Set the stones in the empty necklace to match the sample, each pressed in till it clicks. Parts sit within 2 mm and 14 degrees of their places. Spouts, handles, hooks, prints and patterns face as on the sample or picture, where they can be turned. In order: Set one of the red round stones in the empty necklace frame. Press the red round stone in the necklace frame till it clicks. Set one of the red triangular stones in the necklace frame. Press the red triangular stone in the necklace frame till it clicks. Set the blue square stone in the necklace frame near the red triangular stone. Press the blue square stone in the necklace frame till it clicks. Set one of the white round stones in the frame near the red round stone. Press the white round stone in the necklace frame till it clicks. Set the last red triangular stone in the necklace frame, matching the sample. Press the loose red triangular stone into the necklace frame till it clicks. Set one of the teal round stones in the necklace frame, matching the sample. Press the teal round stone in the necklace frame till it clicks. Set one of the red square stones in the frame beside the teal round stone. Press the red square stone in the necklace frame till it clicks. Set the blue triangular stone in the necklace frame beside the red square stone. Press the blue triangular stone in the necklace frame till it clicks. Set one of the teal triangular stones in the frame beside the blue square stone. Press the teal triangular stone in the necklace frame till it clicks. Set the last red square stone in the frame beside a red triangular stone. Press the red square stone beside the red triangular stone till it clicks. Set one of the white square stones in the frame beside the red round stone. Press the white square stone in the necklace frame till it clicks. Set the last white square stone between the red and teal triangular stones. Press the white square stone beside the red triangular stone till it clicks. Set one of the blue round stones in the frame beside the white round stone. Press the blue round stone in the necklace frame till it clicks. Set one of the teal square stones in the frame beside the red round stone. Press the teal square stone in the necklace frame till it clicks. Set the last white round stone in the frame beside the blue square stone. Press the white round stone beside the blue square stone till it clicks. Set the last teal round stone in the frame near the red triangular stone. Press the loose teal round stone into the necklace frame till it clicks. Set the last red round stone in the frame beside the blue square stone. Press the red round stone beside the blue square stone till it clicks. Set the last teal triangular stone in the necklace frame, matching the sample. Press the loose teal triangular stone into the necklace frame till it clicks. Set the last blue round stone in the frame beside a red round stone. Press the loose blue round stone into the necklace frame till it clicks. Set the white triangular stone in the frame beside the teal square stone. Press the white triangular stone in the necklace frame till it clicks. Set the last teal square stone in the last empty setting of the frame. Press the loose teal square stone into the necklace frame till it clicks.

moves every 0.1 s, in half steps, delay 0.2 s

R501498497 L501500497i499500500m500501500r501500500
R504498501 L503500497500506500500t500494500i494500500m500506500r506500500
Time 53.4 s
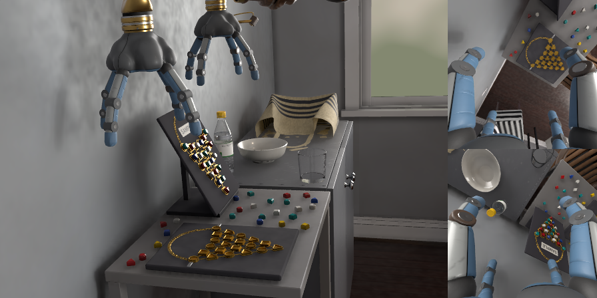C515 R495545633500600500451500413195t500390679i609500679m500609679r391500679e599480636 L459552505500600500549500587195t500610679i610500679m500390679r390500679e560486530

R512498509 L508498497500516500500t500488500i488500500m500512500r512500500
R522498520 L512498498500528500500t500488500i488500500m500512500r512500500
R533496533 L518500498500542500500t500491500i489500500m500511500r511500500
R547496549 L525500500502550499500t500494500i489500500m500511500r511500500
R557498560 L528500501502552499500t500495500i489500500m500511500r511500500
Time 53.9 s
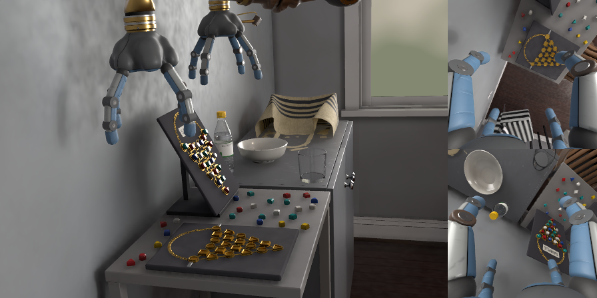C515 R499545638500600500451500413195t500390679i609500679m500609679r391500679e604480637 L461552505500600499567500574173t500597679i596500679m500404679r404500679e564490526

R564498569 L530500502500550500500t500495500i489500500m500511500r511500500
R569498575e553492519 L530500500500550500500t500493500i489500500m500511500r511500500
R570498579e554488521 L530502500502552499500t500492500i489500500m500511500r511500500
R571498581e551488518 L532502499501552497500t500491500i489500500m500512500r512500500
R569498575e548488515 L532500500499550498500t500491500i488500500m500512500r512500500
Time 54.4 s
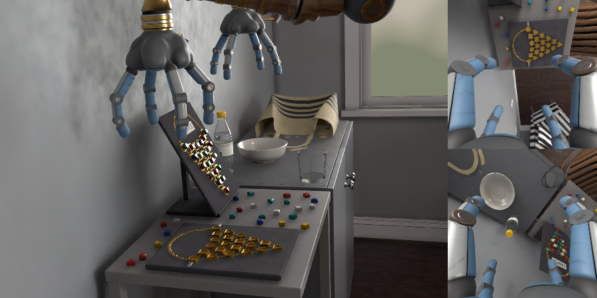C515 R517545658500600500451499413195t500390679i609500679m500609679r391500679e620480641 L469552506499600500595501532147t500587679i580500679m500420679r420500679e573499514

R565498570 L530500500500550500500t500491500i488500500m500512500r512500500
R557498560 L530502500502550499500t500491500i488500500m500512500r512500500
R547496549 L530502500501550497500t500491500i488500500m500512500r512500500
R533496535 L530500500501550497500t500491500i488500500m500512500r512500500e516512473
R521498522 L530500500500552500500t500489500i488500500m500512500r512500500e524498502
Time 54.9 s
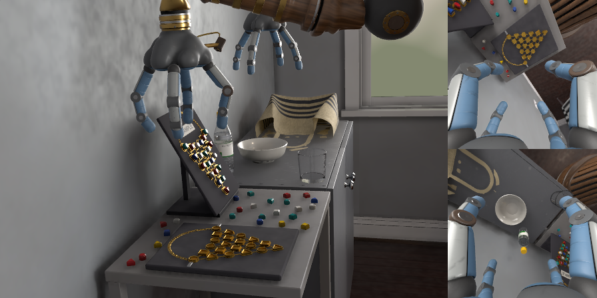C515 R533545677500600499451499413195t500390679i609500679m500609679r391500679e633478644 L478552507499600500599501483116t500573679i563500679m500438679r438500679e579506500

R510498511 L530500502500552500500t500488500i487500500m500513500r513500500e528488520
L530500502499550498500t500488500i489500500m500511500r511500500e528484524
L532500500499550498500t500487500i494500500m500506500r506500500e528484524
L532500500500552500500t500487500i496500500m500503500r503500500e529484524
L532500499500552500500t500497499i494500499m500506499r506500499e529484524
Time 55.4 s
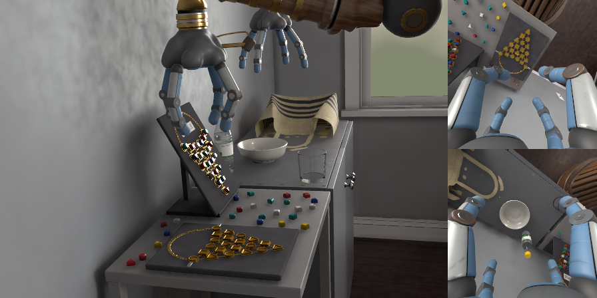C515 R536545681500600500451500413195t500390679i609500679m500609679r391500679e634477645 L486553508500600500578500438082t500555679i546500679m500454679r454500679e588504503

L530502500499550498500t500490496i483500494m500517494r517500494e527484522
L530500502499550498500t500496500i501500500m500500499r500500499e527482522
R501498497 L530500502498552501500t500492499i494500498m500505498r505500498e529480524
L530500500498552501500t500503502i509500503m500491503r491500503e529478524
L532500501500552500500t500501501m500494502e529478524
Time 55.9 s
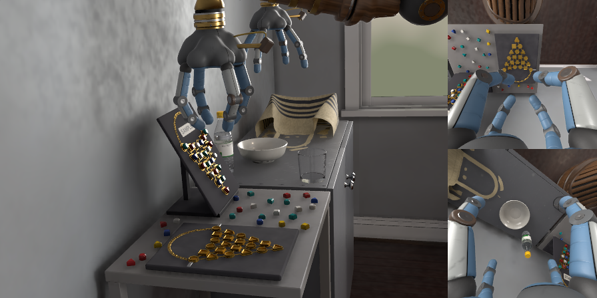C515 R536545681500600500451500413195t500390679i609500679m500609679r391500679e634477645 L494553509500600500538501408063t500544678i539500677m500461677r461500677e598499509

L532500499500550500500e528476524
L530500500500550500500e527476522
L530500500498552501500e526476520
L530500500498552501500e527476522
L530500502499552498500e527474522
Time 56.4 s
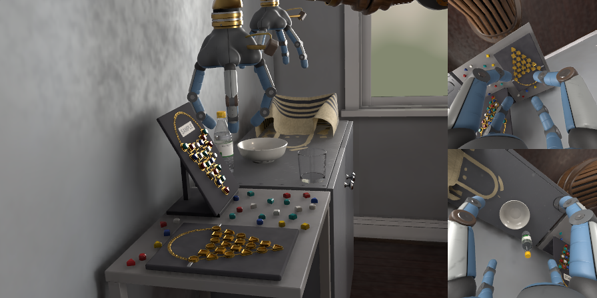C515 R536545681500600500451500413195t500390679i609500679m500609679r391500679e634477645 L503553510499600500489500401070t500545679i544500679m500456679r456500679e607492515

L532500501499550498500e526472520
L530500500500550500500e524472521
L523500498500552500500e520474521
L516500498498544501500e512476523
L510500499498530501500e507476525
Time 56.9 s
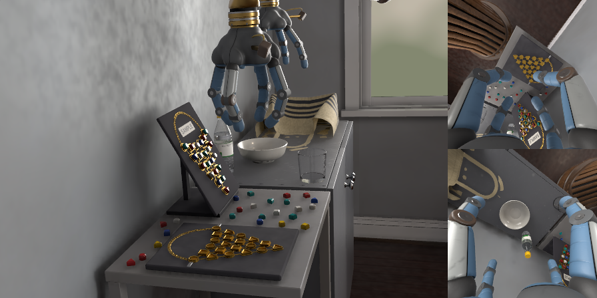C515 R536545681500600500451500413195t500390679i609500679m500609679r391500679e634477645 L510553511500600501442501418070t500545679i544500679m500456679r456500679e614485520

L506500498500516500500e500482519
L503500497500506500500
L501500496
hold
hold
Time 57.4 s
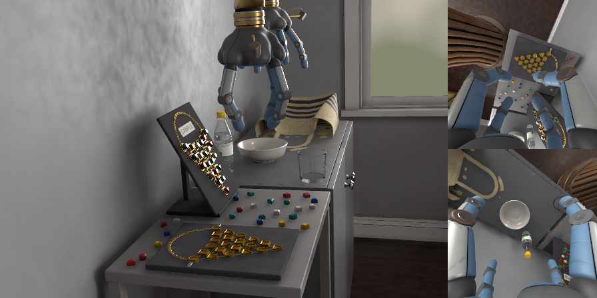C515 R536545681500600500451500413195t500390679i609500679m500609679r391500679e634477645 L512553511500600500430500428070t500545679i544500679m500455679r456500679e615481524

hold
hold
R502496495 L502498495
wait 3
R501502496 L501504496
R501514497e497514503 L501516497e497516503
R501528497e497532503 L501532497e498534505
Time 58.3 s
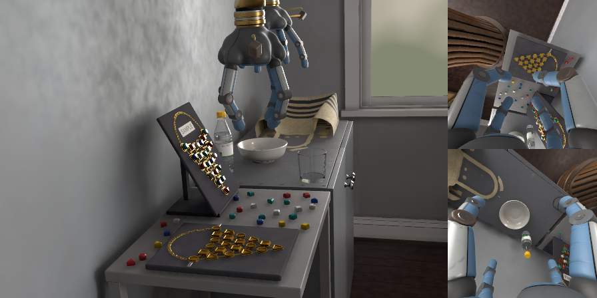C515 R536545681500600500451500413195t500390679i609500679m500609679r391500679e634477645 L512553511500600500430500428070t500545679i544500679m500455679r456500679e615481523

R501542497e496542501 L501544497e497544503
R501550497e496544499 L501552497e497544499
R501548496e496542499 L501550497e497544499
R501540496e496540501 L501542497e498542501
R501536497e496540501 L501538496e498540501
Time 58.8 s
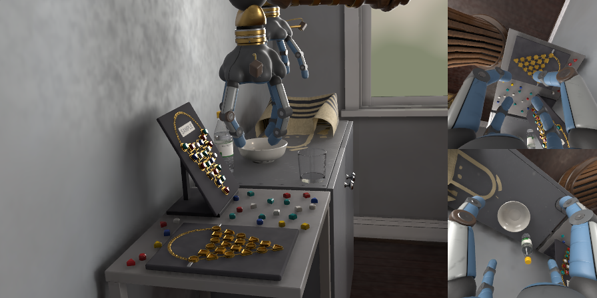C515 R537556681500600500451500413195t500390679i609500679m500609679r391500679e634488644 L512565511500600500431500428070t500545679i544500679m500455679r456500679e615492523

R501536497e496538501 L501538496e498540501
R501536496e496538501 L501538497e498540501
R501534497e497538503 L501536497e499540503
R501524497e498534505 L501526497e498538505
hold
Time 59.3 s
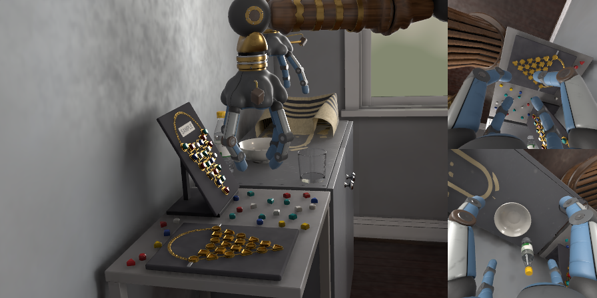C515 R536567681500600500451500413195t500390679i609500679m500609679r391500679e634499645 L512576511500600500431500428070t500545679i544500679m500455679r456500679e615503523

hold
hold
hold
hold
L487506498501502502500t500497500i497500500m500502500r502500500e486494515
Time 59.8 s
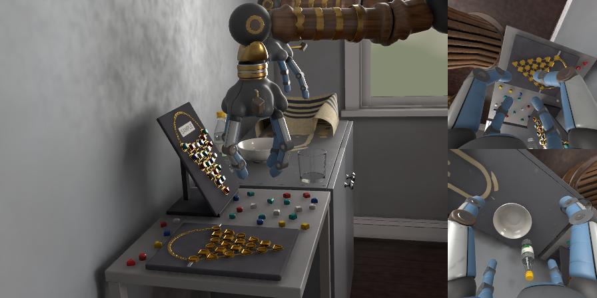C515 R537569681500600500451500413195t500390679i609500679m500609679r391500679e635502645 L512578511500600500431500428070t500545679i544500679m500455679r456500679e615506524

L470510500501504504500t500491500i492500500m500508500r508500500e476500515
L448518501501506508500t500488500i488500500m500511500r512500500e464518500
L426526501500508513500t500489500i488500500m500512500r512500500
L404532500500508513500t500496498i494500498m500505498r505500498
L389536503502508512500t500488495i483500493m500516493r516500493
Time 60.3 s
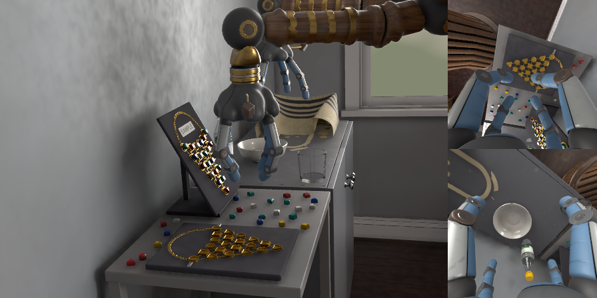C515 R536570681500600500451500413195t500390679i609500679m500609679r391500679e634502645 L503582512496600500428497431053t500535679i536500679m500463679r464500679e607509524

L382540503502506512500t500498500i498500500m500503500r502500500e411540482
L382540503503506514500t500494498i491500497m500509497r509500497e413534482
L382538503503508516500t500490495i485500492m500515493r515500493e414532479
L386538502503508516500t500501501i501500501m500498501r498500501e417526476
L403532500503508516500t500499500i497500499m500502499r502500499e431520478
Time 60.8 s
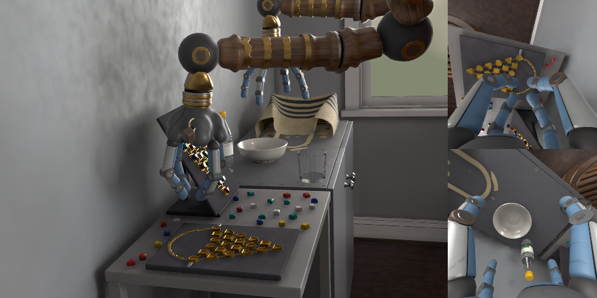C515 R536570681500600500451500413195t500390679i609500679m500609679r391500679e635502645 L471592513486599501424490436032t500527676i524500676m500475676r475500676e583520519

L422526500505508515500t500509505i514500507m500488507r487500507e448514480
L446516502505506513500
L466508501
L485504499502502506500t500502501
hold
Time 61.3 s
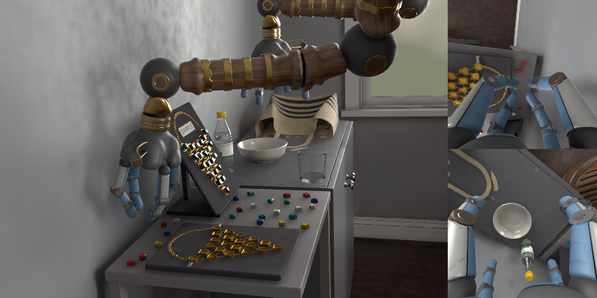C515 R536569681500600500451500413195t500390679i609500679m500609679r391500679e635502645 L449600514476597504421483441037t500529678i528500678m500472678r472500678e569524515

Lm500499500
hold
L501500497
L498508494
L494518489
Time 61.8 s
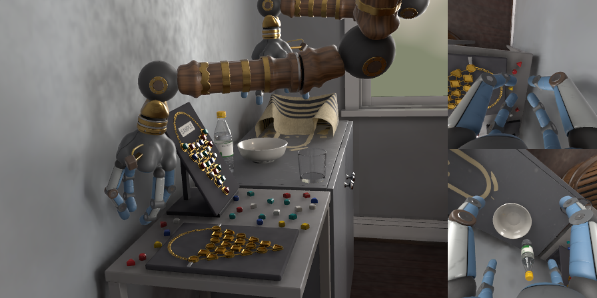C515 R536570681500600500451500413195t500390679i609500679m500609679r391500679e635502645 L448600514474597504421482441040t500530679i530500679m500470679r470500679e570524514

L490534484
L487548481e479506488
L489552481e478504491
L492550484
L497536491
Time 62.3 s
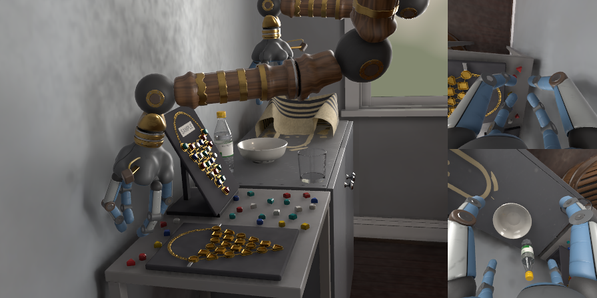C515 R536569681500600500451500413195t500390679i609500679m500609679r391500679e635502645 L445609511475597504421482441041t500530679i530500679m500470679r470500679e566526511

L501522496
L501510497
hold
hold
hold
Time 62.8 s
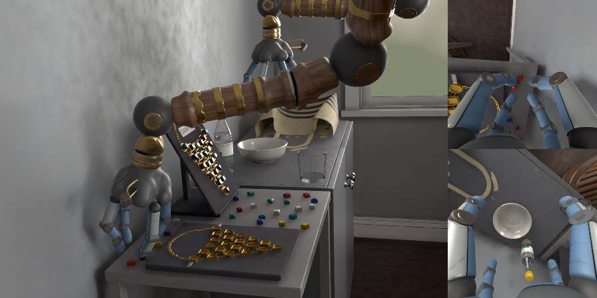C515 R537570681500600500451500413195t500390679i609500679m500609679r391500679e635502645 L444617510474597505421482441041t500530679i530500679m500470679r470500679e564527508

L497502510
L493506522
L495510521
L498516511
L501516502e490496508
L501514497e491496505
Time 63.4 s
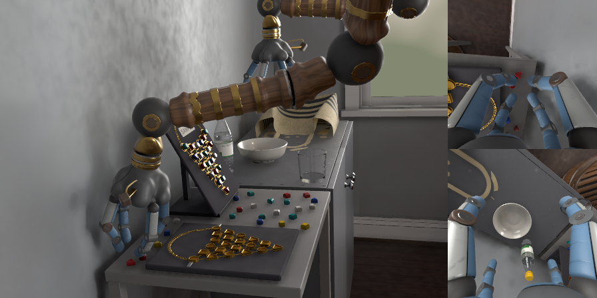C515 R536570681500600500451500413195t500390679i609500679m500609679r391500679e635502645 L443619514475597504421482441041t500530679i530500679m500470679r470500679e562526509

L501512497
L501512497
hold
L501502497
hold
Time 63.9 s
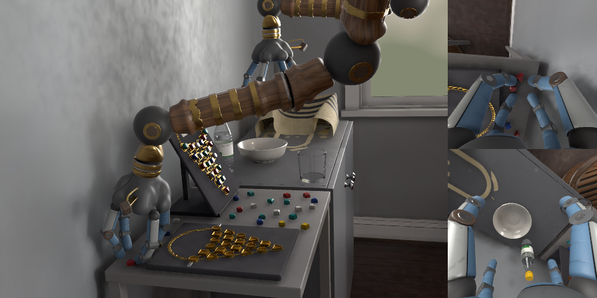C515 R537569681500600500451500413195t500390679i609500679m500609679r391500679e635502645 L443622514474597504421482441040t500530679i530500678m500470678r470500679e561526509

hold
Lt500498499i499499500m500501500r503500499
Lt500495498i495499498m500505498r507500497
hold
Li495500498m500505498r505500498
L501502497i498500499
Lt500499500i498500500
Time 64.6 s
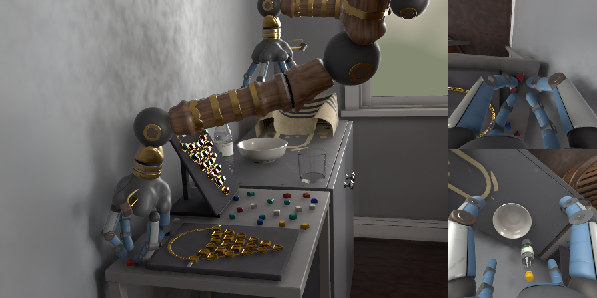C515 R536570681500600500451500413195t500390679i609500679m500609679r391500679e635502645 L443623514474597505421482441031t500525677i525500677m500475677r476500676e561526509

L501500497t500499502i501500503m500499503r499500503
Lt500494502i495500503m500505503r505500503
Lt500502501i503500501m500497501r498500501
Lt500500498i499500498m500501498r502500497
hold
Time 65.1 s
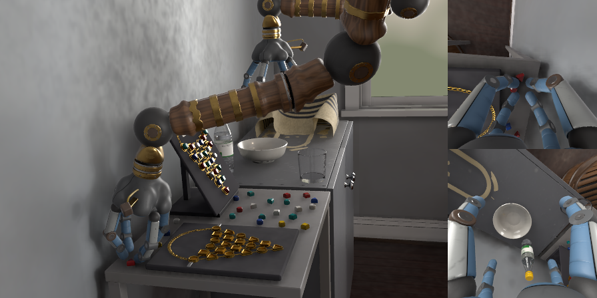C515 R537569681500600500451500413195t500390679i609500679m500609679r391500679e635502645 L443623514474597505421482441024t500522679i522501678m499478679r478500679e561526509

Lt500495498i494499498m501506498r506500498
Lm501505499
Lt500496500i495499500
hold
Li497499499
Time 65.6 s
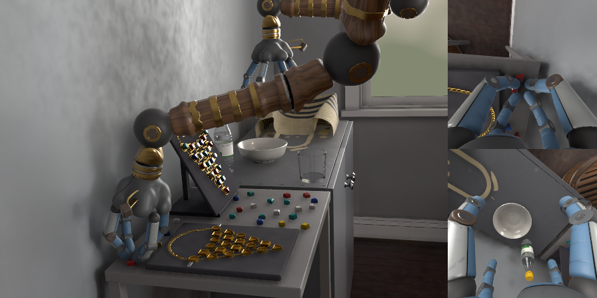C515 R536570681500600500451500413195t500390679i609500679m500609679r391500679e635502645 L443623514474597505421482441021t500520676i520501677m498479677r483500676e561526509

hold
L499498498
L501492497
L503482497500498500500
L508466497
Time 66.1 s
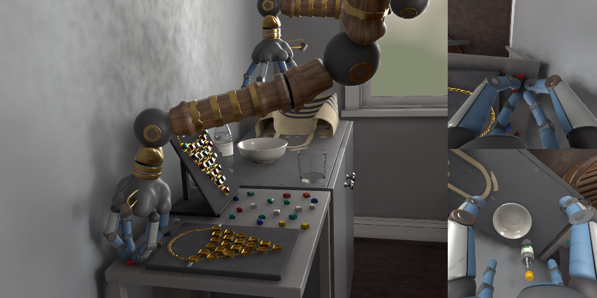C515 R536570681500600500451500413195t500390679i609500679m500609679r391500679e635502645 L443623514474597505421482441020t500519677i520502677m498479677r484500676e561526509

L521454495500494500500e524488527
L553452488500482500500e553478543
L583462484500474500500m502503499e578476541
L600480478499472498500e588474535
L608494475499472498500e588470533
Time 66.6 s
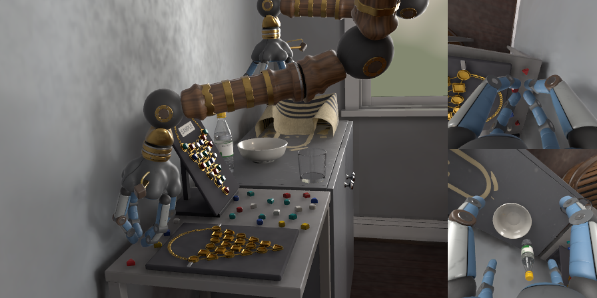C515 R536570681500600500451500413195t500390679i609500679m500609679r391500679e635502645 L453612512473596502429481432020t500519677i520502677m498479677r484500676e575523516

L615500472499472498500e591462536
L618504473499470498500e587450542
L604508476497470497500e563440552
L584512481497470497500m502503499e539444550
L555516487499476498500e518464534
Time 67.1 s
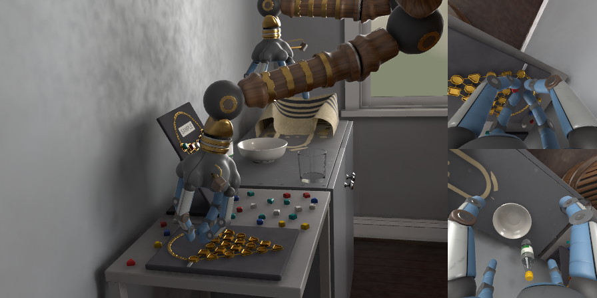C515 R537569681500600500451500413195t500390679i609500679m500609679r391500679e635502645 L483612505474596495450482415020t500519677i520502677m498480677r484500676e599511526

L530518494499484498500e504482518
L511512496t500499500e495492510
hold
Li497498499
Lm502504499
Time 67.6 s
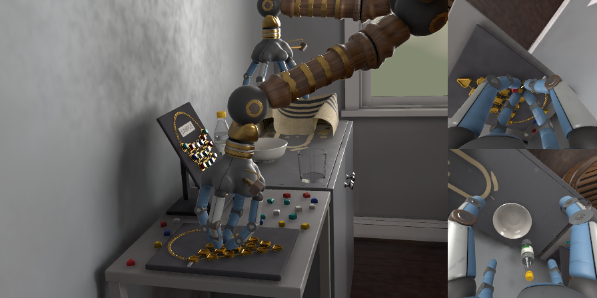C515 R536570681500600500451500413195t500390679i609500679m500609679r391500679e634502645 L491615503475596491461482410019t500519677i520502677m498480677r484500676e602506530

Lr501500500
L501500497
Li496498498
Lt500499500
hold
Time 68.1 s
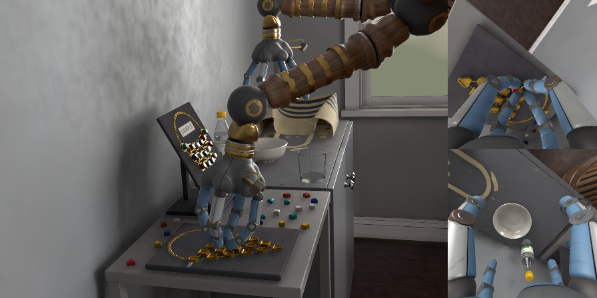C515 R536570681500600500451500413195t500390679i609500679m500609679r391500679e635502645 L491615503476597491461482410018t500518677i520502677m498480677r484500676e602506530

Lm502504498
Lr501500500
hold
hold
hold
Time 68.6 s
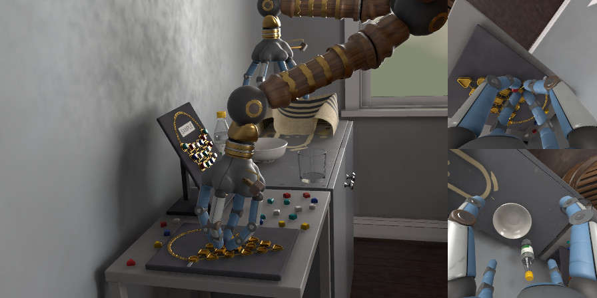C515 R536570681500600500451500413195t500390679i609500679m500609679r391500679e635502645 L491615503476597491461482410017t500517677i520502677m498481677r485500676e602506530

hold
L501510497
L501520497
L499520496
L499512496
L501506497
L499504498
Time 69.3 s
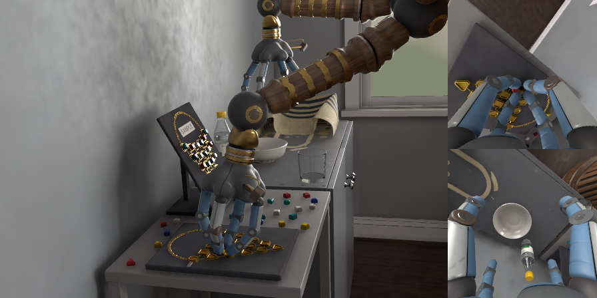C515 R536570681500600500451500413195t500390679i609500679m500609679r391500679e635502645 L491619503476597491461482410017t500517677i520502677m498481677r485500676e601508529

L497502497t500503501i500497500m502500500r497500501
L494498496t500508502i506497502m502494502r490500503
Lt500511502i510497502m502490502r486500503
L497500497t500509501i510498502m501490501
Li509498502m501490502r493500501
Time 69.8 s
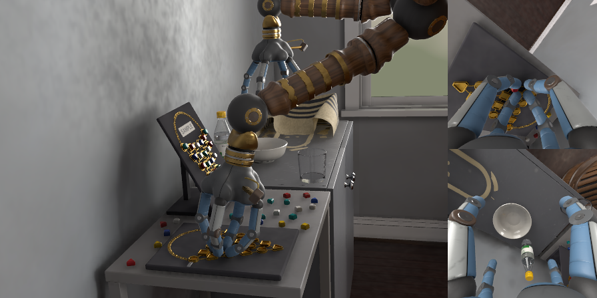C515 R537570681500600500451500413195t500390679i609500679m500609679r391500679e634502645 L491619503476597491461482410024t500522678i521502677m499479678r480500677e601508529

Li504499501m500490502
Li501500500m500491503
L501492497m500491503
L502484499501500497500i499500500
L509482507510502486500i499500500m500497501
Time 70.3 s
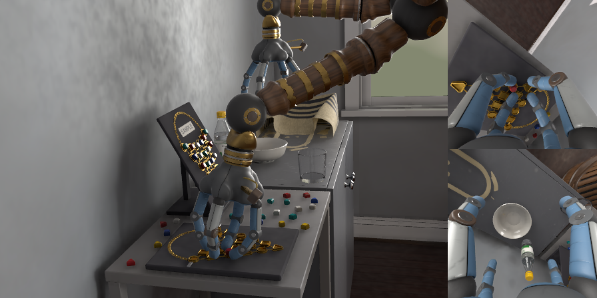C515 R537570681500600500451500413195t500390679i609500679m500609679r391500679e635502645 L491618503476597491461482410038t500529679i530500679m500471677r471500679e601508529

L519482519519504474500m500503500
L524488526523504469500m500505499e445498517
L527498529524502466500
L517506517519502474500
L505510502513500483500
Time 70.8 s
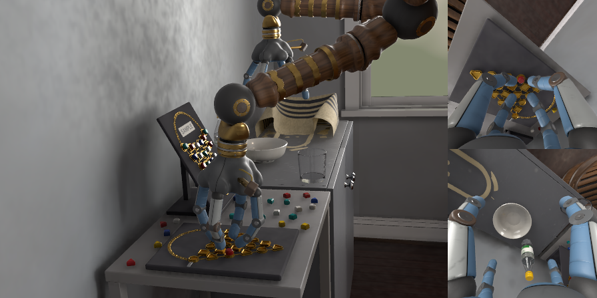C515 R536569681500600500451500413195t500390679i609500679m500609679r391500679e635501645 L496615509494600505457502410041t500529679i529500679m500469679r471500679e591507532

L501512497507500489500
L501516497
hold
Lt500504503
L505512502t500505504
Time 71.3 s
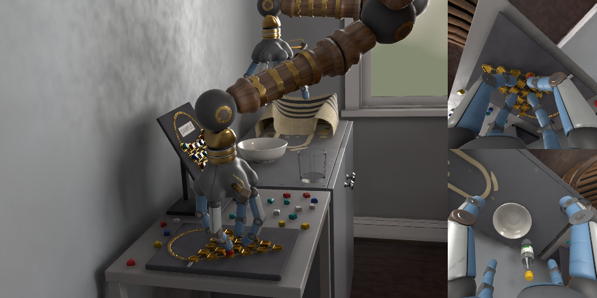C515 R537569681500600500451500413195t500390679i609500679m500609679r391500679e635501645 L497617510505599511458513410035t500526676i529500679m500470679r471500679e585509531

Lt500506504
Lt500507504
L505516502t500508504
L505518502t500509505
L505518502
Lt500511505
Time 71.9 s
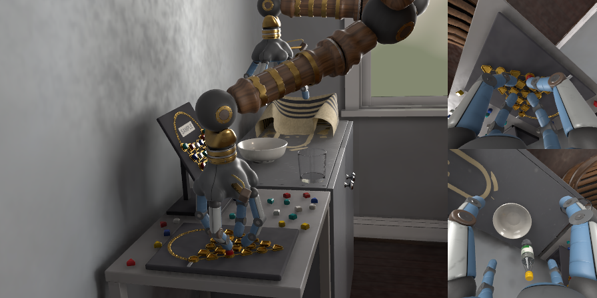C515 R537570681500600500451500413195t500390679i609500679m500609679r391500679e634501645 L497617510505599511458512410035t500525677i529500679m500470679r471500679e585509531

Lt500511506
Lt500512506
Lt500513506
L505522502t500514506
L505524502t500514506
Lt500516507
L505524502t500516507
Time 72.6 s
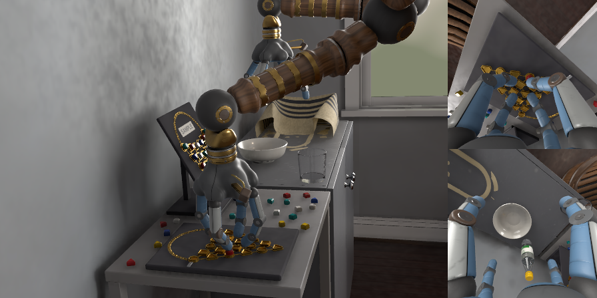C515 R537569681500600500451500413195t500390679i609500679m500609679r391500679e634501645 L497617510505599510458511410036t500526677i529500679m500470679r471500679e585510531

Lt500517507
Lt500518508
L505520502t500519508i501500500m500499500r499500500
L505506502t500520508
L499490503504502501500t500520508
L470480494499506509500t500518506e498502501
L438474488493512517500t500506501e489508493
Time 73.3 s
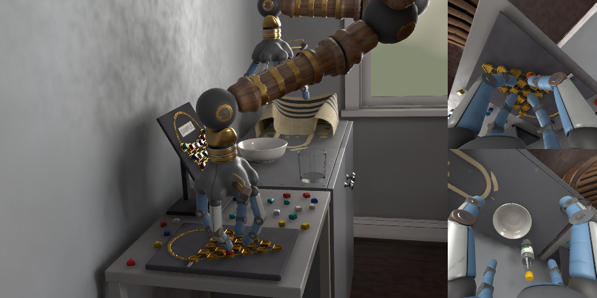C515 R537570681500600500451500413195t500390679i609500679m500609679r391500679e634502645 L497615511505599510457511410047t500537682i530500679m500470679r470500679e586509532

L412478486490514520500t500489496e477518483
L395490486491512522500t500485495e463526473
L388496484492512524500t500488496e455530469
L387498485492512524500e455530469
L387500487492510524500t500498499e453528468
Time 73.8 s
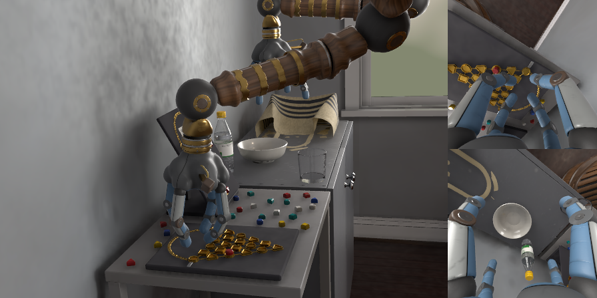C515 R536569681500600500451500413195t500390679i609500679m500609679r391500679e635502645 L471611507487599502446495416043t500532680i530500679m500470679r470500679e579515526

L391502485492510526500e455526467
L406508486493510528500e469524466
L428516489495508527500e484522467
L458518494497506522500
L482518496497504516500
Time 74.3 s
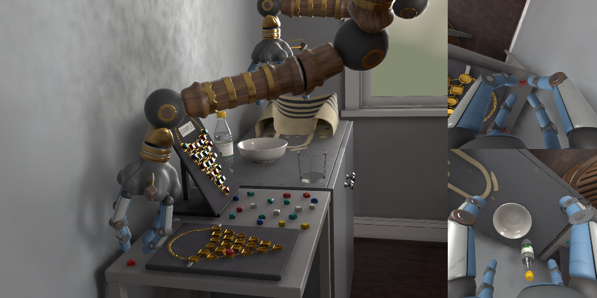C515 R536569681500600500451500413195t500390679i609500679m500609679r391500679e635502645 L443613504466594497442476422041t500530679i530500679m500470679r470500679e568522518

L494512500499502509500
L500504500
hold
hold
L493504509500504500500t500502500i502500500m500498500r498500500
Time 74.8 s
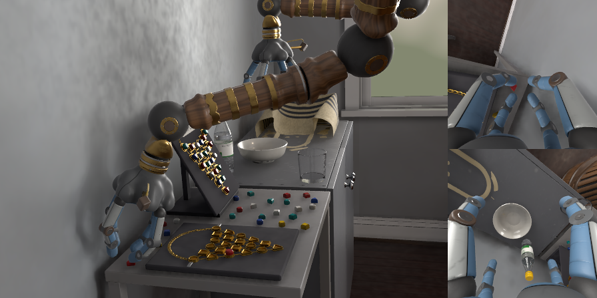C515 R537570681500600500451500413195t500390679i609500679m500609679r391500679e635502645 L440616504460591496442471424041t500530679i530500679m500470679r470500679e569524515

L486508522500506500500
L488512519500506500500
L494514508500506500500t500498500i499500500m500501500r501500500
L498516501t500495498i494500498m500506498r506500498
L501516497503502501500t500497500i498500500m500502500r502500500e491500499
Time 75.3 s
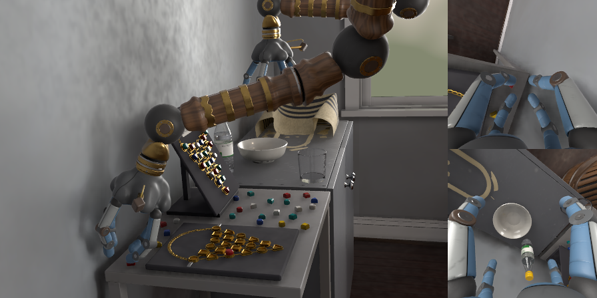C515 R536570681500600500451500413195t500390679i609500679m500609679r391500679e635502645 L438619508460591497439471426044t500532679i532500679m500468679r468500679e566524514

L501514497t500498499i498500499m500503499r503500499e492500501
L502512499t500497499i497500499m500504499r504500499
L501510497t500498500i497500501m500503501r502500501
Lt500498499i498500499m500502499r502500499
L501504496t500497499i497500499m500503499r504500498
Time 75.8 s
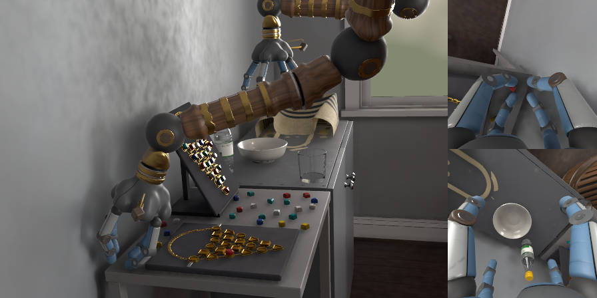C515 R536569681500600500451500413195t500390679i609500679m500609679r391500679e635502645 L438622508459591499438471427032t500526678i526500677m500474677r474500678e565525513

Lt500496498i496500498m501504498r505500497
Lt500497499m501503499
L499502498i498500500r502500500
hold
hold
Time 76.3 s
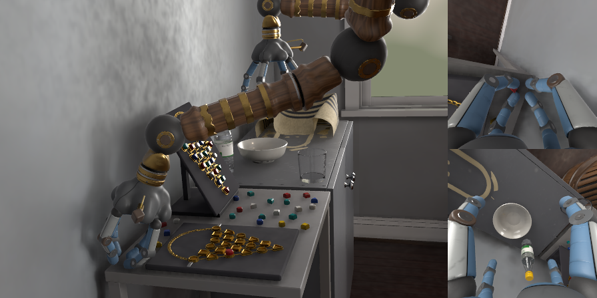C515 R536570681500600500451500413195t500390679i609500679m500609679r391500679e635502645 L438623508459591499438471427025t500523676i522501676m499478676r478500676e565525512

L501500497
Lr501500500
hold
hold
L501494497t500499500
L501486497
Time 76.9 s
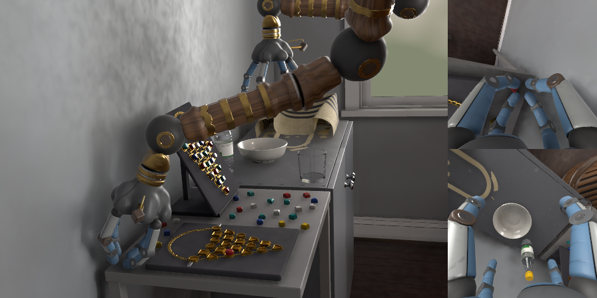C515 R536570681500600500451500413195t500390679i609500679m500609679r391500679e635502645 L438623508459591499438471427025t500522676i522501676m499478676r479500676e565525512

L504472501
L514460504m501501500
L537454515500496500500i498499500e538482529
L563458529500492500500m501502500e559472541
L587472542500492500500i498499499e576468541
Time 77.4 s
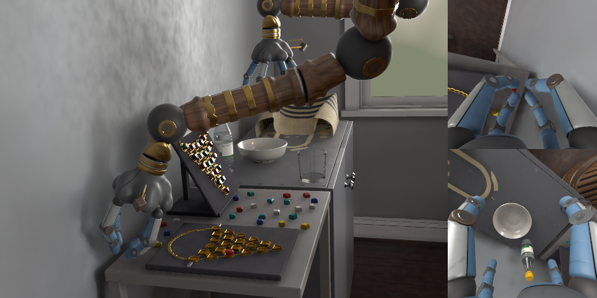C515 R536569681500600500451500413195t500390679i609500679m500609679r391500679e635502645 L442615509459591498439471426024t500522676i522501677m499478676r479500676e571523515

L601490545499492498500t500499500r501500500e585466538
L606498548499492498500e585460536
L606500548497492499500e582454535
L606502548497492499500m501502499e580450534
L604504548499490498500e573448532
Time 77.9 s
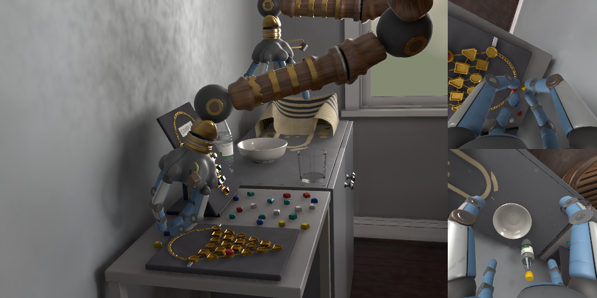C515 R537569681500600500451500413195t500390679i609500679m500609679r391500679e635502645 L468611522459591495445471422023t500521676i522501676m499478677r480500676e596513525

L589506541499490498500e558450526
L571508532499492498500e540458522
L546512522500494500500e520474516
L525514510e506486511
L511510502e496494508
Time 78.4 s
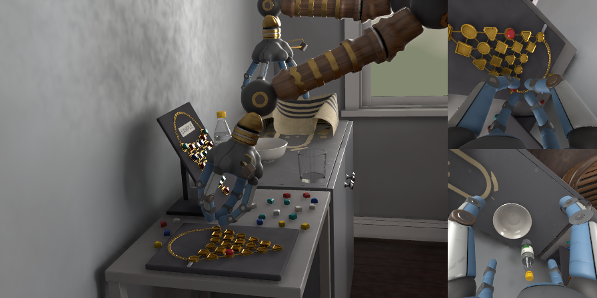C515 R537570681500600500451500413195t500390679i609500679m500609679r391500679e634502645 L490613532459591492451471418023t500521676i522501676m499478677r480500676e611502530

Le496498506
hold
hold
L501510497500496500500
L499520498500494500500
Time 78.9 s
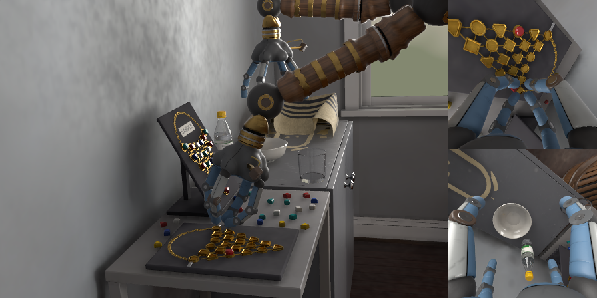C515 R536570681500600500451500413195t500390679i609500679m500609679r391500679e635502645 L491614533460591492451471418023t500521676i522501676m499478677r480500676e611502531

L499520498
L499514498500498500500
hold
L501502497
L499500496502500499500t500502501i501498501m500499500r498500500
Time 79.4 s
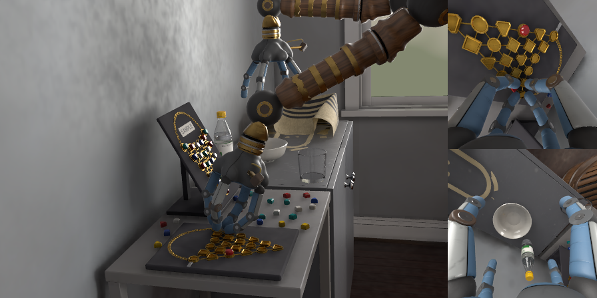C515 R536569681500600500451500413195t500390679i609500679m500609679r391500679e635502645 L491619533460591490454471416022t500521676i521502676m500479676r480500676e609502531

L497498497t500506502i505498503m501495502r494500502
Lt500508502i508498503m501492502r491500502
L497500499i508499503m501493502r492500502
Li509499503
Li510498504m500498501r498500501
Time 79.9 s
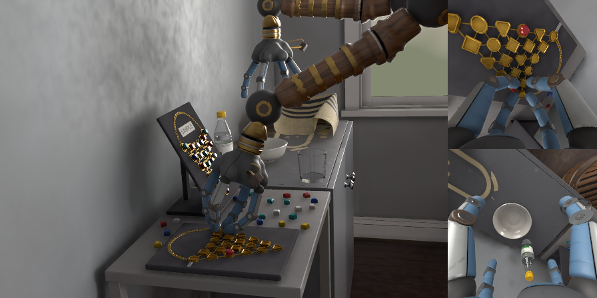C515 R536570681500600500451500413195t500390679i609500679m500609679r391500679e634502645 L491618533461591491454471416036t500528678i523501676m500473678r473500678e609502531

L501500496i510498504
L501492496i511498504
L503484497501500497500i511498505
L507478502505504485500i501500501
L513480506513506470500i496501499
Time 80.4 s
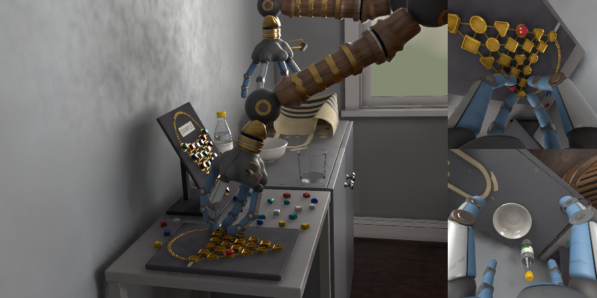C515 R536570681500600500451500413195t500390679i609500679m500609679r391500679e635502645 L490617533461592491453472416039t500529679i533499680m500471679r471500679e609502531

L516488509515506463500
L517498513516506462500
L520502514518506462500e429496527
L520502514516504462500e425494526
L512504509513502470500e432498518
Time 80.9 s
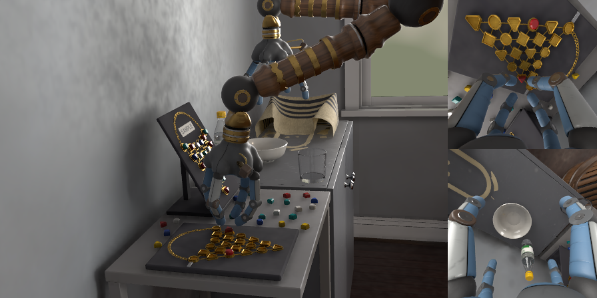C515 R536570681500600500451500413195t500390679i609500679m500609679r391500679e635502645 L496615537492600505444500417039t500529679i530500679m500471679r471500679e597501537

L502508499508502480500
L501518496505500490500
L501526497
L504524501
Lt500507505
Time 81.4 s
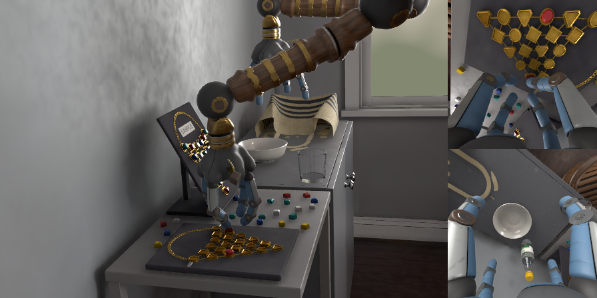C515 R536569680500600500451500413195t500390679i609500679m500609679r391500679e635501645 L497617538507599511444513418033t500524675i530500679m500471679r471500679e586502538

Lt500508506
Lt500510506
L508516506t500513507i501500500m500499500r499500500
L508502506t500515507
L501488504504504499500t500516507
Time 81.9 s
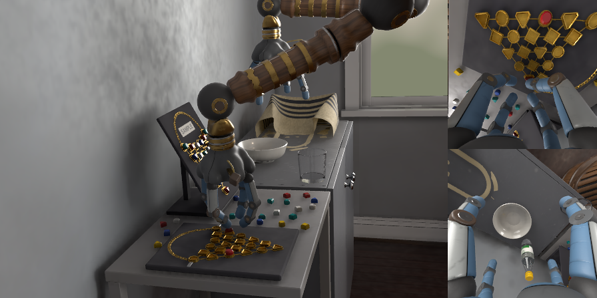C515 R537570681500600500451500413195t500390679i609500679m500609679r391500679e634501645 L497617538506599510444512418033t500523676i530500679m500471679r471500679e586502538

L473476501499514504500t500514505r499500500e488502502
L439468500496522512500e475508496
L410476502495526515500t500497498e456520488
L390490501495528517500t500492497e434528481
L384500501496528518500t500491497e427528479
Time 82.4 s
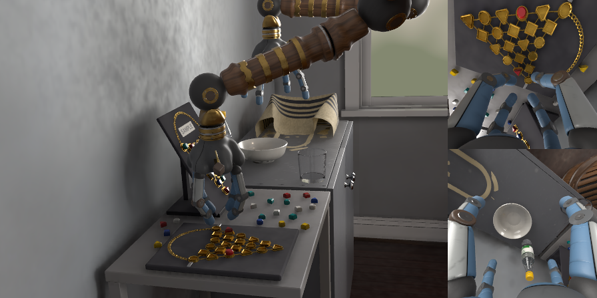C515 R537569681500600500451500413195t500390679i609500679m500609679r391500679e635502645 L485611539501600506432505427050t500539682i531500679m500470679r469500679e582505537

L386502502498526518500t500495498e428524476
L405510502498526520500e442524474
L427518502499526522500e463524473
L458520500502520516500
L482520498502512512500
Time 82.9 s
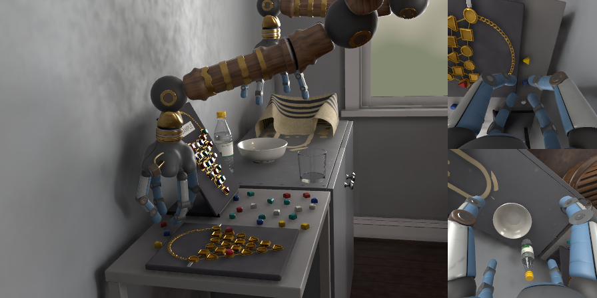C515 R536570681500600500451500413195t500390679i609500679m500609679r391500679e635502645 L456614540487599504415491447041t500531679i531500679m500470679r469500679e565511531

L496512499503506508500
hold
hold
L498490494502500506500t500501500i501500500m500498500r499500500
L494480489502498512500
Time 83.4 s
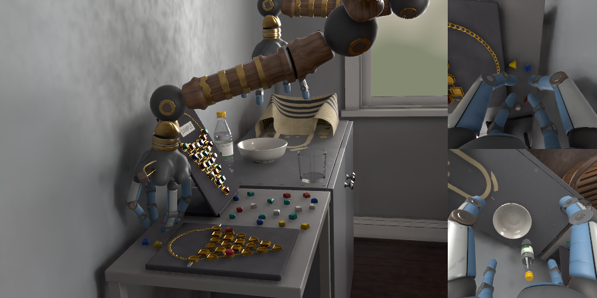C515 R537569681500600500451500413195t500390679i609500679m500609679r391500679e635502645 L454617540482598506413487452041t500531679i531500679m500470679r469500679e565514528

L483478474505494520500
L472484461507494527500r499500500e535540449
L466496452508494529500e533546436
L467508454508492529500e523534450
L477516472506494523500
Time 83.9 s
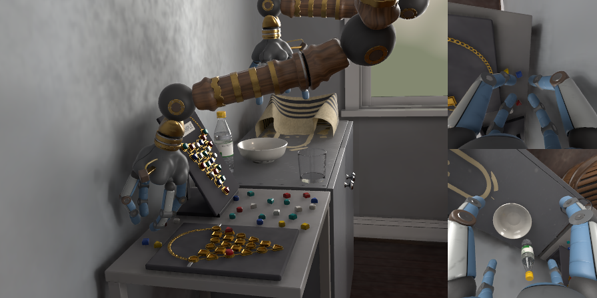C515 R537569681500600500451500413195t500390679i609500679m500609679r391500679e635502645 L447613533463592509419473448044t500532679i531500679m500468679r468500679e574521518

L491518486505496515500
L499512496503498508500
hold
hold
L501498496
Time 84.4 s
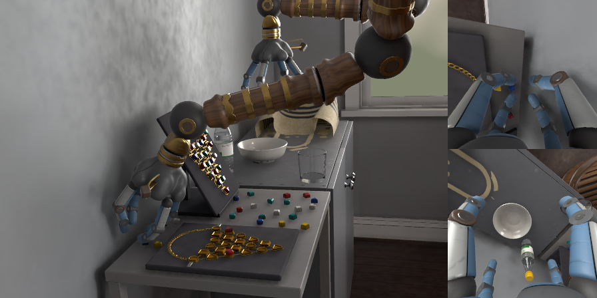C515 R536570681500600500451500413195t500390679i609500679m500609679r391500679e635502645 L444616530451587511425465444044t500532679i531500679m500468679r468500679e577525513

hold
hold
L498502511
L495504523500498500500
L496508518
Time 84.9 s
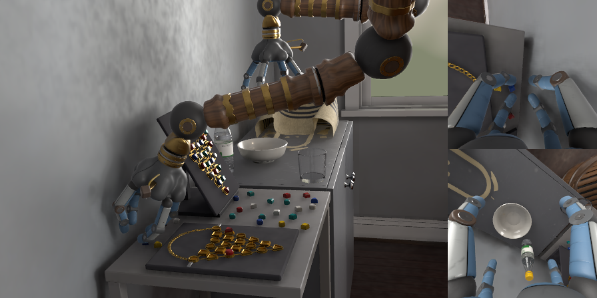C515 R536569681500600500451500413195t500390679i609500679m500609679r391500679e635502645 L443616530451587511425465444044t500532679i531500679m500468679r468500679e577524513

L499514509i499500500m500501500r501500500
L501516502t500497499i494500498m500506498r505500498e491498503
L501516497t500498500i497500500m500503500r503500500e491498503
L502514495t500498499i497500499m500503499r503500499
L501514497t500497499i496500498m500504498r504500498
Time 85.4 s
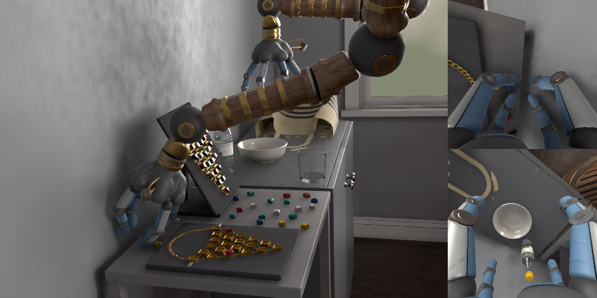C515 R536570681500600500451500413195t500390679i609500679m500609679r391500679e635502645 L442620534451587510425465444039t500530678i528500678m500471678r471500678e574524515

L501510497t500496500i498500500m500503500r503500500
L501506497t500499499i497500499m500502499r502500499
Lt500498499i496500499m500503499r504500499
L501504497t500498499i496499499m500504499r505500498
hold
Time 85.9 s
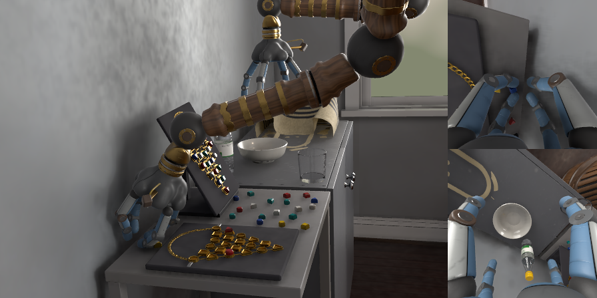C515 R537570681500600500451500413195t500390679i609500679m500609679r391500679e635502645 L443622534451587510425465444032t500527677i524501677m500476677r474500677e574524514

hold
Lt500499500i498499500
Lt500499500r501500500
hold
Lt500499500i498499499m501502500r501500500
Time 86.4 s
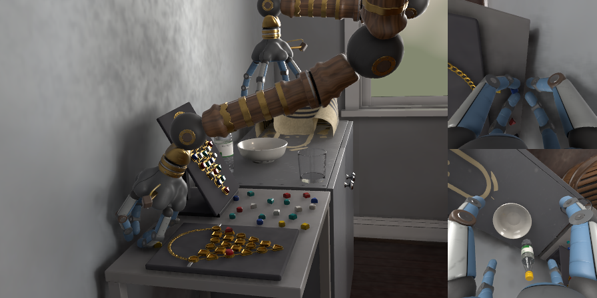C515 R536570681500600500451500413195t500390679i609500679m500609679r391500679e635502645 L443623534451587510425465444026t500524677i521501677m499478676r478500676e574524514

Lt500499500r501500500
Lr501500500
Lt500499500r501500500
hold
hold
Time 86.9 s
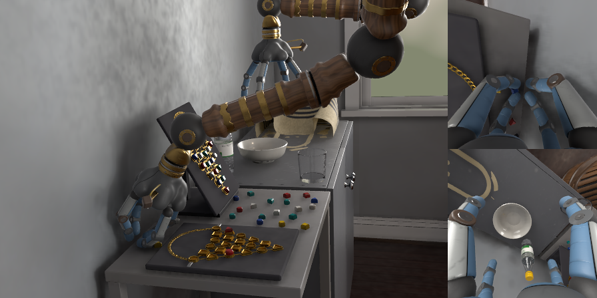C515 R536570681500600500451500413195t500390679i609500679m500609679r391500679e635502645 L443623534451587510425465444024t500523677i521502676m499479676r480500676e574524514

Le496506489
Lt500499500i497498499m501502499r501500500e497518467
Le497524456
Le496526453
Lm502503499r501500500e494524451
Lt500499500e489522451
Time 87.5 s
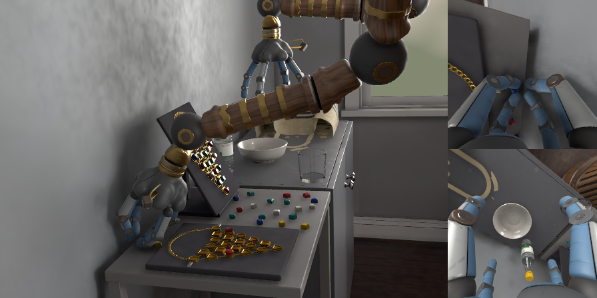C515 R536570681500600500451500413195t500390679i609500679m500609679r391500679e635502645 L443623534451587510425465443023t500522677i520502677m498479676r481500676e574529505

Li497498499e487520451
Lr501500500e485518452
Le484518455
Lm502503499r501500500e484516455
Li497498499e483512457
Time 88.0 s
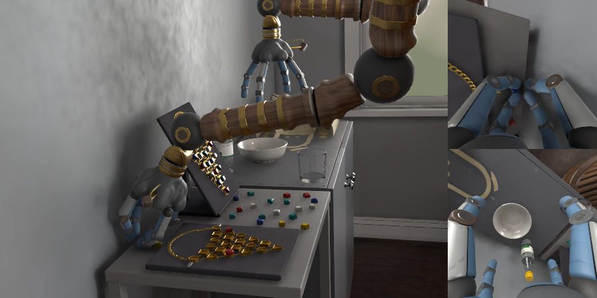C515 R536570681500600500451500413195t500390679i609500679m500609679r391500679e635502645 L443623533451587510426464443022t500521677i520502677m498480677r482500676e572535491

Le482510462
Le482508466
Le483506470
Li497498499e483504476
Le486504479
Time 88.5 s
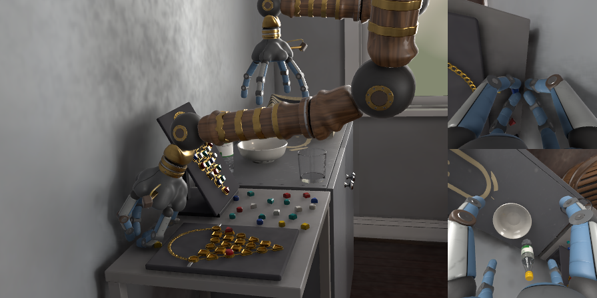C515 R536569681500600500451500413195t500390679i609500679m500609679r391500679e635502645 L443623533451587510426464444021t500521677i520502677m498480677r482500676e567538479

Le488502485
Le490500489
hold
Le491500493
L502494499
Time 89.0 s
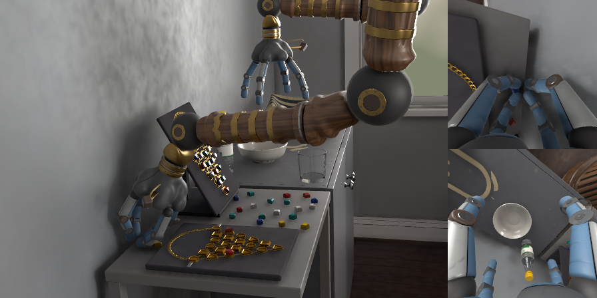C515 R536569681500600500451500413195t500390679i609500679m500609679r391500679e635502645 L443623533451587510425464444021t500521677i519502677m498480677r482500676e564539473

L501488496
L505474496
L511460494
L535456490502504499500
L558458484500508500500
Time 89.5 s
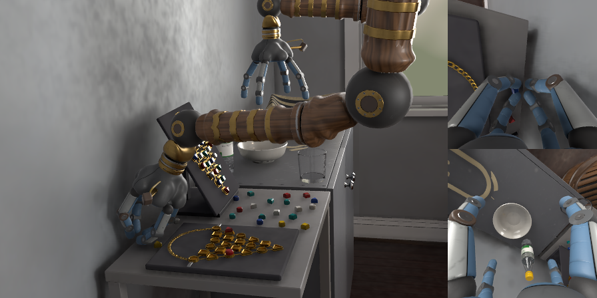C515 R536570681500600500451500413195t500390679i609500679m500609679r391500679e635502645 L443619533451587510426465443021t500521677i519502677m498480677r482500676e563540467

L576470475500508500500
L588488473502508499500e498494386
L598498472502510499500
L605500472499510498500
L609502472499510498500
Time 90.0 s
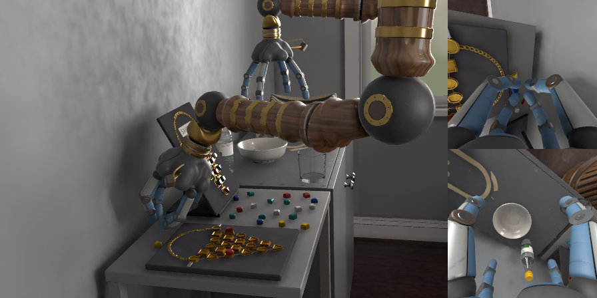C515 R536569680500600500451500413195t500390679i609500679m500609679r391500679e635502645 L462611528451586514422464448021t500521677i519502677m498480677r482500676e563539435

L610502470501510497500
L600504471501512497500
L582506475499512498500
L560510483499508498500
L537514489499506498500
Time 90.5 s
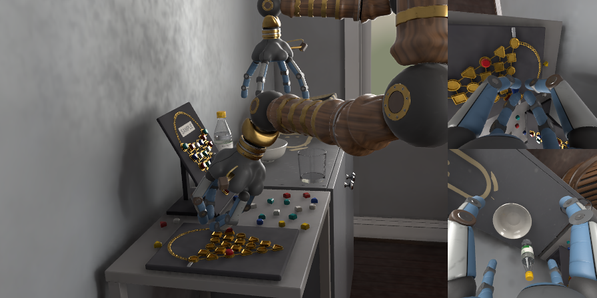C515 R537569681500600500451500413195t500390679i609500679m500609679r391500679e635502645 L491611521453586518417464456021t500521677i519502677m498480677r482500676e564532412

L517512494
L505506496e492496494
Le493498498
L501498497
hold
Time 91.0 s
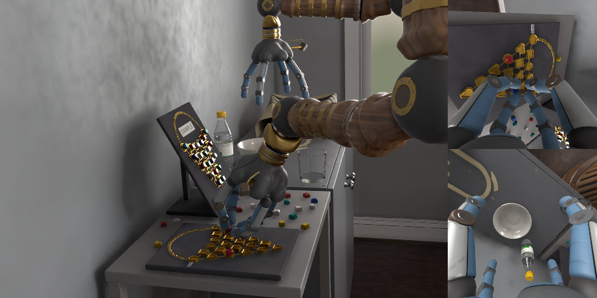C515 R536570681500600500451500413195t500390679i609500679m500609679r391500679e634501645 L498614520454587520416465460021t500521677i519502677m498480677r482500676e563530409

L499504498
L499516498
L499522498
L499518498
L499510498
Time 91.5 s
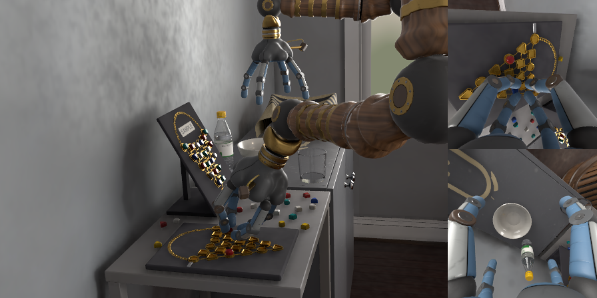C515 R536570681500600500451500413195t500390679i609500679m500609679r391500679e635502645 L498617520454587519416465460021t500521677i519502677m498480677r482500676e563531410

L501506497
L501502497
L497500499502498499500t500503500i502497500m502498500r496500501
L496498499t500506501i508497502m502493502r491500502
Lt500508502i510497503m502491503r489500503
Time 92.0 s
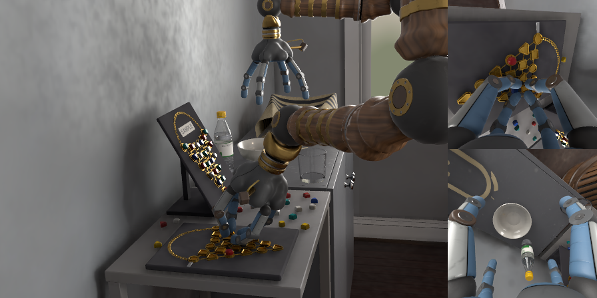C515 R537569681500600500451500413195t500390679i609500679m500609679r391500679e635502645 L498618520454587520416465459021t500521677i519503677m498480676r482500676e564531411

Li510498502m501491502
Li511498503
Li511497503
L501498497i507499502m500494502
L501492497i507499503
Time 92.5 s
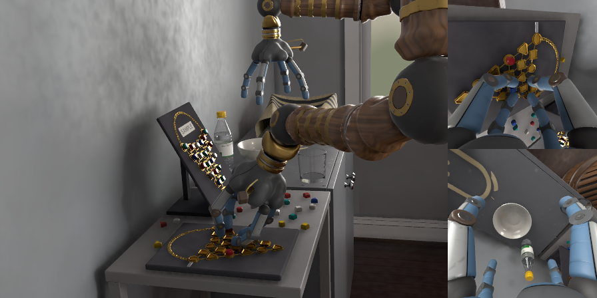C515 R536570681500600500451500413195t500390679i609500679m500609679r391500679e635502645 L497618520454587520416465459036t500529679i526501677m500474677r471500679e564531411

L501484496499502498500m499495503
L505478496495504485500m499498501
L510478499490508472500i499500500m500501500
L513488500488510466500i497500499m500503499
L516498503489508463500
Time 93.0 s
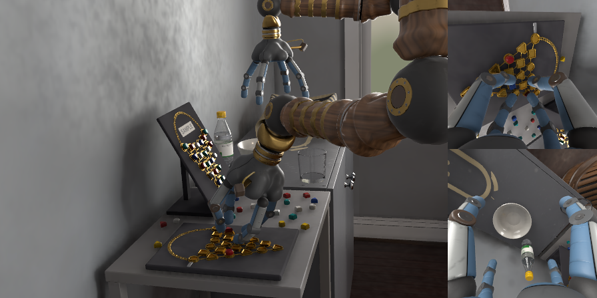C515 R537569681500600500451500413195t500390679i609500679m500609679r391500679e635502645 L499614520465592517411473463041t500529679i532500680m500468680r471500679e562532412

L520502502489506463500
L520502503489504463500
L520502503489504463500
L520502502490502465500
L511504500491502474500
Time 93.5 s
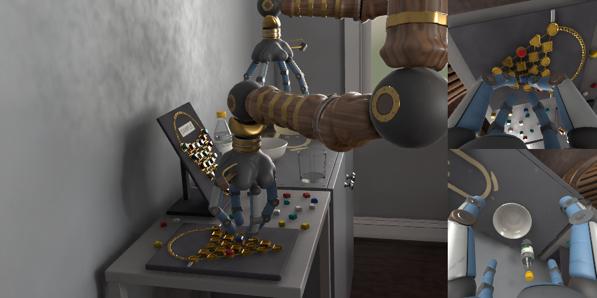C515 R536570681500600500451500413195t500390679i609500679m500609679r391500679e635502645 L505615521499600509405502470039t500529679i530500679m500471679r471500679e561536426

L502510499494500483500
L499520498497500492500
L501526497
L506526498
hold
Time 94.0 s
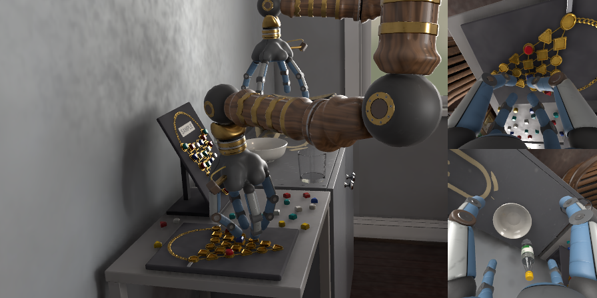C515 R536569681500600500451500413195t500390679i609500679m500609679r391500679e635501645 L505617521512599504406513470035t500525676i530500679m500471679r471500679e561538436

Lt500506504
Lt500507505
L508516499t500508506
L508504497t500509506
L508490497501500497500t500510506
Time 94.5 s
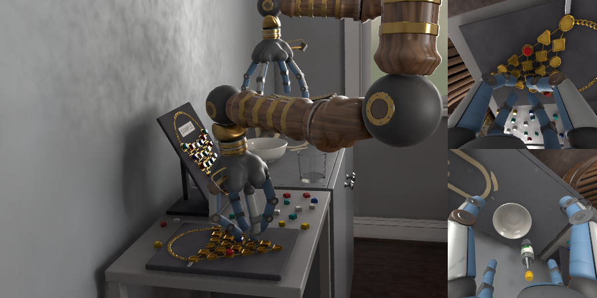C515 R536570681500600500451500413195t500390679i609500679m500609679r391500679e634502645 L505617521511599504405512470035t500525676i530500679m500471679r471500679e561538436

L506470498498500507500e493496486
L503454497495500517500
L504458499495500517500t500497498
L503472497497500510500t500495497
L501486497499500504500
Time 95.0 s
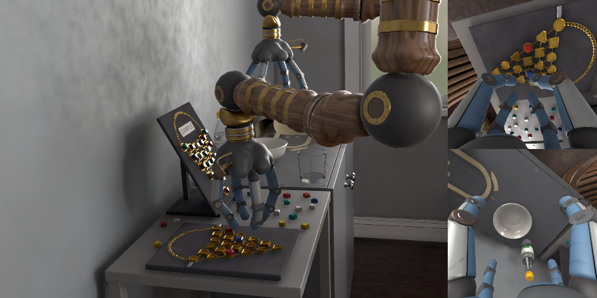C515 R536569681500600500451500413195t500390679i609500679m500609679r391500679e635502645 L506609521502600501405502470044t500534682i530500679m500471679r471500679e560538432

hold
hold
hold
Lt500503500i503500500m500497500r496500500
Lt500508500i508500500m500491500r491500500
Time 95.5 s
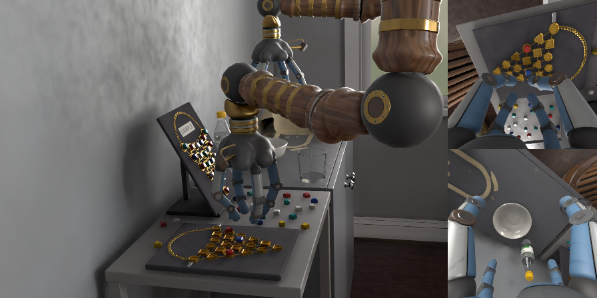C515 R536570681500600500451500413195t500390679i609500679m500609679r391500679e635502645 L506607521500600500405500470040t500530679i530500679m500471679r471500679e560537431

Lt500514500i514500500m500486500r486500500
Lt500517500i517500500m500483500r483500500
Lt500518500i519500500m500481500r481500500
Lt500518500i519500500m500481500r481500500
Lt500518500i519500500m500481500r481500500
Lt500518500i519500500m500481500r481500500
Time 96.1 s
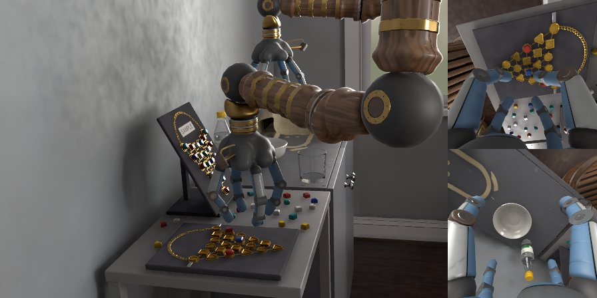C515 R536570681500600500451500413195t500390679i609500679m500609679r391500679e635502645 L506607521500600500405500470081t500551679i550500679m500450679r451500679e560537431

Lt500518500i519500500m500481500r481500500
L499500498t500518500i519500500m500481500r480500500
L489500504497498499500t500518500i519500500m500481500r481500500
L474502509496498499500t500518499i519500499m500481499r481500499
L450504520493496498500t500517499i519500499m500481499r481500499
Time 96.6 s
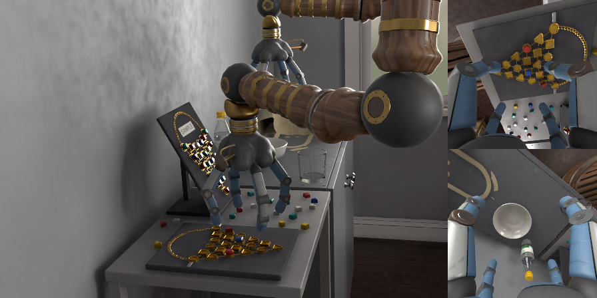C515 R536569681500600500451500413195t500390679i609500679m500609679r391500679e635502645 L506607521500600500405500469137t500579680i578500679m500422679r422500679e560538433

L432506528493496498500t500517499i519500499m500481499r481500499
L434506530493496498500t500514501i518500500m500482500r482500500
L439506526493496498500t500509501
L440504523494496500500t500505500
L440504523492496503500t500504499
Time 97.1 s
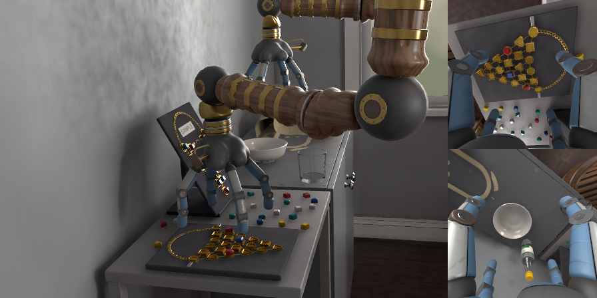C515 R536570681500600500451500413195t500390679i609500679m500609679r391500679e635502645 L491609528504600494406502466194t500606679i607500679m500393679r393500679e564540464

L436504523490496501500t500502499
L438504524491496499500e474466619
L453500518494498500500e475472585
L472498510495498504500
L487498500
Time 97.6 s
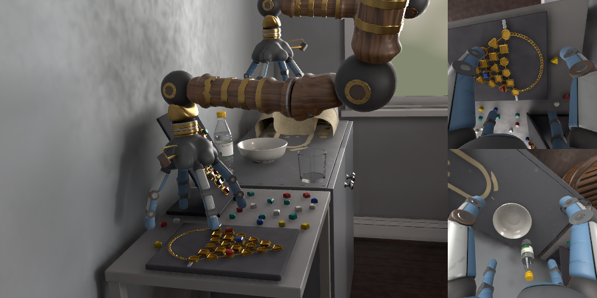C515 R536570681500600500451500413195t500390679i609500679m500609679r391500679e635502645 L474611535508599488407502463195t500610679i610500679m500390679r390500679e560533494

hold
hold
L501498497500500500500
hold
L501504504
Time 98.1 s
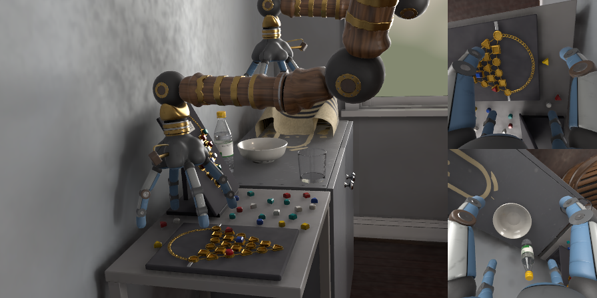C515 R537569681500600500451500413195t500390679i609500679m500609679r391500679e635502645 L472611535506599486407500462195t500610679i610500679m500390679r390500679e559533496

L508518516
L511526526
L508526523
L505524513
L504520505
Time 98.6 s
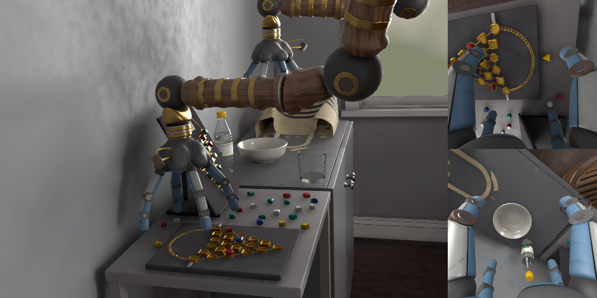C515 R536570681500600500451500413195t500390679i609500679m500609679r391500679e635502645 L473615540506599485407500462195t500610679i610500679m500390679r390500679e558531498

L501512497
L499504492
L497498484
L492498477
L489498470
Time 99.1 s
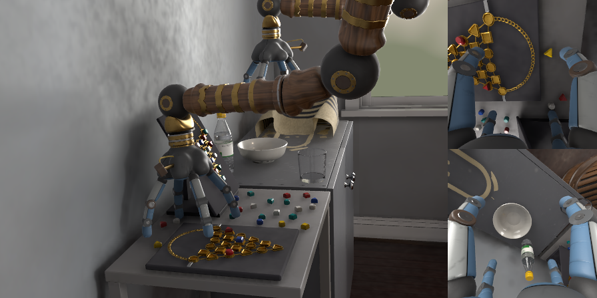C515 R536570681500600500451500413195t500390679i609500679m500609679r391500679e635502645 L473619540506599485407500462195t500610679i610500679m500390679r390500679e558531498

L488500466
L487500464e495500498
L486498467e496498499
L488498472
L493500479
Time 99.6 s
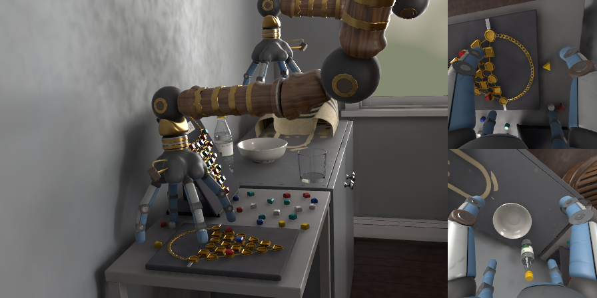C515 R536569681500600500451500413195t500390679i609500679m500609679r391500679e635502645 L470619532506599486407500462195t500610679i610500679m500390679r390500679e557532495

L498494488
L501484497
L506474500
L511464494
L513466489
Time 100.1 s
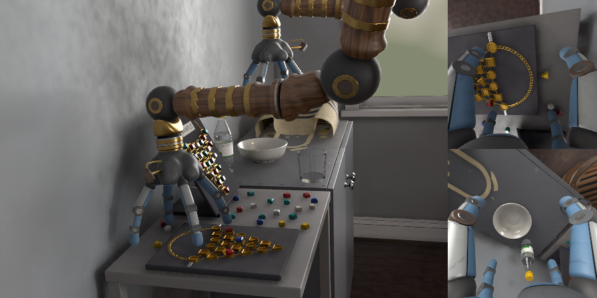C515 R536570681500600500451500413195t500390679i609500679m500609679r391500679e635502645 L468616529506599486407500462195t500610679i610500679m500390679r390500679e558533493

L508482493
hold
hold
hold
L500496500501500502500t500495500i495500500m500505500r505500500
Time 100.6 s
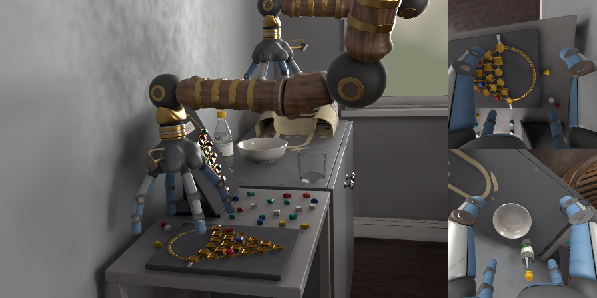C515 R536569681500600500451500413195t500390679i609500679m500609679r391500679e635502645 L470611528506599486407500462195t500610679i610500679m500390679r390500679e559534491

L498494501503500503500t500489500i489500500m500510500r511500500
L495494504506500506500t500488500i489500500m500511500r512500500
L493492509508500510500t500490500i489500500m500511500r511500500
L491490512508498510500t500494500i489500500m500511500r511500500
L488488515508498510500t500495500i489500500m500511500r511500500
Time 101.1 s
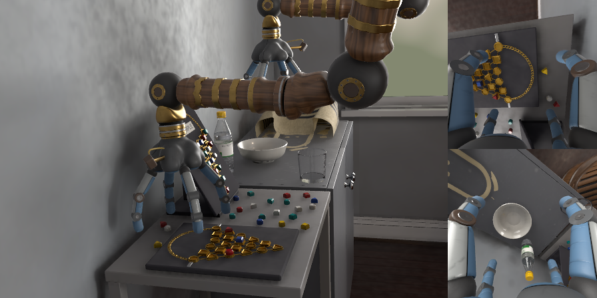C515 R536570681500600500451500413195t500390679i609500679m500609679r391500679e635502645 L469610530502599488408498462178t500598679i599500679m500401679r401500679e560535489

L486488515508498510500t500495500i489500500m500511500r511500500
L489488517508498510500t500494500i489500500m500511500r511500500e505498509
L488488515506498511500t500493500i489500500m500511500r511500500
L488486515506498511500t500492500i489500500m500511500r511500500
L488488515508498510500t500491500i489500500m500511500r511500500
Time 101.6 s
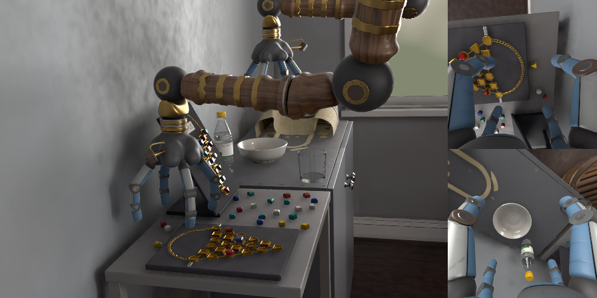C515 R536570681500600500451500413195t500390679i609500679m500609679r391500679e635502645 L465607535493600495409492460153t500589679i583500679m500417679r417500679e562535488

L486488515508498510500t500491500i489500500m500511500r512500500
L486488515508498510500t500491500i488500500m500512500r512500500
L489488517508498510500t500491500i488500500m500512500r512500500
L488488515508498510500t500491500i488500500m500512500r512500500
L488486515508498510500t500489500i488500500m500512500r512500500
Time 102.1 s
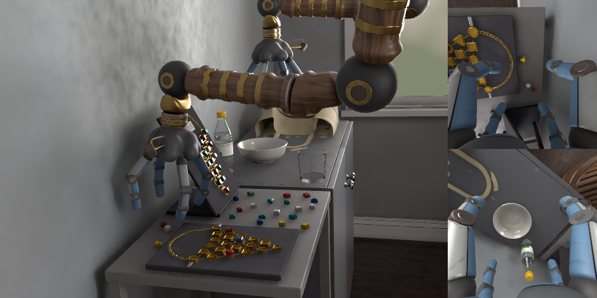C515 R536570681500600500451500413195t500390679i609500679m500609679r391500679e635502645 L461604540484599501411486457123t500576679i567500679m500433679r434500679e563536487

L486486515506498511500t500488500i487500500m500513500r512500500
L488488515506496511500t500488500i487500500m500513500r513500500
L490490514508496510500t500488500i487500500m500513500r513500500
L493492509508496510500t500488500i487500500m500513500r513500500
L495494504505498509500t500488500i487500500m500513500r513500500
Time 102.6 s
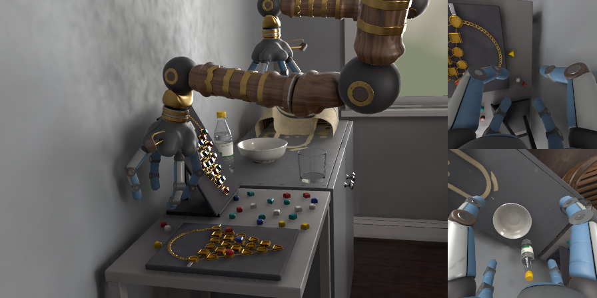C515 R536570681500600500451500413195t500390679i609500679m500609679r391500679e635502645 L457601545474596506414480454088t500559679i548500679m500452679r452500679e564536485

L498496501504500505500t500488500i493500500m500506500r506500500
L500498500503500503500t500488499i493500499m500507499r506500499
Lt500488499
Lt500499499i495500498m500506498r505500498
Lt500498499i492500497m500509497r509500497
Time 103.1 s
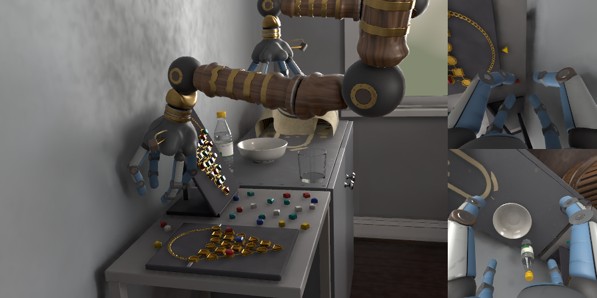C515 R536570681500600500451500413195t500390679i609500679m500609679r391500679e635502645 L455600547469595510415477452055t500540679i535500679m500465679r465500679e564537482

Lt500497500i500501500m500501500r501500500
Lt500497501i502500501m500498501
Lt500498501
Lt500501500i500500501m500499500r499500500
L499510496t500499500i501500500m500499500r499500500
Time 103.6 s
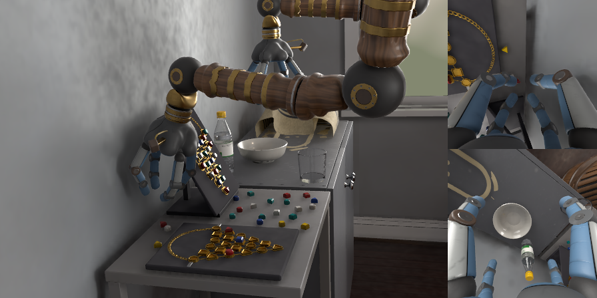C515 R536570681500600500451500413195t500390679i609500679m500609679r391500679e635502645 L455600547469595510415477452047t500535679i532500678m500469678r469500678e564537482

L497526497i498500500m500501500r501500500
L494548496t500495498i494500497m500506498r505500498
L492568494r506500498e495494521
L494562496t500500501i502500501m500498501r498500501
L499540498t500502501i502500501m500498501r498500501
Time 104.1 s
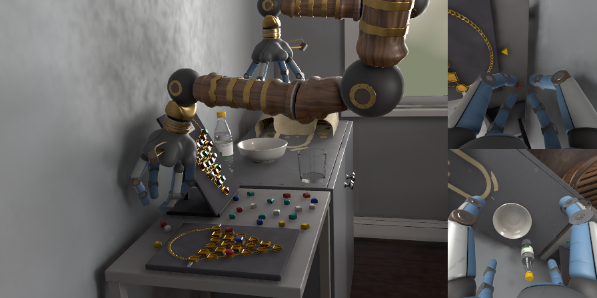C515 R536569681500600500451500413195t500390679i609500679m500609679r391500679e635502645 L454611547469595509415477452039t500531677i528500677m500472677r472500677e564537484

L501518497t500499500i498500499m500502499r502500499
L501504497t500500501i503500501m500497501r498500501
Lt500500501i503500501m500497501
hold
hold
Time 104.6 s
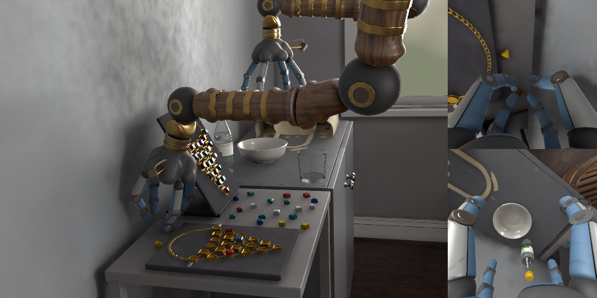C515 R537569681500600500451500413195t500390679i609500679m500609679r391500679e635502645 L453616547469595510415477452043t500532679i530500678m500470678r470500678e563536484

L499502509
L497504522
L500508523
L500514513t500498500i499500500m500501500r501500500
L501516502t500497499i497500499m500503499r503500499
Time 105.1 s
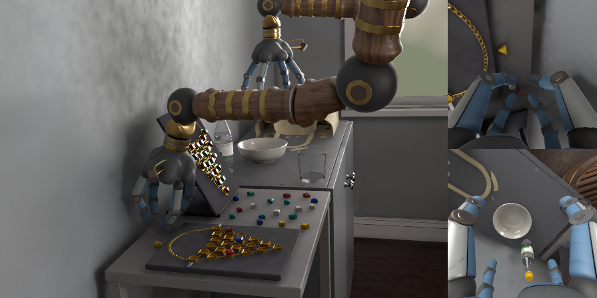C515 R536570681500600500451500413195t500390679i609500679m500609679r391500679e635502645 L453618551469595510415477452045t500533679i532500678m500468679r468500679e562535489

L502516499t500499500i500500501m500501500r501500500
L501514497t500498499i498500499m500503499r503500499
L501512497t500500501i500500501m500500501r500500501
L501506497
Lm500499501
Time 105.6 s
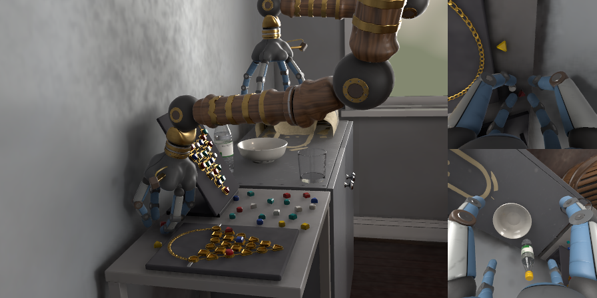C515 R536569681500600500451500413195t500390679i609500679m500609679r391500679e635502645 L453622551469595510415477452040t500530678i530500678m500471678r471500678e562535490

hold
Lm500498501
Lt500498500i500499501m500500501r501500500
hold
Lt500497500i499499501r503500500
Lt500497499i498500500m500502500r503500499
L499504498t500495498i494500498m500506498r507500497
Lt500494497i494500497m500507497r508500496
L501504497
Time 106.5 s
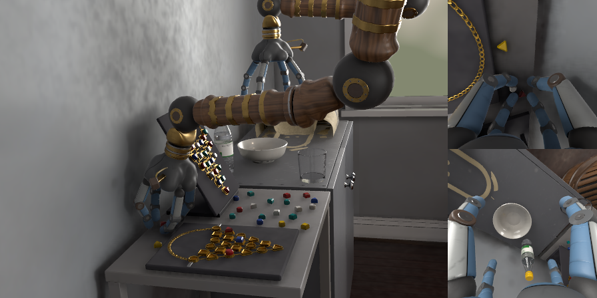C515 R536570681500600500451500413195t500390679i609500679m500609679r391500679e635502645 L453622551469595510415477452034t500527679i527500678m500473678r473500679e561535490

Li497499499r504500499
Lt500499500r501500500
Lm501501500
hold
Lm501502500r501500500
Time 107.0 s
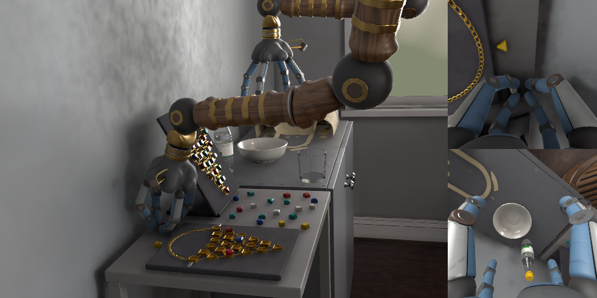C515 R536569681500600500451500413195t500390679i609500679m500609679r391500679e635502645 L453623552469595510415477452024t500522677i522501676m499478676r480500676e562535490

Lt500499500i498499499
hold
Lm501502499
Lr501500500
Lm501502499
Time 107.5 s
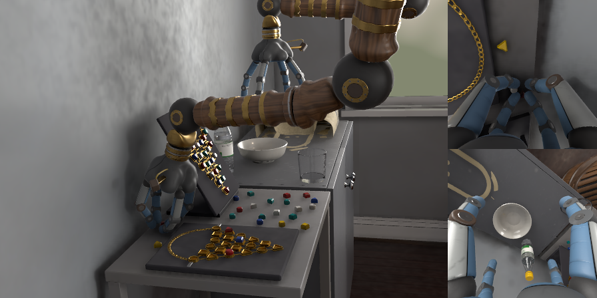C515 R536570681500600500451500413195t500390679i609500679m500609679r391500679e635502645 L453623552469595510415477452022t500521677i522501676m499479677r480500676e562535490

hold
L501496497t500499500m501502499
L501490497
L501484496500498500500i497499499
L502480495m501503499
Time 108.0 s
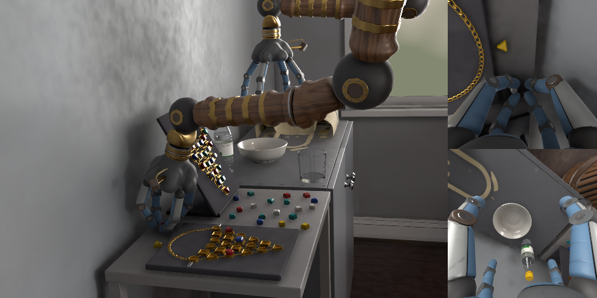C515 R536570681500600500451500413195t500390679i609500679m500609679r391500679e635502645 L453622552469594510415477452021t500520677i522501676m499479677r481500676e562535489

L507478491500484500500r501500500
L511472483500462500500e514496516
L517472475500450500500
L523476469500448500500
L527482461499448498500
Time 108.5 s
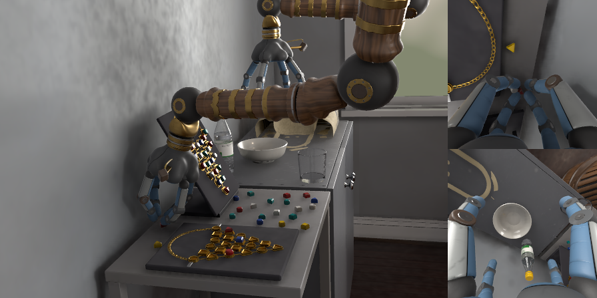C515 R536570681500600500451500413195t500390679i609500679m500609679r391500679e635502645 L455616548467594502430477432021t500520677i521501676m499480677r482500676e565535489

L527486457499446498500
L527488457497446499500t500499500e513496512
L527492457497446499500e515496518
L528494460499446498500e512496517
L528496458499446498500i497499499e510494516
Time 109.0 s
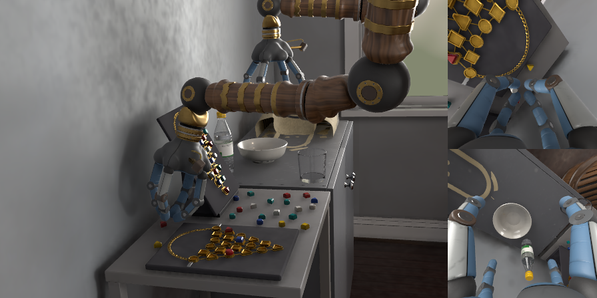C515 R536570681500600500451500413195t500390679i609500679m500609679r391500679e635502645 L462612537471595486472477407020t500519677i521501676m498480677r482500676e569536487

L530496458497446499500e509494518
L529498456497446499500r501500500e509494520
L529498456499448498500m502503499e510492522
L529498456499448498500
L530500458499446498500
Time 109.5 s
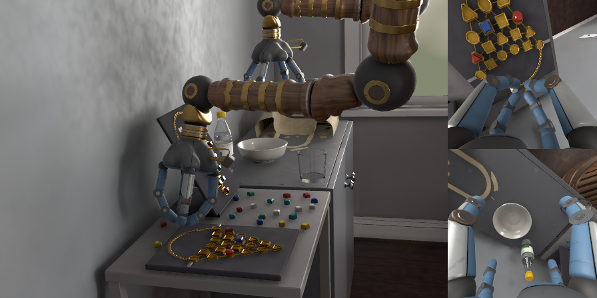C515 R536569681500600500451500413195t500390679i609500679m500609679r391500679e635502645 L470611526481595473521478405020t500519677i520502676m498480677r483500676e572536489

L530502458500446500500
L530500460500448500500i497498499
L530498460499448498500e509490531
L533498461499446498500e511486538
L537500468499446498500
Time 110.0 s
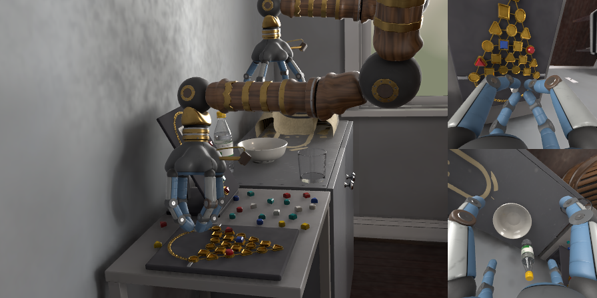C515 R536570681500600500451500413195t500390679i609500679m500609679r391500679e635502645 L479611515497595468565478428019t500519677i520502677m498480677r483500676e575534492

L532504482497448499500t500499500
L518510502497448499500
L508514512499456498500
L503512508500468500500i497498499m502503499
L500508500500482500500r501500500
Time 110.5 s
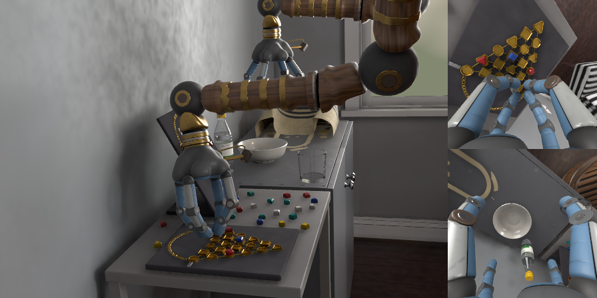C515 R537570681500600500451500413195t500390679i609500679m500609679r391500679e635502645 L486613512513594470592477467018t500518677i520502677m498480677r483500676e575530503

L501502496
Li496498499m502504499
hold
hold
L501512497t500499500
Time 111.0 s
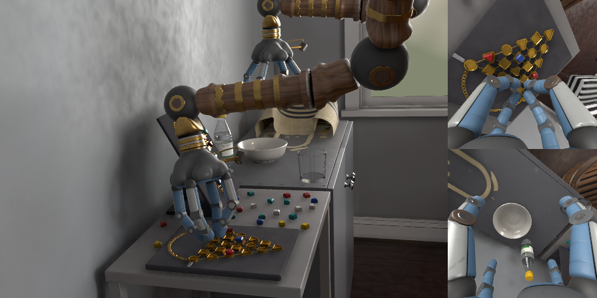C515 R537569681500600500451500413195t500390679i609500679m500609679r391500679e635502645 L486614513516594471594477475018t500518677i520502677m498480677r484500676e574529505

L501522496r501500500
L501520496i496498498m502504498
L501512497
L501506497
L501502496
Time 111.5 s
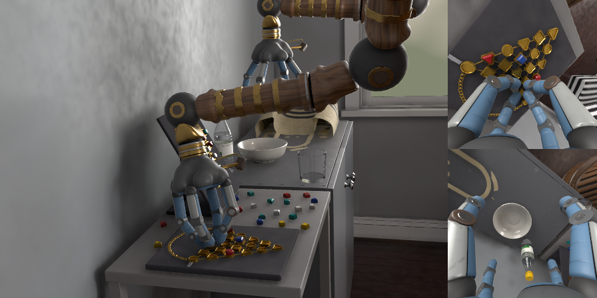C515 R536570681500600500451500413195t500390679i609500679m500609679r391500679e635502645 L486619512516594471594476475017t500517677i520502677m498481677r485500676e573529504

L502500495t500503500i499498499m502501499r497500500
L504498492t500508502i505498501m502495501r491500503
L504498492t500511502i509498502m502491502r487500503
Lt500509502i509498502m501491502r489500503
Li508499501m501491501r493500501
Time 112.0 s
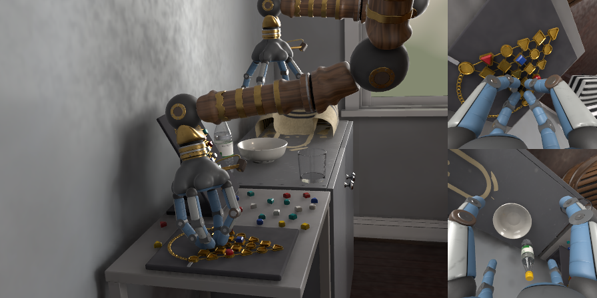C515 R536570681500600500451500413195t500390679i609500679m500609679r391500679e635502645 L486619512516594471594477475027t500524678i523501678m500477678r478500678e573530504

L501500497t500502500i507499501m500492501
Li507499502m500492502
hold
Li505499502m500494502
Li499500500m500494503
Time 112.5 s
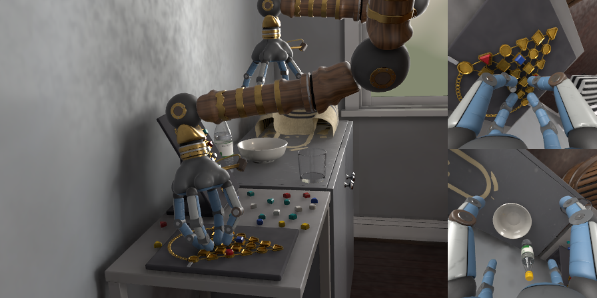C515 R536570681500600500451500413195t500390679i609500679m500609679r391500679e635502645 L486618512516594471594477475038t500529679i531499679m500472678r471500679e573530504

Lm501494503
Li497501500
Lm501494503
L501500497
L501492497
L501484497503500501500i500501499m501494503
L496482501512502509500m500498501
L489482506521504518500m500503499e537506485
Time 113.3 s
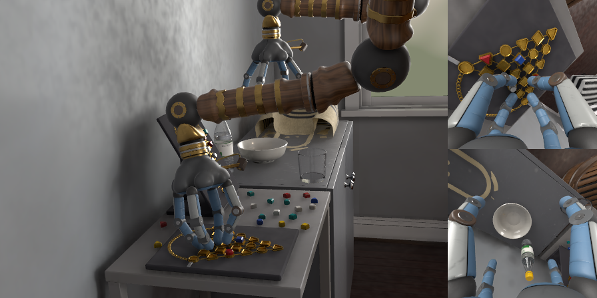C515 R536570681500600500451500413195t500390679i609500679m500609679r391500679e635502645 L486617512515595471594477475042t500529679i529500679m500467680r471500679e574530503

L482488510526506520500m499505498
L479496514526504520500
L475502513525502523500
L476502515524502521500
L486502507520502516500e524496502
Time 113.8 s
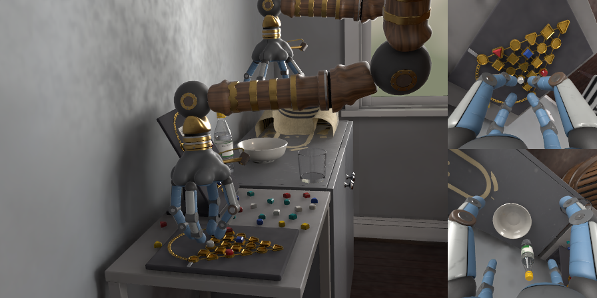C515 R537569681500600500451500413195t500390679i609500679m500609679r391500679e635502645 L481615515498600491595499469039t500529679i529500678m500470679r471500679e584531499

L497508499514500510500e522490514
L502520495506500506500e510488524
L503526497e500492517
L501522497t500505502
Lt500509505
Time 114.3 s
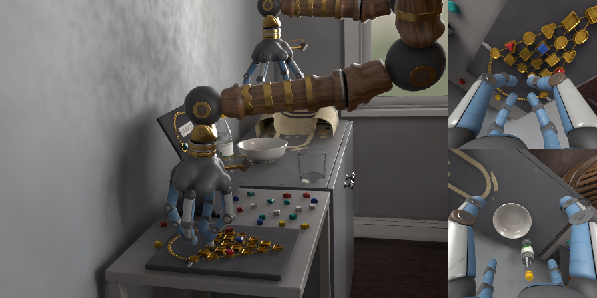C515 R537569681500600500451500413195t500390679i609500679m500609679r391500679e635502645 L478617518487599505594514469033t500523676i529500678m500470679r471500679e589529502

Lt500511506
Lt500513507
L499512498t500517508i503500501m500498500r497500500
L499498498t500519508
L499484498500500500500t500521508
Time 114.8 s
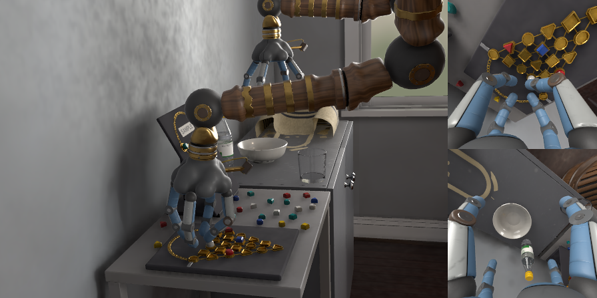C515 R537570681500600500451500413195t500390679i609500679m500609679r391500679e634502645 L478617517488599504594513469032t500522675i529500678m500470679r471500679e588529502

L497488499497500491500t500519507e474512486
L496498501495500480500t500512504e442522467
L494502500493500475500t500496499e424520465
L497506497492500477500t500490496e432514471
L500510494t500489496e462512475
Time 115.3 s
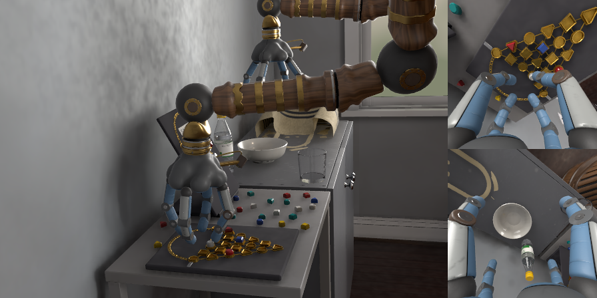C515 R536569681500600500451500413195t500390679i609500679m500609679r391500679e635502645 L477615518497600501595503468056t500544683i532500679m500468679r468500679e579532497

L503516497e485508480
L504524499t500497499
L501526497
L497524499
hold
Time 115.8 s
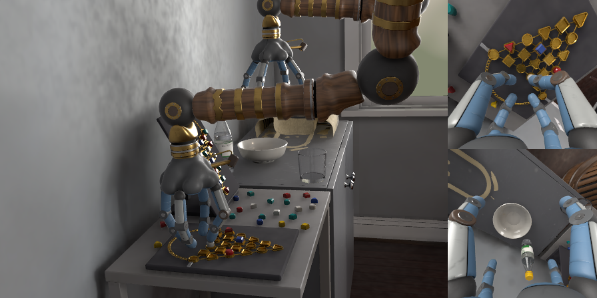C515 R537569681500600500451500413195t500390679i609500679m500609679r391500679e635501645 L478618518506600498595494468043t500531678i532500679m500468679r468500679e573534493

hold
Lt500502503
L497522499
L497526499
hold
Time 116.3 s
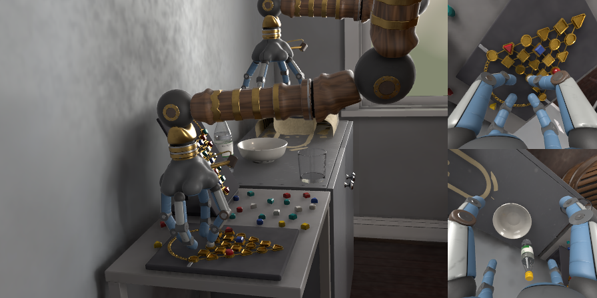C515 R536570681500600500451500413195t500390679i609500679m500609679r391500679e634501645 L478618518508600497595492468043t500531677i532500679m500468679r468500679e572534494

Lt500502503
Lt500503504
hold
L496528501
Lt500504504
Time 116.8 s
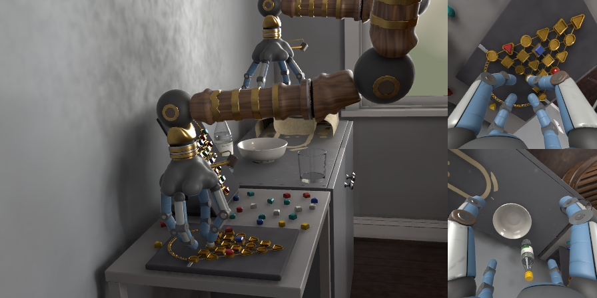C515 R537570681500600500451500413195t500390679i609500679m500609679r391500679e634501645 L478618518508600497594491468042t500530678i532500679m500468679r468500679e571534494

L496532499
L496534499
Lt500505503
hold
hold
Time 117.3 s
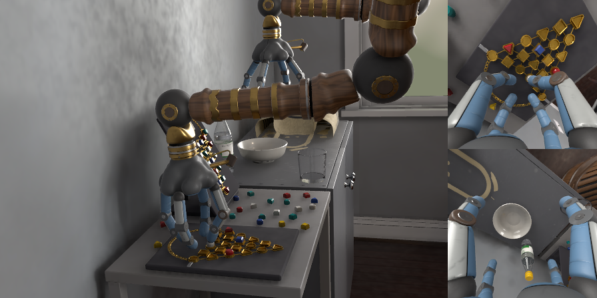C515 R537569681500600500451500413195t500390679i609500679m500609679r391500679e634501645 L478618518509600497594491468042t500530679i532500679m500468679r468500679e571533495

L498512501t500507504i501500500m500498500r499500500
L498488501
L499474498504500511500
L503466497504502511500t500502500r499500500
L506464498503512509500t500497497
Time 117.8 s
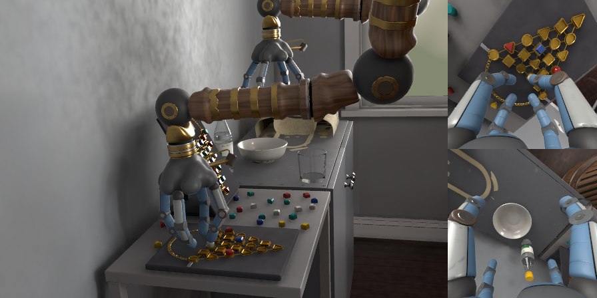C515 R536570681500600500451500413195t500390679i609500679m500609679r391500679e634502645 L477616518507600498595493468050t500536682i533500679m500467679r467500679e574534493

L506470498503520508500t500496497
L501484497502514506500
hold
hold
hold
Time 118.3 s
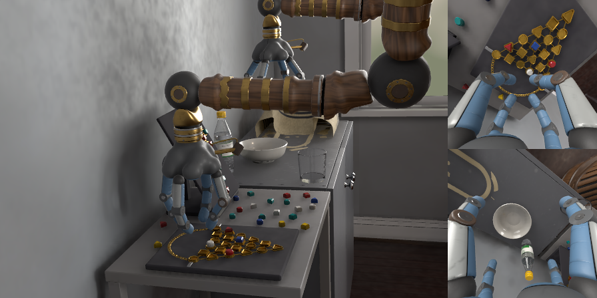C515 R537569681500600500451500413195t500390679i609500679m500609679r391500679e635502645 L477609518499600500591501459048t500534679i533500679m500467679r467500679e578535489

L500516500503500501500
L499528504
L501528502501500502500
L499522498
L501518497
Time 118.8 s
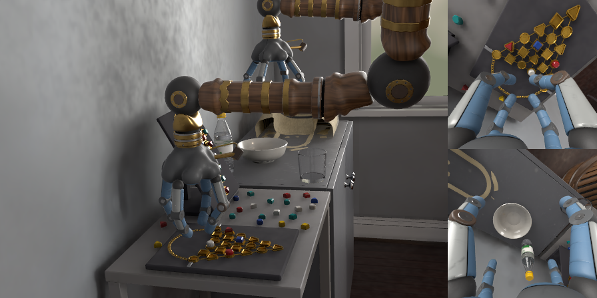C515 R536569681500600500451500413195t500390679i609500679m500609679r391500679e635502645 L476613519499600501591501459047t500534679i533500679m500467679r467500679e577535489

L501514497
L501512497
L501514497
L501520497
L499526498
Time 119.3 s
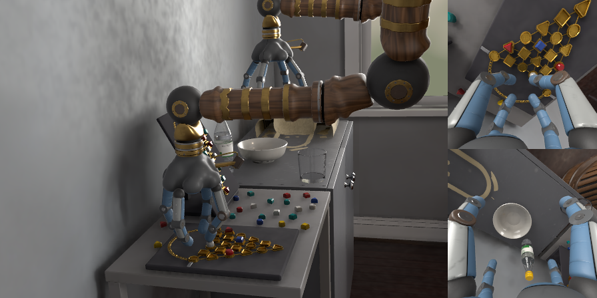C515 R537569681500600500451500413195t500390679i609500679m500609679r391500679e635501645 L477617519499600500591501459046t500532678i533500679m500467679r467500679e576535488

L497526499t500503502
Lt500505503
hold
Lt500506504
L496520499
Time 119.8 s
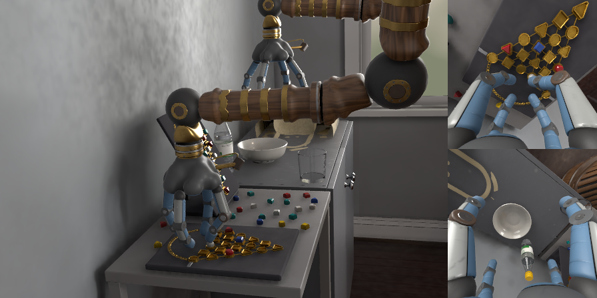C515 R537570681500600500451500413195t500390679i609500679m500609679r391500679e634501645 L477618519501600499591499459044t500530676i533500679m500467679r467500679e575535489

L497514499t500507505
L497504499502506506500t500507505
L497490499499524503500t500507505
L499476498494542502500
L501458496490550501500t500501501
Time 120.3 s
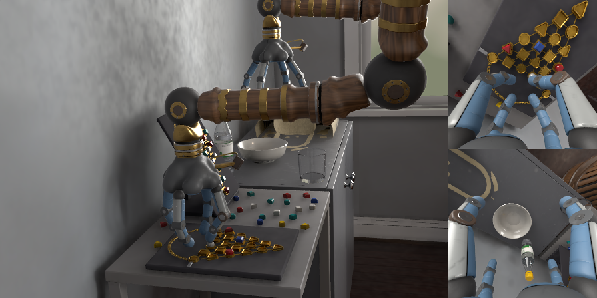C515 R536570681500600500451500413195t500390679i609500679m500609679r391500679e634502645 L477617519501600499589499455047t500533679i533500679m500467679r467500679e574536487

L502446495489550500500t500497498
L505446490489550500500t500496497
L504450488487550500500e487506469
L498458488488548502500e487504481
L489468493488548502500e489502493
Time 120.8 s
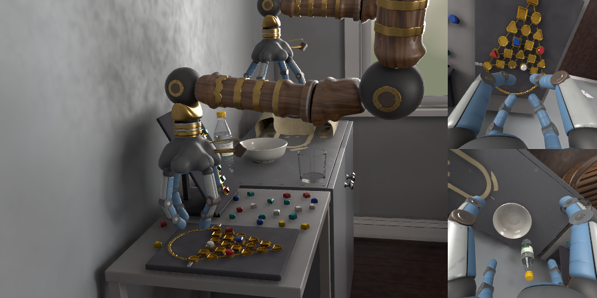C515 R537569681500600500451500413195t500390679i609500679m500609679r391500679e635502645 L476605518498599489559492420048t500534680i533500679m500467679r467500679e570539476

L481482511489548504500e496496525
L474494528489548506500e502490548
L472500542490548508500
L473500543490548508500
L475500543491548510500
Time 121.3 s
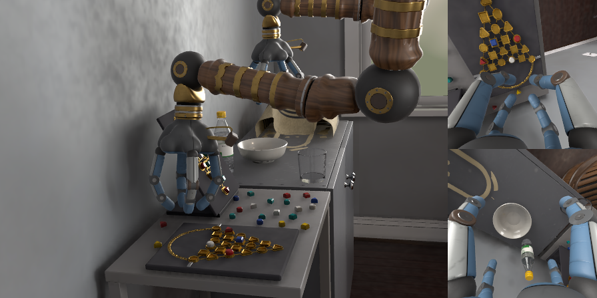C515 R536569681500600500451500413195t500390679i609500679m500609679r391500679e635502645 L471599521487597481516484403048t500534679i533500679m500467679r467500679e569538480

L474502541493548511500
L474504541494548513500
L474506541496548512500
L476508540496548512500
L476510540498548513500
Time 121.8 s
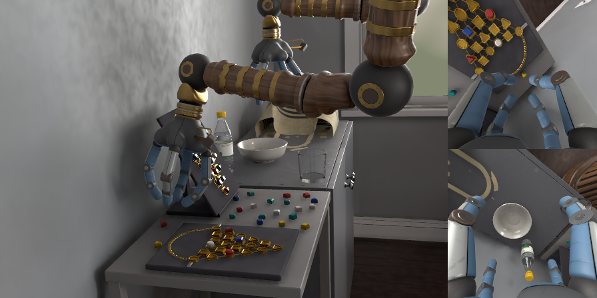C515 R536569681500600500451500413195t500390679i609500679m500609679r391500679e635502645 L463599534470594483473475407048t500534679i533500679m500467679r467500679e567537483

L476512540501548515500e500504489
L475516538501548515500
L477522538503548514500
L478526533505548513500
L480532526505548513500
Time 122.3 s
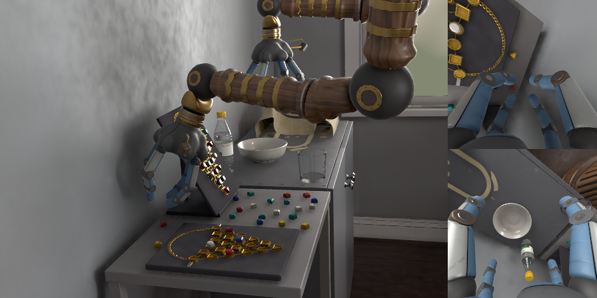C515 R536570681500600500451500413195t500390679i609500679m500609679r391500679e635502645 L455603546455589498437467430048t500534679i533500679m500467679r467500679e567538479

L485538522507548513500
L489538512508546512500
L496532506508544510500
L497524499507536508500
L499516496506524506500
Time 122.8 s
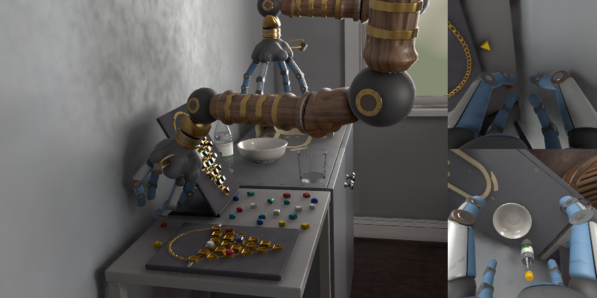C515 R536570681500600500451500413195t500390679i609500679m500609679r391500679e635502645 L450612554450583523416460462048t500534679i533500679m500467679r467500679e565540469

L501506496
hold
L501498497502500499500
hold
hold
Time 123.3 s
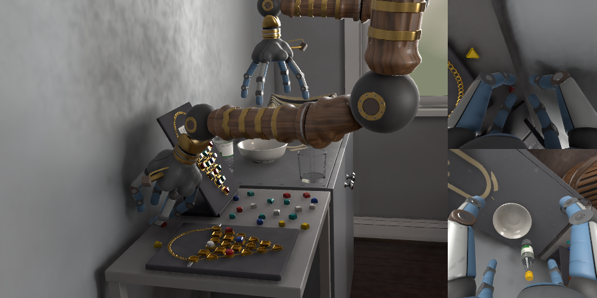C515 R536570681500600500451500413195t500390679i609500679m500609679r391500679e635502645 L450615554451581533413458474048t500534679i533500679m500467679r467500679e564540465

L504502511500502500500
L506504523
L505510521500502500500
L503516509t500497500i498500500m500502500r502500500
L503516501t500496499i494500498m500505498r505500498
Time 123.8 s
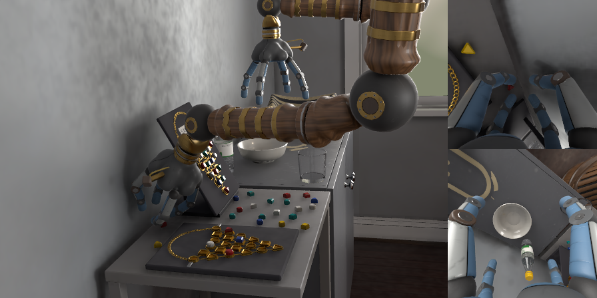C515 R536569681500600500451500413195t500390679i609500679m500609679r391500679e635502645 L451616557452581534413459475048t500534679i533500679m500467679r467500679e564540469

L503514497t500498500i497500500m500502500r502500500
L501514497t500498499i497500499m500503499r502500499
L501514497t500497498i495500498m500505498r504500498
L501510497t500497500i498500500m500503500r503500500
L501506497t500499500i497500499m500502500r502500500
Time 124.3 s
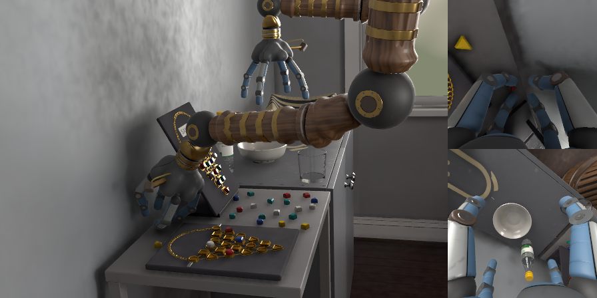C515 R536569681500600500451500413195t500390679i609500679m500609679r391500679e635502645 L451621558452581534412459475041t500530678i529500679m500470678r470500678e564540470

Lt500498499i496500498m500502499r503500499
L501504497t500497499i495499498m501503499r504500498
Li496499499
hold
hold
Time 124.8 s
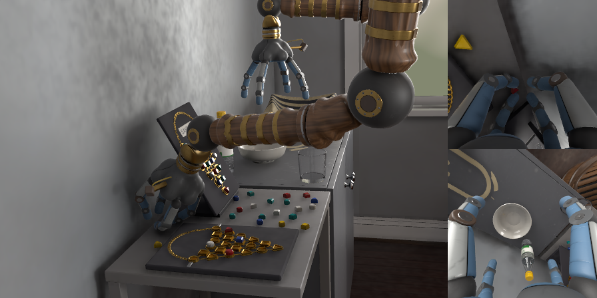C515 R537570681500600500451500413195t500390679i609500679m500609679r391500679e635502645 L451622558452581534412459475031t500526677i523501676m499476676r475500676e564539471

Lt500499500m501501500r501500500
Li498499499
Lr501500500
Lt500499500m501501500r501500500
Lr501500500
Lm502501500r501500500
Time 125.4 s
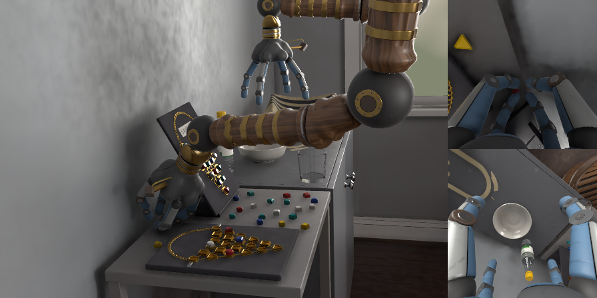C515 R536570681500600500451500413195t500390679i609500679m500609679r391500679e635502645 L451622558452581534412459475028t500524677i522501676m498477676r476500676e564539471

Li498499500m502502500r501500500
Lt500499500i497499500r501500500
L499494498r501500500
L501488497r501500500
L506474494t500499500i497499499m501503499r502500500
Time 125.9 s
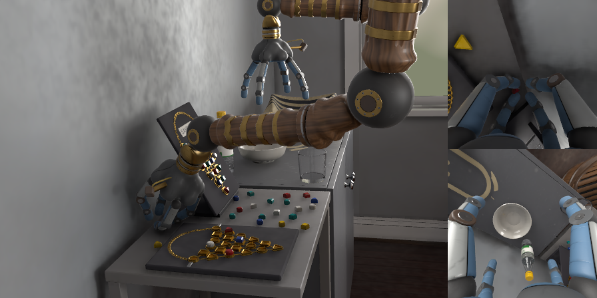C515 R536570681500600500451500413195t500390679i609500679m500609679r391500679e635502645 L451622558452581534412459475027t500523677i521501677m499477677r478500676e564539471

L512460487
L527458469500506500500
L544464455500512500500t500499500i497498499m501503499r501500500
L556474442502514499500m501503499e498498384
L572486432502514499500e511492382
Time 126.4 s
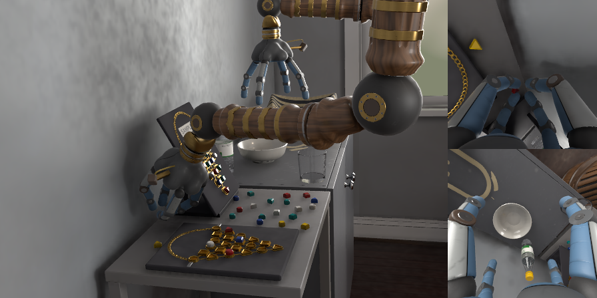C515 R536570681500600500451500413195t500390679i609500679m500609679r391500679e635502645 L457613553453581535412458479025t500522677i520502677m499477677r480500676e564541455

L585496421502516499500t500499500i497498499m501504499r501500500e520484376
L592500419502516499500e518474369
L596502418501516497500i497498499
L601502418501518497500t500499500i496498499r501500500
L605502419500518500500m502504499
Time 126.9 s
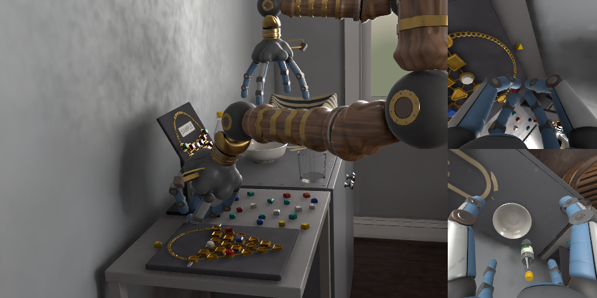C515 R537569681500600500451500413195t500390679i609500679m500609679r391500679e635502645 L480611533458581542410458491024t500521677i520502677m498478677r480500676e568534418

L609502424500518500500r501500500
L613502431501518497500t500499499m502505498
L603502443501518497500r501500500
L584504456500518500500t500499500i497497499r501500500
L558510471500516500500
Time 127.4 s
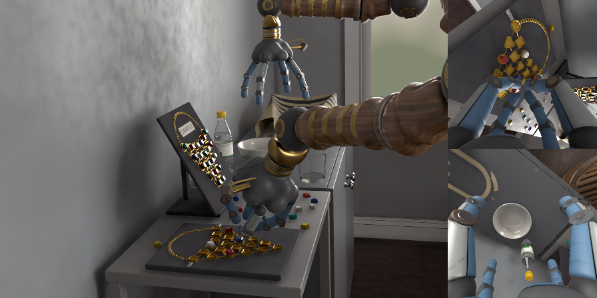C515 R537569681500600500451500413195t500390679i609500679m500609679r391500679e634502645 L510611514466581548409458506022t500520676i518503677m499478678r481500676e574520390

L535514486501512497500i497497498
L516510492t500499500m501506498r501500500
Li496497499
L503500497i497497499
hold
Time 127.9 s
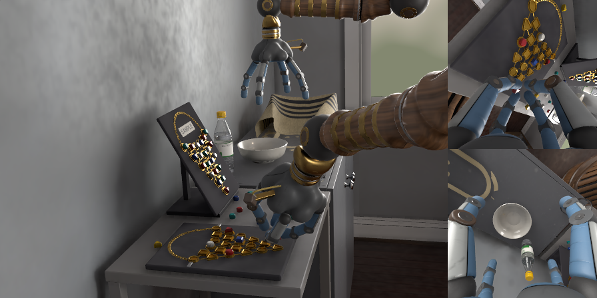C515 R536570681500600500451500413195t500390679i609500679m500609679r391500679e634502645 L519613510470581551410458514021t500519677i517503677m498478678r483500676e573515384

Lt500499500r501500500
L501504497500492500500i497497499e525508512
L501512496500482500500e559518528
L501516497500474500500e571522539
L504514499500472500500
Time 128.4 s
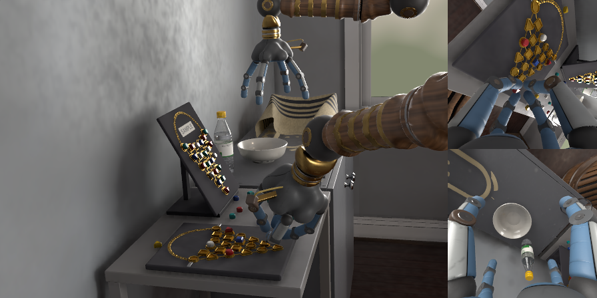C515 R536569681500600500451500413195t500390679i609500679m500609679r391500679e634502645 L519615509467581549409459508019t500517677i517503677m498479678r484500676e580517387

L503510501500480500500
L500510500
L499510498500498500500
hold
L501500502t500502500i498496498m502503498r498500500
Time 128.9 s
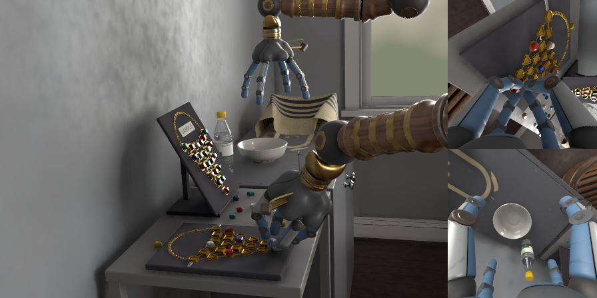C515 R537570681500600500451500413195t500390679i609500679m500609679r391500679e634502645 L519618509460581543409459494018t500517677i517504678m498480678r484500676e590520393

L499496504t500506501i505496500m502497500r493500501
L499496504t500511502i511496501m502491501r488500503
L499498503t500511502i511497502m501490502r488500503
Li510497501
hold
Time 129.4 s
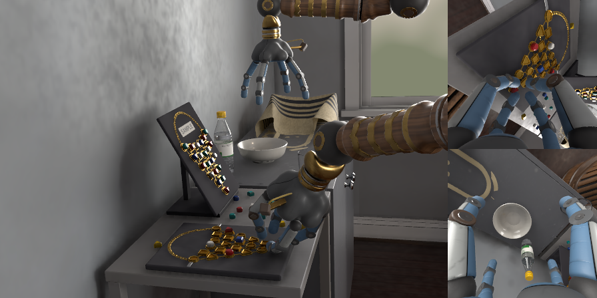C515 R536570681500600500451500413195t500390679i609500679m500609679r391500679e634502645 L518618510460581544409459494034t500527679i526501678m500474678r474500678e590521394

Li503499500
L501494497
L501486497t500499500m501500500r501500500
L503478497492502494500i499500500
L507476495480506486500i498500500
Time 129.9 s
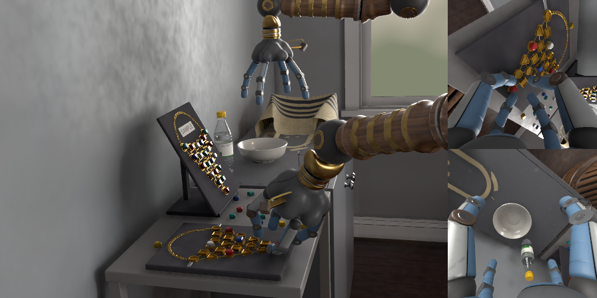C515 R536570681500600500451500413195t500390679i609500679m500609679r391500679e634502645 L518616510461581543409459494041t500530679i531500679m500470679r470500679e590520393

L509482495474510480500
L513494495471510476500
L518502496470508475500
L520504497470506475500
L520504495470504475500
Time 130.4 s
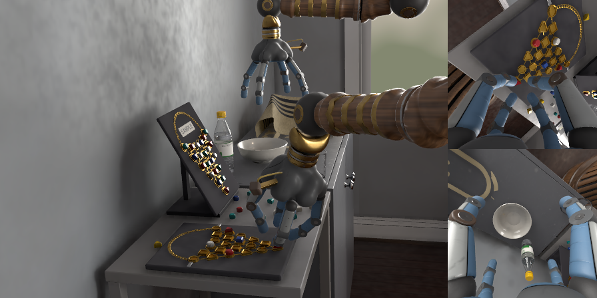C515 R536570681500600500451500413195t500390679i609500679m500609679r391500679e634502645 L522614509479595525403477509040t500529679i529500679m500470679r471500679e578525398

L520504497470504475500
L515508499473502478500
L504512501481500483500
L500518500490500491500
L499524498
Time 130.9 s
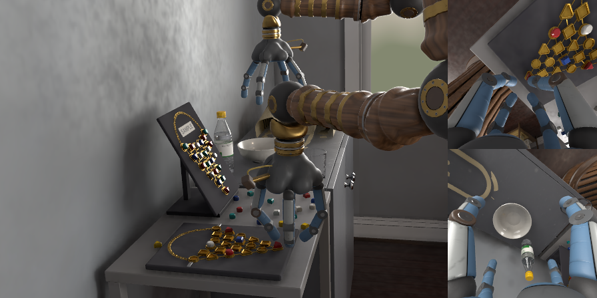C515 R536570681500600500451500413195t500390679i609500679m500609679r391500679e634502645 L527616508500600502401500514039t500529679i529500679m500470679r471500679e572533413

L504526494497500499500
L506524494t500504503
Lt500505504
Lt500506504
Lt500507505
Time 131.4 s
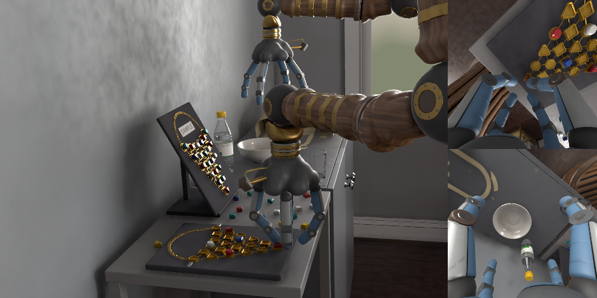C515 R537570681500600500451500413195t500390679i609500679m500609679r391500679e634502645 L526618508499600501401499514035t500525676i529500679m500470679r471500679e572533415

L508524493t500508505
L508526493t500509506
L508528493t500509506
Lt500510506
Lt500511506
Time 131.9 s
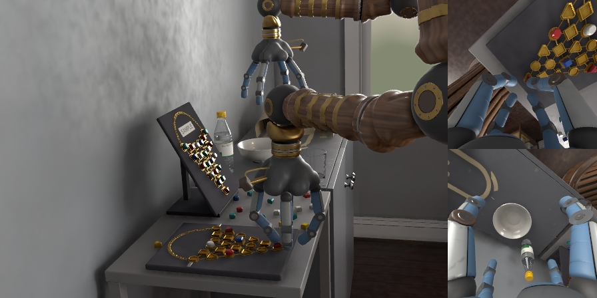C515 R537570681500600500451500413195t500390679i609500679m500609679r391500679e634502645 L526618508498600501401498514036t500526677i529500679m500470679r471500679e572533415

Lt500512506
hold
L506518494t500513506
L506502494t500513507
L504480494t500513506
L500456494501500496500
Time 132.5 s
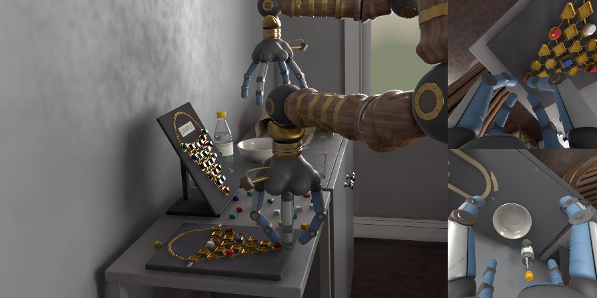C515 R537570681500600500451500413195t500390679i609500679m500609679r391500679e634502645 L527617508498600500401498514039t500528679i529500679m500470679r471500679e572533415

L501450497t500497498
L503464497500500500500t500491496
L501480497t500491496
Lt500494497
hold
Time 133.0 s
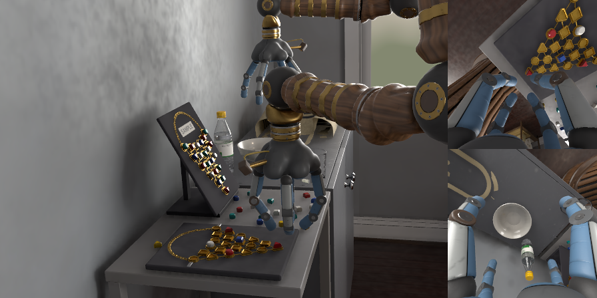C515 R536569681500600500451500413195t500390679i609500679m500609679r391500679e635502645 L527608508500600500401500515043t500533681i529500679m500470679r471500679e572533413

hold
hold
Lt500505502i508500503m500495502r492500503
Lt500522506i534500508m500475506r460500508
Lt500553507i581500500m500453507r428500503
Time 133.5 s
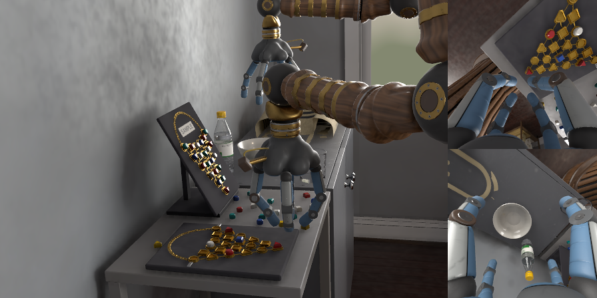C515 R536569681500600500451500413195t500390679i609500679m500609679r391500679e634502645 L527607508500600500401500514040t500530679i530500679m500470679r470500679e572533414

Lt500567501i602500480m500434500r398500480
Lt500552496i578500477m500443495r423500476
Lm500465493
Lt500514495i516500489m500482494r485500489
Lt500505498i508500493m500492497r491500493
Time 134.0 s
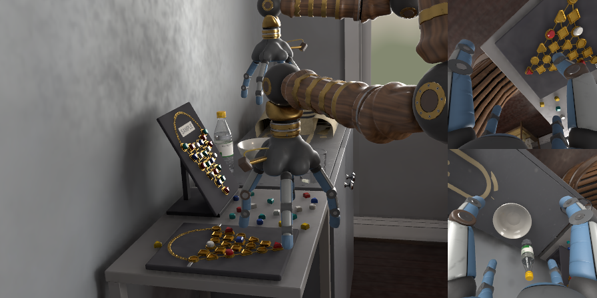C515 R536569681500600500451500413195t500390679i609500679m500609679r391500679e634502645 L527607508500600500401500514184t500602682i636500666m500398682r366500668e572533414

Lt500506498
L503500501t500487499i505500495m500505500r492500493
L503498509500498500500m500512500
L503496520500494500500m500512500
L504496535500490500500t500494499m500511499
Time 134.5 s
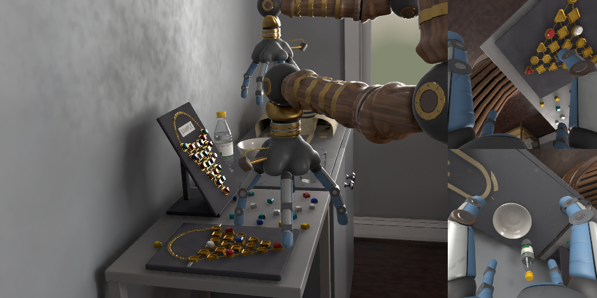C515 R536569681500600500451500413195t500390679i609500679m500609679r391500679e634502645 L527607509500600500401500514181t500597680i641500662m500397679r356500660e572533415

L504496547500488500500m500511500
L505494557500488500500t500496500m500512500
L505494564500488500500t500495500m500512500
L506494566501488502500t500493500m500512500
L508492565501488502500t500492500m500512500
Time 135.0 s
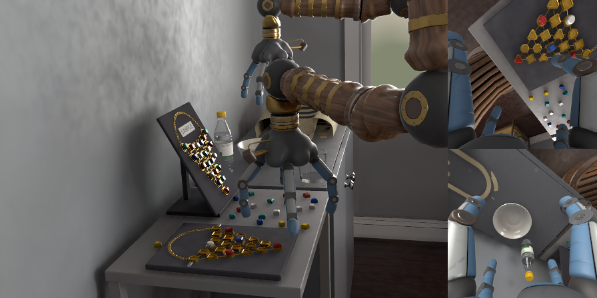C515 R536570681500600500451500413195t500390679i609500679m500609679r391500679e634502645 L528606523501600500400501503155t500590679i641500662m500415679r356500659e571537428

L508492565500488500500t500492500m500512500
L505494564500488500500t500493500m500512500
L505494564502488499500t500493500m500512500
L508492565502488499500t500492500m500512500
L508492565500488500500t500492500m500512500
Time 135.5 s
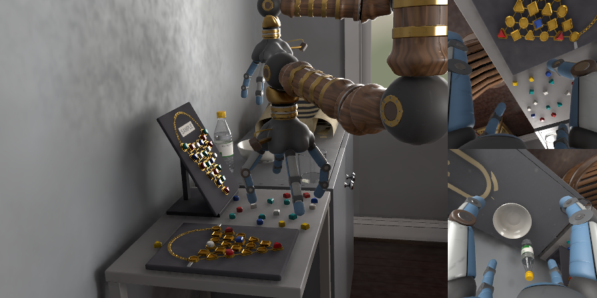C515 R536570681500600500451500413195t500390679i609500679m500609679r391500679e635502645 L530604542500600500400500491126t500578679i641500662m500432679r356500659e570540446

L505492564501488502500t500491500m500512500
L505492564503490501500t500489500m500512500
L507492563502490499500t500488500m500512500
L507492563500488500500t500488500m500512500
L506492566500488500500t500488500m500512500
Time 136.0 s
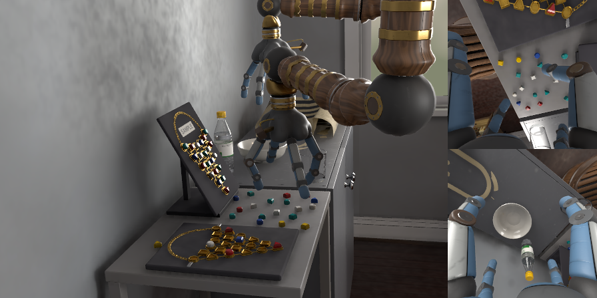C515 R536570681500600500451500413195t500390679i609500679m500609679r391500679e635502645 L531603561500600500402500480094t500563679i641500662m500450679r356500659e568540463

L506492566502488499500t500488500m500512500
L506494559503488501500t500488500m500512500
L506494549501488502500t500488500m500513500
L506494534500490500500t500488500m500513500
L503496520502492499500t500488500m500511500
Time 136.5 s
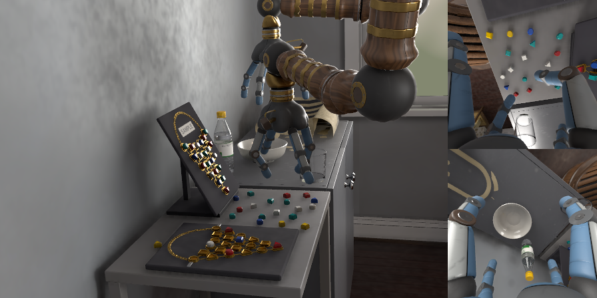C515 R536570681500600500451500413195t500390679i609500679m500609679r391500679e635502645 L533601579500600499405500468058t500544679i641500662m500467679r356500659e567538480

L501498510t500488500m500506499
Lt500488500m500504499
L501498497t500493500i505500496
Lt500498498i503500497m500507497r501500500
Lt500498500i505500496m500501500r498500498
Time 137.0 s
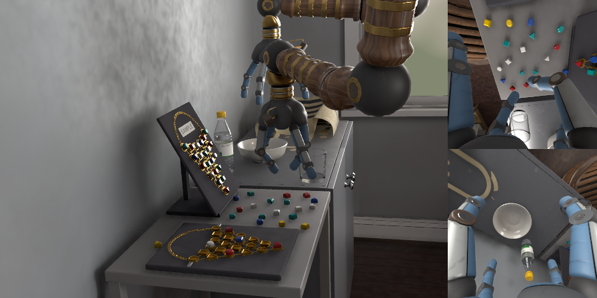C515 R536570681500600500451500413195t500390679i609500679m500609679r391500679e635502645 L533601582500600500406500465030t500527679i641500662m500477679r356500659e567537483

L501506497t500499500r498500498
L501520497t500495499i502500498m500503499r498500498
L501542497t500499500i503500497m500498501r496500496
L501564497m500501500r497500497
L499566498t500498499i501500499m500504498r498500498
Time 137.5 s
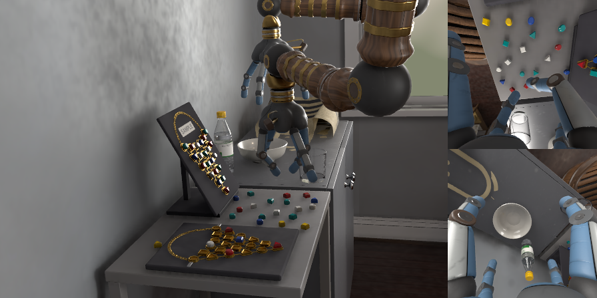C515 R536570681500600500451500413195t500390679i609500679m500609679r391500679e635502645 L533606582500600500406500465023t500523678i642500661m500481678r359500662e567537483

L499546496t500501500i504500496m500499500r495500496
L501524496t500498499i503500497m500503499r497500497
L501508497t500497499i499500500m500503499r501500500
L501500497i497500503r504500503
Li496500503r504500503
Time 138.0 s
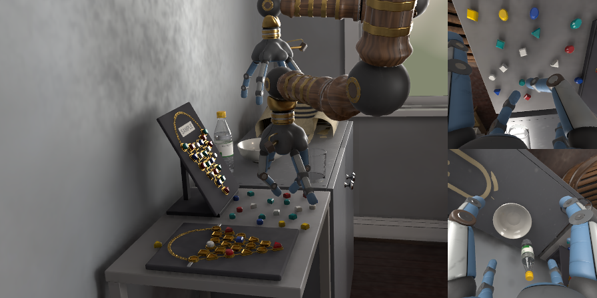C515 R536570681500600500451500413195t500390679i609500679m500609679r391500679e635502645 L533617582500600500406500465020t500522677i640500663m500483677r360500663e566537483

Lt500503502i509500492m500495502r490500492
L501504497t500502502i507500494m500493503r486500489
L501516497i509500492r487500489
L499522498t500501501m500499501r495500495
L499520498t500499499i500501500m500502499r501500501
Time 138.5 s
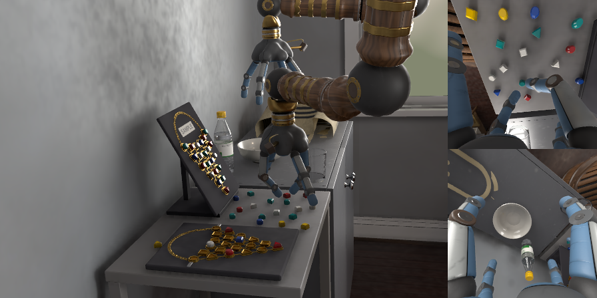C515 R536570681500600500451500413195t500390679i609500679m500609679r391500679e635502645 L533619582500600500406500465024t500522679i643500660m500479679r355500659e566537483

L501514497t500498500i501500499m500502500r501500500
L501510497i500500501m500502499
L501506497t500499500i498500502r502500502
L501504497t500497500i501500500m500504500r498500499
L501502497t500495500
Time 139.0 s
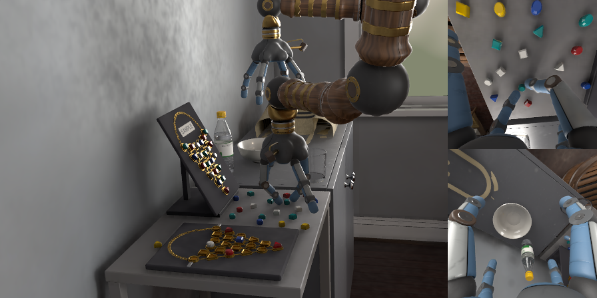C515 R536570681500600500451500413195t500390679i609500679m500609679r391500679e635502645 L533623582500600500406500465020t500521679i646500658m500481678r355500658e566537484

hold
Lt500496500m500504500
Lt500499500m499500500
Li498500502m500502499r502500501
L501502497i496500503r502500502
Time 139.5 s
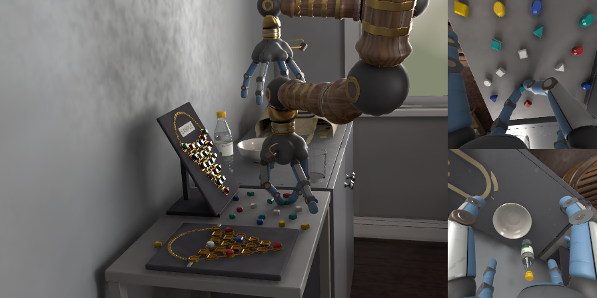C515 R536570681500600500451500413195t500390679i609500679m500609679r391500679e635502645 L533624582500600500406500465013t500516679i646500658m500484679r354500657e566537484

Lt500498499i495500504m500503499r503500502
Li496500503
hold
L501498497i499500502r502500502
L501494497
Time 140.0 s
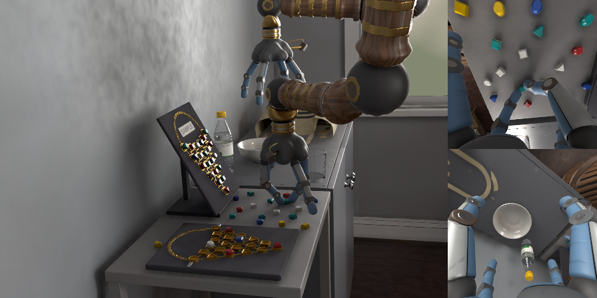C515 R536570681500600500451500413195t500390679i609500679m500609679r391500679e635502645 L533624582500600500406500465012t500516679i641500661m500484679r358500661e566537484

L501480497
L501460497
L493444486i500500499r499500499
L481430469
L462440441i500500499r499500499
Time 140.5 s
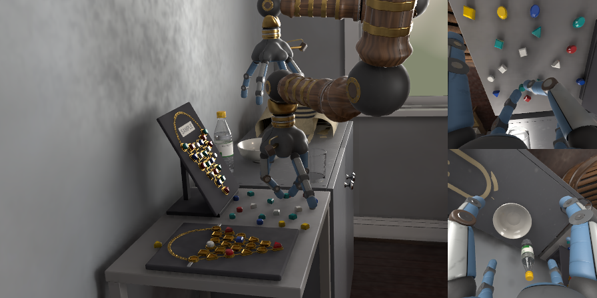C515 R536570681500600500451500413195t500390679i609500679m500609679r391500679e635502645 L533616581500600501406500465012t500516679i640500663m500484679r360500663e566537482

L440470415i500500501r501500501
L428496396
L424502391
L424500393i499500501r499500499
L427500394i502500498r498500498
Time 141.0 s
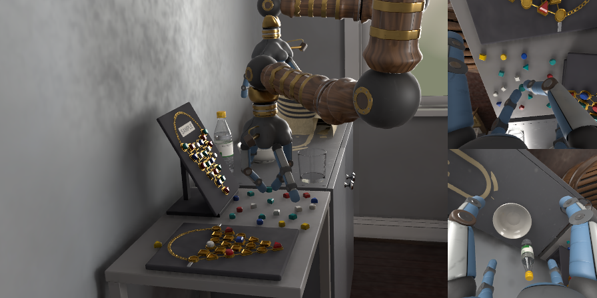C515 R536569681500600500451500413195t500390679i609500679m500609679r391500679e635502645 L516608559500600501406501465012t500516679i640500663m500484679r360500663e566540466

L427500394
L426500392r501500500
L427500394t500499499i499500501r502500501
L427500394e497500473
L427500394
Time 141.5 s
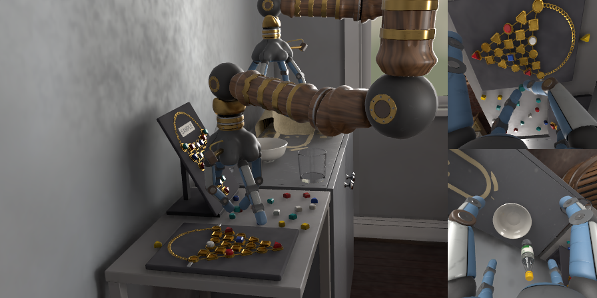C515 R537570681500600500451500413195t500390679i609500679m500609679r391500679e635502645 L496608530501600501406501465012t500516679i642500661m500484679r360500662e568541454

L428500396i499500500
L436508408i501500499
L452524430
L470534456i499500500
L486534479
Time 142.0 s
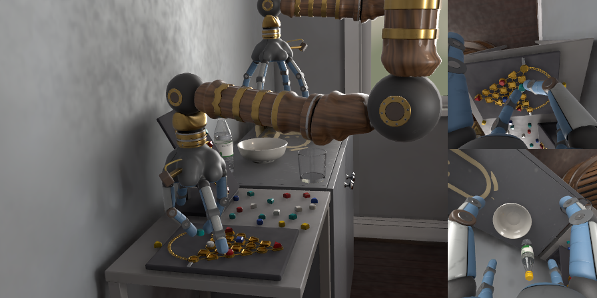C515 R536569681500600500451500413195t500390679i609500679m500609679r391500679e635502645 L477611504501600501406501465013t500516679i641500662m500484679r361500663e567541451

L497522492
L501508497
hold
hold
L501500497
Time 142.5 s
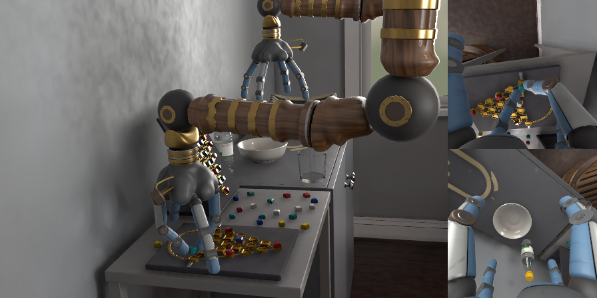C515 R536570681500600500451500413195t500390679i609500679m500609679r391500679e635502645 L476616502501600500406501465013t500516679i638500663m500484679r361500663e567541451

L501506497
L502514499
L500516500
L500514500
L501508497
L501504497
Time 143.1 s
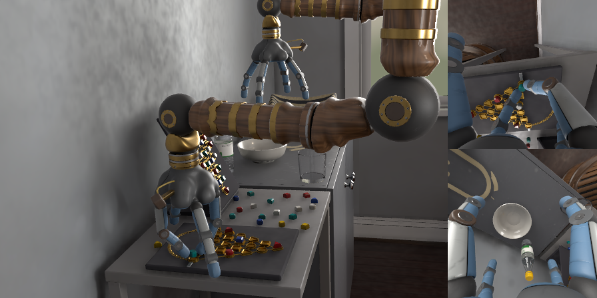C515 R536570681500600500451500413195t500390679i609500679m500609679r391500679e635502645 L475619502501600500406501465013t500516679i638500663m500484679r361500663e567541452

L501502497t500499500m500501499
L501500497t500501500m500499500
hold
Lt500502500m500498500
Lt500503500m500497500
hold
Lt500501500i502500499r498500499
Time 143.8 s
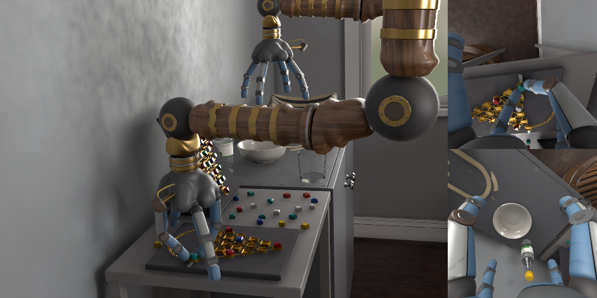C515 R536570681500600500451500413195t500390679i609500679m500609679r391500679e635502645 L476620502500600500406500465016t500518679i638500663m500483679r361500663e567541452

L501494497i505500497r496500497
L501484497i505500496r495500496
L504480499t500502500i504500497m500497500r496500497
L511482502i503500498
L520488503r499500499
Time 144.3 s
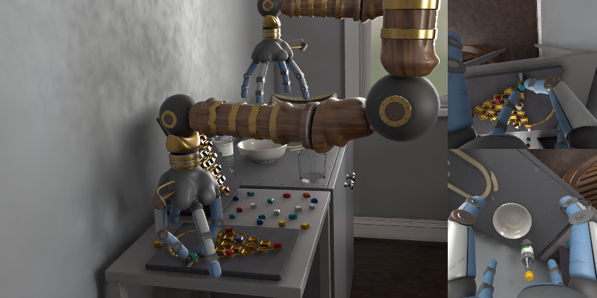C515 R536570681500600500451500413195t500390679i609500679m500609679r391500679e635502645 L476617502500600500406500465020t500520678i643500660m500480679r356500659e567541451

L525494504t500501500
L518502504i501500499
L509508501r496500496
L502518499r497500497
L501530497
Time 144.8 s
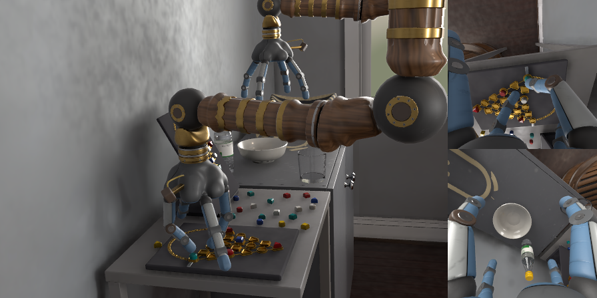C515 R537569681500600500451500413195t500390679i609500679m500609679r391500679e635502645 L480616503500600500406500465024t500522678i644500659m500478679r358500661e569540448

L503532497r497500497
L506530498t500505504r497500497
Lt500506505r497500497
Lt500508506
Lt500509507r497500497
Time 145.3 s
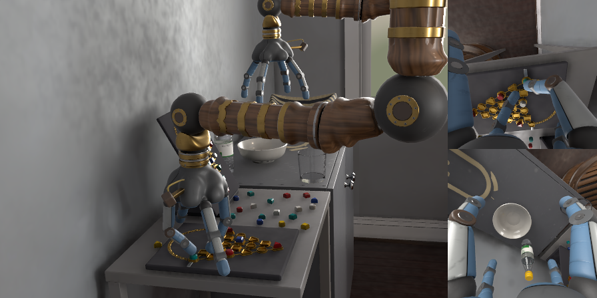C515 R537570680500600500451500413195t500390679i609500679m500609679r391500679e634502645 L479618503498600499407498464019t500516675i645500659m500478679r360500663e569540448

L511516500t500511507r497500497
L511498500502500495500t500512508r497500497
L515474507502488495500t500511506
L524448521503468497500t500509504
L547446543501456497500t500499499
L572472566501454497500t500494497r494500495
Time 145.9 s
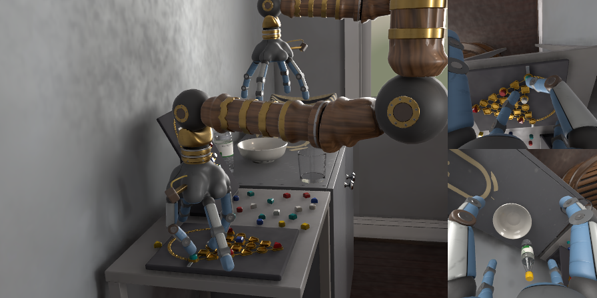C515 R536570681500600500451500413195t500390679i609500679m500609679r391500679e635502645 L482614505499600500409499458030t500528682i645500659m500478679r363500665e570541447

L584492583501452497500t500493496
L586498587499452498500
L582500590499454498500r495500496
L579500593502454499500r495500496
L574500597502452499500r495500496
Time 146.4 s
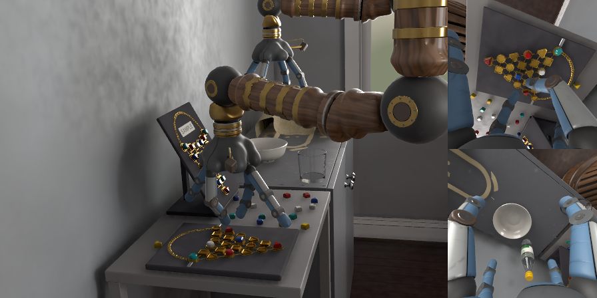C515 R537569681500600500451500413195t500390679i609500679m500609679r391500679e635502645 L502608526500600499438499422024t500522679i645500659m500478679r360500663e571541448

L569498601502452499500r496500496
L564498603501454497500r497500497
L557498607501454497500
L551498609502452499500
L545498611502452499500
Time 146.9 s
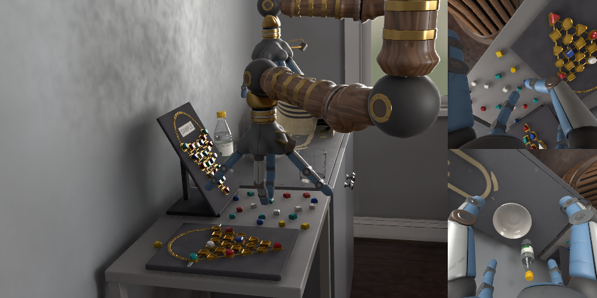C515 R536569681500600500451500413195t500390679i609500679m500609679r391500679e635502645 L521608554500600499479499402024t500522679i645500659m500478679r355500658e568540463

L540498613502454499500e490482597
L534498615502454499500
L530510598502454499500
L518532570503452501500
L509542537504458501500
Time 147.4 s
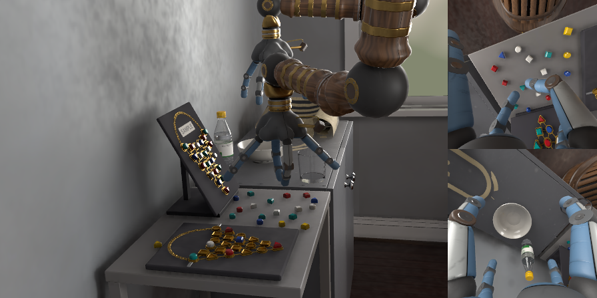C515 R536570681500600500451500413195t500390679i609500679m500609679r391500679e635502645 L533609587500600499525499403024t500522679i645500659m500478679r354500658e565535489

L504534511504472499500
L499522498502484499500
hold
hold
hold
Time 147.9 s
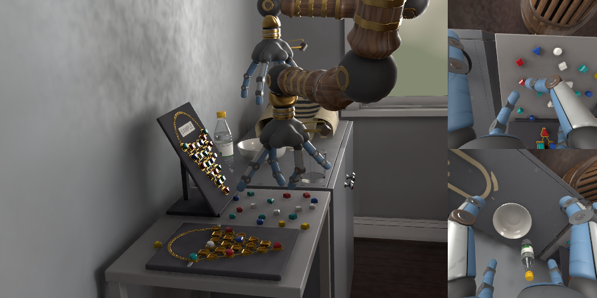C515 R536569681500600500451500413195t500390679i609500679m500609679r391500679e635502645 L535617594500600499551499414024t500522679i645500659m500478679r354500658e565533495

hold
hold
L501512497502498499500
L501524497t500499500i501500499m500502500
L501522496i500500499m500503499r502500502
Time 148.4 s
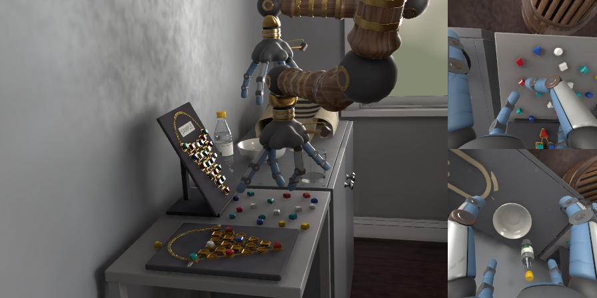C515 R536570681500600500451500413195t500390679i609500679m500609679r391500679e635502645 L535619594500600500552500414024t500522679i645500659m500478679r354500658e565533495

L499516498t500498500i501500499m500502500r499500500
L499512498t500499500m500502499r500500501
L501508496i502500498m500502499r502500502
L501504497t500496500i504500497m500504500r500500499
L501502497r499500499
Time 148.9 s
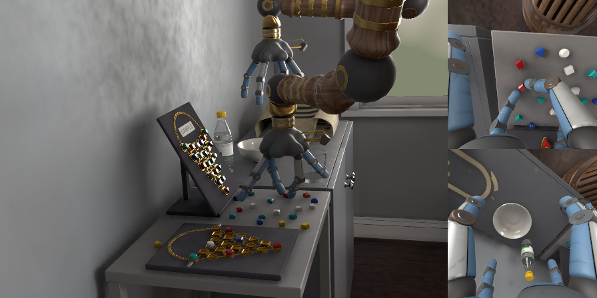C515 R536570681500600500451500413195t500390679i609500679m500609679r391500679e635502645 L535623594500600500552500415020t500520679i643500661m500481678r355500659e564533496

Lt500496500m500503501
Lt500496500m500505500
Lt500496500m500505500
Lt500499499m500502499
Li497500502r498500498
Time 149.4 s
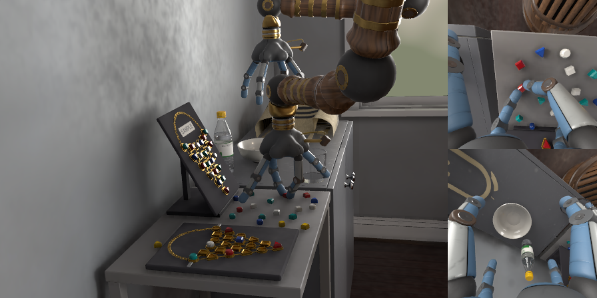C515 R536570681500600500451500413195t500390679i609500679m500609679r391500679e635502645 L534623595500600501552500415011t500515679i646500658m500485680r357500660e564533496

Li496500504r499500499
Li496500504
Li497500503r499500499
Li499500501
L501496496
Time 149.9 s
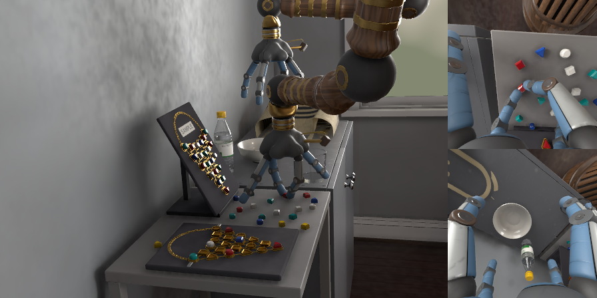C515 R536570681500600500451500413195t500390679i609500679m500609679r391500679e635502645 L535624595500600501552500415012t500516678i642500661m500485679r359500662e564533496

L501488496
L498470494
L495456487500498500500r498500498
L481450464500490500500
L464452439498480501500
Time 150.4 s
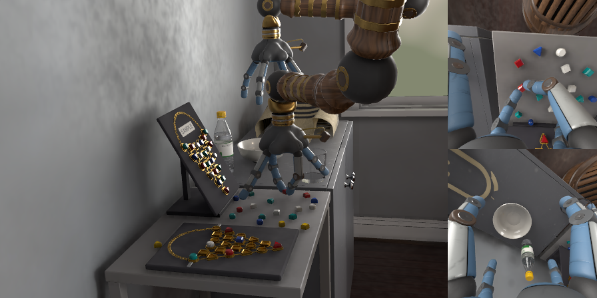C515 R536570681500600500451500413195t500390679i609500679m500609679r391500679e635502645 L534618593500600501553500415012t500516678i642500661m500485679r360500663e565534493

L449470414498478501500
L437488399500478500500
L435498393500478500500
L435500393500478500500
L436502395498478501500
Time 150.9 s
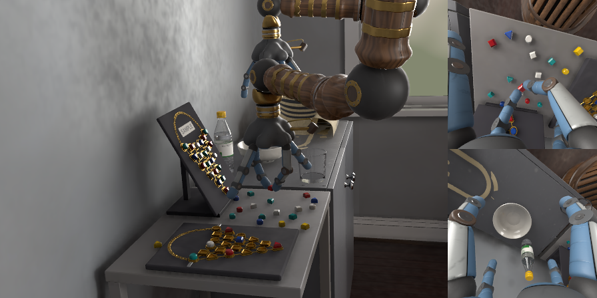C515 R536569681500600500451500413195t500390679i609500679m500609679r391500679e635502645 L520611570500600501568501427012t500516678i642500661m500485679r362500665e565539475

L436502395497476499500
L436500395498476501500
L436500395498478501500
L436500395500478500500
L436500395500478500500
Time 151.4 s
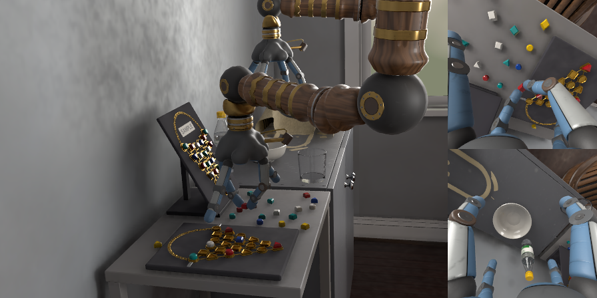C515 R536570681500600500451500413195t500390679i609500679m500609679r391500679e635502645 L501611542500600500583500444012t500516678i642500661m500485679r362500665e567540460

L436500395498478501500
L438502397498478501500
L448506412499478503500
L459514432499478503500
L474518456498484501500
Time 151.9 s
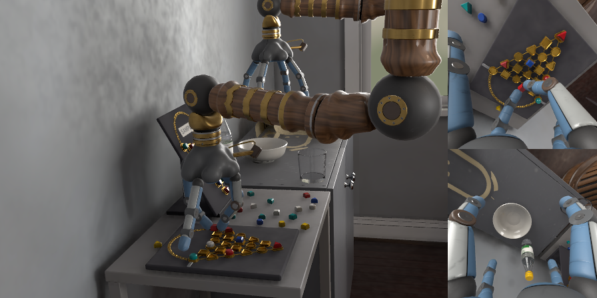C515 R536570681500600500451500413195t500390679i609500679m500609679r391500679e635502645 L484612514500600501593500463012t500516678i642500661m500485679r362500665e569541452

L488518479500490500500
L497512491
hold
hold
hold
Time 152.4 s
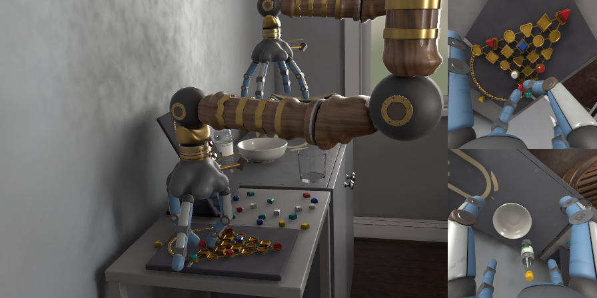C515 R536570681500600500451500413195t500390679i609500679m500609679r391500679e635502645 L481616508500600501596500471012t500516678i642500661m500485679r362500665e568541452

L499508498
L499516496500498500500
L499514496
L501510497
L501508497
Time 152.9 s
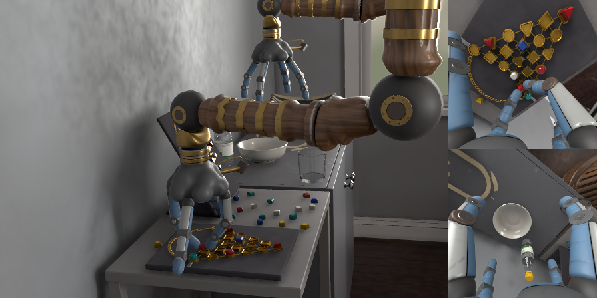C515 R536570681500600500451500413195t500390679i609500679m500609679r391500679e635502645 L480618508500600500596500472012t500516678i642500661m500485679r362500665e568541452

Lt500499500r497500497
Lt500500501m500501500r499500499
Lt500501500m500499500r499500500
Lt500502500m500498500
Lt500503500m500498500
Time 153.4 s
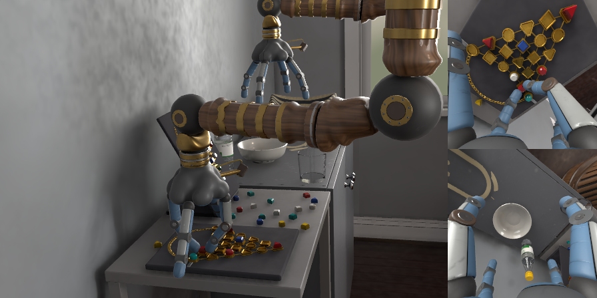C515 R537570681500600500451500413195t500390679i609500679m500609679r391500679e635502645 L480619508500600500596500472012t500515679i642500661m500484679r364500666e568541452

Lt500503500m500498500r499500500
L501498497t500503501r502500502
Lt500504501m500499500r502500502
Lr501500500
Lr499500499
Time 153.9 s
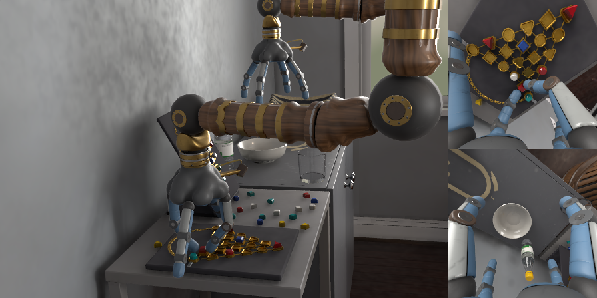C515 R536570681500600500451500413195t500390679i609500679m500609679r391500679e635502645 L480619508500600500596500472016t500517678i642500661m500482679r363500666e568541452

Lt500503502
Lt500504502r496500497
hold
hold
L501492496
L501482496t500507502m500497500
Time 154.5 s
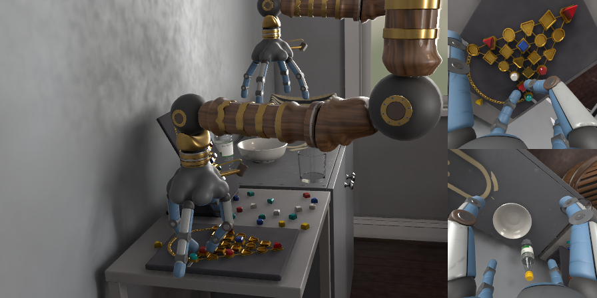C515 R536570681500600500451500413195t500390679i609500679m500609679r391500679e635502645 L480619508500600500596500472017t500518678i642500661m500482679r365500667e568541452

L494480500t500503500i501500499m500496500r496500497
L486484503t500500499i502500498r493500494
L479490505t500498499i503500497r494500495
L477498508r495500495
L487506505i505500496r495500496
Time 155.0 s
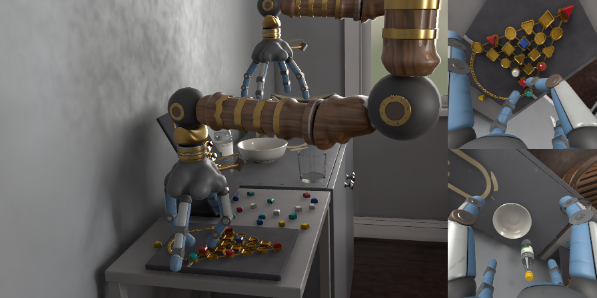C515 R537569681500600500451500413195t500390679i609500679m500609679r391500679e635502645 L478615508500600500596500472025t500523679i642500661m500478679r361500664e567541455

L496512499r495500496
L501522497
L501530497r495500496
L499530498
Lt500505504
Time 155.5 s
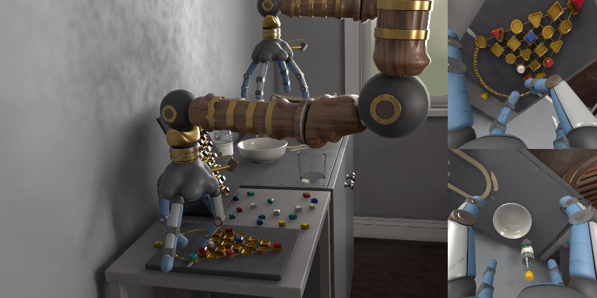C515 R537569681500600500451500413195t500390679i609500679m500609679r391500679e635501645 L476618510501600500596499472021t500519676i646500658m500478679r356500660e565540457

L495526498t500506505
L495526498501500504500t500507506r498500498
L497522497t500507506
L497506499t500508506
L503488503r497500497
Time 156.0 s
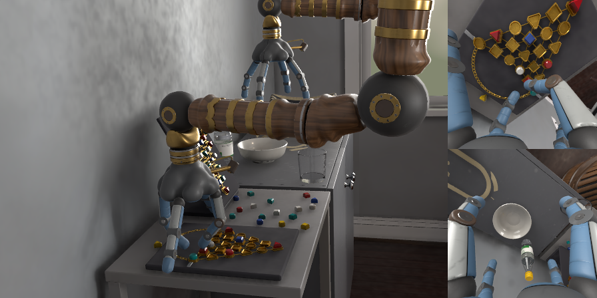C515 R537570681500600500451500413195t500390679i609500679m500609679r391500679e634501645 L476618510502600500596498471021t500519676i646500657m500478679r356500660e564540458

L529472524501494504500t500507504
L556462546501486504500t500503501
L578472566501484502500t500497498
L592488580501484502500t500496497
L592498586500486500500t500496497e501500497
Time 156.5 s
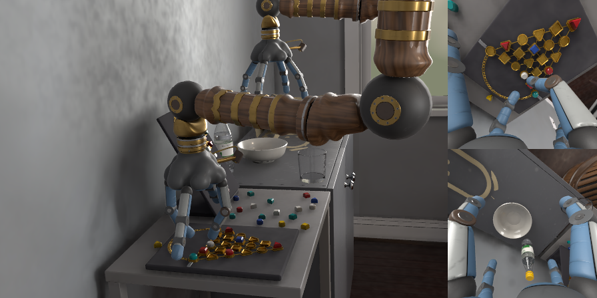C515 R536570681500600500451500413195t500390679i609500679m500609679r391500679e635502645 L483612518500600500598500478029t500527682i646500657m500478679r356500660e568541454

L591500585502486499500
L598502593501484497500
L595500590501484497500
L592498586502486499500
L594498586502486499500
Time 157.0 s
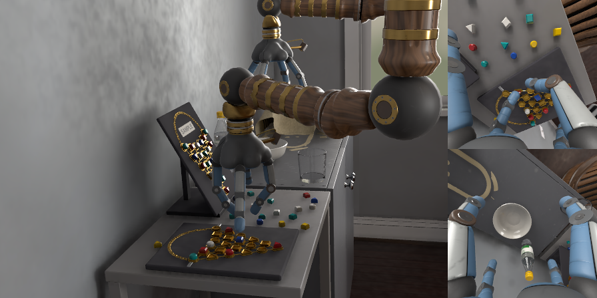C515 R536570681500600500451500413195t500390679i609500679m500609679r391500679e635502645 L509611542500600499600500493024t500522679i646500657m500478679r356500660e568541456

L593498584502486499500
L591498585502486499500
L591500585501484497500
L589502583501484497500
L575510569502486499500
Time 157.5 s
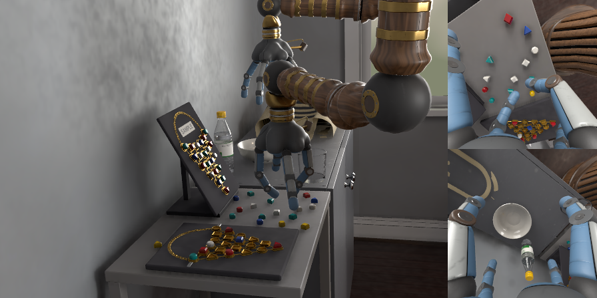C515 R537569681500600500451500413195t500390679i609500679m500609679r391500679e635502645 L535611566499600500600501508024t500522679i646500657m500478679r356500660e568540469

L558520552502486499500
L535524528502490499500
L514524510502494499500
L504514501
hold
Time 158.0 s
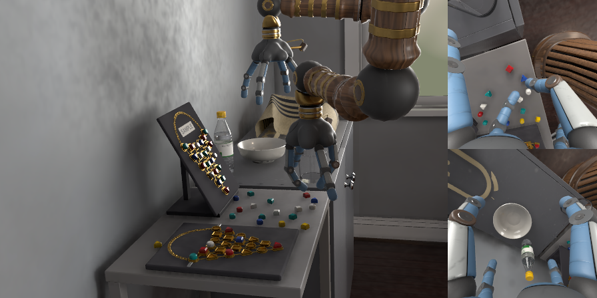C515 R537570681500600500451500413195t500390679i609500679m500609679r391500679e635502645 L551616581499600499598501520025t500522679i646500657m500478679r356500660e569538479

L499500496502500499500
L499500496
hold
L501510496
L501522496500498500500t500498500m500502500r498500498
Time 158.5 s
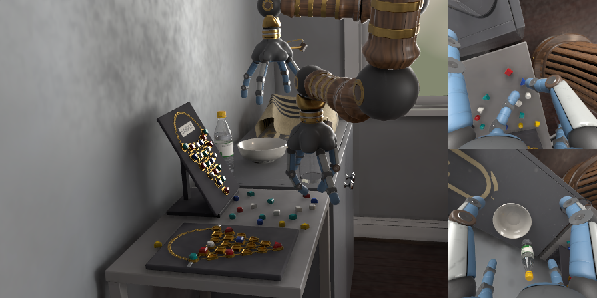C515 R536570681500600500451500413195t500390679i609500679m500609679r391500679e635502645 L551617582500600500598500521025t500522679i646500657m500478679r356500660e569538479

L501524496t500499500i498500502m500503499r499500499
L499516498t500499500i499500500m500502500r497500497
L501512497t500499500i499500501m500502499r497500497
L501508497i499500501r498500498
L501506497t500496500i503500497m500504500r497500497
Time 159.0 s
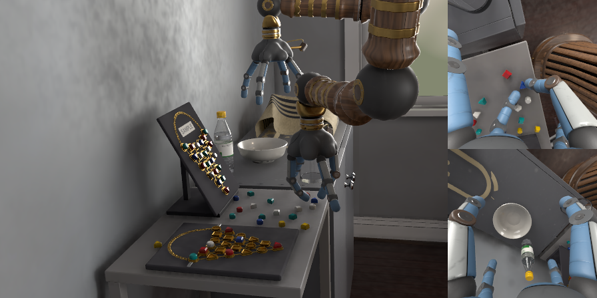C515 R536570681500600500451500413195t500390679i609500679m500609679r391500679e635502645 L551623581500600500598500522021t500521679i644500659m500480679r358500661e569538479

Lt500495500r496500496
Li502500498m500504500
Lt500495500m500505500
Lt500499499m500501499
Li501500499m500502499r497500497
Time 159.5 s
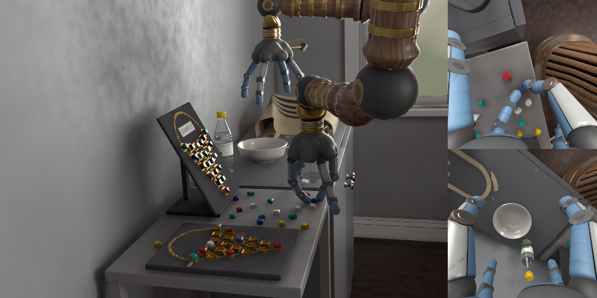C515 R537570681500600500451500413195t500390679i609500679m500609679r391500679e635502645 L551624582500600500598500522013t500516679i643500660m500483679r359500662e568538479

Lr498500498
Li500500499r498500498
Li500500499m500501499r498500498
hold
hold
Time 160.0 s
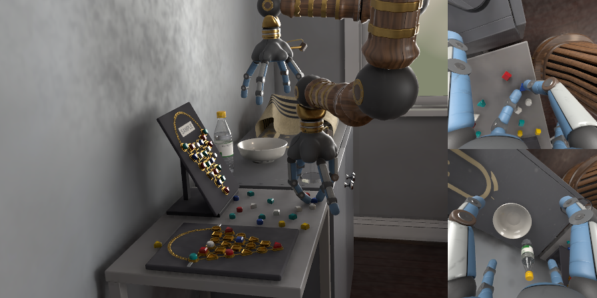C515 R536570681500600500451500413195t500390679i609500679m500609679r391500679e635502645 L551624581500600500598500522013t500516678i639500663m500484679r361500664e569538479

L501496497
L499488496
L498470494i505500496
L492456488
L474450467500492500500
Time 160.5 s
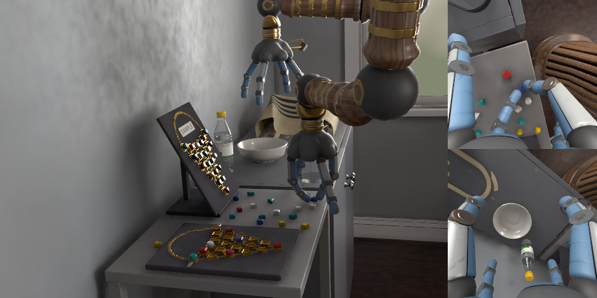C515 R536570681500600500451500413195t500390679i609500679m500609679r391500679e635502645 L551621581500600500598500522013t500516678i637500665m500484678r362500664e569538478

L455452444500486500500
L437470423500484500500
L423488408500484500500
L419498401500484500500
L421500403498482501500
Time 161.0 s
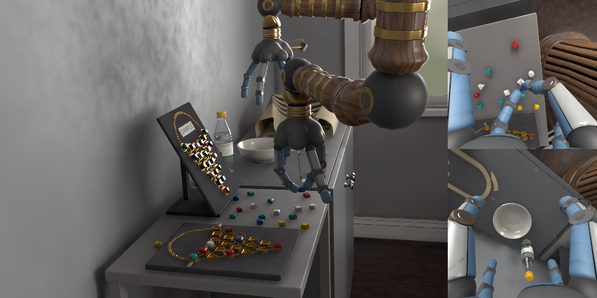C515 R536569681500600500451500413195t500390679i609500679m500609679r391500679e635502645 L537611565500600501594500533013t500516678i640500663m500484678r362500665e569540464

L422500404498482501500
L422500404498484501500
L422500404498484501500e501498460
L422500404500484500500t500499500
L422500404500484500500
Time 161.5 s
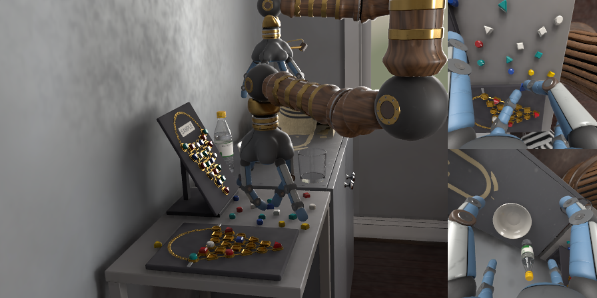C515 R537570681500600500451500413195t500390679i609500679m500609679r391500679e635502645 L515611538500600500588500548013t500516678i640500663m500483678r362500665e570541450

L419500403499484503500
L422500404499484503500
L425500408498484501500
L435506419498484501500
L448514438499484503500
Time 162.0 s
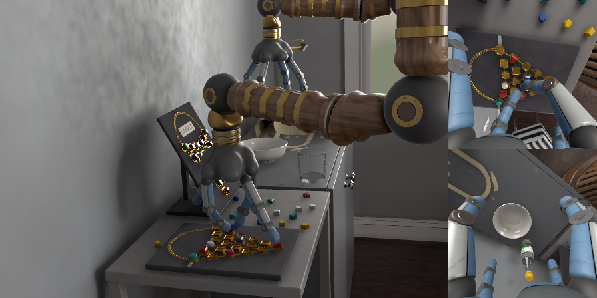C515 R536570681500600500451500413195t500390679i609500679m500609679r391500679e635502645 L493611512501600500579499561013t500516679i640500663m500484678r362500665e572540444

L467518461499488503500
L485518480500492500500
L497512491
L501504496
hold
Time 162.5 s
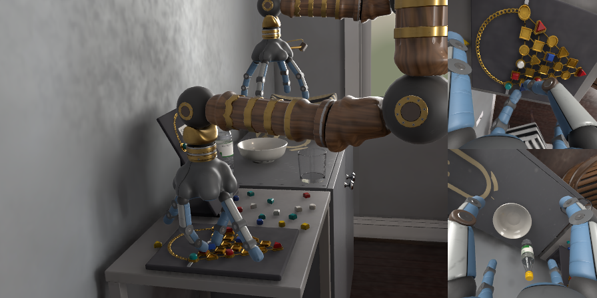C515 R536570681500600500451500413195t500390679i609500679m500609679r391500679e635502645 L485616502501600500573499568013t500516679i640500663m500484678r362500665e571540445

hold
L502508499
L502518499
L501516497
L501512497
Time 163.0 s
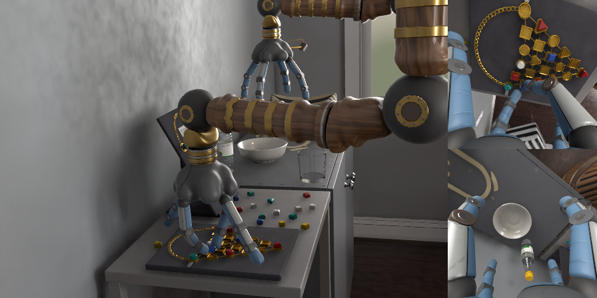C515 R536570681500600500451500413195t500390679i609500679m500609679r391500679e635502645 L485618503500600500573500568013t500516679i640500663m500484678r362500665e571540445

L501508497
Lm499501500r497500497
Li501500500m500501500r499500499
Lt500501500m500499500r499500500
L499498498t500502500
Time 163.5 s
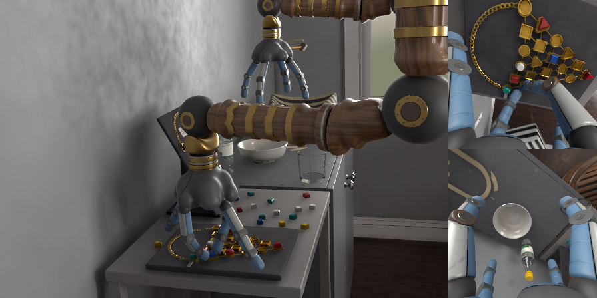C515 R536570681500600500451500413195t500390679i609500679m500609679r391500679e635502645 L485620503500600500573500568013t500516679i641500662m500483679r364500666e572540445

Lt500502500m500498500
Li499500501r499500500
Lt500501500i502500498r495500497
L501498497t500501500i504500497r494500495
L501490497i505500496r494500495
L501482496t500503500m500497500r495500496
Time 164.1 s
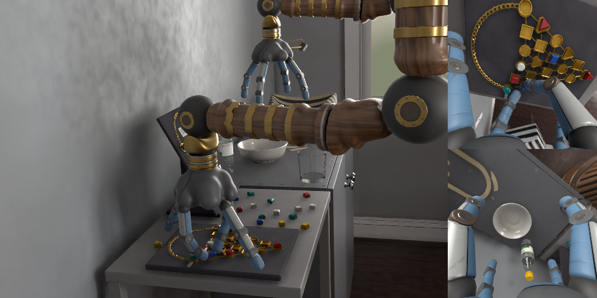C515 R536570681500600500451500413195t500390679i609500679m500609679r391500679e635502645 L485619503500600500573500568017t500518679i641500662m500481679r361500663e571540445

L495480493t500503500r497500497
L490484489m500497500
L486492484i501500499r498500498
L485498482r496500496
L491506486
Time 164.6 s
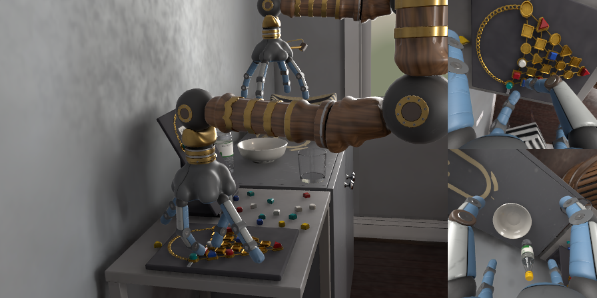C515 R536570681500600500451500413195t500390679i609500679m500609679r391500679e635502645 L483615501500600500573500568023t500522679i645500659m500479679r357500661e571540445

L498512494i502500498
L501524497
L501530497
L498530494t500503502i503500497
Lt500506504
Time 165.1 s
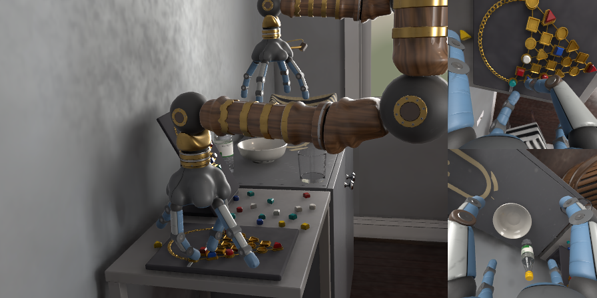C515 R537569681500600500451500413195t500390679i609500679m500609679r391500679e635501645 L482617500501600501573499568021t500519676i644500660m500478679r357500660e571540446

Lt500507505
Lt500508506
L495522493t500509506
L495506493t500509507
L499486496496504506500t500510507
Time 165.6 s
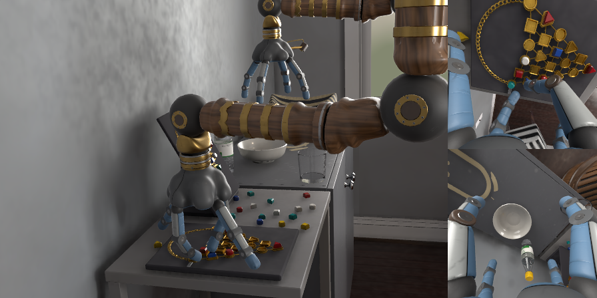C515 R537570681500600500451500413195t500390679i609500679m500609679r391500679e634501645 L482618500502600502573497568020t500518676i644500660m500478679r357500660e570540447

L510460518498522505500e499500490
L524440545499538503500t500503501e493500498
L539456575499544503500t500496497
L552484599500546500500t500495496
L555498610500548500500t500496497
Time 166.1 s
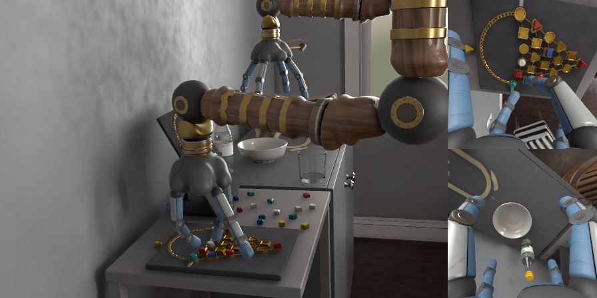C515 R536569681500600500451500413195t500390679i609500679m500609679r391500679e635502645 L484609506500600500585500552030t500527682i644500660m500478679r357500660e570541446

L552500613500546500500
L552500611500546500500
L554498610502546499500
L556498610502546499500
L555498610502546499500
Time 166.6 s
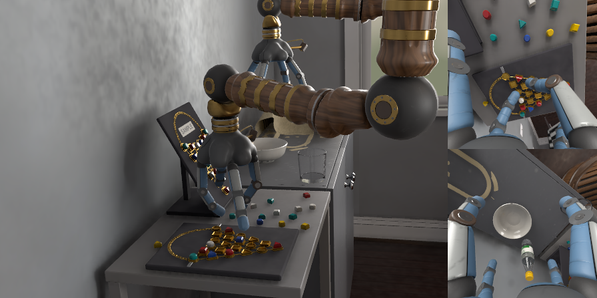C515 R536570681500600500451500413195t500390679i609500679m500609679r391500679e635502645 L499608538500600499600501509025t500522679i644500660m500478679r357500660e567541459

L555498610502546499500
L553498609500542500500
L554498610500526500500
L552502605502508499500e499480583
L540522579
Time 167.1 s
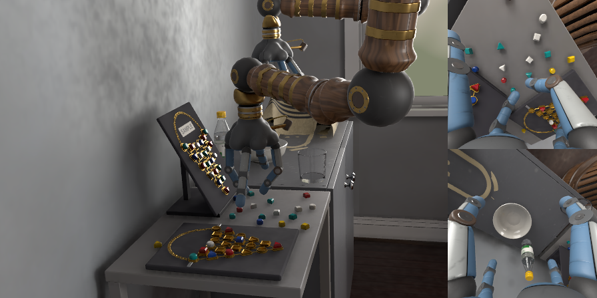C515 R537569681500600500451500413195t500390679i609500679m500609679r391500679e635502645 L514608569500600499595500468025t500522679i644500660m500478679r357500660e564538480

L529540551
L512540523
L503528503
L501514496
hold
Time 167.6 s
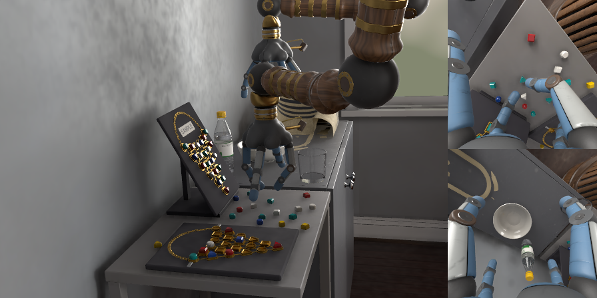C515 R536570681500600500451500413195t500390679i609500679m500609679r391500679e635502645 L523616586500600499594500466025t500522679i644500660m500478679r357500660e564535491

hold
hold
L499512496500506500500
L498524494500512500500t500498500i502500498m500502500r497500497
L499522496t500499499i501500499m500502499r498500498
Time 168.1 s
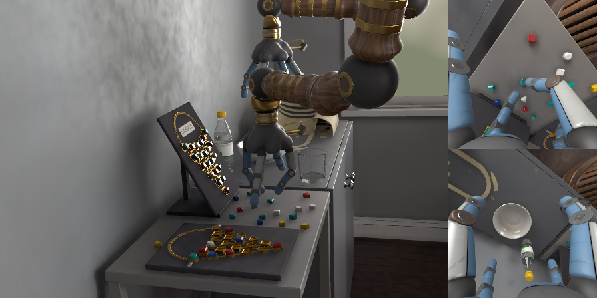C515 R537570681500600500451500413195t500390679i609500679m500609679r391500679e635502645 L523618586500600500594500466025t500522679i644500660m500478679r357500660e564535491

L501516497t500498500i502500498m500502500r497500497
L501512497m500502499r497500497
L501508497t500499500i502500498r498500498
L501504497t500497500i503500497m500504500r496500496
L501502497t500495500
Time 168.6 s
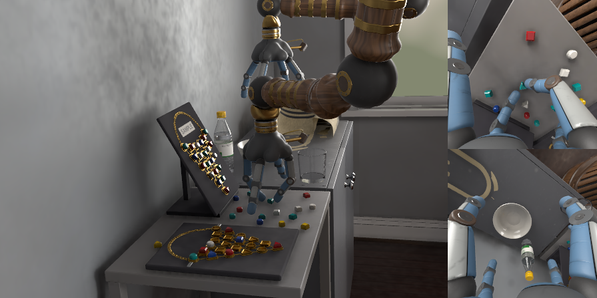C515 R536570681500600500451500413195t500390679i609500679m500609679r391500679e635502645 L522623586500600500592500461020t500520679i643500661m500480678r358500662e563534491

Li504500496
Lt500496500m500504500
Lt500501500m500501500
Lt500499499i503500497m500502499r496500497
L501502496500502500500i502500498r497500497
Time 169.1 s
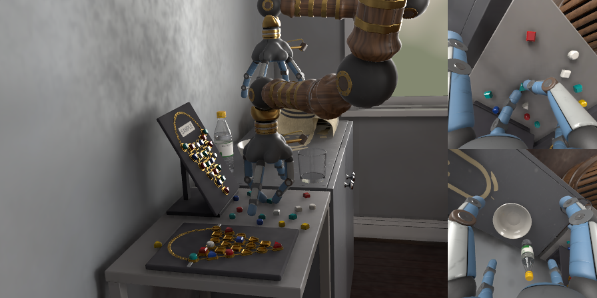C515 R536570681500600500451500413195t500390679i609500679m500609679r391500679e635502645 L522624586500600500592500462013t500516679i641500662m500484679r359500662e563534491

Lt500498499m500502499r498500498
hold
Li503500497r503500502
hold
L501496497
L501488496
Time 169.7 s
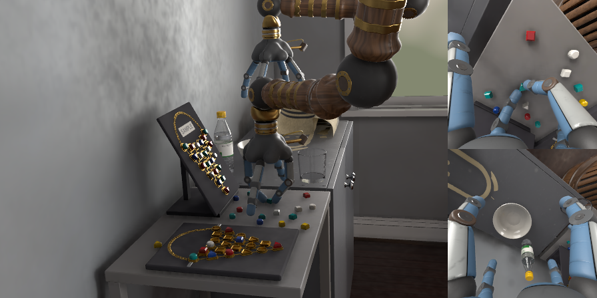C515 R536570681500600500451500413195t500390679i609500679m500609679r391500679e635502645 L522624586500600500592500461013t500516678i638500664m500484679r359500662e563534491

L500472494i505500496r500500501
L495456487500504500500
L484450461500516500500
L472452431500530500500r499500499
L461470406500536500500
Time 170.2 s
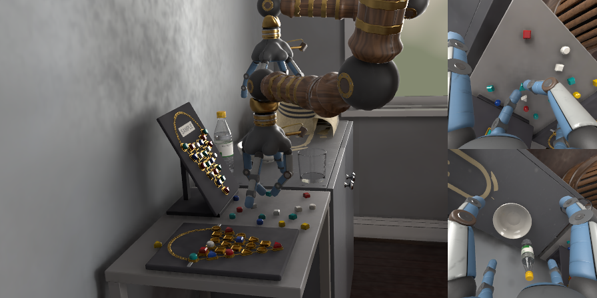C515 R536570681500600500451500413195t500390679i609500679m500609679r391500679e635502645 L521615582500600500590500456013t500516678i641500662m500484679r360500663e564536486

L453488391500538500500
L450498386500538500500
L450502386497538499500
L451502386497536499500
L451500386498536501500
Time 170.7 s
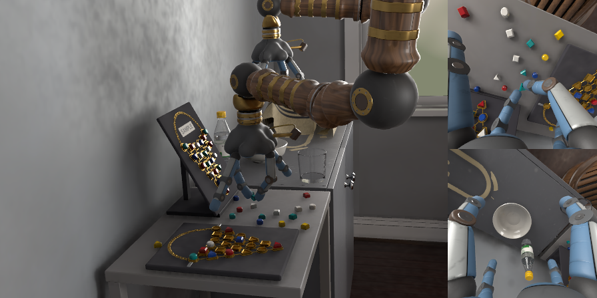C515 R536569680500600500451500413195t500390679i609500679m500609679r391500679e635502645 L508611554500600501568500426013t500516678i642500661m500484679r361500663e565540466

L451500386498536501500
L453502389500536500500
L458508405500538500500
L467514425499536503500
L480518454499526503500
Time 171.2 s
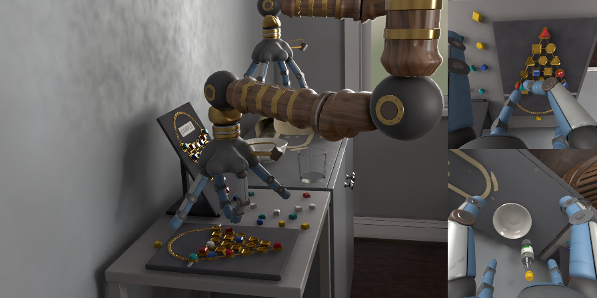C515 R536569681500600500451500413195t500390679i609500679m500609679r391500679e635502645 L495612524501600501537500407013t500516678i642500661m500484679r361500663e569541451

L492520477498518501500
L497512491e493500498
hold
hold
L501498497
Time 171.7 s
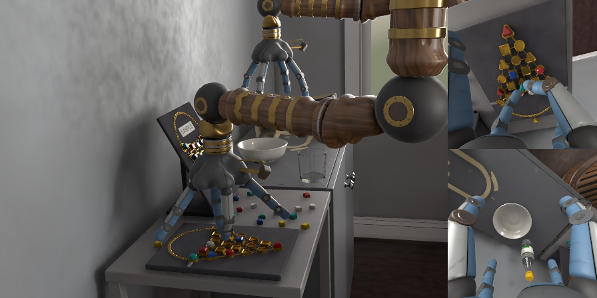C515 R536570681500600500451500413195t500390679i609500679m500609679r391500679e635502645 L492616518500600500523500403013t500516678i642500661m500484679r361500663e569540448

L501500497
L501508497
L501516497
L501516497
L499510498
L499506498
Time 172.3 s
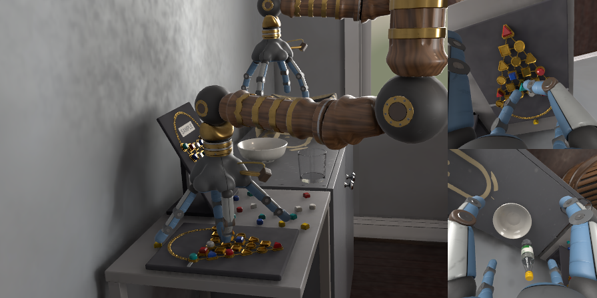C515 R536570681500600500451500413195t500390679i609500679m500609679r391500679e635502645 L492618517500600500523500403013t500516678i642500661m500484679r361500663e570540448

L501504497t500499500r498500498
L501500497m500501500r499500499
L501498497t500501500m500499500r499500500
Lt500502500m500498500
Lt500503500m500497500
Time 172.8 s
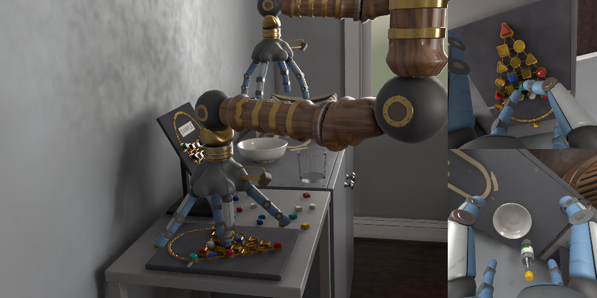C515 R536570681500600500451500413195t500390679i609500679m500609679r391500679e635502645 L492619517500600500523500403013t500516679i642500661m500484679r362500665e569540448

Lt500502500r499500500
Li501500499r498500499
L501498497i502500498r496500497
L501490497i503500497r496500496
L499482498t500503500m500497500r496500496
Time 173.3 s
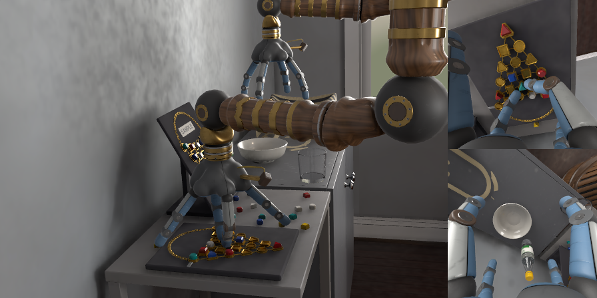C515 R536570681500600500451500413195t500390679i609500679m500609679r391500679e635502645 L492619517500600500523500403018t500519679i642500661m500481679r360500663e569540448

L499480504i505500496r497500497
L498484513r495500496
L496490518500502500500r497500497
L496498518r495500496
L498506511
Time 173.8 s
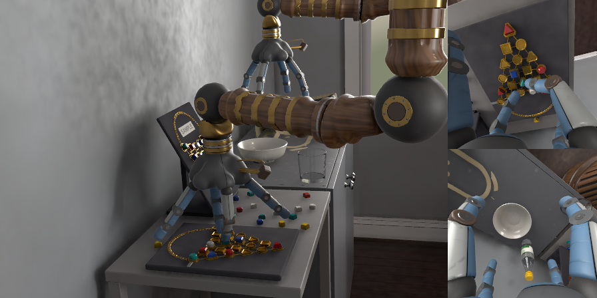C515 R536569681500600500451500413195t500390679i609500679m500609679r391500679e635502645 L491615520500600500523500403024t500522679i645500659m500478679r357500661e569541450

L499512503
L501522497
L501530497
L502530499
L501528502t500504504
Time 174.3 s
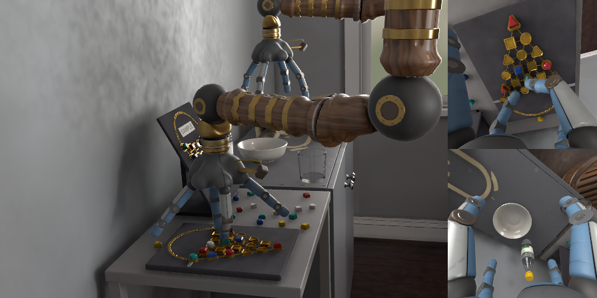C515 R537569681500600500451500413195t500390679i609500679m500609679r391500679e634502645 L491617522500600499523499403021t500519677i646500657m500478679r354500658e568540452

Lt500506505
Lt500507505
L501522502t500508506
L501506502t500508506
L506486506t500508506
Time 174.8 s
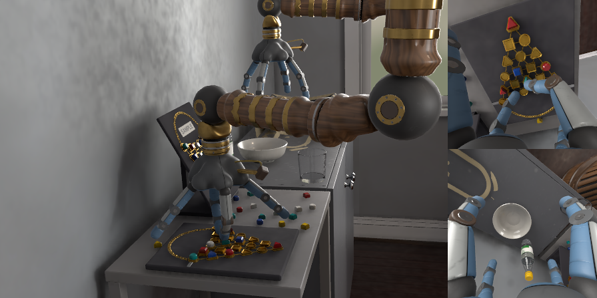C515 R537570681500600500451500413195t500390679i609500679m500609679r391500679e634502645 L491618522500600497523497403021t500519676i646500657m500478679r354500658e567541454

L526472527504498501500t500507504
L548462553504496501500t500501500
L567474576503496501500t500497498
L579490591t500495497
L581498597500496500500
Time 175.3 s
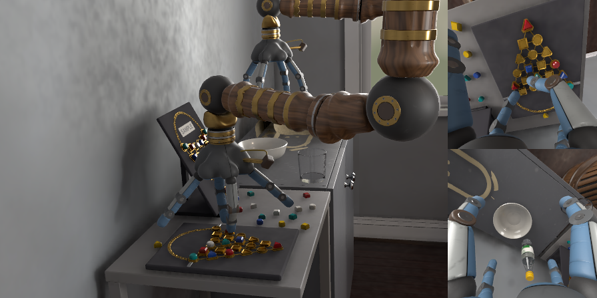C515 R536569681500600500451500413195t500390679i609500679m500609679r391500679e635502645 L498612531500600500525500403029t500526682i646500657m500478679r354500658e568541454

L579498597
L581498597502496499500
L581498597
L580498595502498499500
L580498595501496497500
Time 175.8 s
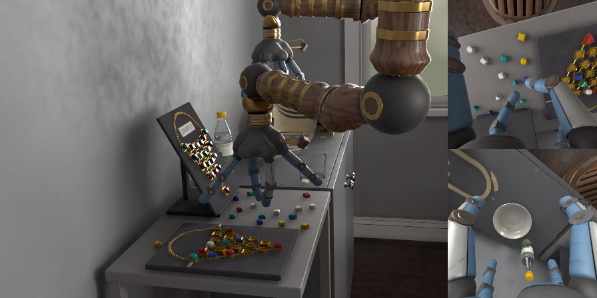C515 R536570681500600500451500413195t500390679i609500679m500609679r391500679e635502645 L520611559499600499528500404024t500522679i646500657m500478679r354500658e567540467

L582500596501496497500
L579502593502498499500e508484578
L565510577502498499500
L552520558502496499500
L528524532
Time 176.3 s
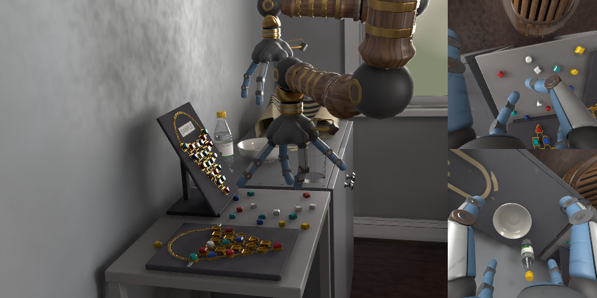C515 R536570681500600500451500413195t500390679i609500679m500609679r391500679e635502645 L542612586500600499531499405024t500522679i646500657m500478679r354500658e568536486

L511522513
L503514501
hold
L501498496502500499500
hold
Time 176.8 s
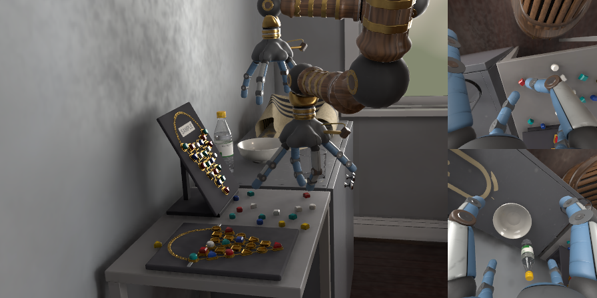C515 R536569681500600500451500413195t500390679i609500679m500609679r391500679e635502645 L548618593500600499533499406024t500522679i646500657m500478679r354500658e569535491

L499500498
L499512498
L501522496500502500500t500499499m500501499
L501522496t500498499i498500502m500502499r502500502
L501516497t500497500i499500500m500502500r500500499
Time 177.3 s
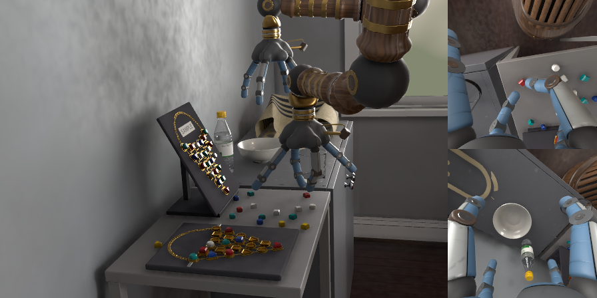C515 R536570681500600500451500413195t500390679i609500679m500609679r391500679e635502645 L548619592500600500533500405024t500522679i646500657m500478679r354500658e568535491

L501510497t500499500m500501500r501500500
L501508497i499500501m500501500r501500501
L499506498t500496500i503500497m500504500r497500497
hold
L501500497t500496500m500504500
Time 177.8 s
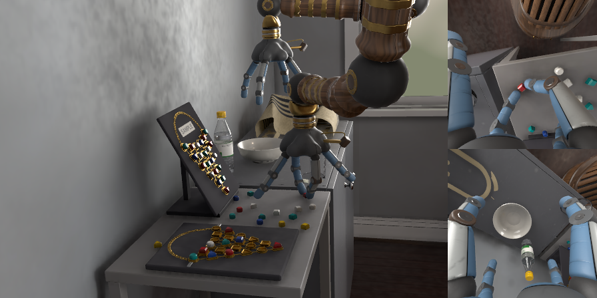C515 R536570681500600500451500413195t500390679i609500679m500609679r391500679e635502645 L548624592500600500532500405020t500520679i642500662m500480678r358500662e568535491

Lt500495500m500505500
Lt500495500
Lt500499499m500502499
Li503500497r498500498
Li502500498
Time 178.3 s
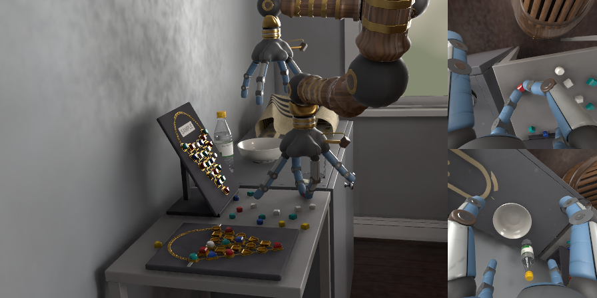C515 R536570681500600500451500413195t500390679i609500679m500609679r391500679e635502645 L548623592500600500532500405010t500514680i641500662m500484680r358500661e568535491

Lr499500499
hold
Li503500498
L501496496
L501488496
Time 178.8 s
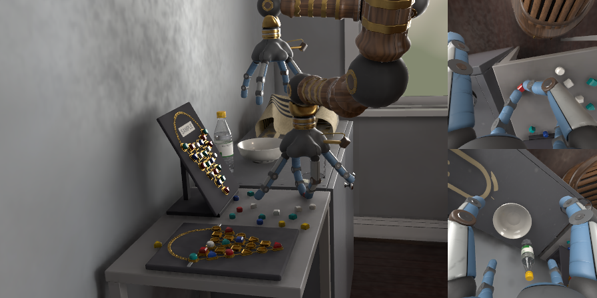C515 R536570681500600500451500413195t500390679i609500679m500609679r391500679e635502645 L548624593500600500532500405012t500515678i640500663m500484679r361500663e568535491

L499468498
L496452495
L482438479
L464432458500502500500i499500501
L439456435500510500500
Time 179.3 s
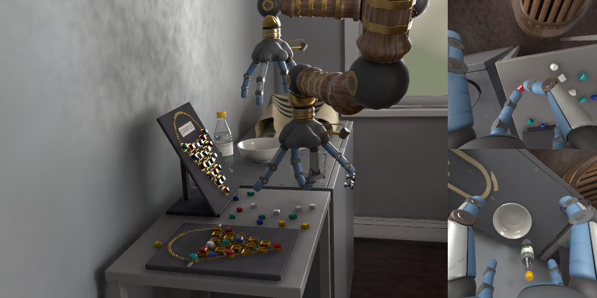C515 R536570681500600500451500413195t500390679i609500679m500609679r391500679e635502645 L546614591500600500532500405012t500516678i642500661m500484679r361500663e568536488

L417486415500520500500
L409500405498524501500i500500499
L409500405498524501500
L410500407498524501500
L410500407498524501500
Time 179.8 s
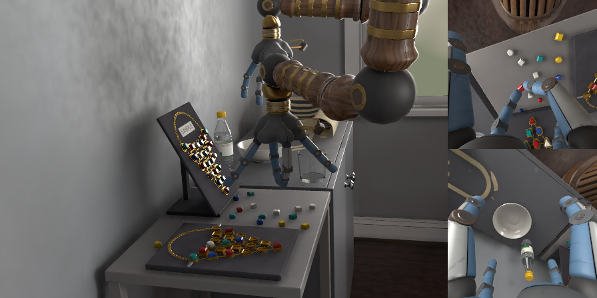C515 R536569681500600500451500413195t500390679i609500679m500609679r391500679e635502645 L524608569500600501515501401012t500516678i639500663m500484679r361500663e566539472

L410500407498524501500
L412500406500524500500
L413498408501524502500
L413502410499524503500
L429516425499524503500
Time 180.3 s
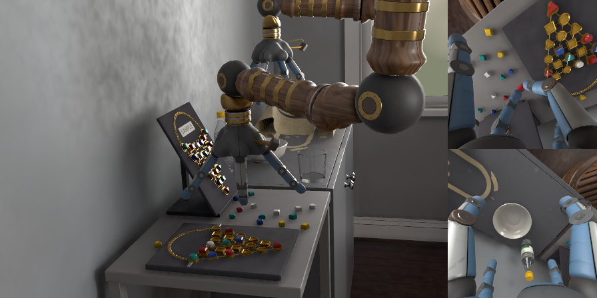C515 R536570681500600500451500413195t500390679i609500679m500609679r391500679e635502645 L499608543501600501491501400012t500516678i637500665m500484679r361500663e566540462

L450530448498524501500m501501499
L473532471498518501500
L490526489499510503500
L501516497501506502500
L504504499501502502500m500502500
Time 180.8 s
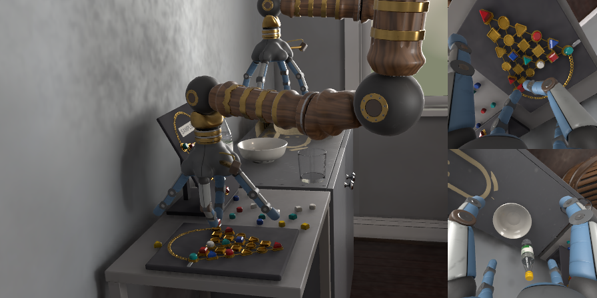C515 R536570681500600500451500413195t500390679i609500679m500609679r391500679e635502645 L487615531501600500472500404012t500516678i637500665m500484678r361500663e565540461

hold
Lm499502499
L499500498
L497508499500496500500
L497516499500494500500
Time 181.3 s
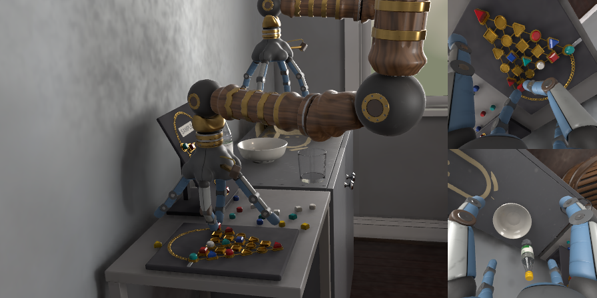C515 R536570681500600500451500413195t500390679i609500679m500609679r391500679e635502645 L487616531500600500471500404012t500516678i637500665m500484679r361500663e565540461

L497516499500496500500
L499512498
L501508497
Lt500499500i505500496r498500498
Li502500499m500501500r499500499
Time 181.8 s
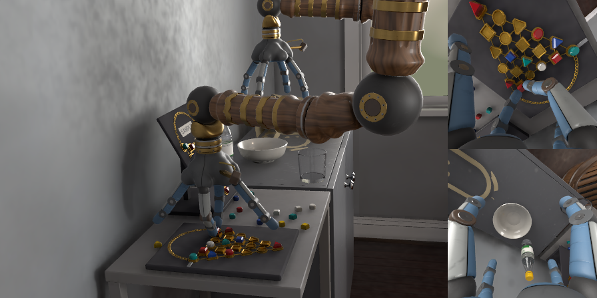C515 R536570681500600500451500413195t500390679i609500679m500609679r391500679e635502645 L487619531500600500474500403011t500515678i637500665m500484678r361500663e564540462

Lt500501500i501500500m500499500r499500500
Lt500502500i499500501m500498500
L501500497t500503500m500497500
Lm500498500r499500500
Li501500499r498500499
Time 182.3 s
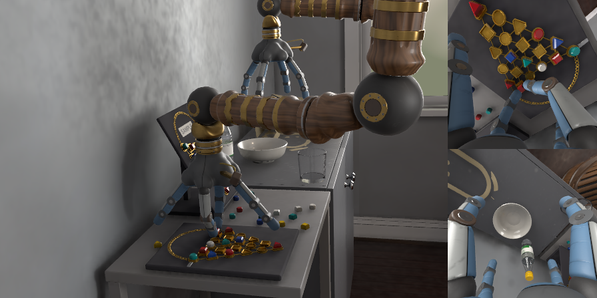C515 R536570681500600500451500413195t500390679i609500679m500609679r391500679e635502645 L487620531500600500474500403015t500517679i638500665m500483678r361500664e564540461

Lt500497500i509500492m500502501r493500494
Lt500495500m500504501
L499498498
Lt500499500m500506500r498500498
L501498497t500499499i499500501m500503498r501500500
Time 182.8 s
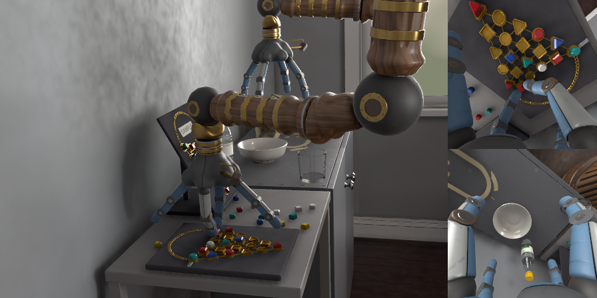C515 R536569681500600500451500413195t500390679i609500679m500609679r391500679e635502645 L487620531500600500474500403012t500515679i645500658m500484680r354500658e564540461

Li497500503r503500502
Li495500504r504500504
hold
Li498500501r504500503
Li499500501r501500501
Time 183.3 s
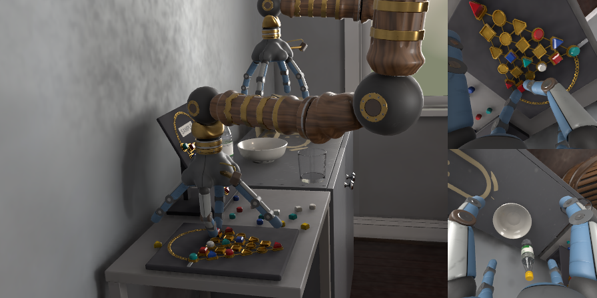C515 R536570681500600500451500413195t500390679i609500679m500609679r391500679e635502645 L487619531500600500474500403012t500516679i641500662m500484679r357500660e564540461

hold
L501498497
L501496497
L503496497
L505498496
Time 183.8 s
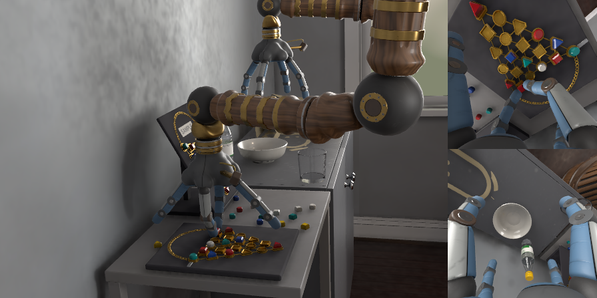C515 R536570681500600500451500413195t500390679i609500679m500609679r391500679e635502645 L487619531500600500474500403012t500516679i640500662m500484679r358500661e564540461

L503502497
Li499500500m500501499
L499500498t500499500i499500500m500501500
Lt500501500i501500500m500499500
Lt500502500m500499500
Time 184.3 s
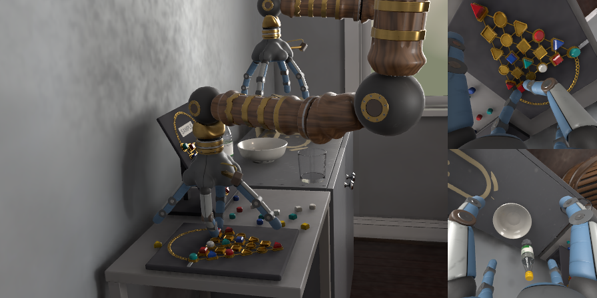C515 R536570681500600500451500413195t500390679i609500679m500609679r391500679e635502645 L487619531500600500474500403012t500516679i639500663m500484679r358500661e565540461

Lt500503500m500498500
Lt500503500m500497500
Li501500499r499500499
hold
hold
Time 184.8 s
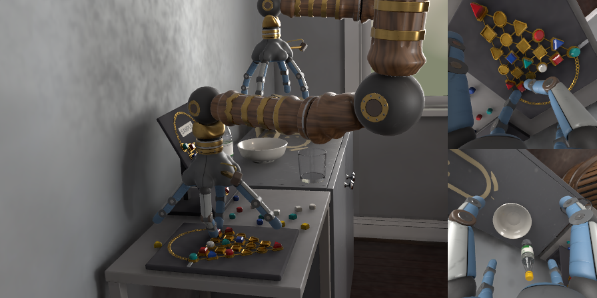C515 R536570681500600500451500413195t500390679i609500679m500609679r391500679e635502645 L487619531500600500474500403018t500519679i641500662m500481679r358500661e565540461

Lt500502500
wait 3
L501490497t500502501
L502480499t500504501i501500499m500497500
L502480506i502500498r496500496
L505486513t500501500i503500497r495500496
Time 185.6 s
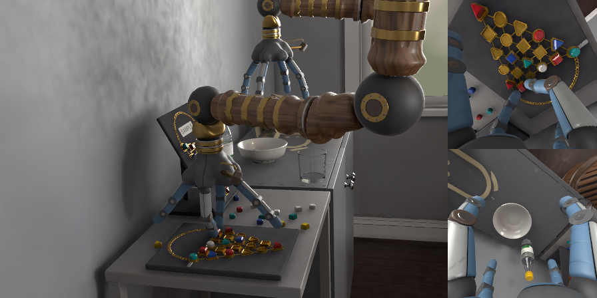C515 R536570681500600500451500413195t500390679i609500679m500609679r391500679e635502645 L487618531500600500474500403021t500521679i642500661m500480679r359500662e565540461

L505492521
L506498523i502500498
L505504513i502500499r496500496
L503512501
L501522497r497500497
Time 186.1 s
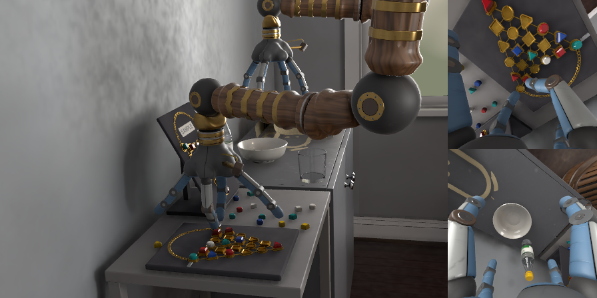C515 R536570681500600500451500413195t500390679i609500679m500609679r391500679e635502645 L488616536500600500474500403025t500522679i645500658m500478679r357500660e564540464

L501532497
L502532499502500499500r497500497
L503528501
Lt500505504
Lt500506505r497500497
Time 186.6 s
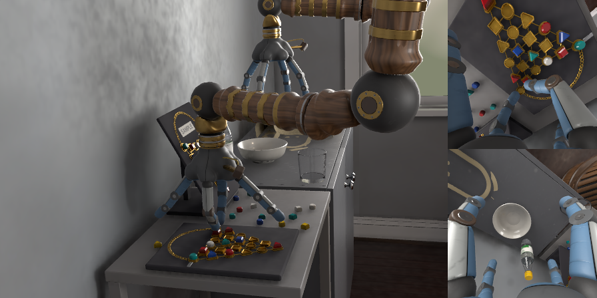C515 R537569680500600500451500413195t500390679i609500679m500609679r391500679e634502645 L488618535499600498475498403021t500518676i646500657m500478679r358500661e563540465

L503524503t500507506r497500497
L503516503t500508506
L503506503506496498500t500508506r497500497
L508490504506478500500t500508505r494500494
L515476507506458500500
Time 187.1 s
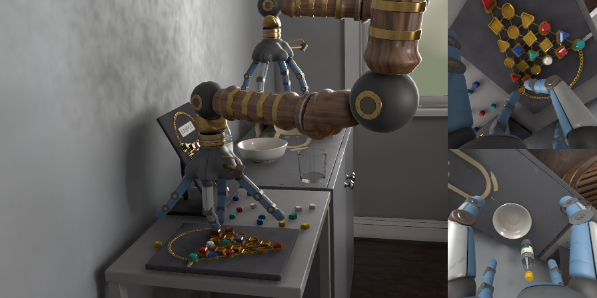C515 R537570681500600500451500413195t500390679i609500679m500609679r391500679e634502645 L488617536499600497475497403023t500520678i646500657m500478679r360500663e563540465

L529470517504450499500t500502500
L542474528502450499500t500496498
L550484533502450499500t500495497
L551494535502450499500
L549498536500450500500
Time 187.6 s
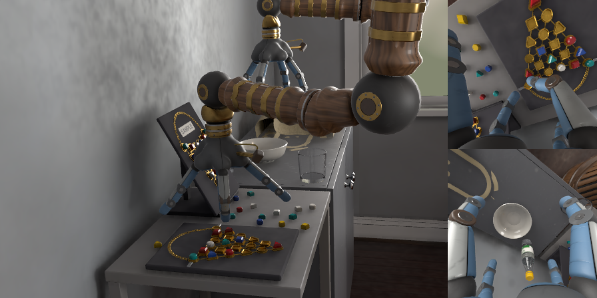C515 R537569681500600500451500413195t500390679i609500679m500609679r391500679e635502645 L495612542500600500516500401028t500525681i646500657m500478679r360500663e565540463

L547500538500450500500
L547500538502452499500
L549498536502452499500
L551498535502450499500
L551502535502450499500
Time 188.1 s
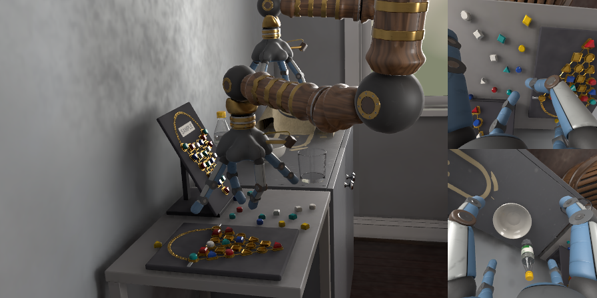C515 R536570681500600500451500413195t500390679i609500679m500609679r391500679e635502645 L509611553500600500560500420025t500522679i646500657m500478679r360500663e566540465

L549506536500450500500
L545512533499450498500
L535518528502450499500
L525522517502452499500
L513518506502464499500
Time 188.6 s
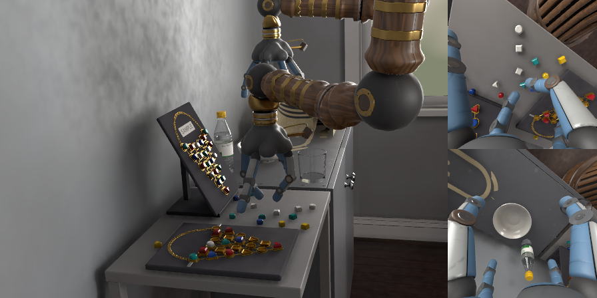C515 R536570681500600500451500413195t500390679i609500679m500609679r391500679e635502645 L522613563500600499591500458025t500522679i646500657m500478679r360500663e566540469

L506514500502476499500
hold
L501502497
L501500497500500500500
hold
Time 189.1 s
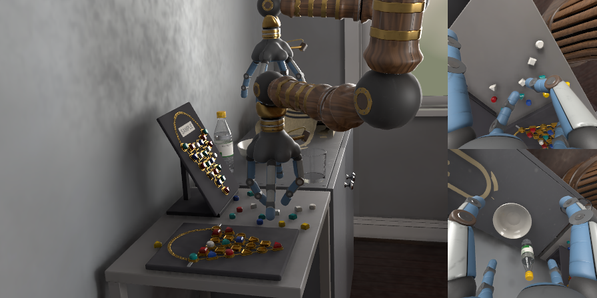C515 R536569681500600500451500413195t500390679i609500679m500609679r391500679e635502645 L525618565500600500598500482025t500522679i646500657m500478679r360500663e566540469

hold
L499510498
L501522497t500499499m500501499
L501522497t500498499i499500501m500503499r495500496
L501516497t500497500i499500500m500503500r494500495
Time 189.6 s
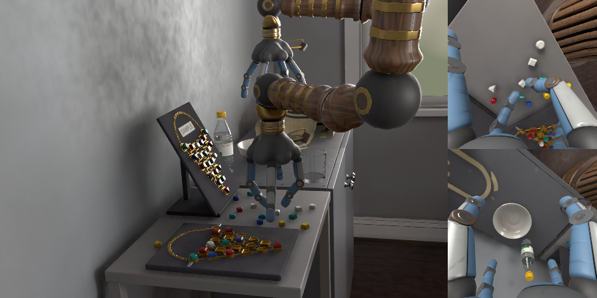C515 R536570681500600500451500413195t500390679i609500679m500609679r391500679e635502645 L525620565500600500598500483025t500522679i646500657m500478679r360500663e566540469

L499512498t500499499m500502499
L499508498t500499499i499500501r498500498
L501504497t500496500i503500497m500504500r499500498
L501502497t500497501r499500499
Lt500497501
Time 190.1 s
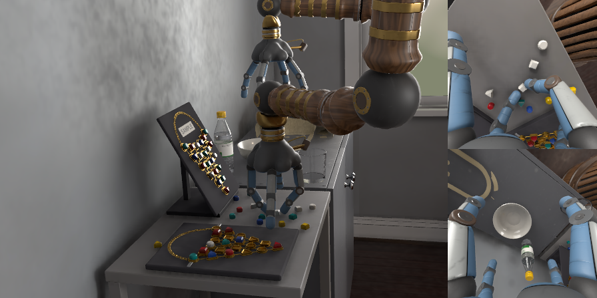C515 R536570681500600500451500413195t500390679i609500679m500609679r391500679e635502645 L525624565500600500598500483019t500519678i642500661m500481678r356500659e566540470

Lt500496500m500504500
Lt500495500m500505500
Lt500497500m500502500
Lt500499499i503500497m501502499r502500502
Li502500498m501502498r503500503
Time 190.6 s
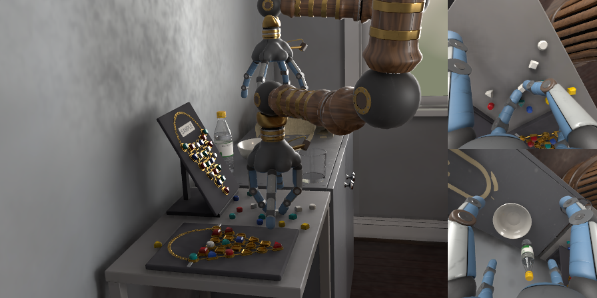C515 R536570681500600500451500413195t500390679i609500679m500609679r391500679e635502645 L525623565500600500598500482011t500515680i642500662m499485680r354500657e566540470

hold
Li502500498
hold
L501496496
L501488496
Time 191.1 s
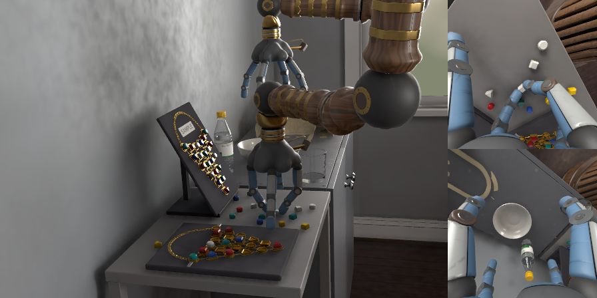C515 R536570681500600500451500413195t500390679i609500679m500609679r391500679e635502645 L525624565500600500598500482011t500515679i639500664m500484679r357500660e566540470

L498470494
L493456486
L477450459500502500500
L459454432500504500500
L442470408500504500500
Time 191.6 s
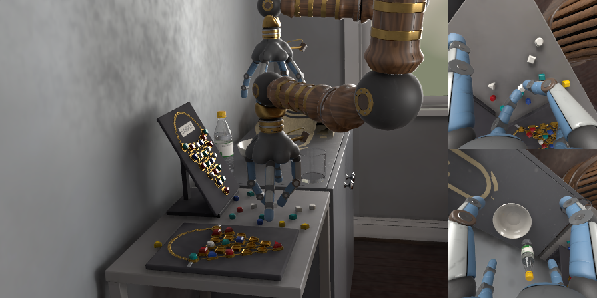C515 R536570681500600500451500413195t500390679i609500679m500609679r391500679e635502645 L522615561500600500598500482011t500515679i638500664m500484679r357500660e567540466

L433490392500504500500
L429500387500506500500
L429500389498506501500m499502499r501500501
L432500390498506501500
L433502392498506501500
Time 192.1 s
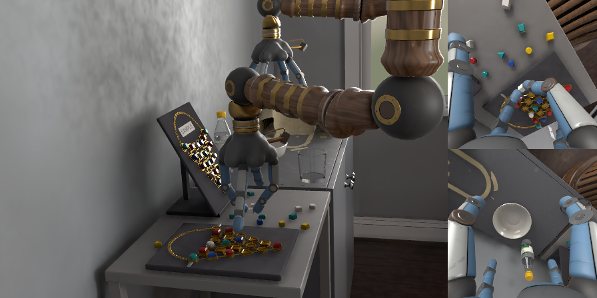C515 R536569681500600500451500413195t500390679i609500679m500609679r391500679e635502645 L504611533500600501597500477011t500515679i638500664m500484679r357500660e571541452

L442508406498504501500
L455512427500504500500
L473518452498504501500
L487520475
L497512491
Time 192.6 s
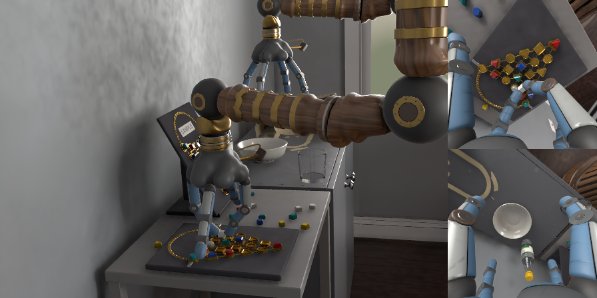C515 R536569681500600500451500413195t500390679i609500679m500609679r391500679e635502645 L490614511501600500596500472011t500515679i638500664m499484679r358500661e572540447

L499504496501500502500
hold
L501498497
hold
hold
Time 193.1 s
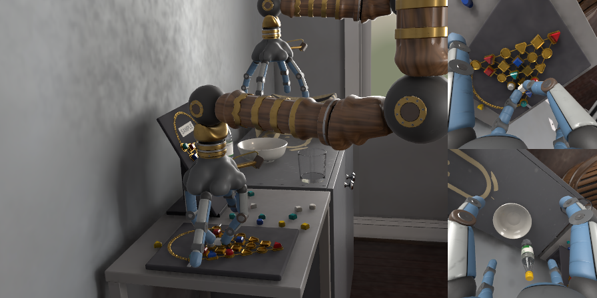C515 R536570681500600500451500413195t500390679i609500679m500609679r391500679e635502645 L489616510500600500596500471011t500515679i638500664m499484679r358500661e573540446

L501510497500504500500
L501518497500508500500
L501516497500506500500
L501512497
L501508497
Lt500499499i503500497m500501499
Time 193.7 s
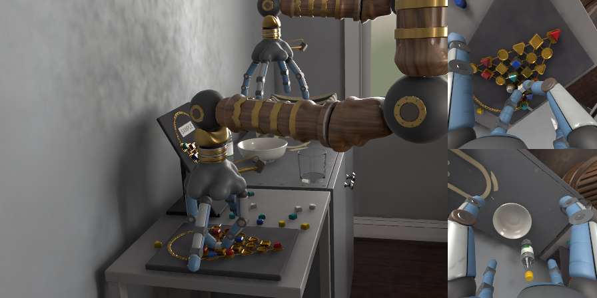C515 R536570681500600500451500413195t500390679i609500679m500609679r391500679e635502645 L489619510500600500595500468011t500515679i638500664m499484679r358500661e572540447

Li501500499m501500500
Lt500501500i501500500m500499500
Lm500498500
Lt500502500m500497500
Lt500503500i501500500m500496500
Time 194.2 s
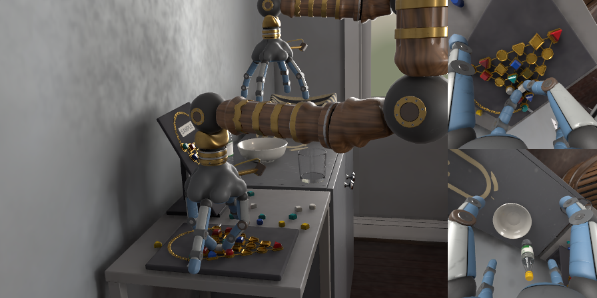C515 R536570681500600500451500413195t500390679i609500679m500609679r391500679e635502645 L489620510500600500595500468012t500516679i637500666m499484679r358500661e572540447

Li498500502
L501496497i502500498r499500499
L501490497i504500497r498500498
L499482498t500503500m500497501
L494480500r497500497
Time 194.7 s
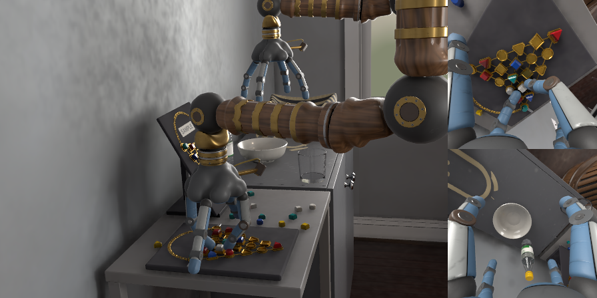C515 R536570681500600500451500413195t500390679i609500679m500609679r391500679e635502645 L489619510500600500595500468019t500519679i637500666m499480678r358500661e573540447

L486484503i505500496m501498500r495500496
L478492504i505500496
L477498506i505500496
L484504503i504500496
L496512499
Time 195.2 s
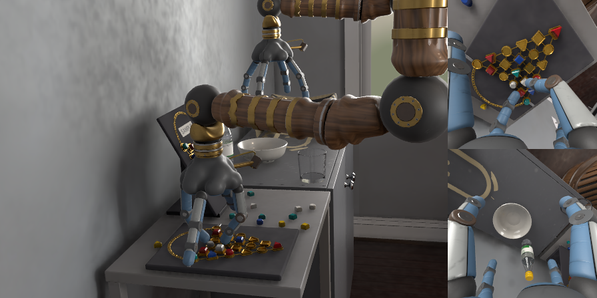C515 R536570681500600500451500413195t500390679i609500679m500609679r391500679e635502645 L486616511500600500595500468024t500522679i643500661m500478679r355500659e570541450

L501524497
L503532497i501500499
L499532498
Lt500505504
Lt500507505
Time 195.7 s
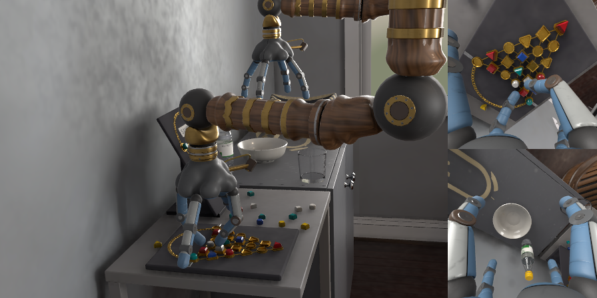C515 R537569680500600500451500413195t500390679i609500679m500609679r391500679e634502645 L485618511501600499595499468020t500517675i646500657m500478679r354500658e569541452

hold
L497524499t500508506
L497506499t500508506
L503486503502504506500t500508506
L531472527501518504500t500507504
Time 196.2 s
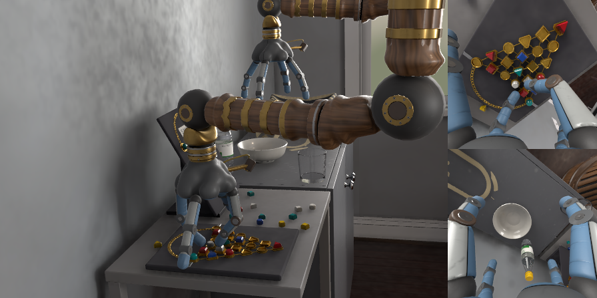C515 R537570681500600500451500413195t500390679i609500679m500609679r391500679e634502645 L485618511502600499595498468022t500520677i646500657m500478679r354500658e569541453

L559462553503532503500t500501500
L579472574503538501500t500497497
L588490588500538500500t500495497
L590498593500538500500
L590500593502538499500
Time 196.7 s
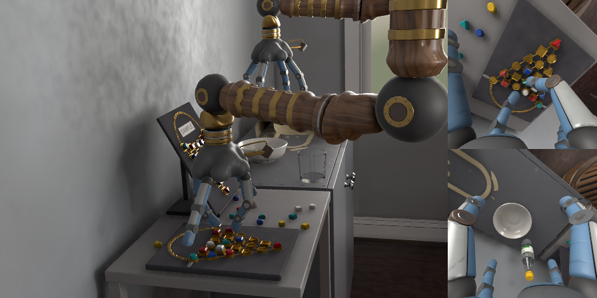C515 R537569681500600500451500413195t500390679i609500679m500609679r391500679e635502645 L498611525500600500584500446027t500524680i646500657m500478679r354500657e571541451

L589500592502538499500
L590500593502538499500
L592500593501536497500
L589502590501536497500
L575510575502538499500
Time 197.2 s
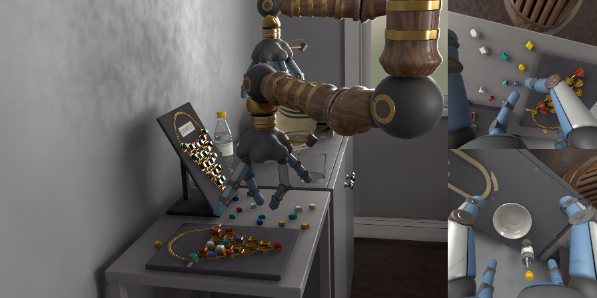C515 R536569681500600500451500413195t500390679i609500679m500609679r391500679e635502645 L523612552499600500558500419024t500522679i646500657m500478679r354500657e569541459

L558520556502536499500
L532524531502528499500
L515524512502520499500
L504514501
L501504497
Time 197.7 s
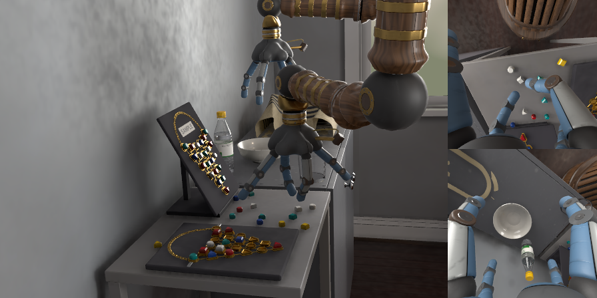C515 R536570681500600500451500413195t500390679i609500679m500609679r391500679e635502645 L539616568499600500530500405024t500522679i646500657m500478679r354500657e568540468

hold
L499498498
L499498498500500500500
hold
L499506496
L499518496
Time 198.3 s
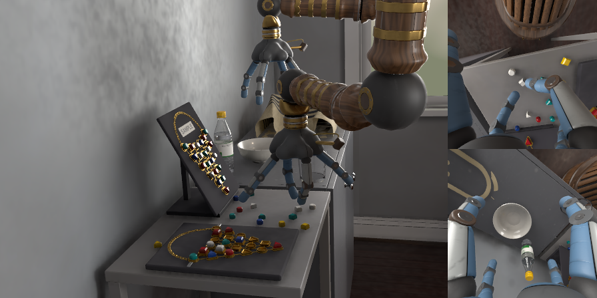C515 R536570681500600500451500413195t500390679i609500679m500609679r391500679e635502645 L539617569500600500528500404024t500522679i646500657m500478679r354500657e568540468

L501522496t500498499i499500501m500502499r501500501
L501520496i497500503r503500502
L501514497t500496500i500500501m500504500r500500499
L501510497t500499500i499500501m500501500r501500501
L501506497t500500501i501500499m500500501r498500498
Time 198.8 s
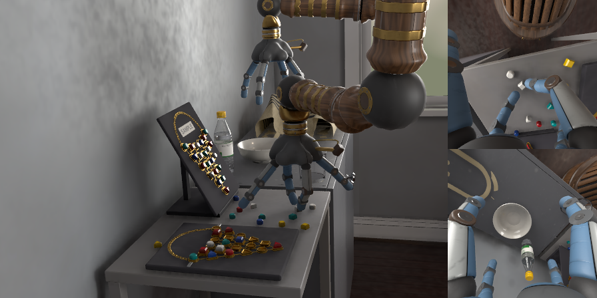C515 R536570681500600500451500413195t500390679i609500679m500609679r391500679e635502645 L539622568500600500528500404021t500520678i645500659m500479678r356500659e568540469

L501504497t500496500m500504500r499500499
L501502497
Lt500495500m500505500
Lt500495500m500505500
Lt500499499m500501499
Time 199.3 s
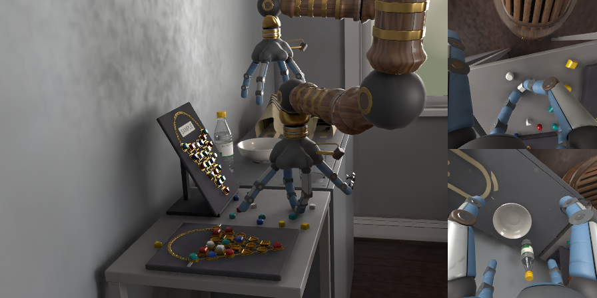C515 R536569681500600500451500413195t500390679i609500679m500609679r391500679e635502645 L539624568500600500528500404013t500516679i643500660m500483679r355500658e568540469

Li501500499m500502499r502500502
Lm500501498
Li499500500r503500503
Lr504500504
hold
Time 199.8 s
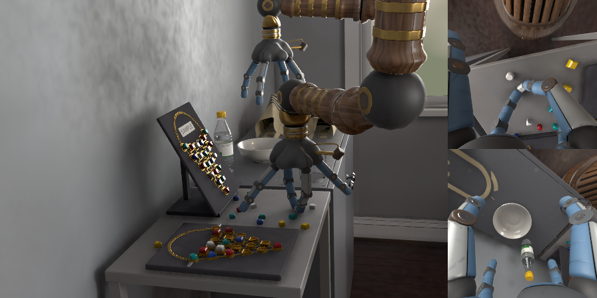C515 R536570681500600500451500413195t500390679i609500679m500609679r391500679e635502645 L539624568500600500528500404012t500515678i642500661m500484678r356500659e568540469

L501498497
L499492498
L499478496
L495462493r499500499
L482454479500488500500
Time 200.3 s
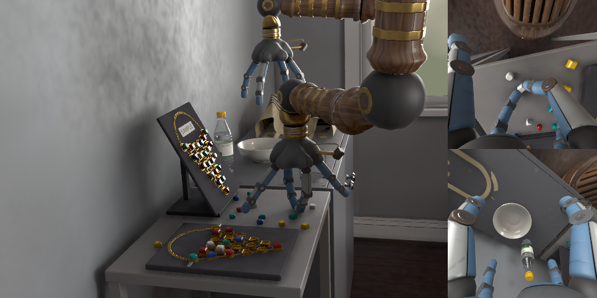C515 R536570681500600500451500413195t500390679i609500679m500609679r391500679e635502645 L539623568500600500528500404012t500515678i637500665m500484678r359500662e568540468

L460450459500468500500
L438460437500456500500r501500501
L419480420500454500500r502500501
L410494413500452500500
L411500410500452500500r500500499
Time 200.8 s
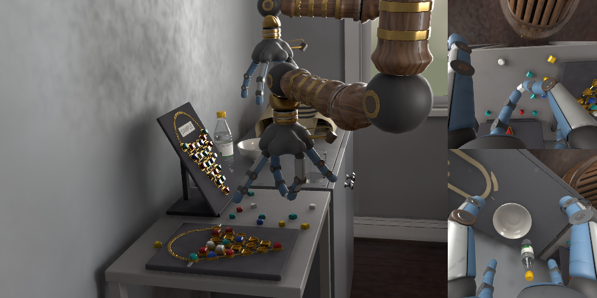C515 R536570681500600500451500413195t500390679i609500679m500609679r391500679e635502645 L528611558500600501551501414012t500515678i637500665m500484678r359500662e569541460

L411500410498454501500r499500500e495500474
L410500413498454501500
L421504420500454500500r501500501
L433510430500452500500r501500501
L454516453499458503500r500500499
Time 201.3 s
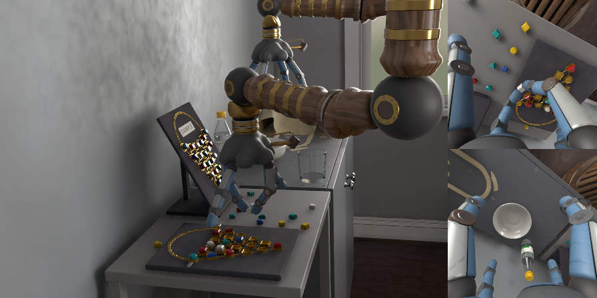C515 R536570681500600500451500413195t500390679i609500679m500609679r391500679e635502645 L503611534500600500584500445012t500515678i637500665m500484678r359500662e569541452

L474520473499472503500r501500500
L490516489498484501500r501500500
L498506494
L501500497
hold
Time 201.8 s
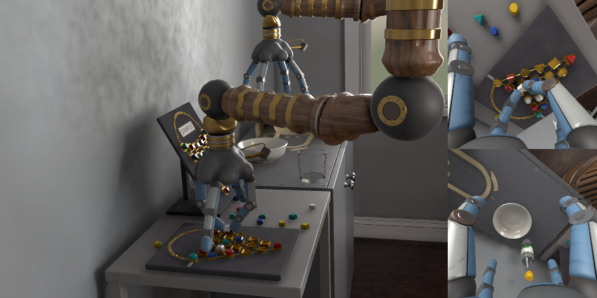C515 R536570681500600500451500413195t500390679i609500679m500609679r391500679e635502645 L494616525501600500596499471012t500515678i637500665m500484678r361500663e569541453

hold
L501510496
L502518495
L502516495500498500500
L501510497
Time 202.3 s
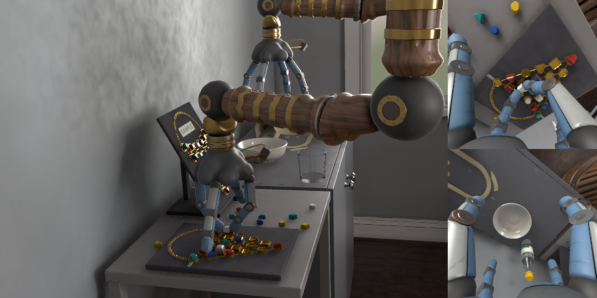C515 R536570681500600500451500413195t500390679i609500679m500609679r391500679e635502645 L494617525500600500596500471012t500515678i637500665m500484678r361500663e569541452

L499506498
L499504498i505500496
L501500497i502500499m500501500
Lt500501500i501500500m500499500
Li499500501m500498500
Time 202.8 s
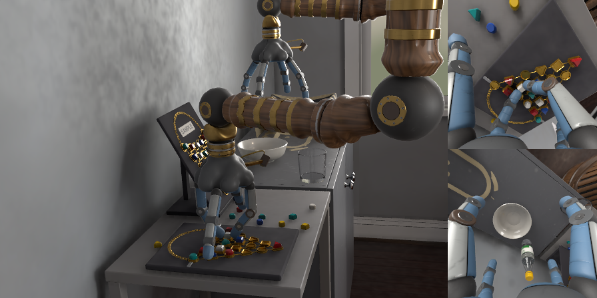C515 R536570681500600500451500413195t500390679i609500679m500609679r391500679e635502645 L494620525500600500596500472012t500515678i638500665m500484678r361500663e569541453

Lt500502500
hold
Lt500502500i504500497r497500498
L501496497i506500495m500499500r495500496
L501490497i507500494r495500496
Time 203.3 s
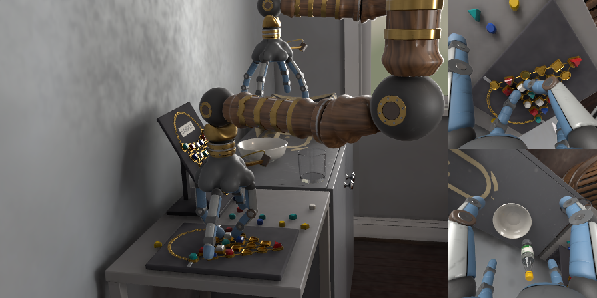C515 R536570681500600500451500413195t500390679i609500679m500609679r391500679e635502645 L494620525500600500596500472016t500517678i637500665m500482678r361500663e569541453

L499482498t500504501m500496501r496500497
L492480501i504500496r497500498
L484484503
L479492505t500501500i504500496
L477498506i503500497
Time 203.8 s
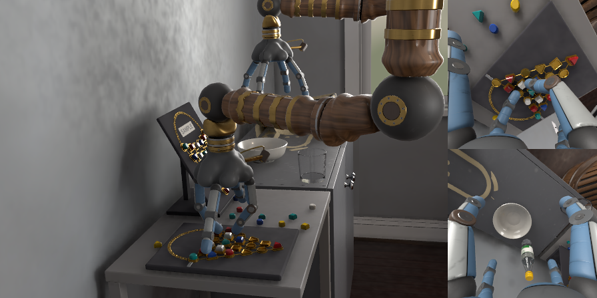C515 R537569681500600500451500413195t500390679i609500679m500609679r391500679e635502645 L493616525500600500596500472023t500522679i642500661m500479679r354500658e568541454

L484504503i503500497
L496512499i503500497
L501522497i503500497
L501532497i503500497
L499532496i503500497
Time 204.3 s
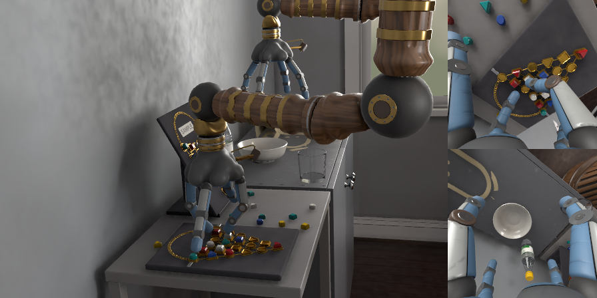C515 R536569681500600500451500413195t500390679i609500679m500609679r391500679e635502645 L489617526501600499596499472024t500521678i640500663m500478679r354500658e566541457

Lt500504503i503500497
Lt500506504i503500497
Lt500506505
L497524497t500507505i505500496
L497506499i506500495
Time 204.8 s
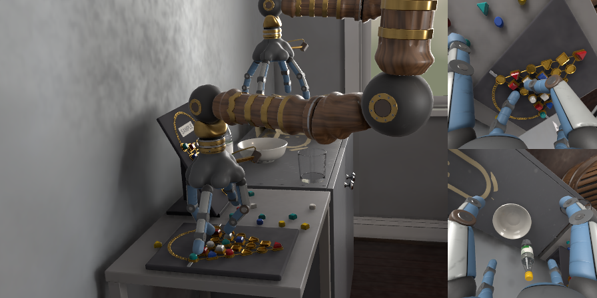C515 R537570681500600500451500413195t500390679i609500679m500609679r391500679e634502645 L489618526502600499596497472022t500519676i637500665m500478679r354500658e566540459

L503486503t500507505
L529470528500500506500t500506504i505500496
L559462553498500505500t500500501i505500496
L580474576497500503500t500497498
L587492586497500503500t500496497i503500497
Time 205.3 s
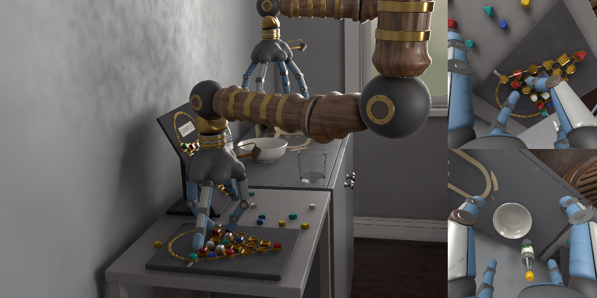C515 R536570681500600500451500413195t500390679i609500679m500609679r391500679e635502645 L493614531500600498596499472029t500526682i641500662m500478679r354500658e567541458

L577510575494502502500i503500497
L558522558496502499500
L533526535497500499500i504500496
L514524514
L504514501500500500500
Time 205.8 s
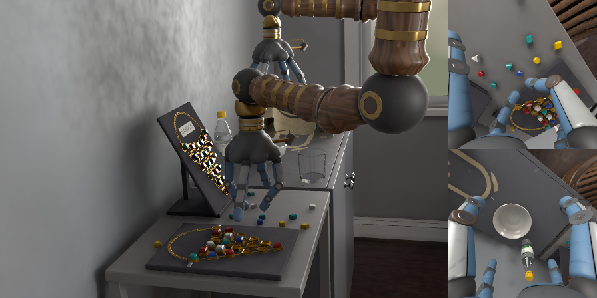C515 R537570681500600500451500413195t500390679i609500679m500609679r391500679e635502645 L512615551498600494596500471025t500522679i643500660m500478679r354500658e566540465

hold
Li503500497
L501500497
L501502497
L501512496
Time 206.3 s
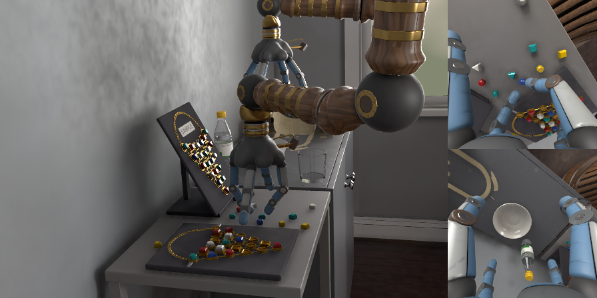C515 R537569681500600500451500413195t500390679i609500679m500609679r391500679e635502645 L513617552498600493596500472025t500522679i643500661m500478679r354500658e566540466

L501524496t500498500m500502500
L501524496t500499500i503500498m500503499r501500501
L501516497t500498500i504500496m500503500r500500499
L501510497i503500497m500503499r501500500
L499508498i499500500r501500501
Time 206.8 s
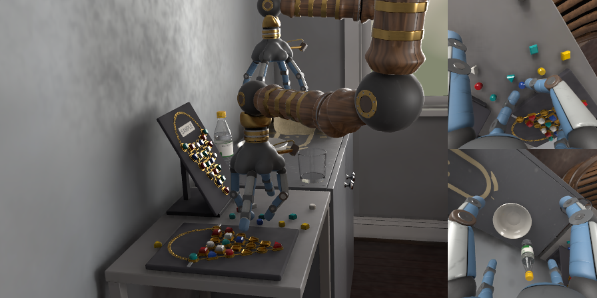C515 R536570681500600500451500413195t500390679i609500679m500609679r391500679e635502645 L513622551498600493596500472022t500521679i643500660m500480679r354500658e566540466

L499506498t500496500i501500499m500505500r497500497
Lt500495500
L501502497m500504500
hold
Lt500499499i498500502m500502499r497500497
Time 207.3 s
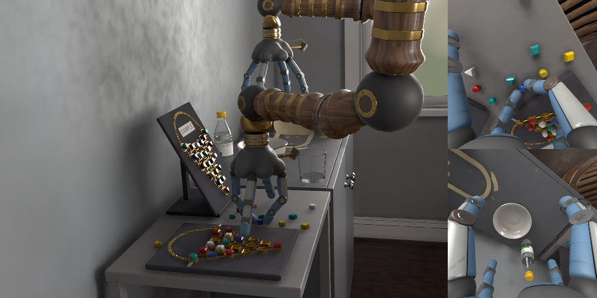C515 R537569681500600500451500413195t500390679i609500679m500609679r391500679e635502645 L513623551498600493596500472013t500517679i645500658m500484679r358500661e566540466

Li497500503r498500498
Li496500504
Li496500503r498500498
hold
Li499500500
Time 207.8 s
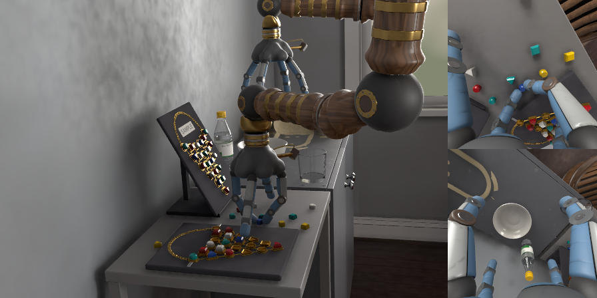C515 R536570681500600500451500413195t500390679i609500679m500609679r391500679e635502645 L513624552498600493596500472013t500517679i642500661m500485679r360500663e566540466

Li499500501r497500497
L501498496
L501490496
L499476496m500502499
L495462491500506500500
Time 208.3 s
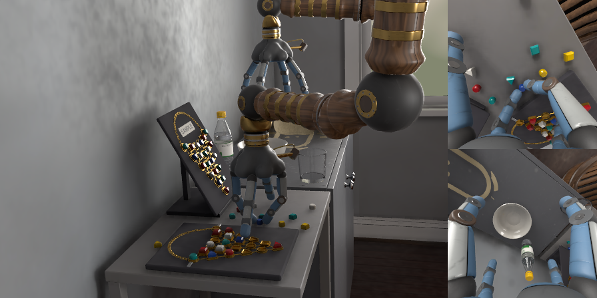C515 R536570681500600500451500413195t500390679i609500679m500609679r391500679e635502645 L513623551498600493596500472013t500517679i640500663m500484679r363500665e566540466

L481452475500522500500
L464452458500536500500
L447468440500544500500
L434484428500546500500
L430496421500544500500
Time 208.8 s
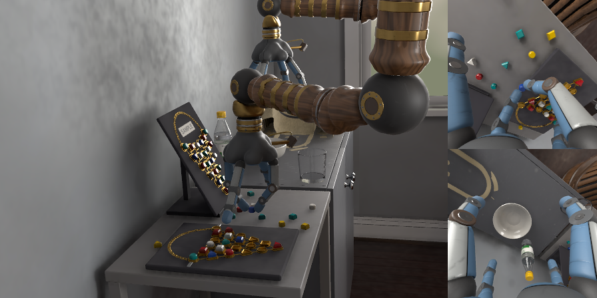C515 R537569681500600500451500413195t500390679i609500679m500609679r391500679e635502645 L505612543496600494586500449013t500517679i639500663m500484679r363500665e567541461

L433502424500544500500
L443510435498546501500
L455514450499544503500
L472516469499532503500
L488518485499522503500
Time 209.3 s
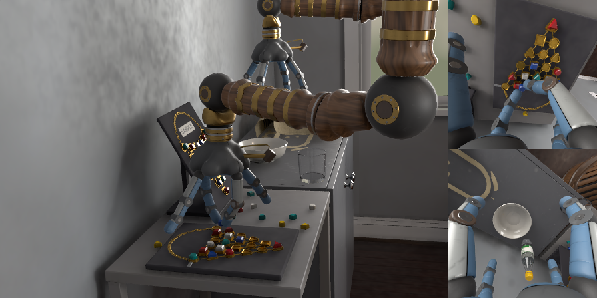C515 R536570681500600500451500413195t500390679i609500679m500609679r391500679e635502645 L488613525495600497556500417013t500517679i639500663m500484679r363500665e568541455

L497510492
L501502496500502500500
hold
hold
L499508498
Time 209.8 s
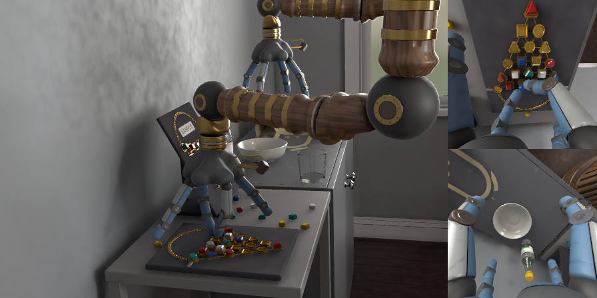C515 R536570681500600500451500413195t500390679i609500679m500609679r391500679e635502645 L487616523494600497547500412013t500517679i639500663m500484679r363500665e568541455

L497516499
L497516499
L499510498
L501506496
L501504496r495500496
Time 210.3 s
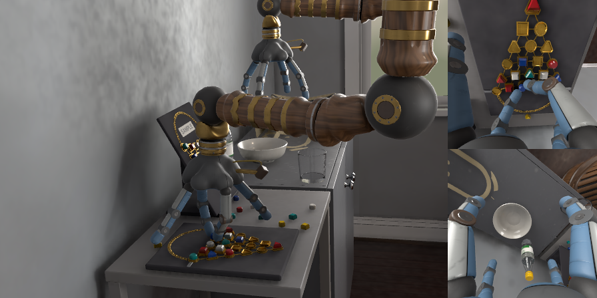C515 R536570681500600500451500413195t500390679i609500679m500609679r391500679e635502645 L486619523494600496548500412013t500517679i639500663m500485679r363500665e568541456

Lt500499500m500499500r498500499
L501500497t500501500r499500500
Lm500497501r501500501
Lt500502500m500497501
Lt500502500m500497501
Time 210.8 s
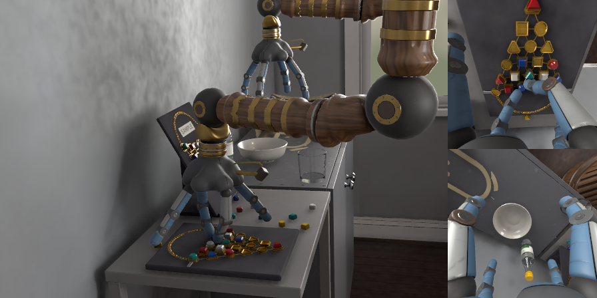C515 R536570681500600500451500413195t500390679i609500679m500609679r391500679e635502645 L486619523494600497548500412014t500518679i639500663m500485678r362500665e568541456

Lt500502500
L501496497t500501500i502500498m500498500r497500498
L501490497i504500496r494500495
L500482500t500501500i505500496m500498500r493500494
L495480504501500497500t500502500i505500496m500497500r495500495
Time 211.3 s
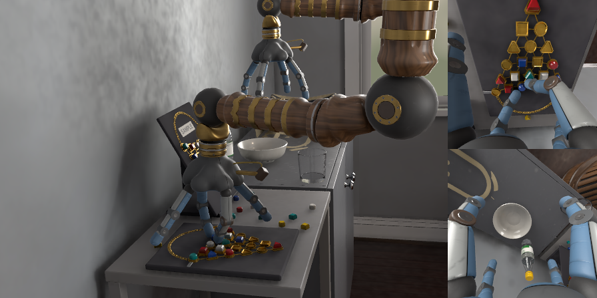C515 R536570681500600500451500413195t500390679i609500679m500609679r391500679e635502645 L486619523494600497548500412019t500520679i641500662m500481679r361500664e568541455

L493482509502500495500r495500496
L491490516504500494500r495500496
L488496519504500494500i501500499r495500496
L491504512502500495500
L499512503r499500499
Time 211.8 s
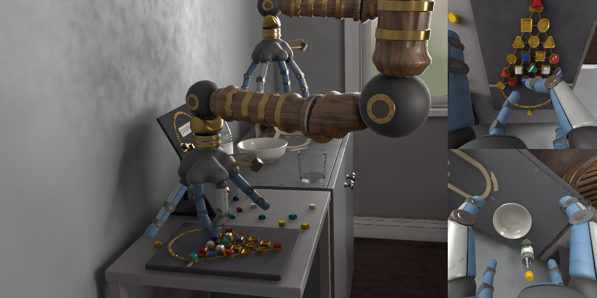C515 R536570681500600500451500413195t500390679i609500679m500609679r391500679e635502645 L484615527498600499548500412024t500522679i644500660m500478679r355500659e565540460

L502522499502500499500r499500499
L501530497
L501532497502500499500
Lt500504503
L499528503t500505504
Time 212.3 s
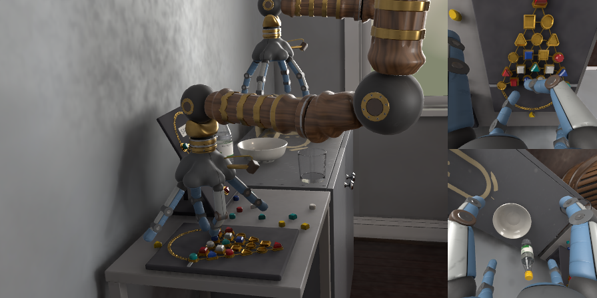C515 R537569680500600500451500413195t500390679i609500679m500609679r391500679e634502645 L484618527500600499548499412020t500518676i644500660m500478679r356500659e564540462

Lt500506505
L501524502t500506505
L500510500t500507505
L505492502t500507505
L530474513505494502500t500506504
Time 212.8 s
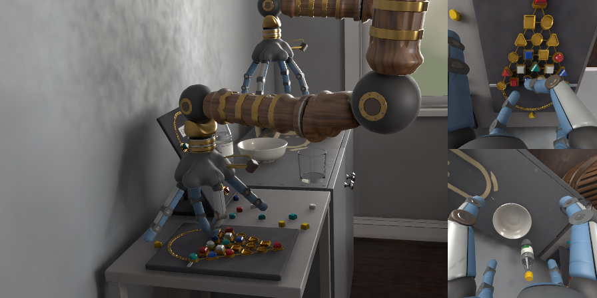C515 R537570681500600500451500413195t500390679i609500679m500609679r391500679e634502645 L484617527501600498548498412023t500521678i644500660m500478679r356500659e563540463

L559462528503488503500t500503502
L585470542503486501500t500497498
L601488553502486499500t500496497
L605498558502486499500
L603500557500486500500
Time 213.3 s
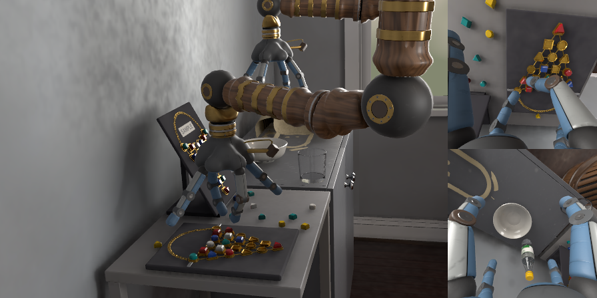C515 R537569681500600500451500413195t500390679i609500679m500609679r391500679e635502645 L501611537500600500556500417026t500524680i644500660m500478679r356500659e568541457

L603500557499486498500
L601504558501486497500
L587512548502486499500
L568520536502488499500
L541524521501490497500
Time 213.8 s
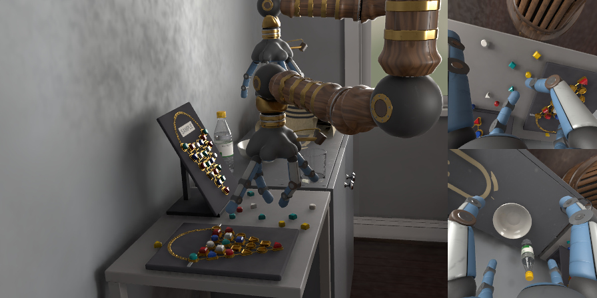C515 R536570681500600500451500413195t500390679i609500679m500609679r391500679e635502645 L528613553499600499568500426024t500522679i644500660m500478679r356500659e570541457

L517524507501494497500
L504514501502498499500
hold
L501500497
hold
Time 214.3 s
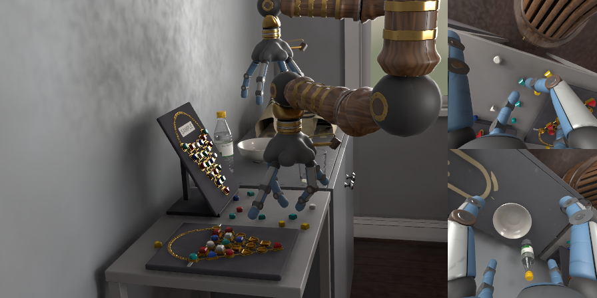C515 R536570681500600500451500413195t500390679i609500679m500609679r391500679e635502645 L534617556500600500571500430024t500522679i644500660m500478679r356500659e570541459

hold
L501510496
L501522496500502500500t500498500m500501500
L499524496t500498499i501500499m500503499r499500499
L499518498t500498500i502500498m500502500r498500498
L501512497t500499499m500502499
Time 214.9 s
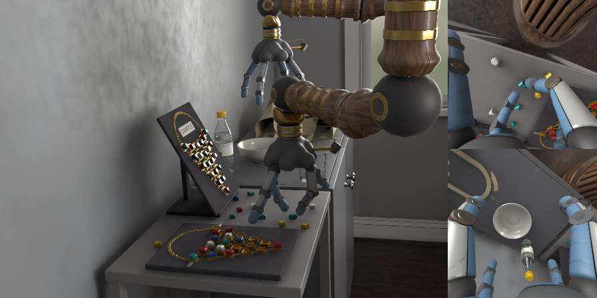C515 R536570681500600500451500413195t500390679i609500679m500609679r391500679e635502645 L534621556500600499571500429022t500521679i644500660m500479679r356500659e570541459

L501508497t500499500i501500499m500502499r499500499
L501506497t500496500i503500497m500504500r498500498
hold
L501500497t500496501m500504501r497500497
Lt500496500m500505500
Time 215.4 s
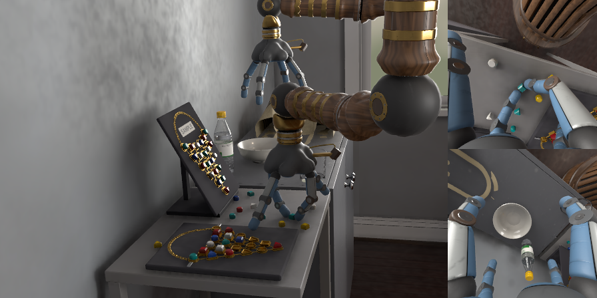C515 R536569681500600500451500413195t500390679i609500679m500609679r391500679e635502645 L534624556500600500571500429015t500517679i643500661m500483679r357500660e570541459

Lt500495500m500505500
Lt500498498i503500497m500503498r497500497
Lt500499498i502500498r498500498
Li501500499r499500499
Li501500499m500502499
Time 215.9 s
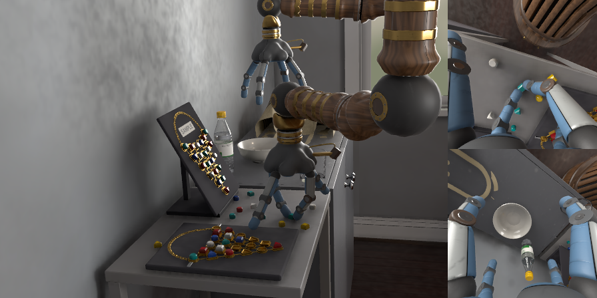C515 R536570681500600500451500413195t500390679i609500679m500609679r391500679e635502645 L534624556500600500571500429011t500516679i642500661m500485679r358500661e570541459

hold
hold
L501496497
L501490497
L498474494i502500498r498500498
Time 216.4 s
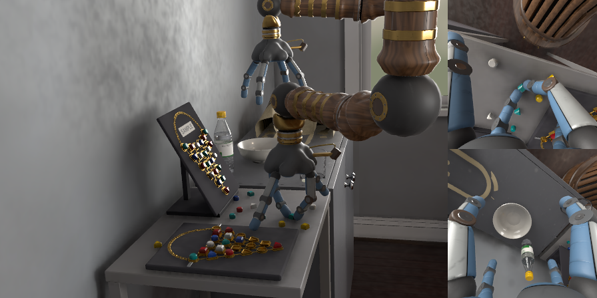C515 R536570681500600500451500413195t500390679i609500679m500609679r391500679e635502645 L534623556500600500571500429012t500516678i640500663m500485679r360500663e570541459

L494460489500498500500
L479452471500490500500
L461452450500482500500e498500471
L443466429500478500500
L433486413500476500500
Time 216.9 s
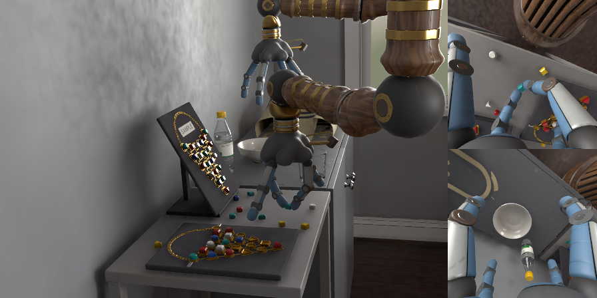C515 R537570681500600500451500413195t500390679i609500679m500609679r391500679e635502645 L529613550500600500576500435012t500516678i638500665m500485679r362500664e571541454

L427496407500476500500
L428500409500476500500
L428500409500476500500
L428502409498478501500
L438508420498478501500
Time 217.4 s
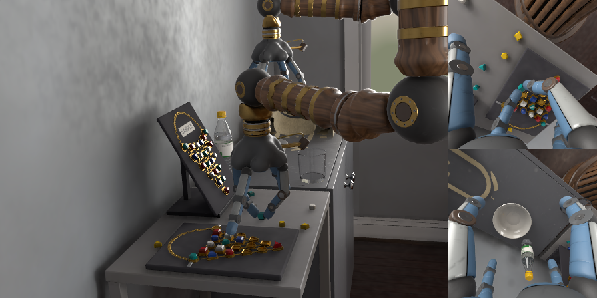C515 R536569681500600500451500413195t500390679i609500679m500609679r391500679e635502645 L509611526500600501589500454011t500516678i638500665m500485679r362500664e574540443

L453512438498476501500
L471518459499482503500
L486520479501488502500
L497512491
hold
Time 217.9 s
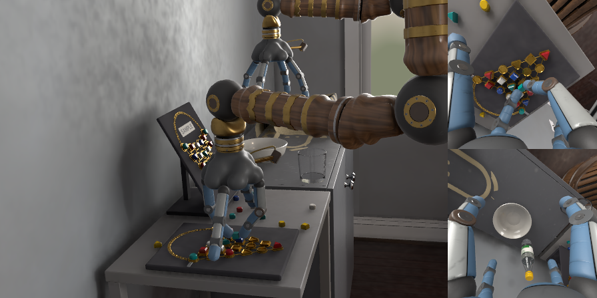C515 R536570681500600500451500413195t500390679i609500679m500609679r391500679e635502645 L498615512500600500596500470011t500516678i638500665m500485679r362500664e575540441

L501500497498500501500
hold
hold
L499508498
L499516496
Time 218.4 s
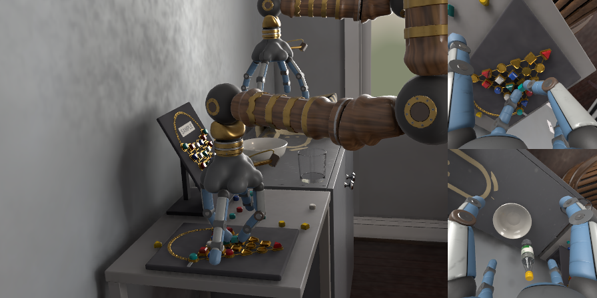C515 R536570681500600500451500413195t500390679i609500679m500609679r391500679e635502645 L498616511500600500596500471011t500516678i638500665m500485679r362500664e575540441

L501516496500498500500
L499512498
L499508498
Lt500499500i504500497r497500497
Lt500499500i502500499m500501500r499500499
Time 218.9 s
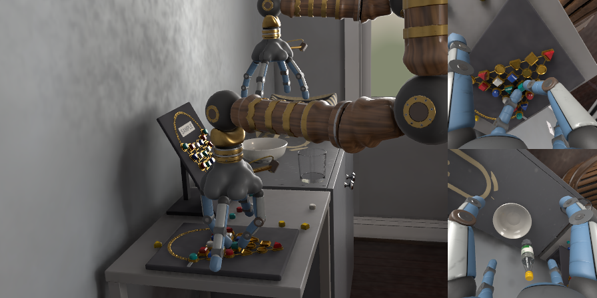C515 R536570681500600500451500413195t500390679i609500679m500609679r391500679e635502645 L497620511500600499596500472011t500516679i638500665m500485679r362500664e575540442

Lt500500499i500500501m500499500r499500500
Lt500501499i499500501m500498500
Lt500502499m500497500
L501498497t500503500m500496500r499500500
L501498497r502500502
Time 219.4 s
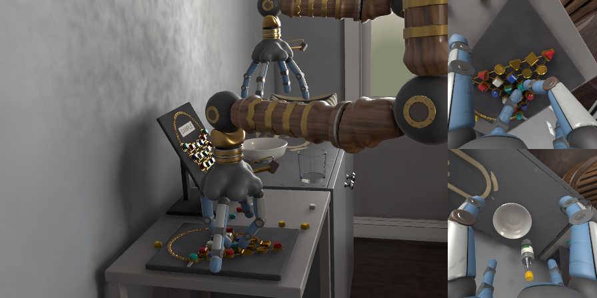C515 R536570681500600500451500413195t500390679i609500679m500609679r391500679e635502645 L497620511500600499596500472013t500517678i636500666m500484679r362500664e575540442

Lr502500502
L501494497m500498501r501500500
L501484497t500503501m500496501r499500499
L496480499502504499500t500503501i504500497m500496501r495500496
L489482504502510499500i506500495m500497500r494500496
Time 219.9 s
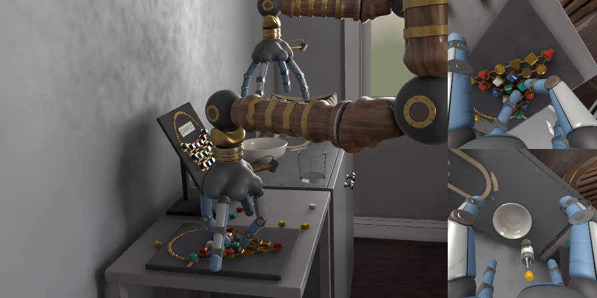C515 R536570681500600500451500413195t500390679i609500679m500609679r391500679e635502645 L498618511500600499596500472020t500520678i638500665m500481679r366500667e575540442

L481488507500512500500t500501500i506500495
L477496508500512500500i505500495r494500494
L483504506500512500500i504500496r493500494
L494510502501508502500
L502520499i503500497
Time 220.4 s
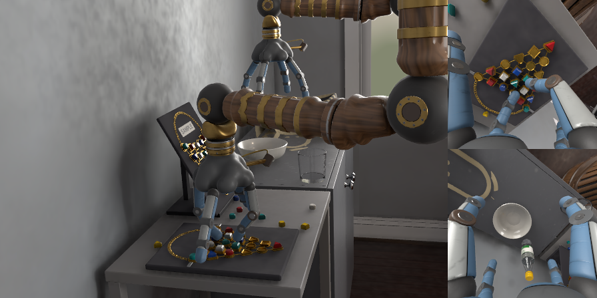C515 R536570681500600500451500413195t500390679i609500679m500609679r391500679e635502645 L493616513501600500592499462024t500522679i642500661m500478679r357500660e573540446

L503530497
L499532498500500500500i503500497
Lt500505504i503500497
Li503500497
Lt500508506i503500497
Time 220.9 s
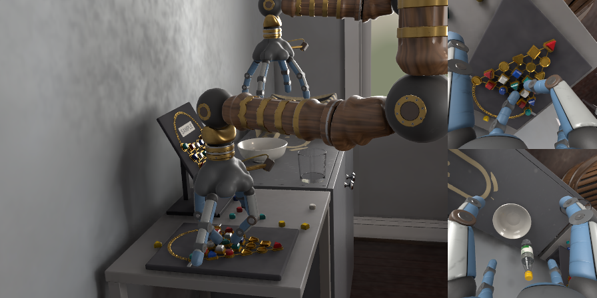C515 R537569680500600500451500413195t500390679i609500679m500609679r391500679e634502645 L494618513502600499592498460020t500517675i640500663m500478679r354500658e572540447

Lt500509507i503500497
L497510499t500509507
L499490498t500510507
L521476518i506500495
L549464544t500506503i506500495e502498487
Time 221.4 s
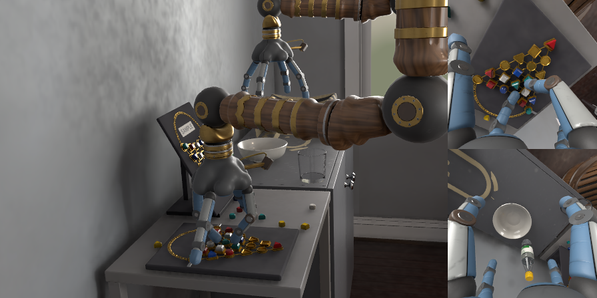C515 R536570681500600500451500413195t500390679i609500679m500609679r391500679e634502645 L493617513502600499592498460025t500523680i637500665m500478679r354500658e572541447

L573468568t500497498
L587484586501502502500t500495497i505500496
L592496593t500495496i505500496
L593500595i505500496
L591500595t500499499i504500496
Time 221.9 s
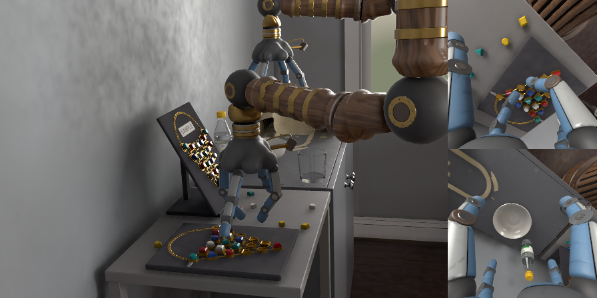C515 R537569681500600500451500413195t500390679i609500679m500609679r391500679e635502645 L513611533499600499592500460026t500523680i641500662m500478679r354500658e572541447

L590500593i503500497
L592500593
L594500592
L581506580502502499500
L565518564
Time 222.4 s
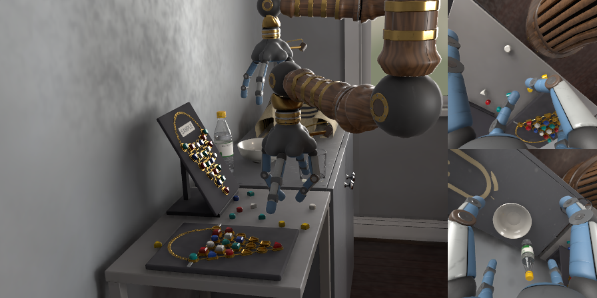C515 R536569681500600500451500413195t500390679i609500679m500609679r391500679e635502645 L538612560499600499592500460025t500522679i646500658m500478679r354500658e570541461

L542524540
L520526516
L505518502
L501506497
hold
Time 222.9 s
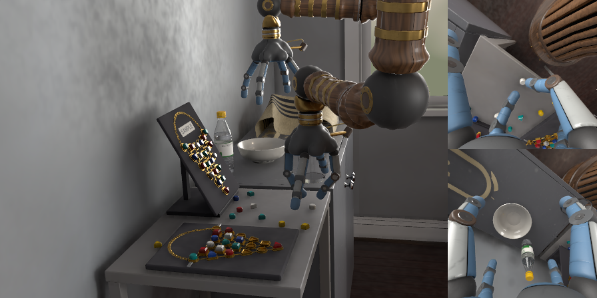C515 R536570681500600500451500413195t500390679i609500679m500609679r391500679e635502645 L548617571499600499591500459025t500522679i646500658m500478679r354500658e569540469

hold
L499512496
L499524496m500501500
L501522496t500498499i498500502m500503499r502500501
L501516497t500498500i501500500m500503500r500500499
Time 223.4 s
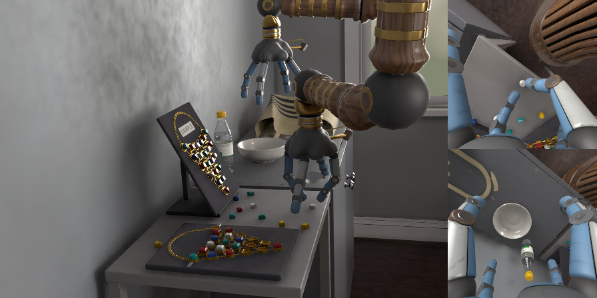C515 R537570681500600500451500413195t500390679i609500679m500609679r391500679e635502645 L548620571500600500591500459025t500522679i646500658m500478679r354500658e569540469

L501512497t500498499i499500501m500502499r501500500
L501508497i498500502m500502499r501500501
L501506497t500496500i500500499m500504500r499500499
Li502500498
L499500498m500504501r498500499
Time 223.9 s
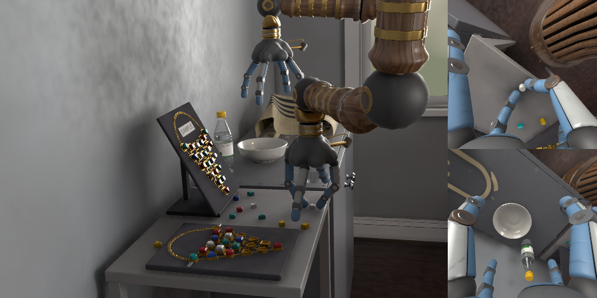C515 R536569681500600500451500413195t500390679i609500679m500609679r391500679e635502645 L548624571500600500591500459018t500519678i643500660m500482678r356500659e569540469

Lt500496500m500505500
Lt500501500m500501500
Lt500499499i502500498m500501498r503500503
Li501500499m500501498
Lt500498499m500502499r503500503
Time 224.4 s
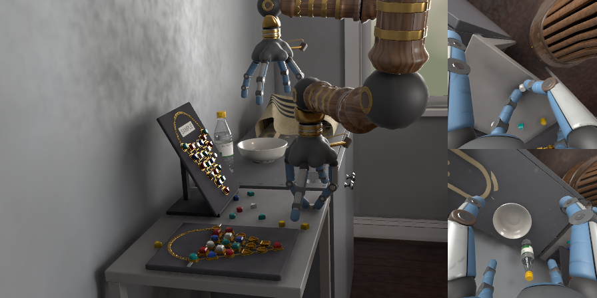C515 R536570681500600500451500413195t500390679i609500679m500609679r391500679e635502645 L548624571499600500591501459013t500517679i643500661m500485679r354500657e569540469

Li501500499
hold
hold
L501496496
L501488496
L498470494
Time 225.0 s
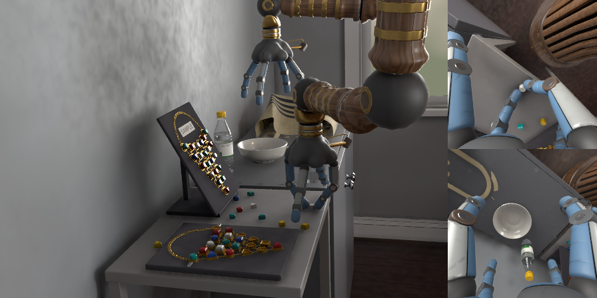C515 R536570681500600500451500413195t500390679i609500679m500609679r391500679e635502645 L548624571500600500591500459013t500517678i640500663m500485679r357500660e569540469

L492456488
L468450469
L443452446
L424470427499500498500
L411490417
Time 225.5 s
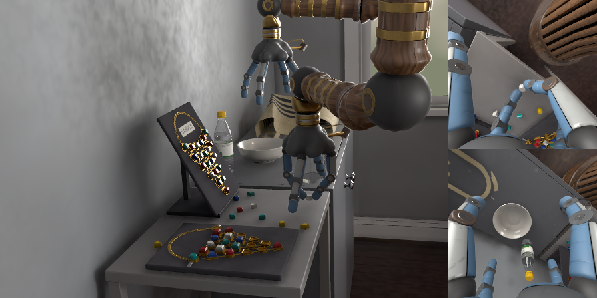C515 R537570681500600500451500413195t500390679i609500679m500609679r391500679e635502645 L543614566499600500591501459013t500517678i640500663m500484679r357500660e570541463

L405500410
L405500410
L408500412
L410502413e496498478
L423506425
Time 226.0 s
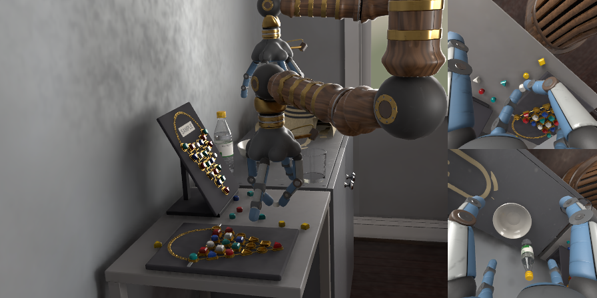C515 R536570681500600500451500413195t500390679i609500679m500609679r391500679e635502645 L518611543501600501591499459013t500517678i640500663m500484679r357500660e571541452

L439512441
L461518461
L483520481
L495512493
hold
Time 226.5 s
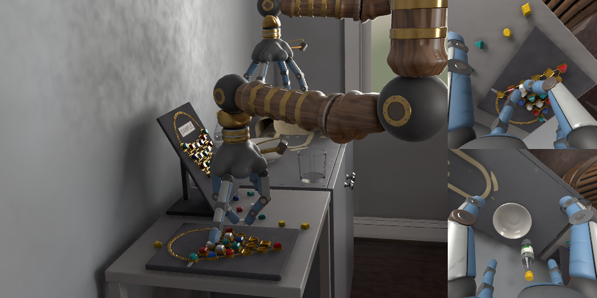C515 R536570681500600500451500413195t500390679i609500679m500609679r391500679e635502645 L501615527501600500591499459013t500517678i640500663m500484679r357500660e571541449

L501500497
hold
hold
L499508498
L499516496
L501516496
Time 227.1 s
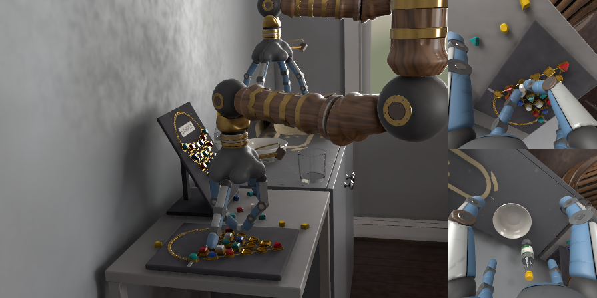C515 R536570681500600500451500413195t500390679i609500679m500609679r391500679e635502645 L501616527500600500591500459013t500517678i640500663m500484679r357500660e571541449

L501512497
L501508497
Lt500499500i502500498
Li501500499m500499500
Lt500501500i501500500
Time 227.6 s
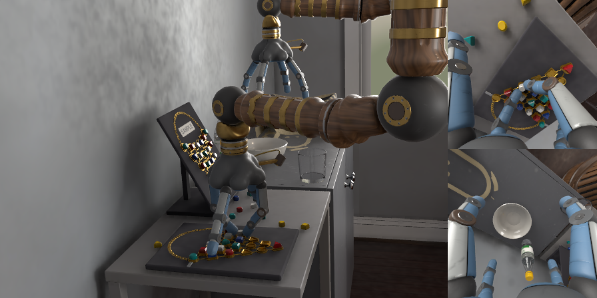C515 R536570681500600500451500413195t500390679i609500679m500609679r391500679e635502645 L501620527500600500591500459012t500517678i640500663m500485679r357500660e571541450

Lm500497501
Lt500502500m500497501
Lt500502500i501500500
Li498500502m500498500
L502498499i498500502
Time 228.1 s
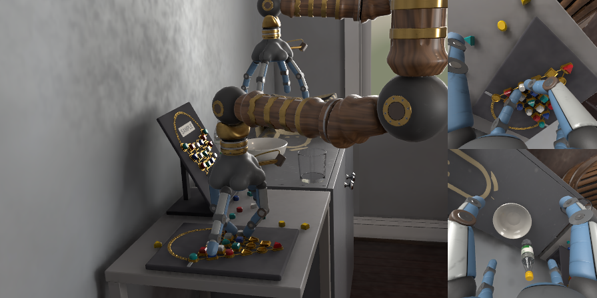C515 R536570681500600500451500413195t500390679i609500679m500609679r391500679e635502645 L501620527500600500591500459016t500518679i640500663m500483679r357500660e571541450

L502490499i502500498m500498500r499500499
L499482498i505500495m500498500r498500498
L493480498500486500500t500502500i506500495m500496500
L485482499500470500500i505500496r498500498
L478490499500462500500t500502500i508500493
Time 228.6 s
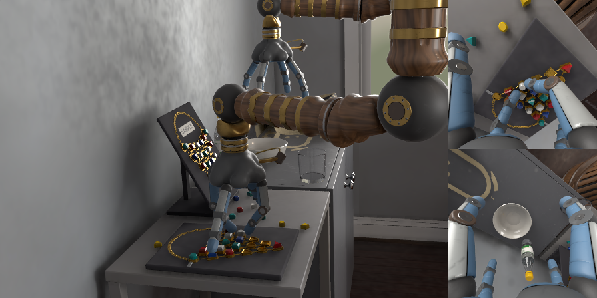C515 R536570681500600500451500413195t500390679i609500679m500609679r391500679e635502645 L501617527500600500592500460019t500520679i639500664m500481679r356500659e571541450

L477498500500462500500i504500496
L485502499500470500500
L495508498501480502500
L501522496501488502500i501500499
L502532495
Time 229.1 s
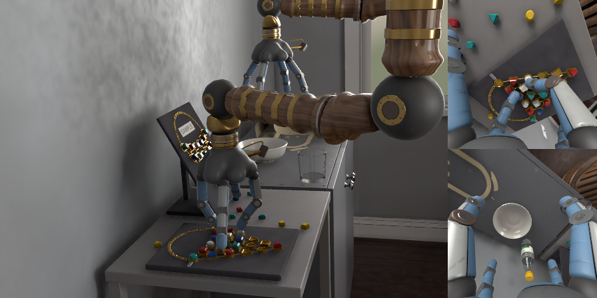C515 R536570681500600500451500413195t500390679i609500679m500609679r391500679e635502645 L496616527500600500600500491024t500522679i645500658m500478679r354500658e569541453

L499532496
Lt500505504
hold
L494526496t500508506
Lt500508506
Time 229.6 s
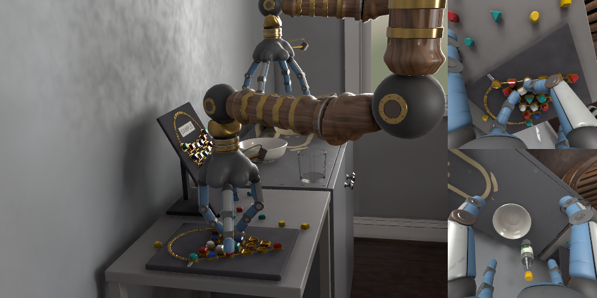C515 R537569680500600500451500413195t500390679i609500679m500609679r391500679e634501645 L497618527501600500600499494020t500517675i646500657m500478679r354500658e569540454

L494518496t500509507
L497506497501504504500t500510507
L499492503501520504500t500510506
L500476513501540504500
L504468535501550504500
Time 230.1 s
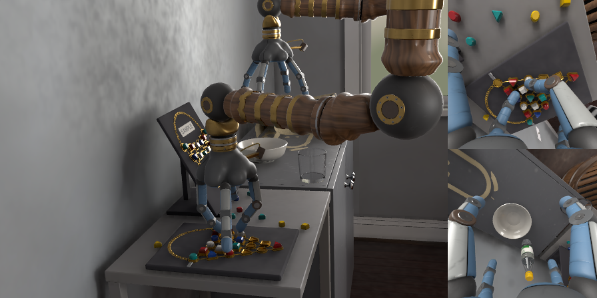C515 R536570681500600500451500413195t500390679i609500679m500609679r391500679e634502645 L496617527502600500600498491024t500521679i646500657m500478679r354500658e569541454

L506472553501552504500t500497498
L505484562501552502500t500494497
L502494565500550500500t500494497
L500498568500550500500t500497498
L500500568501550502500
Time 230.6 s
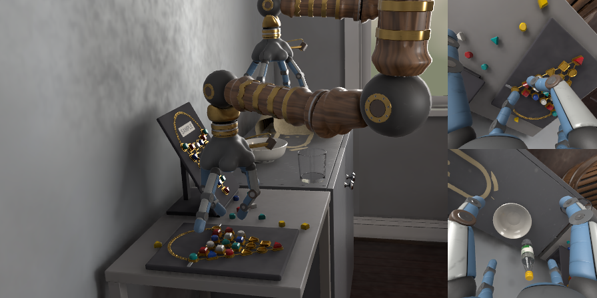C515 R537569681500600500451500413195t500390679i609500679m500609679r391500679e635502645 L496611540500600500584500446027t500524680i646500657m500478679r354500658e565540463

L502502565501550502500
L503506563500550500500
L503514552502550499500
L502522537502550499500
L502522518502540499500
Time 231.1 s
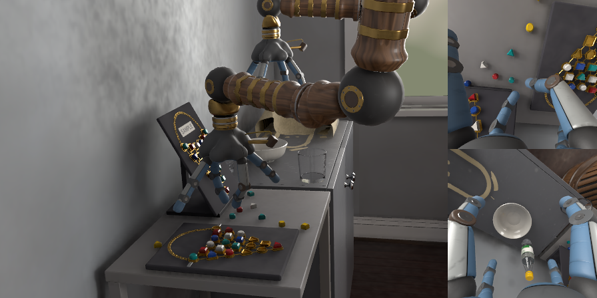C515 R536569681500600500451500413195t500390679i609500679m500609679r391500679e635502645 L496613559500600499549499413025t500522679i646500657m500478679r354500658e559538477

L500516506503526501500
L500508500501514502500
L501502497
hold
hold
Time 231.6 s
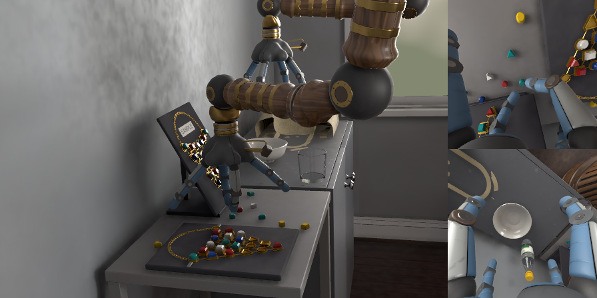C515 R536569681500600500451500413195t500390679i609500679m500609679r391500679e635502645 L496617563500600500522500403025t500522679i646500657m500478679r354500658e558537479

L501512496
L501524496t500499500m500501500
L501522496t500498499i498500502m500502499r502500502
L501516497t500498500i500500501m500502500r499500500
L501512497t500498499i499500501m500502499r501500500
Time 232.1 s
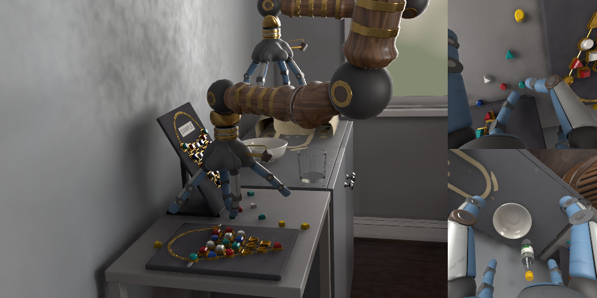C515 R536570681500600500451500413195t500390679i609500679m500609679r391500679e635502645 L496621563500600499523499403024t500522679i646500657m500478679r355500658e558537480

L501508497i497500502r502500501
L501504497t500496500i500500499m500504500r500500499
L499502498i503500497
Lt500496501
Lt500496500m500504500
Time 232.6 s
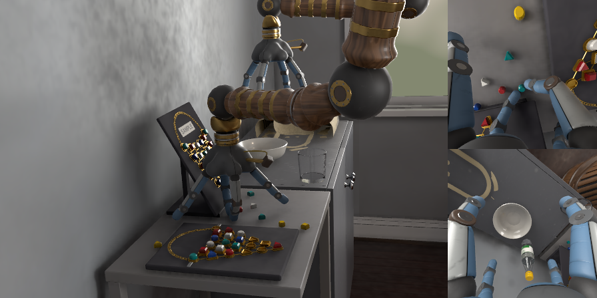C515 R536569681500600500451500413195t500390679i609500679m500609679r391500679e635502645 L496624563500600500523500403016t500517679i640500662m500482678r360500663e558537480

L501502497t500495500m500505500
Lt500499499i503500497m500502499r495500495
Li502500498r496500496
Li501500499r497500497
Lr497500497
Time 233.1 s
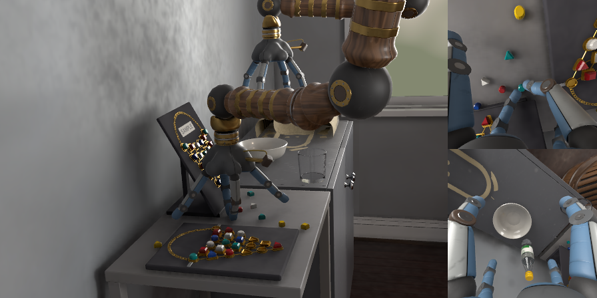C515 R536570681500600500451500413195t500390679i609500679m500609679r391500679e635502645 L496624563500600500523500403012t500516679i641500662m500483679r360500663e558537480

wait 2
L501496496
L501488496
L501474496i502500498r495500496
L499464490500496500500
L491454474500486500500
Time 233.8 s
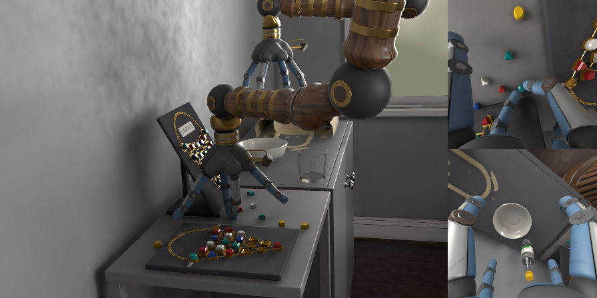C515 R536570681500600500451500413195t500390679i609500679m500609679r391500679e635502645 L496622563500600500523500403013t500516679i640500663m500483679r362500665e558537479

L483450451500476500500
L473466429502472499500
L468488414499470498500
L470504420499470498500
L476514438500472500500
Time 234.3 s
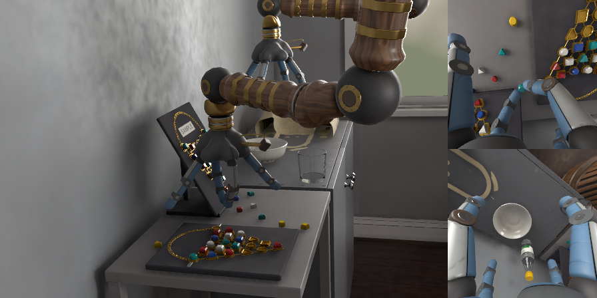C515 R537570681500600500451500413195t500390679i609500679m500609679r391500679e635502645 L492612551500600501540501409013t500516679i638500665m500483679r358500661e561539470

L487518462498478501500
L494516483498486501500
L499510492
L501504496
hold
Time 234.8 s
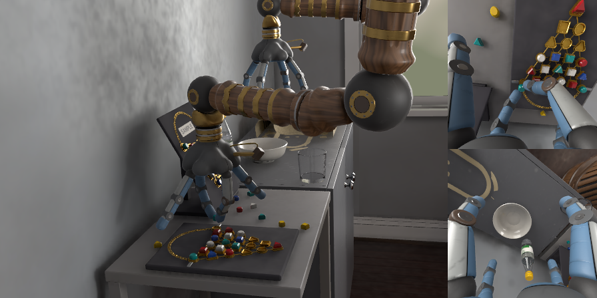C515 R536570681500600500451500413195t500390679i609500679m500609679r391500679e635502645 L487616539500600500558500419013t500516679i638500665m500483679r358500661e562540467

hold
L499506496
L498516494
L498516494
L499512496
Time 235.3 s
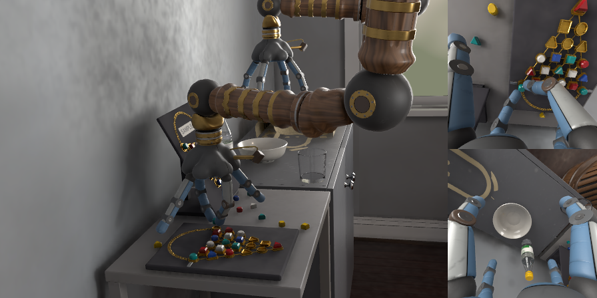C515 R536569681500600500451500413195t500390679i609500679m500609679r391500679e635502645 L487618539500600499558499419013t500516679i638500665m500483679r358500661e562540467

L499506498
L501502497i504500497
Lt500499500i501500499m500501500
L501498497t500501500i501500500m500499500
Lt500502500i499500501m500498500
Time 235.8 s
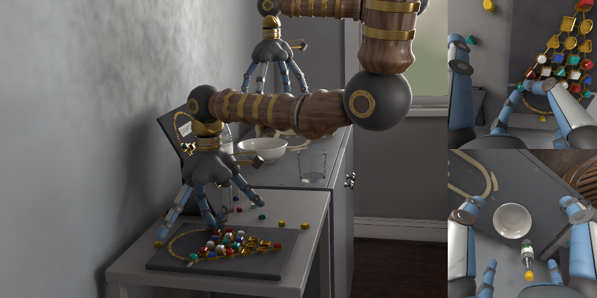C515 R536570681500600500451500413195t500390679i609500679m500609679r391500679e635502645 L487620539500600500558500419013t500516679i639500664m500483679r358500661e562540467

Lt500503500m500497500
Li501500499m500498500
Lt500502500i504500497r498500498
L501496497i506500495r497500497
L501490497i507500494
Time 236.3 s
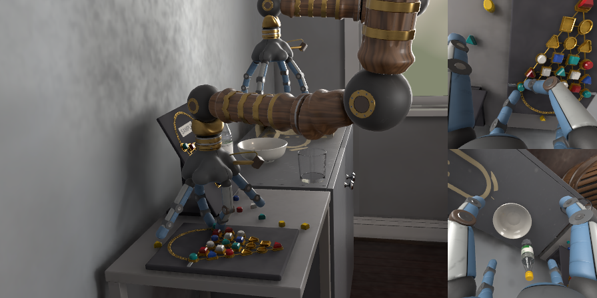C515 R536570681500600500451500413195t500390679i609500679m500609679r391500679e635502645 L486620539500600500558500419018t500519679i638500664m500481679r358500661e562540467

L500482500t500503500m500497500r495500496
L496480506
L491484512i502500498
L489490517i503500497
L488498519
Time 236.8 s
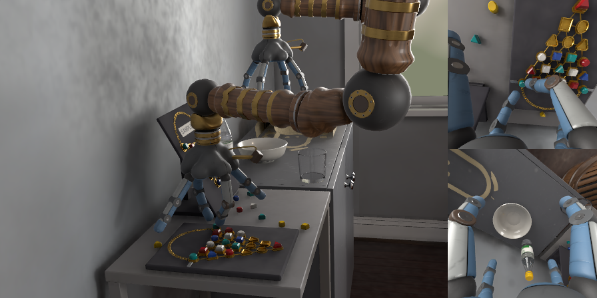C515 R536569681500600500451500413195t500390679i609500679m500609679r391500679e635502645 L486616540500600500558500419024t500522679i643500660m500478679r354500658e561539468

L493506511
L499510503
L501522497i504500496
L501530496
L501532497
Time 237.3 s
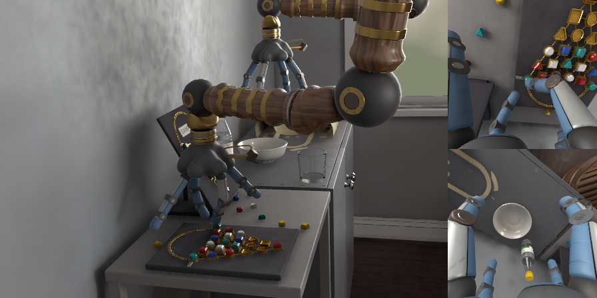C515 R536569681500600500451500413195t500390679i609500679m500609679r391500679e635502645 L484617543500600499558499419024t500521678i643500660m500478679r354500657e559539471

Lt500503503
hold
Lt500505505
L498522501t500505504m500499500
L500504500t500506504
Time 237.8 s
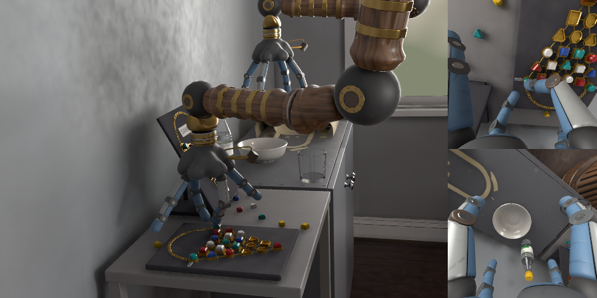C515 R537570681500600500451500413195t500390679i609500679m500609679r391500679e634501645 L484618543501600498558497419022t500519676i643500660m500478679r354500657e558538473

L507486502t500507505
L541470509506502500500
L580460516508506497500t500501501
L607472528507510495500t500497498
L619490543506510492500
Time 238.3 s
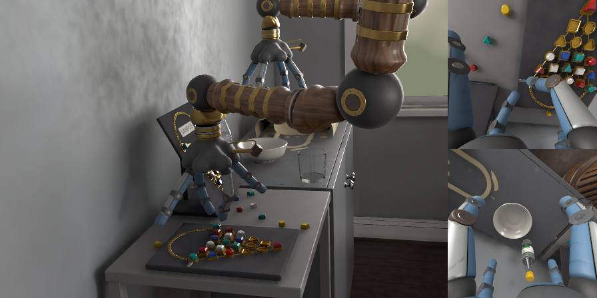C515 R536570681500600500451500413195t500390679i609500679m500609679r391500679e635502645 L492612546502600501556500417030t500526682i643500660m500477679r354500657e562540468

L614498564506510492500
L601500583506510492500t500499499
L588502599505508490500
L575500605506508492500
L561500595506510492500e493488570
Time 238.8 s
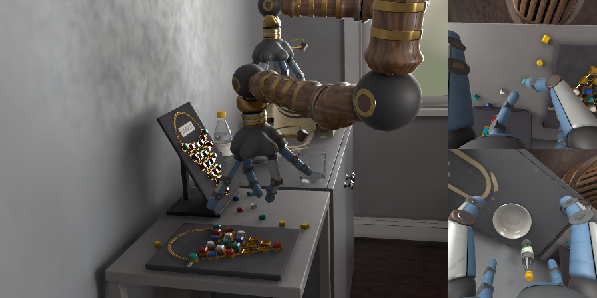C515 R537570681500600500451500413195t500390679i609500679m500609679r391500679e635502645 L521611566509599505549500413026t500523679i643500660m500477679r354500657e565539470

L544504576506510492500
L531508553504508492500
L516510528502504495500
L508506510
hold
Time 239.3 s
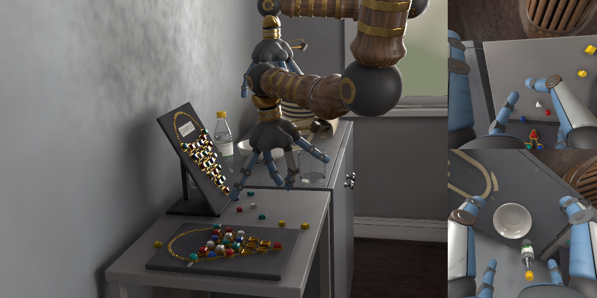C515 R537569681500600500451500413195t500390679i609500679m500609679r391500679e635502645 L532614584515599506543499410026t500523679i643500660m500477679r354500657e563537484

L499498498
hold
hold
hold
L494512513
L485526524
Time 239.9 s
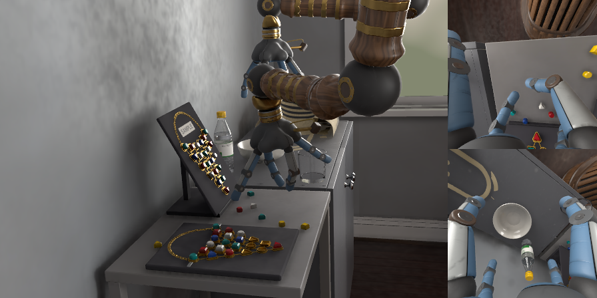C515 R536570681500600500451500413195t500390679i609500679m500609679r391500679e635502645 L533614585516599507542499409026t500523679i643500660m500477679r354500657e563537484

L486530520
L489526512
L495520504503500501500
L501512497
L509506495
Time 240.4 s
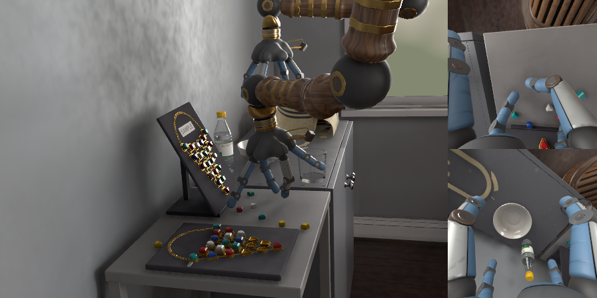C515 R536570681500600500451500413195t500390679i609500679m500609679r391500679e635502645 L529621590516598507542499409026t500523679i643500660m500477679r354500657e560535490

L516498497
L525496498
L530498496
L528500495
L520498495
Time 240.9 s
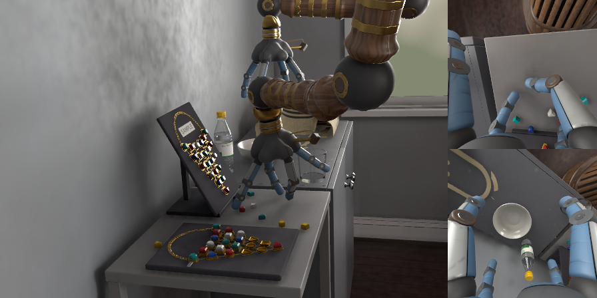C515 R536570681500600500451500413195t500390679i609500679m500609679r391500679e635502645 L534622589515599507542500409026t500523679i643500660m500477679r354500657e562535488

L508486497
L498476494
L494466477
L496464459
L499478466
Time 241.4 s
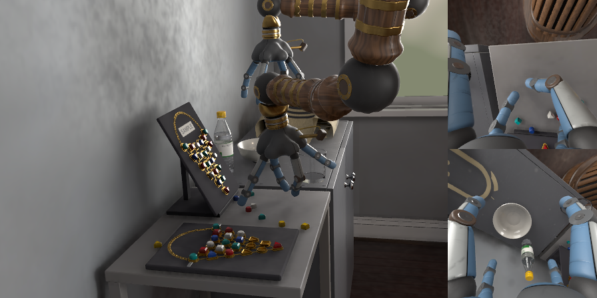C515 R536570681500600500451500413195t500390679i609500679m500609679r391500679e635502645 L536617587515599508542500409026t500523679i643500660m500477679r354500657e563536485

hold
L501498497
hold
hold
hold
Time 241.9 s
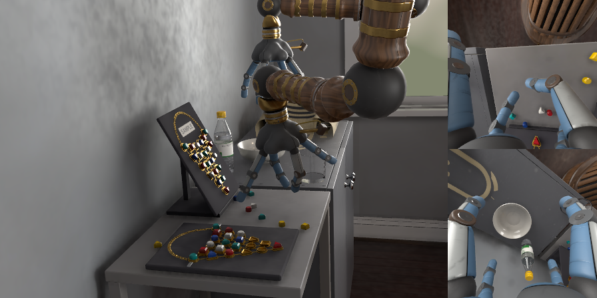C515 R536570681500600500451500413195t500390679i609500679m500609679r391500679e635502645 L536614584516599508542500409026t500523679i643500660m500477679r354500657e564537481

L496492495498490501500t500499499i502500498m500502499r502500501
L487486492499480503500i501500499r503500503
L472484487498466505500i502500498r501500501
L457488481496454508500i502500499r502500502
L441492476494450508500i501500499r502500501
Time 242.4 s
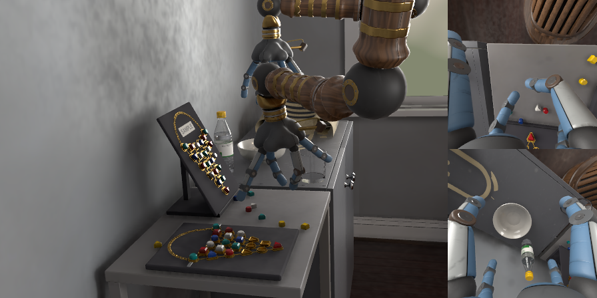C515 R536569681500600500451500413195t500390679i609500679m500609679r391500679e635502645 L532612582512599508556500417024t500522678i642500661m500479678r355500659e564538480

L431496471492448507500r501500501
L427502473493448505500i498500501
L429508474493448505500i497500502
L441516478491450505500i497500502
L458520483491452505500
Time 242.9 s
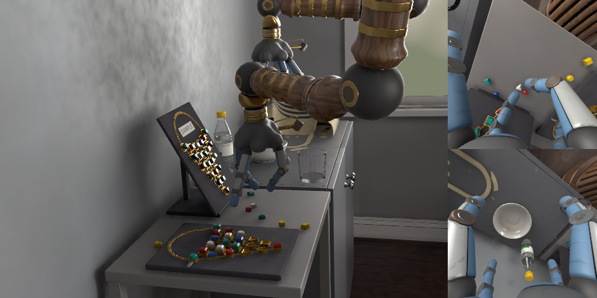C515 R536570681500600500451500413195t500390679i609500679m500609679r391500679e635502645 L514613576503600505589499455023t500522678i641500662m500479678r358500661e562538480

L477522489493462505500
L492516494497476503500
L499508498498488501500
hold
L501498497
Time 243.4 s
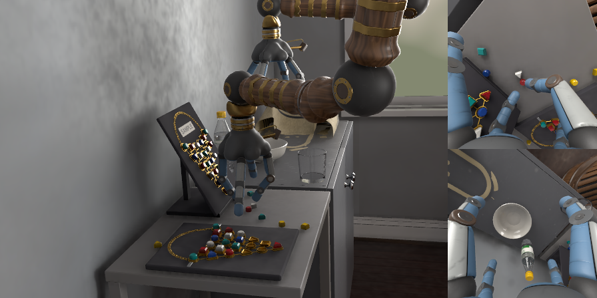C515 R536570681500600500451500413195t500390679i609500679m500609679r391500679e635502645 L507618573500600500599500484023t500522678i640500662m500479678r357500661e560536484

hold
L501500497r501500500
L501510497
L501522496t500500501i506500495m500500501r496500496
L501522496t500501500i505500496m499500500r496500497
L501516497i502500498r499500500
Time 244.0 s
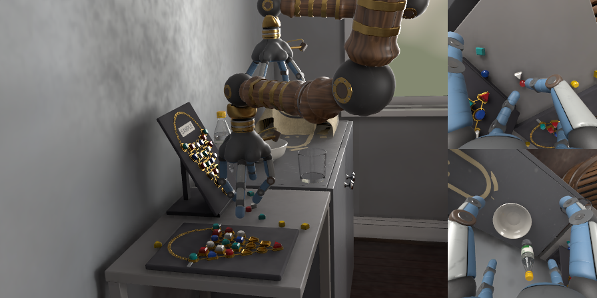C515 R536570681500600500451500413195t500390679i609500679m500609679r391500679e635502645 L507620573500600500599500484023t500522678i640500662m500479678r358500661e560536484

L501510497t500497500i503500498m500503500r499500499
L503508497t500499500i501500500m500501500r501500500
L501506497t500500501i502500498m500500501r498500498
Lt500496501m500504501
L499500498t500496501
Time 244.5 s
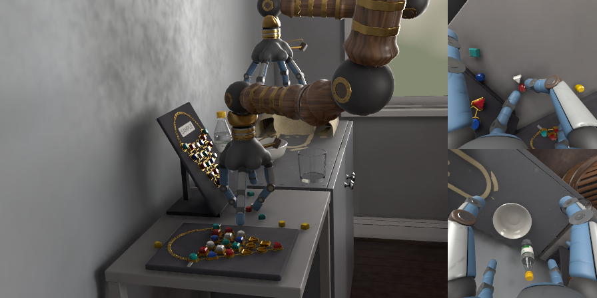C515 R536570681500600500451500413195t500390679i609500679m500609679r391500679e635502645 L507624573500600500599500484021t500521678i645500658m500480678r356500659e560536484

Lt500495500m500505500
Lt500494500m500506500
Lt500494500m500506500
Lt500498499i499500502m500503499r502500502
Li498500502r504500503
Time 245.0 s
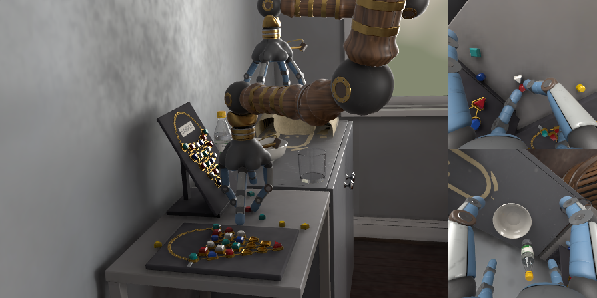C515 R536570681500600500451500413195t500390679i609500679m500609679r391500679e635502645 L507623573500600500599500484011t500515680i646500657m499484680r354500657e560536484

Li496500503m501502497r505500504
L502504495500500500500i495500504
L502502495r503500502
L503496497
L501488496
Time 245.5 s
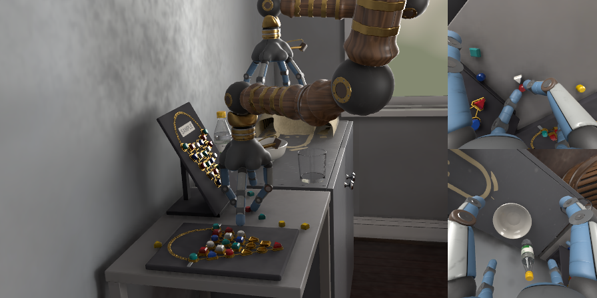C515 R536570681500600500451500413195t500390679i609500679m500609679r391500679e635502645 L507624573500600500599500484012t500516679i641500661m500484679r359500661e560536484

L500472494
L501458485500504500500
L501450460500522500500
L500452428500542500500
L498470399500550500500
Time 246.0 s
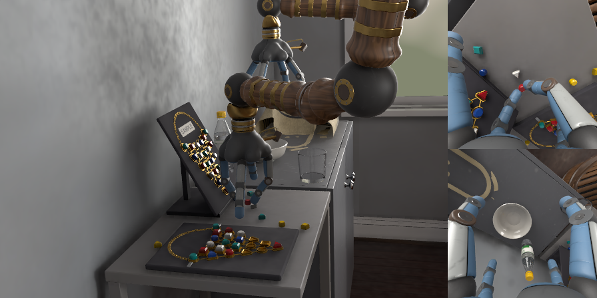C515 R536570681500600500451500413195t500390679i609500679m500609679r391500679e635502645 L507615569500600500597500477012t500516679i640500662m500484679r361500662e561538479

L497488382500550500500
L499498375497550499500
L499500375497548499500
L497502378500548500500t500499499i499500501m499502499r500500501
L496504381500550500500e525496413
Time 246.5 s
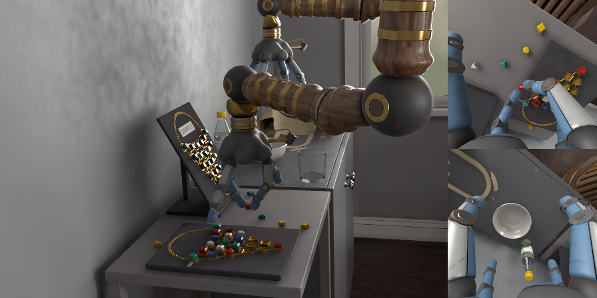C515 R536569681500600500451500413195t500390679i609500679m500609679r391500679e635502645 L507611538500600500576500434012t500516679i640500662m500484679r360500662e569541454

L498508397498550501500
L499514418498546501500
L499520448498536501500r499500499
L500520475497524499500r498500498
L501512491
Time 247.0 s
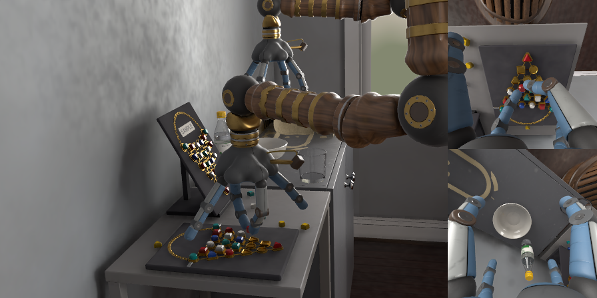C515 R537569681500600500451500413195t500390679i609500679m500609679r391500679e635502645 L506614514500600501540501408013t500516679i640500663m500484679r360500663e575539435

L501502497500502500500r501500500
hold
hold
L501510496
L499518496
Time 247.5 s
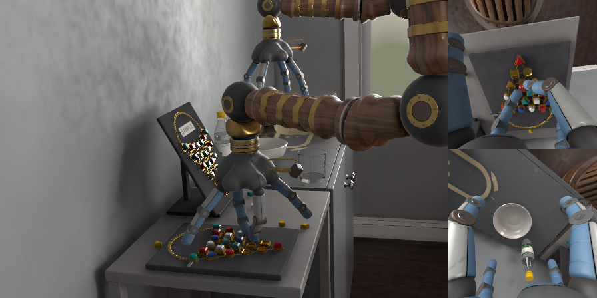C515 R536570681500600500451500413195t500390679i609500679m500609679r391500679e635502645 L506616513500600500535500406013t500516679i640500663m500484679r361500663e575539435

L499518498
L501512497
L501506497
L499504498
L499500498t500499500m500501500
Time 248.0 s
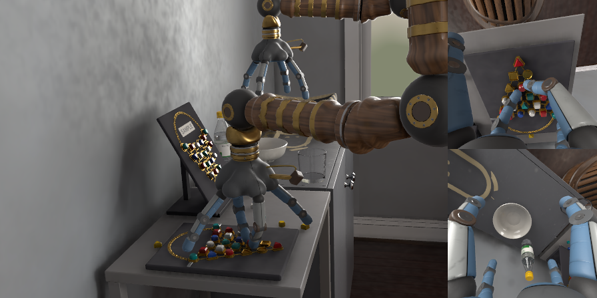C515 R536570681500600500451500413195t500390679i609500679m500609679r391500679e635502645 L506620513500600500536500407013t500516679i640500663m500484679r361500663e575539435

Lt500501500m500499500
Lt500501500m500498500
Lt500502500m500497500
Lt500503500
Lt500502500
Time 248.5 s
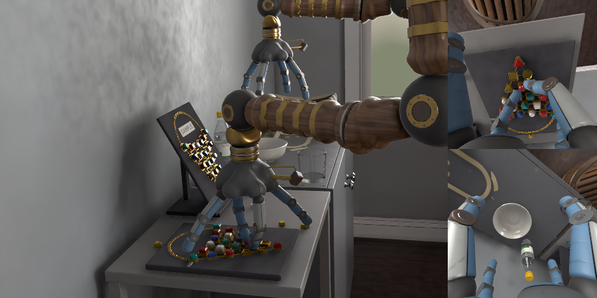C515 R536570681500600500451500413195t500390679i609500679m500609679r391500679e635502645 L506620513500600500536500407015t500518679i640500663m500483679r361500663e575539435

Li501500499m500498500r499500499
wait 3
L501490497
L501480497t500502500m499496501
L498480505i503500498r497500498
L496484512t500502500i504500497m500498500r496500497
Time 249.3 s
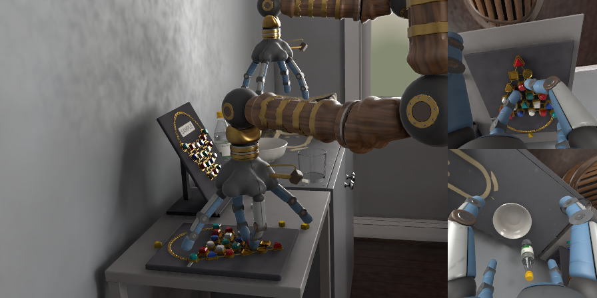C515 R536570681500600500451500413195t500390679i609500679m500609679r391500679e635502645 L506617513500600500536500407020t500520679i640500662m500480679r360500662e575539435

L494490519i504500497r496500497
L492498520i502500498r497500498
L496506512
L499512503i501500499r499500499
L501524497
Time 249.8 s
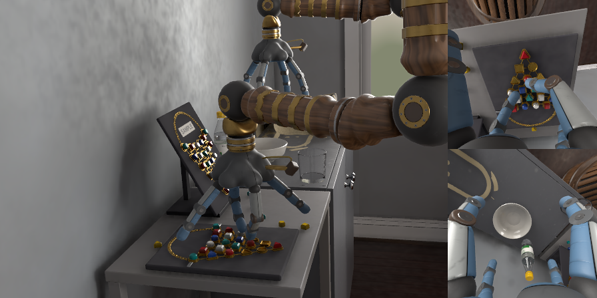C515 R536570681500600500451500413195t500390679i609500679m500609679r391500679e635502645 L504616518500600500536500407024t500522679i645500659m500478679r354500658e573540440

L501532496
L499532498
Lt500505503
Lt500507505
Lt500508505
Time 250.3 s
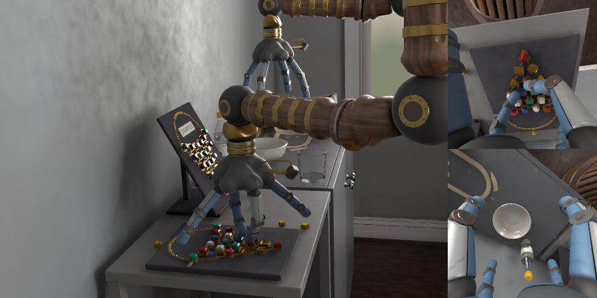C515 R537569680500600500451500413195t500390679i609500679m500609679r391500679e634502645 L504618517501600498536498407020t500517675i646500657m500478679r354500658e573540441

L498524501t500508506
L498508501t500508506
L500488506t500509506
L508474529505504502500t500508505
L519462559505508502500t500502501
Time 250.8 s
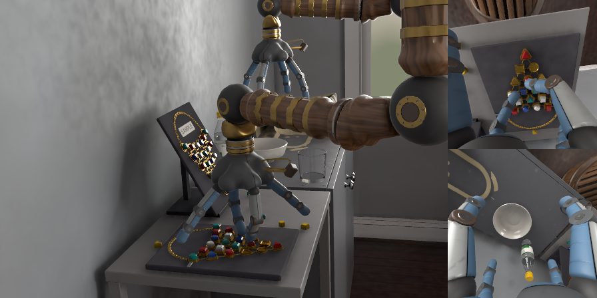C515 R536570681500600500450500413195t500390679i609500679m500609679r391500679e634502645 L504617518501600498536498407027t500524680i646500657m500478679r354500657e573540441

L527470588503510501500t500496498
L530488604500510500500t500495497
L531498612500508500500t500496497
L530502610500508500500
L524512591502510499500
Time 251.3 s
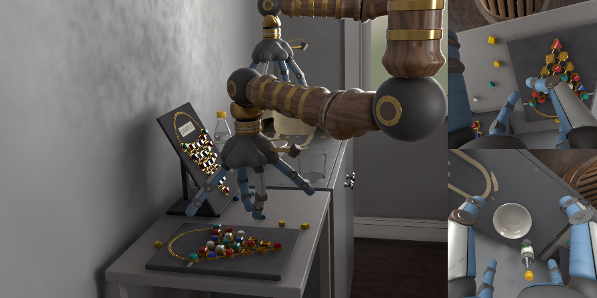C515 R537569681500600500451500413195t500390679i609500679m500609679r391500679e635502645 L511611543500600500528500404025t500523679i646500657m500478679r354500657e568541456

L519520567503508501500
L513524536503506501500
L507522513502504499500
L500514500502502499500
hold
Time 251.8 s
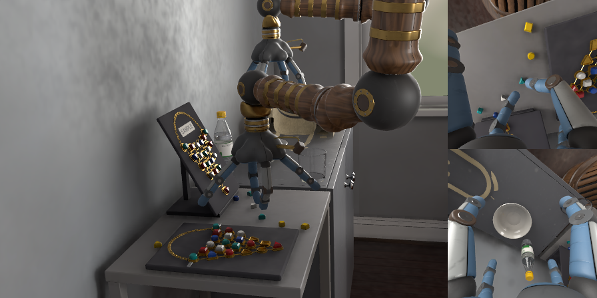C515 R536569681500600500451500413195t500390679i609500679m500609679r391500679e635502645 L515617560500600499521499402025t500522679i646500657m500478679r354500657e566540468

hold
L501498497
L501500497500502500500
L501512497500512500500
L499522498500520500500t500498500m500502500
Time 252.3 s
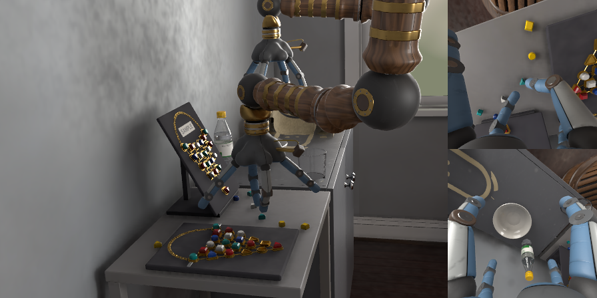C515 R536570681500600500451500413195t500390679i609500679m500609679r391500679e635502645 L515618560500600500521500402025t500522679i646500657m500478679r354500657e566540468

L499522498500514500500t500499500i498500502m500502499r501500502
L499516498t500499500i500500499m500502500r499500500
L501512497i499500500m500502499r500500501
L501508497t500499500i498500501r503500502
L501506497t500496500i501500499m500504500r501500500
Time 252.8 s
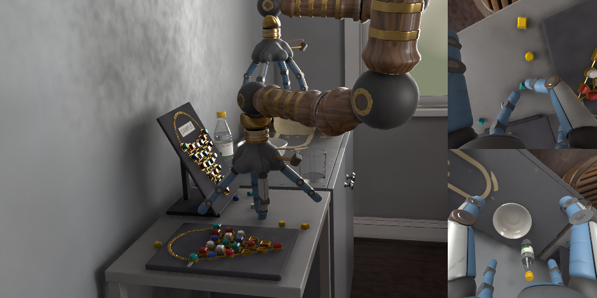C515 R536570681500600500451500413195t500390679i609500679m500609679r391500679e635502645 L515623560500600500511500401022t500521679i645500658m500480679r354500657e565540469

Lr499500499
Lt500496501i502500499
Lt500496500m500504500
Lt500495500m500504500
Lt500499499m500501499
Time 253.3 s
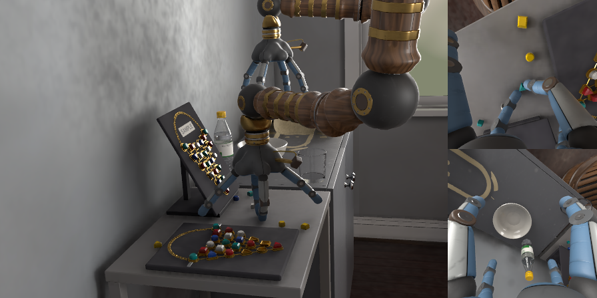C515 R536569681500600500451500413195t500390679i609500679m500609679r391500679e635502645 L515624560500600500511500401014t500516679i647500657m500483679r354500657e565540469

Lt500499499i498500502m500502499r502500502
Li497500502m500502498r504500503
L501502497i497500503m500502499r505500504
hold
Li497500503r502500502
L501496497i498500502
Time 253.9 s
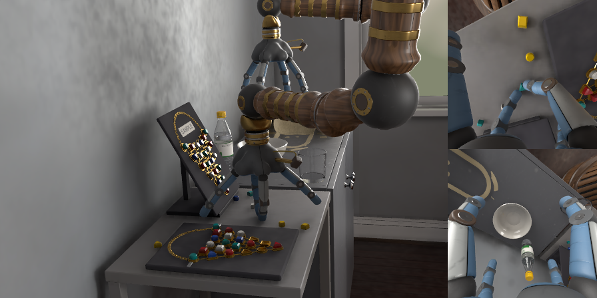C515 R536570681500600500451500413195t500390679i609500679m500609679r391500679e635502645 L515624560500600500511500401012t500516679i644500660m500484679r359500661e565540469

L501488496
L500474494
L498462488
L495454468500498500500
L491452444500494500500
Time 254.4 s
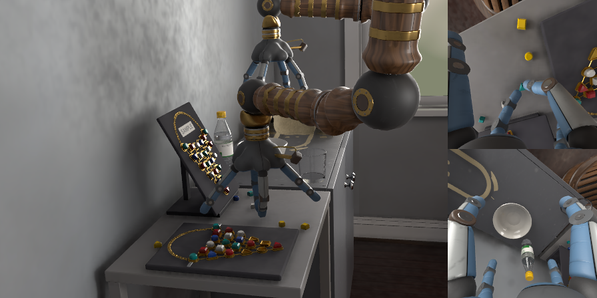C515 R536570681500600500451500413195t500390679i609500679m500609679r391500679e635502645 L514619559500600500511500401013t500516679i642500661m500484679r360500662e566540468

L486466418500492500500
L482486400500492500500
L482498394500494500500
L481502398500494500500e512496432
L485508414500492500500
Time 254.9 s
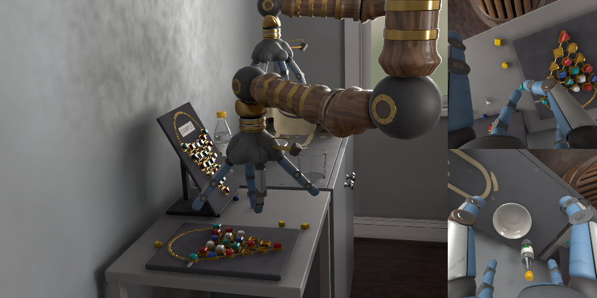C515 R536569681500600500451500413195t500390679i609500679m500609679r391500679e635502645 L510611537500600500517500401013t500516679i642500661m500484679r360500663e571541450

L489516432500492500500
L493518456497494499500
L497518480
L499512492500498500500
hold
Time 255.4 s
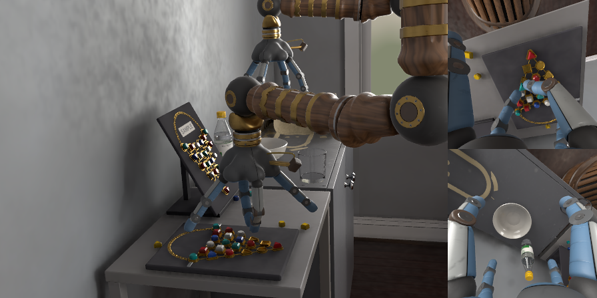C515 R536570681500600500451500413195t500390679i609500679m500609679r391500679e635502645 L508615522500600500522500403013t500516679i642500661m500484679r360500663e573540440

hold
hold
L499508496
L497516497
L497516497
L499512498
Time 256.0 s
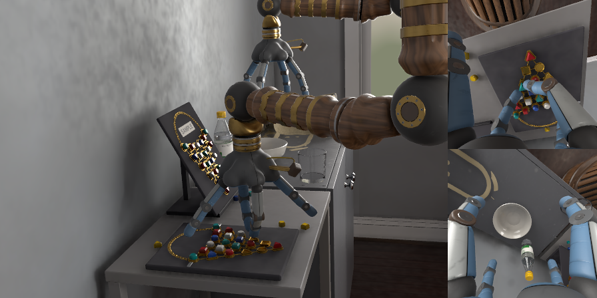C515 R536569681500600500451500413195t500390679i609500679m500609679r391500679e635502645 L507618521500600500523500403013t500516679i642500661m500484679r360500663e573540440

L501506497
L501502497
Lt500499500m501500500
L501500497t500501500m500499500
Lt500502500m500498500
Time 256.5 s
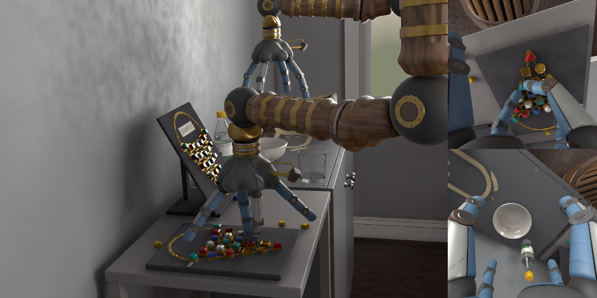C515 R536569681500600500451500413195t500390679i609500679m500609679r391500679e635502645 L507619521500600500523500403012t500516679i642500661m499484679r360500663e573540440

Lt500503500m500497500
hold
hold
L501490496t500502500
L501480497t500505500m500497500
L499480504i502500498r497500498
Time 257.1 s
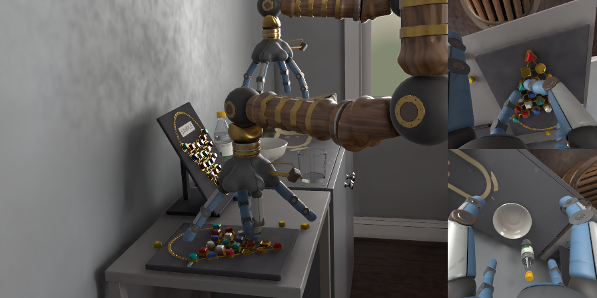C515 R536570681500600500451500413195t500390679i609500679m500609679r391500679e635502645 L507619521500600500523500403017t500518679i642500661m499481679r360500663e573540440

L498484513i503500497r496500497
L497490520r496500496
L497496520i505500496m501499500r497500497
L498504511r498500498
L501512502r495500496
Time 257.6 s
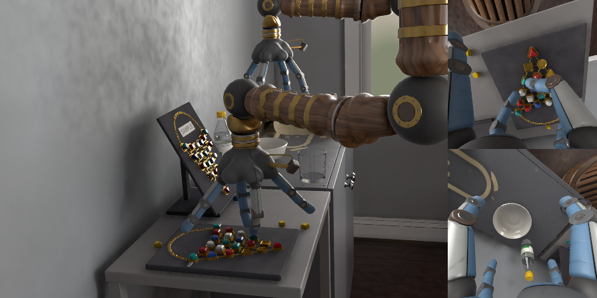C515 R536570681500600500451500413195t500390679i609500679m500609679r391500679e635502645 L506615525500600500523500403024t500522679i641500662m499479679r357500660e572540444

L501524497
L501532497
L500530500r499500499
L499528503503502501500t500504504
Lt500505505
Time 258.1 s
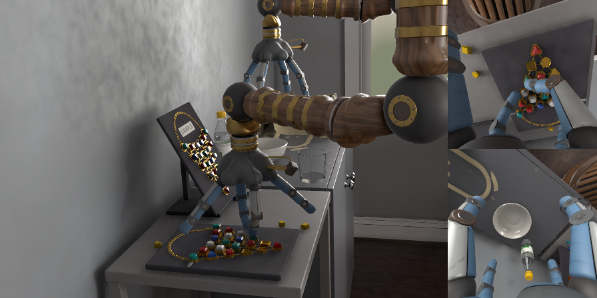C515 R537569680500600500451500413195t500390679i609500679m500609679r391500679e634501645 L506618525500600499523499403021t500519675i646500658m500478679r354500657e571540445

Lt500506506
L499522503t500507504m500501499
L501506502t500504503m500499500
L502484506t500505503
L510458522506500498500t500504503
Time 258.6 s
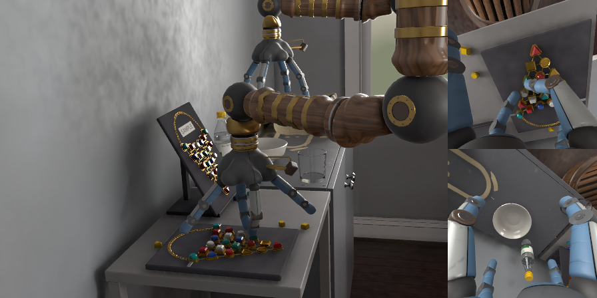C515 R537570681500600500451500413195t500390679i609500679m500609679r391500679e634502645 L506618525500600498523498403022t500520677i646500657m500479678r354500658e571540446

L523440547505502496500t500501501
L537458580504502494500t500499500
L548486606502502493500t500498499
L550496618502502493500
L550498618502502493500
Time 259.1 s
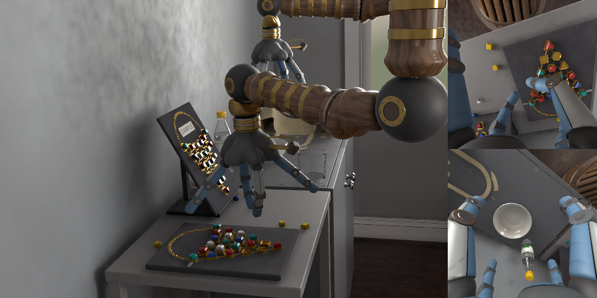C515 R537569681500600500451500413195t500390679i609500679m500609679r391500679e635502645 L512608540504600501522500402027t500524680i646500657m500477678r354500658e569541456

L549498616504502492500
L549498616504504492500
L549498616504504492500
L549498614504502492500e493476600
L543500597504502492500
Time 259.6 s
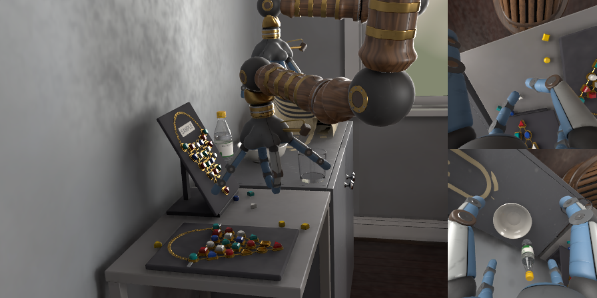C515 R536569681500600500451500413195t500390679i609500679m500609679r391500679e635502645 L526608574511599501519499402026t500523679i646500657m500477678r354500658e563537481

L535504575502502493500
L520512544
L509516520503500497500
L503512503
hold
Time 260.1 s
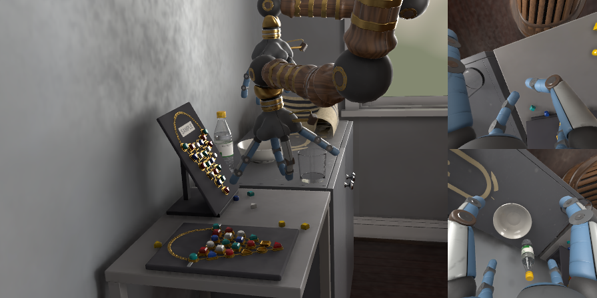C515 R536570681500600500451500413195t500390679i609500679m500609679r391500679e635502645 L536611595516599502518499402026t500523679i646500657m500477678r354500658e563532497

hold
hold
L502512518
L503526533
L499528528
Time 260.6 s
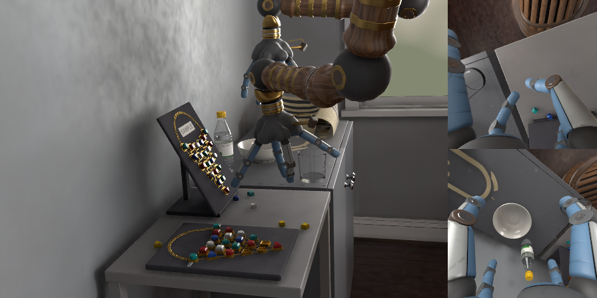C515 R536569681500600500451500413195t500390679i609500679m500609679r391500679e635502645 L536612596517598503518500402026t500523679i646500657m500477678r354500658e562532499

L497526516
L499520504
L501512497
L502510495
L505508496
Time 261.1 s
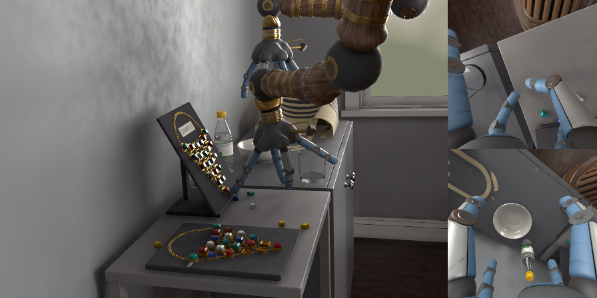C515 R536570681500600500451500413195t500390679i609500679m500609679r391500679e635502645 L536619602517599502518499402026t500523679i646500657m500477678r354500658e561529504

L511504494
L517500494
L519498493
L515496495
L505490496
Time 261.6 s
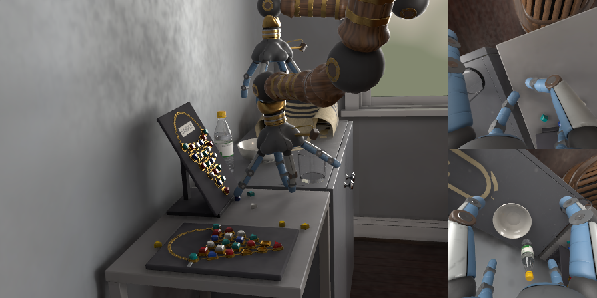C515 R536570681500600500451500413195t500390679i609500679m500609679r391500679e635502645 L538621602517599503518500402026t500523679i646500657m500477678r353500657e562530503

L493484498
L484490502
L480498503
L485504501
L496508499
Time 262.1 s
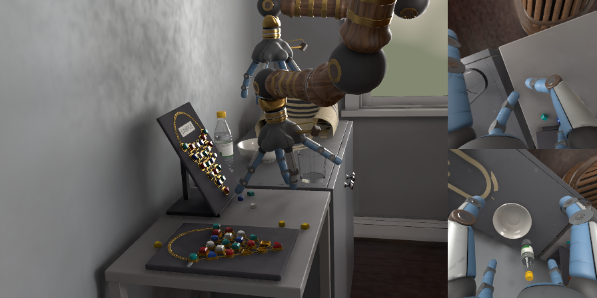C515 R536570681500600500451500413195t500390679i609500679m500609679r391500679e635502645 L537619602517598503518500402026t500523679i646500657m500477678r354500657e561529503

L503510497
L507510495
L513508495
L521506493r500499500
L525504491
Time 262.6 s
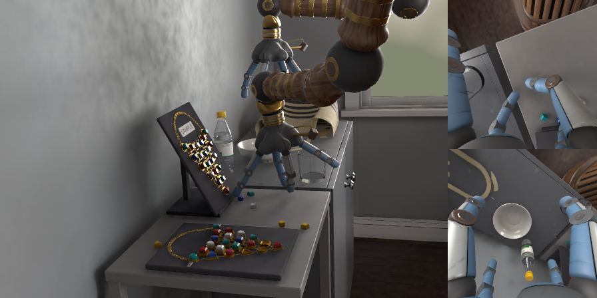C515 R537569681500600500451500413195t500390679i609500679m500609679r391500679e635502645 L537621602516599503518500402026t500523679i646500657m500477678r353500657e561529504

L527500493
L527500493
L525500491r503500503
L519500493
L511498496
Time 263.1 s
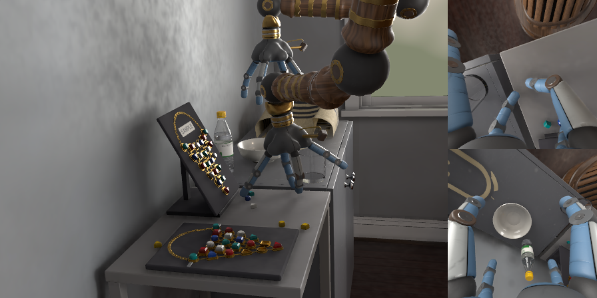C515 R536570681500600500451500413195t500390679i609500679m500609679r391500679e635502645 L543622601516599503518500402026t500523679i646500657m500477678r351499655e564531501

L503488497r505500504
L498476494
L496466476r502501501
L496464459r498501498
L499476466
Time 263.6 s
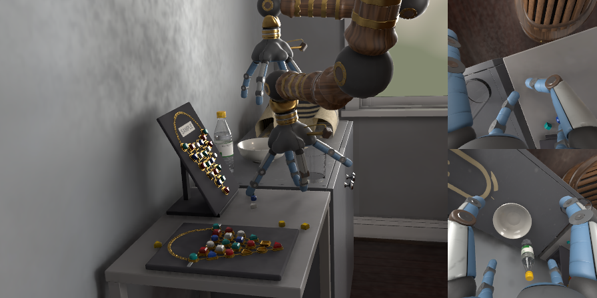C515 R536570681500600500451500413195t500390679i609500679m500609679r391500679e635502645 L545618600517599503518500402026t500523679i646500657m500477678r357499659e564532497

Lr498500499
hold
hold
hold
hold
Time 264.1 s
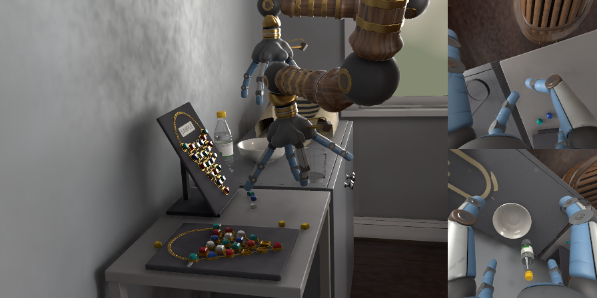C515 R537570681500600500451500413195t500390679i609500679m500609679r391500679e635502645 L545614594517598503518500402026t500523679i646500657m500477678r353500657e565534493

L496490489501492502500t500499500m500501501
L489484481499482504500
L477486466498470507500m500501500
L461488456498460507500
L439494464496456508500
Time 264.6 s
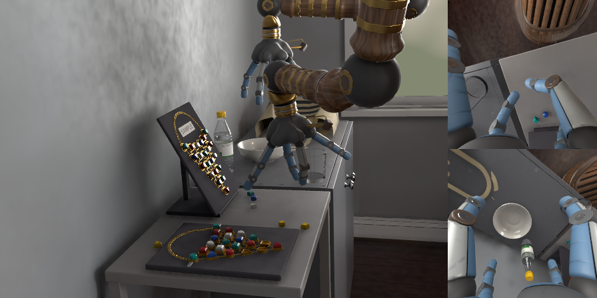C515 R536569681500600500451500413195t500390679i609500679m500609679r391500679e635502645 L542612592514599504527500404025t500522679i646500657m500478679r354500658e566536488

L417498482496456508500
L410502508494456508500
L414508526494456508500
L428512531494456508500
L448518527494458506500e488474563
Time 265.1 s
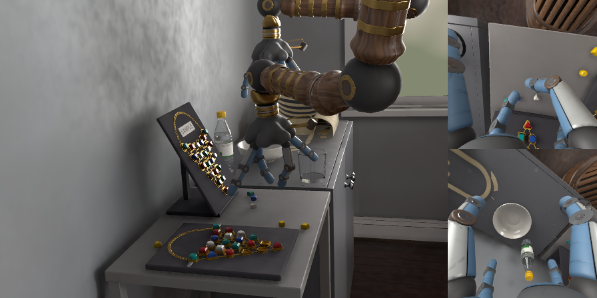C515 R536569681500600500451500413195t500390679i609500679m500609679r391500679e635502645 L522612588506600504565500424024t500522679i646500657m500478679r354500658e562534492

L472518516496468506500e494478549
L489516506496480506500e495486527
L497510499499490504500
hold
hold
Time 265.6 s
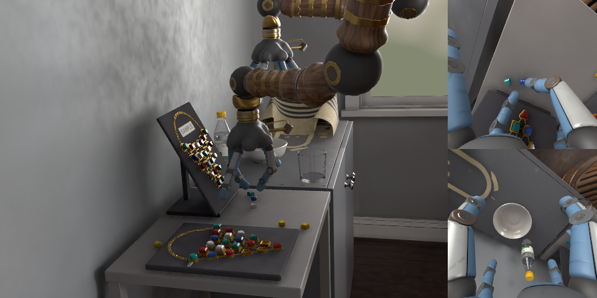C515 R536570681500600500451500413195t500390679i609500679m500609679r391500679e635502645 L511617593500600500585500447024t500522679i646500657m500478679r354500658e560530502

L502498499500500500500
hold
L501500497
L501510497
L503520497t500499500
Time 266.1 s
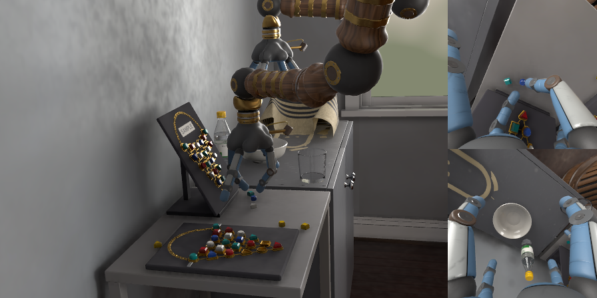C515 R536570681500600500451500413195t500390679i609500679m500609679r391500679e635502645 L511618593500600500585500448024t500522679i646500657m500478679r354500658e560530502

L503522497t500498499i498500502m500502499r501500501
L501518497t500497500i499500500m500502500r500500499
L499510498t500498499i499500501m500502499r501500500
L501506497i499500501r501500501
L501504497t500496500i503500497m500504500r497500497
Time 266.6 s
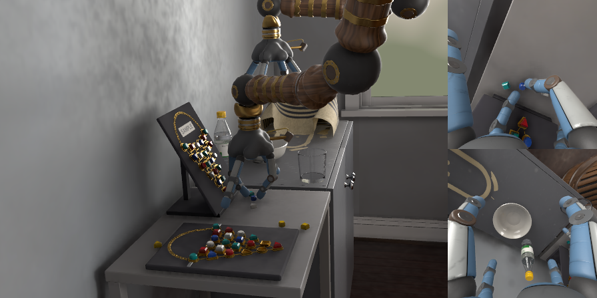C515 R536570681500600500451500413195t500390679i609500679m500609679r391500679e635502645 L512623593500600500585500447020t500520679i644500659m500480678r356500659e559530503

L501502497m500503501
Lm500503501
Lt500496500m500504500
Lt500499499i503500497m500502499
Li502500498r498500498
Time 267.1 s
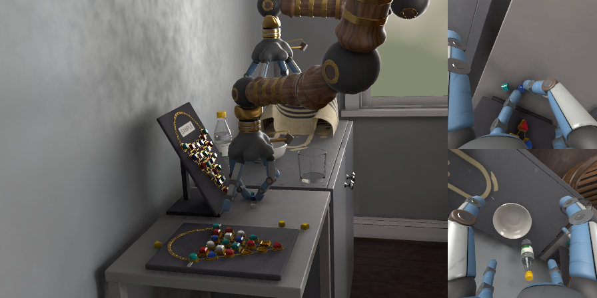C515 R537569681500600500451500413195t500390679i609500679m500609679r391500679e635502645 L512624593500600500585500447014t500516679i643500661m500483679r358500661e559529503

Li501500499
Li501500499r499500499
hold
hold
L501496496
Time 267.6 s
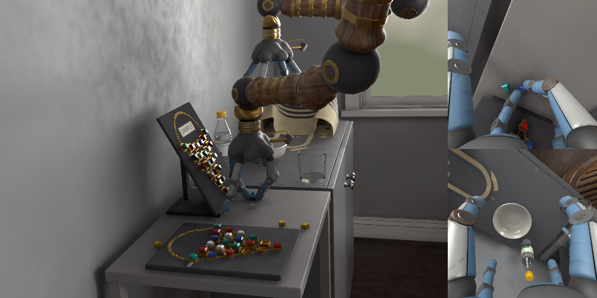C515 R536570681500600500451500413195t500390679i609500679m500609679r391500679e635502645 L512624593500600500585500447013t500516678i640500663m500483679r360500663e559530503

L501488496
L501470496i502500498
L502456487500496500500
L502450457500482500500
L500452428500466500500
L499470401500460500500
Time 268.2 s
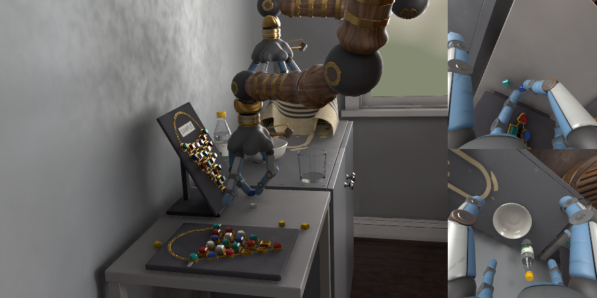C515 R536570681500600500451500413195t500390679i609500679m500609679r391500679e635502645 L512617591500600500587500450013t500516678i638500664m500483679r361500663e561532497

L499488384499458498500
L499498377497458499500
L499502377497460499500
L499502375499460498500
L501502375500458500500
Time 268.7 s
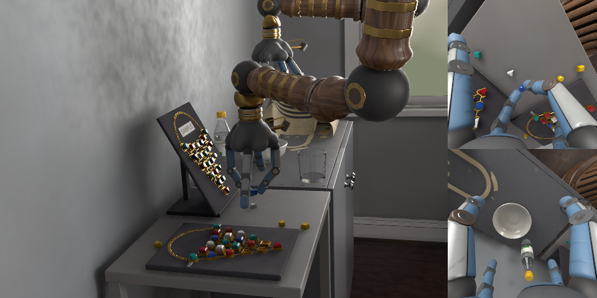C515 R536569680500600500451500413195t500390679i609500679m500609679r391500679e635502645 L512611563500600501599501486013t500516678i638500665m500483679r361500663e566540469

L501502377498458501500
L499502377497458499500
L499500377499460498500e515490404
L501502381499460498500e517486405
L500508398500460500500
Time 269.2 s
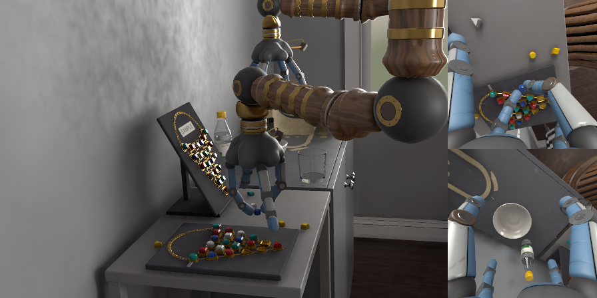C515 R536569681500600500451500413195t500390679i609500679m500609679r391500679e635502645 L512611529500600500597500526013t500516678i638500665m500483679r361500663e571540439

L499514420500462500500
L502518451497470499500
L501520474497480499500
L500514489
L501504496500498500500
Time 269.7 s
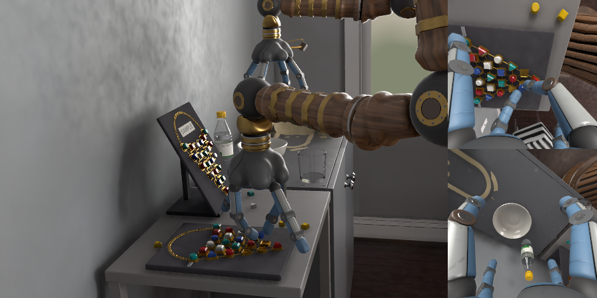C515 R537569681500600500451500413195t500390679i609500679m500609679r391500679e635502645 L512614508500600500583500556013t500516678i638500665m500483679r361500663e576537426

hold
hold
L501508497
L501516497
L501516497
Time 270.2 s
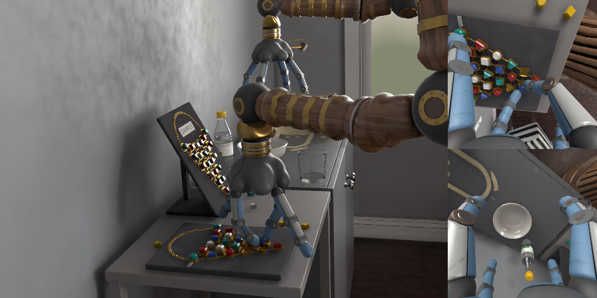C515 R536569681500600500451500413195t500390679i609500679m500609679r391500679e635502645 L512616507500600500581500558013t500516678i638500665m500483679r361500663e576537426

L499512498
L499506498
L501504497i504500497r498500498
Li501500499m500501500r499500499
L501498497t500501500i500500501m500499500r499500500
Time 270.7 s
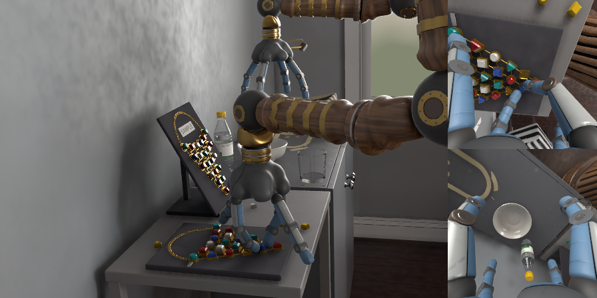C515 R536570681500600500451500413195t500390679i609500679m500609679r391500679e635502645 L512619507500600500581500558013t500516678i638500665m500483679r361500663e576537426

Lt500502500i499500501m500498500
Lt500502500
Lt500502500i505500496
Li507500494m500499500r496500497
L501498497i507500495r495500496
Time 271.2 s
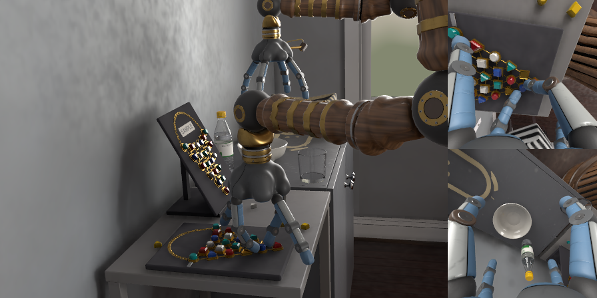C515 R536570681500600500451500413195t500390679i609500679m500609679r391500679e635502645 L512619507500600500581500558017t500518678i636500666m500482679r361500663e576537426

L501490497t500501500i509500492r495500496
L499482496t500503500i508500493m500497500r497500497
L493480492
L487484488
L482492485i501500499r496500496
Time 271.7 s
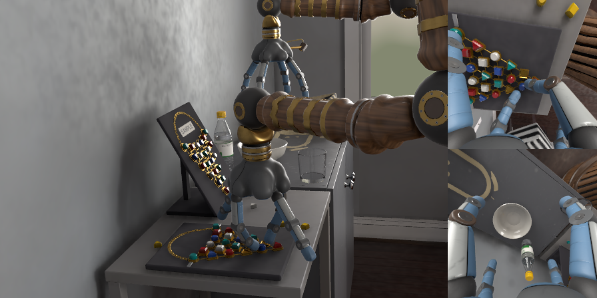C515 R536570681500600500451500413195t500390679i609500679m500609679r391500679e635502645 L511617507500600500581500558021t500520678i644500659m500480678r356500660e576537426

L480498484
L487506488
L496512495
L501524497e494500500
L501530497e494500500
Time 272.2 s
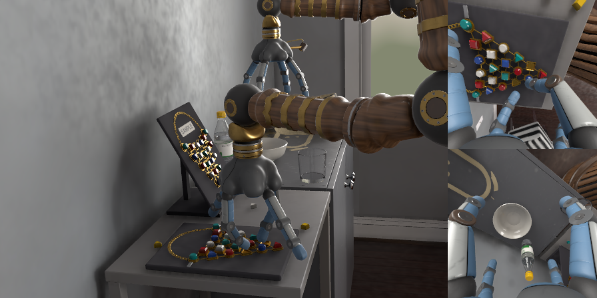C515 R536570681500600500451500413195t500390679i609500679m500609679r391500679e635502645 L507616504500600500581500558024t500522678i646500658m500478679r357500660e576537426

L498530494t500503502
Lt500506505
Lt500508506
Lt500510507
L495520491t500511507
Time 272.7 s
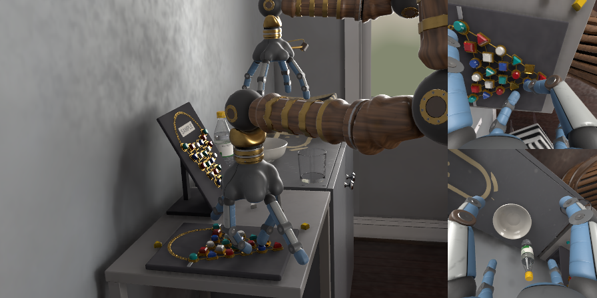C515 R537570681500600500451500413195t500390679i609500679m500609679r391500679e634501645 L508618505502600501582498558018t500516674i646500658m500478679r357500660e576537427

L495506491t500512508
L496488499498502505500t500512508
L500472532499510504500t500511506
L507462568499520503500
L508472597499524503500t500496497
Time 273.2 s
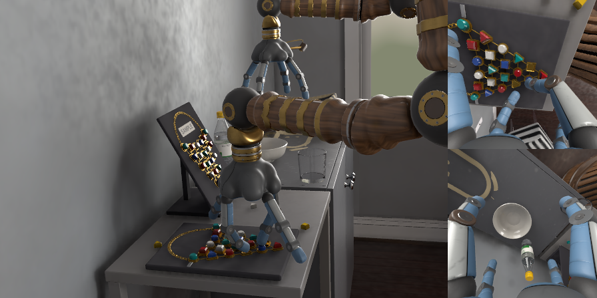C515 R536570681500600500451500413195t500390679i609500679m500609679r391500679e634502645 L507616505501600500583499557029t500526682i646500658m500478679r357500660e575538428

L509488618499524503500t500493496
L508496624500524500500
L505498623500526500500t500497498
L504498621500526500500
L507498623503524501500
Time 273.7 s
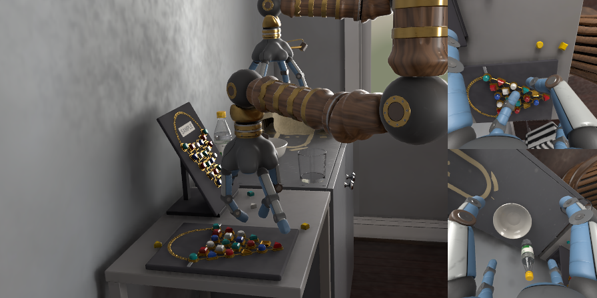C515 R537570681500600500451500413195t500390679i609500679m500609679r391500679e635502645 L509611536500600500593500536025t500523679i646500658m500478679r357500660e568541453

L509498622503524501500
L508500618503524501500
L505510600503524501500
L505520575502522499500e493482577
L502524542502518499500
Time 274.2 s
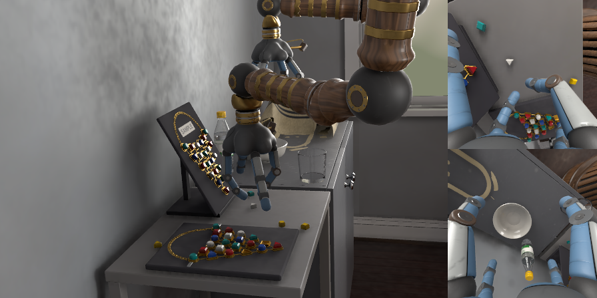C515 R536569681500600500451500413195t500390679i609500679m500609679r391500679e635502645 L510612570500600500599500513024t500522679i646500658m500478679r357500660e563537482

L503522516503512501500
L500514500503506501500
hold
hold
hold
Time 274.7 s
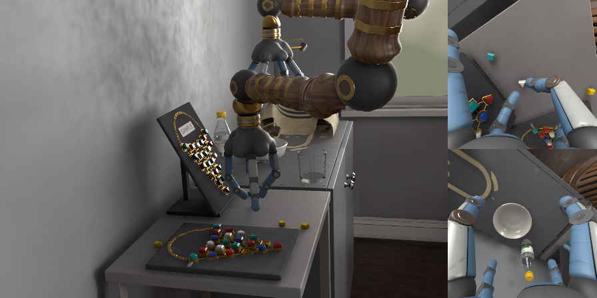C515 R536569681500600500451500413195t500390679i609500679m500609679r391500679e635502645 L511617579500600500600500500024t500522679i646500658m500478679r357500660e563535488

L501512497500510500500
L502524495500520500500t500498500m500501500r497500497
L502522495500514500500t500499499i498500502m500502499r498500498
L501516497t500498500i501500500m500502500r497500497
L499512498i500500501m500501499
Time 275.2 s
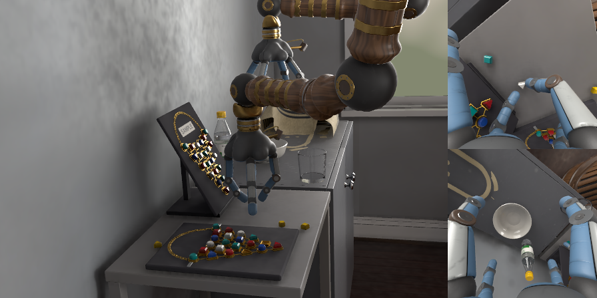C515 R536570681500600500451500413195t500390679i609500679m500609679r391500679e635502645 L511621578500600500600500491023t500521679i646500658m500478679r357500661e562535488

L501508497t500499500i498500502r498500498
L501504497t500497500i500500499m500503500r496500496
L501502497t500496500i501500499m500503501
Lt500496500
Lt500496500m500504500
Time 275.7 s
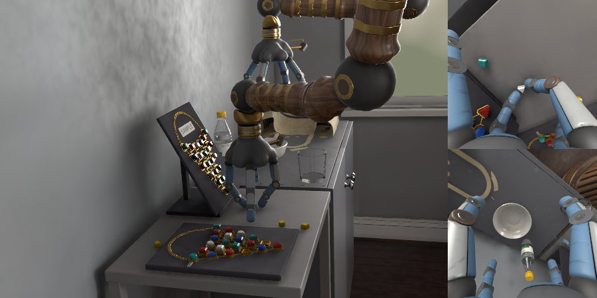C515 R536570681500600500451500413195t500390679i609500679m500609679r391500679e635502645 L511624578500600500600500491018t500519678i644500659m500481678r359500662e562535489

Lt500496500m500505500
Lt500499500m500501500
Li502500498m500502499r496500497
Li501500499r497500498
Lt500499499r498500498
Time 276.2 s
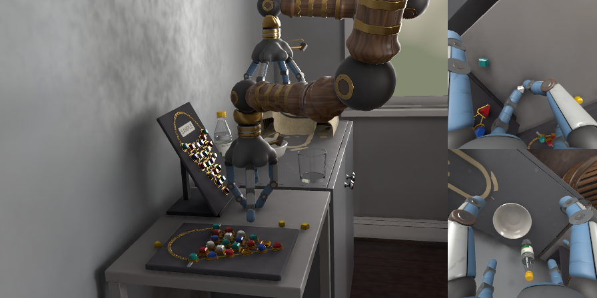C515 R536570681500600500451500413195t500390679i609500679m500609679r391500679e635502645 L511623579500600500600500491012t500516679i643500661m500484679r359500662e562535489

Li501500499m500501499
hold
L501496497r499500499
L501488496
L500472494i502500498m500502499
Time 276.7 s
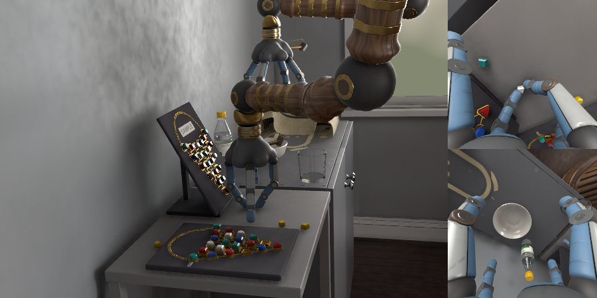C515 R536570681500600500451500413195t500390679i609500679m500609679r391500679e635502645 L511624578500600500600500491013t500516679i640500663m500483679r360500663e562535489

L499458485501502502500
L496450459500504500500
L494452428500506500500
L490470400500508500500
L489488383499508498500
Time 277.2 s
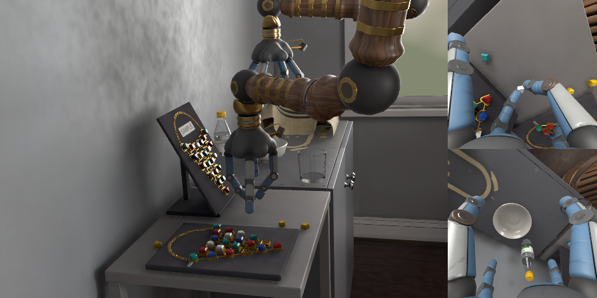C515 R536570681500600500451500413195t500390679i609500679m500609679r391500679e635502645 L510614572500600500599500488013t500516679i638500664m500483679r361500664e564538479

L487498377499508498500
L487500377498508501500
L489500379498508501500
L489500379499506498500
L487502377499506498500e516494414
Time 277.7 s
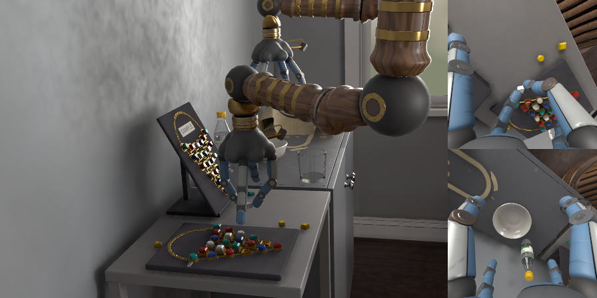C515 R536569681500600500451500413195t500390679i609500679m500609679r391500679e635502645 L507611541499600500598501480013t500516679i638500665m500483679r361500664e568541452

L488504381498508501500e515490416
L490508398498508501500
L491514420500506500500
L495518451500506500500
L500518475
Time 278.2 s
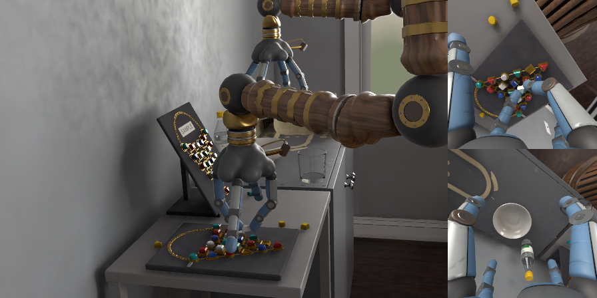C515 R536569681500600500451500413195t500390679i609500679m500609679r391500679e635502645 L504612510500600500596500473013t500516679i638500665m500483679r361500664e574538430

L500512489
hold
hold
hold
L501508496500502500500
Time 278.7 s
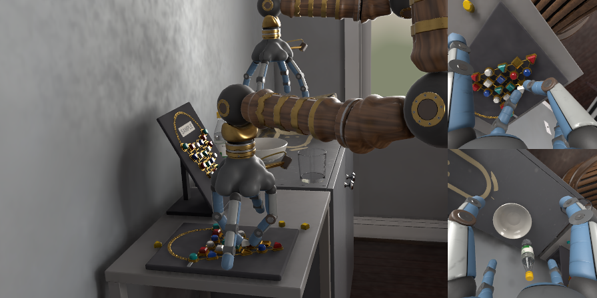C515 R536570681500600500451500413195t500390679i609500679m500609679r391500679e635502645 L504616506500600500596500471013t500516679i638500665m500483679r361500664e574538429

L501518496
L501518496500502500500
L501512497
L501506497
L501502497i503500497
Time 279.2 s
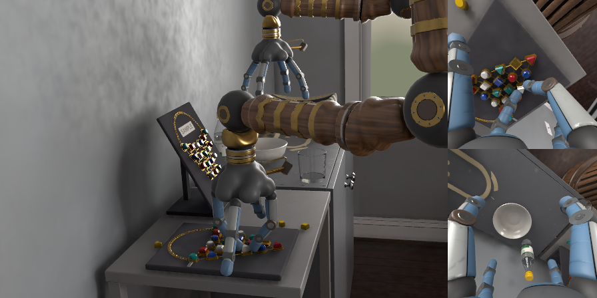C515 R536570681500600500451500413195t500390679i609500679m500609679r391500679e635502645 L504619505500600500595500470013t500516679i638500665m500483679r361500664e574538429

Lt500499500i501500499m500499500r499500499
Lt500501500i501500500r499500500
Lm500498501
Lt500502500m500497501r499500499
Lt500502500i501500500
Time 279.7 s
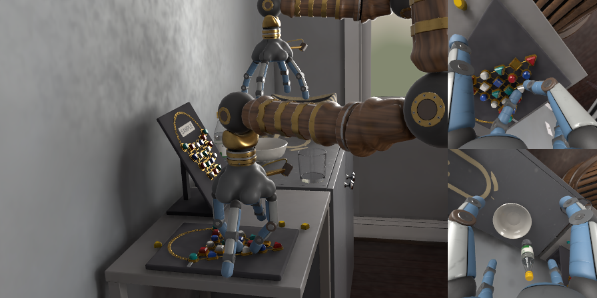C515 R536570681500600500451500413195t500390679i609500679m500609679r391500679e635502645 L504619505500600500595500470014t500517679i637500666m500483678r362500664e574538429

Li498500502r502500502
L501496497i501500499r499500499
L501488497t500501500i502500499r498500499
L499482498t500503500i505500496m500498500r496500497
L492482501i506500495m500497500r494500495
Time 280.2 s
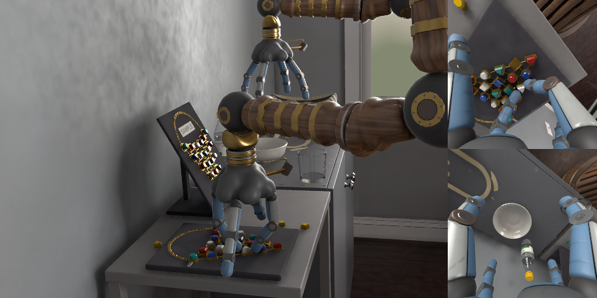C515 R536570681500600500451500413195t500390679i609500679m500609679r391500679e635502645 L504618505500600500595500470018t500519679i636500666m500481679r362500665e574538429

L482484504t500503500i506500494r495500495
L476492504i504500496r496500496
L474498505i505500496
L483504506i505500496r495500496
L496512499
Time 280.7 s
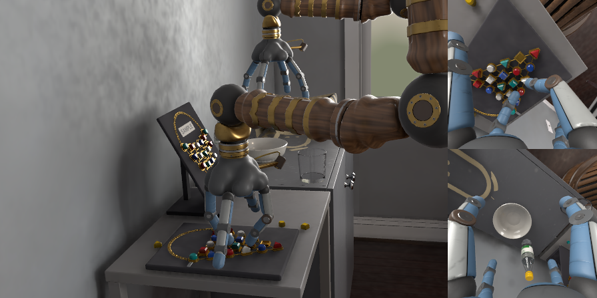C515 R536570681500600500451500413195t500390679i609500679m500609679r391500679e635502645 L499615507500600500595500470025t500522679i640500662m500478679r359500662e573539433

L501524497i504500496
L501530497i502500498r496500496
L499532496
L495528498
Lt500506505r496500496
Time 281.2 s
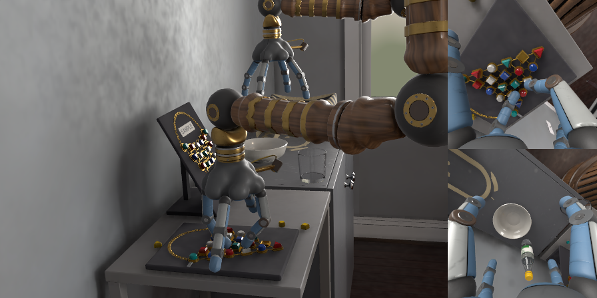C515 R537569680500600500451500413195t500390679i609500679m500609679r391500679e634502645 L499618507501600500595499470020t500518675i646500658m500478679r356500660e572539435

Lt500507506
L495522498t500507506
L495506498t500508506
L498486501502496506500t500508506e500498487
L510462522501486504500t500507504e497498497
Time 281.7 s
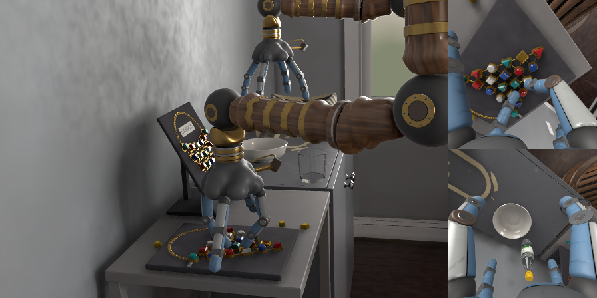C515 R537570681500600500451500413195t500390679i609500679m500609679r391500679e634502645 L498617507502600499595498470024t500521679i646500658m500478679r357500660e572539436

L521442548501476504500t500501500
L533456582501472502500t500496497
L540484607500472500500
L540496620500472500500t500497498
L536500621500472500500
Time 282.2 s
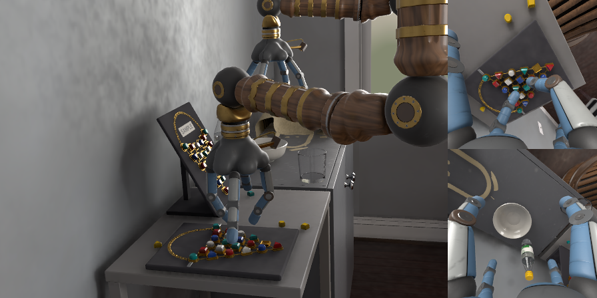C515 R537569681500600500451500413195t500390679i609500679m500609679r391500679e635502645 L504608525500600500600500491026t500523680i646500658m500478679r357500660e570540444

L532500620500472500500
L528498622503472501500
L523496621503472501500
L517498621502474499500
L508498624502474499500
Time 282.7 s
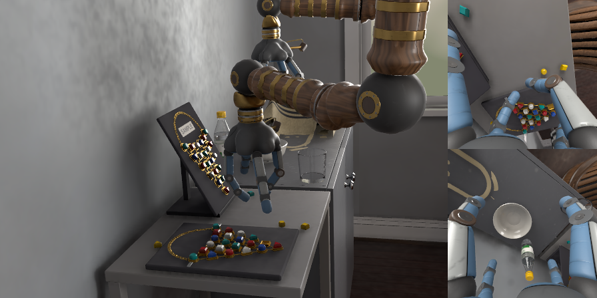C515 R536569681500600500451500413195t500390679i609500679m500609679r391500679e635502645 L512608559500600499598500519025t500522679i646500658m500478679r357500660e565540469

L499498625503472501500e485468620
L491496624503472501500
L488500617503472501500
L484518588503472501500
L490538556503474501500
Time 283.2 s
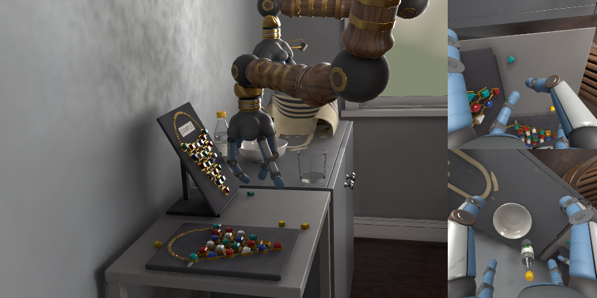C515 R536570681500600500451500413195t500390679i609500679m500609679r391500679e635502645 L512609594500600499589500545025t500522679i646500658m500478679r357500660e560530502

L494540525504480501500
L498530505504486501500
L500516494
hold
L501500496
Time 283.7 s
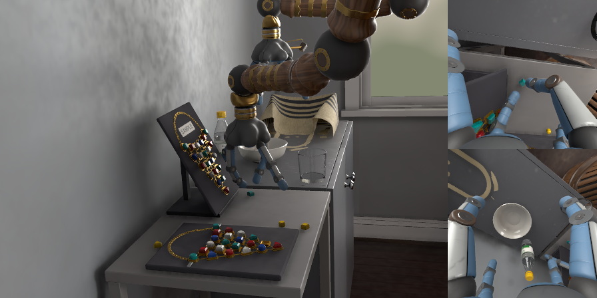C515 R536569681500600500451500413195t500390679i609500679m500609679r391500679e635502645 L510617603500600500581500559025t500522679i646500658m500478679r357500660e557524512

hold
L501502497t500499500m500501500r497500497
L501512497500510500500t500498499i498500502m500503499r499500499
L501522497500518500500t500498500i500500499m500502500r497500497
L501520496500512500500i500500499r495500496
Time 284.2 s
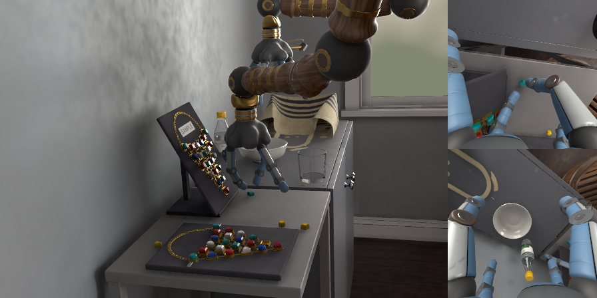C515 R536570681500600500451500413195t500390679i609500679m500609679r391500679e635502645 L510619603500600500583500556024t500522679i646500658m500478679r357500660e557524512

L501516496t500498500i501500499m500502500r496500496
L501512497i500500501m500503499r498500498
L501508497r502500501
Lt500495500i500500501m500505500r499500500
L501502497
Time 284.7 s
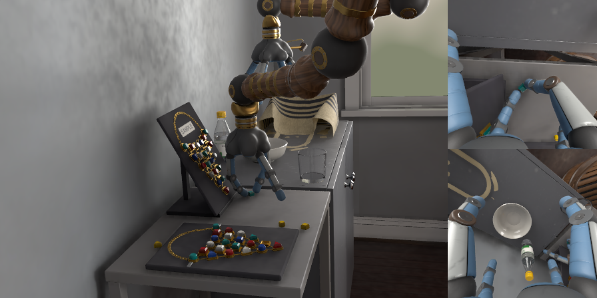C515 R536570681500600500451500413195t500390679i609500679m500609679r391500679e635502645 L510624603500600500586500552018t500519679i646500658m500482678r355500658e556523513

Lt500495500m500504500
Lt500499500m500501500
Lt500499499i499500500m500502499r502500502
Li499500501r504500503
Li499500501r505500504
Li501500499r504500503
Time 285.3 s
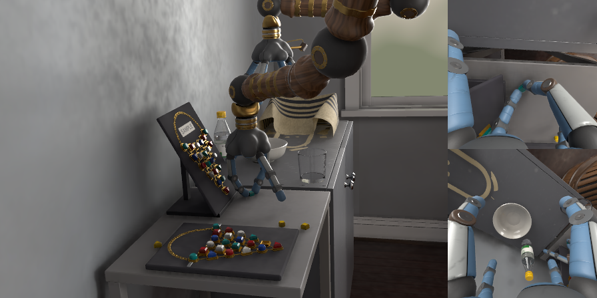C515 R536570681500600500451500413195t500390679i609500679m500609679r391500679e635502645 L510624603500600500585500552012t500516679i643500660m500484679r355500658e556523513

hold
hold
L502496495i498500501r501500501
L502488495
L501470496i497500502
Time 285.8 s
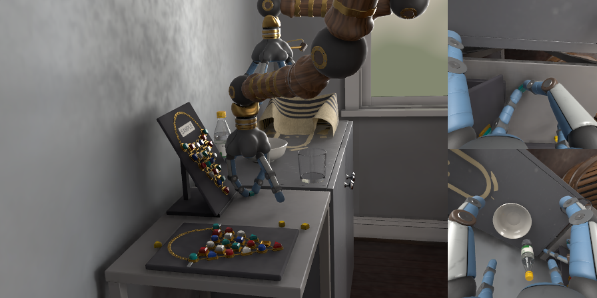C515 R536570681500600500451500413195t500390679i609500679m500609679r391500679e635502645 L510624603500600500585500552012t500516679i643500660m500485679r359500662e556523513

L501452491500504500500
L502436470500514500500
L503432442500524500500
L503456406500528500500
L504486378500528500500
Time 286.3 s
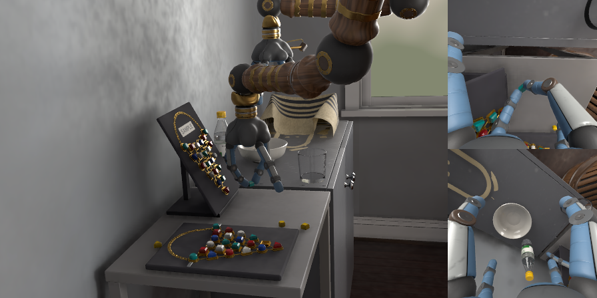C515 R536570681500600500451500413195t500390679i609500679m500609679r391500679e635502645 L510612598500600500589500545012t500516679i640500662m500485679r360500662e559529503

L505500365497530499500
L505502365497530499500
L506502366497528499500
L506502366497528499500
L505502365497528499500
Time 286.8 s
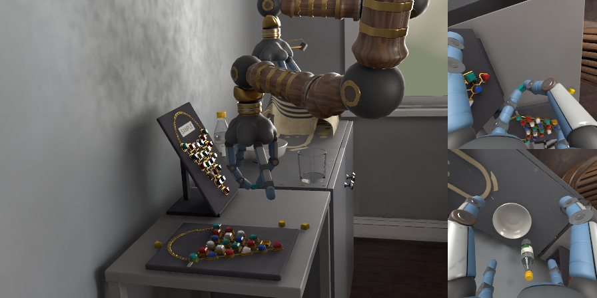C515 R536569681500600500451500413195t500390679i609500679m500609679r391500679e635502645 L512608565500600501598500519012t500516679i640500662m500485679r360500662e565539471

L504502365498528501500
L504502365498530501500e520496389
L505504369499530498500
L505516392499528498500
L503530423498526501500
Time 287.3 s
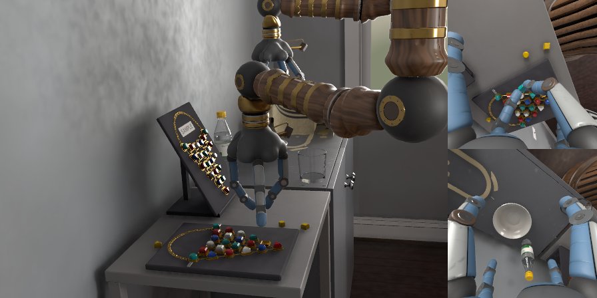C515 R537569681500600500451500413195t500390679i609500679m500609679r391500679e635502645 L513608529499600501600501491012t500516679i640500662m500485679r360500662e572539438

L502534457498520501500
L500528483497514499500
L501516496
L501504497500502500500
hold
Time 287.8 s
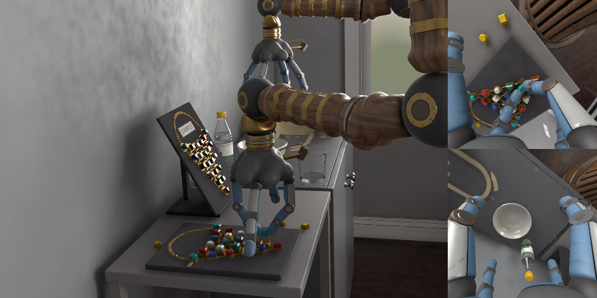C515 R536570681500600500451500413195t500390679i609500679m500609679r391500679e634502645 L514615515500600500596500471012t500516679i640500662m500485679r360500662e573538430

hold
L499508498
L499518498500498500500
L499518498
L501512497
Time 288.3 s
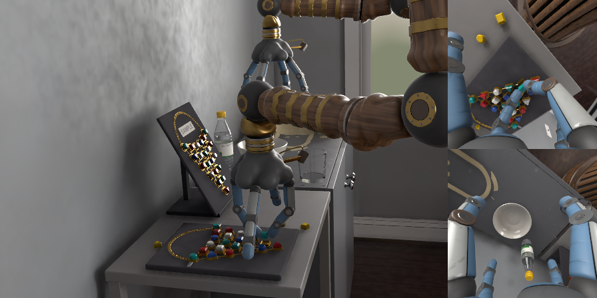C515 R537569681500600500451500413195t500390679i609500679m500609679r391500679e635502645 L514617515500600500596500471012t500516679i640500662m500485679r360500662e573538430

L501506497
L501504496
L501500496t500499500m500501500
Lt500501500m500499500
Lt500502500m500498500
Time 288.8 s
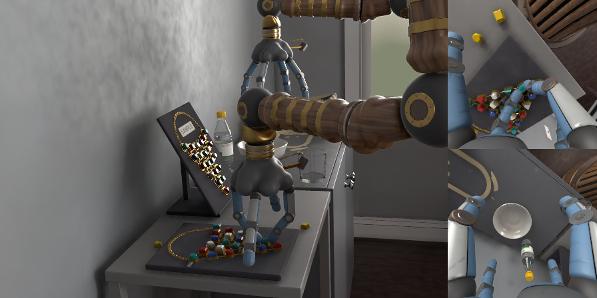C515 R536569681500600500451500413195t500390679i609500679m500609679r391500679e635502645 L514620515500600500596500472011t500516679i640500662m500485679r360500662e574538430

Lt500502500m500497500
Lt500503500m500497500
Lt500502500i502500499m500497500r498500499
L499496498i504500497r496500497
L499490498i504500497r496500497
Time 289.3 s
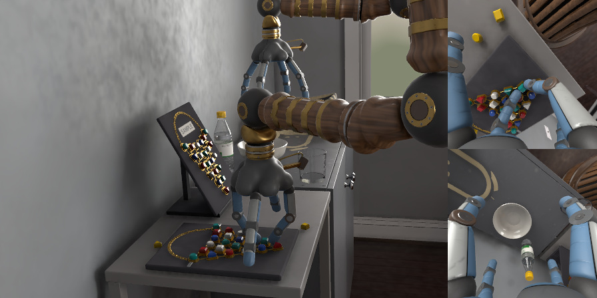C515 R536570681500600500451500413195t500390679i609500679m500609679r391500679e635502645 L514620515500600500596500472017t500519679i640500662m500482679r360500662e574538430

L499482498t500502500i503500497m500497500r498500498
L494480500t500503500r496500497
L485484501i502500498
L480492503t500501500
L479498505
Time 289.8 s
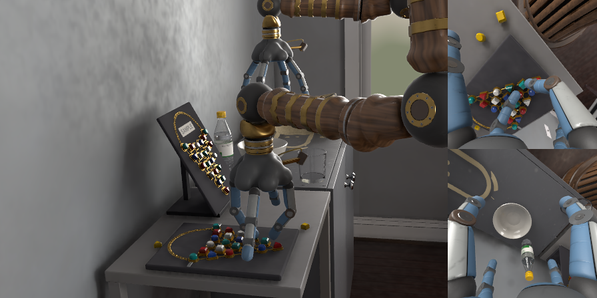C515 R536570681500600500451500413195t500390679i609500679m500609679r391500679e635502645 L513616515500600500596500472023t500522679i644500659m500479679r356500659e573538431

L486504503
L495512498
L499524498
L501532497
L499532498
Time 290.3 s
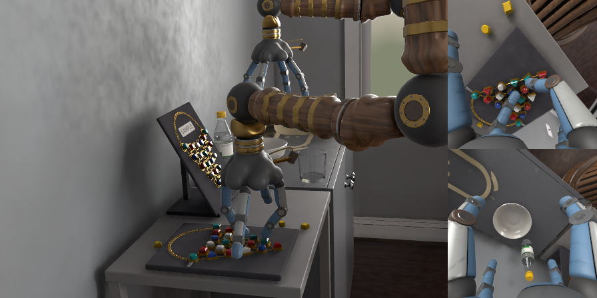C515 R536570681500600500451500413195t500390679i609500679m500609679r391500679e635502645 L509617516501600500596499472023t500521678i645500658m500478679r354500657e573539434

Lt500504503
Lt500506505
Lt500507505
L495522498t500512506m500496500
L495500498t500520506m500490500e497498484
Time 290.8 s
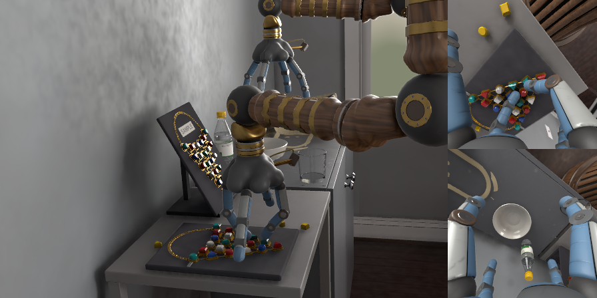C515 R537570681500600500451500413195t500390679i609500679m500609679r391500679e634501645 L510618516502600499596497472020t500518676i645500658m500478679r354500657e572539436

L494476494t500528505m500485500
L485450469t500529502m500482500
L469432443t500514498m500485500
L458436423t500502498
L449444416t500496499
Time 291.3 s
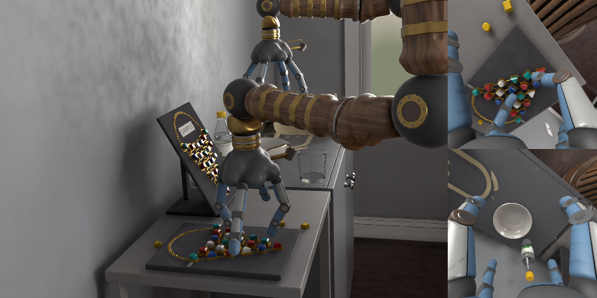C515 R536570681500600500451500413195t500390679i609500679m500609679r391500679e634502645 L506610512501600499596499472066t500548681i645500658m500463678r354500657e573538431

L447450415t500496499
L447452417e499498490
L453458427e495498493
L463468443
L475478460
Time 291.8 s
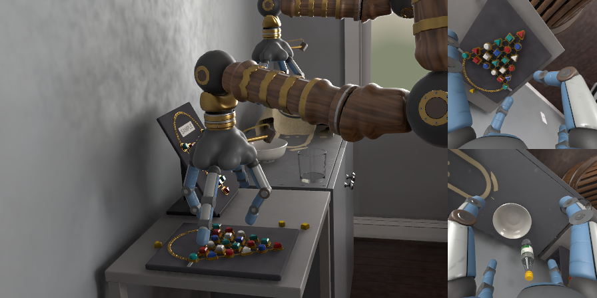C515 R536570681500600500451500413195t500390679i609500679m500609679r391500679e635502645 L492595490500600500596500472070t500545678i645500658m500456679r354500657e574537426

L487486475
L495492487
L498498494
hold
L501500497
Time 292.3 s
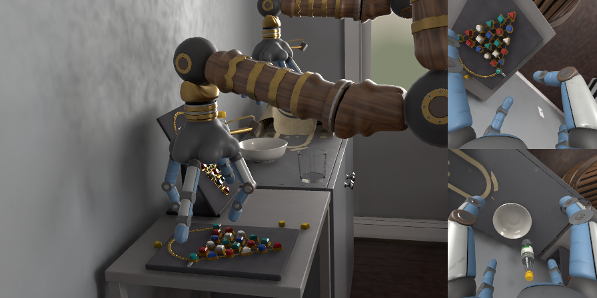C515 R537569681500600500451500413195t500390679i609500679m500609679r391500679e635502645 L487591482500600500596500472070t500545678i645500658m500456679r354500657e574537427

hold
hold
hold
hold
hold
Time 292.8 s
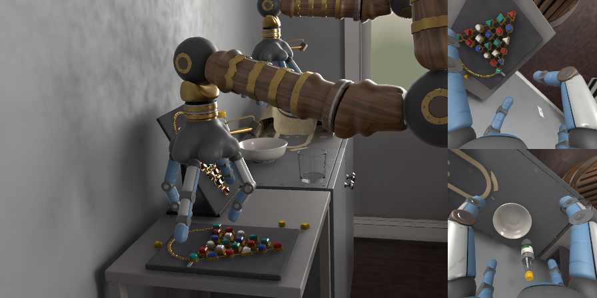C515 R536569681500600500451500413195t500390679i609500679m500609679r391500679e635502645 L487591482500600500596500472070t500545678i645500658m500456679r354500657e574537427

hold
hold
hold
hold
hold
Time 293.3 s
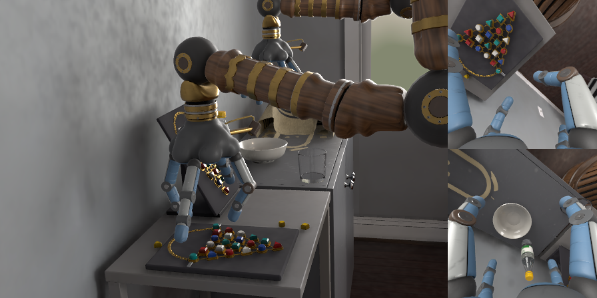C515 R536570681500600500451500413195t500390679i609500679m500609679r391500679e635502645 L487591482500600500596500472070t500545678i645500658m500456679r354500657e574537427

done
